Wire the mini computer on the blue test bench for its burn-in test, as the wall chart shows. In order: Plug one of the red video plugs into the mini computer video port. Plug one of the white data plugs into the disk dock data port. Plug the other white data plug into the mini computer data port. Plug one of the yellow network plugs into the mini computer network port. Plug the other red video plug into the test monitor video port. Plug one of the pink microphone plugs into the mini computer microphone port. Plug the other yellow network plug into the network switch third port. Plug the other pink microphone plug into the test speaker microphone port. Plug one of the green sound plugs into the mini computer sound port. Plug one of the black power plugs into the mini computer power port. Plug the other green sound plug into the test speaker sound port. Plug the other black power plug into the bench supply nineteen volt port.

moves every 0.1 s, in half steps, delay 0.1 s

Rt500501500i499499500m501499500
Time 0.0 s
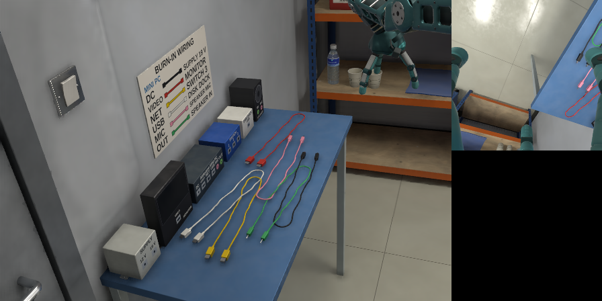C531 R596660588500600500413500550148t500416653i573542653m427542653e595592533

Rt500505500i493496501m507496501
Rt500524506i477487506m523487506
Rt500534507i477487505m523487505
Rt500534505i477487503m523487503
Rt500538498i477487500m523487500
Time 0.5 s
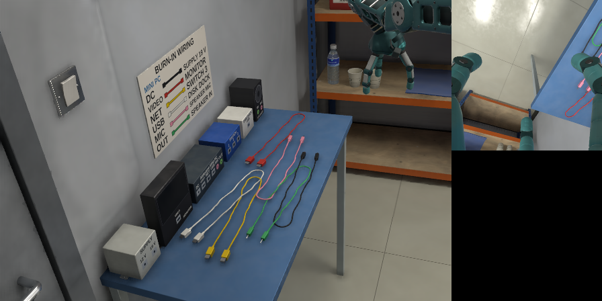C531 R596660588500600500413500550101t500443659i552530658m448530658e595592533

Rt500540490i478487498m522487498
Rt500540484i482490497m518490497
Rt500536479i488493496m512493496
Rt500531473i492496496m508496496
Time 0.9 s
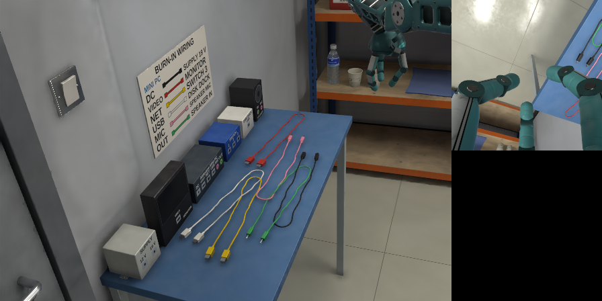C531 R596660588500600500413500550031t500493647i528516656m472516656e595592533

Rt500525476
Rt500519478i498499499m502499499
Rt500513484
Rt500507486
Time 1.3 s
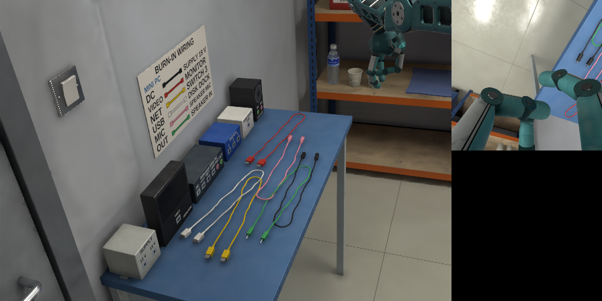C531 R596660588500600500413500550035t500525617i522513652m478513652e595592533

R490510495498496504500
R475526490497490508500t500500495
R458548479495480515500t500499496
R442564463493470522500
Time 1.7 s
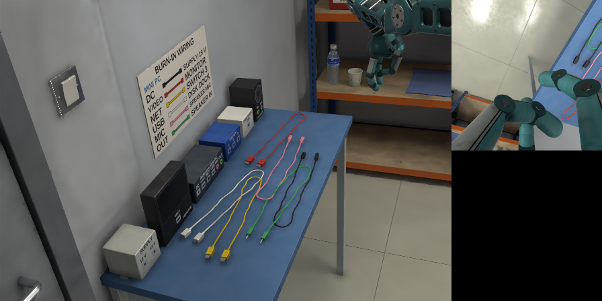C531 R592663586495600498411497545037t500529606i522513653m478513653e594597531

R434572452494466527500
R433574442494462527500
R438570432492460528500
R441564424492460528500
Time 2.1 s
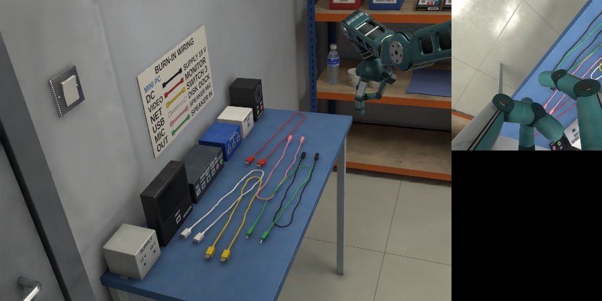C531 R578679575478597489404481520037t500529604i522513653m478513653e593618520

R447558418495458528500t500500501
R454554410497456527500
R461546404495456525500t500500502
R467540399495456525500t500501502
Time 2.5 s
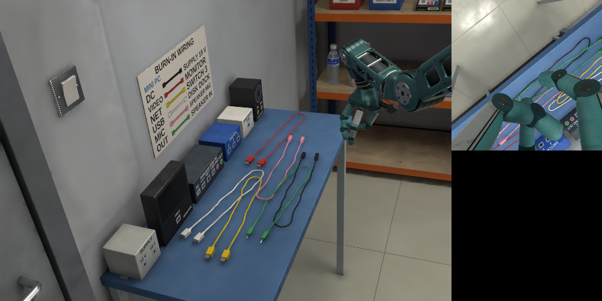C531 R566691555465590476408462490037t500529604i522513653m478513653e594636504

R476534393497456524500
R483528390498456523500
R491520389498456523500
R498514388500454524500
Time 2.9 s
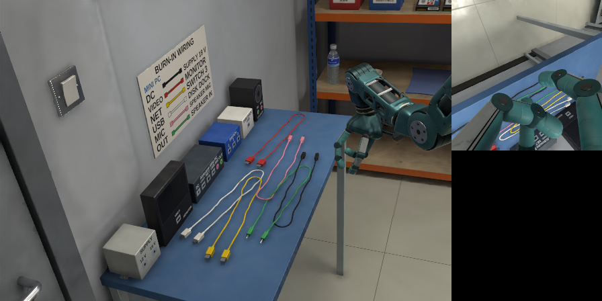C531 R561698531461583461425447462037t500530606i522513653m478513653e599648484

R503508394500456521500
R507502404500462518500
R510498423500470516500
R508498442501476510500
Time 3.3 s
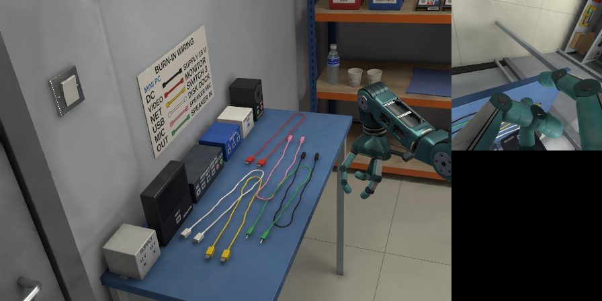C531 R562699508462578450449437441037t500530606i522513653m478513653e605654468

R505500466500486506500
R502500487500494503500
hold
hold
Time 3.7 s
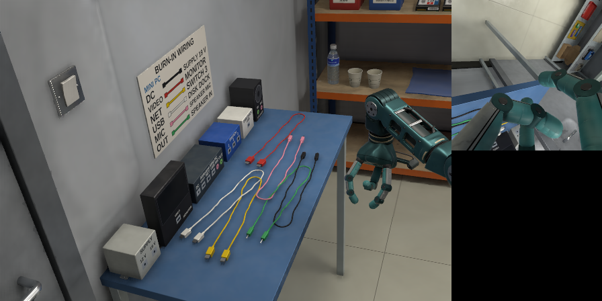C531 R563699502464577447457436436037t500530606i522513653m478513653e607655464

B500500499
B502500492
B504500481
B507500468
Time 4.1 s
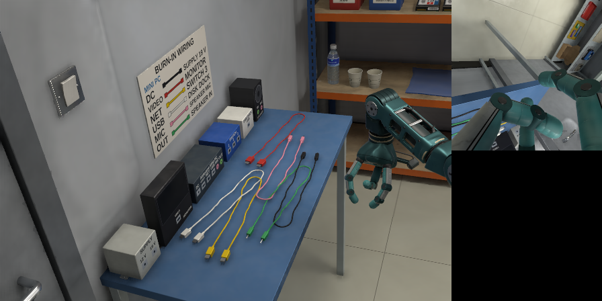C531 R564699503463577448456436437037t500530606i522513653m478513653e607655465

B509500455
R500500503 B511499445
B513499437
R502500501500502500500 B515499431
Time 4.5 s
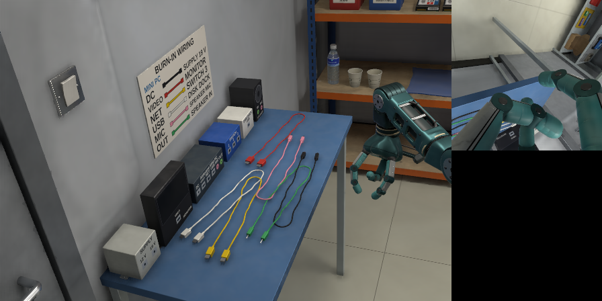C531 R570699515456577453447436444037t500530606i522513653m478513653e607655472

B515499427
B516499425
B516499426
B515499428
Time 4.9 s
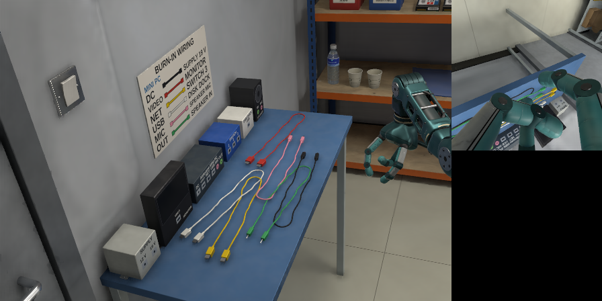C531 R582699531447577465436436458037t500530606i522513653m478513653e609655480

B514499433
B512499440
B510499449
B508499460
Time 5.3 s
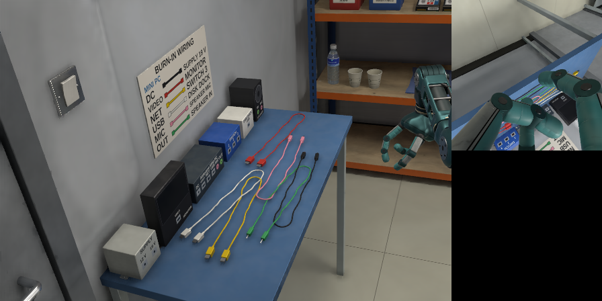C531 R596699542441577476429436471037t500530606i522513653m478513653e612655487

B506500472
R498500500 B504500485
R496500499500498500500 B504500495
B509500500
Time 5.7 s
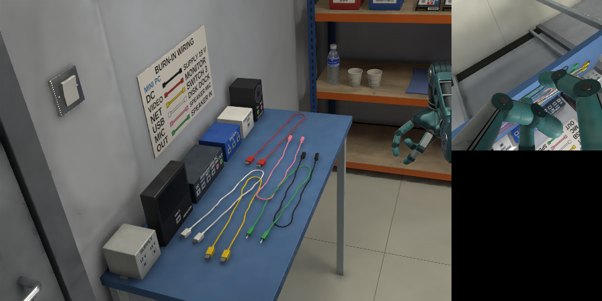C531 R601699546439577480427436476037t500530606i522513653m478513653e613655489

R500500500 B519500501
B531500502
B542500502
B550500501
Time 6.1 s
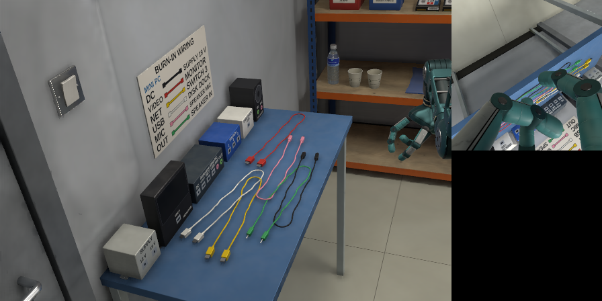C531 R597699554439577480427436476037t500530606i522513653m478513653e608655501

B556500501
B561500502
B565500502
B566500501
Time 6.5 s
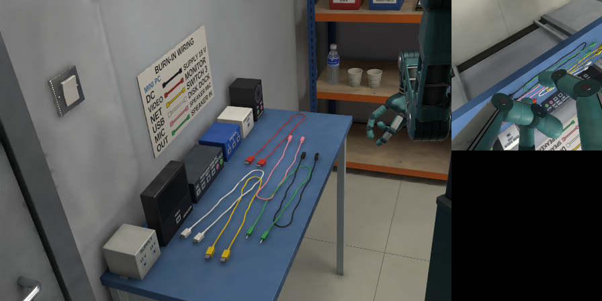C531 R587699579439577480427436476037t500530606i522513653m478513653e598655526

B564500501
B561500501
B556500501
B550500501
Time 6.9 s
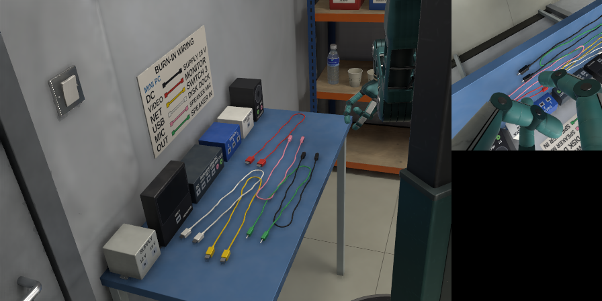C531 R576699605439577479427436476037t500530606i522513653m478513653e587655551

B541500500
B531500500
B520500500
B510500501
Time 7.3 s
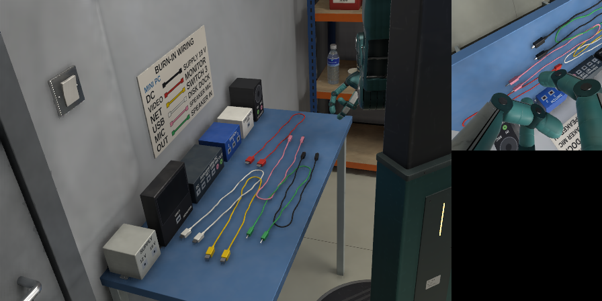C531 R569699620440577479427436476037t500530606i522513653m478513653e582655564

B503500505
B502500514
B505500527
B509500540
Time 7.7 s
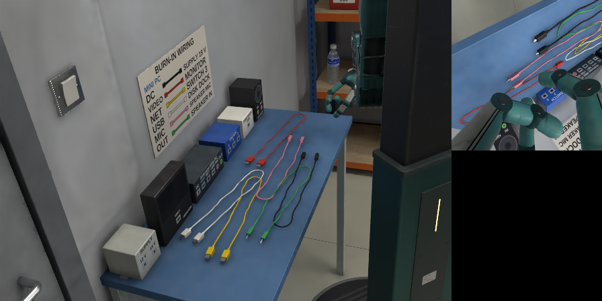C531 R566699621440577478428436473037t500530606i522513653m478513653e579655565

R495502505 B511500552
B513501561
B514501568
B515501571
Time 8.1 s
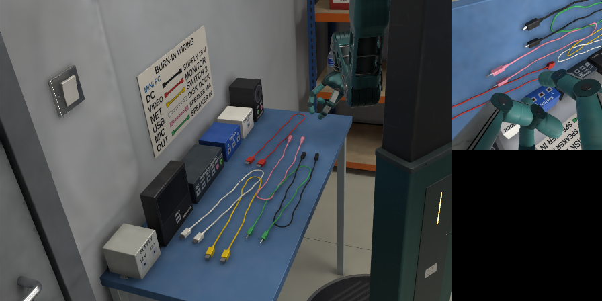C531 R549699621445577468433436462037t500530606i522513653m478513653e571655568

B516501574
B516501575
B516501574
B515501570
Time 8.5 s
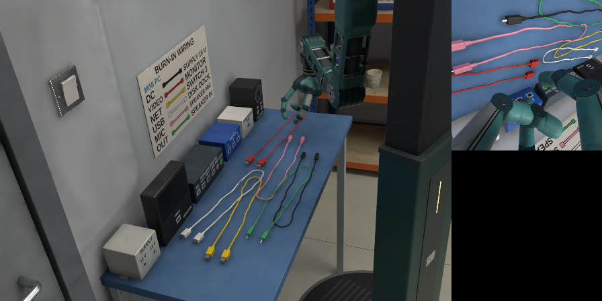C531 R527699616453577456444436448037t500530606i522513653m478513653e560655570

B513501564
B512501556
B510501545
B507500534
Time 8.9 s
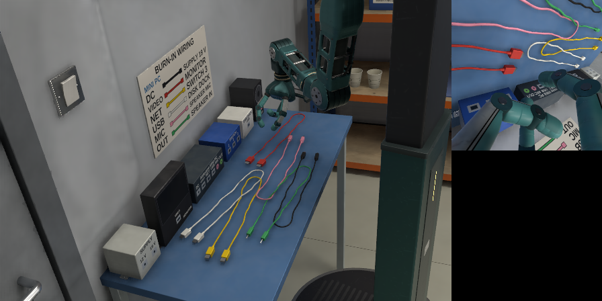C531 R509699608462577448454436438037t500530606i522513653m478513653e551655569

B504500521
B502500509
R503500500
hold
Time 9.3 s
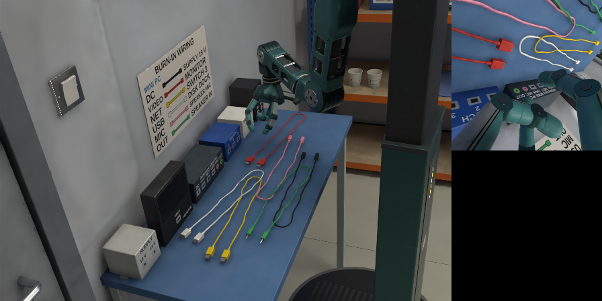C531 R504699606465577446458436436037t500530606i522513653m478513653e549655569

hold
hold
hold
E501501
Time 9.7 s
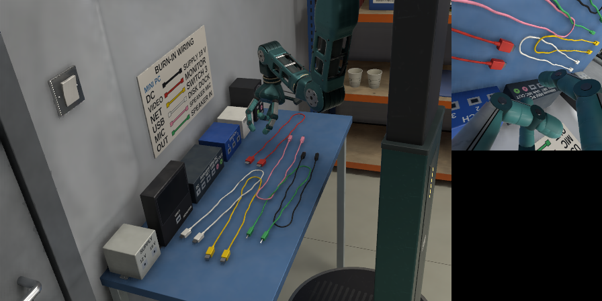C531 R505699606465577446458436436037t500530606i522513653m478513653e549655569

E516508
E540520
E561531
E563533
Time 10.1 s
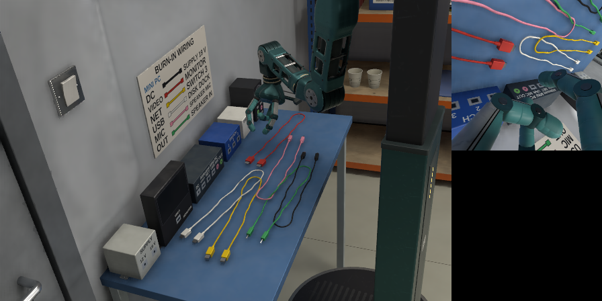C531 R505699606465577446458436436037t500530606i522513653m478513653e549655569

E545523
hold
hold
hold
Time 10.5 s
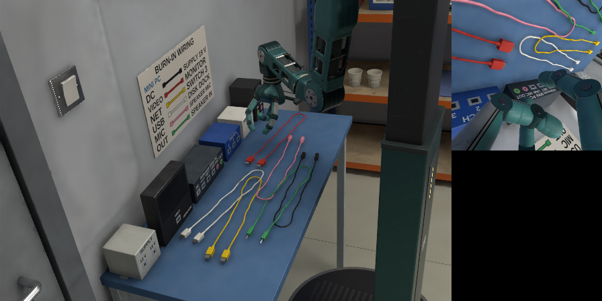C531 R505699606465577446458436436037t500530606i522513653m478513653e549655569

hold
hold
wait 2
R500510500e500510500
R500528500e500528500
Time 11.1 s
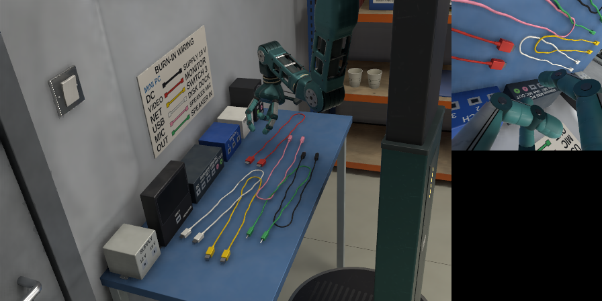C531 R505699606465577446458436436037t500530606i522513653m478513653e549656569

R500542500e500540500
R500546500e500542500
R500544500e500540500
R500536500e500540500
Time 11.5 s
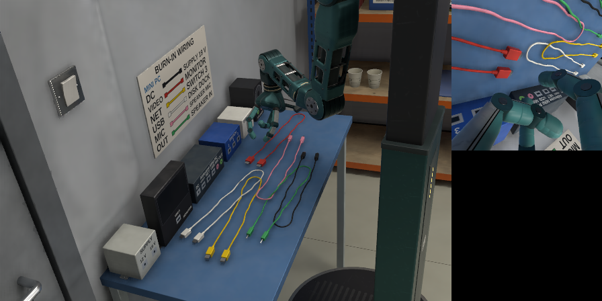C531 R505709606465577446458436436037t500530606i522513653m478513653e550664569

R500520500e500530500
hold
hold
hold
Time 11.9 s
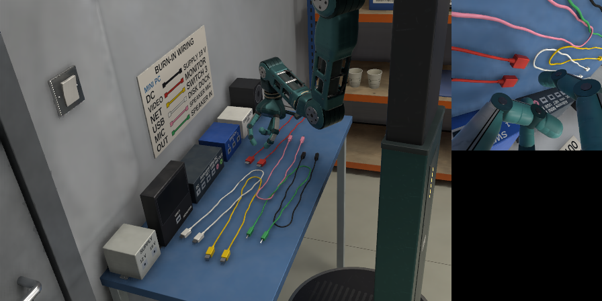C531 R505712606465577446458436436037t500530606i522513653m478513653e549668569

hold
R499504498
R500518491
R501534487
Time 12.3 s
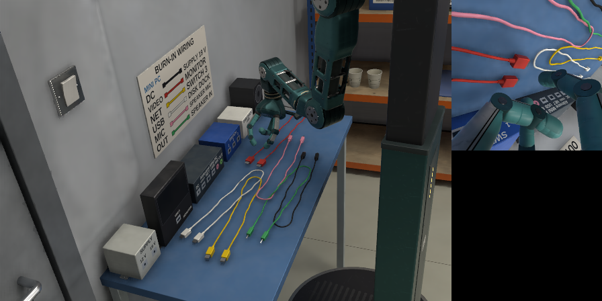C531 R505714605465577446458436436037t500530606i522513653m478513653e550668568

R501546487
R500550489500498500500
R499544494
R502532499
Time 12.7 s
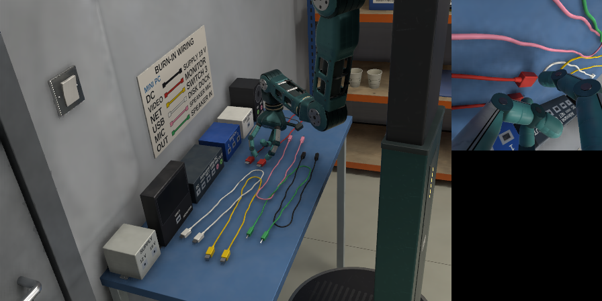C531 R505724603466576446458436436037t500530606i522513653m478513653e551669566

R500518500
R500506500
hold
hold
Ri492495500m508495500
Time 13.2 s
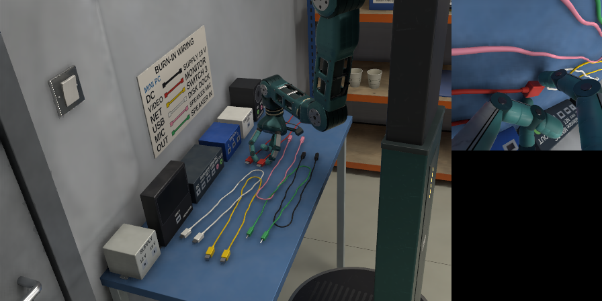C531 R505726603466577446458436436037t500530606i522513653m478513653e551669566

Ri486492497m514492497
Ri485491496m515491496
Ri484491493m516491493
Ri482490490m517490491
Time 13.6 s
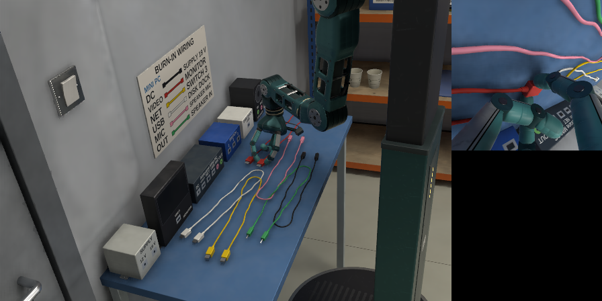C531 R505726603465577446458436436028t500530606i516509653m483510653e551669566

hold
Ri483490491
hold
hold
R502498505
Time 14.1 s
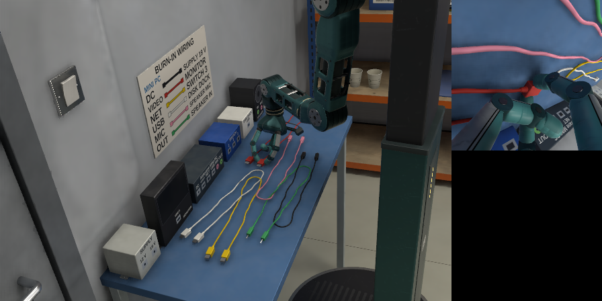C531 R505726603465577446458436436028t500530606i515509653m484510653e551669566

R507496510
R509494516
R511488515
R503472503
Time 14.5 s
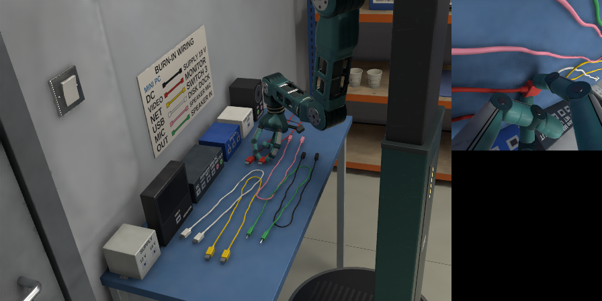C531 R507725606466577446458436436028t500530606i515509653m484510653e551668567

R493454488500504500500
R479444461500520500500
R466446438500538500500
R458458424500552500500
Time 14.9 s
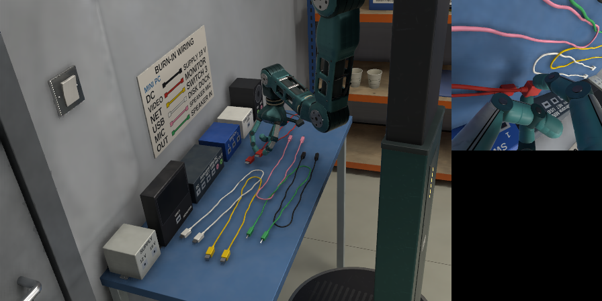C531 R502714598458577452449436442028t500530606i515509653m484510653e553669561

R455470422498562501500
R455482422498566501500
R454490424499568503500
R453496427499568503500
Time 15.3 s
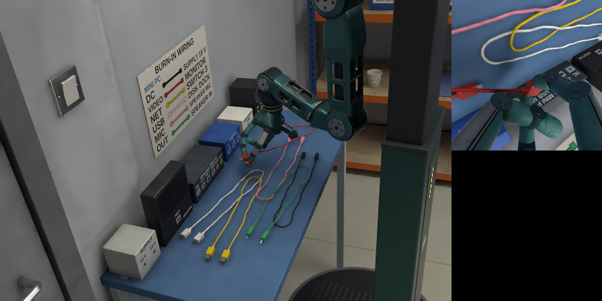C531 R492709582440577478428436472028t500530606i515509653m483510653e564669551

R452498429498566501500
R451502434498564501500
R450506437498564501500
R452510445498558501500
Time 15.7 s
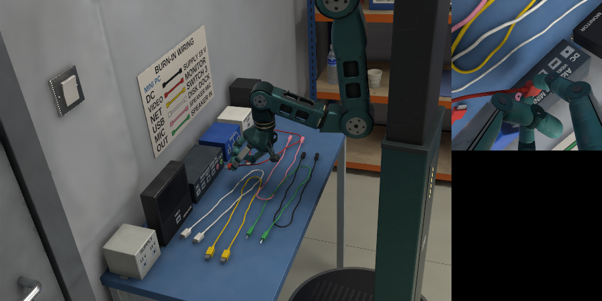C531 R481709568437577510424436510028t500530606i515509653m483510653e567669555

R455510456498550501500
R461510471498534501500
R468510486498516501500
R481506495498506501500
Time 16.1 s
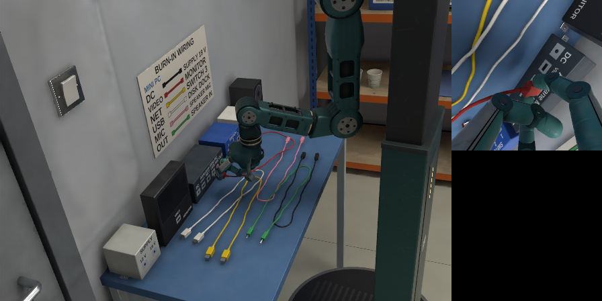C531 R473711562442577526429436530028t500530606i515509653m483510653e558669557

hold
hold
hold
hold
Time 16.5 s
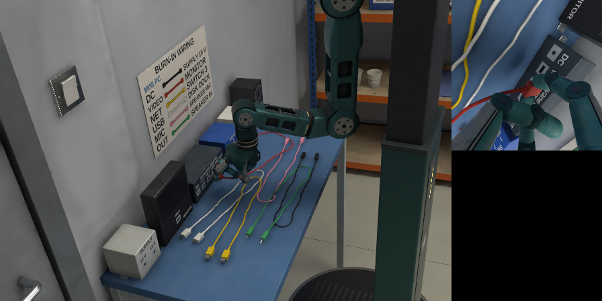C531 R472711562441577526430436531028t500530606i515509653m483510653e558669557

hold
hold
hold
hold
hold
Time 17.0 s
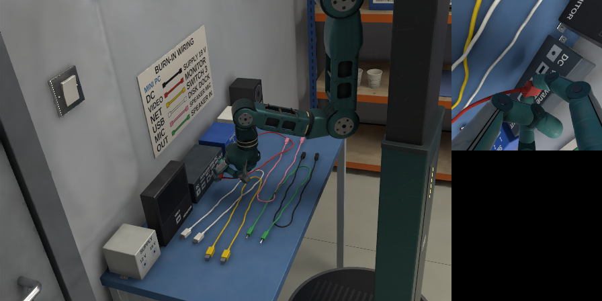C531 R472711562441577526430436531028t500530606i515509653m483510653e558669557

hold
R498512495500502500500
R494526487499504498500
R488530488500504496500
R482528493500506496500
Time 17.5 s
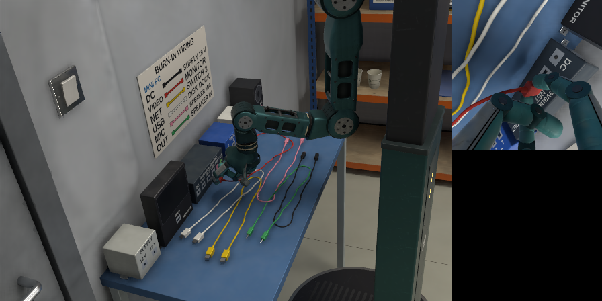C531 R471715561443577527430437532028t500530606i515509653m483510653e556669556

R479520503
R477510508
R480504509
R484500507
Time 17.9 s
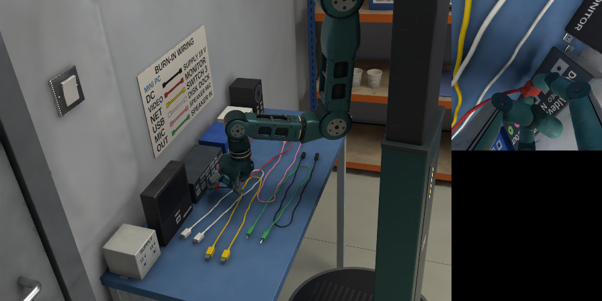C531 R466719561445578528429438534028t500530606i515509653m483510653e551669556

R487500506
R489500505
R491498504
hold
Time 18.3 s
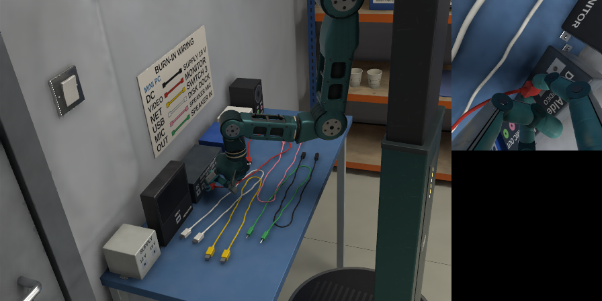C531 R464719562445578528429438534028t500530606i515509653m483510653e549669556

R493500503
hold
hold
R488500503
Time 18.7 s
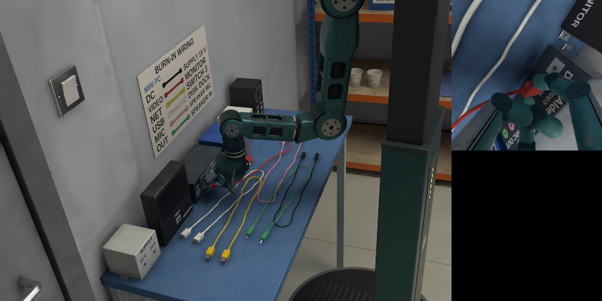C531 R464719562445579528429438534028t500530606i515509653m483510653e549669556

R485502505
R482502508
R480502509
R477502508
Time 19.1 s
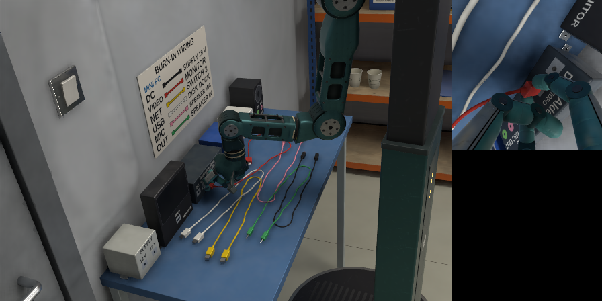C531 R464719563445579528429438534027t500530606i515508652m483510653e548669556

R475504509
hold
R485500506
R491498504
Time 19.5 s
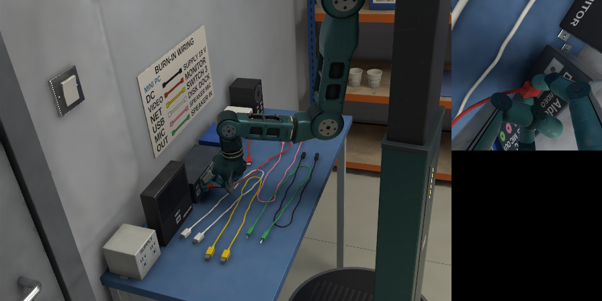C531 R463720563445579528429438534027t500530606i515508652m483510653e547669556

R498496501
R502496499
R504496498
R504496498
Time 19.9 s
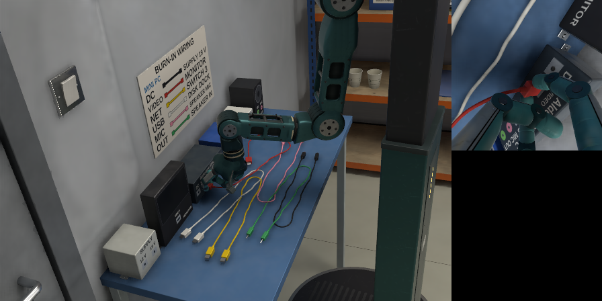C531 R463719563445578528429438534028t500530606i515509653m483510653e548669556

R504498498
hold
hold
Ri502501499m498501500
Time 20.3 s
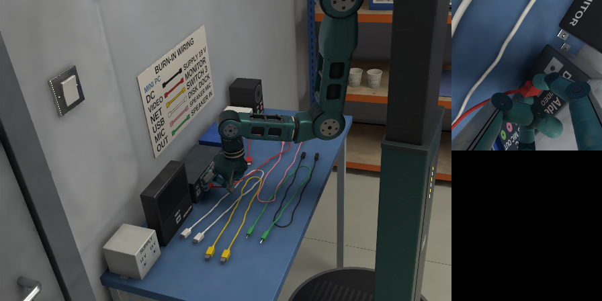C531 R463719563445578528429438534028t500530606i515509653m483510653e548669556

Ri511506500m496502500
Ri510506499m495503500
Ri510506499
Ri501500500m499500500
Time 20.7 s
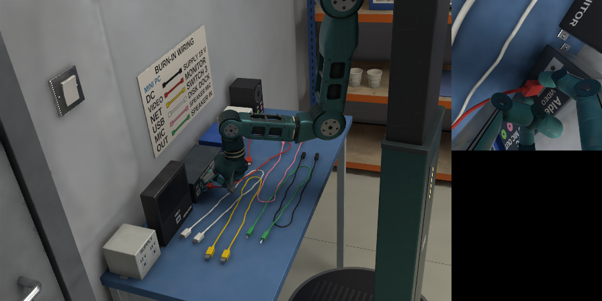C531 R464719562444578528429438534039t500530606i525514652m479512653e549669556

Ri497498500m501499499
Ri495497500
Ri496498500
hold
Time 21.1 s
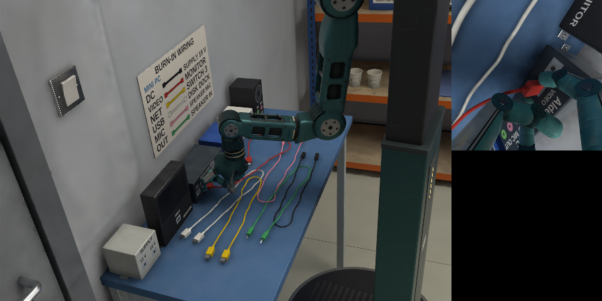C531 R463719563445578528429438534035t500530606i521512652m480512652e549669556

hold
R504480489
R507460477500496500500
R504456459500476500500
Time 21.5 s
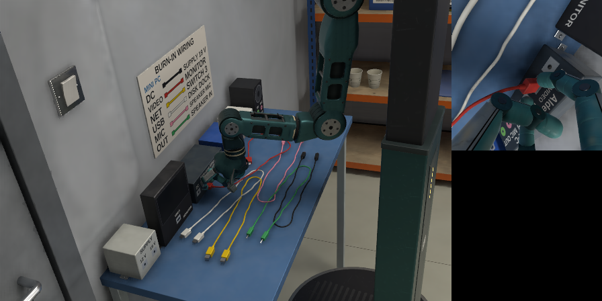C531 R464715560444578528429438533035t500530606i520512652m480512652e549669556

R497462444500454500500
R491472440499440503500
R487482440500434504500
R486492438499432503500
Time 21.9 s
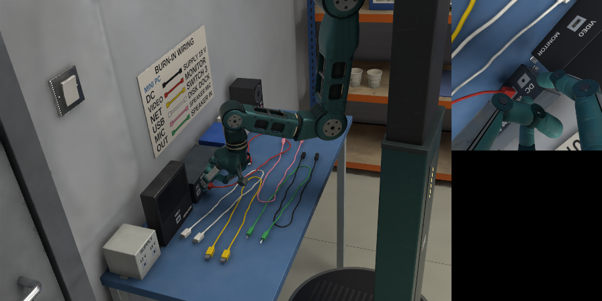C531 R463708547436577502423436501035t500530606i520512652m480512652e549669555

R484496439500430500500
R482500440500430500500
R481504441498432501500
R481508441498432501500
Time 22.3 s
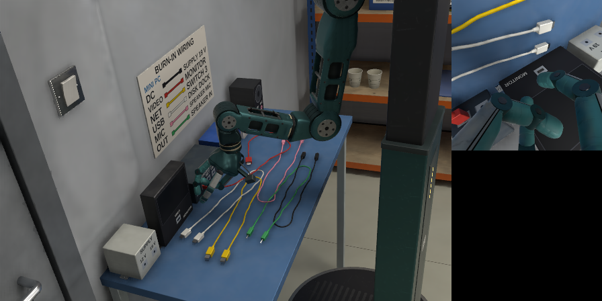C531 R458708531446577466435436459035t500530606i520512652m480512652e543668554

R481510441498434501500
R483514446500442500500
R486516454500454500500
R488516464498472501500
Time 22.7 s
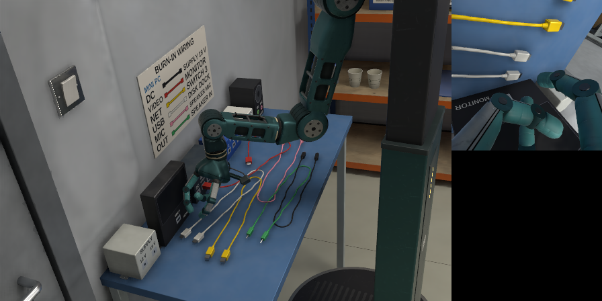C531 R456711520462577448455436438035t500530606i520512652m480512652e534666552

R493514475498488501500
R499508487
hold
hold
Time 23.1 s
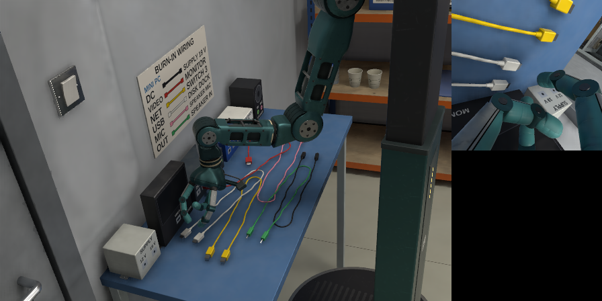C531 R455713516465576446459435436035t500530606i520512652m480512652e532666551

R504518505
R505534507502502499500
R505544507
R504546505500502500500
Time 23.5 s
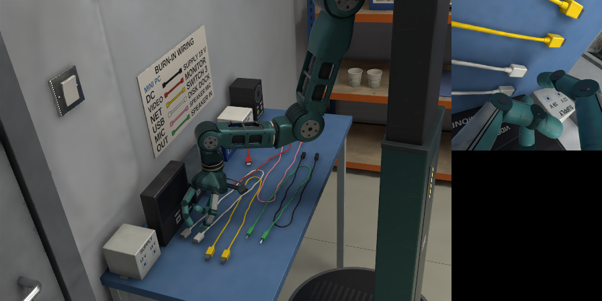C531 R456719517465577446458436436035t500530606i520512652m480512652e533666551

R503540503
R501528502500502500500
R500514500
hold
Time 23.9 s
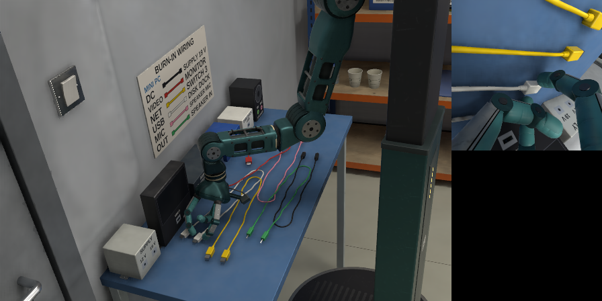C531 R456726518464576446457436437035t500530606i520512652m480512652e534666551

hold
hold
Ri487492497m513492497
Ri486492496m514492496
Ri486492496m514492495
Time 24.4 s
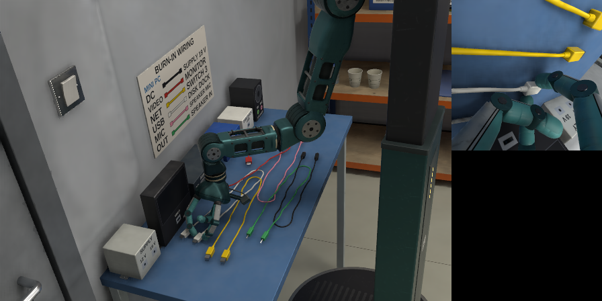C531 R456726517464576447457436437026t500530606i515508652m485508652e534666551

Ri485491494m516491493
hold
hold
Ri485491492
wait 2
R500484500
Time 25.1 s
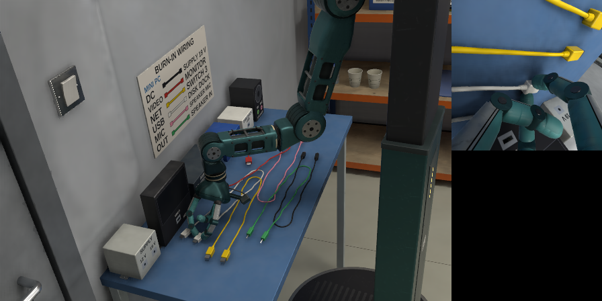C531 R456726518464576446457435437025t500530606i514508653m486508653e534666551

R502462505
R510446522500508500500
R519440538500514500500
R521450539500514500500
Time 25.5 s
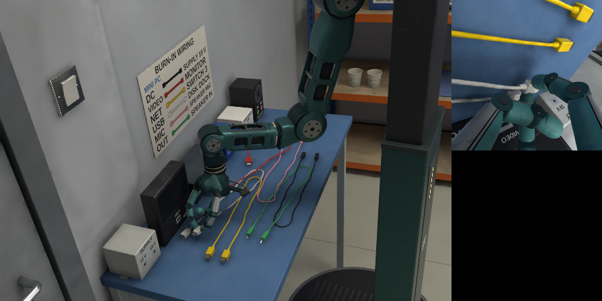C531 R457717521462577448455436438025t500530606i514508653m486508653e537667553

R519464533500512500500
R510482518
R502494505
hold
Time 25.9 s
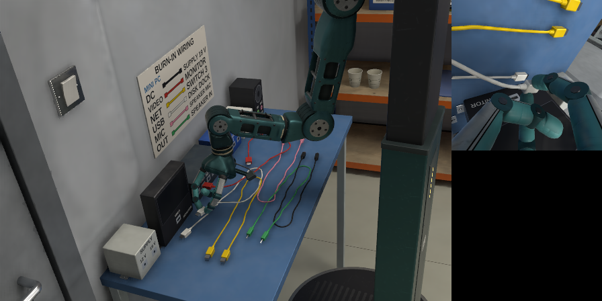C531 R461710527458577451451436441025t500530606i514508653m486508653e540668554

hold
R512492523500526500500
R525482548500552500500
R536480563499572503500
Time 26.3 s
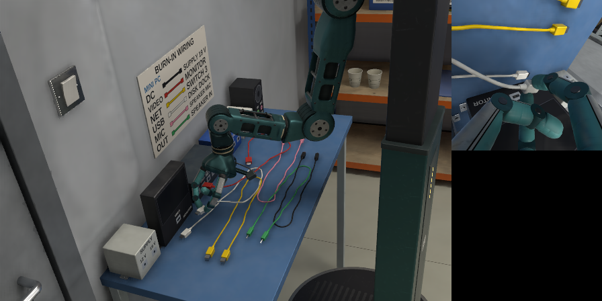C531 R462709530452577457443436448025t500530606i514508653m486508653e545669555

R539484570499586503500
R539490570498594501500
R537494569498596501500
R534496568499594503500
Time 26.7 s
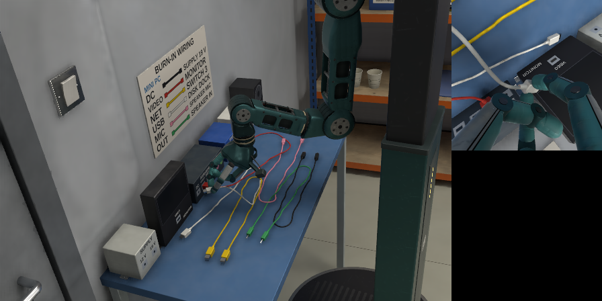C531 R470706546435576495425435494025t500530606i514508653m486508653e558669557

R532498567498594501500
R532500569498596501500
R532502569498596501500
R531502571497596499500
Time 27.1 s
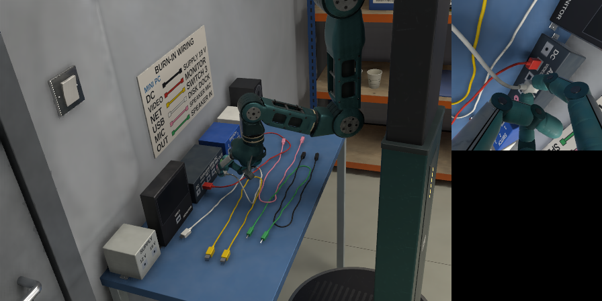C531 R478705563447575538441434546025t500530606i514508653m486508653e560669557

R533502575497594499500
R535500581498592501500
R538502586500588500500
R543502597499572498500
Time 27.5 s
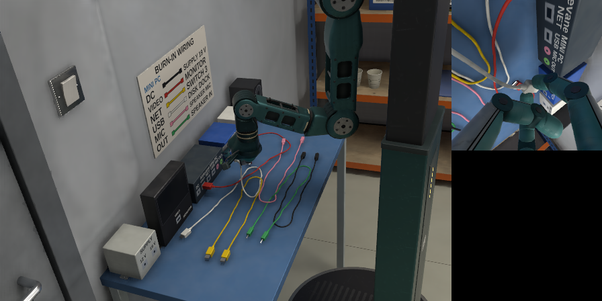C531 R486706581484576562485436575025t500530606i514508653m486508653e555669557

R548502605499554498500
R553500610502532499500
R554500614502516499500
R555502616
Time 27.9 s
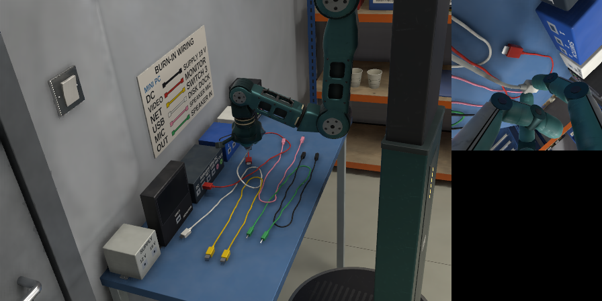C531 R498706604508577563512436576025t500530606i514508653m486508653e554669557

R555502616
R554502614503498497500
R552502615503496497500
R547504617501482497500
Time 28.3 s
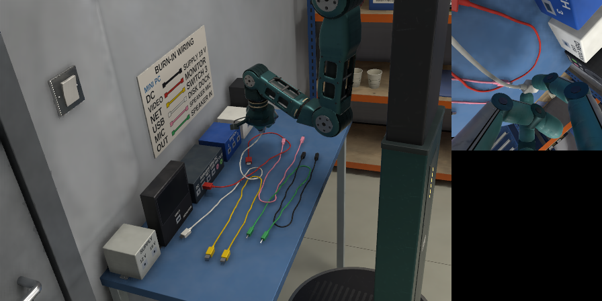C531 R510707629509577563513436576025t500530606i514508653m486508653e551669562

R540508611501464497500
R523510582502436499500
R505508546502412499500
R491508519502402499500
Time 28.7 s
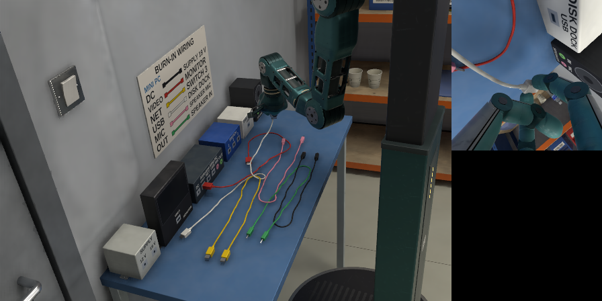C531 R517709650487577563485436575025t500530606i514508653m486508653e550668570

R485508506500402500500
R482508504500410500500
R481508502502422499500
R484506498502442499500
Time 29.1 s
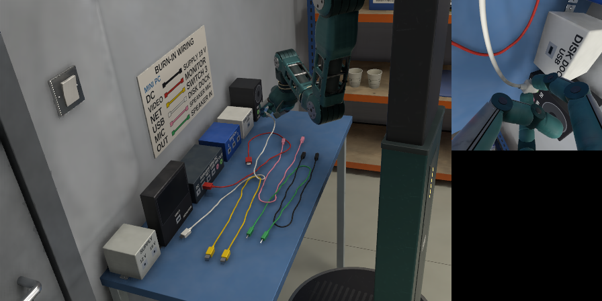C531 R513711651449576540440436548025t500530606i514508653m486508653e551667576

R489504496499460498500
R494502496499480498500
hold
hold
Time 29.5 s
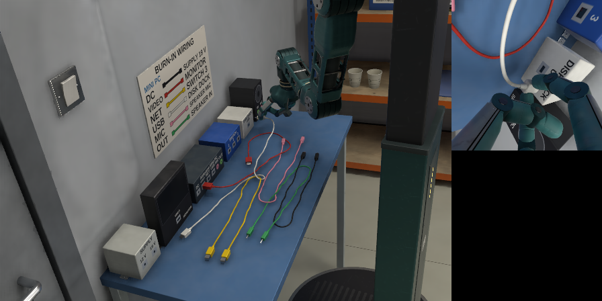C531 R510712650441577526430436531025t500530606i514508653m486508653e550666578

hold
hold
hold
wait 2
R500500500501498502500
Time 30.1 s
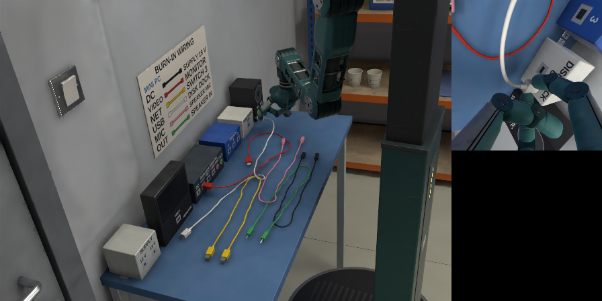C531 R510712650442577526430436531025t500530606i514508653m487508653e550666578

hold
R500500500500500500500
R497506499
R490524493500496496500
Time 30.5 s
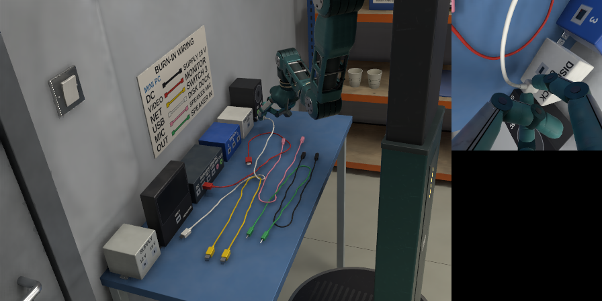C531 R510712650441577526430436531025t500530606i514508653m487508653e550666578

R483536492502494495500
R474528500502494495500
R471516508
R476506510499498498500
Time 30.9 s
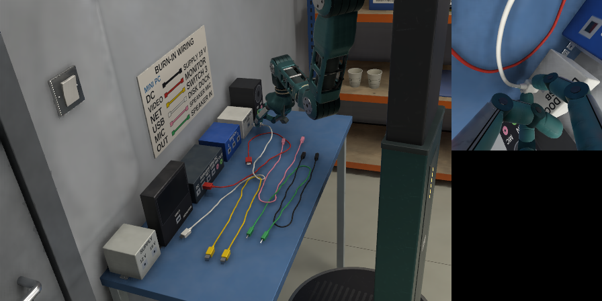C531 R505718650443578524427438528025t500530606i514508653m486508653e548666579

R484502507
R487500506
R487498506
hold
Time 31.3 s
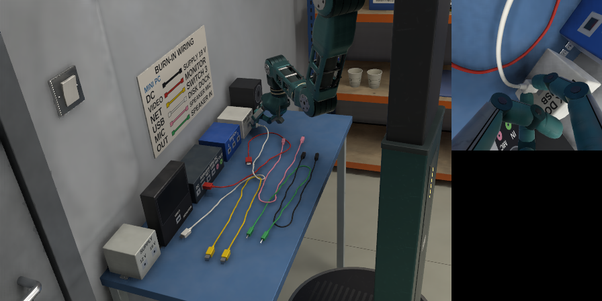C531 R503718651443579523426439528024t500530606i514508653m487508653e547665581

hold
hold
R485502506
R482504508
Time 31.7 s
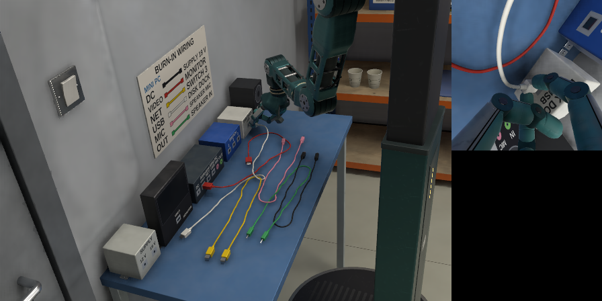C531 R502718651443579523426439528024t500530606i514508653m487508653e546665582

R480504509
R478504510
R477504512
R480504509
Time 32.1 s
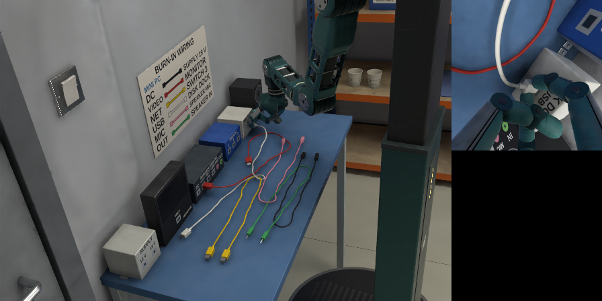C531 R501719652444579523426439528024t500530606i514508653m487507652e546665583

R480502509
R482502508
R489500505
R496498502
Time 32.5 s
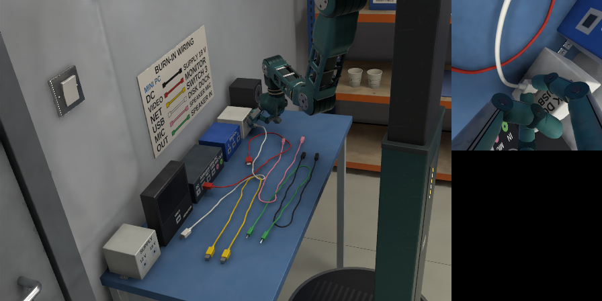C531 R501719652443579523426439528024t500530606i514508653m487507652e546665582

R498498501
R502498499
hold
R500500500
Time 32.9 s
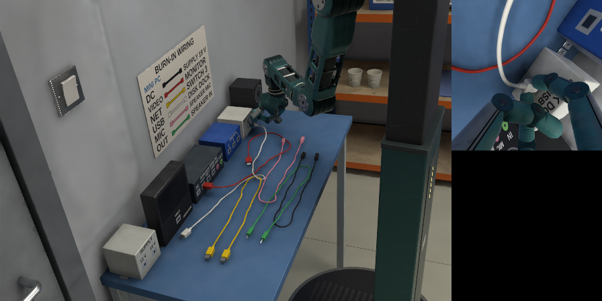C531 R502718652443579523426438527024t500530606i514508653m487508653e546665582

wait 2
R495500502
R491502504
R487502506
R484502507
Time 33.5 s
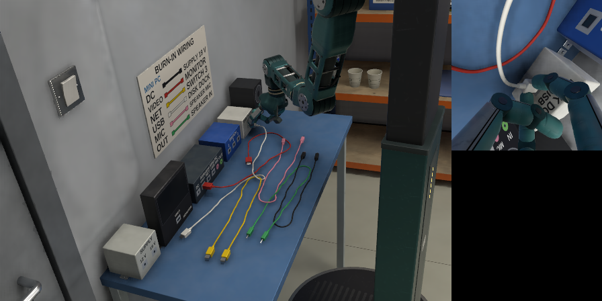C531 R501719652443579523426439528024t500530606i514508653m487507653e546665582

R482502508
R480502509
R480502509
hold
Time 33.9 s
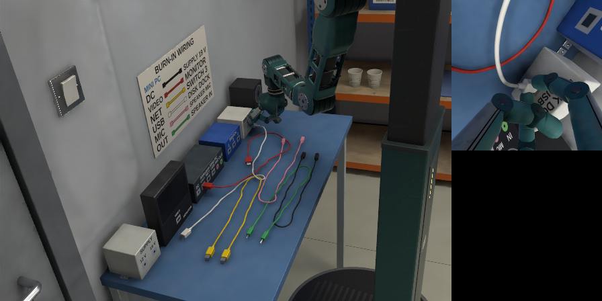C531 R501718652443579523426439528023t500530606i514508652m488507652e545664583

R495504502
R503502497
R507502495
R509502496
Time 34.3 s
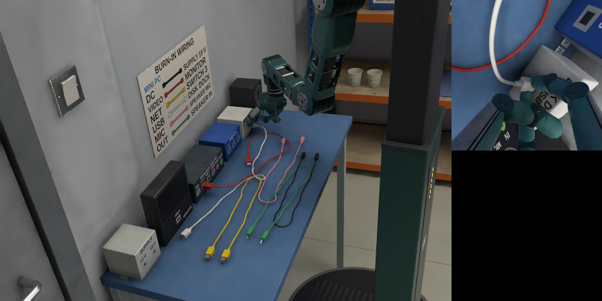C531 R500718652443579524426438527022t500530606i513507652m488507652e546665582

R509502496
Rt500499499m511494494
Rm507496496
R501506502t500500501
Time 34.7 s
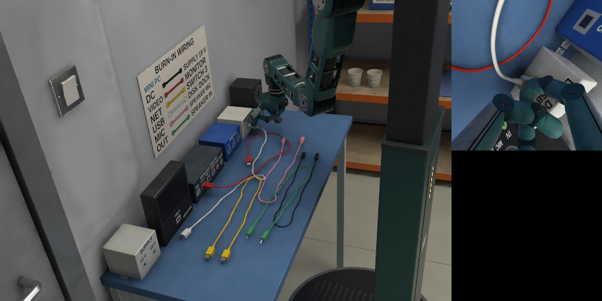C531 R502718651443578524426438527012t500529606i508505650m496503649e546665582

hold
hold
hold
hold
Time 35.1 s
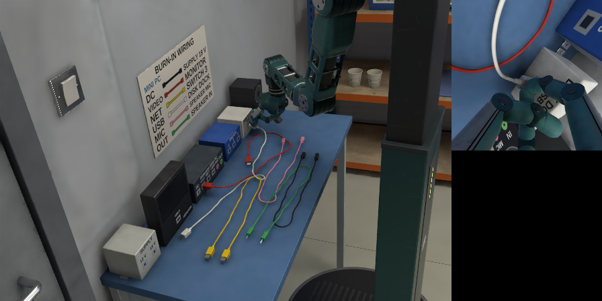C531 R502718651443579523426438527012t500530607i508505650m496502648e546665582

Rt500500498
hold
hold
hold
Rt500500501
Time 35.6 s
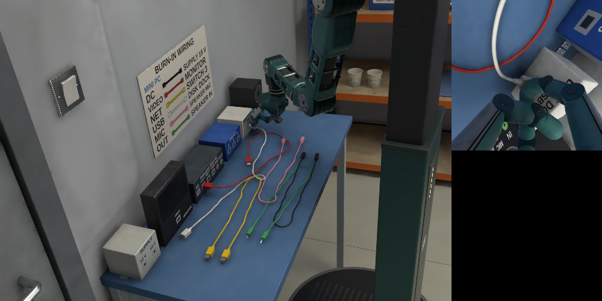C531 R502718651443579523426438527012t500530605i508504650m496502648e546665582

hold
Rt500500501
hold
hold
hold
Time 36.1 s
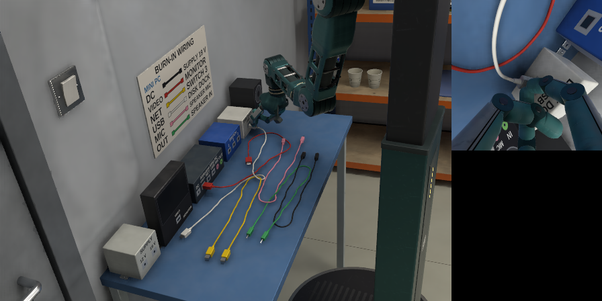C531 R502718651443579523426438527012t500530606i508504650m496502648e546665582

Rt500500499
hold
hold
hold
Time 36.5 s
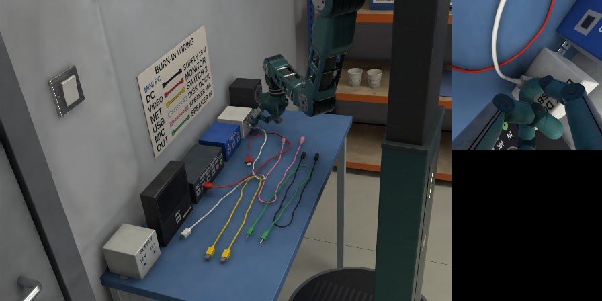C531 R502718651443579523426438527012t500530605i508504650m496502648e546665582

hold
Rt500500501
hold
R501500502
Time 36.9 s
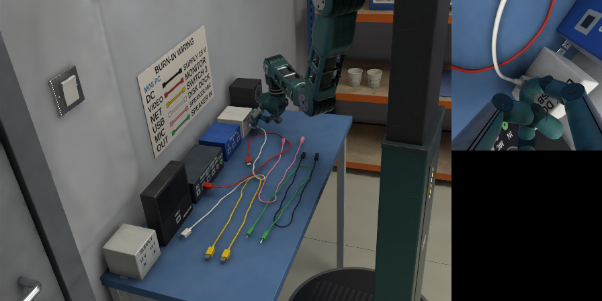C531 R502718651443579524426438527012t500530606i508504650m496502648e546665582

R500486500501502502500
R498472501499504503500
R496472500500506504500t500500499
R494478501501506506500
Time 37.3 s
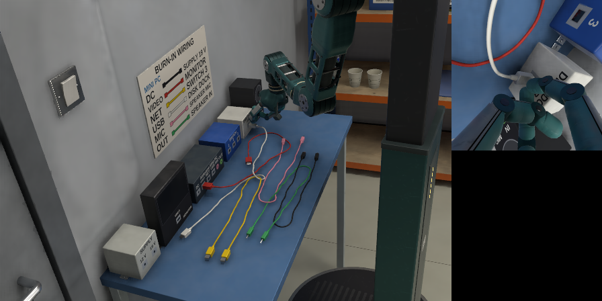C531 R501713652442577525428437529012t500530606i507504650m496502649e546665581

R497488499
hold
hold
Rt500500501
Ri508505503m490506504
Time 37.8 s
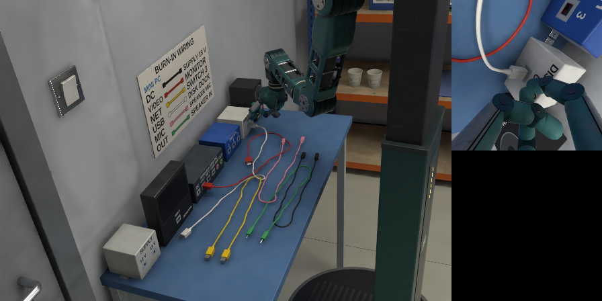C531 R501712652441576526430436530012t500530606i507504650m496502649e547665581

Rm489506504
Ri507504502
hold
Rt500500499
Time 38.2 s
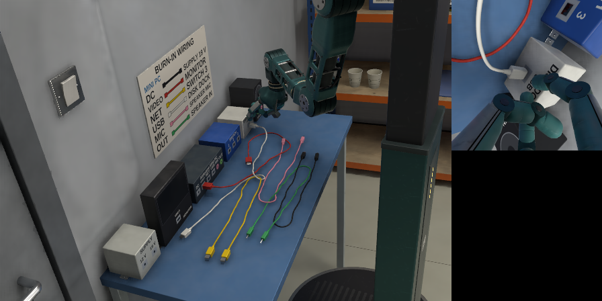C531 R501712652441576526430436530026t500530606i515509652m485508652e547665581

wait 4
Rt500500501
hold
hold
R509504496
R520510491
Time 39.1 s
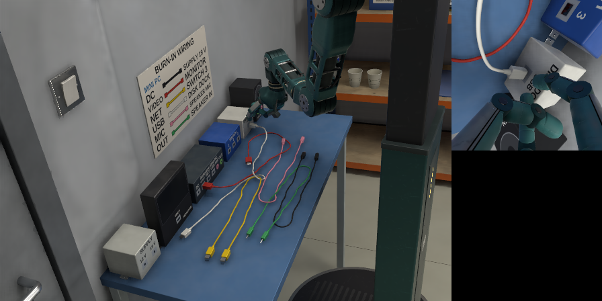C531 R502712651441576526430436530026t500530606i515509652m485509652e547665581

R520518491
R515524495
R509528496
R505528498
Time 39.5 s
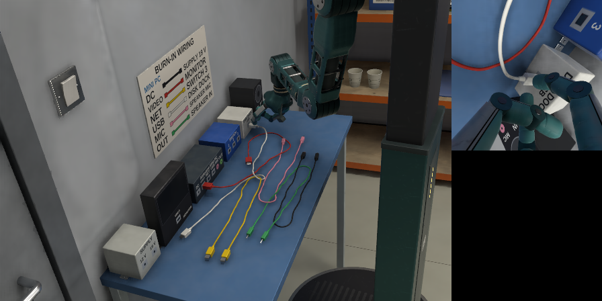C531 R505717650441576526430435530026t500530606i515509652m485509652e549666578

R502526499
R502524499
R500514500
hold
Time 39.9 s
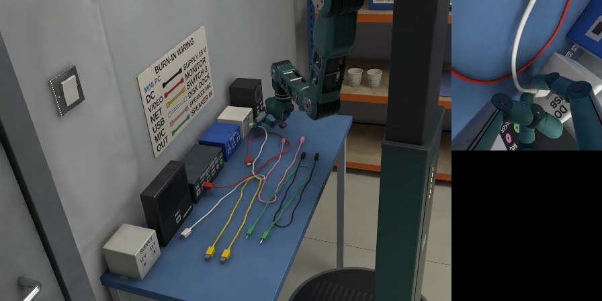C531 R506722650441576526430435530026t500530606i515509652m485509652e549666578

hold
hold
Ri490494499m509495499
Ri484491493m515491493
Ri484491492
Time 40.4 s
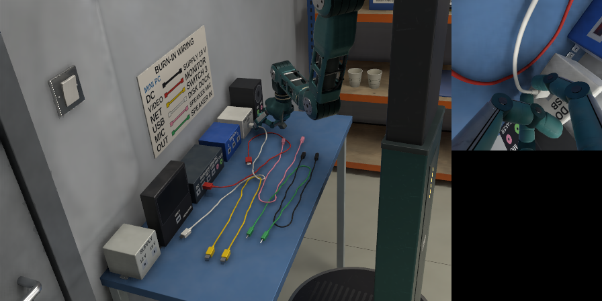C531 R505722650441576526430436530017t500530606i509505652m491505652e549666578

Ri481489487m518489487
Ri481489486m519489486
hold
Rt500500499
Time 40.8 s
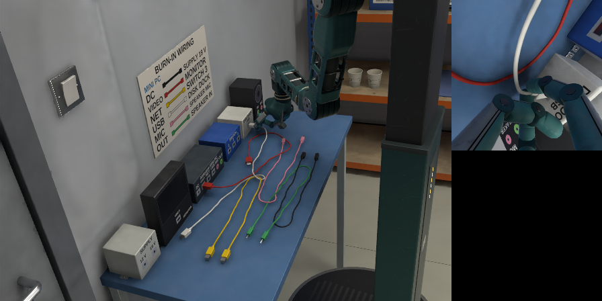C531 R505722650441576526430436530008t500530606i503502648m497502647e549666578

hold
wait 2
Ri498499499m503498499
Rt500500501i512507503m487508504
Ri513508503m486508504
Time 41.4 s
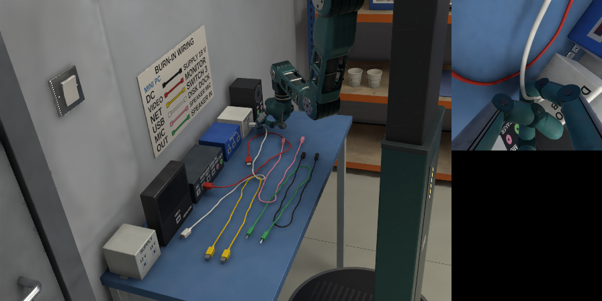C531 R505722650441576526430436530008t500530606i503502648m498501647e549666578

Ri514508504m485509505
R500500500498500501500i511506503m489506503
Ri513508504
Rt500500499i517510504
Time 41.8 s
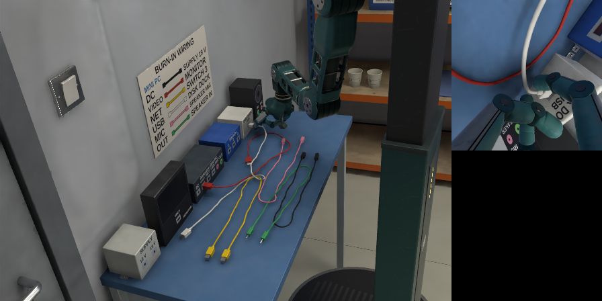C531 R506722650441576525430436531032t500530606i518511652m481511652e549666578

Ri518510504
Ri502501501
Ri493496499
Ri489494497
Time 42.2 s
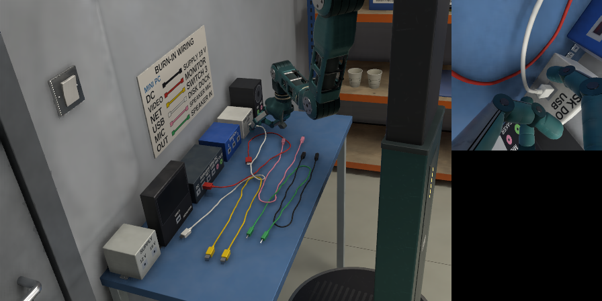C531 R505722650441576525430436531041t500530605i528516655m480512652e549666578

Rt500500501
Ri496498499
R490498502i498499500
R483494505
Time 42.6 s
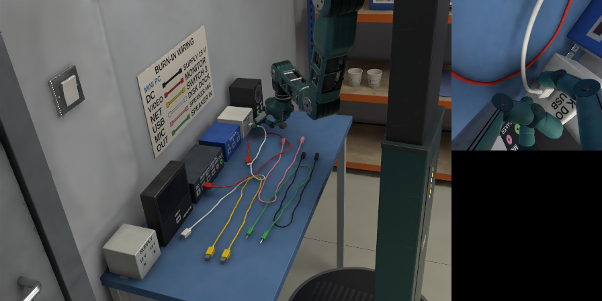C531 R505722650441576525430436531035t500530606i521512653m480512652e548666579

R481494506
R485496505
hold
R498498501
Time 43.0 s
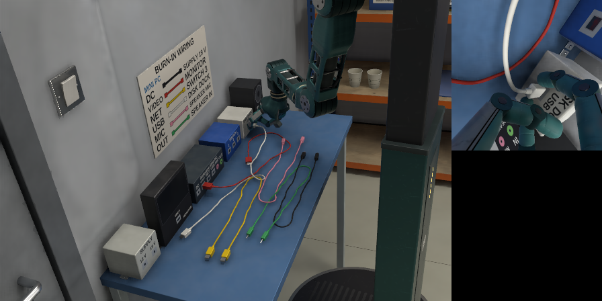C531 R501721651441577525430436531035t500530606i521512653m480512652e547665580

hold
hold
Ri491495500m510494500
Ri485491496m514492497
Ri485491495m515491495
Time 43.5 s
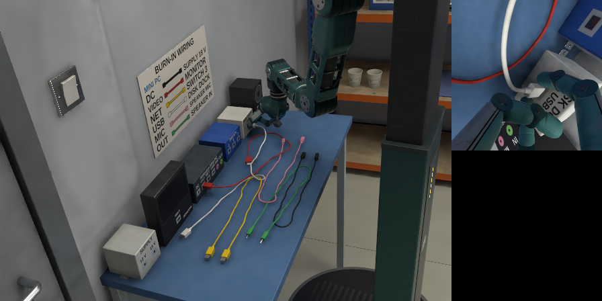C531 R501721651441576525430436531029t500530606i517510653m484509653e547665580

Ri482490491m517490492
Ri481489489m518490490
hold
hold
hold
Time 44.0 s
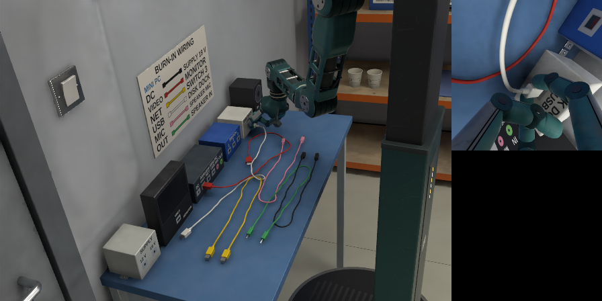C531 R501721651441576525430435531025t500530606i515508653m487508653e547665581

hold
R500498500
R498496501
R495496502
R489498505
R485498506
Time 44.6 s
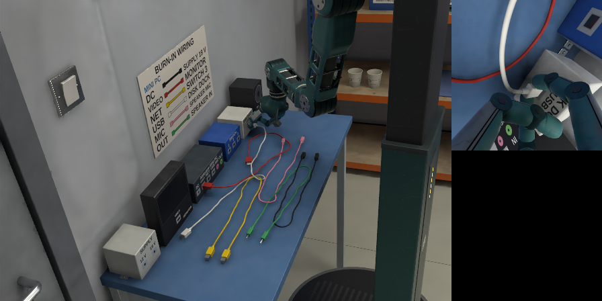C531 R501721651441577525430436531024t500530607i514508653m487508652e547665581

R484498507
R482498508
R480498509
hold
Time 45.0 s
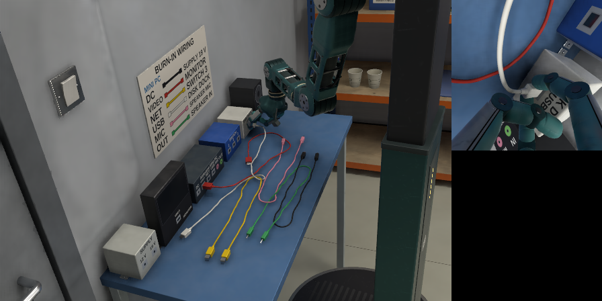C531 R500721652442577525430436532024t500530606i514508652m487508652e546665582

hold
R490496502
R497496499
R501498497i483491491m518489489
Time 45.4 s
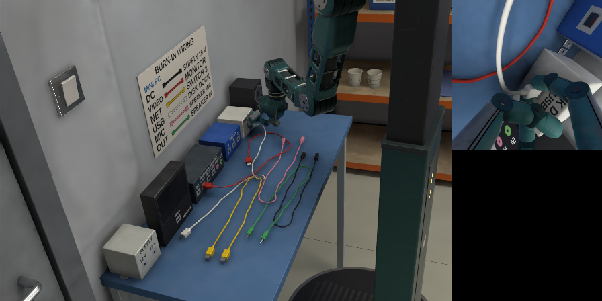C531 R501720652441577525430436531024t500530607i513508652m486508653e546665581

R503498497
R504498498
hold
hold
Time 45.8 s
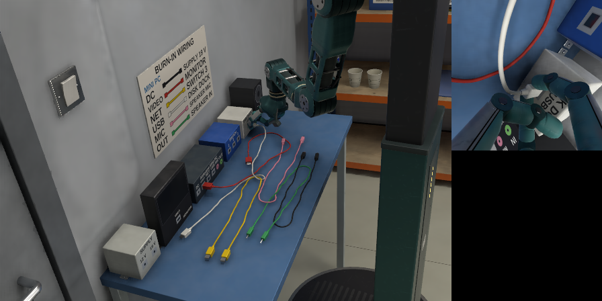C531 R501720652441577525430436531025t500530606i514508653m486508653e547665581

Ri502501499m499501499
R503498497i511506500m489506500
Ri510506499m490506499
Ri510506500m489506499
Ri501501500m498501500
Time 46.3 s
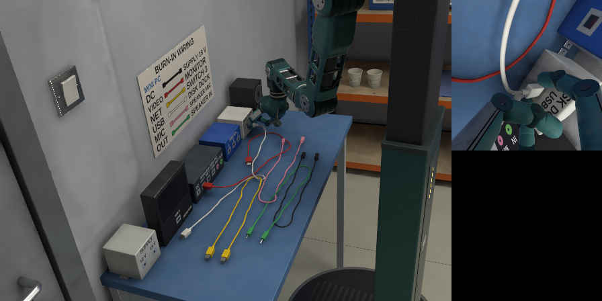C531 R501720651441576525430436531039t500530607i523513652m476514652e547665581

Ri498499501m503498501
Ri496498500
hold
hold
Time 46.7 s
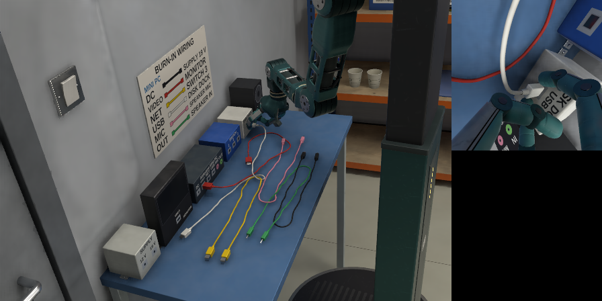C531 R501720651441576525430436531036t500530606i521512652m479512653e547665581

R499478487
R497458469
R485452437500496500500
R471456408500490500500
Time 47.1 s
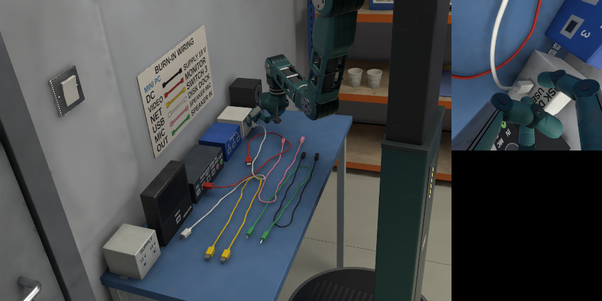C531 R500713644441577525430436530035t500530607i521512652m479512653e548667575

R461464391500486500500
R456474384500482500500
R453482383501480502500
R451488384502480504500
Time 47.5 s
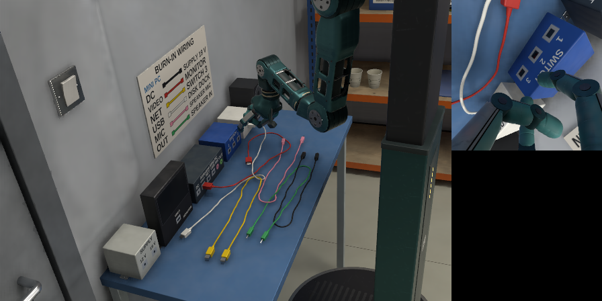C531 R491707619438577518426436521035t500530606i521512652m479512653e552669562

R452490386502480504500
R451492384500478504500
R449496383499478503500
R449500383499478503500
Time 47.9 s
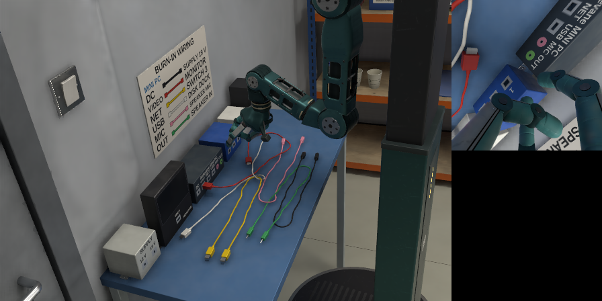C531 R480705593435575510425434509035t500530606i521512652m479512653e557669556

R449502385498480501500
R449504385496480502500
R447506384496478500500
R447506384497478499500
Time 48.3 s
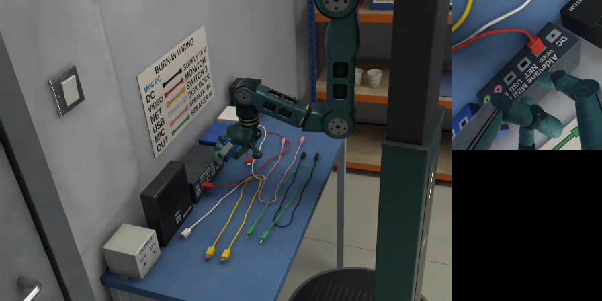C531 R469705568434575500425434498035t500530606i521512652m479512653e556669557

R447510384498480496500
R447512384498480496500
R447516384499480498500
R448520387498480501500
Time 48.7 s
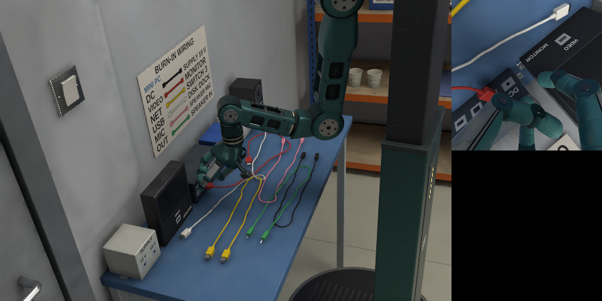C531 R457708542436577491424436487035t500530606i521512652m479512653e544668555

R457520401498484501500
R464520418497490499500
R474520440497494499500
R484516463
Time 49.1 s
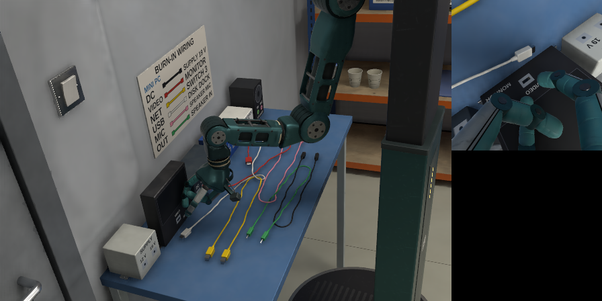C531 R449712524438577485426436482035t500530607i521512652m479512653e534666549

R492508482
hold
hold
hold
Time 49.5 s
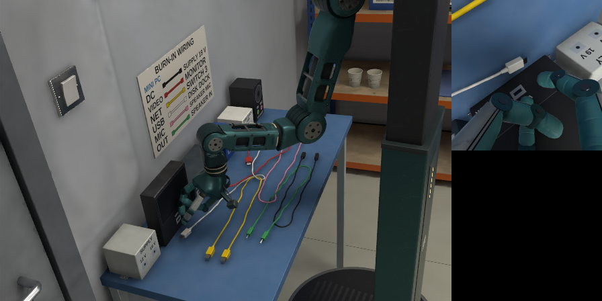C531 R448713522438577484426436482035t500530606i521512652m479512653e533666549

Ri504503500m495503499
hold
Rm496502500
hold
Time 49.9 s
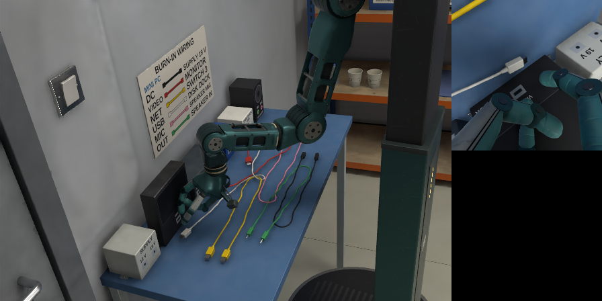C531 R448713522438577484426436482042t500530606i525514652m475514653e533666549

hold
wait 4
R501516502500496500500
R499534503500492500500
R499546503500492500500
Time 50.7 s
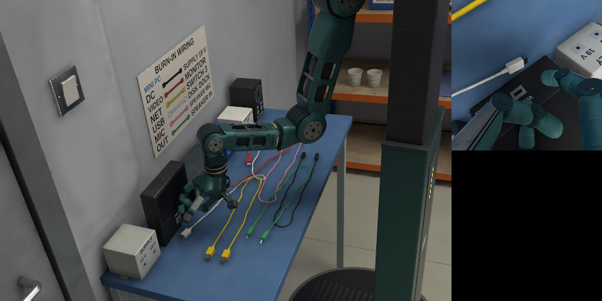C531 R448716522438577483426436480042t500530606i525514652m475514653e534666549

R498546501500494500500m499501500
R496538502m497502500
R495528502m496502500
Rm494504500
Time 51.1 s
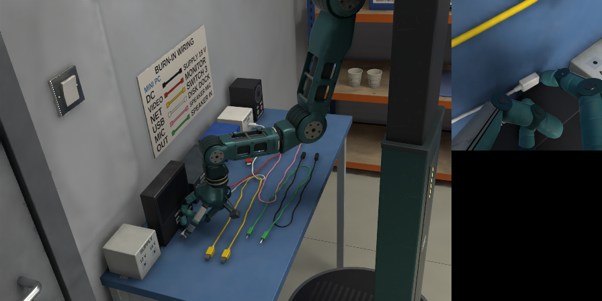C531 R448725522439577481427436477040t500530606i525514652m477513652e533666549

R496504502m491505502
Rm489506503
Rm488507504
Ri491495500m494503503
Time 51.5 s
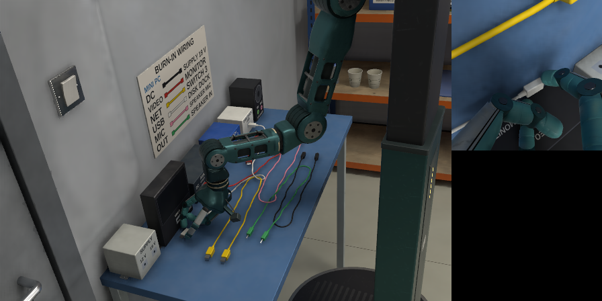C531 R448726522439577481427436477042t500530606i525514652m475514652e533666549

R495500502500500500500i487492498m499500500
Ri486492497m511494500
R495500502i485492495m514492497
Ri486492495m512493498
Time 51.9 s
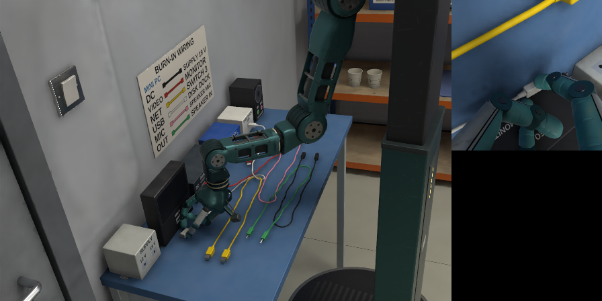C531 R448726522438576481427435477029t500530606i513507651m479512653e533666549

Ri486492494m509495497
Ri485492493m509495497
hold
Rm510494496
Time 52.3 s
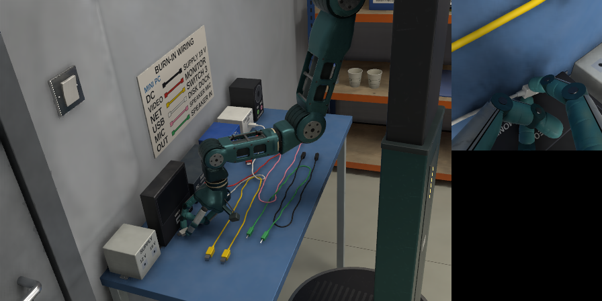C531 R448726522438576481427435477025t500530606i509505651m481511654e533666549

Ri487493493
Ri487493493m511493496
hold
hold
R505480507
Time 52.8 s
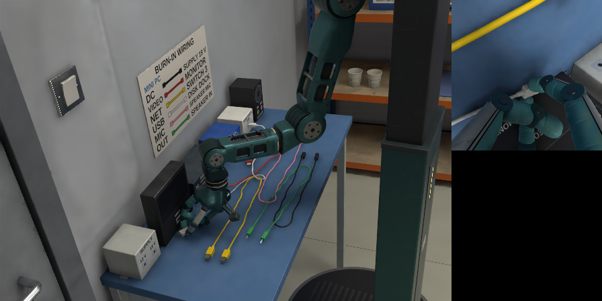C531 R448726522438576480427435477025t500530606i509505652m481511654e533666549

R512454519
R530438544500510500500
R550438570500520500500
R562452586500530500500
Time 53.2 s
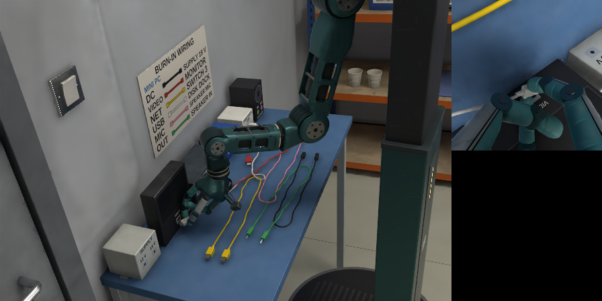C531 R452716529438577484426436481025t500530606i508505652m480511655e541668553

R567466597500536500500
R568480601500540500500
R566490602500542500500
R563498604502544499500
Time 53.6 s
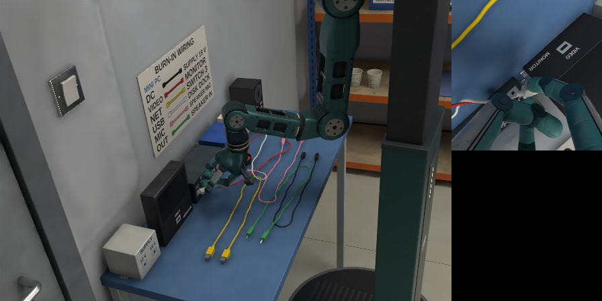C531 R467709551436577500423436502025t500530606i508505652m480511655e556669556

R558502603503544501500
R547506593503540501500
R532510578502534499500
R512512558500524500500
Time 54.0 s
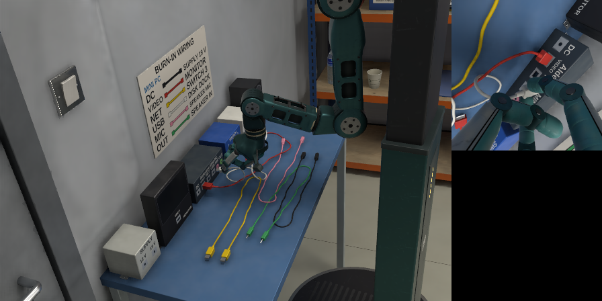C531 R479709572439576520428435525025t500530606i508505652m480511655e565669555

R496510537500514500500
R495506518
R498502505
hold
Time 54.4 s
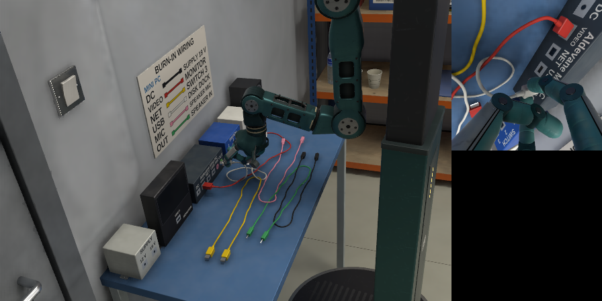C531 R479711580441577525430436531025t500530606i508505652m480511655e563669555

hold
hold
hold
hold
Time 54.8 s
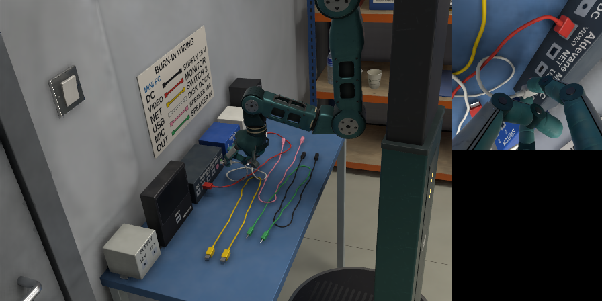C531 R479711579441577525430436531025t500530606i508505652m480511655e563669555

hold
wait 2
R496512491497510499500
R489526481493522499500
R483530481489536500500
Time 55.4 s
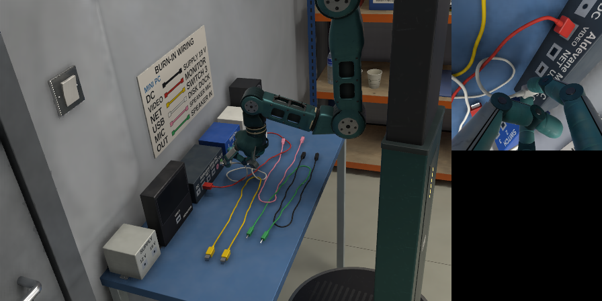C531 R478713578443577527431437536025t500530606i508505652m480511655e562669555

R479526487487544501500
R477518497489534500500
R474510505494520501500
R478504510
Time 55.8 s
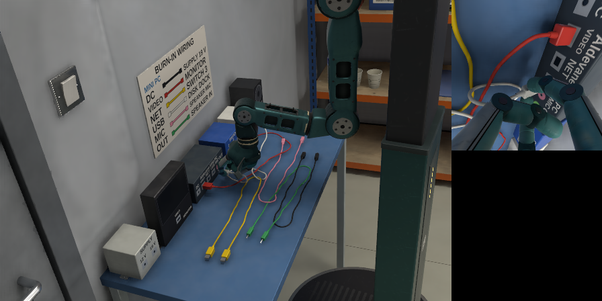C531 R474718576451579536444440557025t500530606i508505652m480511655e556669557

R484502507
R487500506
R487498506
hold
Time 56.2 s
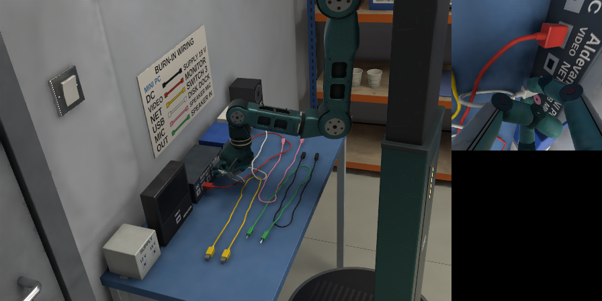C531 R471719578452580536445440559025t500530607i508504651m480512655e553669557

hold
hold
hold
R494502507
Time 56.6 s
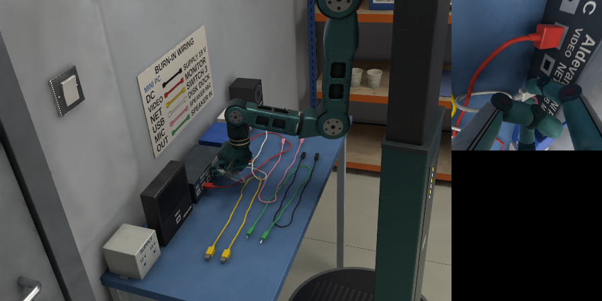C531 R470719578451580536445440558024t500530606i506503650m479512655e553669557

R488502507
R486502508
R485504511
R485502511
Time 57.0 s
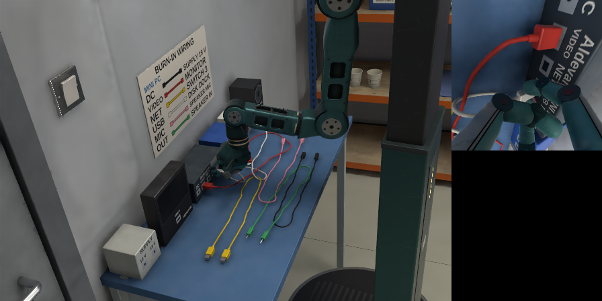C531 R469719578452580536445440559023t500530606i503502649m477513656e551669557

R487502510
R489500509
Ri495497497
R498496505
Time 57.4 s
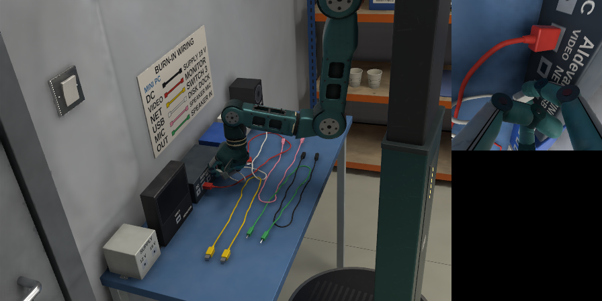C531 R468719579452580536445441559023t500530607i502501648m476514656e550669558

R505494502m516490494
R509496500
R511500500
R509498500
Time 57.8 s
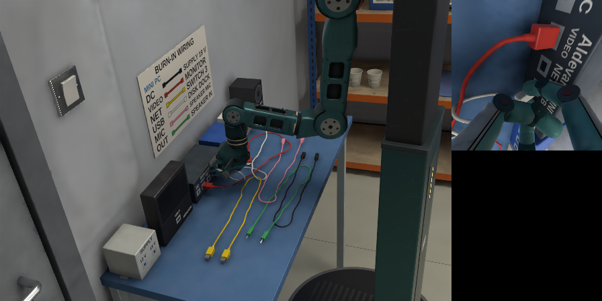C531 R469719578451580536445440559024t500530606i504502649m477513656e552669557

R504498500
hold
hold
hold
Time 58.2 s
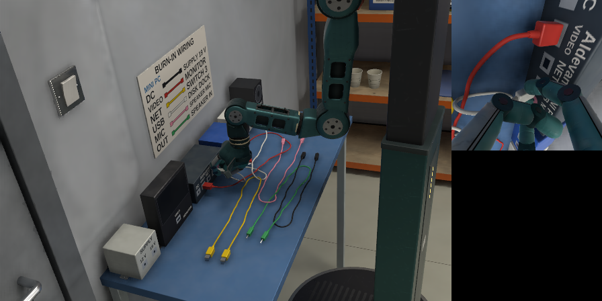C531 R470719578451580536445440558024t500530606i505503650m478513656e553669557

hold
hold
hold
hold
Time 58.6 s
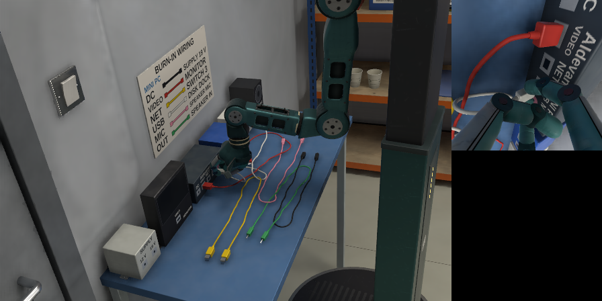C531 R470719578451580536445440558024t500530607i505503650m478513656e553669557

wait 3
R500500500
R507496495
R524490485
R534480472500496500500
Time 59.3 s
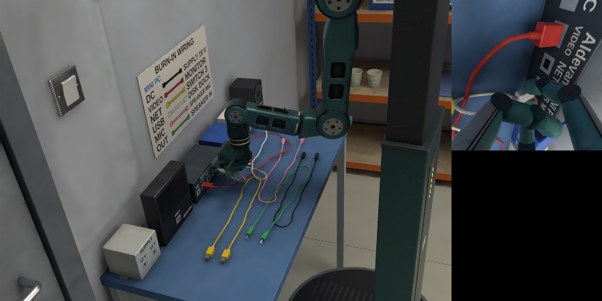C531 R471718577451580536445440558024t500530607i505503650m478513656e555669557

R525470456500486500500
R511468445500476500500
R499478437500472500500
R489488435500470500500
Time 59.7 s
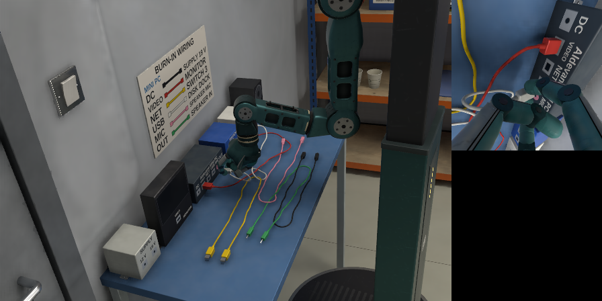C531 R475712567447579530438440551024t500530606i505503650m478513656e559669556

R483498436500470500500
R483508436498470501500
R483518436498470501500
R483530442500472500500
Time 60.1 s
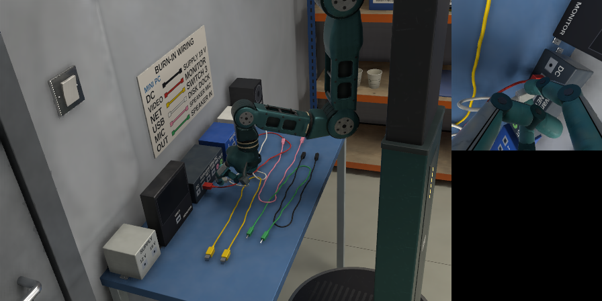C531 R472713552442579517429440536024t500530606i505503650m478513656e557669557

R484542453500474500500
R488548464499480498500
R494544481
R499532492
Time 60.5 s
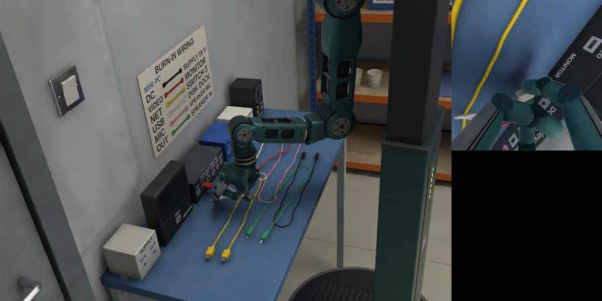C531 R468722542440580508423440523024t500530606i505503650m478513656e554669556

R501516497498500501500
hold
hold
hold
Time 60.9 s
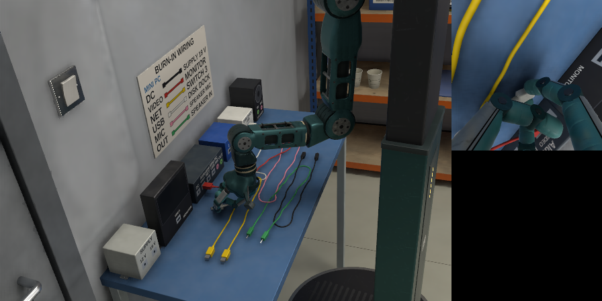C531 R469725542440580507424440523024t500530607i505503650m478513656e554669556

Ri510506500m491505498
Ri509505500
Ri509505499m491505497
Ri511506500m497502497
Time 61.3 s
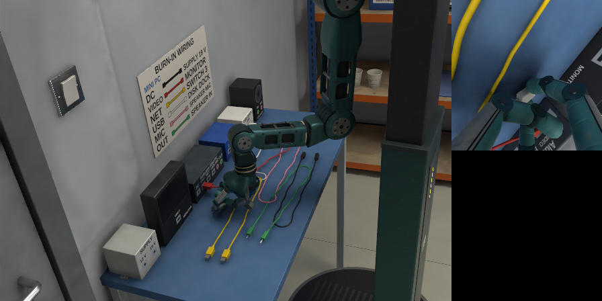C531 R468725542440580507423440523034t500530606i511507649m472516654e554669556

Ri514508502m502499498
Ri511506504m504498500
Rm504498501
hold
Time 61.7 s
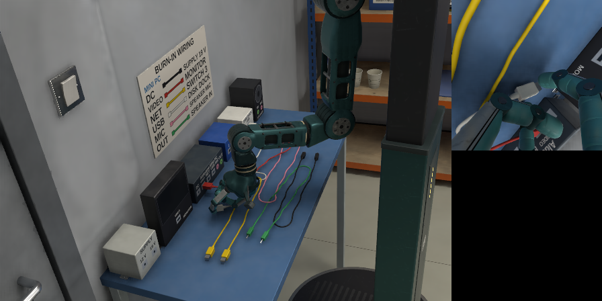C531 R468725542440580507423440523043t500530606i524514651m473516652e554669556

hold
hold
hold
R501468502500498500500
R503440503503492501500
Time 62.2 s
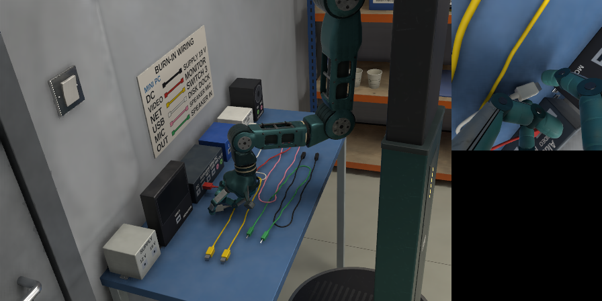C531 R469722542440579507423440523042t500530606i525515652m475515653e554669556

R509440505508472503500
R512456508513454505500
R512478508511458506500
R510496507509472505500
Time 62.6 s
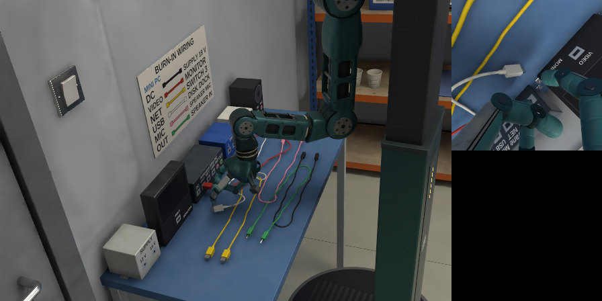C531 R470712543437577497422437501042t500530606i525515652m475515653e557669557

R503502503503486503500
hold
hold
hold
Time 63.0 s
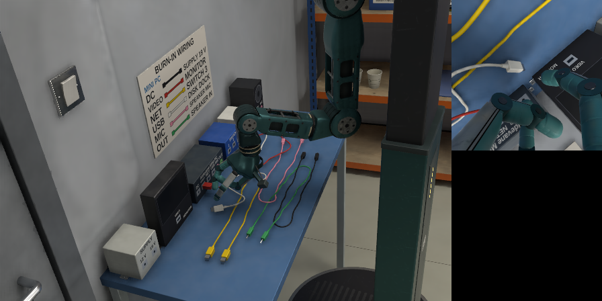C531 R471713543436577493424436492042t500530606i525515652m475515653e558669557

Ri495497500m505497500
hold
hold
hold
hold
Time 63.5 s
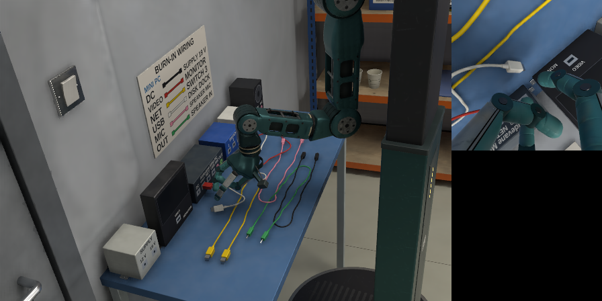C531 R471713543436577493424436492035t500530606i521512652m480512653e558669557

hold
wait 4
R498516501500498500500
R499534503500494500500
R499536503502494499500
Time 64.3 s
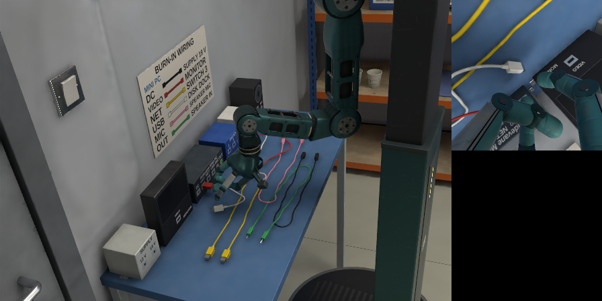C531 R471715543436577492424436491035t500530606i521512652m480512653e559669557

R499526503500496500500
R500514500500498500500
hold
hold
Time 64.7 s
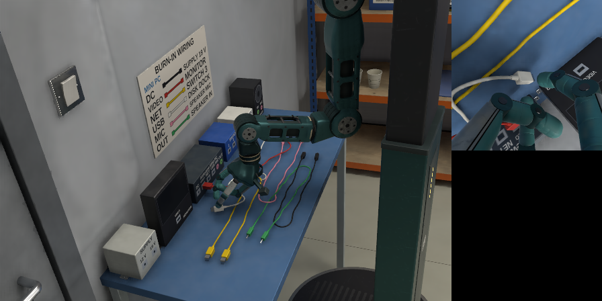C531 R471720544437577491424436489035t500530606i521512652m480512653e559669557

hold
R500514500
R501526502501498502500
R503528501
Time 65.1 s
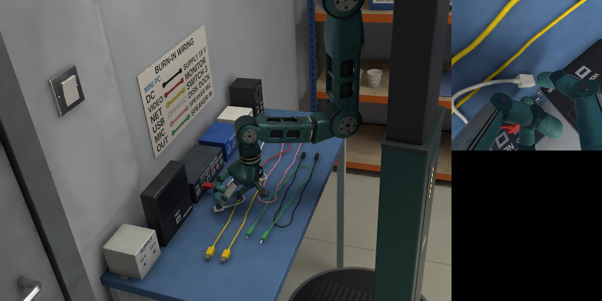C531 R471723544436576491424436488035t500530606i521512652m480512653e560669557

R502522499
hold
R500502500
hold
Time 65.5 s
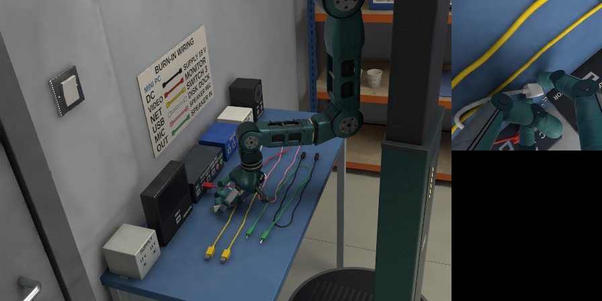C531 R471726544436576491425435488035t500530606i521512652m480512653e560669557

hold
Ri488493498m513493498
Ri486492496m515491496
Ri485492495m515491495
Ri485491493m516491492
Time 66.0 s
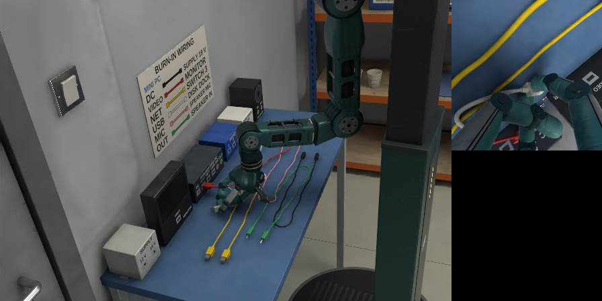C531 R471726544436576491425435488021t500530607i512507651m489507652e560669557

Ri484491492m517490490
hold
hold
Rt500500499
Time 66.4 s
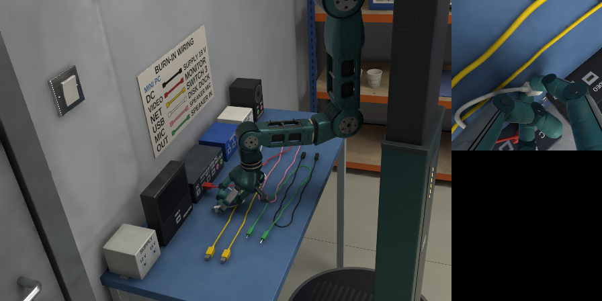C531 R471726544436576490425435488020t500530606i512507652m490506651e560669557

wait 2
R493484490500490500500
R488468477500474500500
R480470465500456500500
R476484456499440498500
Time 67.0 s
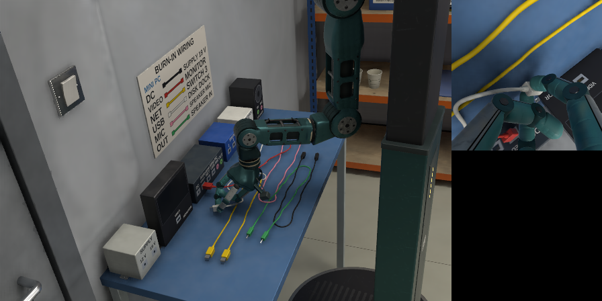C531 R469721540438576482427435478020t500530605i512507652m490506651e556669556

R473498453499434498500
R472506451500434500500
R473512448500442500500
R473518448500452500500
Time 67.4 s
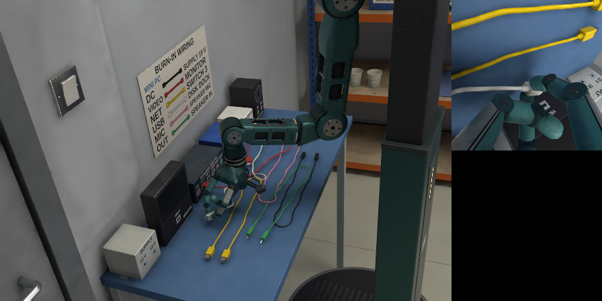C531 R464721529454577455445436446020t500530606i512507652m490506651e544668555

R476520456500472500500
R481518467
R490510482
hold
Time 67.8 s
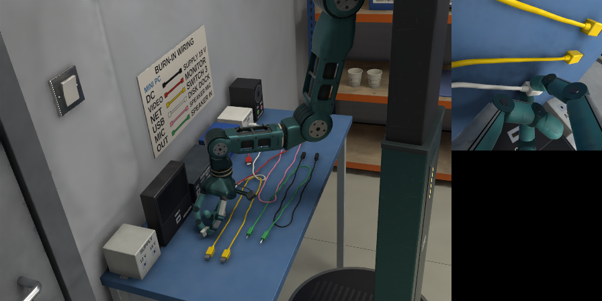C531 R459725520463577448455436438020t500530606i512507652m490506651e537667552

hold
Rt500500501i502501499m499501499
Ri509505499m491505499
Ri509505499m491505499
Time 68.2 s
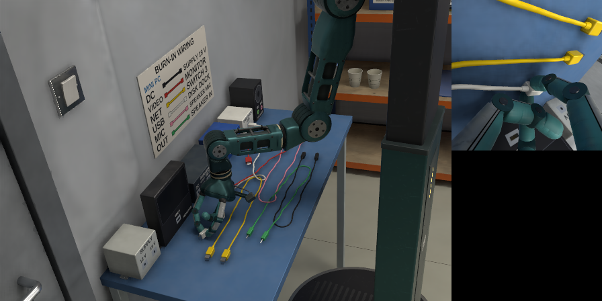C531 R459725520462577448455436438022t500530606i513508652m489507651e538667552

Ri509505498m491505498
Rt500500499i508505501m490506501
Rt500499498i504503501m494504502
hold
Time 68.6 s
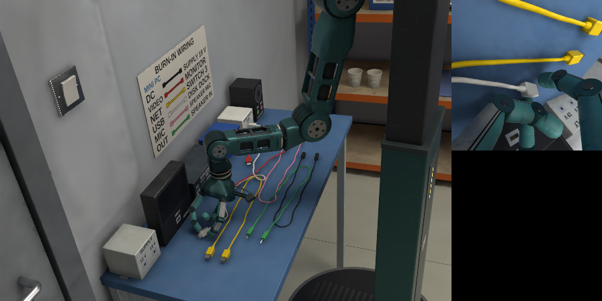C531 R459725520462577448455436438039t500530606i524514651m478513650e538667552

Ri499500501m500500502
Rt500500501
hold
Rt500501502
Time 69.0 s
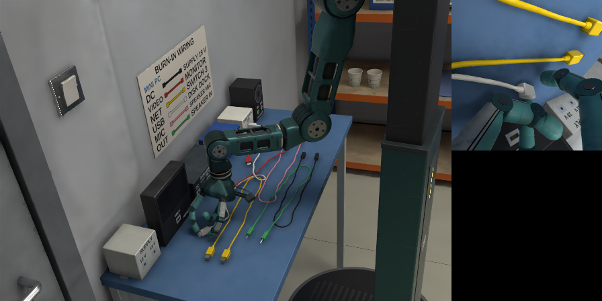C531 R459725520462577448455436438040t500529605i524514652m476514653e538667552

hold
hold
R500486500
R500466500
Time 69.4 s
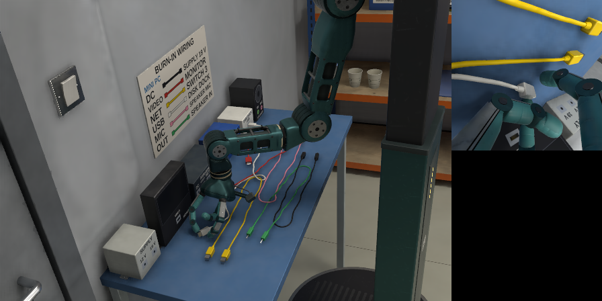C531 R459725520462577448455436438040t500530607i524514652m476514653e538667552

R500450500
R498444501
R495460502
R493484505
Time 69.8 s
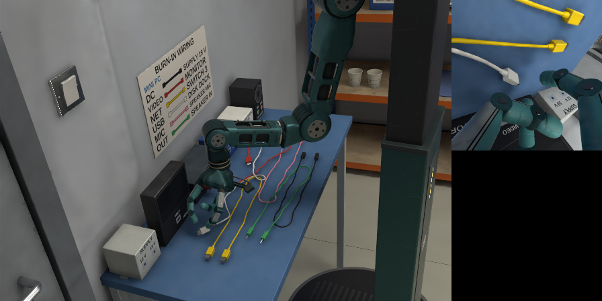C531 R459714520462577448455436438040t500530607i524514652m476514653e537667552

R495496504
R496500502
hold
R500500500
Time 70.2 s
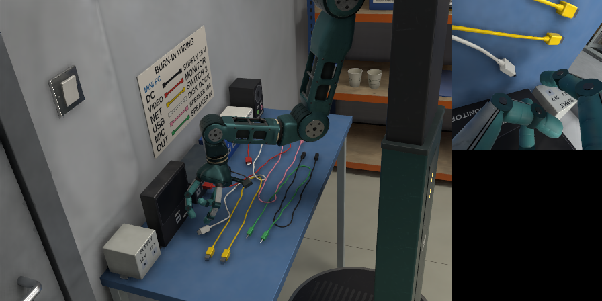C531 R458714520462577448455436438040t500530607i524514652m476514653e536667552

Rt500497507i497498500m494504500
Rt500485528m492505500
Rt500481531
Rt500485520
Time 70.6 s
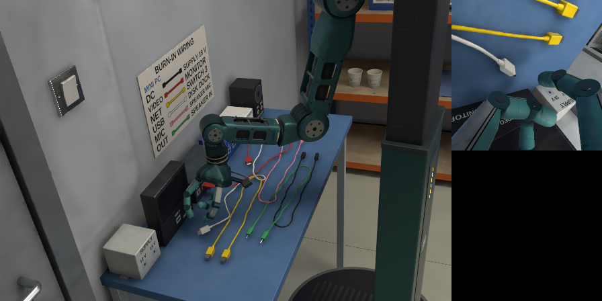C531 R458714520462577448455436438035t500518631i521512652m470518653e536667552

Rt500492508
Rt500497503
Rt500499501
Rt500502496
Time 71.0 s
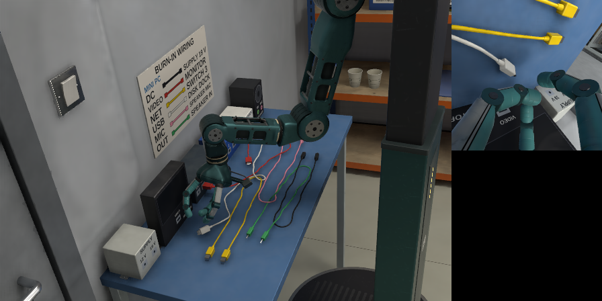C531 R458714520462577448455436438030t500510639i521512652m468518653e536667552

Rt500501496
Rt500501496
Rt500501497
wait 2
R507506497511514491500
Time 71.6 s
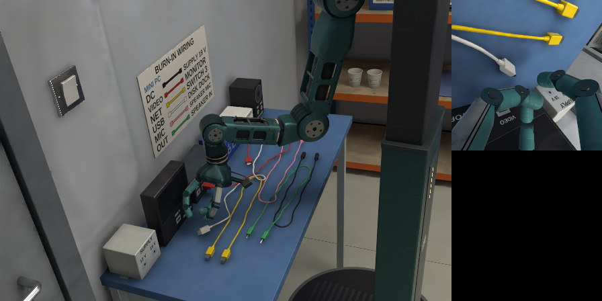C531 R458714520462577448455436438032t500513633i521512652m468518653e536667552

R514514492523532483500
R516520491522544486500
R514526492518550490500
R509526496512538493500t500499501
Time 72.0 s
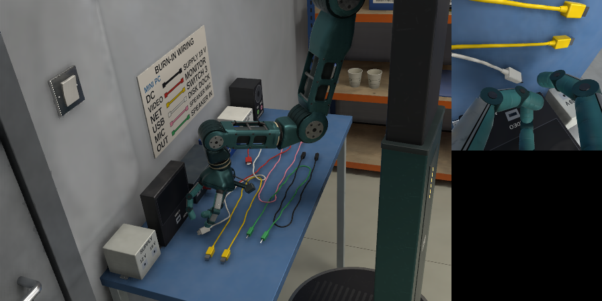C531 R461717520459586469434449444032t500513633i521512652m468518653e535666549

R504522498506520493500
R502514499t500499501
R500504500499502498500t500500501
R501500502t500500502
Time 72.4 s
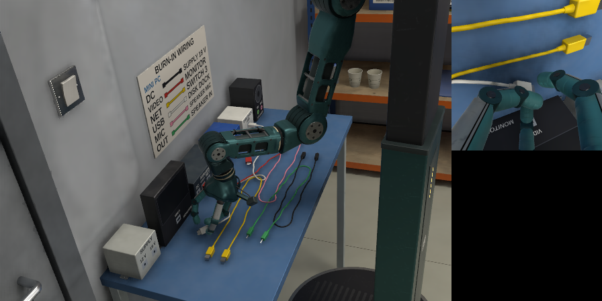C531 R462721519459589478425454452032t500512634i521512652m468518653e533666547

hold
Rt500496504
Rt500497501
hold
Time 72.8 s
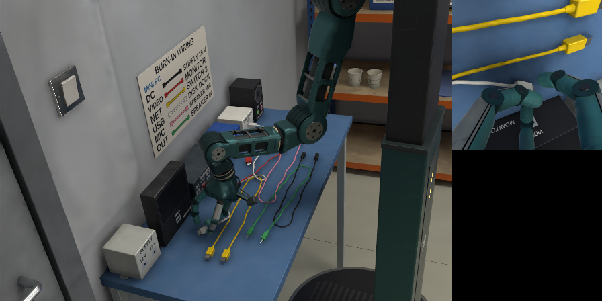C531 R462721519459589478425454453030t500510637i521512652m468518653e533666548

hold
Rt500500499
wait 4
Rt500500501
hold
hold
R499510498499500494500t500499501
R499518498500502489500t500499501
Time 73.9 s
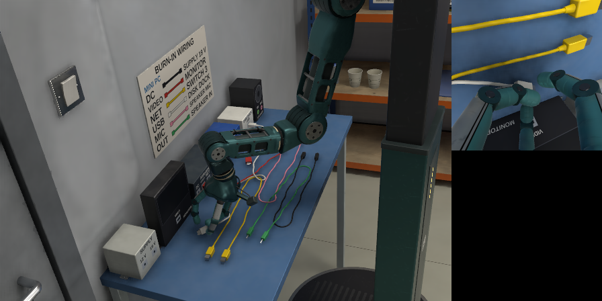C531 R462722519461589478424455453030t500509637i521512652m468518653e533665547

R497516499502502490500t500499501
R498510501501500493500t500500501
R497506503t500500502
R495502509502500499500t500500501
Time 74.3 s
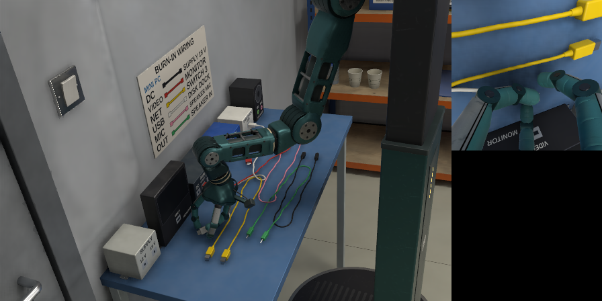C531 R461725520466592479422460453029t500508639i521512652m468518653e529664546

R494500511t500501498
R492502512
R492502512
R494502511499500498500t500500499
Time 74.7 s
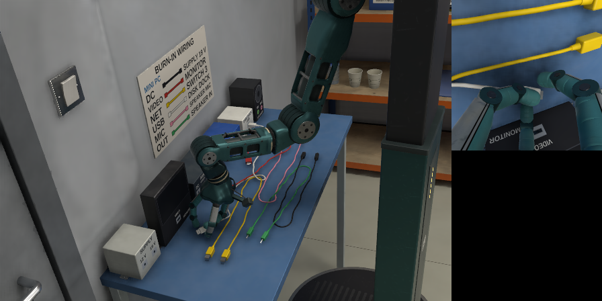C531 R460725522466592480422460453030t500509637i521512652m468518653e528664547

R494500511
R495500509
R496500506
hold
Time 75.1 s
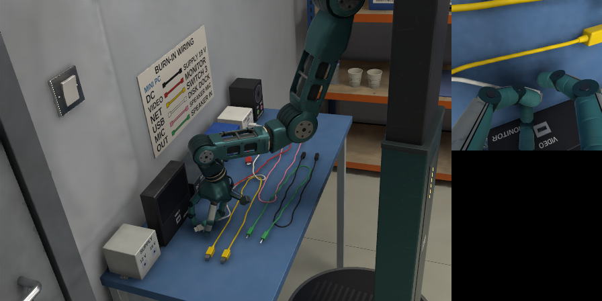C531 R459726524466592479421461453030t500509636i521512652m468518653e527664547

hold
hold
R502492499499500503500t500500501
R502486499500500504500
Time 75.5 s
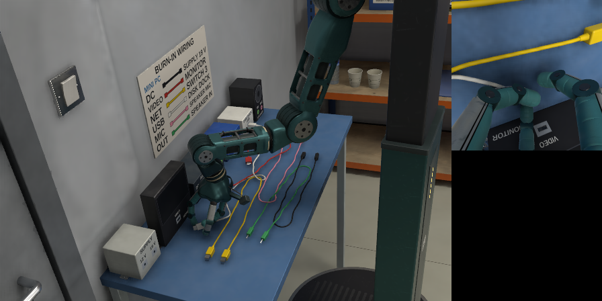C531 R459725524466592479422460453030t500509637i521512652m468518653e528664547

R497490508500500504500t500499501
R493494514t500499501
R494498511t500499502
hold
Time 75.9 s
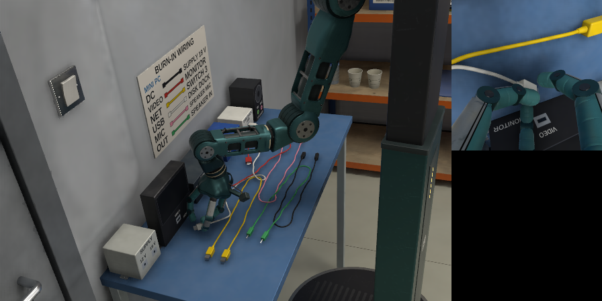C531 R458723526464591479422458453029t500508638i521512652m468518653e528664548

hold
Rt500501498
R500498500500504500500t500501497
R501496497497524503500
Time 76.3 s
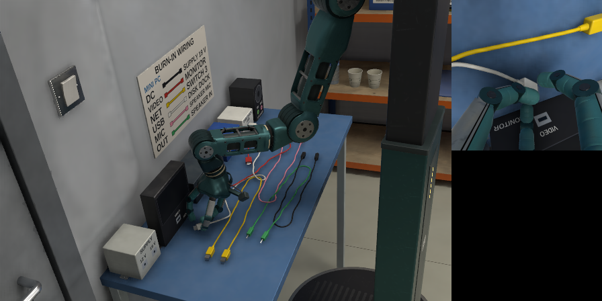C531 R458723526464591480422458454029t500508637i521512652m468518653e528664548

R504494494496540506500
R505496496497530503500
hold
hold
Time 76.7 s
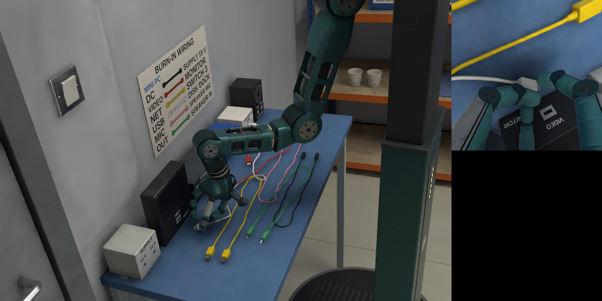C531 R458722525458589486415455471030t500509636i521512652m468518653e530665548

Rt500498502i505503500m508495499
Rm511493499
Rt500498502
Rt500499502m506497500
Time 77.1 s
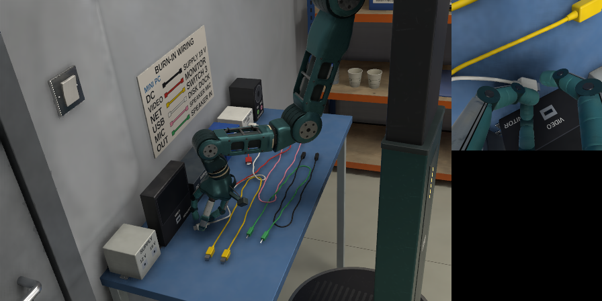C531 R458722525458589486415455471024t500507638i525515652m478513652e530665548

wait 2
Rt500499501
Rt500499502
hold
Rt500499502
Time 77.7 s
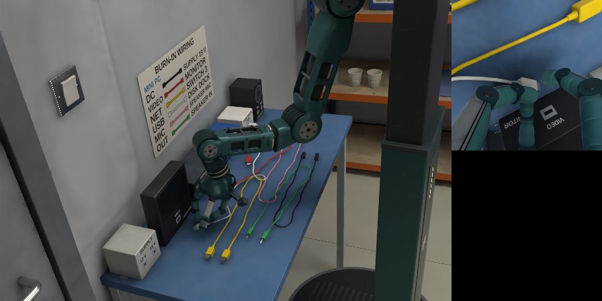C531 R458722525458589486415455471022t500505641i526515652m480512652e530665548

hold
Rt500501498
Rt500501497
R500502500t500501497
R500504500
R498506501
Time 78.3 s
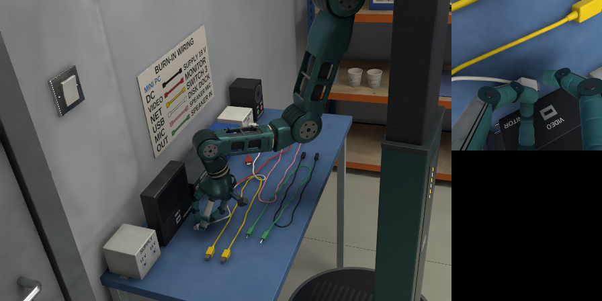C531 R458723525458589486415455471023t500506639i526515652m480512652e530665548

R499504503
hold
hold
hold
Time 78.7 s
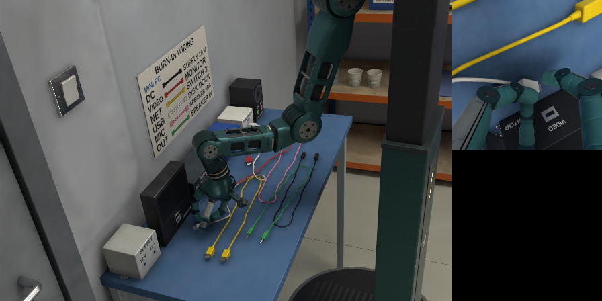C531 R458723526458589486415455471023t500506639i526515652m480512652e530665548

R499502503
R498502505
R497500508t500500501
R497500508t500500501
R497502508
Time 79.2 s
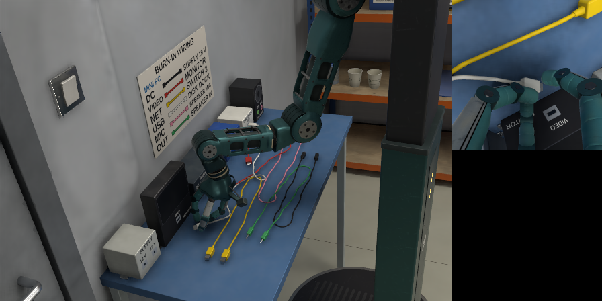C531 R457723527458589486415455471023t500506640i526515652m480512652e530665549

R497504508
R497504508t500500497
R499504507t500499497
R498504505t500500497
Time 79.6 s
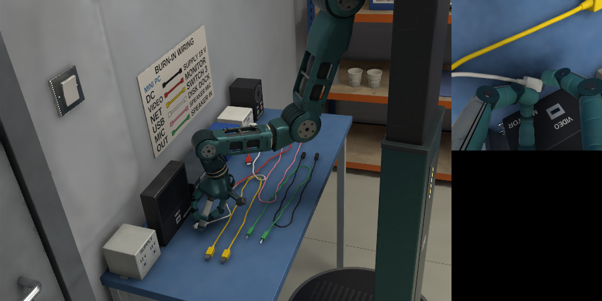C531 R457724529458589485415455471023t500506637i526515652m480512652e530665549

R498506505
Rt500501500
hold
Rt500500501
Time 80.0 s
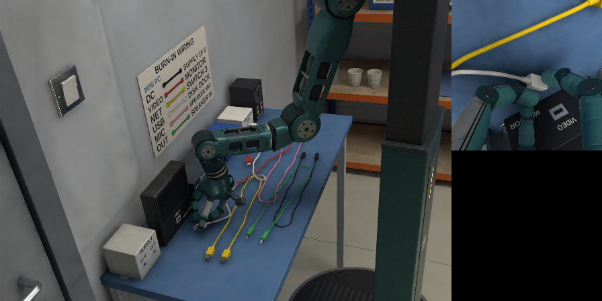C531 R457725529458589486415455471023t500507636i526515652m480512652e530665549

Rt500500501
R502496499t500500501
R504484498499502503500t500500501
R506470499500502509500t500500501
R514470496500500526500t500499501
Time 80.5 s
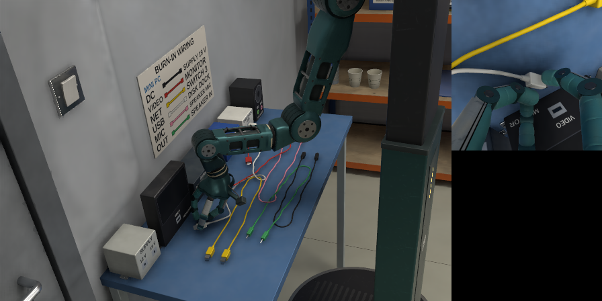C531 R457723529456589486416454472023t500507638i526515652m480512652e532666550

R521474493503500542500t500499501
R527482492503500542500t500499501
R523488492502500534500t500500501
R511494495500500520500t500500501
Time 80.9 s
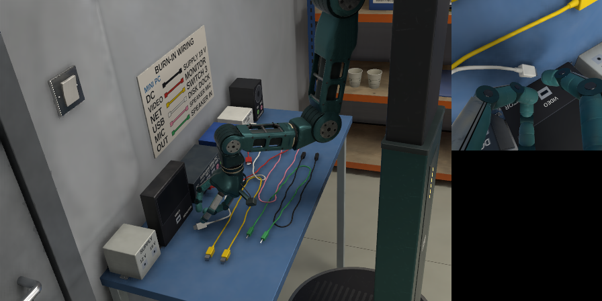C531 R461717528434574487431434471023t500506639i526515652m480512652e550669554

Rt500500501
R500502500t500499502
R500502500
Rt500499502
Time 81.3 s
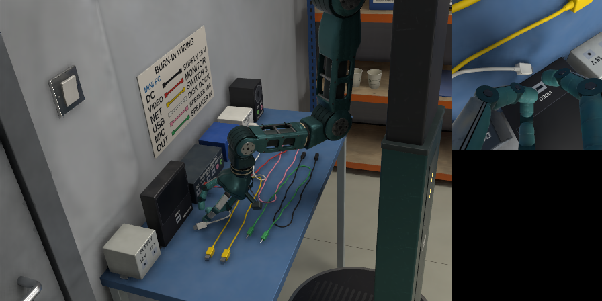C531 R462717528430570487435430471022t500505641i526515652m480512652e552669555

hold
Rt500515488i493496500m502499500
Rt500522482
Rt500518484
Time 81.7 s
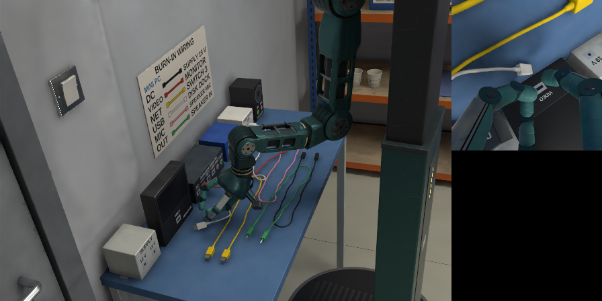C531 R462717528430570487435430471025t500513636i523513653m480511652e552669555

Rt500510488
Rt500504493
Rt500502494
Rt500501494
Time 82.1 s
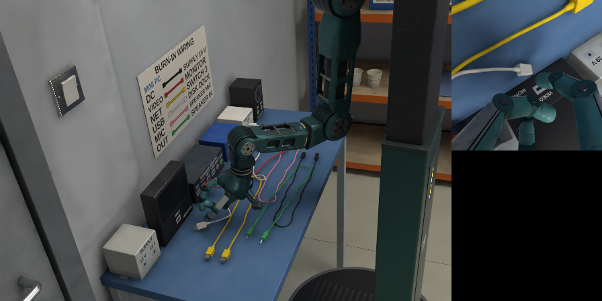C531 R462717528430570487435430471030t500527620i519511652m481511652e552669555

Rt500501494
Rt500501494
Rt500501493
Rt500501493
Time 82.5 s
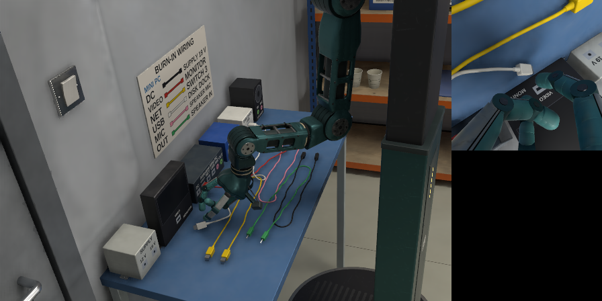C531 R462717528430570487435430471031t500529613i519511652m481511652e552669555

hold
hold
R500520500
R502538499
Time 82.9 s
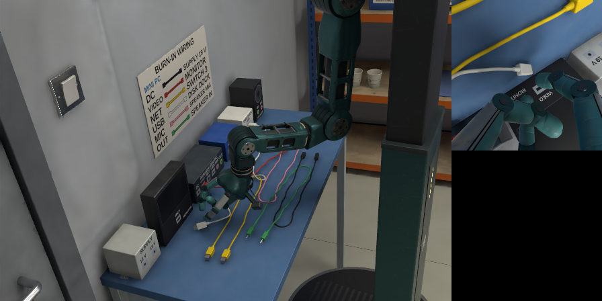C531 R462717528430570487435430471032t500530607i519511652m481511652e552669555

R503542501
R503536501500498500500
R500520500
R500506500
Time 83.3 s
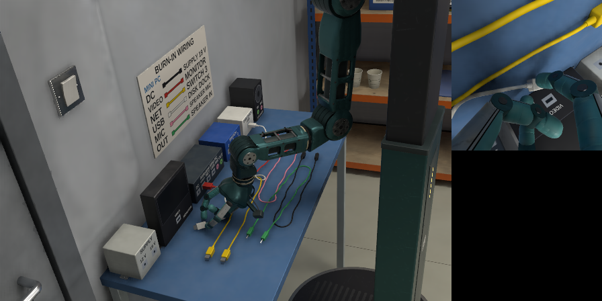C531 R462726528430570487435430470032t500530607i519511652m481511652e552669555

hold
hold
Ri491495500m509495500
Ri485492495m515492495
Ri485491494m515491494
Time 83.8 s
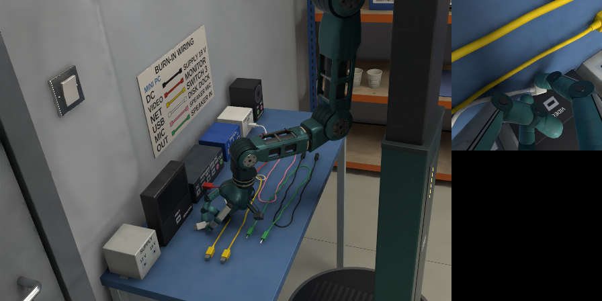C531 R462726528430570487435430470022t500530607i512507652m488507652e552669555

Ri485491492m513493494
Ri483490490m516491491
Ri483490489m517490490
Rt500500499
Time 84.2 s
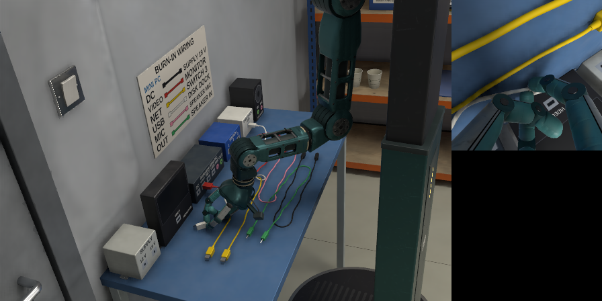C531 R462726528430570487435430470018t500530607i510506652m491505652e552669555

hold
hold
R502476504
R505452511
R511444526493506499500
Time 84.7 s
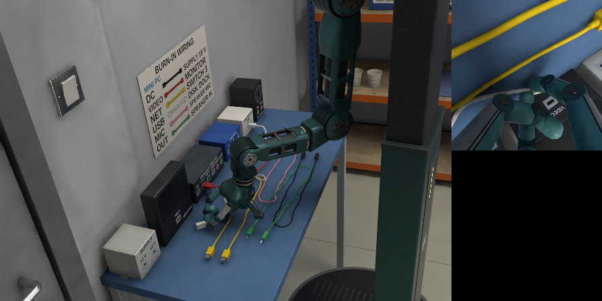C531 R462722528430570487435430470018t500530606i510506652m491505652e553669555

R518448540485512496500
R521458552475518493500
R523468558464522494500
R525478563461526495500
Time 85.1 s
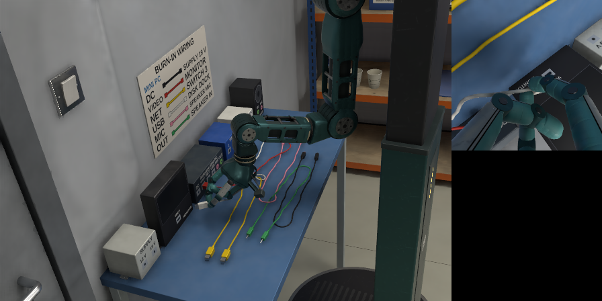C531 R466712538431571483430429488018t500530606i510506652m491505652e559669557

R526486565459528496500
R527494562456530500500
R527500562454530500500
R528506564455530502500
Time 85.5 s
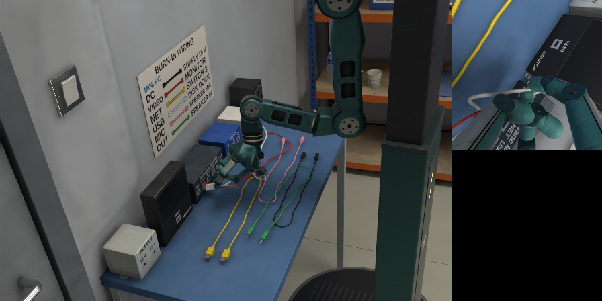C531 R473709553427564475431434531018t500530606i510506652m491505652e565669554

R526508565457530506500
R524514564458530508500
R523522562458530510500
R520530561460530513500
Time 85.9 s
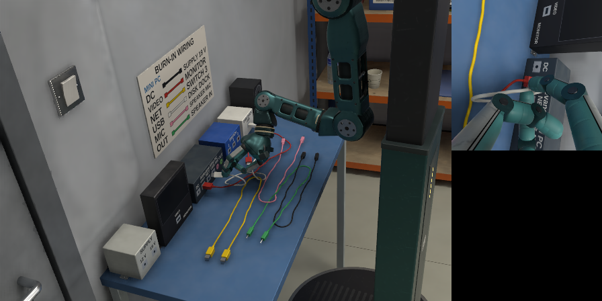C531 R478711565420553472443445561018t500530606i510506652m491505652e564669549

R515536555464526513500
R506536539479516507500
R500532524
R498520510
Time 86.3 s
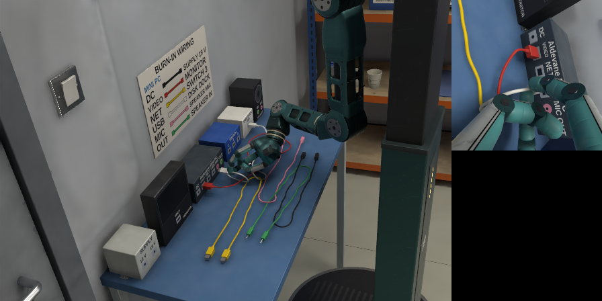C531 R480718575412540475458457580018t500530606i510506652m491505652e559669552

hold
hold
hold
R495500504486502502500
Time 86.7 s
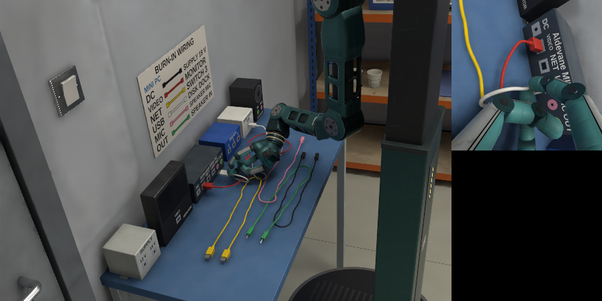C531 R480719576412541476458456579018t500530606i510506652m491505652e559669553

R491500508471502504500
R488500512469502505500
R486500508474500505500
R491500504484500503500
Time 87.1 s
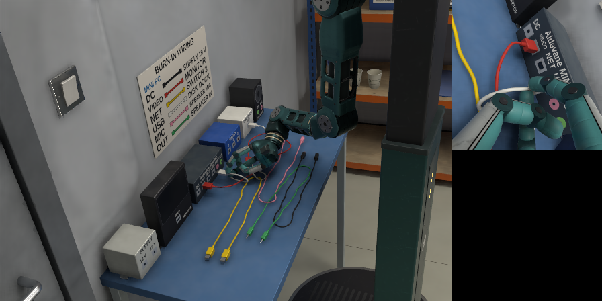C531 R478719578411533470460471587018t500530606i510506652m491505652e554669560

R498498501
hold
R502500499
hold
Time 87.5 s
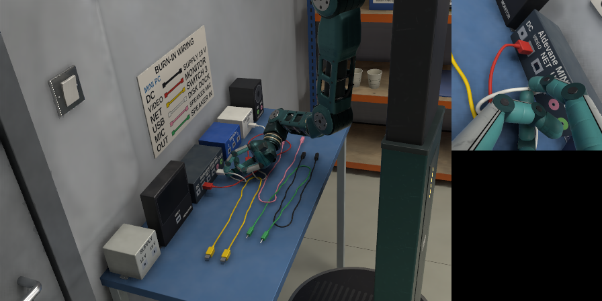C531 R477719578410531468460475588018t500530606i510506652m491505652e554669561

hold
R498502501492498501500
R496502502486498502500
hold
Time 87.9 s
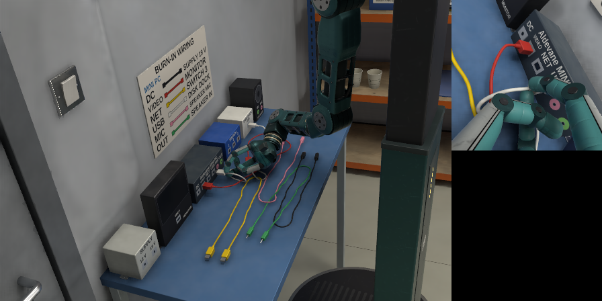C531 R477719578410529466460478589018t500530606i510506652m491505652e552669564

R496500502498500501500
R495500502
R493500503
R493500503
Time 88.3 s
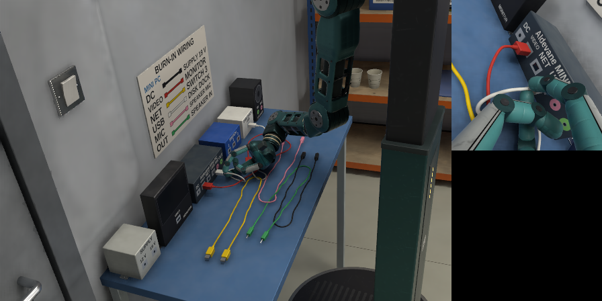C531 R476719578410528466460480589018t500530606i510506652m491505652e551669565

R491500504
R492500506
hold
hold
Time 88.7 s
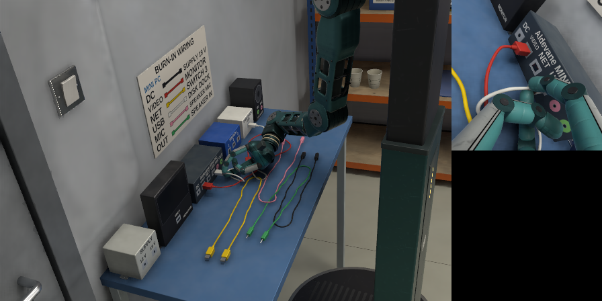C531 R475719579410528465459480589018t500530606i510506652m491505652e551669565

hold
R493500503495500502500
R492500506491502504500
R490498507493502505500
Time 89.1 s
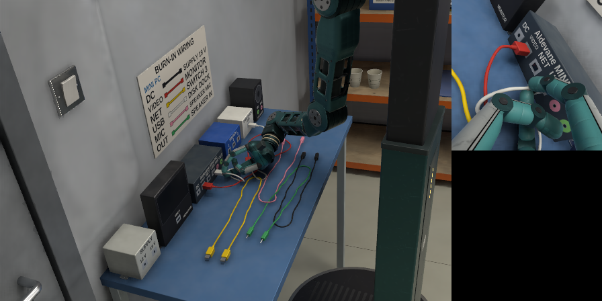C531 R475719578410526464459483590018t500530606i510506652m491505652e550668567

R486498508
R484498509t500499499
R481498511
hold
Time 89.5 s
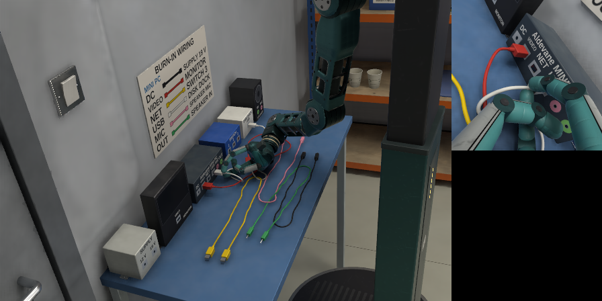C531 R475719578410524464460484590017t500529605i511506652m492505651e549668568

R483500512t500500501
hold
Rt500501502
hold
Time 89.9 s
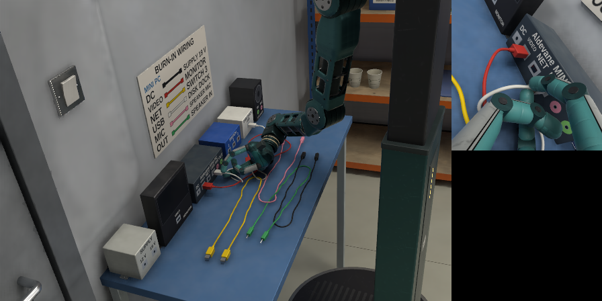C531 R475719578410524464459484590017t500529606i511506652m492505651e549668568

R489500514
R491500515
R489502516
hold
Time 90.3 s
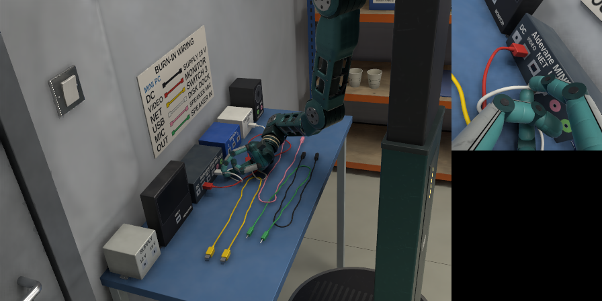C531 R475720579410524464459484590018t500530607i511506652m492505651e549668569

R485500515
R481500517
R478500519
R476500519
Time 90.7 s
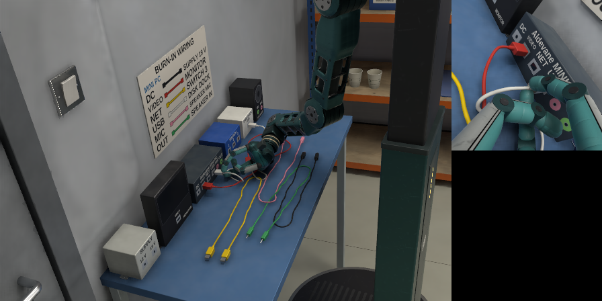C531 R475720579410524463459485590018t500530607i511507652m492504651e548668570

hold
hold
R484500514
R489500509
R489500509493504503500
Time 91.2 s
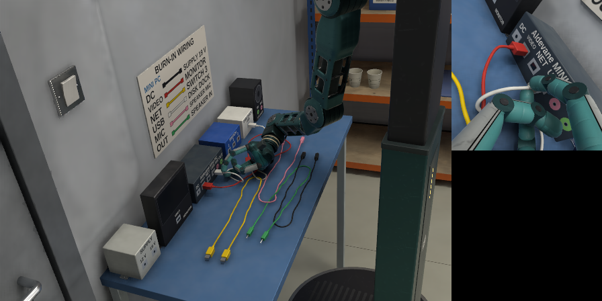C531 R475720579410524464459484590018t500530607i511507652m492504651e549668569

R489502509484504507500
hold
R489504505496502502500
hold
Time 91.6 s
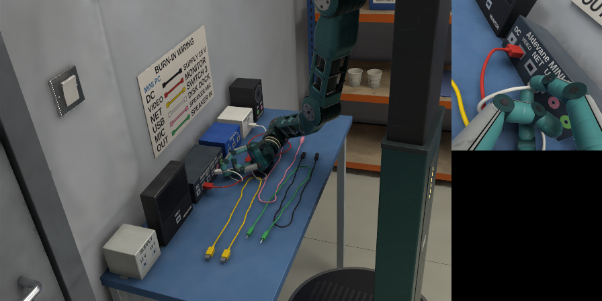C531 R475719580409518463461489591018t500530607i512507652m493504651e547667572

hold
R485504506
R482502508
R478502510
R474502511
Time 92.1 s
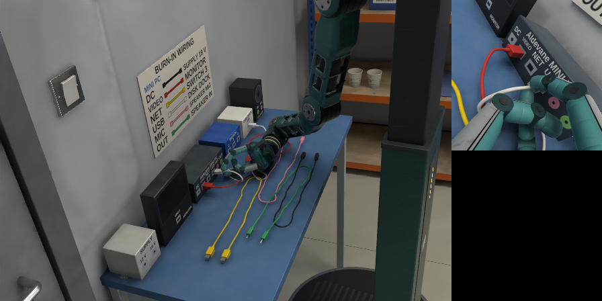C531 R475719580409518463461490591018t500530607i512507652m493504651e547667573

R473502512
R471502515
hold
Rt500499498
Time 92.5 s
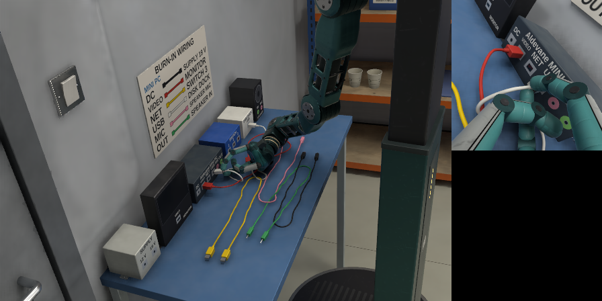C531 R475719580409518463461490591017t500529606i512507652m493504650e546667574

Rt500500499
hold
Rt500500501
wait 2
R476504510
R479504507
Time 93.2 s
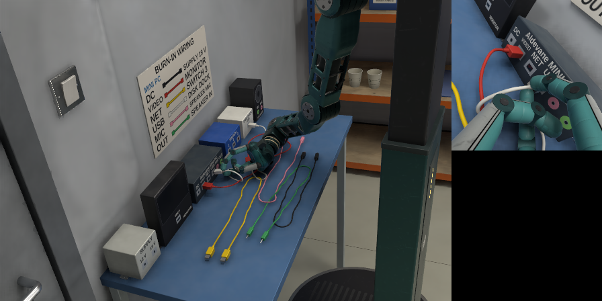C531 R475719580409518463461490591017t500529607i512507652m493504650e546667573

R479502507504502498500
R478502505505502498500
hold
R477502508
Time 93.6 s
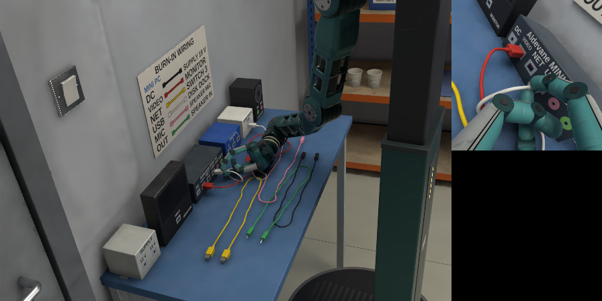C531 R474719580409520463461489591018t500529606i512507652m493504651e547668571

hold
hold
R484502507505502498500
R487500506507502497500
R492500501
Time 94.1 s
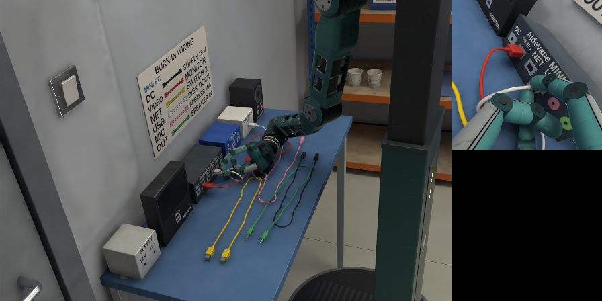C531 R475719580409521464461487591018t500529607i512507652m493504651e548668570

R496500500
R496500502502500499500
Rt500500498
Rt500500499
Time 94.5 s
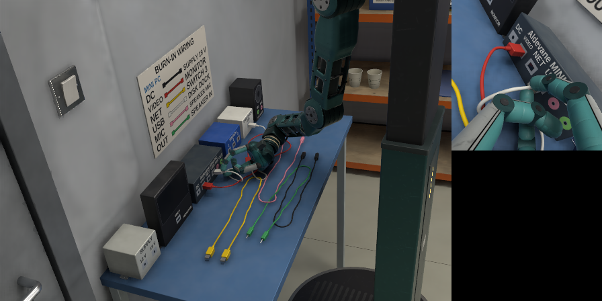C531 R475719580409522465461486591018t500529606i512507652m493504651e549668569

hold
Rt500500501i499499497m498501498
Ri509505498m491505499
Rt500500501m491505499
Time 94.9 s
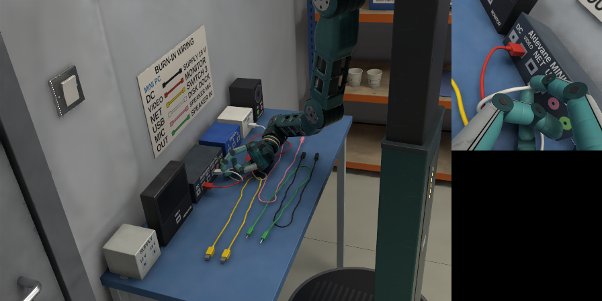C531 R475719580409522465461486591018t500530606i512507651m492505650e549668569

Ri510506499m491505499
Ri505503502m491505499
Rt500500499i500500502m489506500
Rt500500498i497499502m486508502
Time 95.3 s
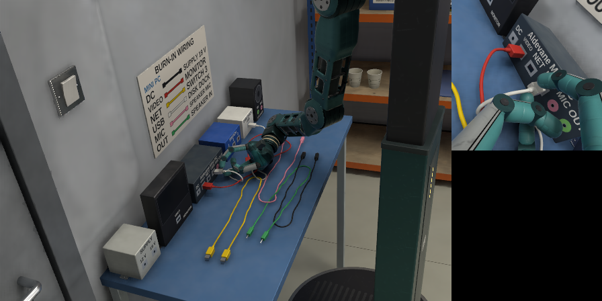C531 R474719579409522465461486591029t500529607i522513650m488507647e549668568

Rm482510506
Rm480512507
R500508504498500501500t500500501m479512507
Rm480512505
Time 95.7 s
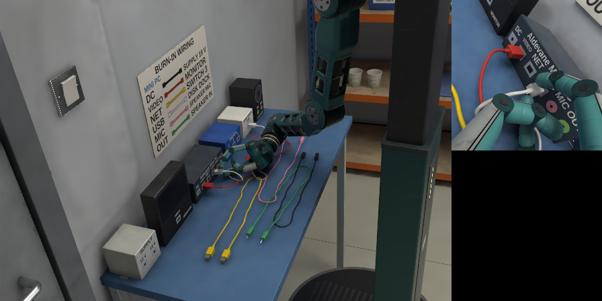C531 R474718579409522465461485591033t500530605i519511652m481511651e549668568

Rt500500502m483510504
Rm488507502
R501510506500500500500m493504499
R500510504508498494500m498501497
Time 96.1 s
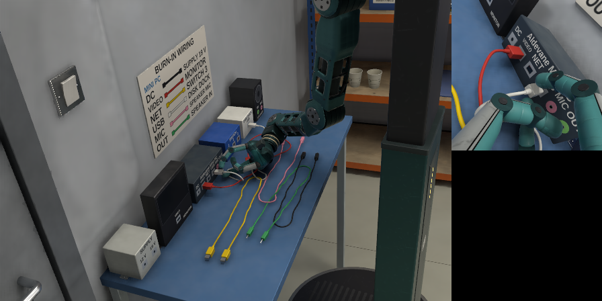C531 R474718579409523465461484591035t500530607i519511652m478513653e549668568

R500508504519498489500m499500496
R501504502533498486500m501499496
R499500498546496480500m501499499
R499496494558494472500i500500501m501499503
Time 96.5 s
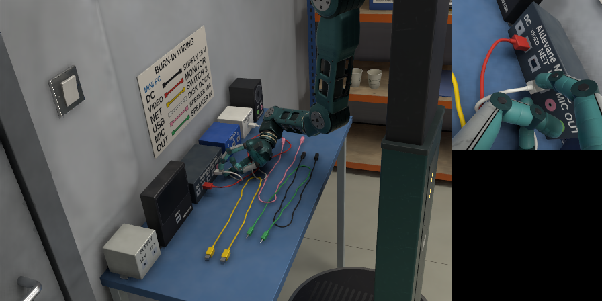C531 R474720580414541471457468584033t500530607i519511652m481511648e553669561

R499496492565494469500
R497498493570496469500m501500503
R496498495570496469500
R492498497568494470500
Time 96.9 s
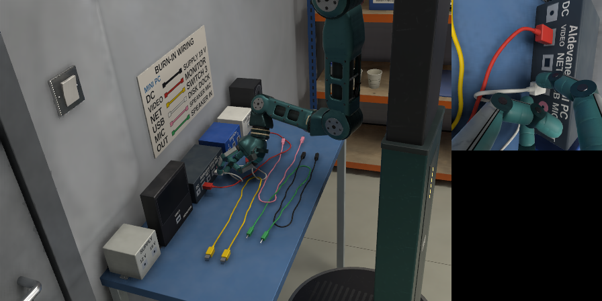C531 R474720579428569498442442558032t500530607i519511653m481511652e560669554

R491500500562496473500
R489502500549498478500
R489502500534498483500
R492500501518498490500
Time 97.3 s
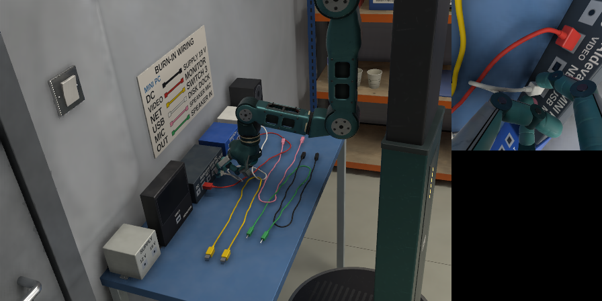C531 R472720579440576524431436533032t500530607i519511653m481511652e558669556

R496500502
hold
hold
R497500499
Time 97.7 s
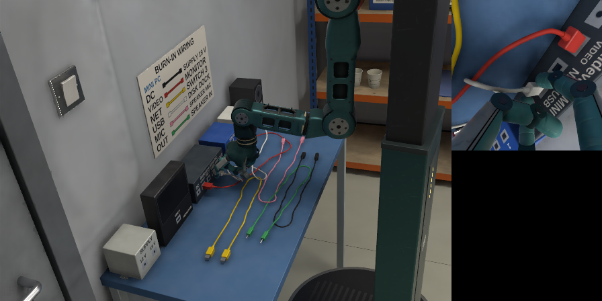C531 R471720580441577526430436531032t500530607i519511653m481511652e557669556

R497500497
hold
hold
hold
Ri492495500m509495501
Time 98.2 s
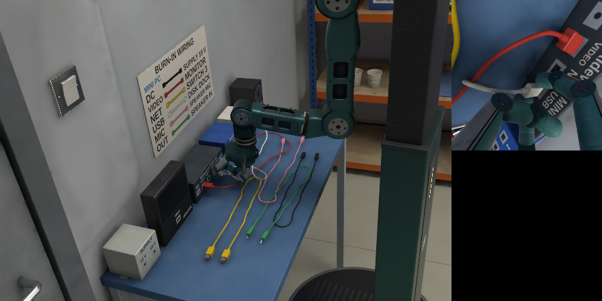C531 R471720579441577526430436531032t500530607i519511653m481511652e557669556

Ri485491495m514492496
Ri484491494m516491494
Ri482489490m519489489
hold
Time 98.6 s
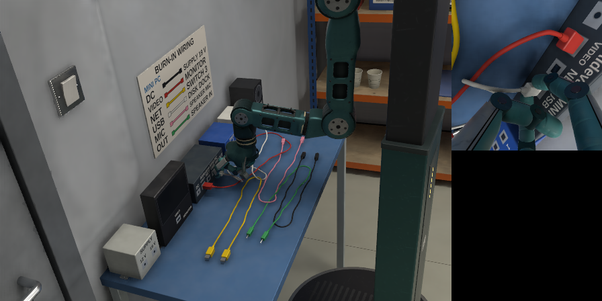C531 R471720579441577526430436531025t500530607i514508653m486508653e557669556

Ri482490490m519489489
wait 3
R499498503502494499500
R498498505502488499500
R492498508
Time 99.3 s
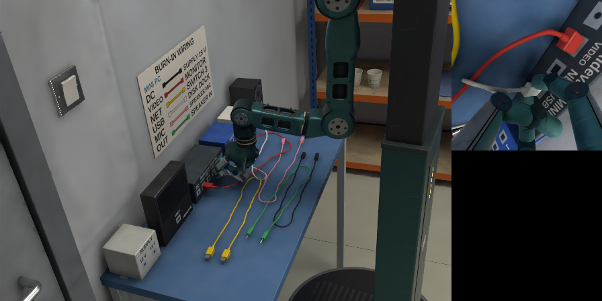C531 R471720580441577524428436528025t500530607i514508653m486508653e557669556

R486500508500498500500
R482500508
R478502510
R476502510
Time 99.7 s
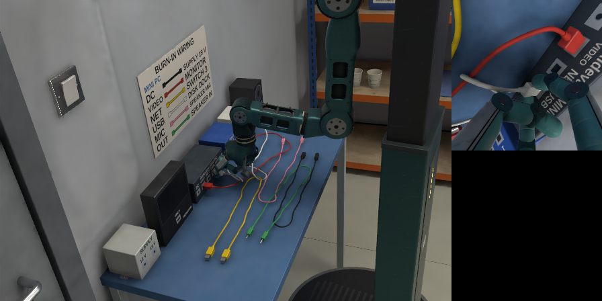C531 R470720580441578522427437527024t500530607i514508653m487508653e555669557

R476500510
hold
hold
R490498502
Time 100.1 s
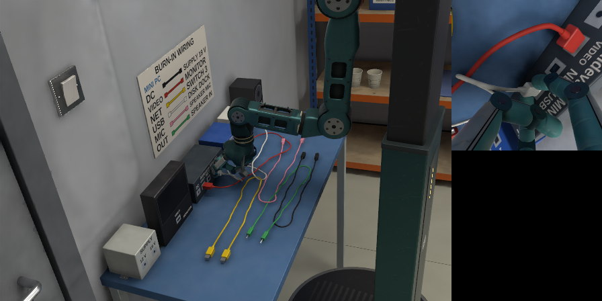C531 R469720581441578522427437527024t500530607i514508653m487508653e554669557

R498496501
R500498500
R504498498
hold
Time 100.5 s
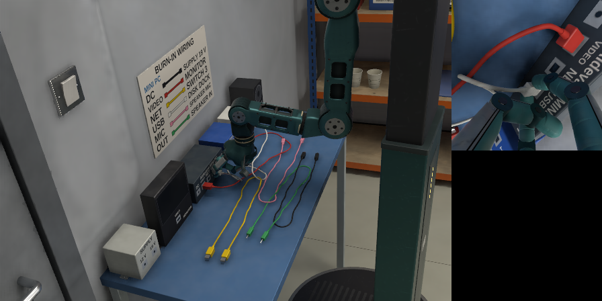C531 R470720581441577523428436527024t500530607i514508653m487508653e555669557

hold
hold
hold
Ri501501499m499501499
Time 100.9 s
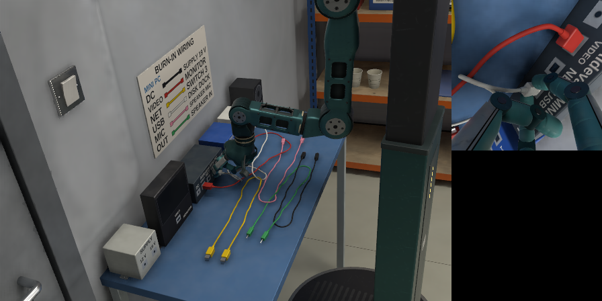C531 R470720581440577523428436527025t500530607i514508653m486508653e555669557

Ri507504500m493504500
Ri510506500m491505500
Ri510506500m491505500
Ri501501500m498501500
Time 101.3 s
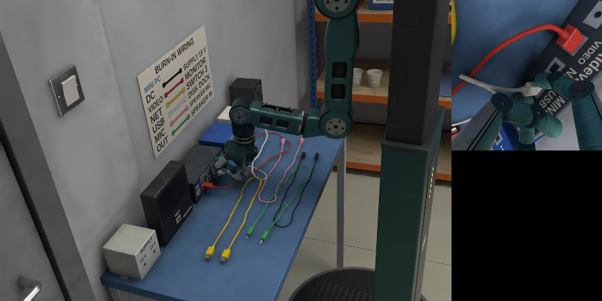C531 R470720581440577523428436527035t500530607i521512653m480512653e556669557

Ri497498500m502499500
Ri495497500m504498500
hold
hold
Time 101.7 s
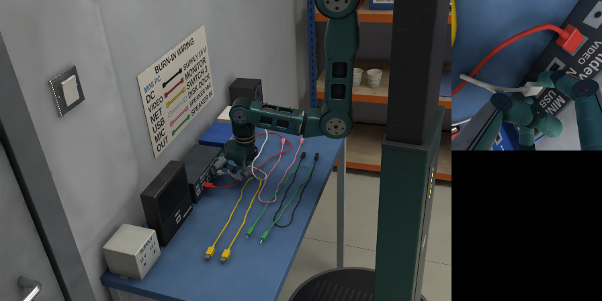C531 R470720581440577523428436527034t500530607i520512653m480511653e556669557

hold
R504478489
R506456473500496500500
R505448446500480500500
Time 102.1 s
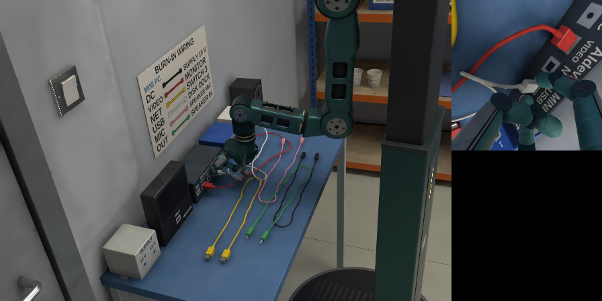C531 R471715578440577522427436526033t500530607i519511653m481511653e556669556

R501448423500464500500
R497460409501450502500
R491474406500440504500
R489484404500434504500
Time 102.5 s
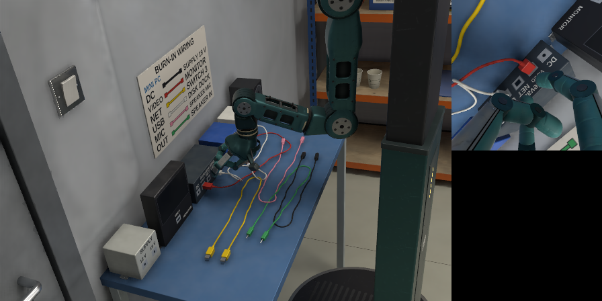C531 R470706558435576500424435499032t500530607i519511653m481511653e558669556

R488490407500434504500
R486496408499434503500
R485500406500434500500
R484504404501434497500
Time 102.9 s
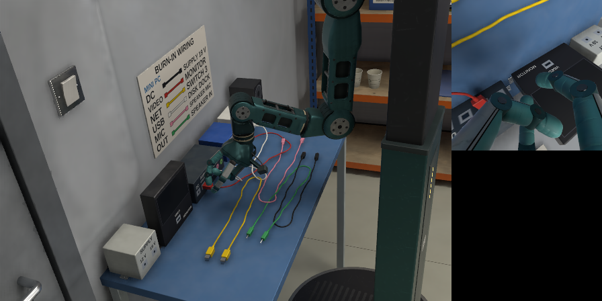C531 R467705537442575469435434462032t500530607i519511653m481511653e552669556

R484508404500434496500
R482514405500436496500
R483518407500438496500
R485522417499448498500
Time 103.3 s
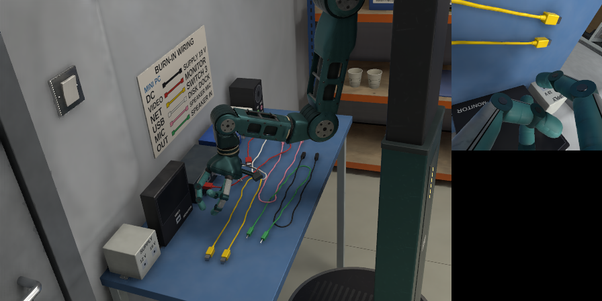C531 R464708515466577446459436435032t500530607i519511653m481511653e539667552

R488524429500458500500
R493522449500476500500
R497518469
R498510486
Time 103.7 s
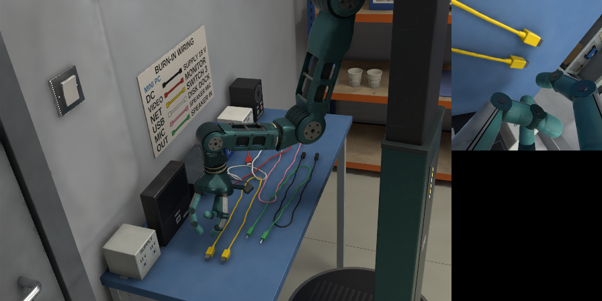C531 R463713502477577440473436428032t500530607i519511653m481511653e532665547

R498502496
R500500500
hold
R500502500
R500516500500498500500
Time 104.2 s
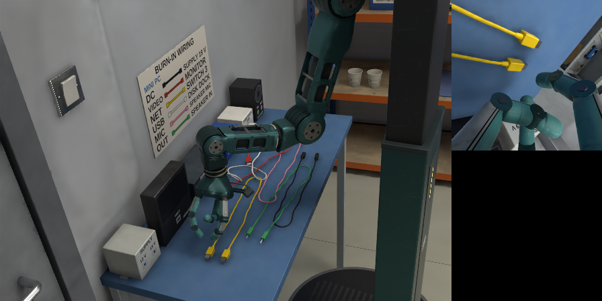C531 R463713502477577440472436428032t500530607i519511653m481511653e532665547

R503534501500496500500
R503544501
R501546502500498500500
R501538502
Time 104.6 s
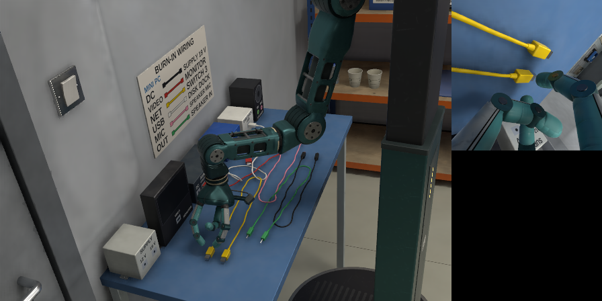C531 R463722502479577440474436428032t500530607i519511653m481511653e533665547

R501526502
R500514500
R500504500
hold
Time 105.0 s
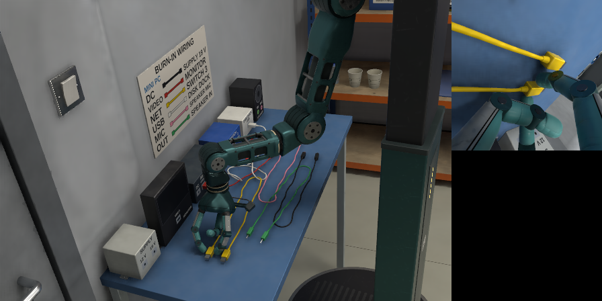C531 R463726502478577440474436428032t500530607i519511653m481511653e532665547

hold
Ri491495500m508495500
Ri485491495m516491495
Ri484491494m516491494
Ri481489489m519489489
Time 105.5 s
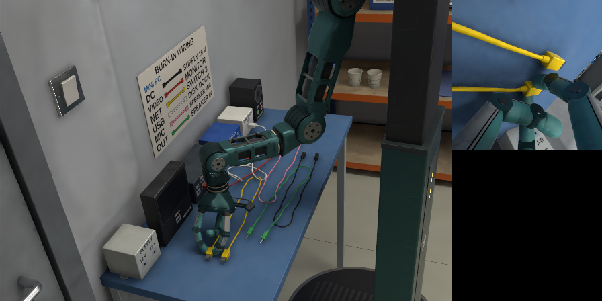C531 R463726502478577440474436428024t500530607i514508653m486508653e533665547

Ri481489488m519489488
hold
hold
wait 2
R502476505
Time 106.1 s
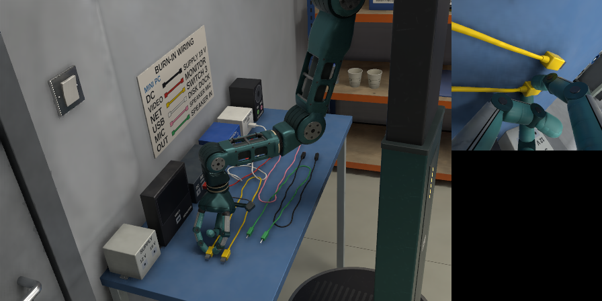C531 R463725502479577440474436428024t500530607i513508653m487508653e533665547

R505454515500502500500
R514444542500518500500
R523444568500536500500
R528454584498550501500
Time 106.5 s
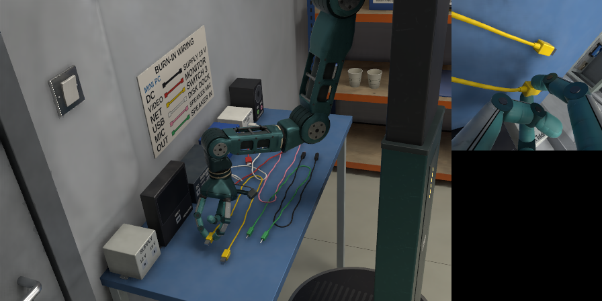C531 R466715511470577443465436432024t500530607i513508653m487508653e539667551

R530468587498560501500
R530480587500566500500
R527488586500568500500
R524494585500566500500
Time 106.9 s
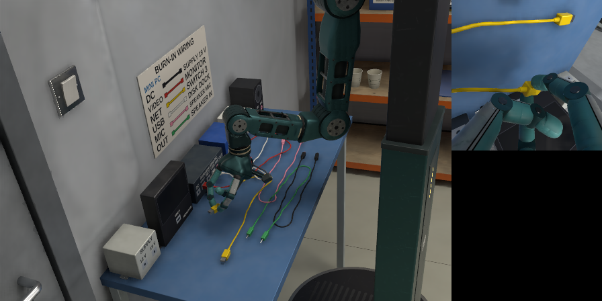C531 R471709531447576463437435457024t500530607i513508653m487508653e554669556

R523496584500566500500
R522498584500566500500
R520500585500568500500
R516504582500568500500
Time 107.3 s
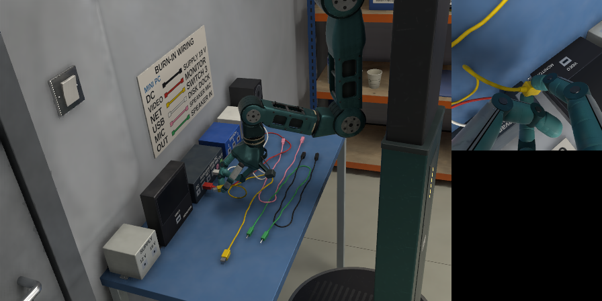C531 R476709550436576494424435493023t500530607i513508653m487508653e564669557

R511506580502564499500
R504508570502558499500
R499508557500548500500
R492508543500532500500
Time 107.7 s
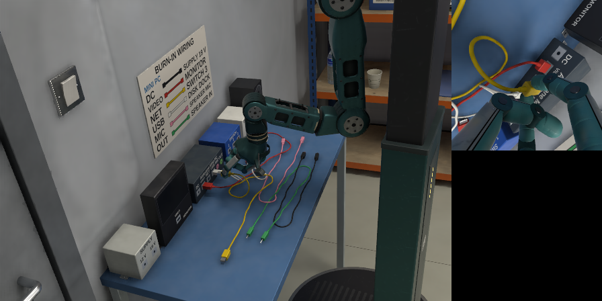C531 R478710567439576522428436526024t500530607i513508653m487508653e564669556

R489508529500514500500
R493504514500504500500
hold
hold
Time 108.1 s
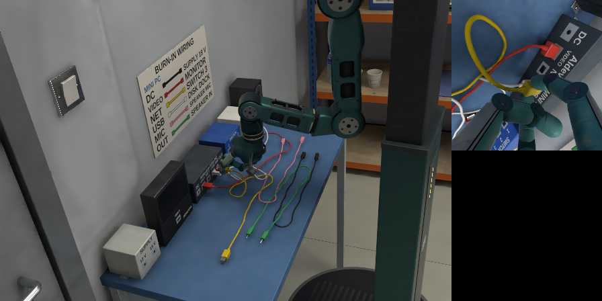C531 R476711571441577525430436531024t500530607i513508653m487508653e562669556

hold
hold
hold
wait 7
R498514495
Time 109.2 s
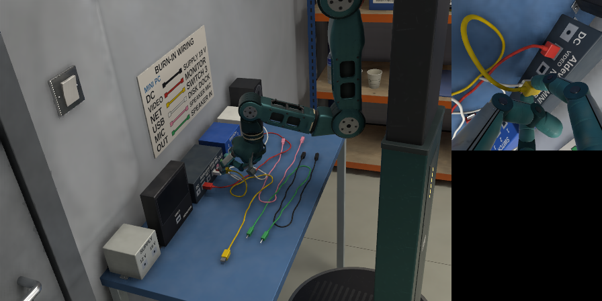C531 R476711571441577525430436531024t500530607i513508653m487508653e562669556

R493526488502502499500
R488532488
R484530494
R479522503
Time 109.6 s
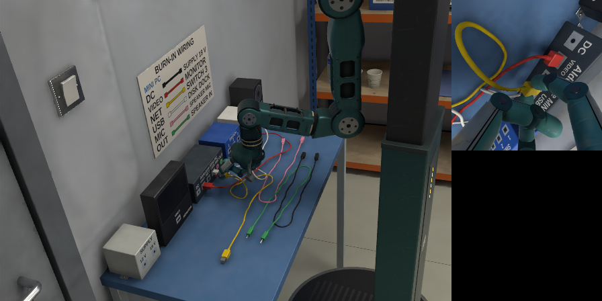C531 R474717569441577527430436531024t500530607i513508653m487508653e561669556

R476510506500500500500
R479502507
R484500507
R487500506
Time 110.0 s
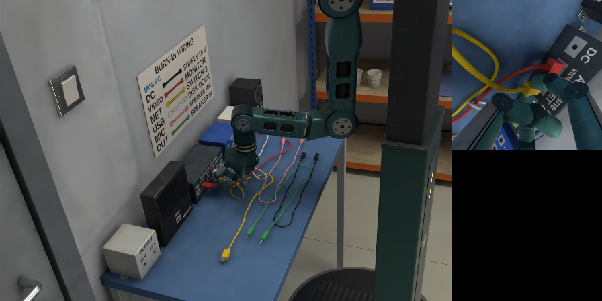C531 R470719570441576527430436531024t500530607i513508653m487508653e556669557

R489500505
R491500504
hold
hold
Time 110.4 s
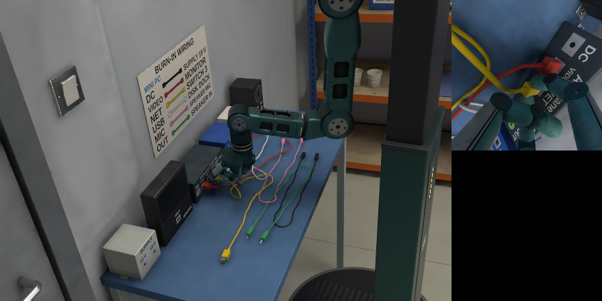C531 R468719571442577527430436531023t500530607i513508652m487508652e555669557

hold
R491502504
R484502507
R480502509
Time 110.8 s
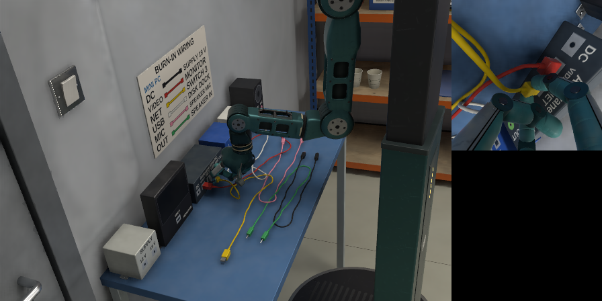C531 R467719571442577527430436531023t500530607i513507652m487508652e554669557

R477502508
R475502509
R474502511
hold
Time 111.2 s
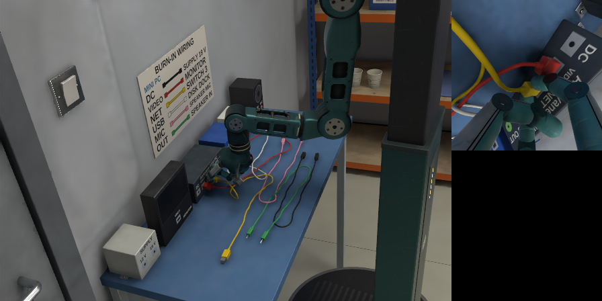C531 R466720572442577527430436531023t500530607i513507652m487508652e552669557

R483500505
R492496501
R499494498
R503496497
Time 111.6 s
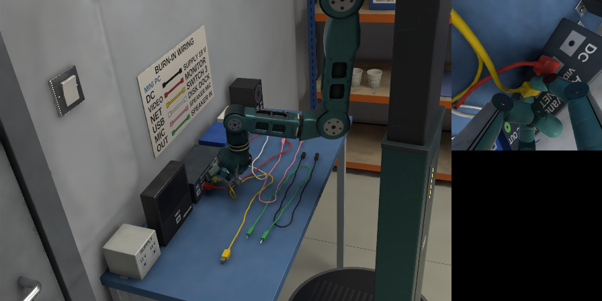C531 R466719572442577527430436531023t500530607i513507652m486508652e553669557

R505496496
R505496496
hold
hold
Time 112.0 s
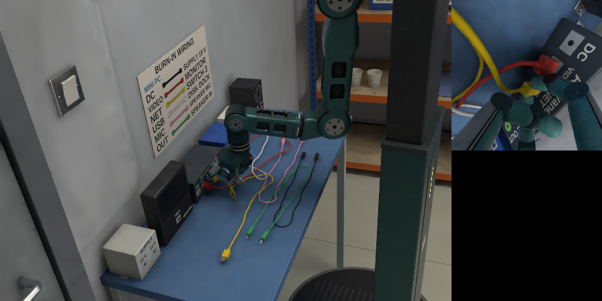C531 R466719572441576527430436531024t500530607i513507652m486508653e553669557

hold
Ri501500499m498501500
Ri507504500m496502500
Ri510506500m496503500
Ri510506500
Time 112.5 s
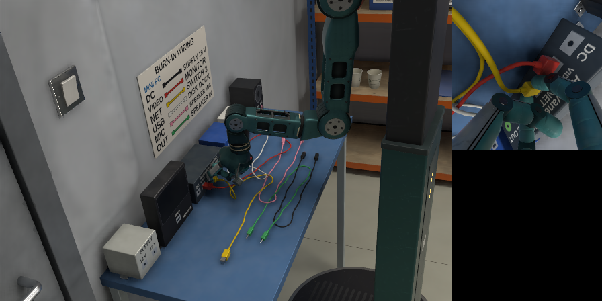C531 R466719571441576527430436531028t500530607i516509652m483510653e554669557

Rm500500499
Ri504503502m502499500
Ri501501504
Ri494497503
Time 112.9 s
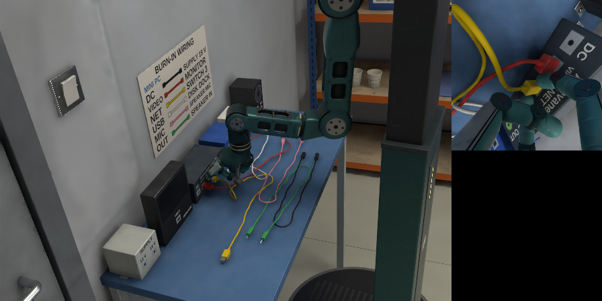C531 R467719572441576527430436531031t500530607i519511651m483510653e554669557

Ri491495501m501499500
R500502500i491495500
Ri496498499m502499500
Ri500500498m504498500
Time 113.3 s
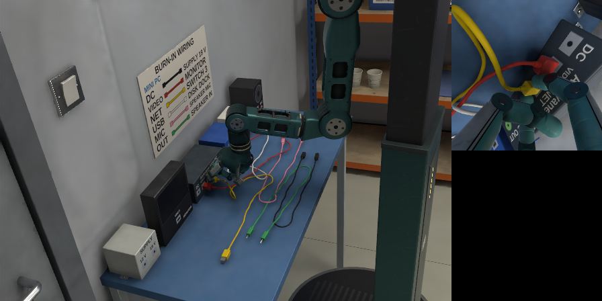C531 R467719571441576527430436531026t500530607i513508654m483510653e554669557

Ri506504498m505497499
R511482504i509505499m506497498
R523458512500496500500i509505498m505497497
R536454532500474500500i503502499m501499498
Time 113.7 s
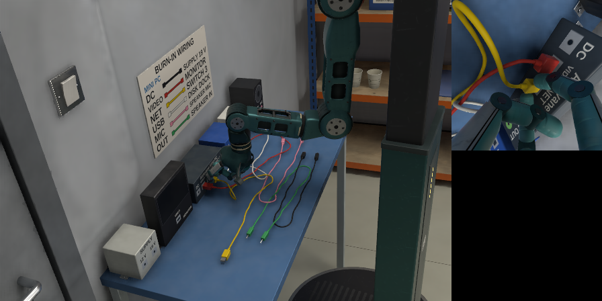C531 R468716572441576526430436530028t500530607i519511652m488507652e556669557

R547460553500446500500i498499500m496502500
R550472563500432500500i495497501m495503501
R546484565500428500500m495503502
R542494567502426499500
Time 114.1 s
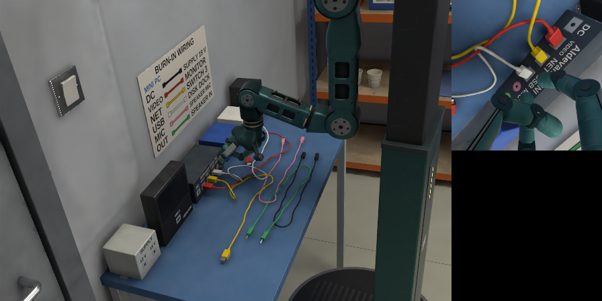C531 R478708583435576500424435500029t500530607i519511652m485509652e559669555

R539500568502424499500
R539506570502422499500
R540510572502424499500
R538514566502430499500
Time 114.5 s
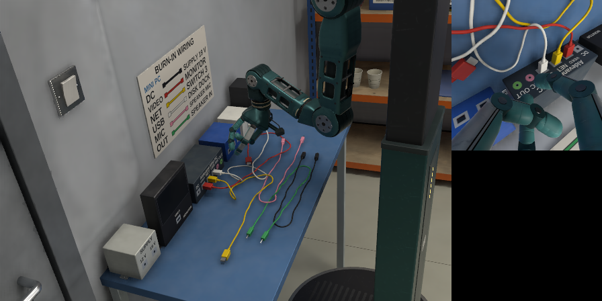C531 R487708596445576465436435458029t500530607i517510652m483510653e550669564

R533518560501438497500
R527520547501458497500
R521520532502478499500
R512514517
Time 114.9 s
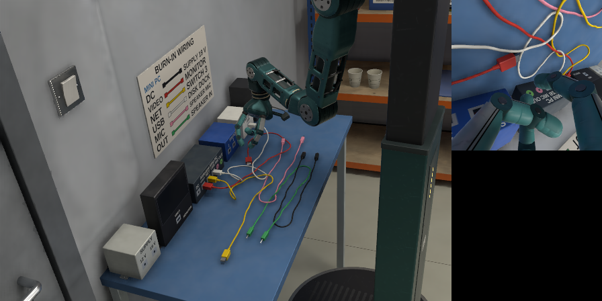C531 R495712608464576446457435437029t500530607i517510652m483510653e545667574

R502504505502498499500
R500500500
hold
Ri505503501m495503500
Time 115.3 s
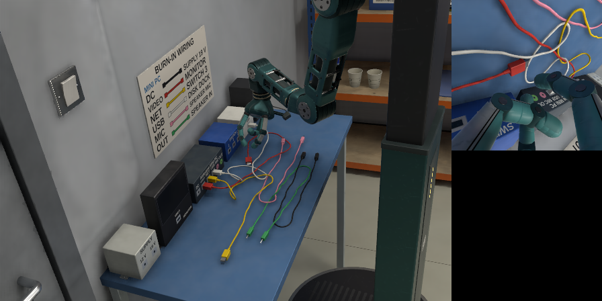C531 R496714609465577446458436436029t500530607i517510652m483510653e545667574

hold
Ri504502500
hold
hold
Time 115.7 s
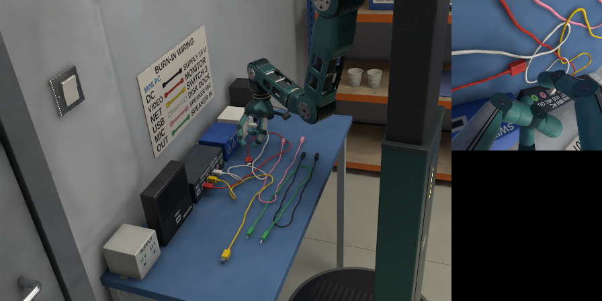C531 R496714609465577446458436436036t500530607i521512653m479512653e545667574

hold
hold
hold
hold
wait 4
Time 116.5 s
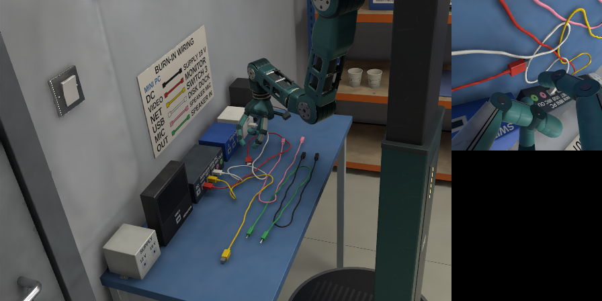C531 R496714609465577446458436436036t500530607i522512652m478513653e545667574

R489514500500478500500
R477528501500456500500
R475536502500448500500
R481540502501450502500
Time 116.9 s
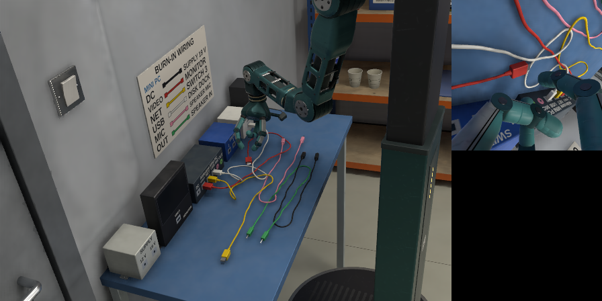C531 R493718609477576439473435429037t500530607i522512652m478513653e539665579

R491540500501470502500
R497534499
R494518501502500499500
R487508501502500499500
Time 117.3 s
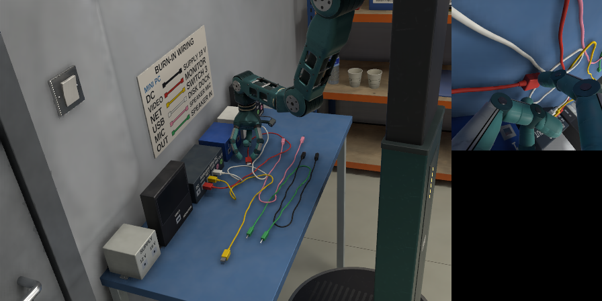C531 R491725609489576436487435425037t500530607i522513652m478513653e536663581

R481508502
R475506502
R477506503i498499500
R479506503i497499500m498501499
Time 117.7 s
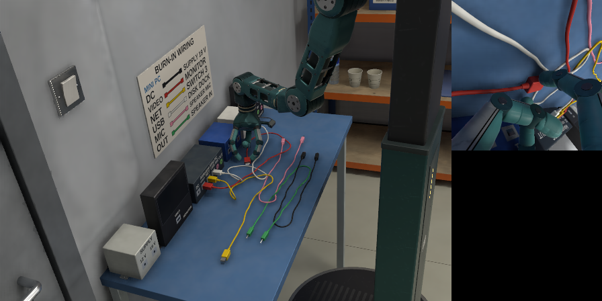C531 R490726609486577438487437424036t500530607i523513653m480512653e536663581

R484504503m495503499
R487504501i499500500m493504500
R487504501i501500500m489506501
Rm486508502
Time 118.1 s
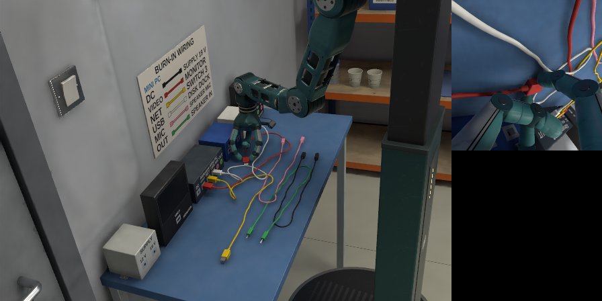C531 R490726609485578439487437423034t500530607i521512653m481511651e537664580

Rm484509503
R486502502m484510504
Ri491495500m501500503
Ri486492497m514492498
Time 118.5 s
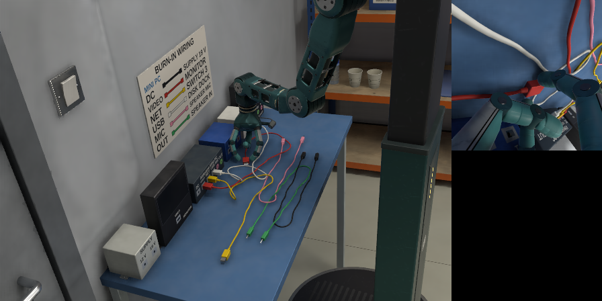C531 R491726609486578438488437423040t500530607i521512653m474515654e537664580

Ri485491496m516491496
Ri484491493
Ri483490490m511494496
Ri483490490m512493496
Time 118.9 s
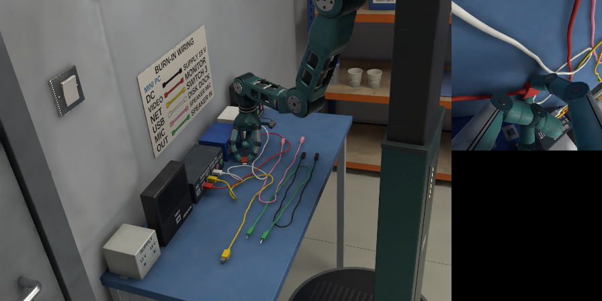C531 R490726609485577438487437424028t500530607i512507652m480512654e537664580

Rm514492495
Ri485492491m515491494
Rm516490494
Rm516490494
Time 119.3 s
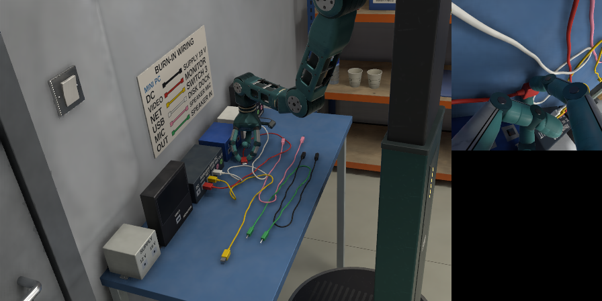C531 R490726609485577438486437424028t500530607i511507652m479512655e537664580

hold
R488504503
hold
R488500503
R487480501
R486452493
R483426470496498495500
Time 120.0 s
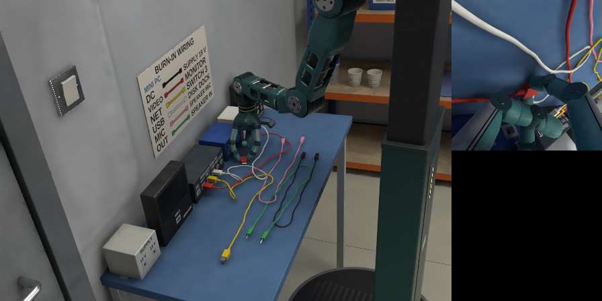C531 R489723609487577438487436424028t500530607i512507652m480512656e536664580

R478412444499506498500
R477430412498516496500
R472456390497528499500
R468478381498534501500
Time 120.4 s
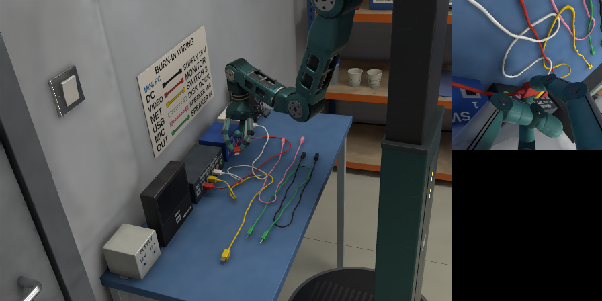C531 R484707594482578439479437425028t500530607i512507652m480511656e539666571

R467492379498538501500
R467498379496538502500
R469502378496536502500
R468502377496528502500
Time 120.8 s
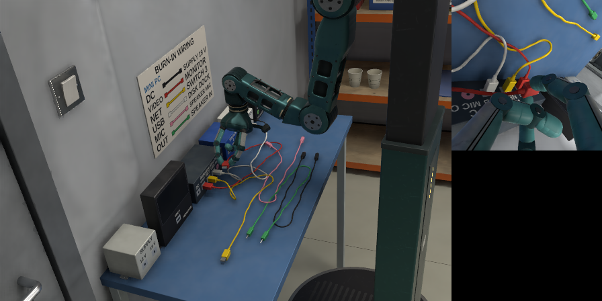C531 R475706565464577447459436435028t500530607i512507652m480512656e547669560

R467502379498520501500
R465502380497512499500
R463504381
R463502381497500499500
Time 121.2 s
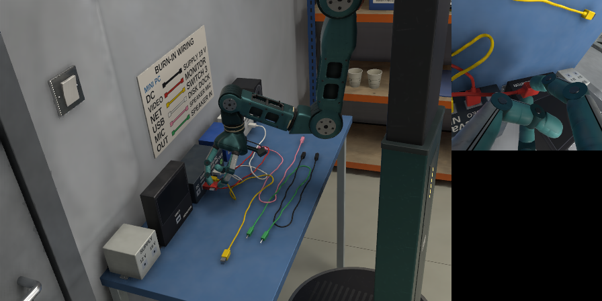C531 R468706542459577451452436440028t500530607i512507652m480512656e545669556

R464502383497504499500
R466504397498524501500
R469508420498546501500
R479508457498570501500
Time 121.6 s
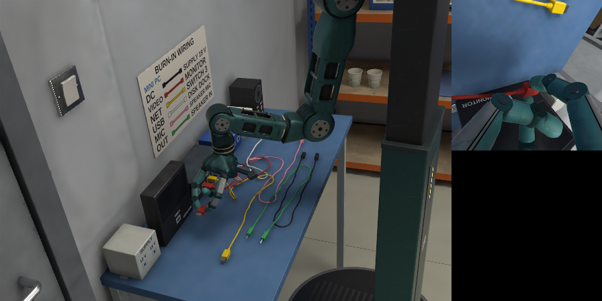C531 R460708518454577456445436446028t500530607i512507652m480512656e538667551

R487508490498586501500
R492510512500592500500
R492510521498594501500
R492510526498584501500
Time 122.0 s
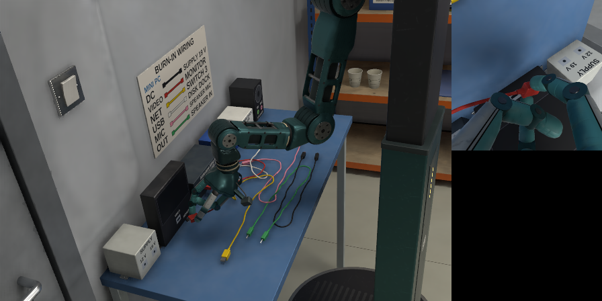C531 R456710518436576493424436490028t500530607i512507652m480512656e538667547

R492508527497572499500
R495506524499554498500
R499504518500536500500
R500502511500518500500
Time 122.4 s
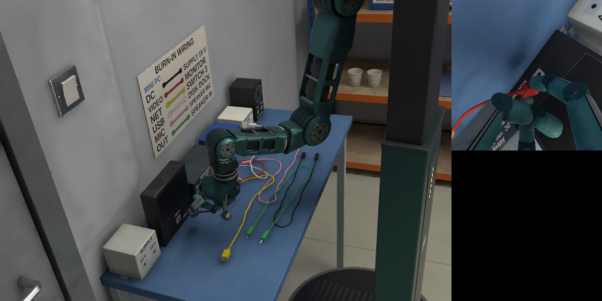C531 R455711524440577523428436527028t500530607i512507652m480512656e535666545

R500500504
hold
hold
hold
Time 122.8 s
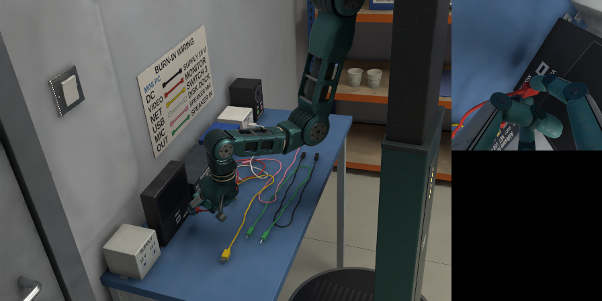C531 R455712525441577526430436531028t500530607i512507652m480512656e535666545

hold
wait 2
R496512491502506499500
R490524482505516496500
R483528481507526490500
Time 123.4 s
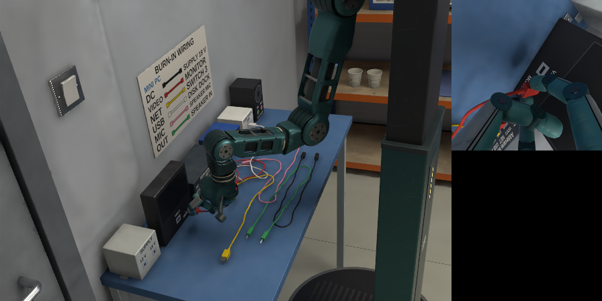C531 R455713524443577529430436533028t500530607i512507652m480512656e532665543

R478528485509532490500
R476520495506524493500
R476510504502512495500
R480502509
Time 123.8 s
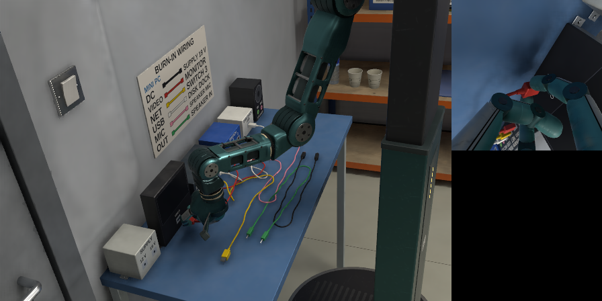C531 R450719522454578542434438542028t500530607i512507652m480512656e521659537

R484500509
R486500508
R487500506
R489500505
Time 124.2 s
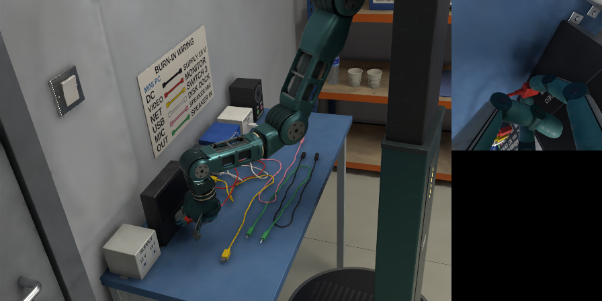C531 R447719523456579543433439543028t500530607i511507652m480512656e519658537

hold
hold
R487500506
R484502507
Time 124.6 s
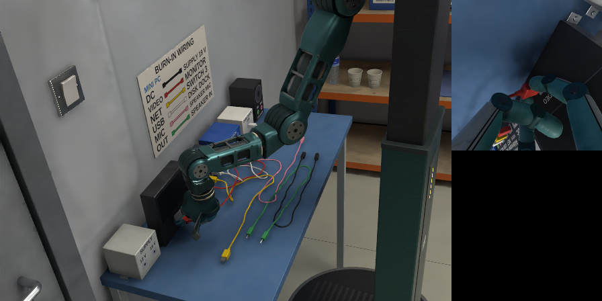C531 R447719523456579543433439543028t500530607i511506651m479512656e518658537

R481504511
R479504511
R481504511
R487502510
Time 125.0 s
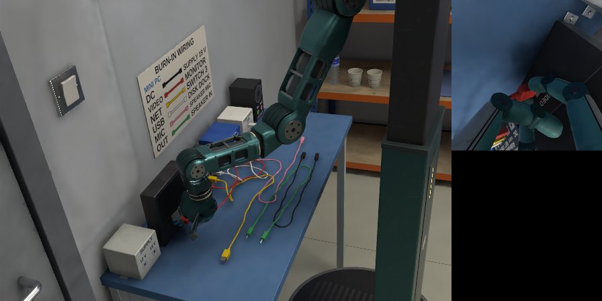C531 R444719524455579543433439543027t500530607i510506651m479512656e517657537

R491502508
hold
R498500505
R505498502
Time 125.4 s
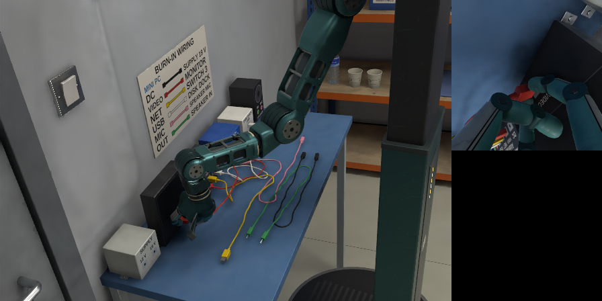C531 R444719524455579543433439543027t500530607i510506651m479512656e517657537

R509498500
R511498500
hold
R503498497
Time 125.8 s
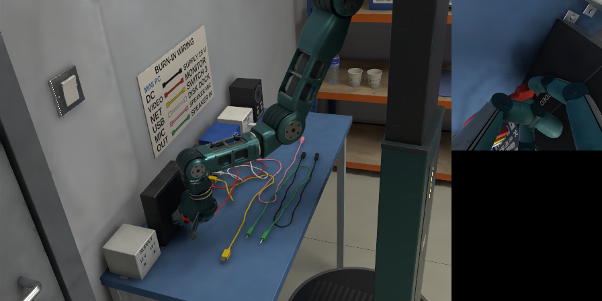C531 R446719524455579543433439543027t500530607i510506651m479512656e518658537

hold
hold
hold
hold
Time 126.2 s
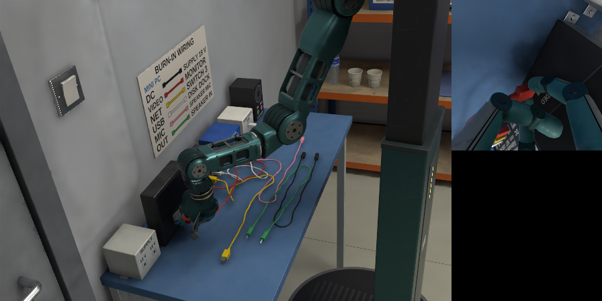C531 R446719524455579543433439543027t500530607i510506651m479512657e518658537

R501500502
hold
hold
hold
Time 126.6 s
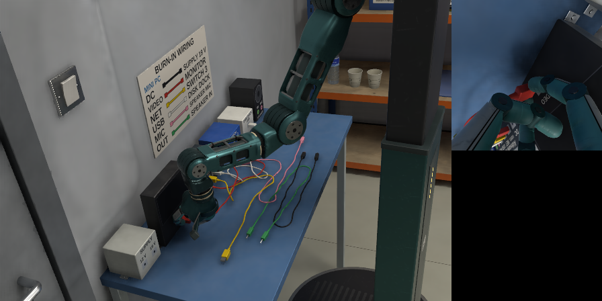C531 R446719524455579543433439543027t500530607i510506651m479512657e518658537

hold
hold
hold
hold
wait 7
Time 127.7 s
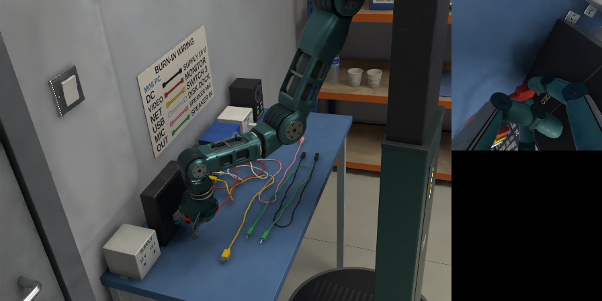C531 R446719524455579543433439543027t500530607i510506651m478512657e518658537

hold
hold
hold
hold
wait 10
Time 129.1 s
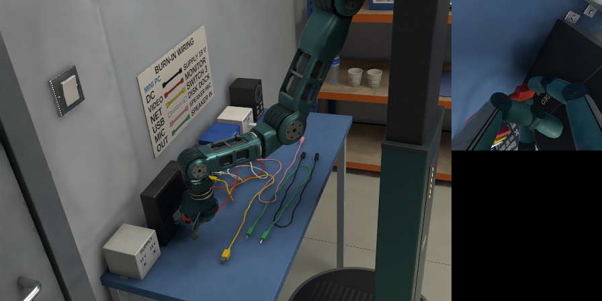C531 R446719524455579543433439543027t500530607i510506651m478512657e518658537

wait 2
R514500496
R528502490
R536504488
R536508488
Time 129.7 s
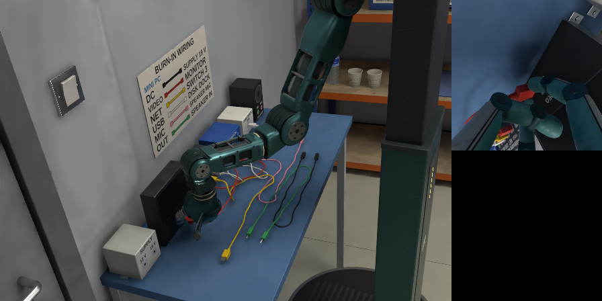C531 R450719522455579543433439543027t500530607i510506651m478512657e522660537

R531518491
R521524493
R508526499
R496522502
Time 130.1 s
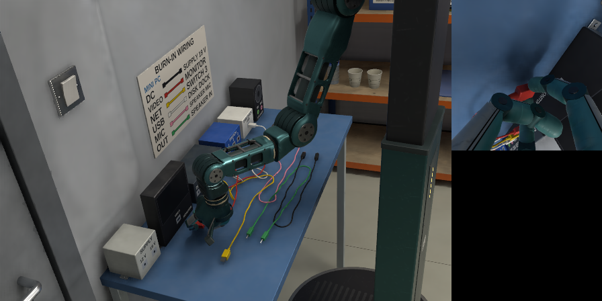C531 R456723521455579543433439543027t500530607i510506651m478512657e526661538

R495512502
hold
hold
Ri501500498m504498496
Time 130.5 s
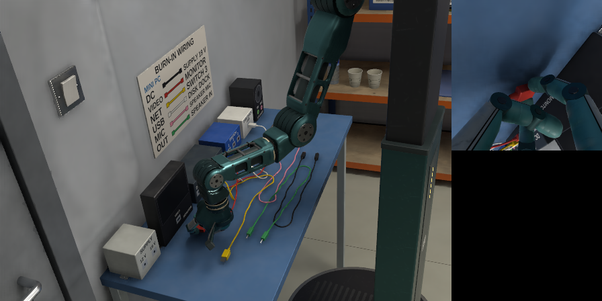C531 R455725521455579543433439543027t500530607i510506651m478512657e525661538

Ri509505499m498501497
Rm496502498
Ri509505498m498501497
Ri509505500m503498497
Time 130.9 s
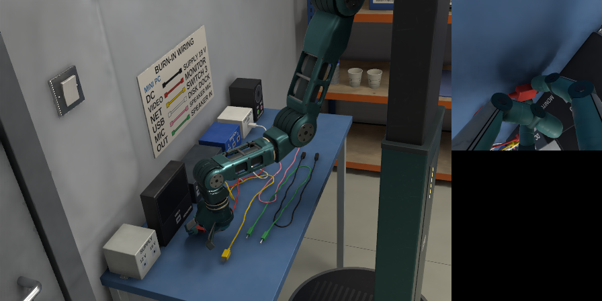C531 R455726521455579543433439543035t500530607i517510649m476514654e525661538

Ri503502501m505497498
Ri500500502
Rm503498501
Ri498499501m504498501
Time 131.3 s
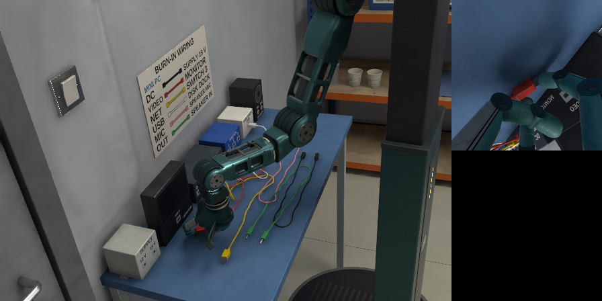C531 R455725521455579543433439543035t500530607i521512650m479512652e525661538

Rm505497501
R500502500m506496500
Ri498499500m507496499
R500498500i497498500m507496497
R500476500500498500500i496498499m506497495
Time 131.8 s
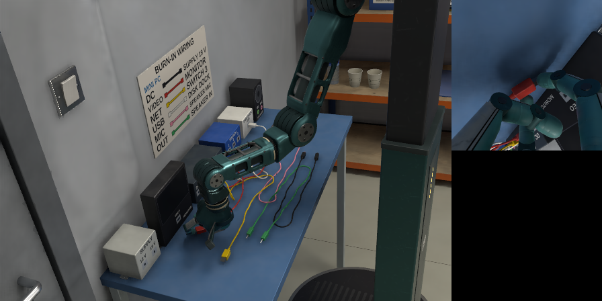C531 R455725521455579543434439543033t500530607i520512651m482511654e525661538

R503452501498492501500i496498499m501499496
R507446506497468503500i499500500m497502499
R511454510496442506500i501501501m495503502
R515468513496428506500i502501502
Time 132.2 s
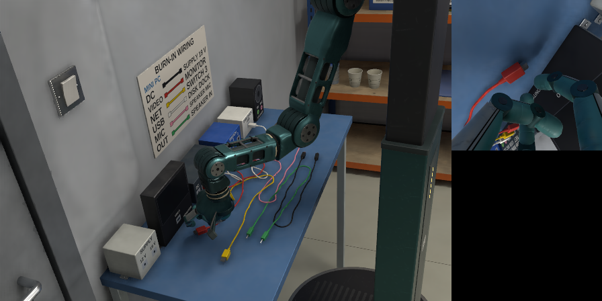C531 R456716521447579533428438532028t500530607i517510651m485509650e532665543

R513484514495424504500
R509496511495432504500m499501501
R508502508495444502500
R507506506496460502500
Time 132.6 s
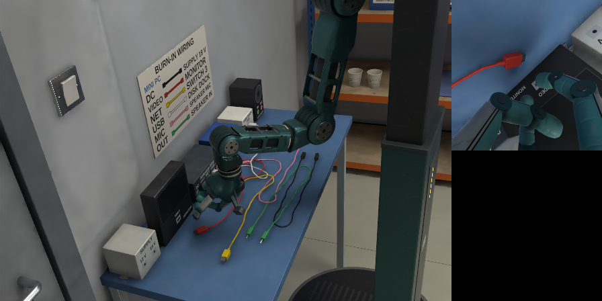C531 R458713523436577498423436494032t500530607i519511652m482511652e541668550

R504508505498476501500
R503504501498488501500
hold
R500500500
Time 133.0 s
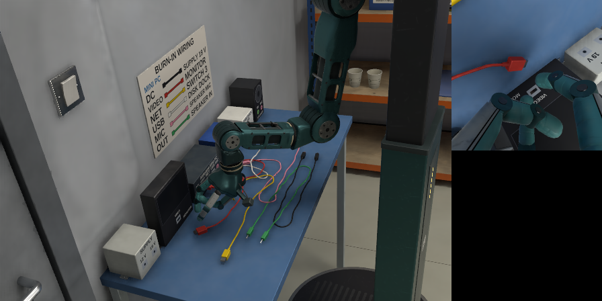C531 R459714523437577485425436483032t500530607i519511652m481511652e543668551

hold
R500504500500498500500
R501518502500488500500
R501532502500478500500
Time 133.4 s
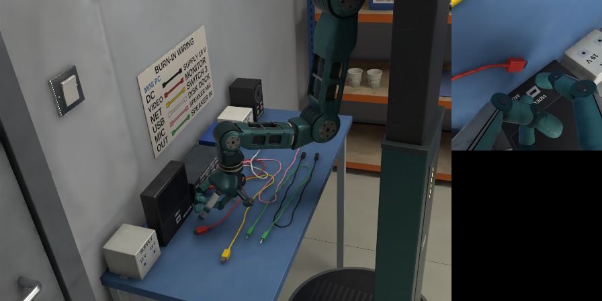C531 R459715523438576483426436480032t500530607i519511652m481511652e543668552

R501542502500476500500
R500546500500482500500
R500538500502490499500
R500526500
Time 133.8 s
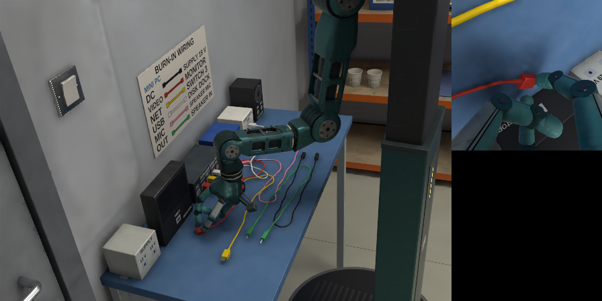C531 R459725523441577475429436470032t500530607i519511652m481511652e543668552

R502514499
hold
hold
hold
Ri495497500m505497500
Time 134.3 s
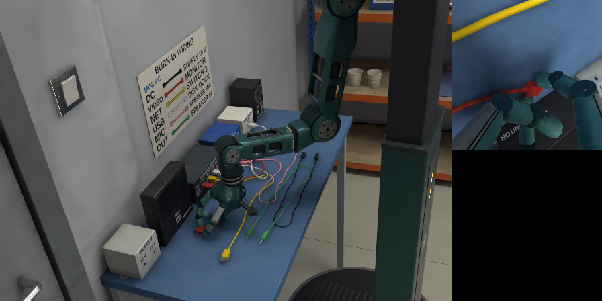C531 R459726523441577475429436470032t500530607i519511653m481511653e543668552

Ri485491495m515491495
Ri484491494m516491494
Rm516491493
R500502500500500500500
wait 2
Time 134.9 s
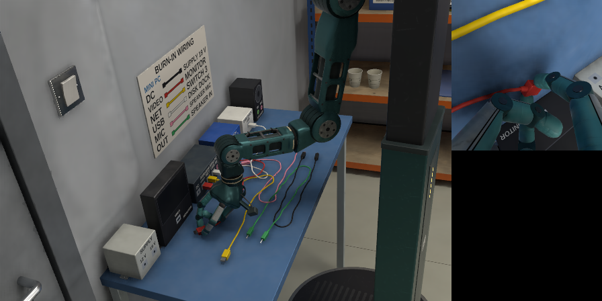C531 R459726523441577475430436470028t500530607i516509653m484509653e544668552

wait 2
R496478500
R493452499500504500500
R490440498500530500500
R490442498500556500500
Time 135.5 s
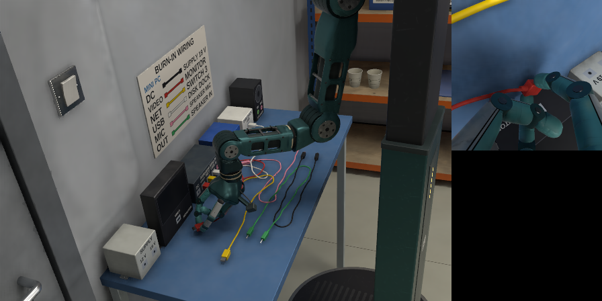C531 R458719523440577478428436473028t500530607i517510654m484509653e542668552

R490458498500568500500
R493476499500570500500
R494490501500564500500
R495496502498556501500
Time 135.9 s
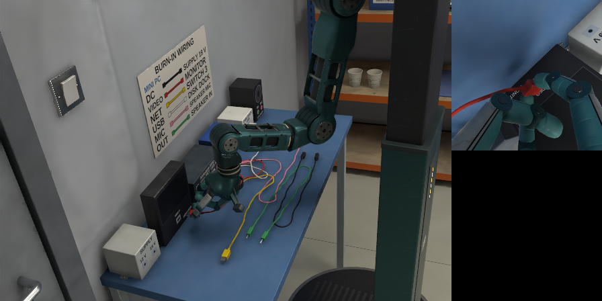C531 R456711524436577510424436511028t500530607i517510654m484509654e538667547

R495500502498540501500
R496502502500524500500
R496502502
hold
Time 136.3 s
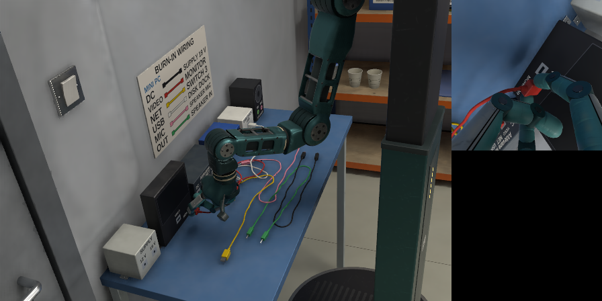C531 R455711524441576526430435530028t500530607i517510653m484509654e535666545

hold
hold
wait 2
R500500500500502500500
hold
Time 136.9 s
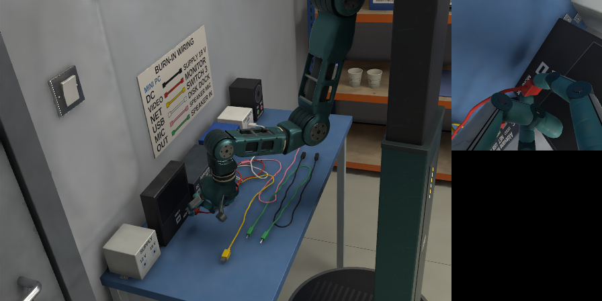C531 R455712525441576526430436530028t500530607i517510653m484509654e535666545

hold
hold
hold
R498512495499500498500
R495524489
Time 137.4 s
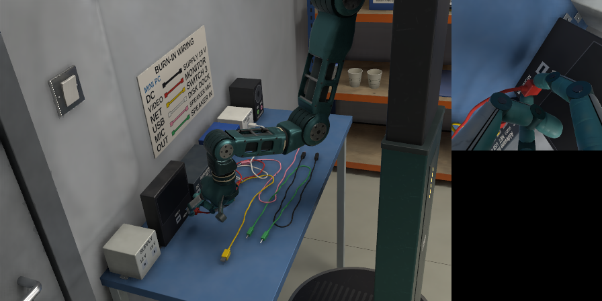C531 R455713524441577526430436531028t500530607i516510653m484509654e534666545

R490530491500500496500
R483528496499500494500
R477518503
R477510508
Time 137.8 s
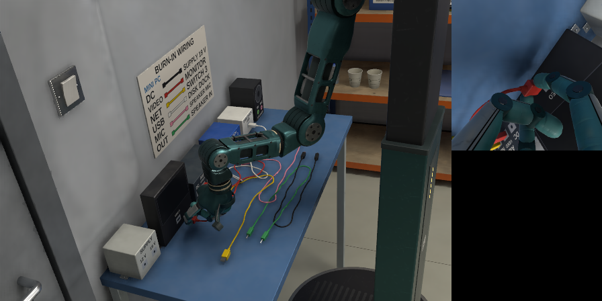C531 R452718523444579526428438531028t500530607i516509653m484509654e530664543

R480504509
R485500506
R487498506
R487500506
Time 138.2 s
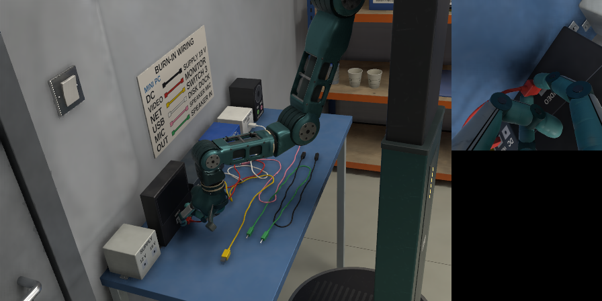C531 R448719525444579526428438531028t500530607i516509653m484509654e527663543

R491500504
hold
hold
R489502505
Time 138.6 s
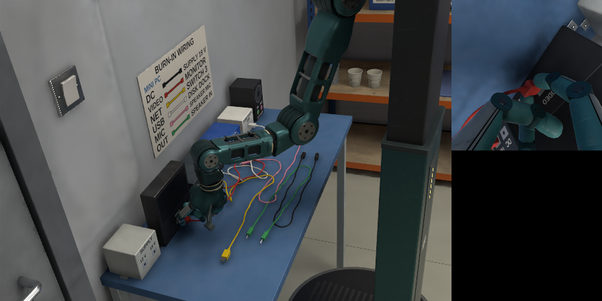C531 R448719525444579526428438531028t500530607i516509653m484509654e527663543

R485502506
R482502508
R480504509
R478504510
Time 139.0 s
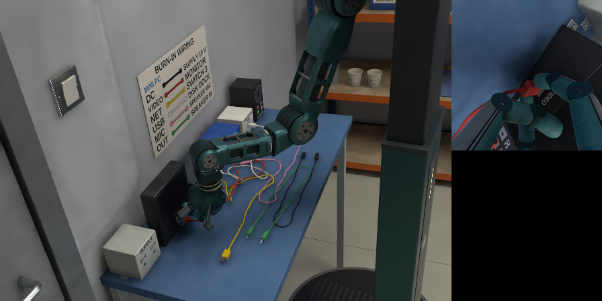C531 R447719525444579526427439531027t500530607i516509653m485509653e526663543

R478504510
R484502507
hold
R491498504
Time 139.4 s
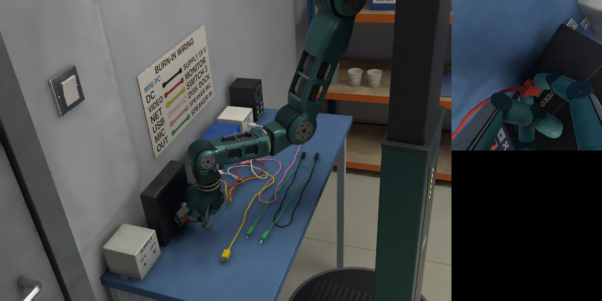C531 R446719526444579526427439531027t500530607i516509653m485509653e525662543

R498496501
R502498499
R504498498
hold
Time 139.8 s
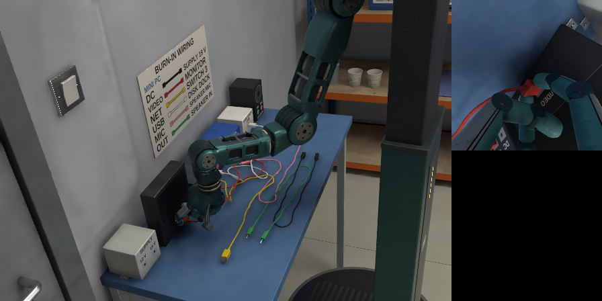C531 R446719526444579526428438531028t500530607i517510654m484509654e526663543

R504498498
hold
hold
Ri502501500m496503500
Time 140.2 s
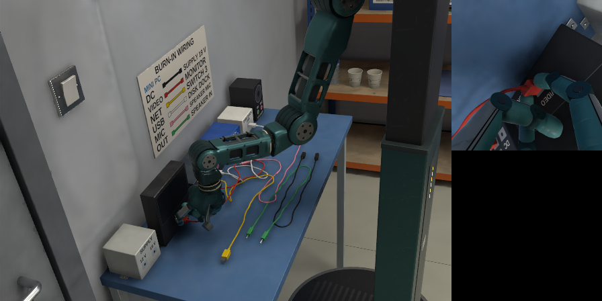C531 R447719525444579526428438531028t500530607i517510654m484509654e526663543

Ri504502500m493504500
Ri505503500m490506500
Rm493504500
R501500502i501500500m500500499
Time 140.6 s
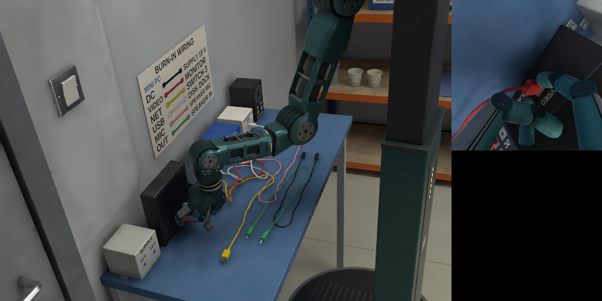C531 R447719525444579526428438531038t500530607i521512654m476514654e527663543

Ri499499499m503498499
Rm504498499
hold
R500500500
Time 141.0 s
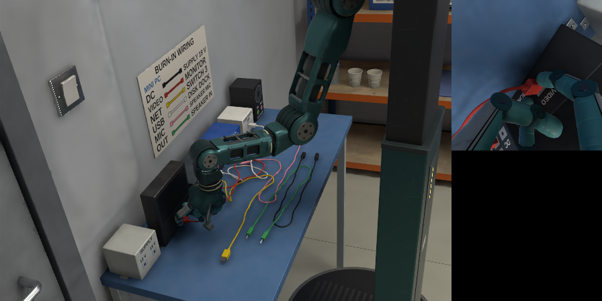C531 R447719525444579526428438531035t500530607i520512653m479512653e527663543

hold
hold
R514480507
R530462518499494498500
R541458530496470495500
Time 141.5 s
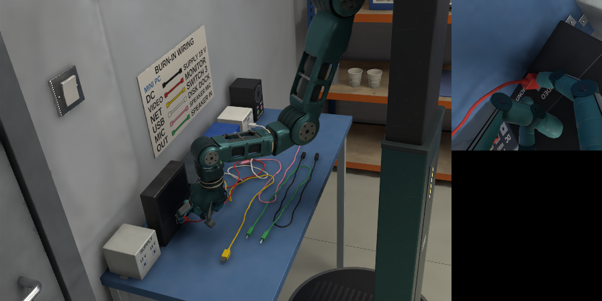C531 R450715527444579524427439530035t500530607i520511653m479512653e530664545

R546462541492448497500
R549468548495434504500
R551474552501430513500
R552478549512430512500
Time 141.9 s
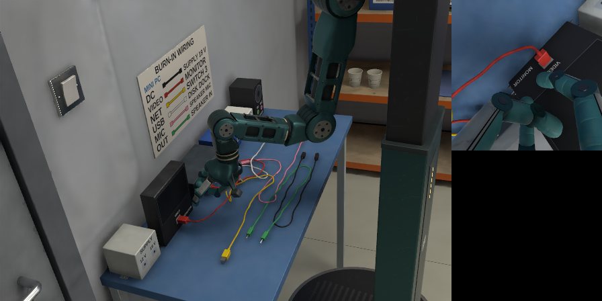C531 R460707536437578494423437496034t500530607i520511653m479512653e545669554

R549480546522430510500
R546482545527432508500
R544484546532434503500
R543486549538438497500
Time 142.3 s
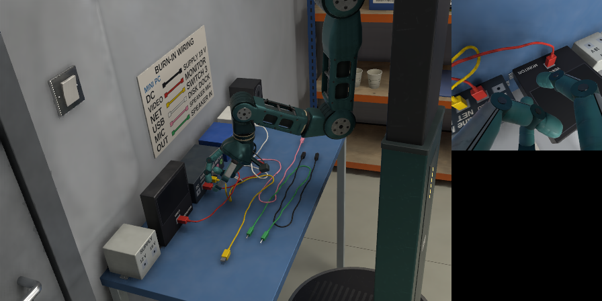C531 R471703546441577476441439448034t500530607i520511653m479512653e557669557

R544486551541438493500
R547484552540440487500
R553484556542444482500
R558484562542450477500
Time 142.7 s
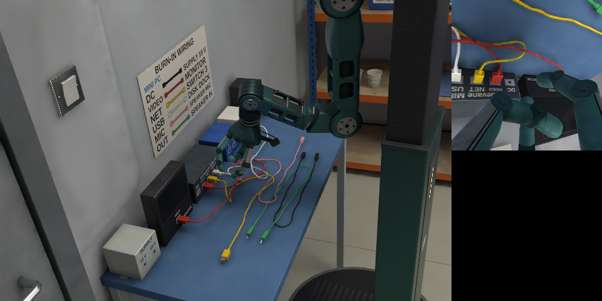C531 R482700558460589478469464412034t500530607i520511653m479512653e560669557

R563484569540458472500
R569484577534468468500
R574484583529480467500
R573486582521492469500
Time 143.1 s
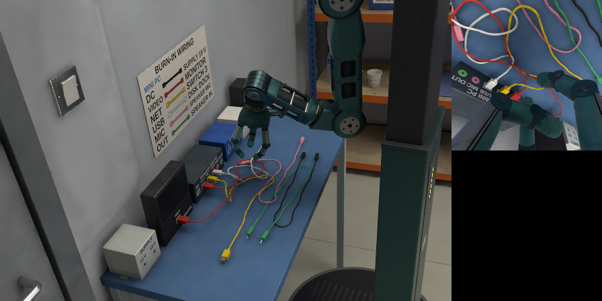C531 R498696575485599495489493401034t500530607i520511653m479512653e563669556

R567490573512500473500
R551492556505506482500
R535494539501508488500
R518498521
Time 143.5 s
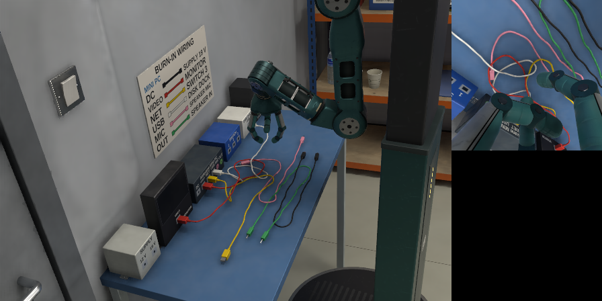C531 R511694588499600500486500401034t500530607i520511653m479512653e564669554

hold
hold
hold
Ri496497500m505497500
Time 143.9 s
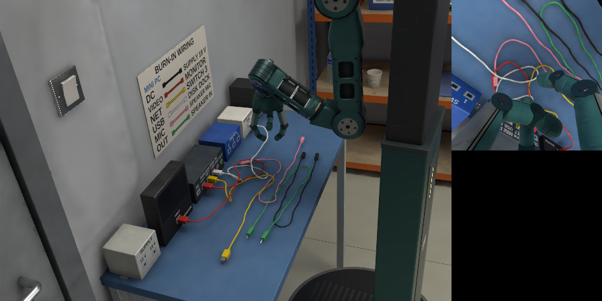C531 R511694588500600500485500401034t500530607i520511653m479512653e564669554

hold
hold
hold
hold
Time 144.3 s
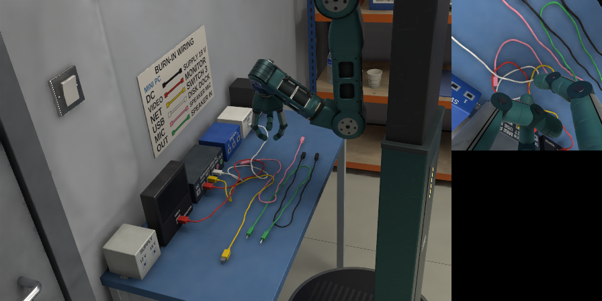C531 R511694588500600500485500401028t500530607i516509653m484509653e564669554

R501500502
hold
R500500500
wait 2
R501516517494516501500
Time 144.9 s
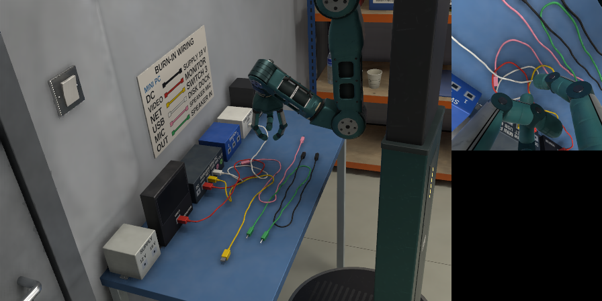C531 R511694589500600500485500401027t500530607i516509653m484509653e564669554

R503532536486532504500
R501540543482546508500
R502542540480558513500
R506540533478564520500
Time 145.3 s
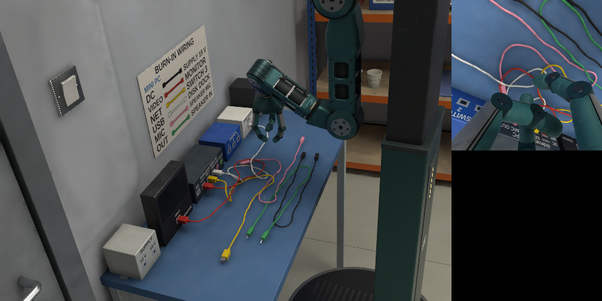C531 R511702595494599489459488410027t500530607i516509653m484509653e559669555

R505536526480564524500
R506534519482566523500
R506530513482568523500
R504528509482568523500
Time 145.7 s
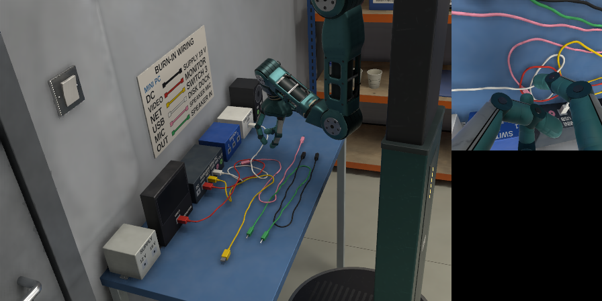C531 R512710601469594483425465443027t500530607i516509653m484509653e559669553

R504528509484568522500
R503528507488570523500
R503530503492568526500
R503536501498560525500
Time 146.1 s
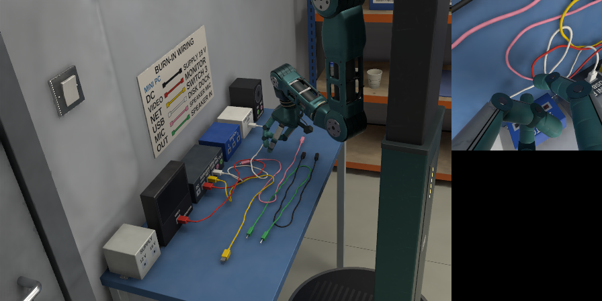C531 R512716603446584496416446492027t500530607i516509653m484509653e562669546

R502542499501550522500
R502542499501530513500
R501536502
R501520502
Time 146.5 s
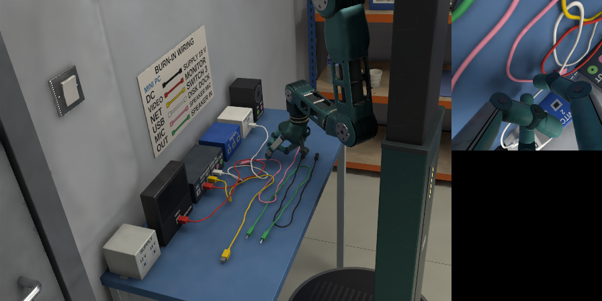C531 R512724603437576513425436516027t500530607i516509653m484509653e565667540

hold
R500500500
hold
Ri492495500m509495500
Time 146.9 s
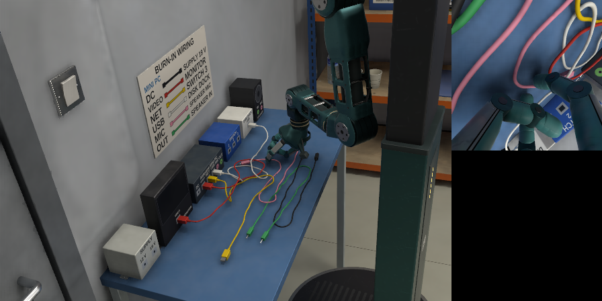C531 R512726603437577513425436516027t500530607i516509653m484509653e565667540

Ri484491493m516491493
R500500500
Ri481489487m519489487
Ri488493491m513492491
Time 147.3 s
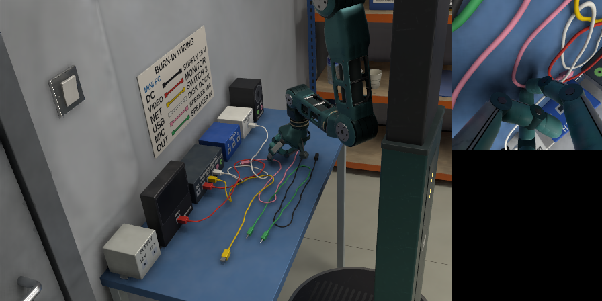C531 R512726603437577513425436516012t500530607i506503650m494504650e565667540

Ri492495494m509495494
Ri493496496m507496496
hold
Rt500500499i493496496m507496496
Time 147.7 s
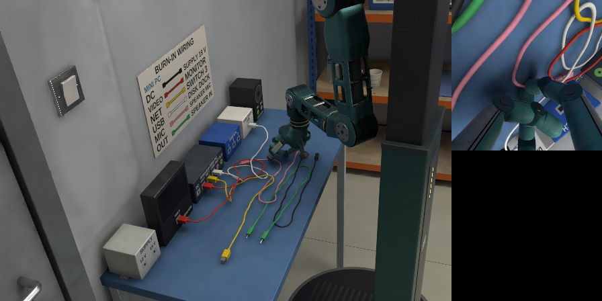C531 R512726603437577513425436516012t500530607i506503650m494503650e565667540

Rt500500498
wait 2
Rt500500501
R501500502
R513498514
R524496529t500500501i493496496
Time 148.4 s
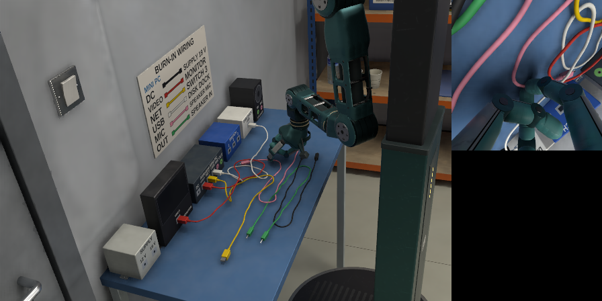C531 R512726604437577513425436516012t500530606i506503650m494503650e564667540

R529494537
R533494540
R535496539t500500499
R535498539t500500498
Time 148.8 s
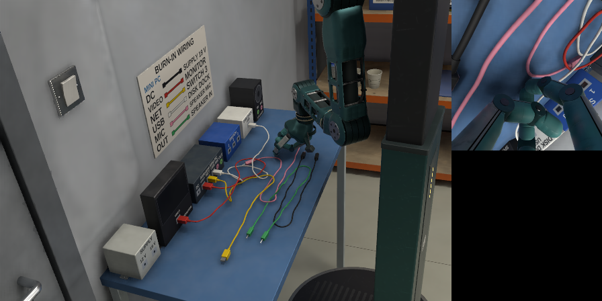C531 R519725612437576513425436516012t500530607i506504650m494503650e559668544

R535498539
R532498538
R532500538t500500501
R532500538
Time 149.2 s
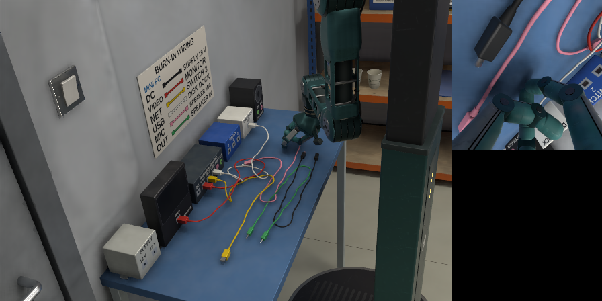C531 R527724620437576513425435516012t500530605i506504650m494503650e557669551

R530500535
R525500528t500500501
R514500516
hold
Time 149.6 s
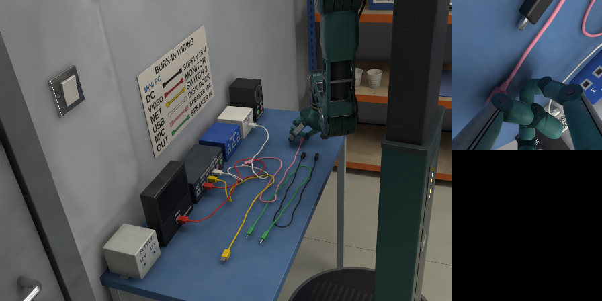C531 R533724627437576513425436516012t500530606i506504650m494503650e556669557

Rt500500499
Rt500499498
R499498498
R490478493500494500500
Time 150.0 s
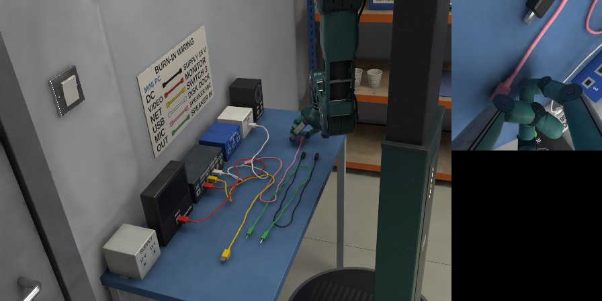C531 R533724627437577513425436516012t500529605i506504650m494503650e556669557

R480458485500484500500t500500501
R463456470500472500500
R447466458500464500500t500501502
R439480450501466502500
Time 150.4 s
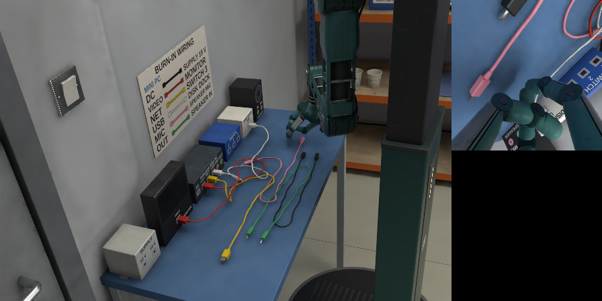C531 R527716622436577503423436504012t500529606i506504650m494503650e557669556

R436490449501474502500
R436496447498482501500
R439500450498488501500t500500499
R451502458t500499498
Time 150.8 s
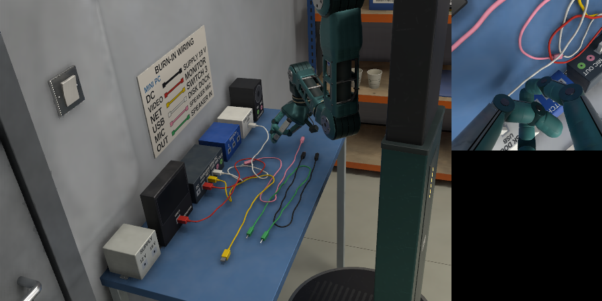C531 R513714610437577492424436490013t500530607i506504650m494503650e558669552

R465504470501498502500
R483502486
R494500496
Rt500500501
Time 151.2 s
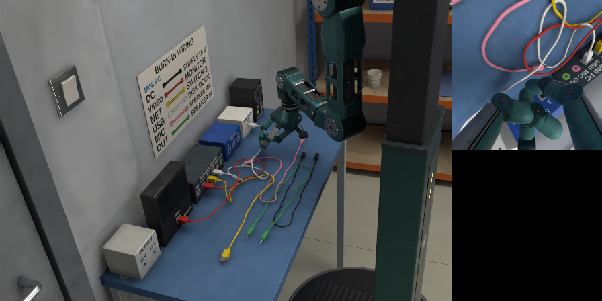C531 R506715605437577491424436489012t500529605i506504650m494503650e560669550

Rt500501502
R503502501499502498500
R508512503500510491500
R511524506502522484500
R511534506500530480500t500500499
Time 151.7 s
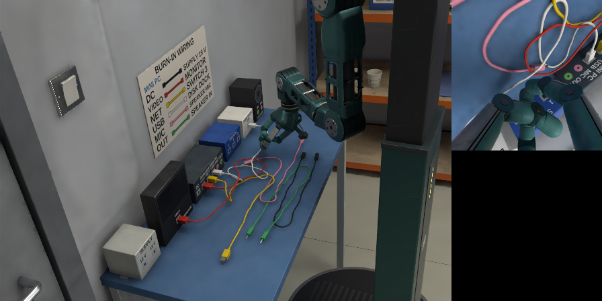C531 R507717606440579495421439493012t500530607i506504650m494503650e560669550

R511536504499532478500t500499498
R506532504500520485500
R503526501
R502516499
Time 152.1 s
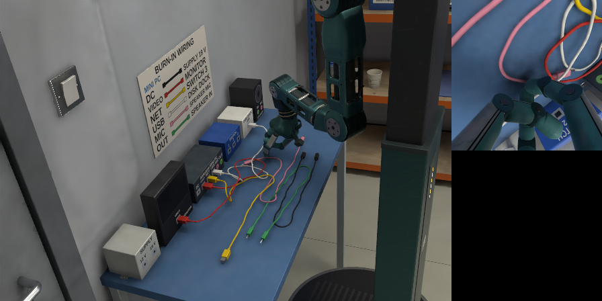C531 R509724607450586505414450508012t500529605i506504650m494503650e560669551

Rt500500501
Rt500501502
R500500500499500498500
hold
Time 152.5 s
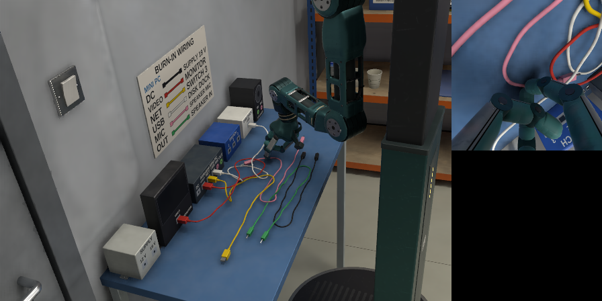C531 R510725607450586505414450508012t500529606i506503650m494503650e560669551

hold
R513500505500488500500t500500499
R528500510500476500500t500499498
R538502518500466500500
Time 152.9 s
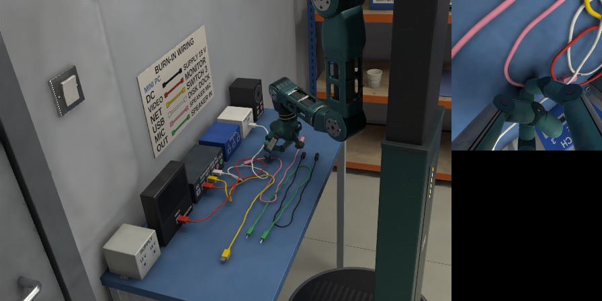C531 R511725607450587501413450503012t500530606i506503650m494503650e560669551

R544502526500458500500
R546500536500452500500
R544500542502450499500t500500501
R544502546502458499500t500501502
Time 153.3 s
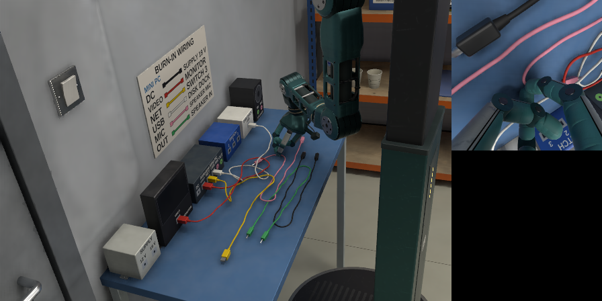C531 R521725613452586485418449475012t500529605i506504650m494503650e556669557

R543500549502468499500
R538500547501478497500
R531502541501486497500
R518502525502492499500t500500498
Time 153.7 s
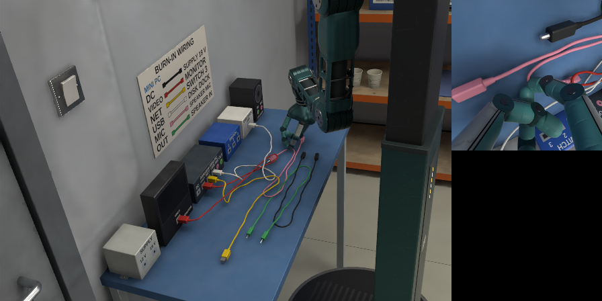C531 R530725622457586475425450457012t500530607i508505651m496502648e555669566

R506502508t500499498
hold
hold
R496476500
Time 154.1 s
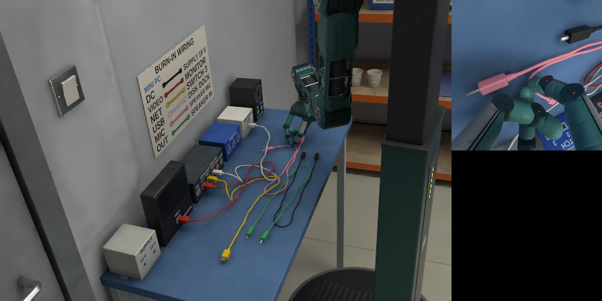C531 R531725624457587474426450455012t500529605i508505651m497502648e555669567

R487450499498504501500t500500501
R459436492495518509500t500501502
R434440485492534517500
R424464481493540518500
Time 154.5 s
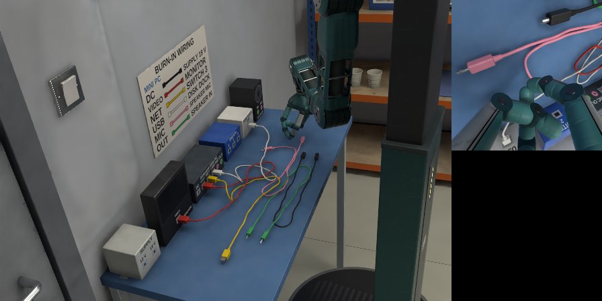C531 R525715624451584477424446463012t500529606i508505651m496502648e554669567

R427490482493538518500
R446508487493526514500t500500498
R466514493497514508500t500499498
R483510496500506504500
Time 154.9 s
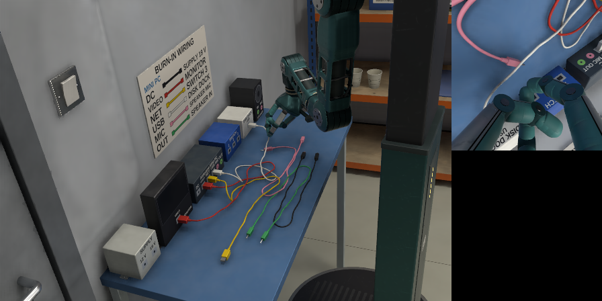C531 R511713621438577487424437484012t500530606i508505651m496502648e554669564

hold
hold
Rt500500501
Rt500501502i509505502m490506504
Rm486508504
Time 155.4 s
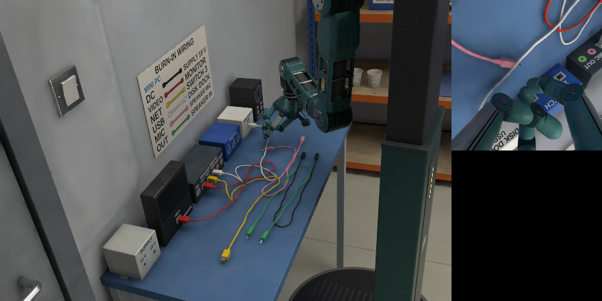C531 R510713620437577488425436485012t500529605i508505651m496502649e554669563

Ri508505501
hold
Rt500500498
Rt500499498
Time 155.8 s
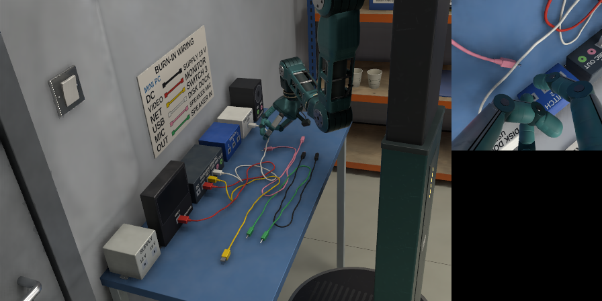C531 R510713620437577488425436485029t500530606i517510652m483510652e554669563

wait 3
Rt500500501
hold
Rt500501501
hold
R503502501
R516510502500502500500
R534522503
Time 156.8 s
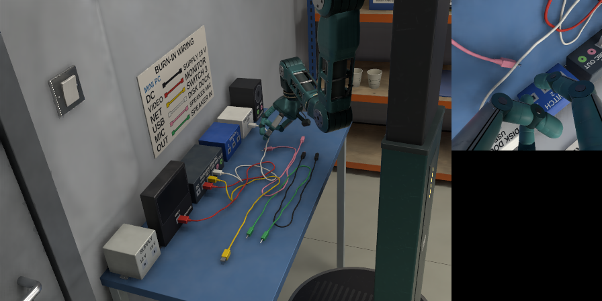C531 R511714621437577488425436485030t500530606i517510652m483510653e554669563

R538534503500502500500
R531544502500504500500
R518544501
R507538501
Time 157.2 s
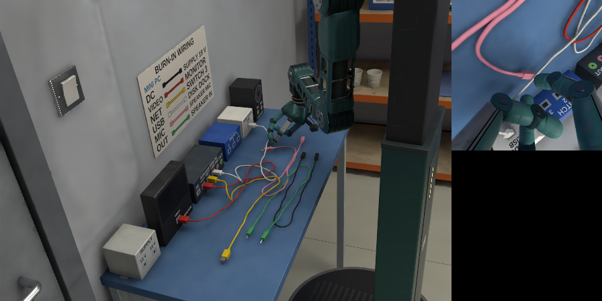C531 R518722621436576489425435487030t500530606i517510652m483510653e555669561

R502522499499500498500
hold
R500500500
hold
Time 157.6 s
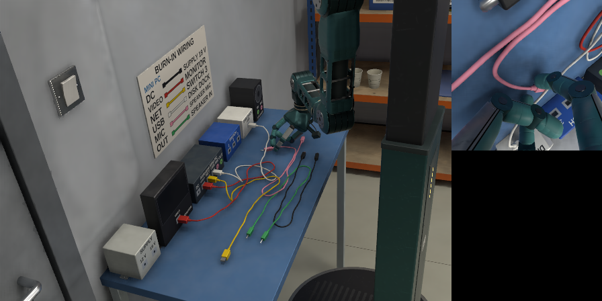C531 R518726621437577489425436487030t500530606i517510652m483510653e555669561

R498500501
R488500499
R479500496
R476498495
R481498497
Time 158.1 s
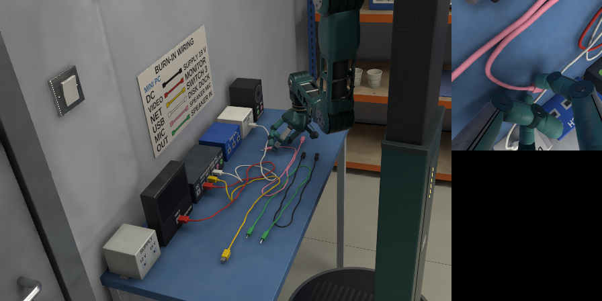C531 R515726621437577489424436487030t500530606i517510652m483510653e555669561

R490500498
hold
hold
hold
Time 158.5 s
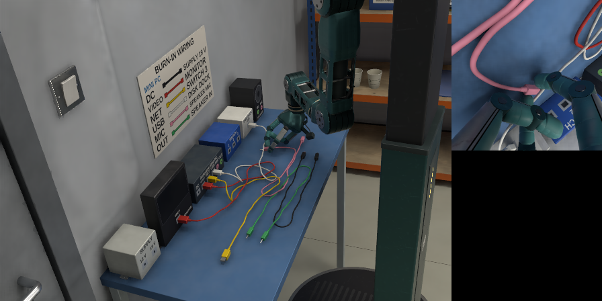C531 R513726620437577489424436487030t500530606i517510652m483510653e555669561

Ri491495500m509495500
Ri485491494m515491494
Ri484491493m516491493
Ri482490489m518489489
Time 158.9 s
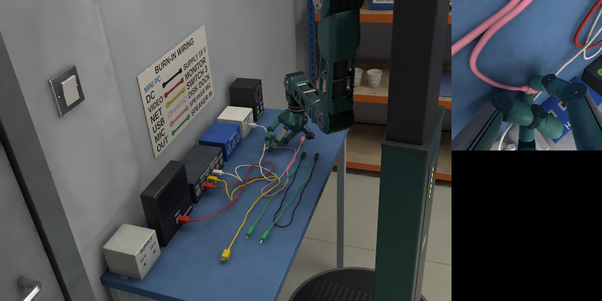C531 R513726620437577489425436487021t500530606i511506652m488507652e555669561

Ri481489487m519489487
hold
hold
Rt500499499
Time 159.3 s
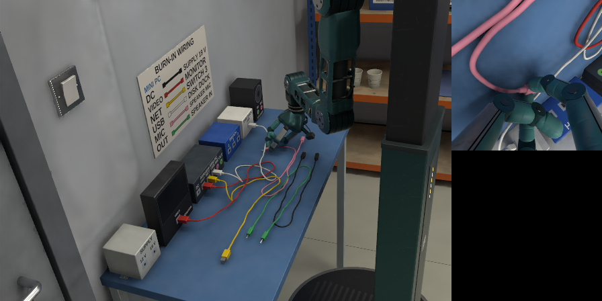C531 R513726620437577489425436487020t500530606i510506651m488507652e555669561

hold
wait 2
R512498503
R528496505
R540492507
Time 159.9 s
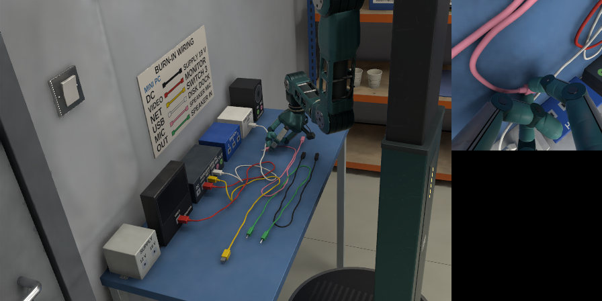C531 R515726621437577489424436487019t500529605i510506651m488507652e555669561

R543488508
R522470499
R496452486500502500500
R466442458500512500500
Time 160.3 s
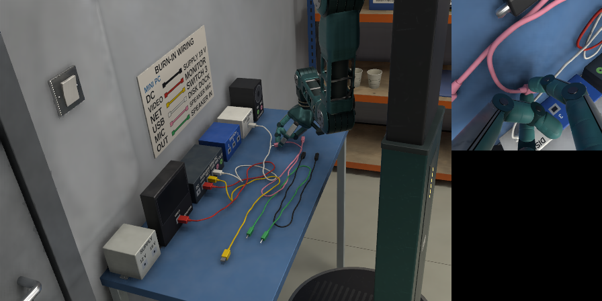C531 R521720621437577489425436487019t500529605i510506651m488507652e556669559

R441442430500524500500
R426456415500534500500
R418472407498540501500
R417488410499540503500
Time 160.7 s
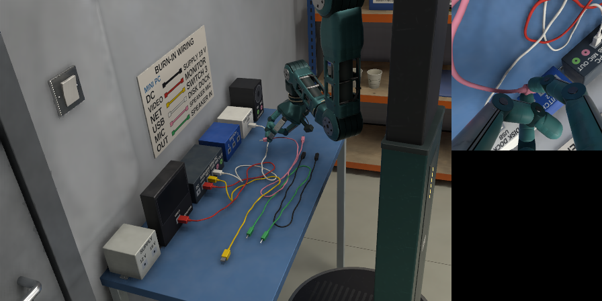C531 R508710606436577503423436502019t500529605i509505651m488507652e562669547

R420498417499540503500
R424506431499538503500
R427510443498532501500
R438512464498522501500
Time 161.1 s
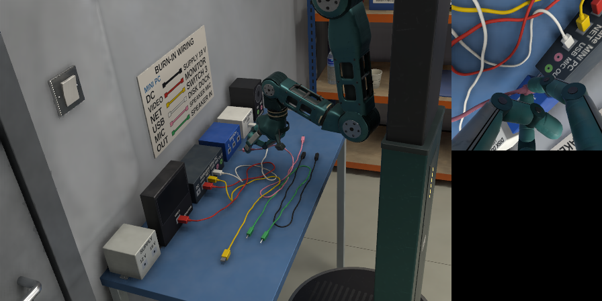C531 R491709590440577522427436524019t500529605i509505650m488507652e568668550

R453510483499512503500
R473508494
R493502499498500501500
R500500500
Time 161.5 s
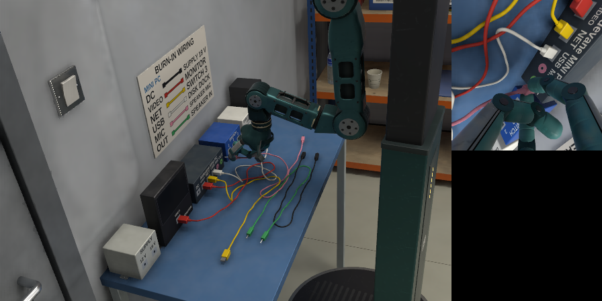C531 R483711586441577526430436531019t500529605i509505650m488507652e565669553

hold
hold
hold
R497514493501502502500
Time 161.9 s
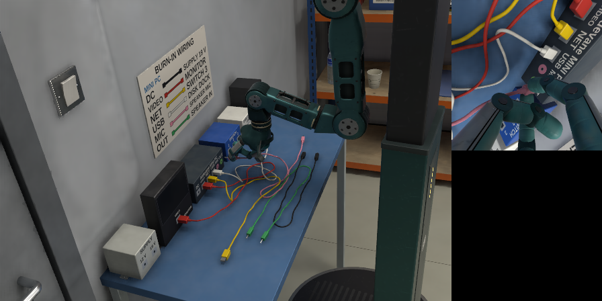C531 R483711586441577526430436531019t500529605i509505650m488507652e565669553

R494526487502504504500
R490532487501508506500
R485532491501510508500
R480524498502508505500
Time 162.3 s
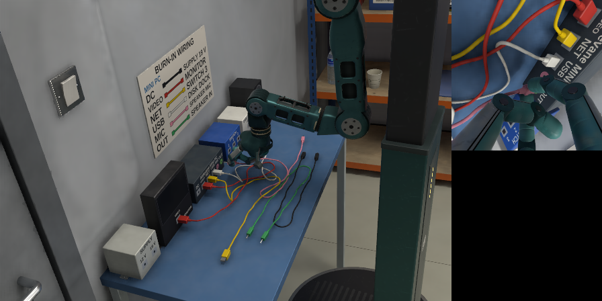C531 R481717584440574529434433533019t500529605i509505650m488507652e567669553

R476512506
R480504509
R484500507
R487498506
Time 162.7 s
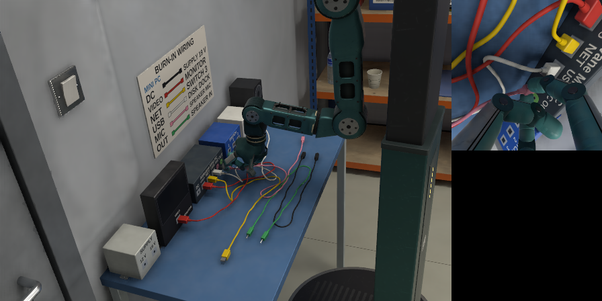C531 R476719585439573532436432534019t500529605i509505650m488507652e563669555

R487498506
hold
hold
hold
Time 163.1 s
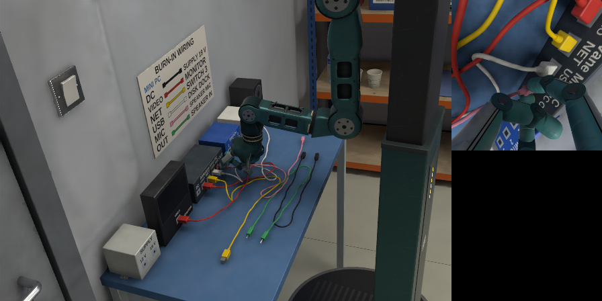C531 R475719586440573531435432534019t500529605i509505650m488507652e561669555

hold
R488502503
R483502505
R480502509501500502500
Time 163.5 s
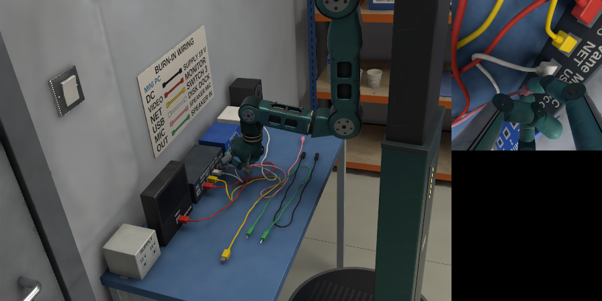C531 R474719586440573531435432534019t500529605i509505650m488507652e560669555

R480502509
R477500508
R475500509
Rt500501501
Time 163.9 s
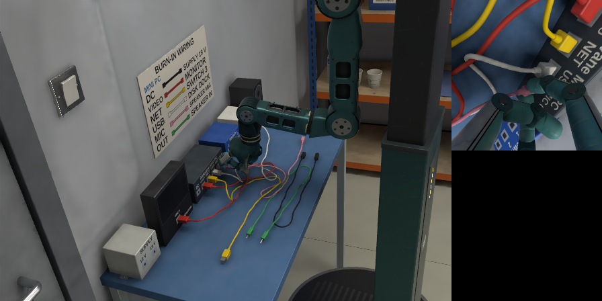C531 R473720587440573532436432534019t500529605i508505650m487507652e558669556

hold
R491498504
R498496501t500500499
R500496500
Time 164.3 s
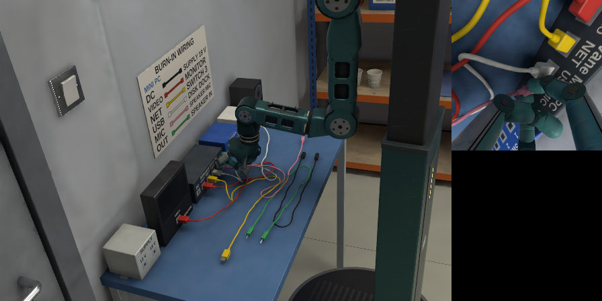C531 R473720587439573532436432534020t500530606i509505650m487507652e559669556

R504496498
hold
hold
Rt500500501i499500497m500500499
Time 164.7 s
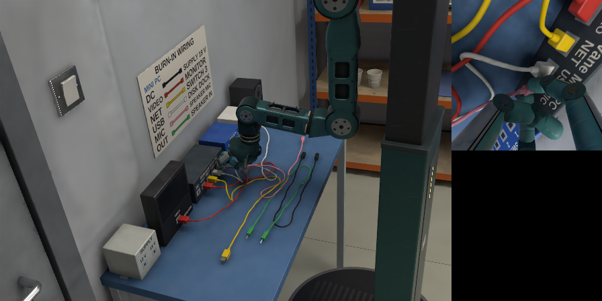C531 R473719587439573532436431534020t500530605i509505650m487507652e560669555

Ri509505499m496502500
Rt500500501i509505499m495503500
Ri509505499
Ri504502501m499500500
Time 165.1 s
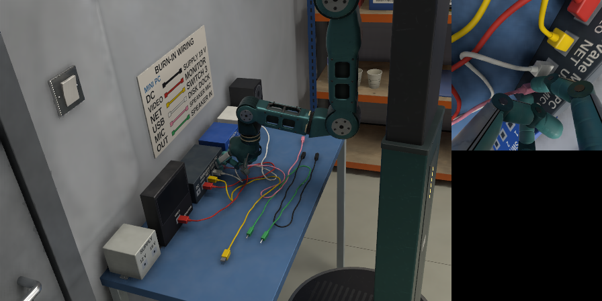C531 R473719587439573532436431534028t500530606i515509649m484509652e560669555

Rt500500499i502501503m502499500
Ri497498503m503498500
R499502498i494496502
Ri493496502
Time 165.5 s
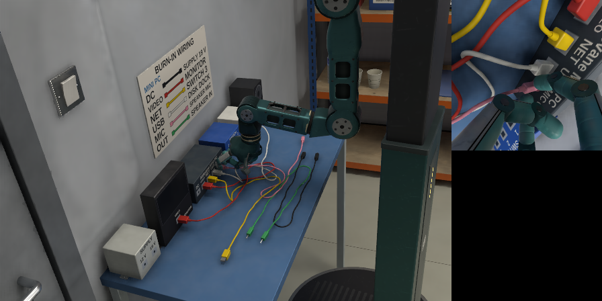C531 R473719587439573532436431534027t500530605i515509650m485509652e560669555

Ri496498501
Rt500500501i501501500m502499500
Ri505503498
R502496499i509505499m503498500
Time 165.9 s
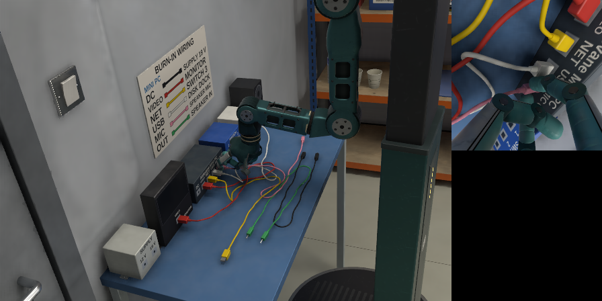C531 R473719587439573532436431534023t500530606i512507651m485509652e560669555

R504480489i504502499m503498499
R507462475500498500500
R510452448499484498500i498499501m501499499
R509452422499468498500i498499501m499501500
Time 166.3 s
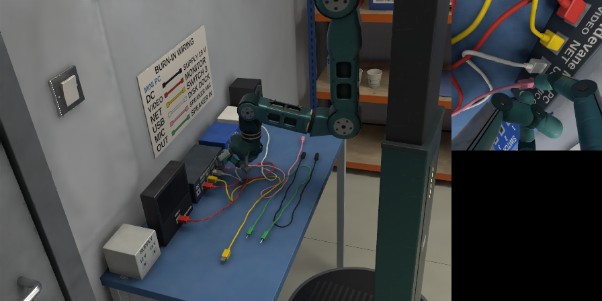C531 R474713583439573530435431533025t500530606i517510650m488507652e562669555

R505464411499454498500i498499502
R500476406499442498500i498499501m498501501
R500484404499438498500
R498488407499438498500
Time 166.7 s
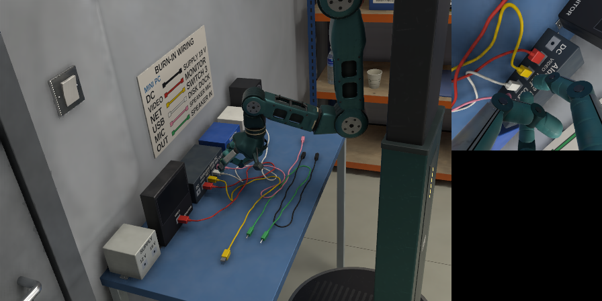C531 R475706562433574506426433507025t500530606i515508652m487508652e564669556

R496492406499436498500
R496498406500436500500
R496502406500438500500
R494504407499438498500
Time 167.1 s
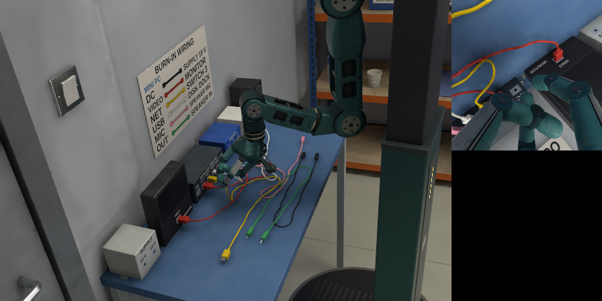C531 R475705540438574475431433471025t500530606i514508652m486508652e560669557

R494506407501438497500
R493510405501438497500
R493514405501440497500
R492518407501442497500
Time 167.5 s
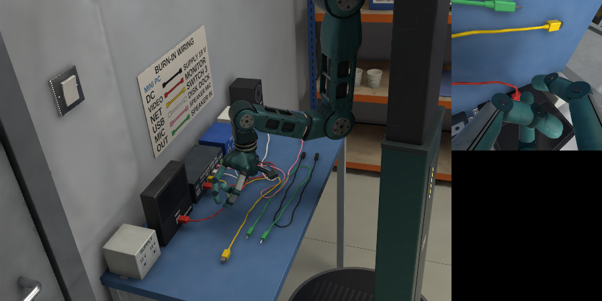C531 R474707518457576451451435442025t500530606i514508652m486508652e549669554

R494522417502450499500
R496522430500464500500
R498520451500480500500
R499516468
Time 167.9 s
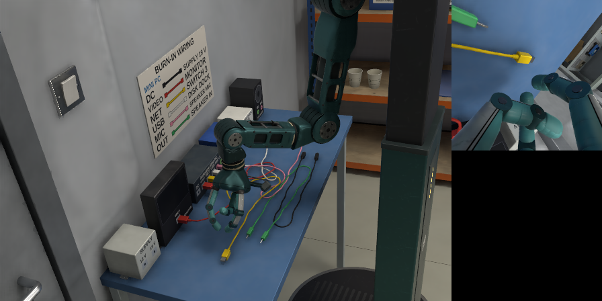C531 R473712501476577440472436429025t500530606i514508652m486508652e541668549

R500510485
hold
hold
hold
Ri505503500m495503500
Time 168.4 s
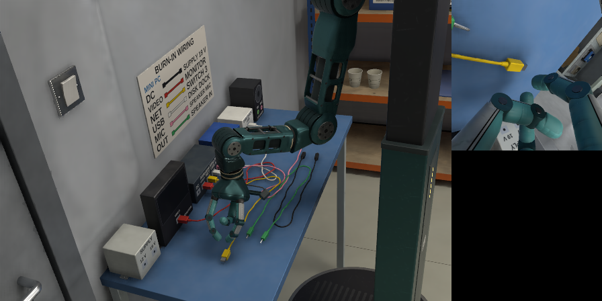C531 R473713498477577440473436428025t500530606i514508652m486508652e540667549

hold
hold
hold
hold
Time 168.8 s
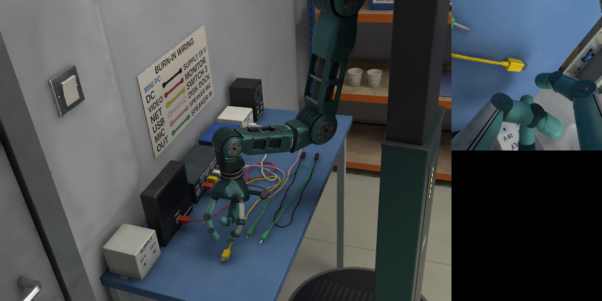C531 R473713498477577440473436428032t500530606i519511652m481511652e540667549

hold
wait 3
R501516502
R501534502500498500500
R503544501
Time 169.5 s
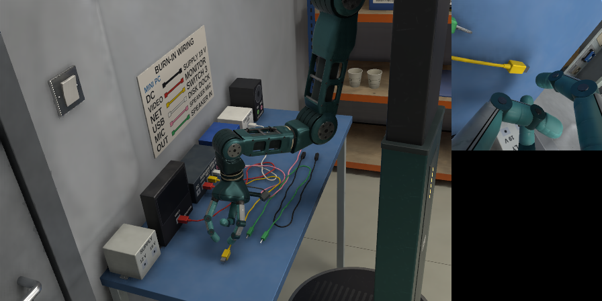C531 R473717498477577440473436428032t500530606i519511652m481511652e541668549

R503546501
R500538500
R500526500
R500514500
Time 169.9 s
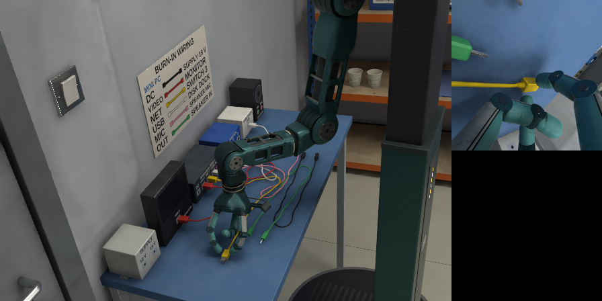C531 R473725498478577440473436428032t500530606i519511652m481511652e541668549

hold
hold
hold
Ri491495500m509495500
Ri486492496m515491495
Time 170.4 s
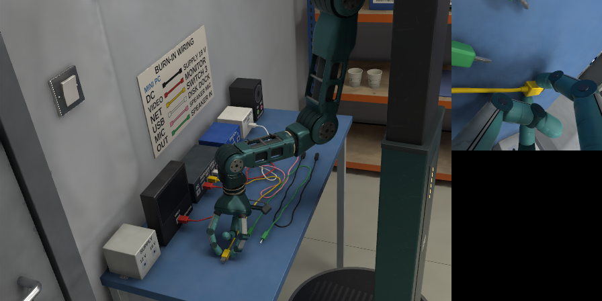C531 R473726498477577440473436428032t500530606i519511652m481511652e541668549

Ri485491495m516491494
Ri483490491m518489490
Ri482490490m519489488
hold
Rm518490489
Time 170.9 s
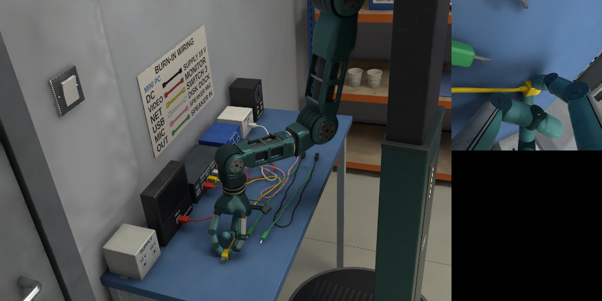C531 R473726498477577440473436428024t500530606i514508653m487508653e541668549

hold
hold
R501480502
R502460505
R505446522500508500500
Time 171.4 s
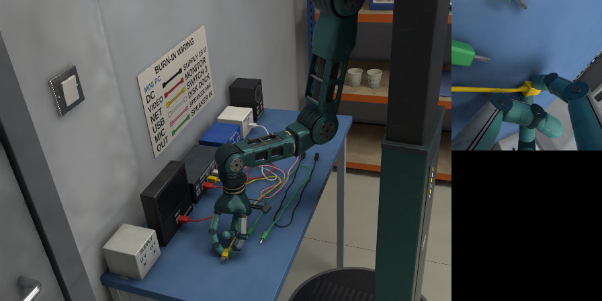C531 R474723498477577440473436428024t500530606i514508653m487508652e541668549

R512440536500516500500
R513448540500518500500
R511464535500514500500
R504480520500508500500
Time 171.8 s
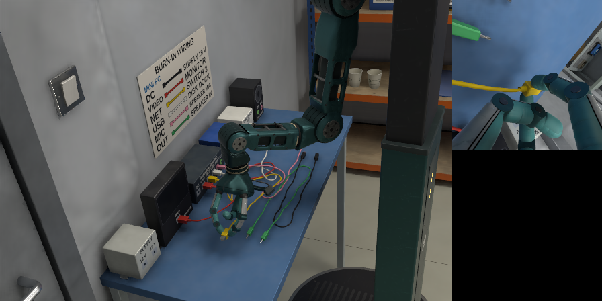C531 R476711506471577443466436431024t500530606i514508653m487508652e546669552

R502494505
R500500500
hold
R502498504498504501500
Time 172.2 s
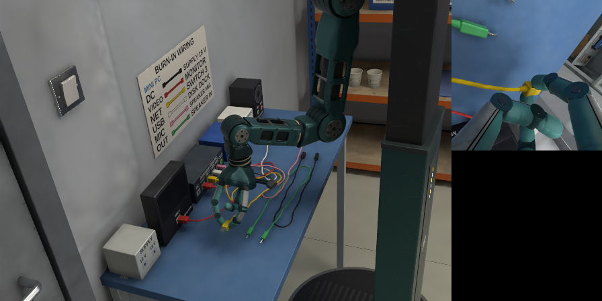C531 R476710508470577444464436432024t500530606i514508653m487508652e547669553

R508492523498526501500
R515484544500552500500
R523482558498574501500
R525486563498588501500
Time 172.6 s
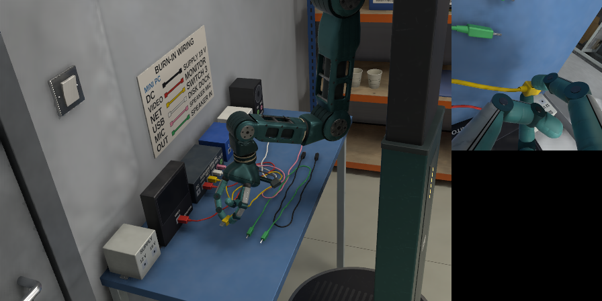C531 R478707514455576454447435445024t500530606i514508653m487508652e556669556

R524490564498594501500
R521494563498596501500
R518498562498598501500
R518498560497598499500
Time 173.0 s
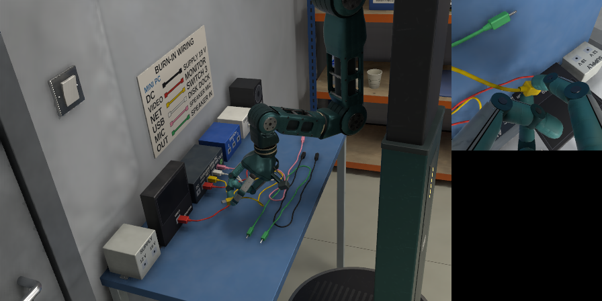C531 R483705529435575493425434494024t500530606i514508653m487508652e564669560

R518500560497598499500
R517500563497598499500
R515500565497596499500
R516502567499596498500
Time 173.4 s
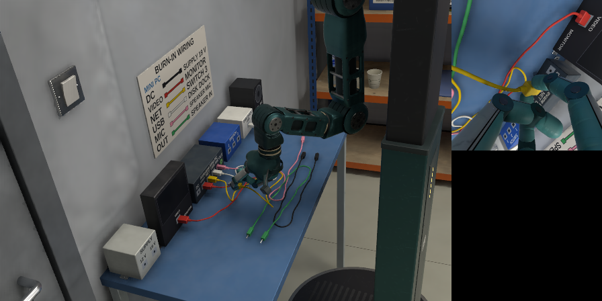C531 R487705544447576538440435547024t500530606i514508653m487508652e562669559

R517502569500596500500
R518500575500594500500
R521500587500588500500
R524502601500578500500
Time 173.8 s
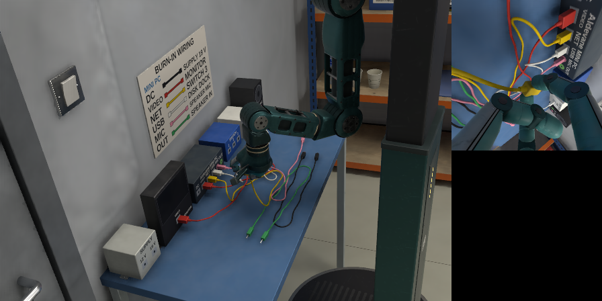C531 R492706561486577562486436576024t500530606i514508653m487508652e558669557

R529502612500552500500
R532502619502528499500
R535502620502510499500
R535502620
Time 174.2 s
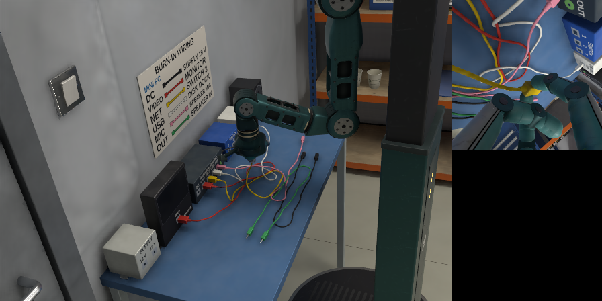C531 R499706586509577563513436576024t500530606i514508653m487508652e560669556

R536502622502498499500
R534502623503496497500
R527504621503482497500
R518508616502462499500
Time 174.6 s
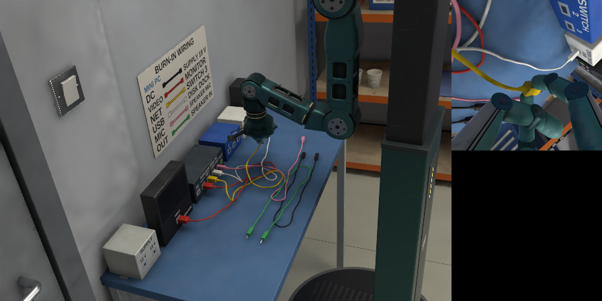C531 R507707613508577563511436576024t500530606i514508653m487508652e557669556

R507510582502436499500
R498510545502412499500
R488508518502400499500
R485508505502400499500
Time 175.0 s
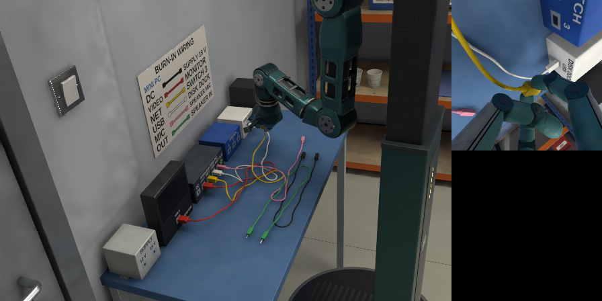C531 R507709629475577559471436571024t500530606i514508653m487508652e556669557

R482508499502410499500
R482508499502422499500
R484506498502442499500
R488504497500462500500
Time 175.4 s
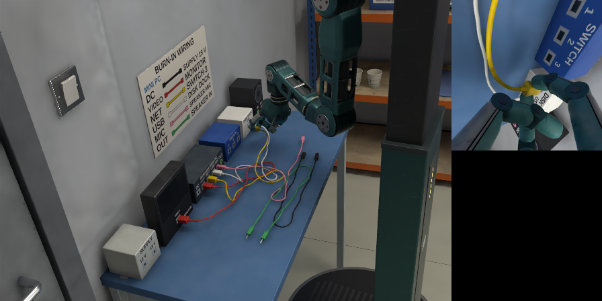C531 R502711628445576533434436539024t500530606i514508653m487508652e554669560

R494502496500480500500
hold
hold
R498514495
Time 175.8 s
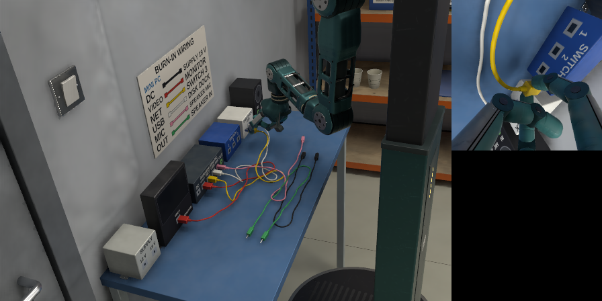C531 R501711627441576526430436530024t500530606i514508653m487508652e554669561

R493526490
R490532491
R485530496501500497500
R478522501
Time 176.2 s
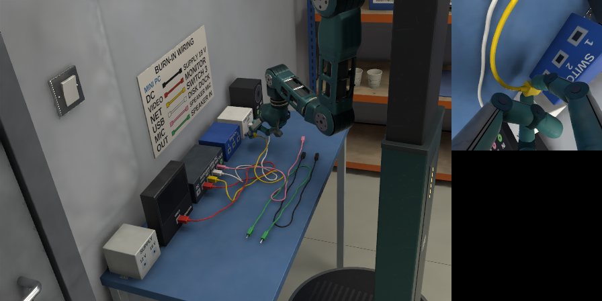C531 R499717626441577526430436531024t500530606i514508653m487508652e554669560

R475510509
R480502509
R485500506
R487500506
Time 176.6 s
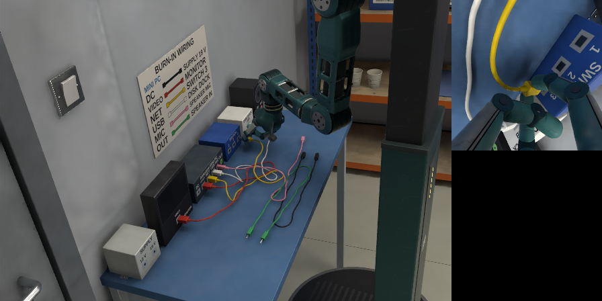C531 R495719627442577526429436530024t500530606i514508653m487508652e552669563

R487500506
hold
R495500502
hold
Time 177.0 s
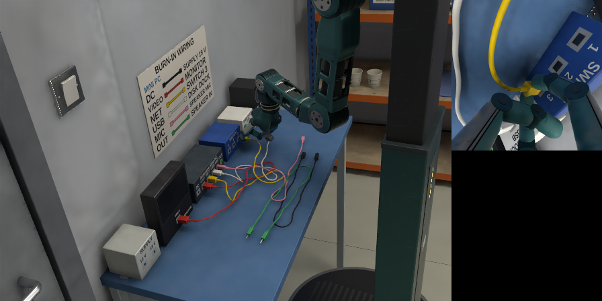C531 R493719628442577526429436530024t500530606i514508653m487507652e551669564

hold
R489500505
R484502507
R481502511
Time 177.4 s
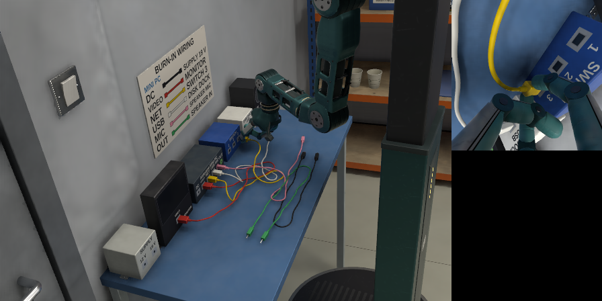C531 R492719628442577526429437531024t500530606i514508653m487507652e551669565

R479500511
R477502512
R475502513
R480502509
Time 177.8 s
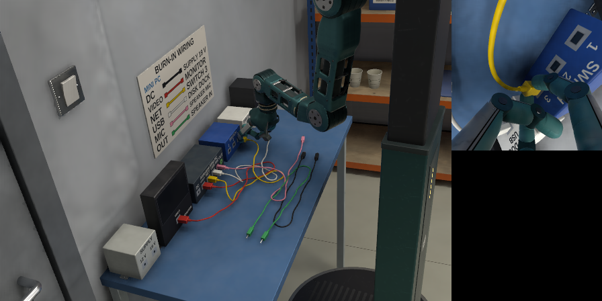C531 R491720629442578526429437531023t500530606i514508652m488507652e549668566

hold
R491498504
R500496500
R504498498
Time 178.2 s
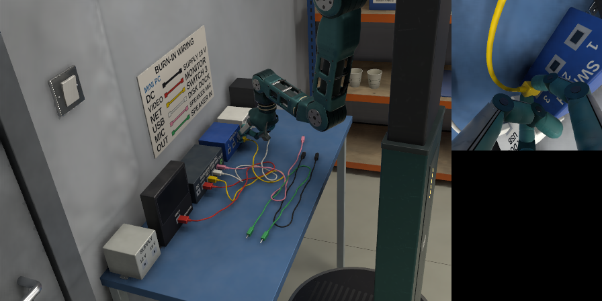C531 R491720629442577526429437531024t500530606i513508652m487508652e550669566

R505498498
hold
hold
hold
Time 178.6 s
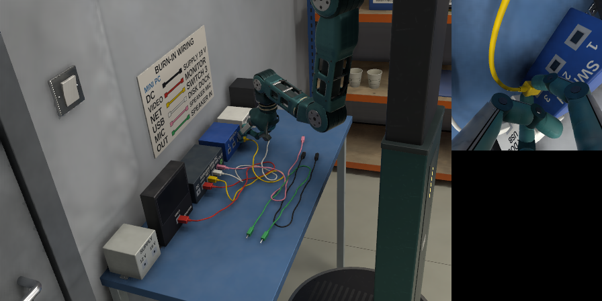C531 R491719629442577526429436530024t500530606i514508653m487508652e550669565

Ri506503500m494503500
Ri509505500m492505500
Ri510506499m490506499
Ri506504500m494503500
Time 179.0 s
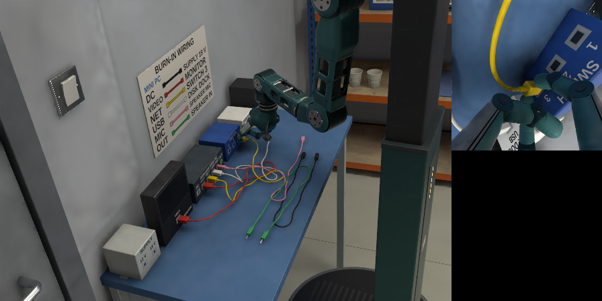C531 R492719628442577526429436530034t500530606i520512652m480511652e550669565

Ri499499500m501499500
Ri495497501m504498501
Rm505497500
Rm503498500
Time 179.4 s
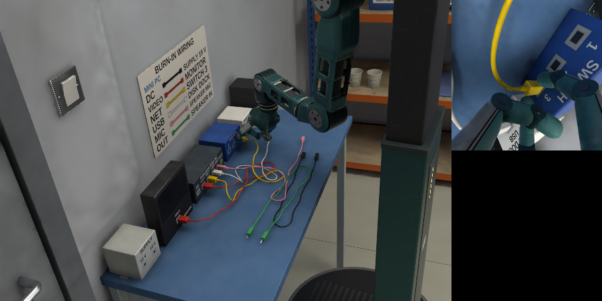C531 R492719628442577526429436530032t500530606i519511653m481511652e551669565

hold
hold
R514480496
R528460494500504500500
R547456493500526500500
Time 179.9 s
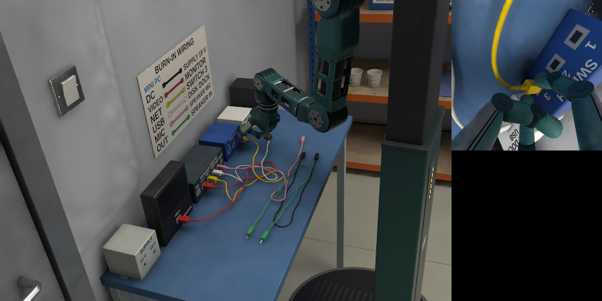C531 R494716628442577526429436531030t500530606i518510653m483510652e552669563

R561462491500550500500
R566472491501564502500
R563484494501568502500
R559492496500570500500
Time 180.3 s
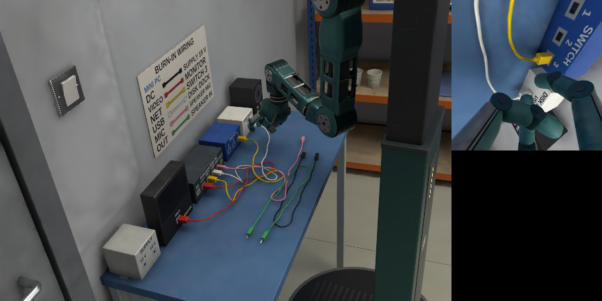C531 R507709627456577547447436555030t500530606i517510653m483510652e558669554

R557496497500572500500
R557500497500572500500
R558504499498570501500
R558508499500570500500
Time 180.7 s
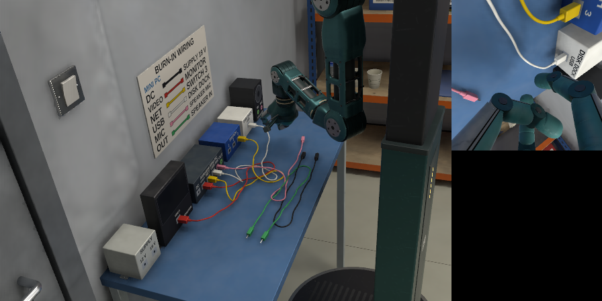C531 R521708626486577563482436575030t500530606i517510653m483510652e561669550

R556512499500570500500
R550514500500560500500
R544516500500550500500
R535518500500532500500
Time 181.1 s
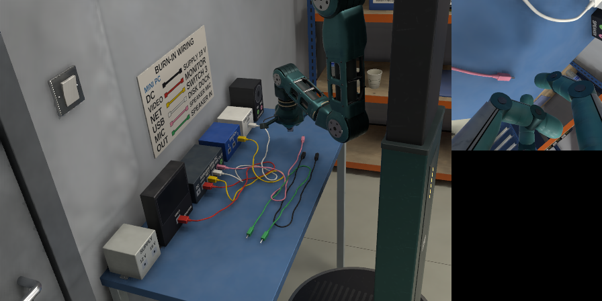C531 R534711626516577562519436574030t500530606i517510653m483510652e561669549

R526516500500514500500
R514508498
hold
hold
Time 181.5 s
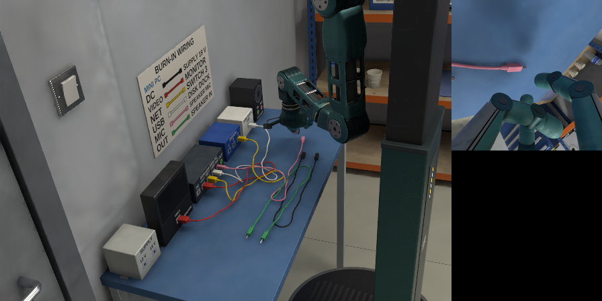C531 R538713626523577560527436572030t500530606i517510653m483510652e562669547

R500500500
R500504500
R503516501500492500500
R507532501500482500500
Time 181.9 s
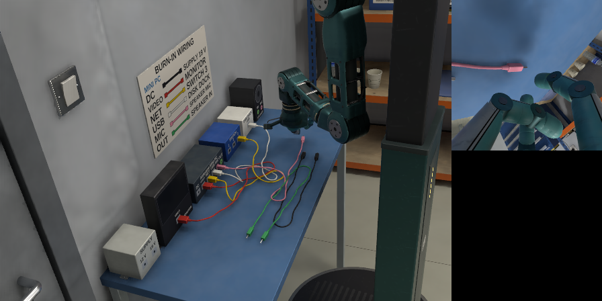C531 R539715626521577560525436573030t500530606i517510653m483510652e562669547

R506542499500480500500
R504544498500484500500
R500538500
R500528500
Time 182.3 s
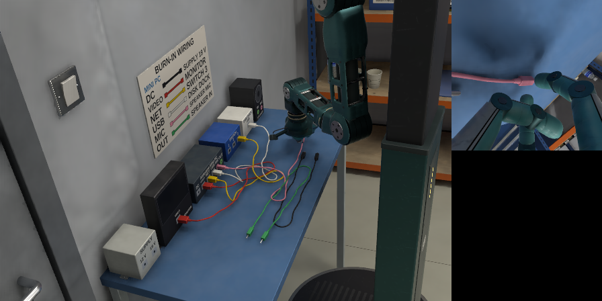C531 R539724626515577562517436575030t500530606i517510653m483510652e562668544

R500514500
hold
hold
Ri491495499m509495500
Ri484491494m515491495
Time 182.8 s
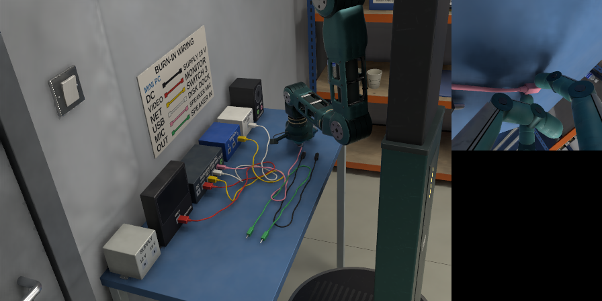C531 R539726626515577562517436575028t500530606i516509653m484509652e562668544

Ri484491493m516491493
Ri482490489m518489489
Ri481489487m519489487
hold
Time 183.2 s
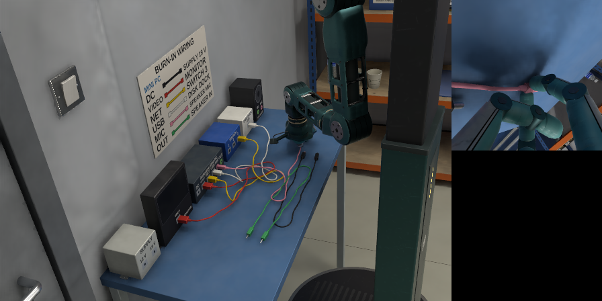C531 R539726626515577562517436575020t500530606i511506652m489506652e562668544

Rm518490488
Rt500500499
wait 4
R499478507
R498454520500496500500
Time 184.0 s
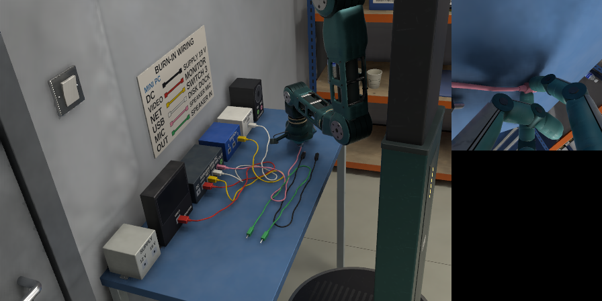C531 R539725626515577562517436575020t500530605i511506652m489506652e562668544

R496442545501482502500
R495442568500466500500
R493452584502450499500
R491468589500438500500
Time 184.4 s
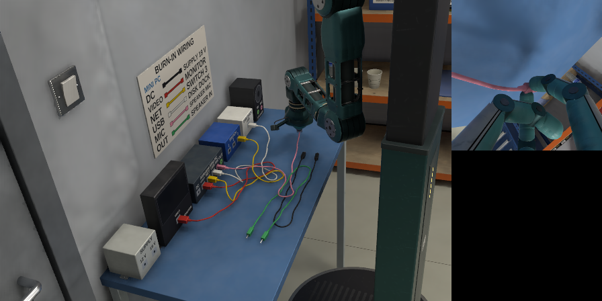C531 R538713638502577564503436577020t500530605i511506652m489506652e557669555

R488480588500434500500
R488486586502434499500
R487492584501434497500
R484496583499432498500
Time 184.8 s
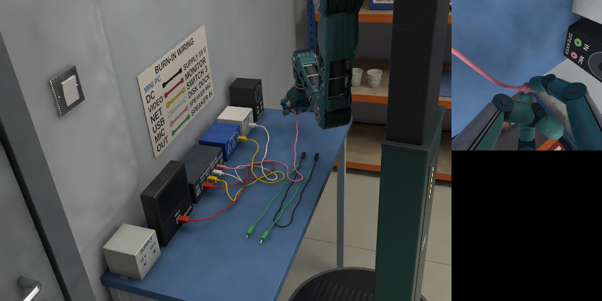C531 R535709657471576558466435569020t500530605i511506652m489506652e554667575

R480502583500432500500
R479504581500434500500
R478506571500442500500
R477506558502454499500
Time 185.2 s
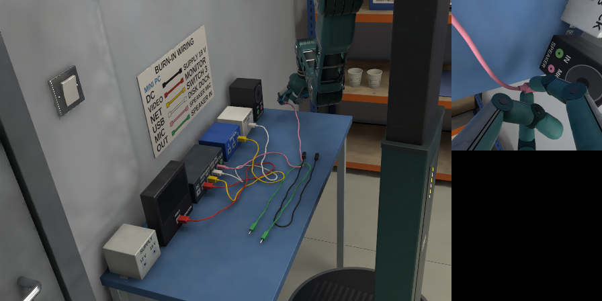C531 R530710675447577536437436544020t500530605i511506652m489506652e554658598

R477508538502472499500
R479506522502488499500
R487504510500496500500
hold
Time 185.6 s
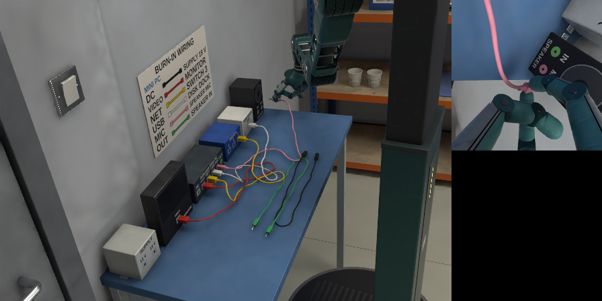C531 R525711682441576526430435531020t500530605i511506652m489506652e552653607

hold
hold
hold
hold
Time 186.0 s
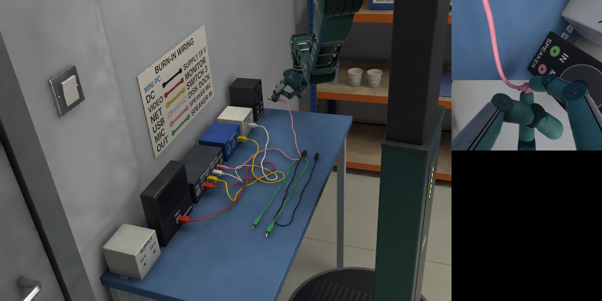C531 R525711682441576526430435531020t500530605i511506652m489506652e552653607

hold
hold
R498512495
R495526489500498500500
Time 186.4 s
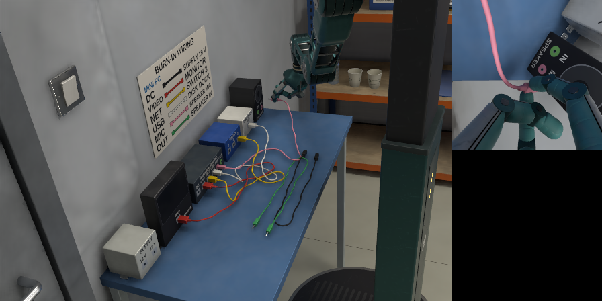C531 R525712682441576526430435531020t500530605i511506652m489506652e552653607

R491532489
R484528494502498499500
R478520501501498497500
R477510508
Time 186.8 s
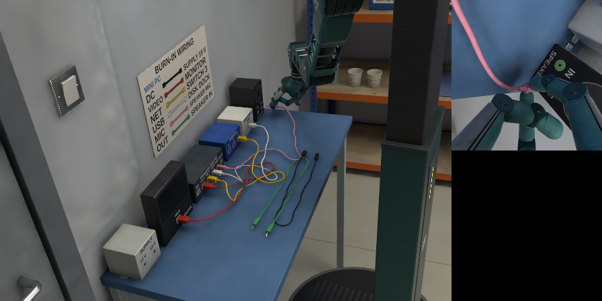C531 R522718680441577525429436530020t500530605i511506652m489506652e551653606

R480502509
R485502506
R487500506
R487498506
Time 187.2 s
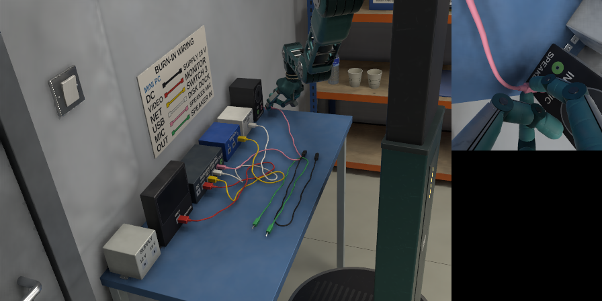C531 R518719682441577525429436530020t500530605i511506652m489506652e549651609

hold
R495500502
R496500502
hold
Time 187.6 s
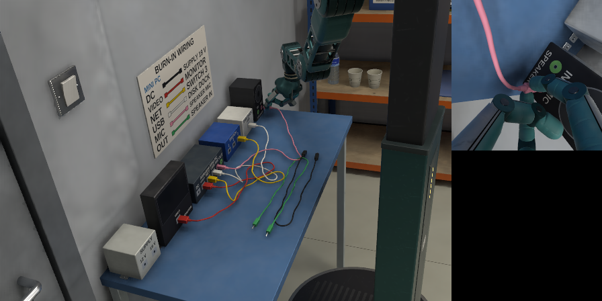C531 R517719682441577525429436530020t500530605i511506652m490506651e548651609

hold
R493500503
R487502506
R482502508
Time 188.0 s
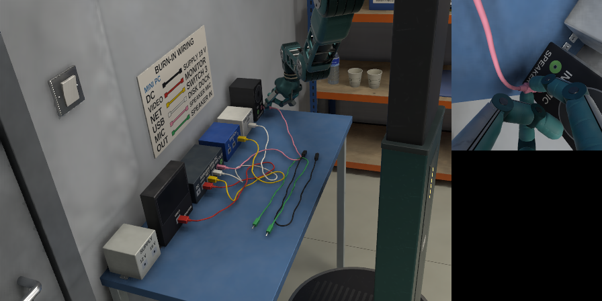C531 R517719683441577525429436530020t500530605i511506652m490506651e548650610

R482502508
R480502509
R477502508501498502500
R477502508
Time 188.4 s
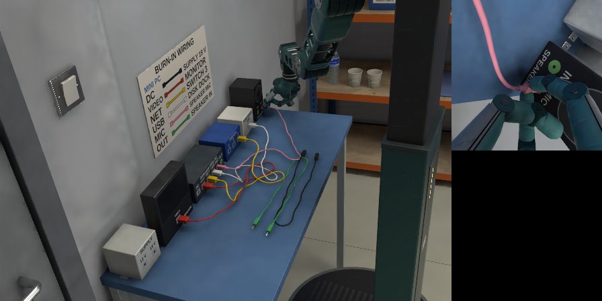C531 R516719683441577525429436530019t500530605i511506651m490506651e547649611

hold
R488500503
R497496499
R501496497t500500501
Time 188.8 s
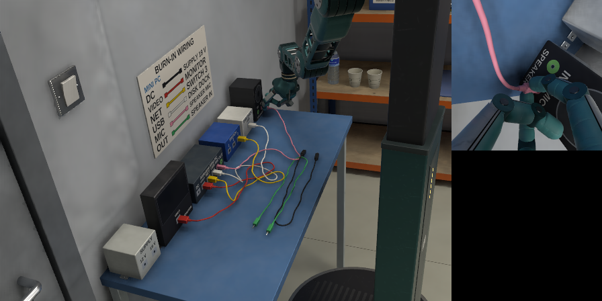C531 R515719683441577525429436529020t500530605i511506651m489506651e547649611

R503496497
R505498496
hold
hold
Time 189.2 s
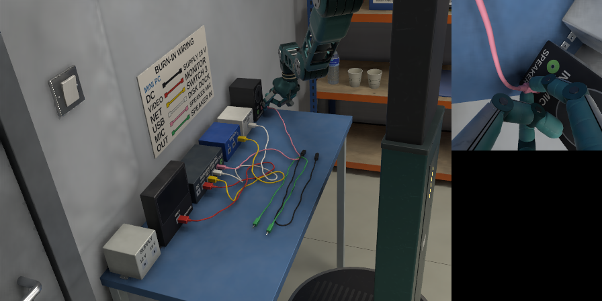C531 R515719683441577525429436529020t500530606i511506651m489506651e547650610

hold
Rt500499498i505503499m494504499
Rt500499499i509505499m491505499
Ri509505499m491505499
Ri509505500m491505500
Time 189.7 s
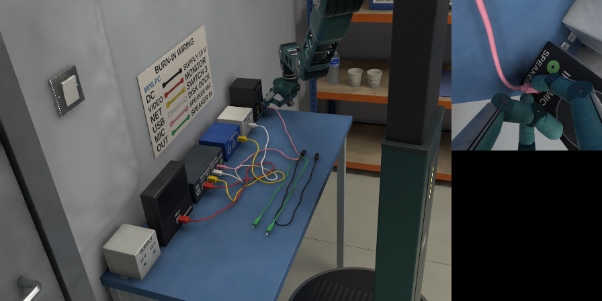C531 R516719683441577524429436529029t500529605i517510650m482510650e548650610

Rt500501501i502501501m498501501
Ri498499502m502499502
Rm504498502
hold
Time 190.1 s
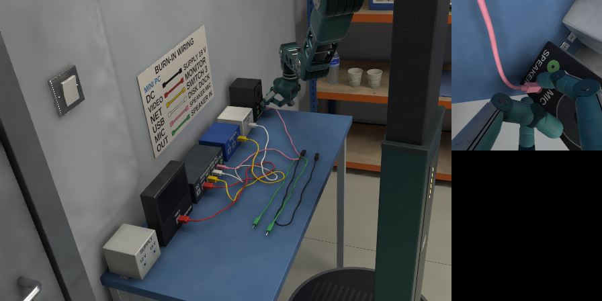C531 R516719683441577524429436529032t500530606i518511652m481511652e548650610

R500498500
hold
hold
hold
R502480484
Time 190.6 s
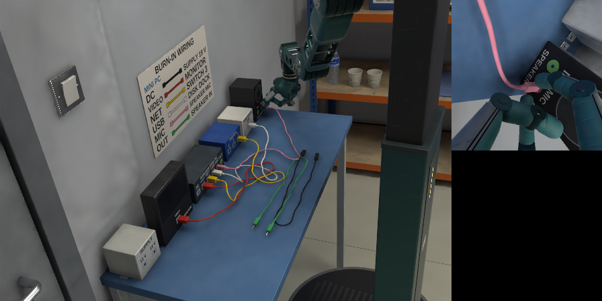C531 R516719683441577524429436529030t500530606i518510652m483510652e548650610

R504460459i499500500
R499456422500492500500
R490460393500480500500
R486470377498470501500
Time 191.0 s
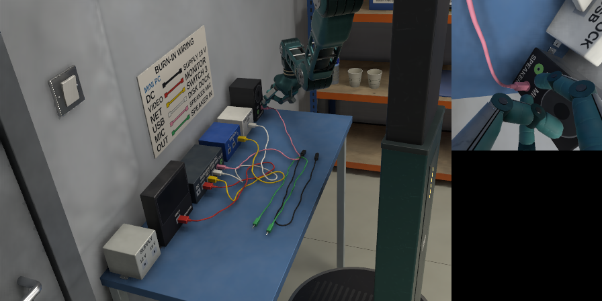C531 R516711671440577522428436526030t500530606i517510652m483510652e549660595

R484478374498464501500
R483484372498460501500
R481490371501460502500
R481492371503460503500
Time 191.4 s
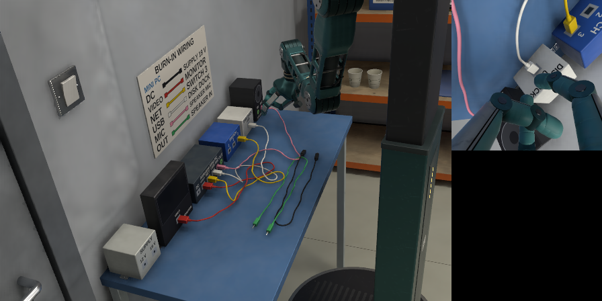C531 R512706643436577506423436506030t500530606i517510652m483510652e551667576

R480494369503458503500
R478496370503458503500
R477498373503458501500
R478500374500458500500
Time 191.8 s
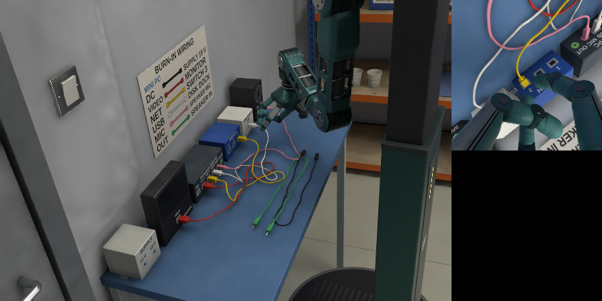C531 R507705614436576489426436481030t500530606i517510652m483510652e556669557

R478502374498460501500
R479502376496460500500
R478504374495460498500
R478506374495460498500
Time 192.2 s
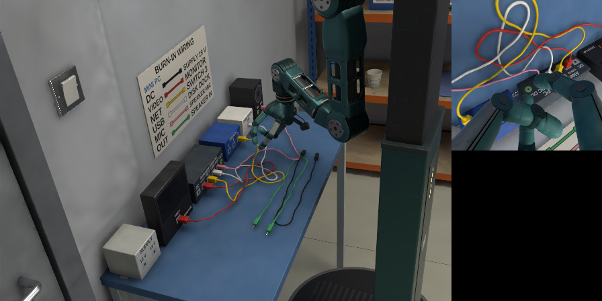C531 R503705586444577470434436460030t500530606i517510652m483510652e565668547

R478508374495460498500
R476510375496460500500
R475512373498462501500
R475514373498462501500
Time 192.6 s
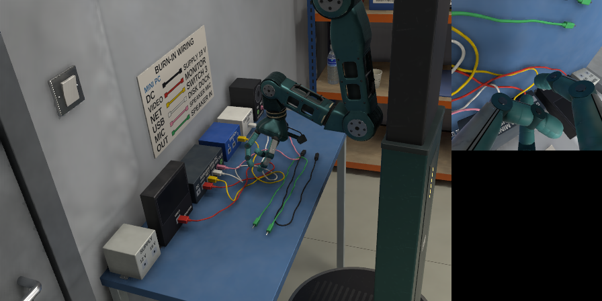C531 R498707558457577453448436443030t500530606i517510652m483510652e573667551

R475518378498464501500
R477520388498472501500
R480520404498480501500
R486518432
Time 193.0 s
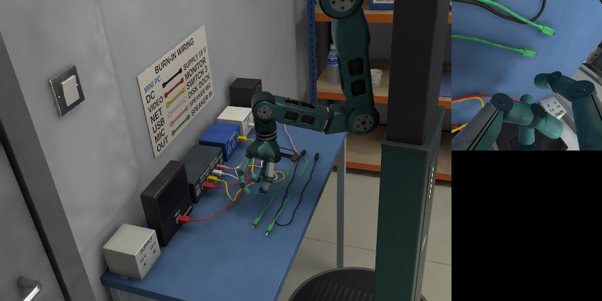C531 R494711532469577444463436432030t500530606i517510652m483510652e569668558

R492516456
R495508478
hold
hold
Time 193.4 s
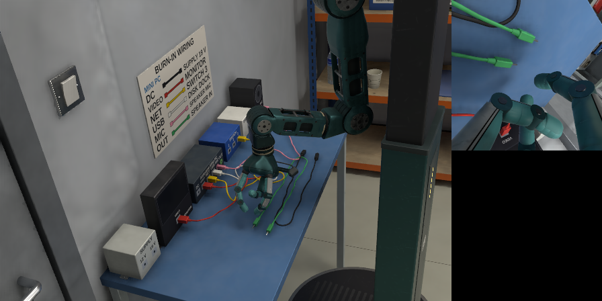C531 R492713523470577443465436432030t500530606i517510652m483510652e567669559

R506514513
R514528522
R514540522
R512546517
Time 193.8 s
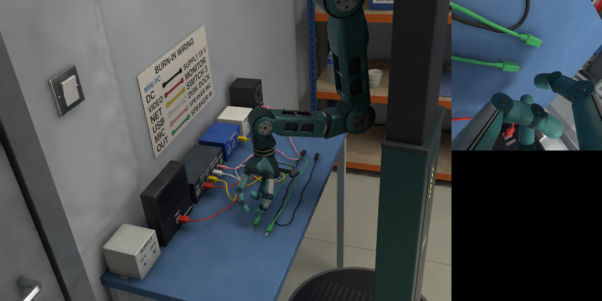C531 R494717526470577443465436432030t500530606i517510652m483510652e570668559

R506542508
R502532504
R500518500
hold
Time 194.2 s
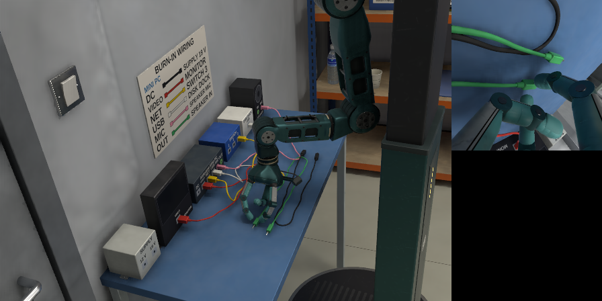C531 R495726528470577443465436432030t500530606i517510652m483510652e571668559

hold
hold
Ri485491495m515491495
hold
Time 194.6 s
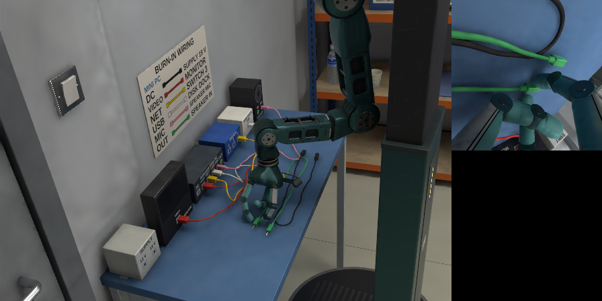C531 R495726528470577443465436432026t500530606i514508652m485509652e572668559

Ri485491494m515491494
Ri484491491m517490491
Ri483490490m517490490
hold
hold
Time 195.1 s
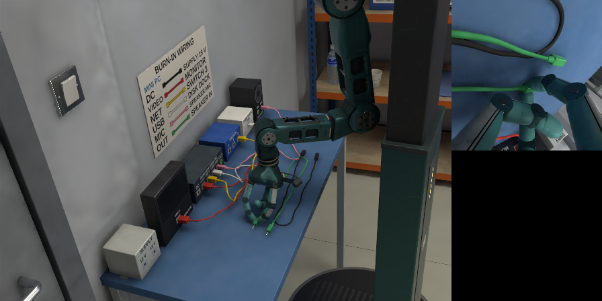C531 R495726528470577443465436432020t500530606i511506652m489506652e572668559

hold
Rt500499499
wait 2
R499476507
R497450519499504498500
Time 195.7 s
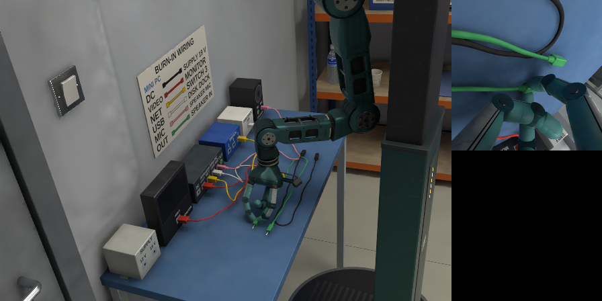C531 R496725528470577443465436432019t500529605i511506652m489506652e572668559

R497440547499522498500
R496442576500542500500
R490456592500558500500
R482470598500566500500
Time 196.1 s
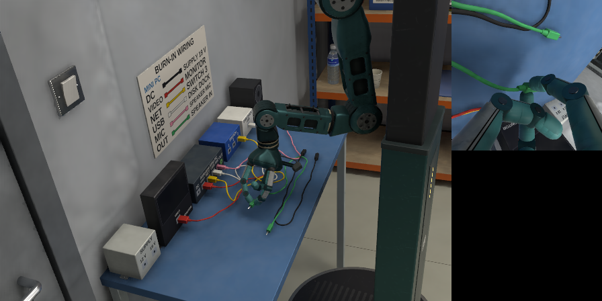C531 R494713541459577451451436441019t500529605i511506652m489506652e574667555

R482482598500568500500
R485488596500570500500
R493494595502570499500
R500498594502572499500
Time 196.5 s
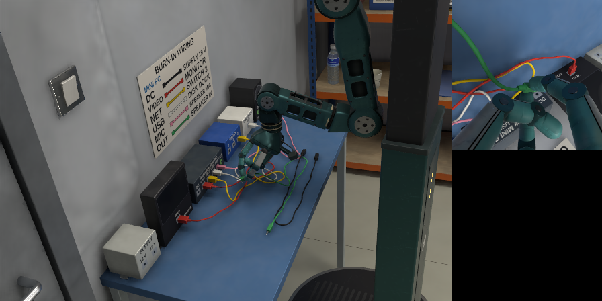C531 R490709563440576477428436474019t500529605i511506652m489506652e573667550

R501502591502572499500
R497504584502570499500
R491506574500564500500
R483510566500554500500
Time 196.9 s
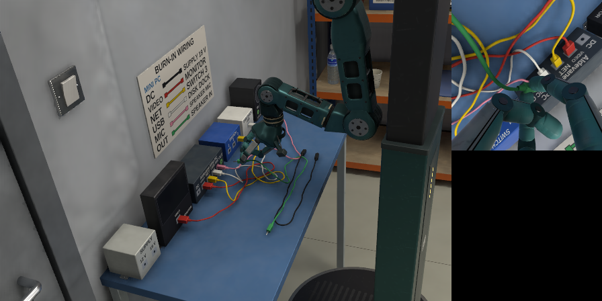C531 R490709583437577512425436515019t500529605i511506652m489506652e569668550

R480510548502534499500
R481506530502516499500
R489502514
R497502503
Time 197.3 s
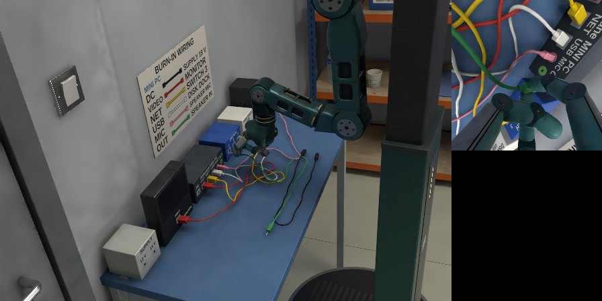C531 R486711593441577526430436531019t500529605i511506652m489506652e564669552

R500500500
hold
hold
hold
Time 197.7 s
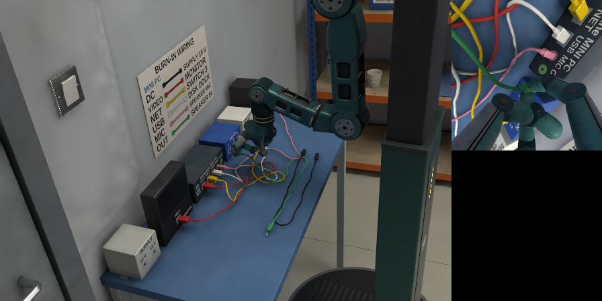C531 R486711593441577526429436531019t500529605i511506652m489506652e564669552

hold
R497512493500502500500
R494524487499502498500
R491530489498502496500
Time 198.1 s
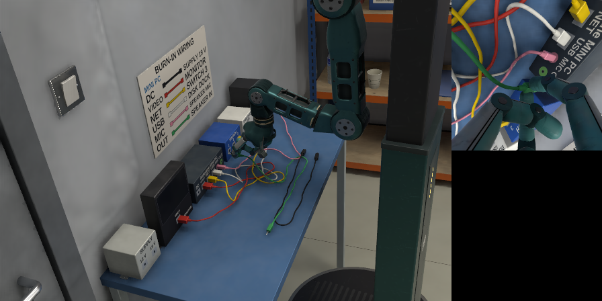C531 R485714592442577526429437531019t500529605i511506652m489506652e564669553

R482528495498504496500
R479520503498502496500
R477510508
R480502509
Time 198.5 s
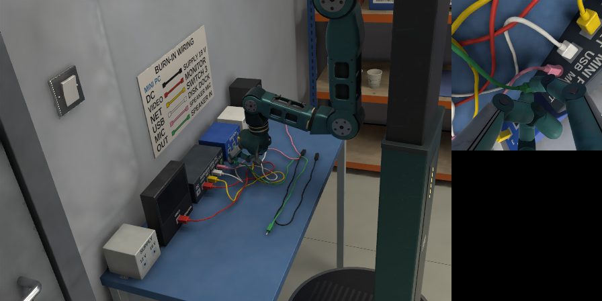C531 R481718592444579526428438533019t500529605i511506652m489506652e560669555

R485500506
R487500506
R489500505
R493500503
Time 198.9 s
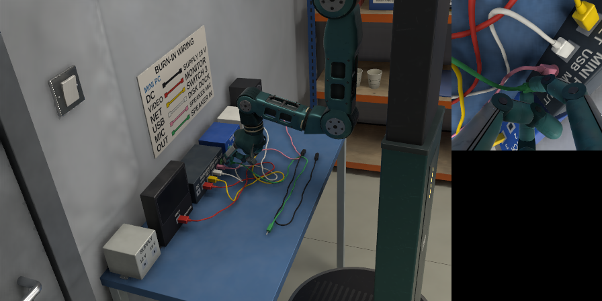C531 R478719593444579526428439533019t500529605i511506652m489506652e557669556

hold
hold
R489500505
R484500507
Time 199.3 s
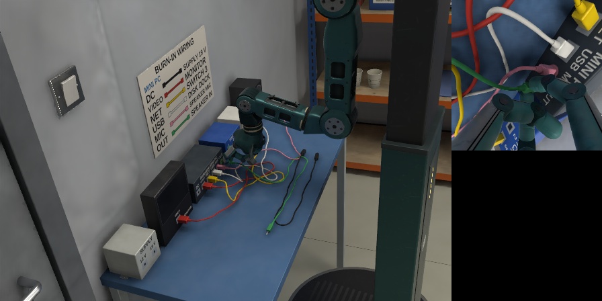C531 R478719594445579526428439533019t500529605i511506652m489506652e556669557

R480502509
R480502509
R480500509
R478502510
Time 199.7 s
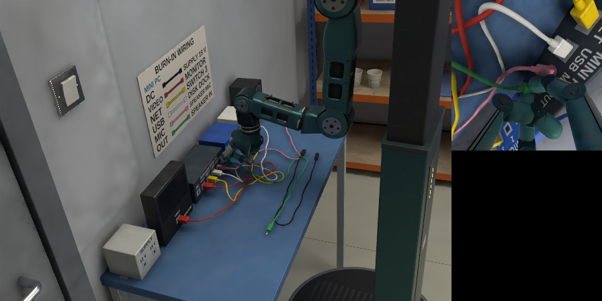C531 R477719594445579526428439533019t500529605i510506651m489506652e554669557

R478502510t500501501
R482500508
R493498503
R500496500
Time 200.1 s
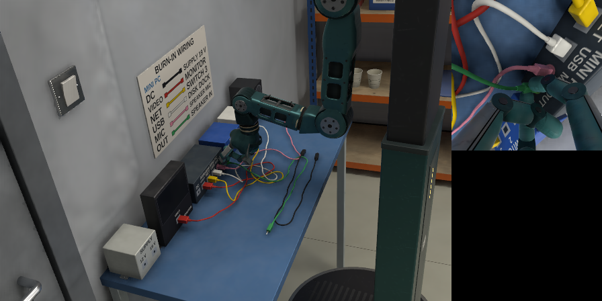C531 R476719595445579526428439533020t500530606i510506652m489506652e554669558

R502496499
R504498498t500499499
hold
R504498498
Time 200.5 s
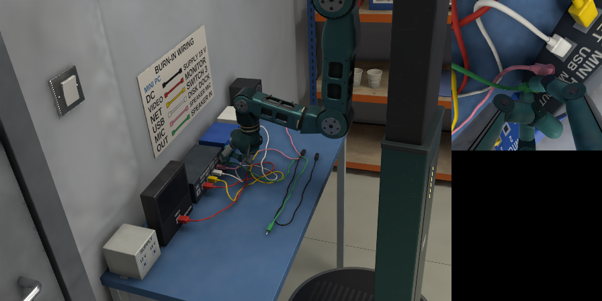C531 R476719594444579526428438533020t500529605i511506652m489506652e555669557

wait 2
Rt500501501i506503500m497502500
Ri509505499m496503500
Ri509505499m495503500
hold
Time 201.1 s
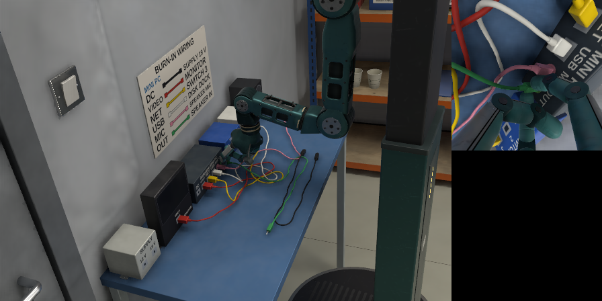C531 R476719594444579526428438533026t500530606i516509651m486508652e555669557

Ri499499501m501500500
R499500498t500499499i494496502
Ri491495501m503498500
Ri495497501
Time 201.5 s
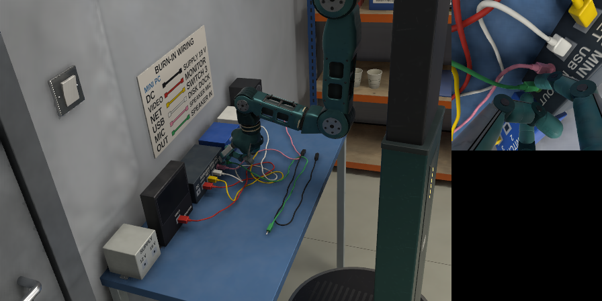C531 R476718594444579526428438533026t500529606i515509652m485508652e555669557

Ri499500500m501500500
Ri503501500
Rt500501501i504502499m501499500
Ri502501500
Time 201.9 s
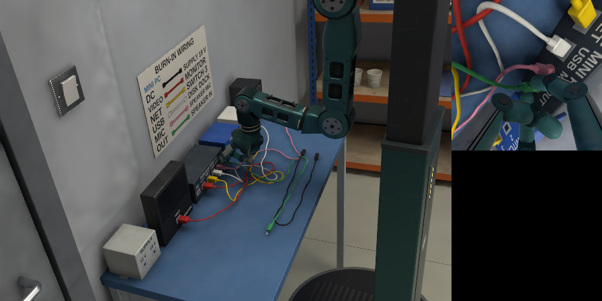C531 R477718594444579526428438533024t500529606i514508652m486508653e555669557

R503496501
R513480501i499500500
R528464503500506500500
R542460510500528500500m499500500
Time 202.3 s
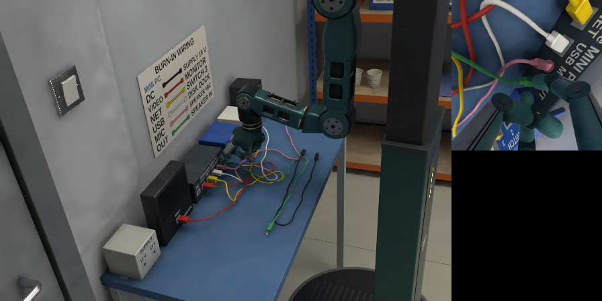C531 R480714594445579527429438534024t500530606i514508652m487507653e557669556

R551466517501552502500
R555476520501566502500
R553484522502570504500
R550492524503570501500
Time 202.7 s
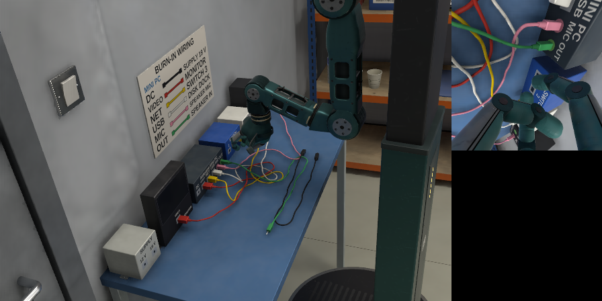C531 R492708599461578549452437561025t500530606i514508652m486508653e563669553

R548496525502572499500
R546500526500572500500
R547502527500572500500
R547506527502572499500
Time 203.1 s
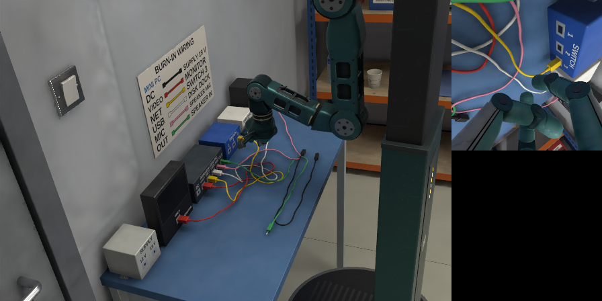C531 R503708605492578563491437577025t500530606i514508652m486508653e562669553

R547508527502570499500
R542510525502560499500
R536512522502550499500
R530514518502532499500
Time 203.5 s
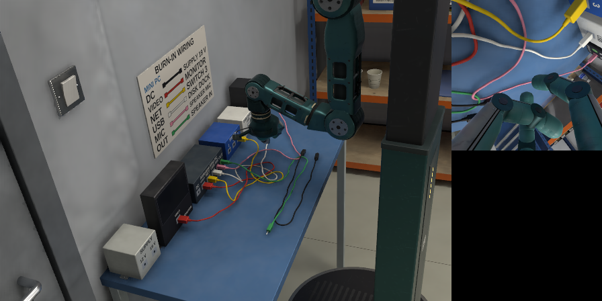C531 R513711611522577560526436572025t500530606i514508652m486508653e560669554

R523512512500514500500
R513508505500504500500
hold
hold
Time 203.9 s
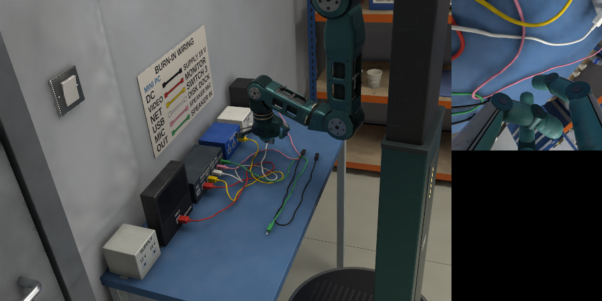C531 R517712612526577559531436570025t500530606i514508652m486508653e560669554

hold
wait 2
B496500500
B483500500
B468500500
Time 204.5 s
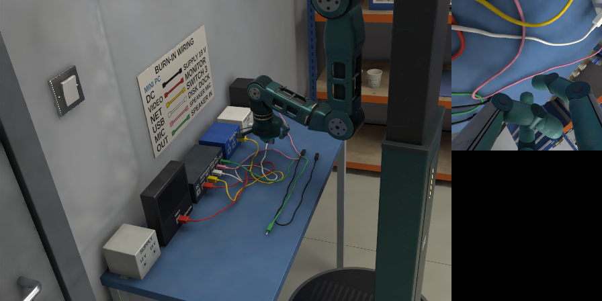C531 R517713612526577559531436570025t500530606i514508652m486508653e563669552

B458500499
B457500499
B464500499
B480500500
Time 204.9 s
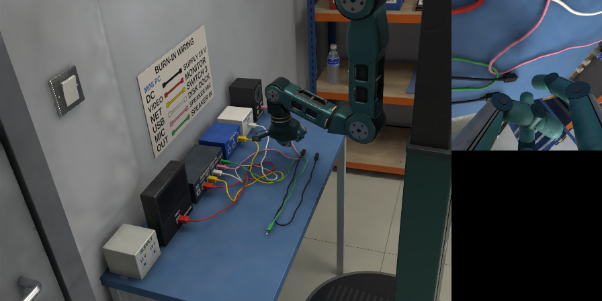C531 R534712603526577559531436570025t500530606i514508652m486508653e578669544

hold
hold
hold
R504498498
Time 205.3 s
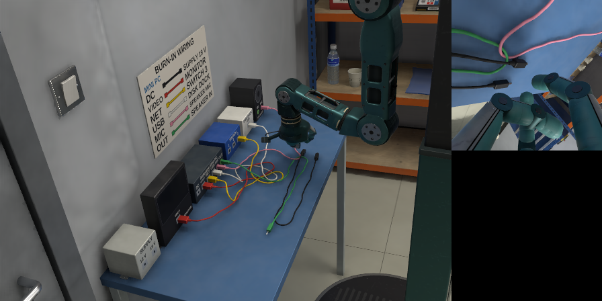C531 R535713602526577559531436570025t500530606i514508652m486508653e579669543

hold
hold
hold
hold
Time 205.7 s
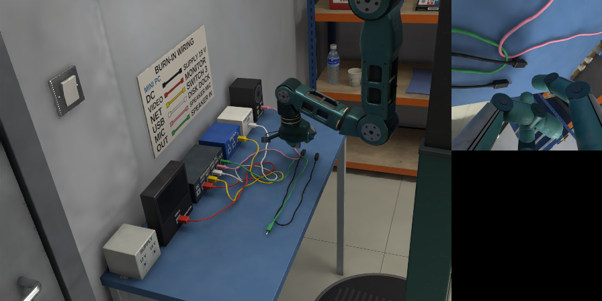C531 R536712602526577559531436570025t500530606i514508652m486508653e579669543

hold
R501502502
R500512509500498500500
R495524519500494500500
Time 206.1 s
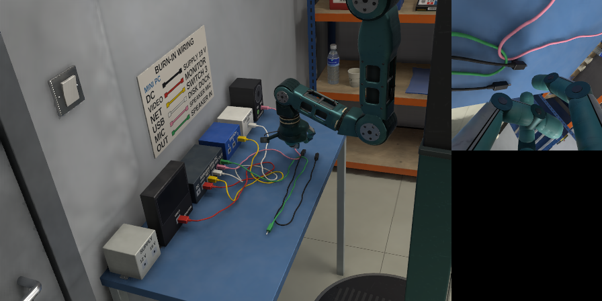C531 R536713602526577559531436570025t500530606i514508652m486508653e579669543

R493534525500490500500
R493538523501488502500
R495536513501492502500
R500528504
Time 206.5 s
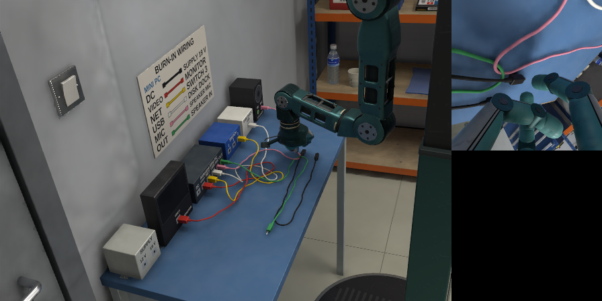C531 R534720607522577561526436572025t500530606i514508652m486508653e578669544

R500514500
hold
hold
R500502500
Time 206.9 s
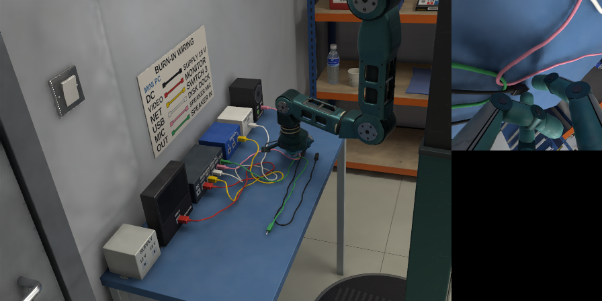C531 R534723607521576561526435572025t500530606i514508652m486508653e578669544

hold
R503502503m501499499
R506502508m502499499
R509502516
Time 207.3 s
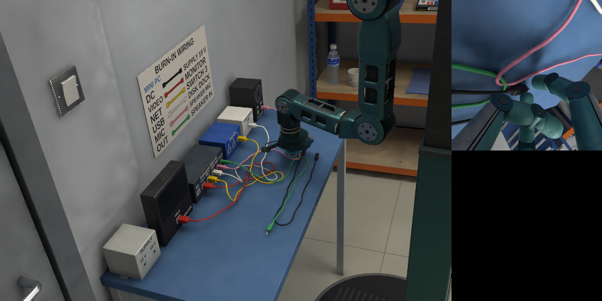C531 R534723608521576561526436572025t500530606i514508652m487508652e578669544

R512502523
R515502524m499501501
R515500524m498501502
R510498518m499501501
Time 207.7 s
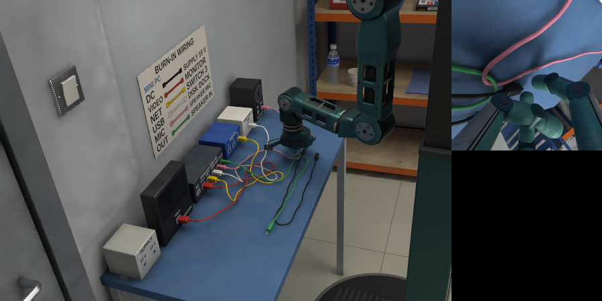C531 R537723612521577561526436572024t500530606i514508652m487507652e577669544

R506500508
R503490501
R503468497
R508458492
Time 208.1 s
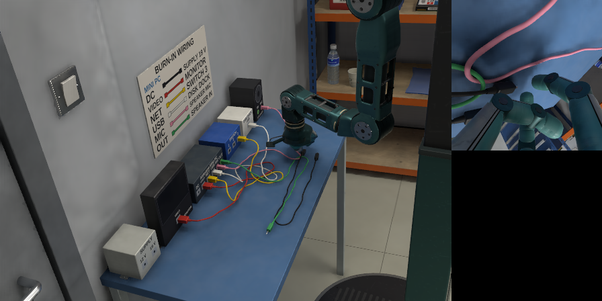C531 R538721614521577561526436572025t500530606i514508652m486508653e577669544

R515464489
R517476488
hold
R502498499
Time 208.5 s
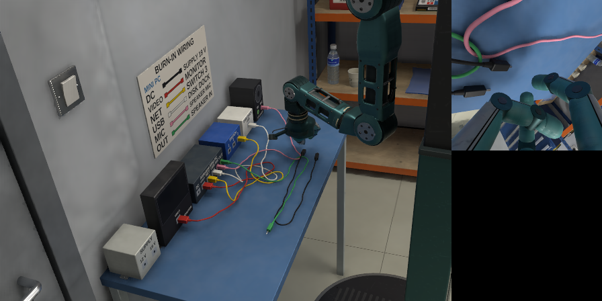C531 R541715612521577561526436572025t500530606i514508652m486508653e579669542

hold
hold
Ri501501500m498501499
hold
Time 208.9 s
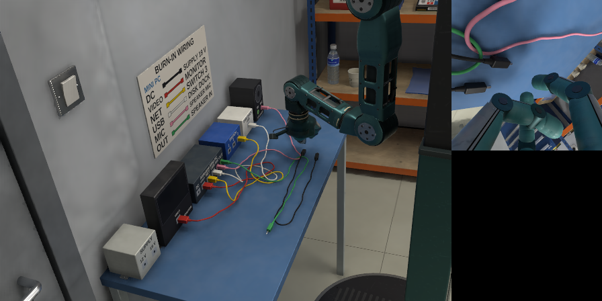C531 R541715612521577561526436572025t500530606i514508652m486508653e579669542

Rm499501500
hold
hold
hold
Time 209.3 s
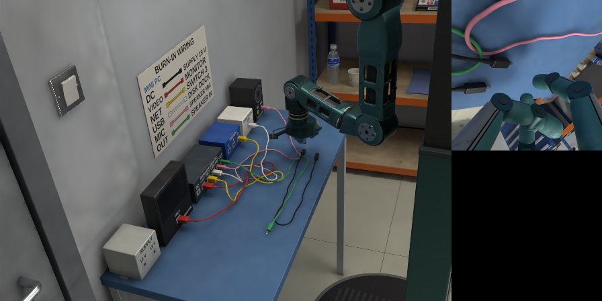C531 R541714612521577561526436572027t500530606i515509652m485509653e579669543

hold
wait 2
R492512491
R484526483
R485536485
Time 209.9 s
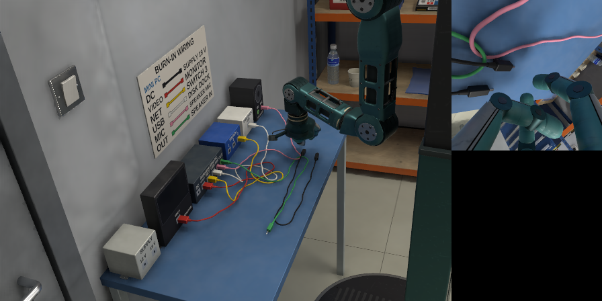C531 R539717610521576561526436572027t500530606i515509652m485509653e579669542

R489540490
R495536493
R498528496
R503514497498504501500
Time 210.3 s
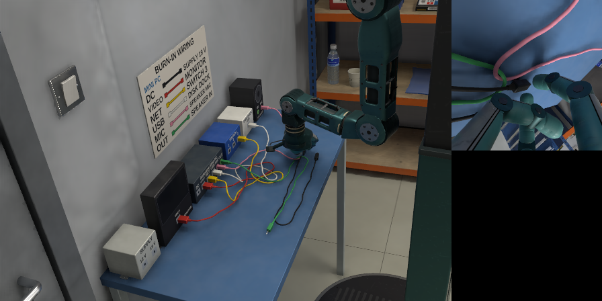C531 R538725609521576561526435572027t500530606i515509652m485509653e579669542

R508504494500508500500
R510500493500512500500
R511500491500512500500
R509500492500512500500
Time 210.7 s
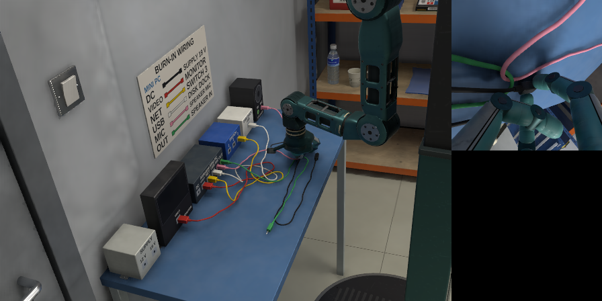C531 R540726607526577559531436570027t500530606i515509652m485509653e580669542

R508500492500510500500
R503500497
R498500501
hold
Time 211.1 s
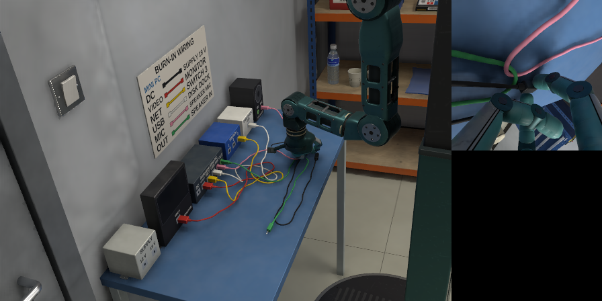C531 R541726606529577558534436568027t500530606i515509652m485509653e580669542

hold
hold
R493498494495510502500
R485498491490518507500
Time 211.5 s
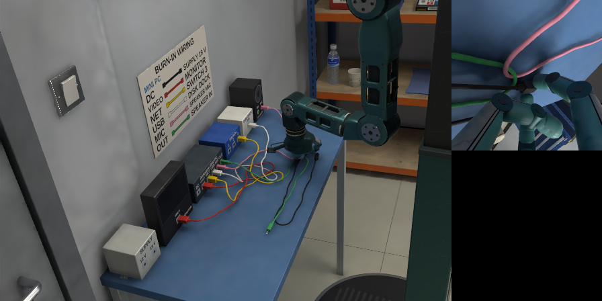C531 R540725605530578555537437568027t500530606i515509652m485509653e579669542

R486498493488520507500
R491498495489516505500
R495498498495508502500
hold
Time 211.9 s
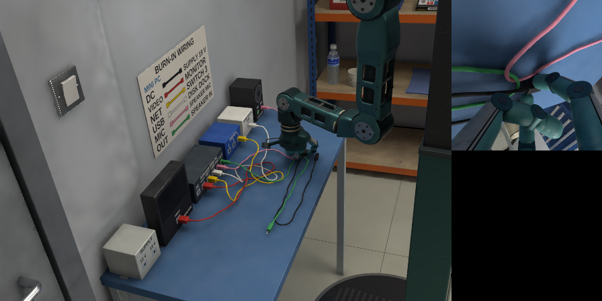C531 R538725604532582546547443568027t500530606i515509652m485509653e576669545

hold
hold
hold
Ri484491493m516491493
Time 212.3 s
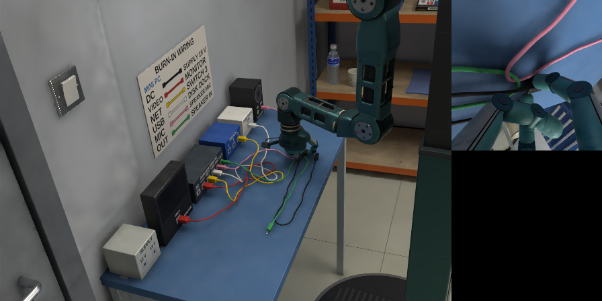C531 R538725604532582547547443568027t500530606i515509652m485509653e576669545

hold
Ri484491493m516491492
Ri483490490m518490489
Ri482490489
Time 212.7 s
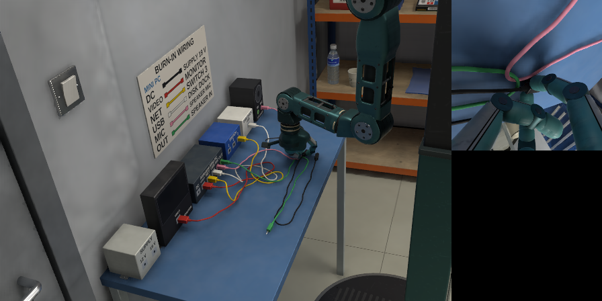C531 R538725604532582547547443568021t500530606i512507652m489506652e576669545

hold
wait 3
R496478495
R486456489500498500500
R463446470501484502500
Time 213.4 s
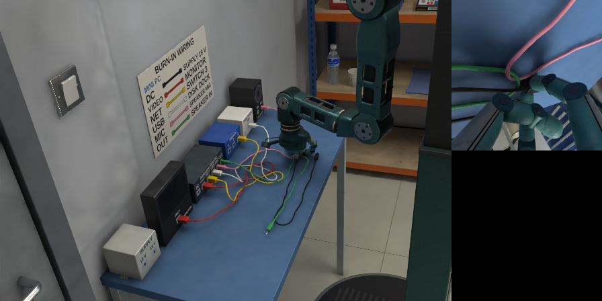C531 R537722603532582547546443568021t500530606i512507652m489506652e576669545

R442448451502468499500
R432458438504454498500
R426472436504444498500
R426482436502440499500
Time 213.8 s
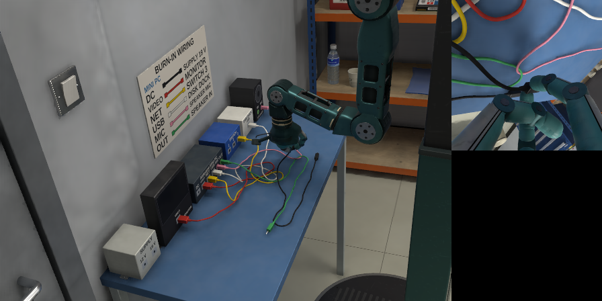C531 R524712592518581555526442577021t500530606i512507652m489506652e576669546

R427486438503438501500
R428490440503438501500
R428494440503438501500
R426496441503438501500
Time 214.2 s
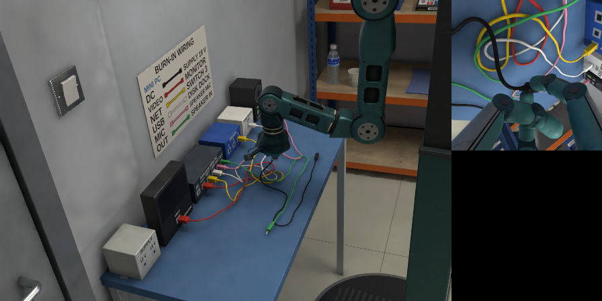C531 R507709579491580560489439579021t500530606i512507652m489506652e573669546

R425498443503436501500
R425500443503436501500
R426502445500436500500
R426504450501438502500
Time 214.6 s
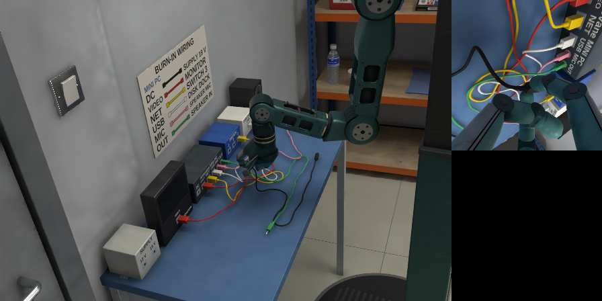C531 R490709566463578551454437563021t500530606i512507652m489506652e566669546

R427506453501440502500
R433506462501446502500
R444506472501454502500
R456508484501472502500
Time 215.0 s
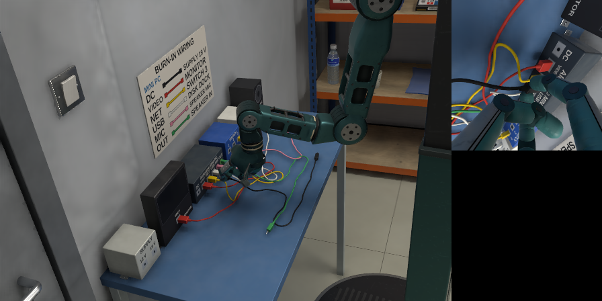C531 R474710556444577531433436537021t500530606i512507652m489506652e558668546

R469506494501488502500
R484502498
hold
R500500500498500501500
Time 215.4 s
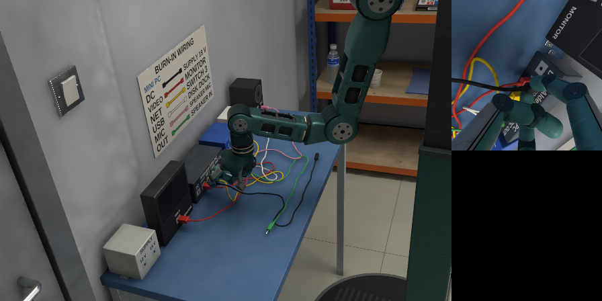C531 R468711554441576526430436530021t500530606i512507652m489506652e555667546

hold
hold
R498514495
R495528489
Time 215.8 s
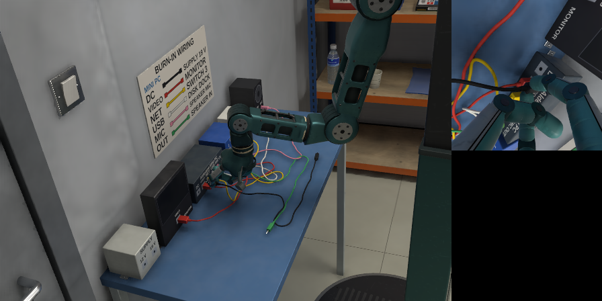C531 R468711554441576526430435531021t500530606i512507652m489506652e555667546

R492532491500502500500
R485530496499504498500
R479520503
R477510508
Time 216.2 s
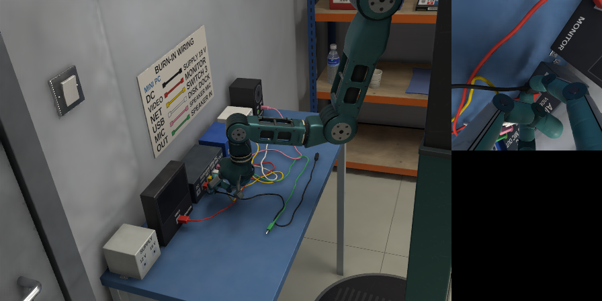C531 R465718553442577527430436532021t500530606i512507652m489506652e552666545

R480504509
R485502506
R487500506
R487498506
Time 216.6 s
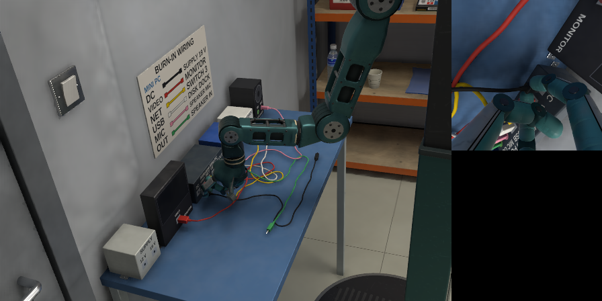C531 R461719554442577526430436532021t500530606i512507652m489506652e548665546

hold
R493500503
hold
hold
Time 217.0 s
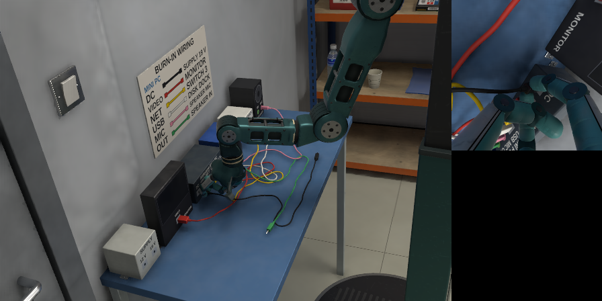C531 R461719555442577526430437532021t500530606i512507652m489506651e547665546

R487500506
R482502508
R478502510
R476502510
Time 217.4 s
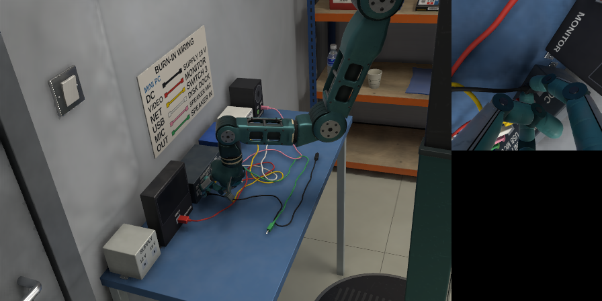C531 R460719555443578526429437532020t500530606i512507652m489506651e546664546

R474502511
R473502512t500499499
hold
R482500508
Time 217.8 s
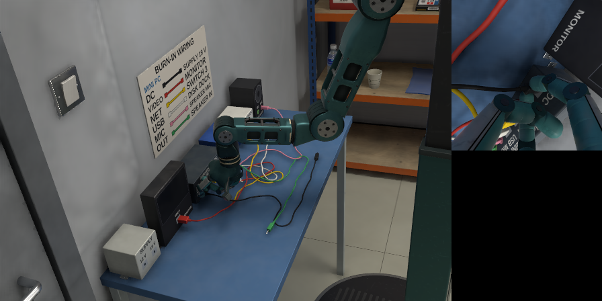C531 R459720555443578526429437532020t500529606i511507651m489506651e545664546

R489498505
R498496501
R502496499
R504496498
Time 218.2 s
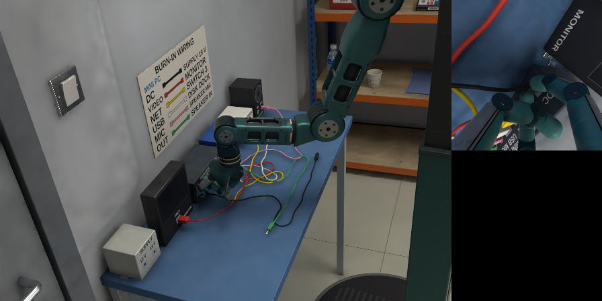C531 R459719555442577526430437532020t500529605i512507652m489506651e546664546

R504496498
hold
hold
hold
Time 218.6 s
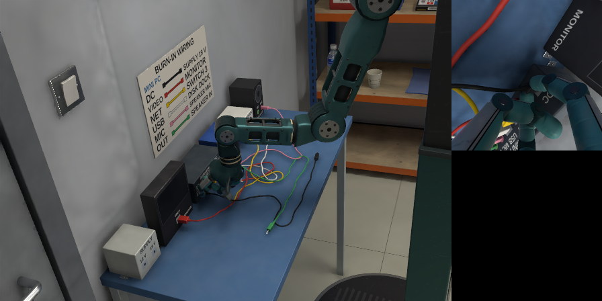C531 R459719555442577526430436532020t500529605i512507652m489506652e547664546

Rt500500499i501500499m500500498
Ri507504500m491505499
Ri510506499m491505499
Rt500500501i510506499m491505498
Ri501501500m498501501
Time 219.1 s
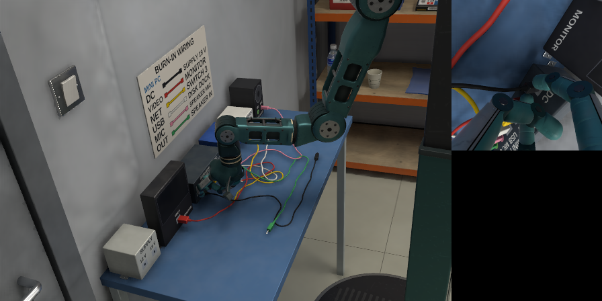C531 R460719555442577526430436532031t500529604i519511651m482510650e547664546

Rt500501502i496498501m502499503
Ri494497501m509495501
Rm509495501
Rm505497500
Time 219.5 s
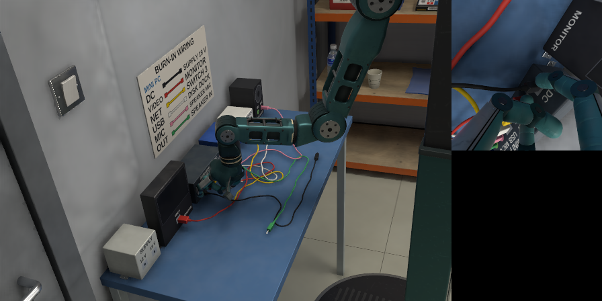C531 R460719555442577527430436532027t500530607i517510652m486508652e547664546

Rm499501501
Rm495503501
Rm492505500
R502498499m496502500
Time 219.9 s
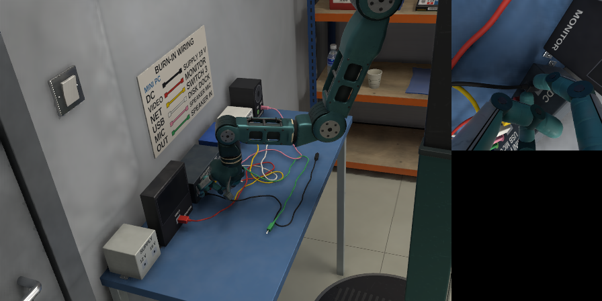C531 R460719555442577526430436532027t500530607i516509652m485509653e547664546

R512478493m500500499
R528460484502496499500m503498500
R545454469500474500500
R560458458500450500500m501499500
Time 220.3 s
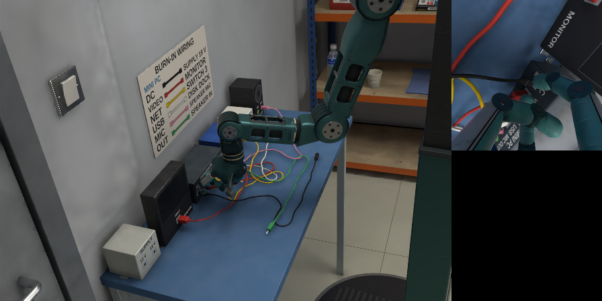C531 R464713552441577525429436529028t500530607i516509652m484509652e553666545

R566470456500434500500
R563482455500428500500
R560492456501426502500
R558496457501426502500
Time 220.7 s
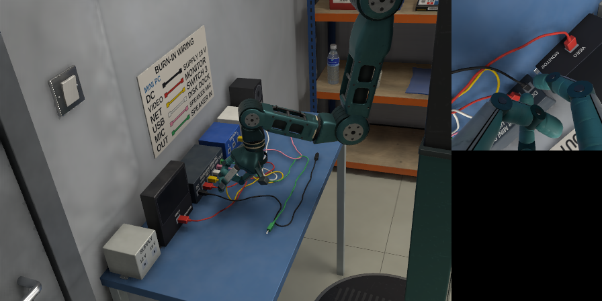C531 R478707541436577493424436492027t500530607i516509652m485509652e566669546

R556500458500426500500
R555504456499426498500
R555510456499426498500
R555514456500428500500
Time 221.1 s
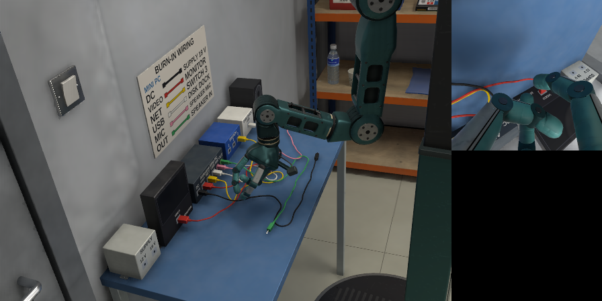C531 R491707531450577460440436452027t500530607i516509652m485509652e573669546

R550516459500436500500
R543518464500446500500
R534520472500466500500
R524520481500486500500
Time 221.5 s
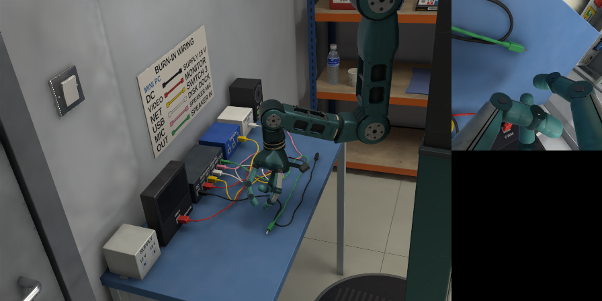C531 R502711522472577442467436431027t500530607i516509652m485509652e577669546

R513512490
hold
hold
hold
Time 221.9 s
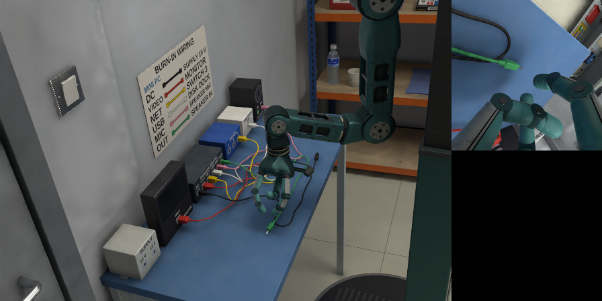C531 R504713520474577441469436430027t500530607i516509652m485509652e578669546

R503516503500506500500
R506534504500512500500
R506544504500514500500
R504546505500510500500
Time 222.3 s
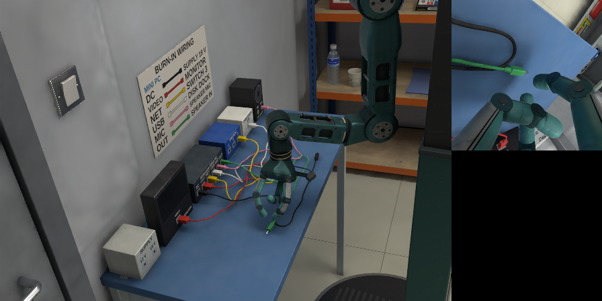C531 R505719521470577443464436432027t500530607i516509652m485509652e581669546

R502538504500506500500
R501528502
R500514500
R500504500
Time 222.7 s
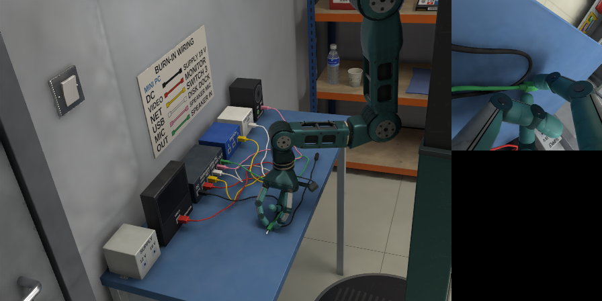C531 R505726521468577444462436433027t500530607i516509652m485509652e582669546

hold
hold
Ri491495500m510494499
Ri485491494m515491494
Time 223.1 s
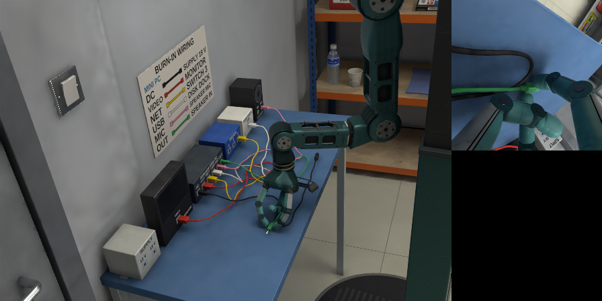C531 R505726521468577444462436433025t500530607i515508652m486508652e582669546

Ri485491493m514492493
Ri481489487m519489487
Ri481489488
hold
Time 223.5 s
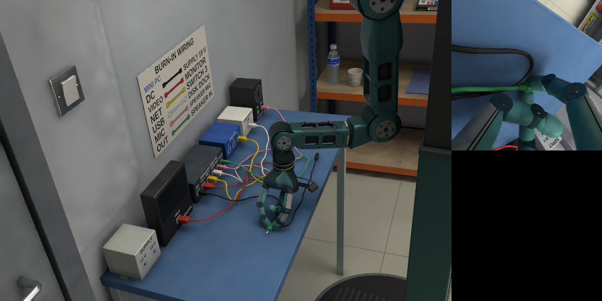C531 R505726521468577444462436433020t500530607i511507652m490506652e582669546

hold
Rt500499498
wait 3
R500480500
R501458506500502500500
R505444526500508500500
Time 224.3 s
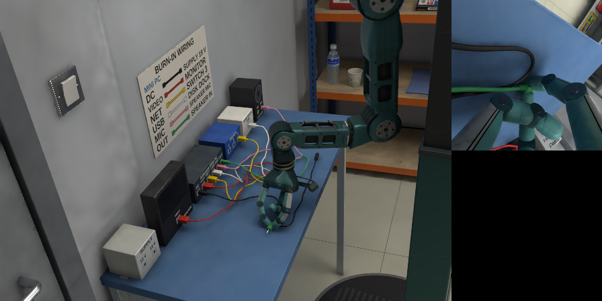C531 R505723521468577444462436433019t500529605i511507652m490506652e582669546

R508440544500516500500
R509450546500516500500
R508464538500512500500
R503482523500508500500
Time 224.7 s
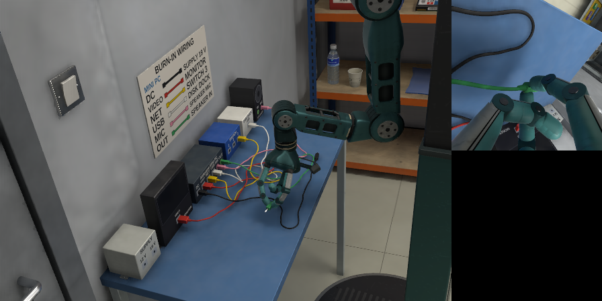C531 R507711530463577448456436437019t500529605i511507652m490506652e585669545

hold
hold
R500500500
R502498504500504500500
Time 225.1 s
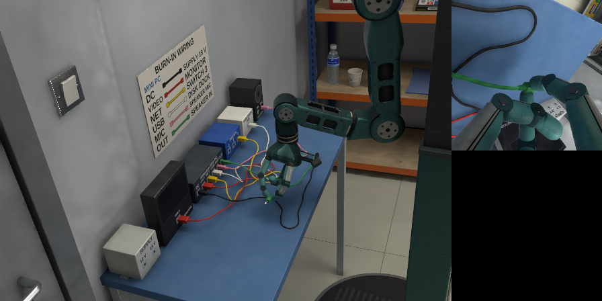C531 R507710532462577449454436439019t500529605i511507652m490506652e585669545

R509492525500522500500
R512484547500546500500
R509482566500568500500
R503486577500582500500
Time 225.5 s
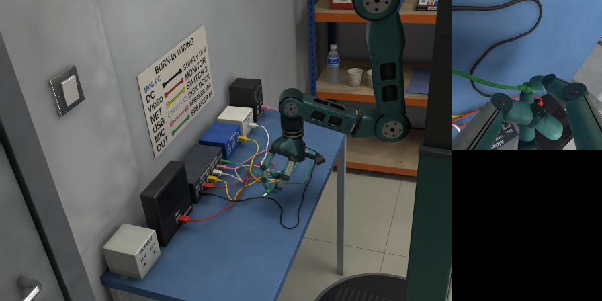C531 R508707542447577464437436456019t500529605i511507652m490506652e590668543

R498490580500588500500
R493494579500590500500
R497496578500590500500
R507498576500592500500
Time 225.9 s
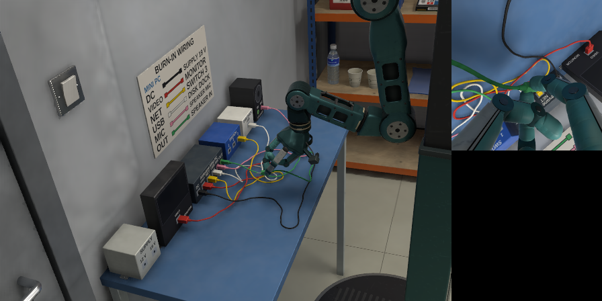C531 R507705561436577504424436506019t500529605i511507652m490506652e592668541

R520500572502592499500
R530500568502592499500
R531500567501592502500
R527500571501592502500
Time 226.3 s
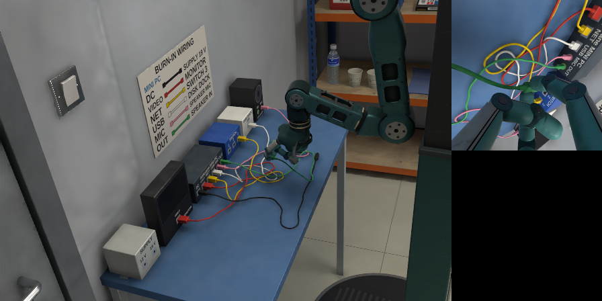C531 R513705577454576545446435554019t500529605i511507652m490506652e591668541

R519502579501590502500
R512502587501588502500
R512502597501580502500
R514500607500570500500
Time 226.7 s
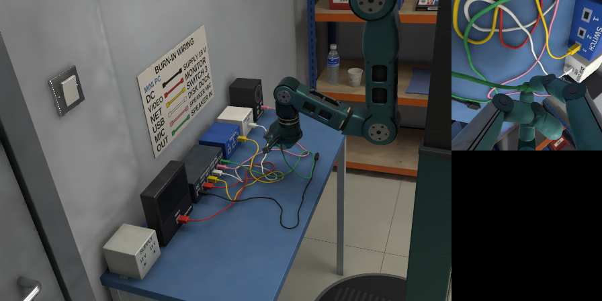C531 R518706597490576564491435575019t500529605i511507652m490506652e578669544

R517500615499552498500
R520500620499534498500
R521502624499516498500
R520502625
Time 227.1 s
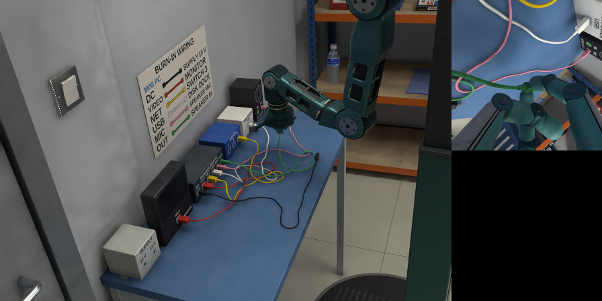C531 R523706623510577564512436576019t500529605i511507652m490506652e565668556

R521500624
R521500624
R520502625500496500500
R515504624500492500500
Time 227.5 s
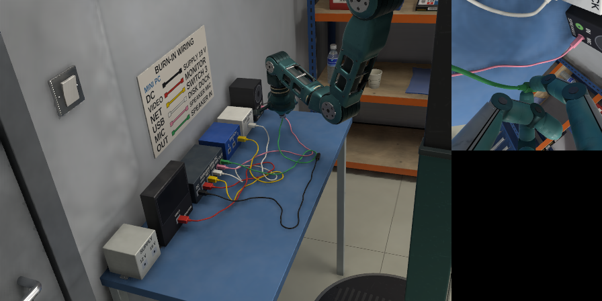C531 R528707651510577563512436576019t500529605i511507652m490506652e559663573

R508506619500476500500
R501508607500454500500
R494508570500430500500
R488508533503412501500
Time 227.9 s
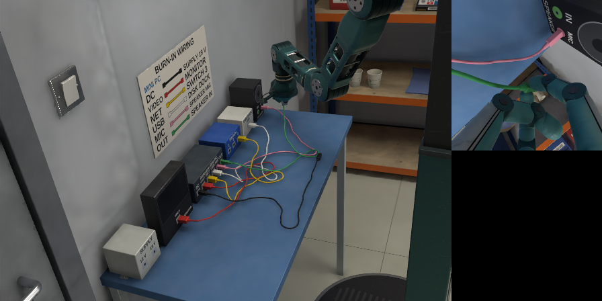C531 R528708673490577563487436576019t500529605i511507652m490506652e557655589

R485508511503404501500
R483506505500404500500
R481506502500414500500
R482508499500428500500
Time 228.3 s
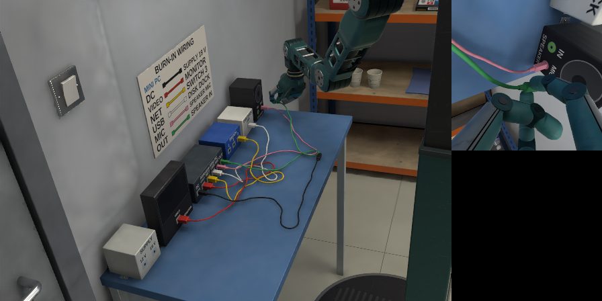C531 R523710674451576542442436550019t500529605i511507652m490506652e560652596

R486506497500446500500
R490504498500464500500
R494502496500482500500
hold
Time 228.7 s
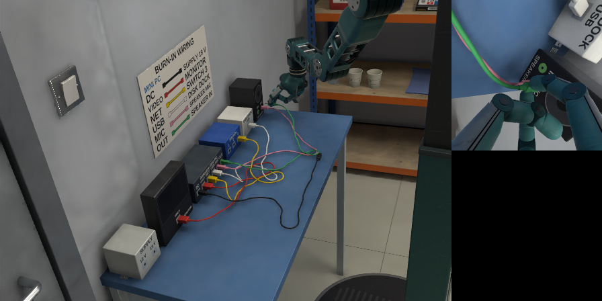C531 R521711674441576526430435531019t500529605i511507652m490506651e560647601

hold
hold
R498514495501498497500
R495526489503498497500
R490530491505496498500
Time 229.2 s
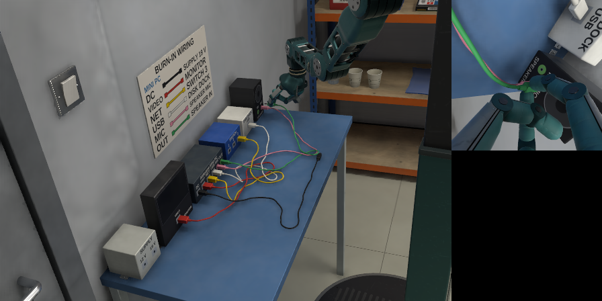C531 R521713673441577525429436530019t500529605i511507652m490506651e560648600

R485530496507494497500
R479522503505496498500
R477510508
R480502509
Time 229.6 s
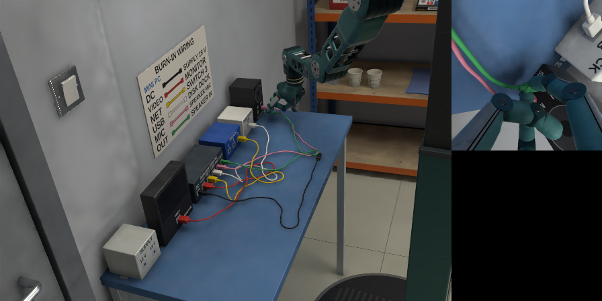C531 R517719672442577527427436525019t500529605i511507652m490506651e557647601

R485500506
R485500506
R486500504
hold
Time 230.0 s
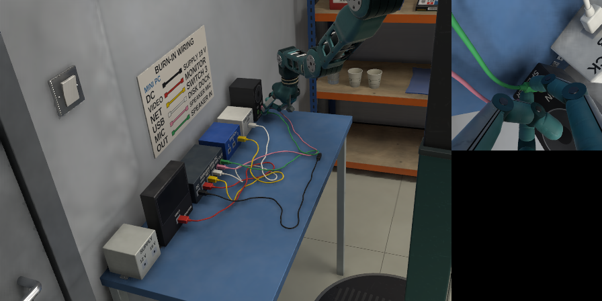C531 R514719674442577527427436525019t500529605i511507652m490506651e555644603

hold
hold
hold
R489502505
R484502507
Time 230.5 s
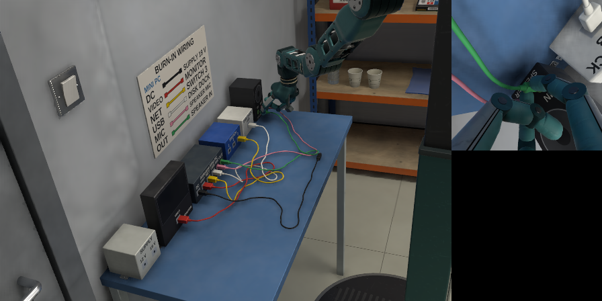C531 R513719674442577527427436525019t500529605i511507652m490506651e554643604

R482500508
R480502509
R478502510
R478500510
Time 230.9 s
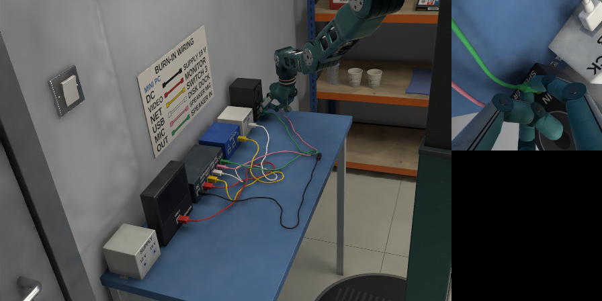C531 R512719675442577527427437526019t500529605i511507652m490506651e553639607

R482500508502500499500t500500501
R485500505
R491498504t500501502
R498496501
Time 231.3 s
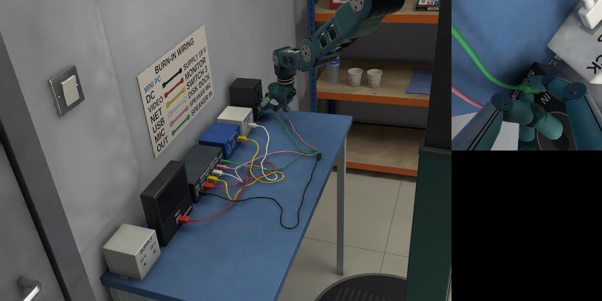C531 R511719675442577527427437525019t500529606i511507652m490506651e552639607

R502496499
R503498497
hold
hold
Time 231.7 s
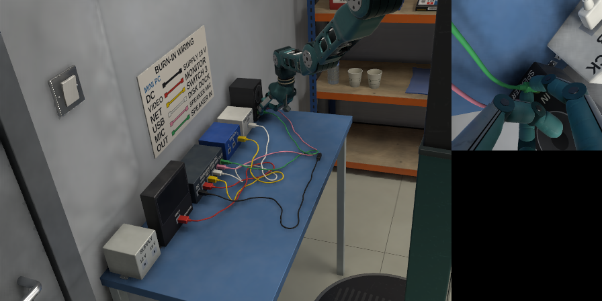C531 R511719675442577527427436525020t500530607i511507652m490506651e553642605

hold
Rt500499499i508505500m490506500
Ri509505499m491505499
Ri509505499m491505499
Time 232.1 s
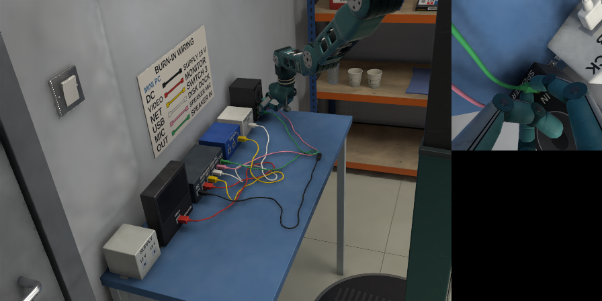C531 R511719675442577527427436525026t500529606i515509652m485509651e554642605

R502498499t500500501m493504500
Ri500500501m499501502
Ri498499501m502499502
Ri497498501
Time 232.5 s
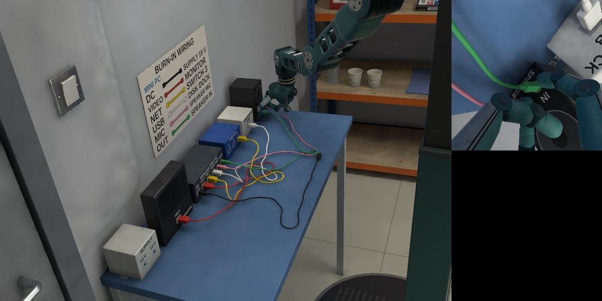C531 R512719675442577527427436525033t500529607i519511652m480511652e554642604

hold
hold
R509478490
R518458477500502500500
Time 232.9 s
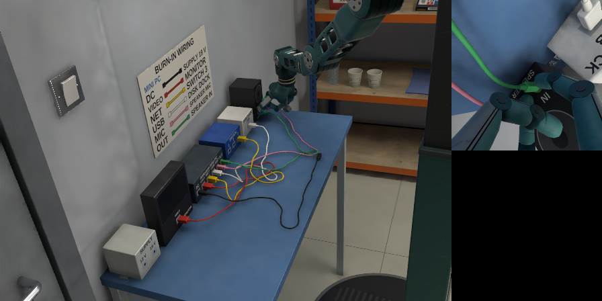C531 R512717674442577527427436525030t500529607i517510652m483510652e555645603

R525456456500512500500
R527462442498524501500
R529468433498532501500
R535474419499544503500
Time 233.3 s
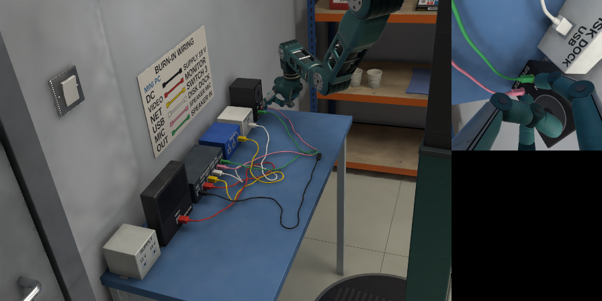C531 R518708663447577536432437537030t500529607i517510652m483510652e560657587

R537480405499558503500
R538486398499566503500
R538492398500566504500
R538498398502566505500
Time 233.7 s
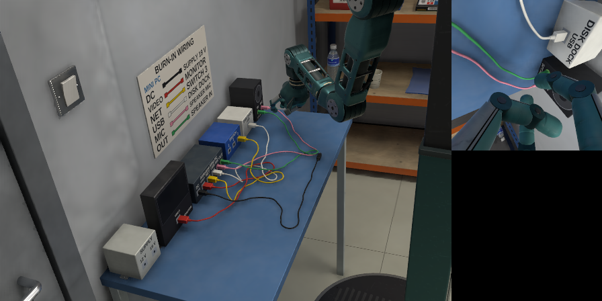C531 R527705642467576556457435563029t500529607i517510652m483510652e567667564

R537502399502568505500
R536506402501568506500
R536510403498566505500
R536514403495566502500
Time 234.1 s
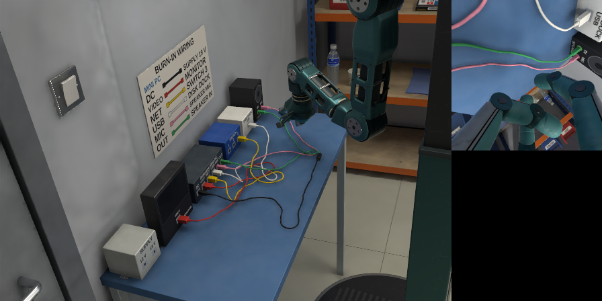C531 R536705620497575566496434575030t500529607i517510652m483510652e576669545

R535520406494562501500
R532524414496554500500
R529526426498544501500
R521524447500526500500
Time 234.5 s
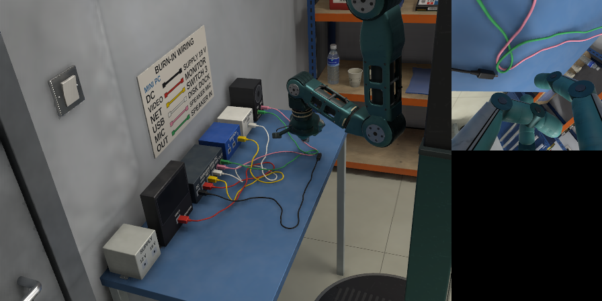C531 R544710601523576560526435572029t500529607i517510652m483510652e585668538

R514520468500510500500
R509512485
hold
hold
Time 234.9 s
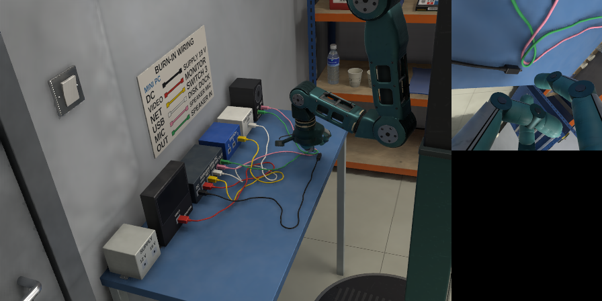C531 R546713597526576559530435570030t500529607i517510652m483510652e589668536

R498500501
hold
hold
R505516498
R509534496500502500500
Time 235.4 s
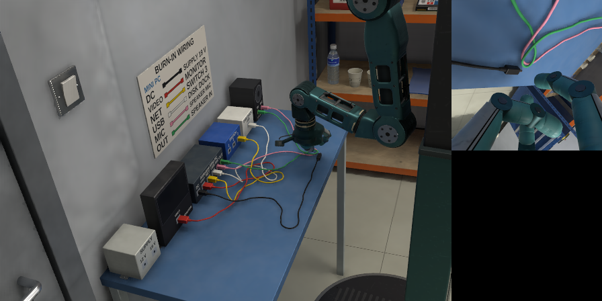C531 R546715597526576559530435570030t500529607i517510652m483510652e589668536

R507544497
R505546498
R504538498
R502526499
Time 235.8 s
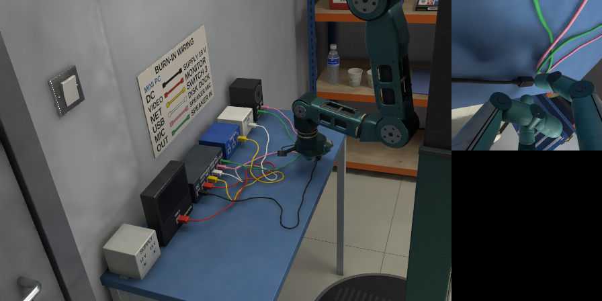C531 R548724596526576559530435570029t500529607i517510652m483510652e590667535

R500514500
hold
hold
hold
Ri492495500m509495500
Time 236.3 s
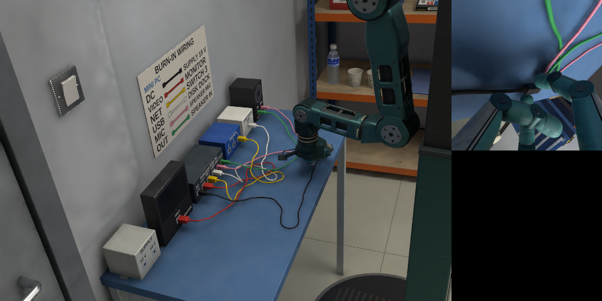C531 R548726596526576559530435570030t500529607i517510652m483510652e590667535

Ri485491495m515491495
Ri484491493m516491493
Ri482489489m518490489
Ri481489488m519489488
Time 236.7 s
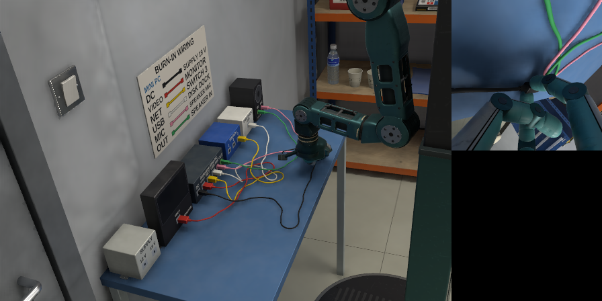C531 R548726596526576559530435570021t500529607i512507652m488507652e590667535

R500500500500502500500i481489488
hold
Rt500500499
Rt500500498
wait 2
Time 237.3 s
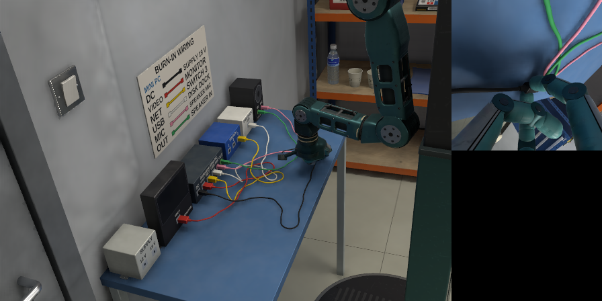C531 R548726596527576559531435570020t500529605i511507652m489507652e590667535

hold
R500482500
R500462500
R500448500
R500442500500500500500
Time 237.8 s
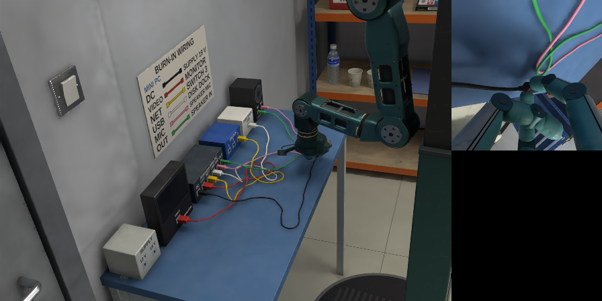C531 R548719596526577559531436570020t500529605i511507652m489507652e590667535

R500452500
R500468500
R500484500
R500494500
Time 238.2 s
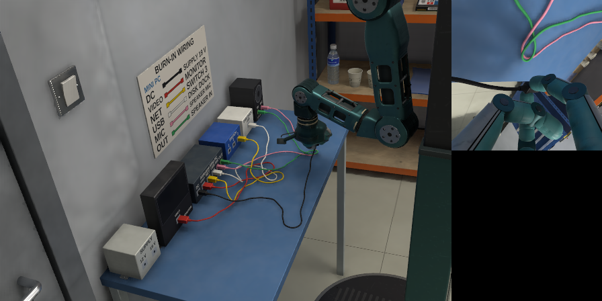C531 R548711596526577559531436570020t500529605i511507652m489507652e589667535

hold
hold
B501500500
B510500500
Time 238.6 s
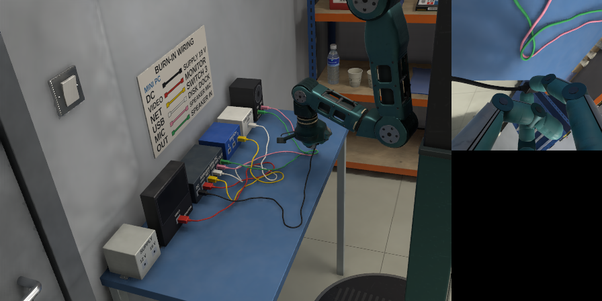C531 R548711596526576559531436570020t500529605i511507652m489507652e589668535

B524500500
B534500500
B534500500
B524500500
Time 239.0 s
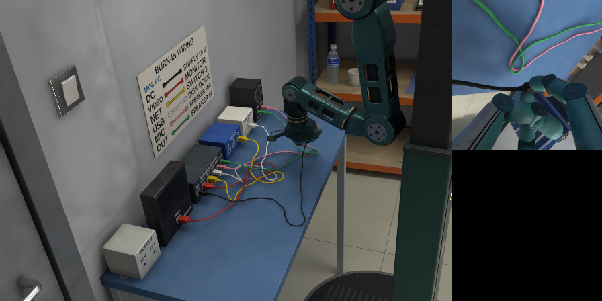C531 R536711602526576559531436570020t500529605i511507652m489507652e579668541

hold
hold
hold
hold
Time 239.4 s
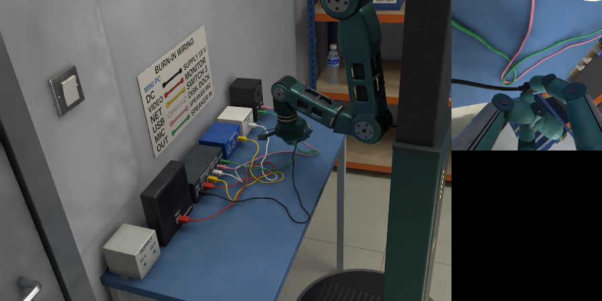C531 R535710603526576559531435570020t500529605i511507652m489507652e576668543

hold
hold
hold
hold
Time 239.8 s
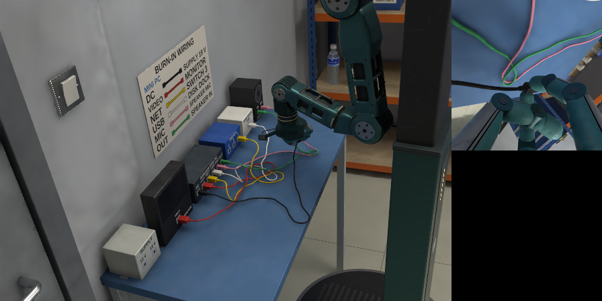C531 R534711604527576559531436570020t500529605i511507652m489507652e576668543

hold
hold
hold
R496498502e498508501
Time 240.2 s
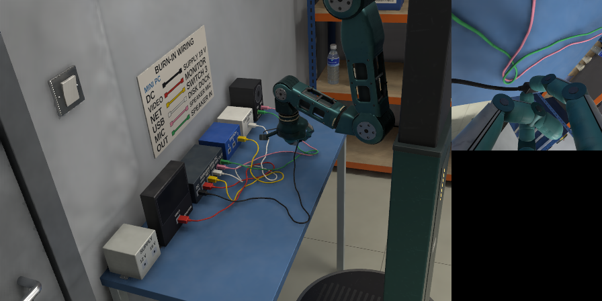C531 R535711603526576559531436570020t500529605i511507652m489507652e576668542

R500498500e497518503
Re495528504
Re493530505
R500500500e493524505
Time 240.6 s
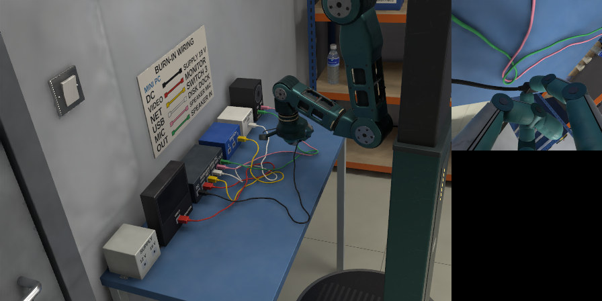C531 R535711603526577559531436570020t500529605i511507652m489507652e576673543

R498502501e495516504
hold
hold
hold
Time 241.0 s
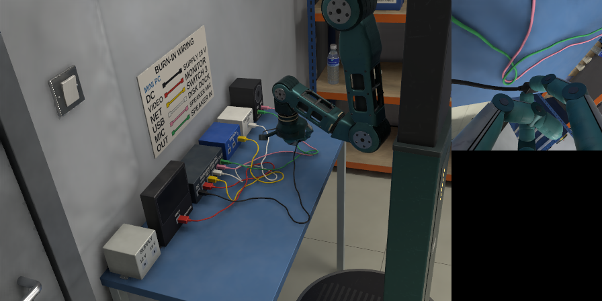C531 R534711603526576559531436570020t500529605i511507652m489507652e575675544

hold
R483488496505500507500
R462478488507496512500
R439478470506478513500
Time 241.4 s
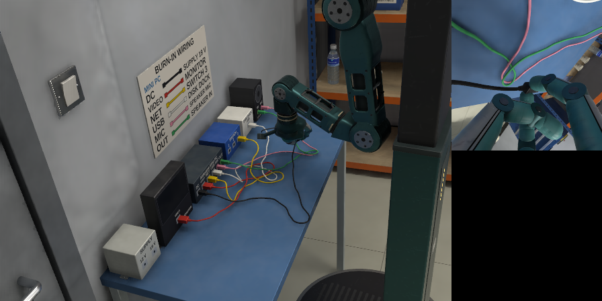C531 R531708602522576561533435568020t500529605i511507652m489507652e575675545

R422484451504458509500
R420490441504442505500
R422494440503432501500
R428498440504426498500
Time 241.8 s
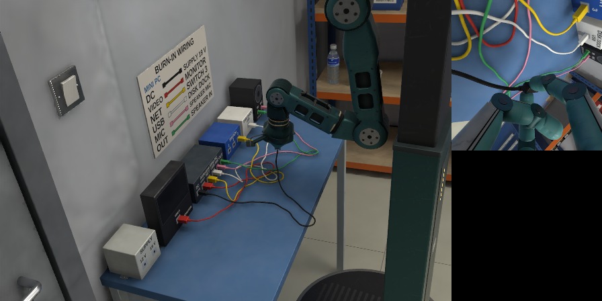C531 R512705591493574567506433574020t500529605i511507652m489507652e577675549

R433500437504422498500
R440500437504418498500
R445500439504416498500
R450500441505416498500
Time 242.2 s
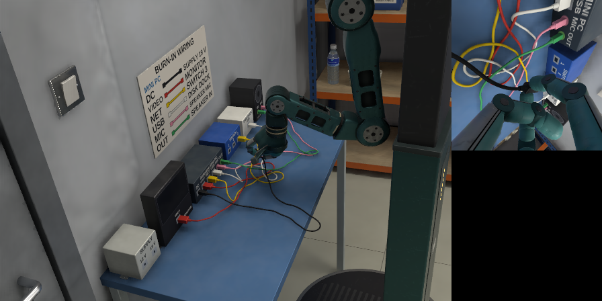C531 R498705577456572553462431562020t500529605i511507652m489507652e578675552

R459500446505418498500
R470500456505430498500
R481502467504448498500
R490502482502472499500
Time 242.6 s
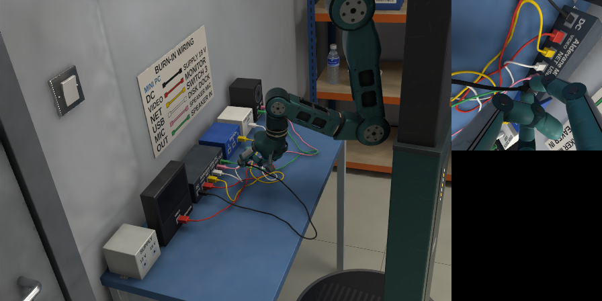C531 R490705566436571528436430531020t500529605i511507652m489507652e578675552

R498500495500490500500
R500498500
hold
hold
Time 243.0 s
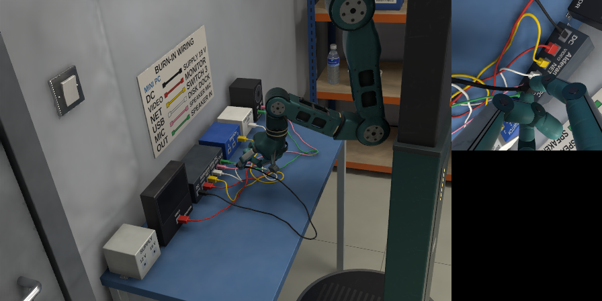C531 R490705565434571525435430529020t500529605i511507652m489507652e578675552

hold
R494500485503472501500
R489502465504442500500
R495502450506422499500
R503502437508410499500
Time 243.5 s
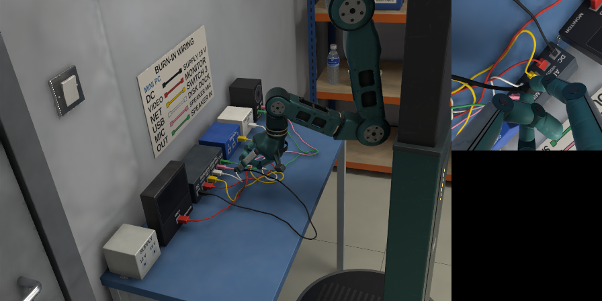C531 R488706558429571501429429500020t500529605i511507652m489507652e578675552

R508502429509404500500
R504502420507406501500
R480500410505418502500
R451500403505432502500
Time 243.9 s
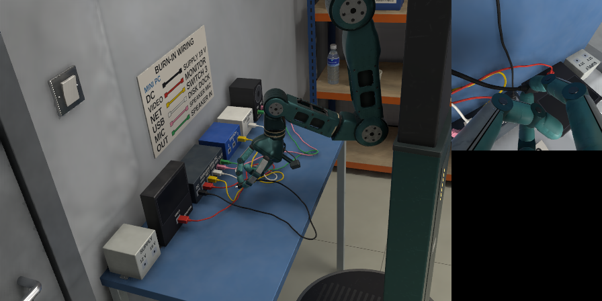C531 R488706539443571460447430452020t500529605i511507652m489507652e573676553

R432502399502456499500
R424502396498478496500
R423502394498492496500
R423500394498500495500
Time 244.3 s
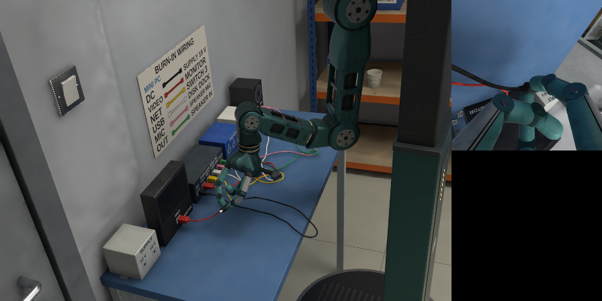C531 R472707516454573449458431441020t500529605i511507652m489507652e551675550

R423500394500502491500
R421500395501504488500
R416504399502516490500
R417506410500532496500
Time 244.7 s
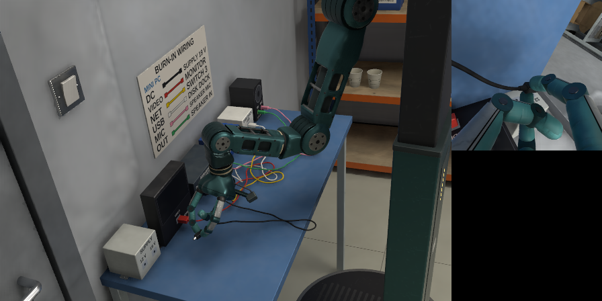C531 R455707493457576452450435442020t500529605i511507652m489507652e529668537

R437506440499562498500
R458506475500588500500
R473508503500600500500
R482508519498600501500
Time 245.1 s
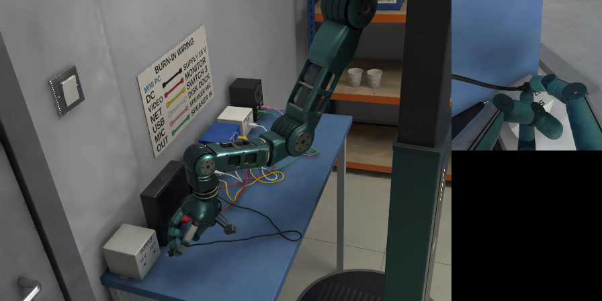C531 R444709486438577483426436480020t500529605i511507652m489507652e521661527

R487510525498592501500
R488510527500580500500
R493506525500560500500
R497504519500538500500
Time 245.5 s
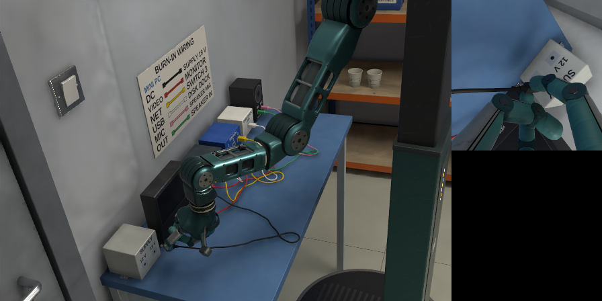C531 R441711492439577521428436525020t500529605i511507652m489507652e518657522

R499502512500518500500
R500500504500506500500
hold
hold
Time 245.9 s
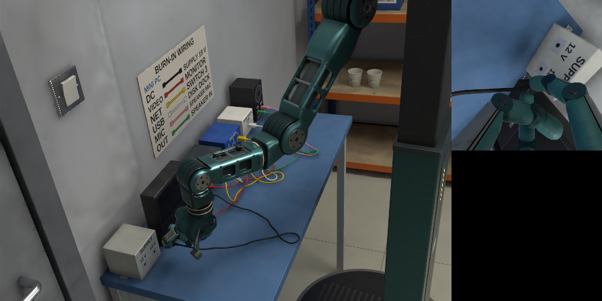C531 R441711494441577526430436531020t500529605i511507652m489507652e517656522

R498512495
R494526492499502498500
R490530491499504498500
R482530495499506498500
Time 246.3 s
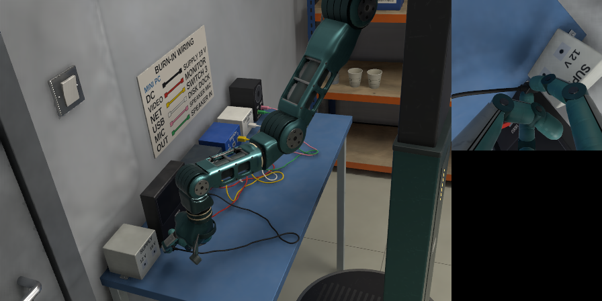C531 R440716492442577527430436532020t500529605i511507652m489507652e515653520

R479522503
R477510508497502499500
R480502509
R484498507
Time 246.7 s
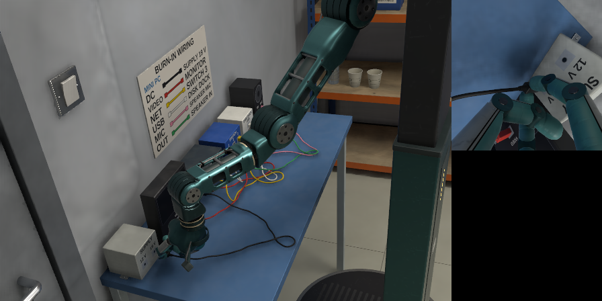C531 R435719493444578528430437534020t500529605i511507652m489507652e509648519

R488500507
R486500508
hold
R492500506
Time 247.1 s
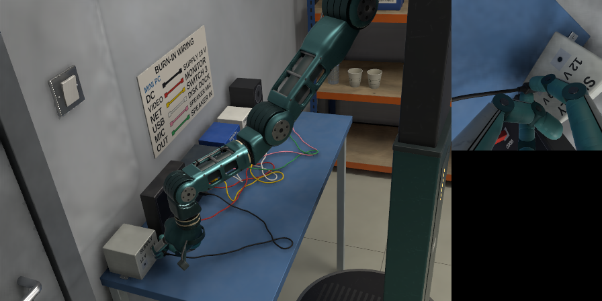C531 R434719494444578527430437534020t500529605i511506652m489507652e508646518

hold
hold
R486502508
R481502511
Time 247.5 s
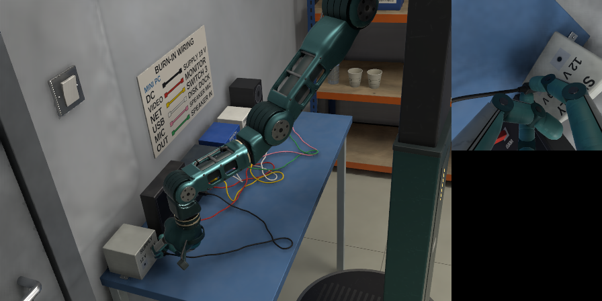C531 R434719494444578527430438534020t500529605i511506652m489507652e507646518

R479502511
R475504513t500500502
R473504514
R475504513
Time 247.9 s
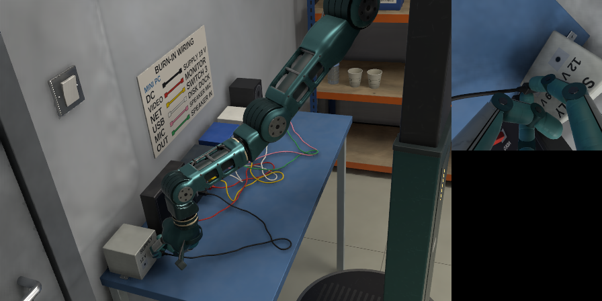C531 R432719494444578527430438534020t500529607i511506651m489507652e504643518

Rt500500499
Rt500500498
R488500507
R497498503
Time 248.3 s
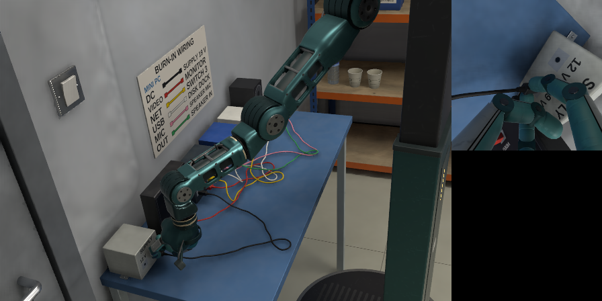C531 R432719494444578527430437534020t500529605i511506651m489507652e505643518

R501498502
R501498502
R502498504
hold
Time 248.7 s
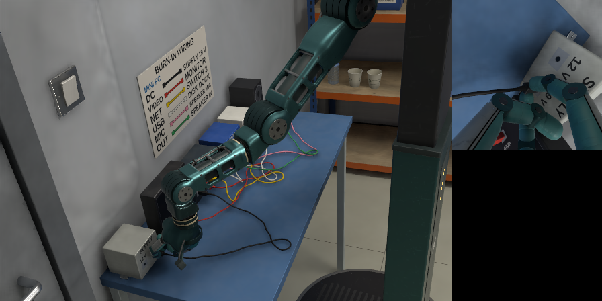C531 R432719494444578527430437534020t500529605i511506652m488507652e507646519

R501498502t500500502
hold
Rt500500499i499500498m500500499
R501498502i510506499m493504500
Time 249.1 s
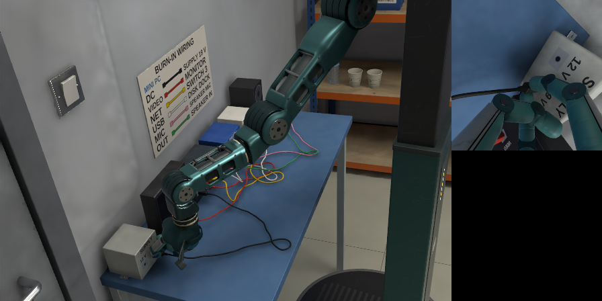C531 R433719494444578527430437534021t500529606i511507652m488507652e507646518

Rm491505499
Ri509505498m490506499
Rt500500501i502501501m498501500
Ri497498502m503498501
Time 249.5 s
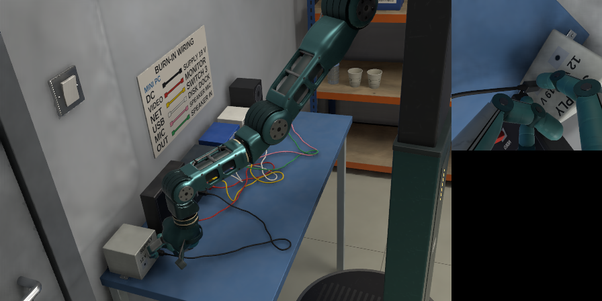C531 R433719494443578527430437534035t500529605i521512650m479512651e507646518

Rt500500502i495497502m505497501
hold
hold
hold
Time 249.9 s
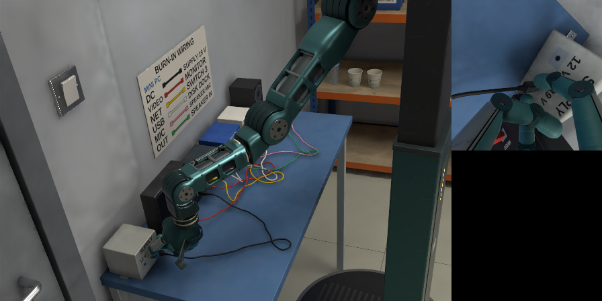C531 R433719494444578527430437534028t500529607i516509652m484509652e507646518

R504478500498500501500
R514456498497500503500
R533446496493500505500
R548442494491500508500
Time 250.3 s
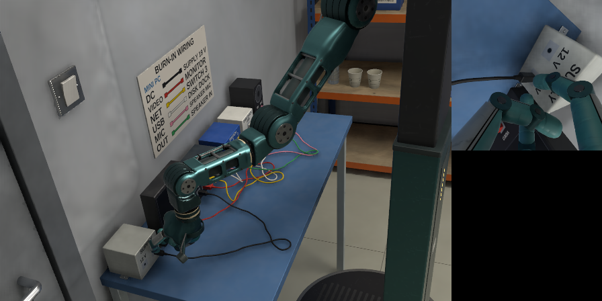C531 R436711494442577525431437536027t500529607i516509652m484509652e513653521

R561440495489502509500
R585446494487502510500
R603452492488500512500
R613462490490500511500
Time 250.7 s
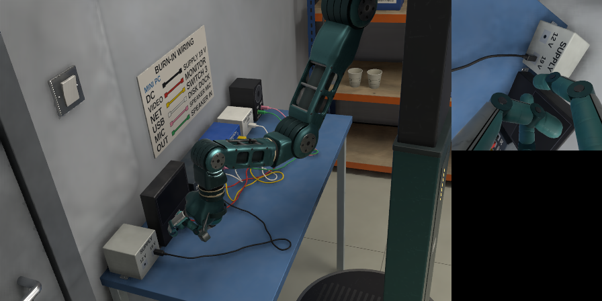C531 R453699492436575517437435542027t500529607i516509652m484509652e529665527

R616472491491502508500
R606482493493502505500
R591488493495502504500
R567494494
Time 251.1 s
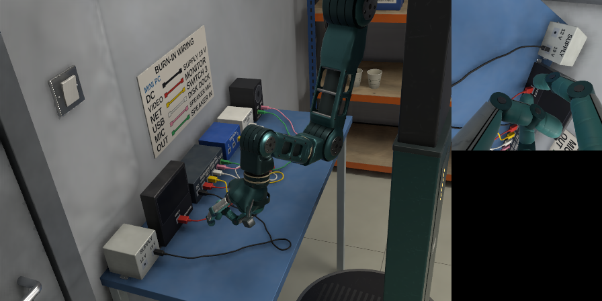C531 R476694490432572514440435547027t500529607i516509652m484509652e544672533

R546496495
R521498497
hold
hold
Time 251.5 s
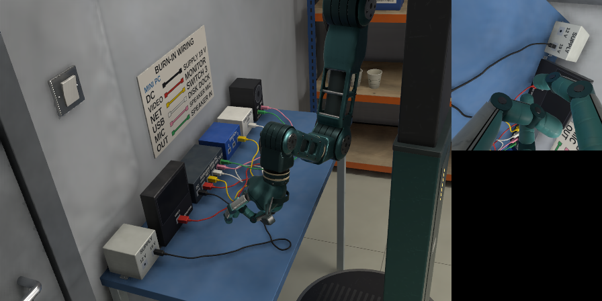C531 R482693489432572514441435547027t500529607i516509652m484509652e547673534

R500500500
hold
hold
hold
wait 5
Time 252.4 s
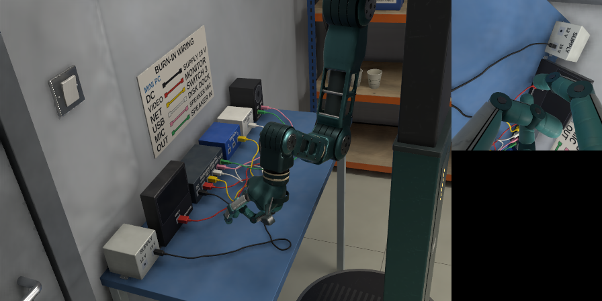C531 R482693489432572514441435547027t500529607i516509652m484509652e547673534

hold
hold
hold
hold
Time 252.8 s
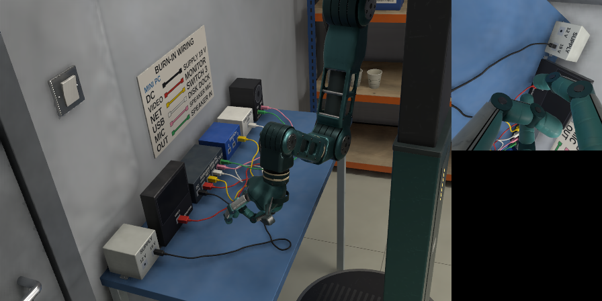C531 R482693489432572514441435547027t500529607i516509652m484509652e547673534

done
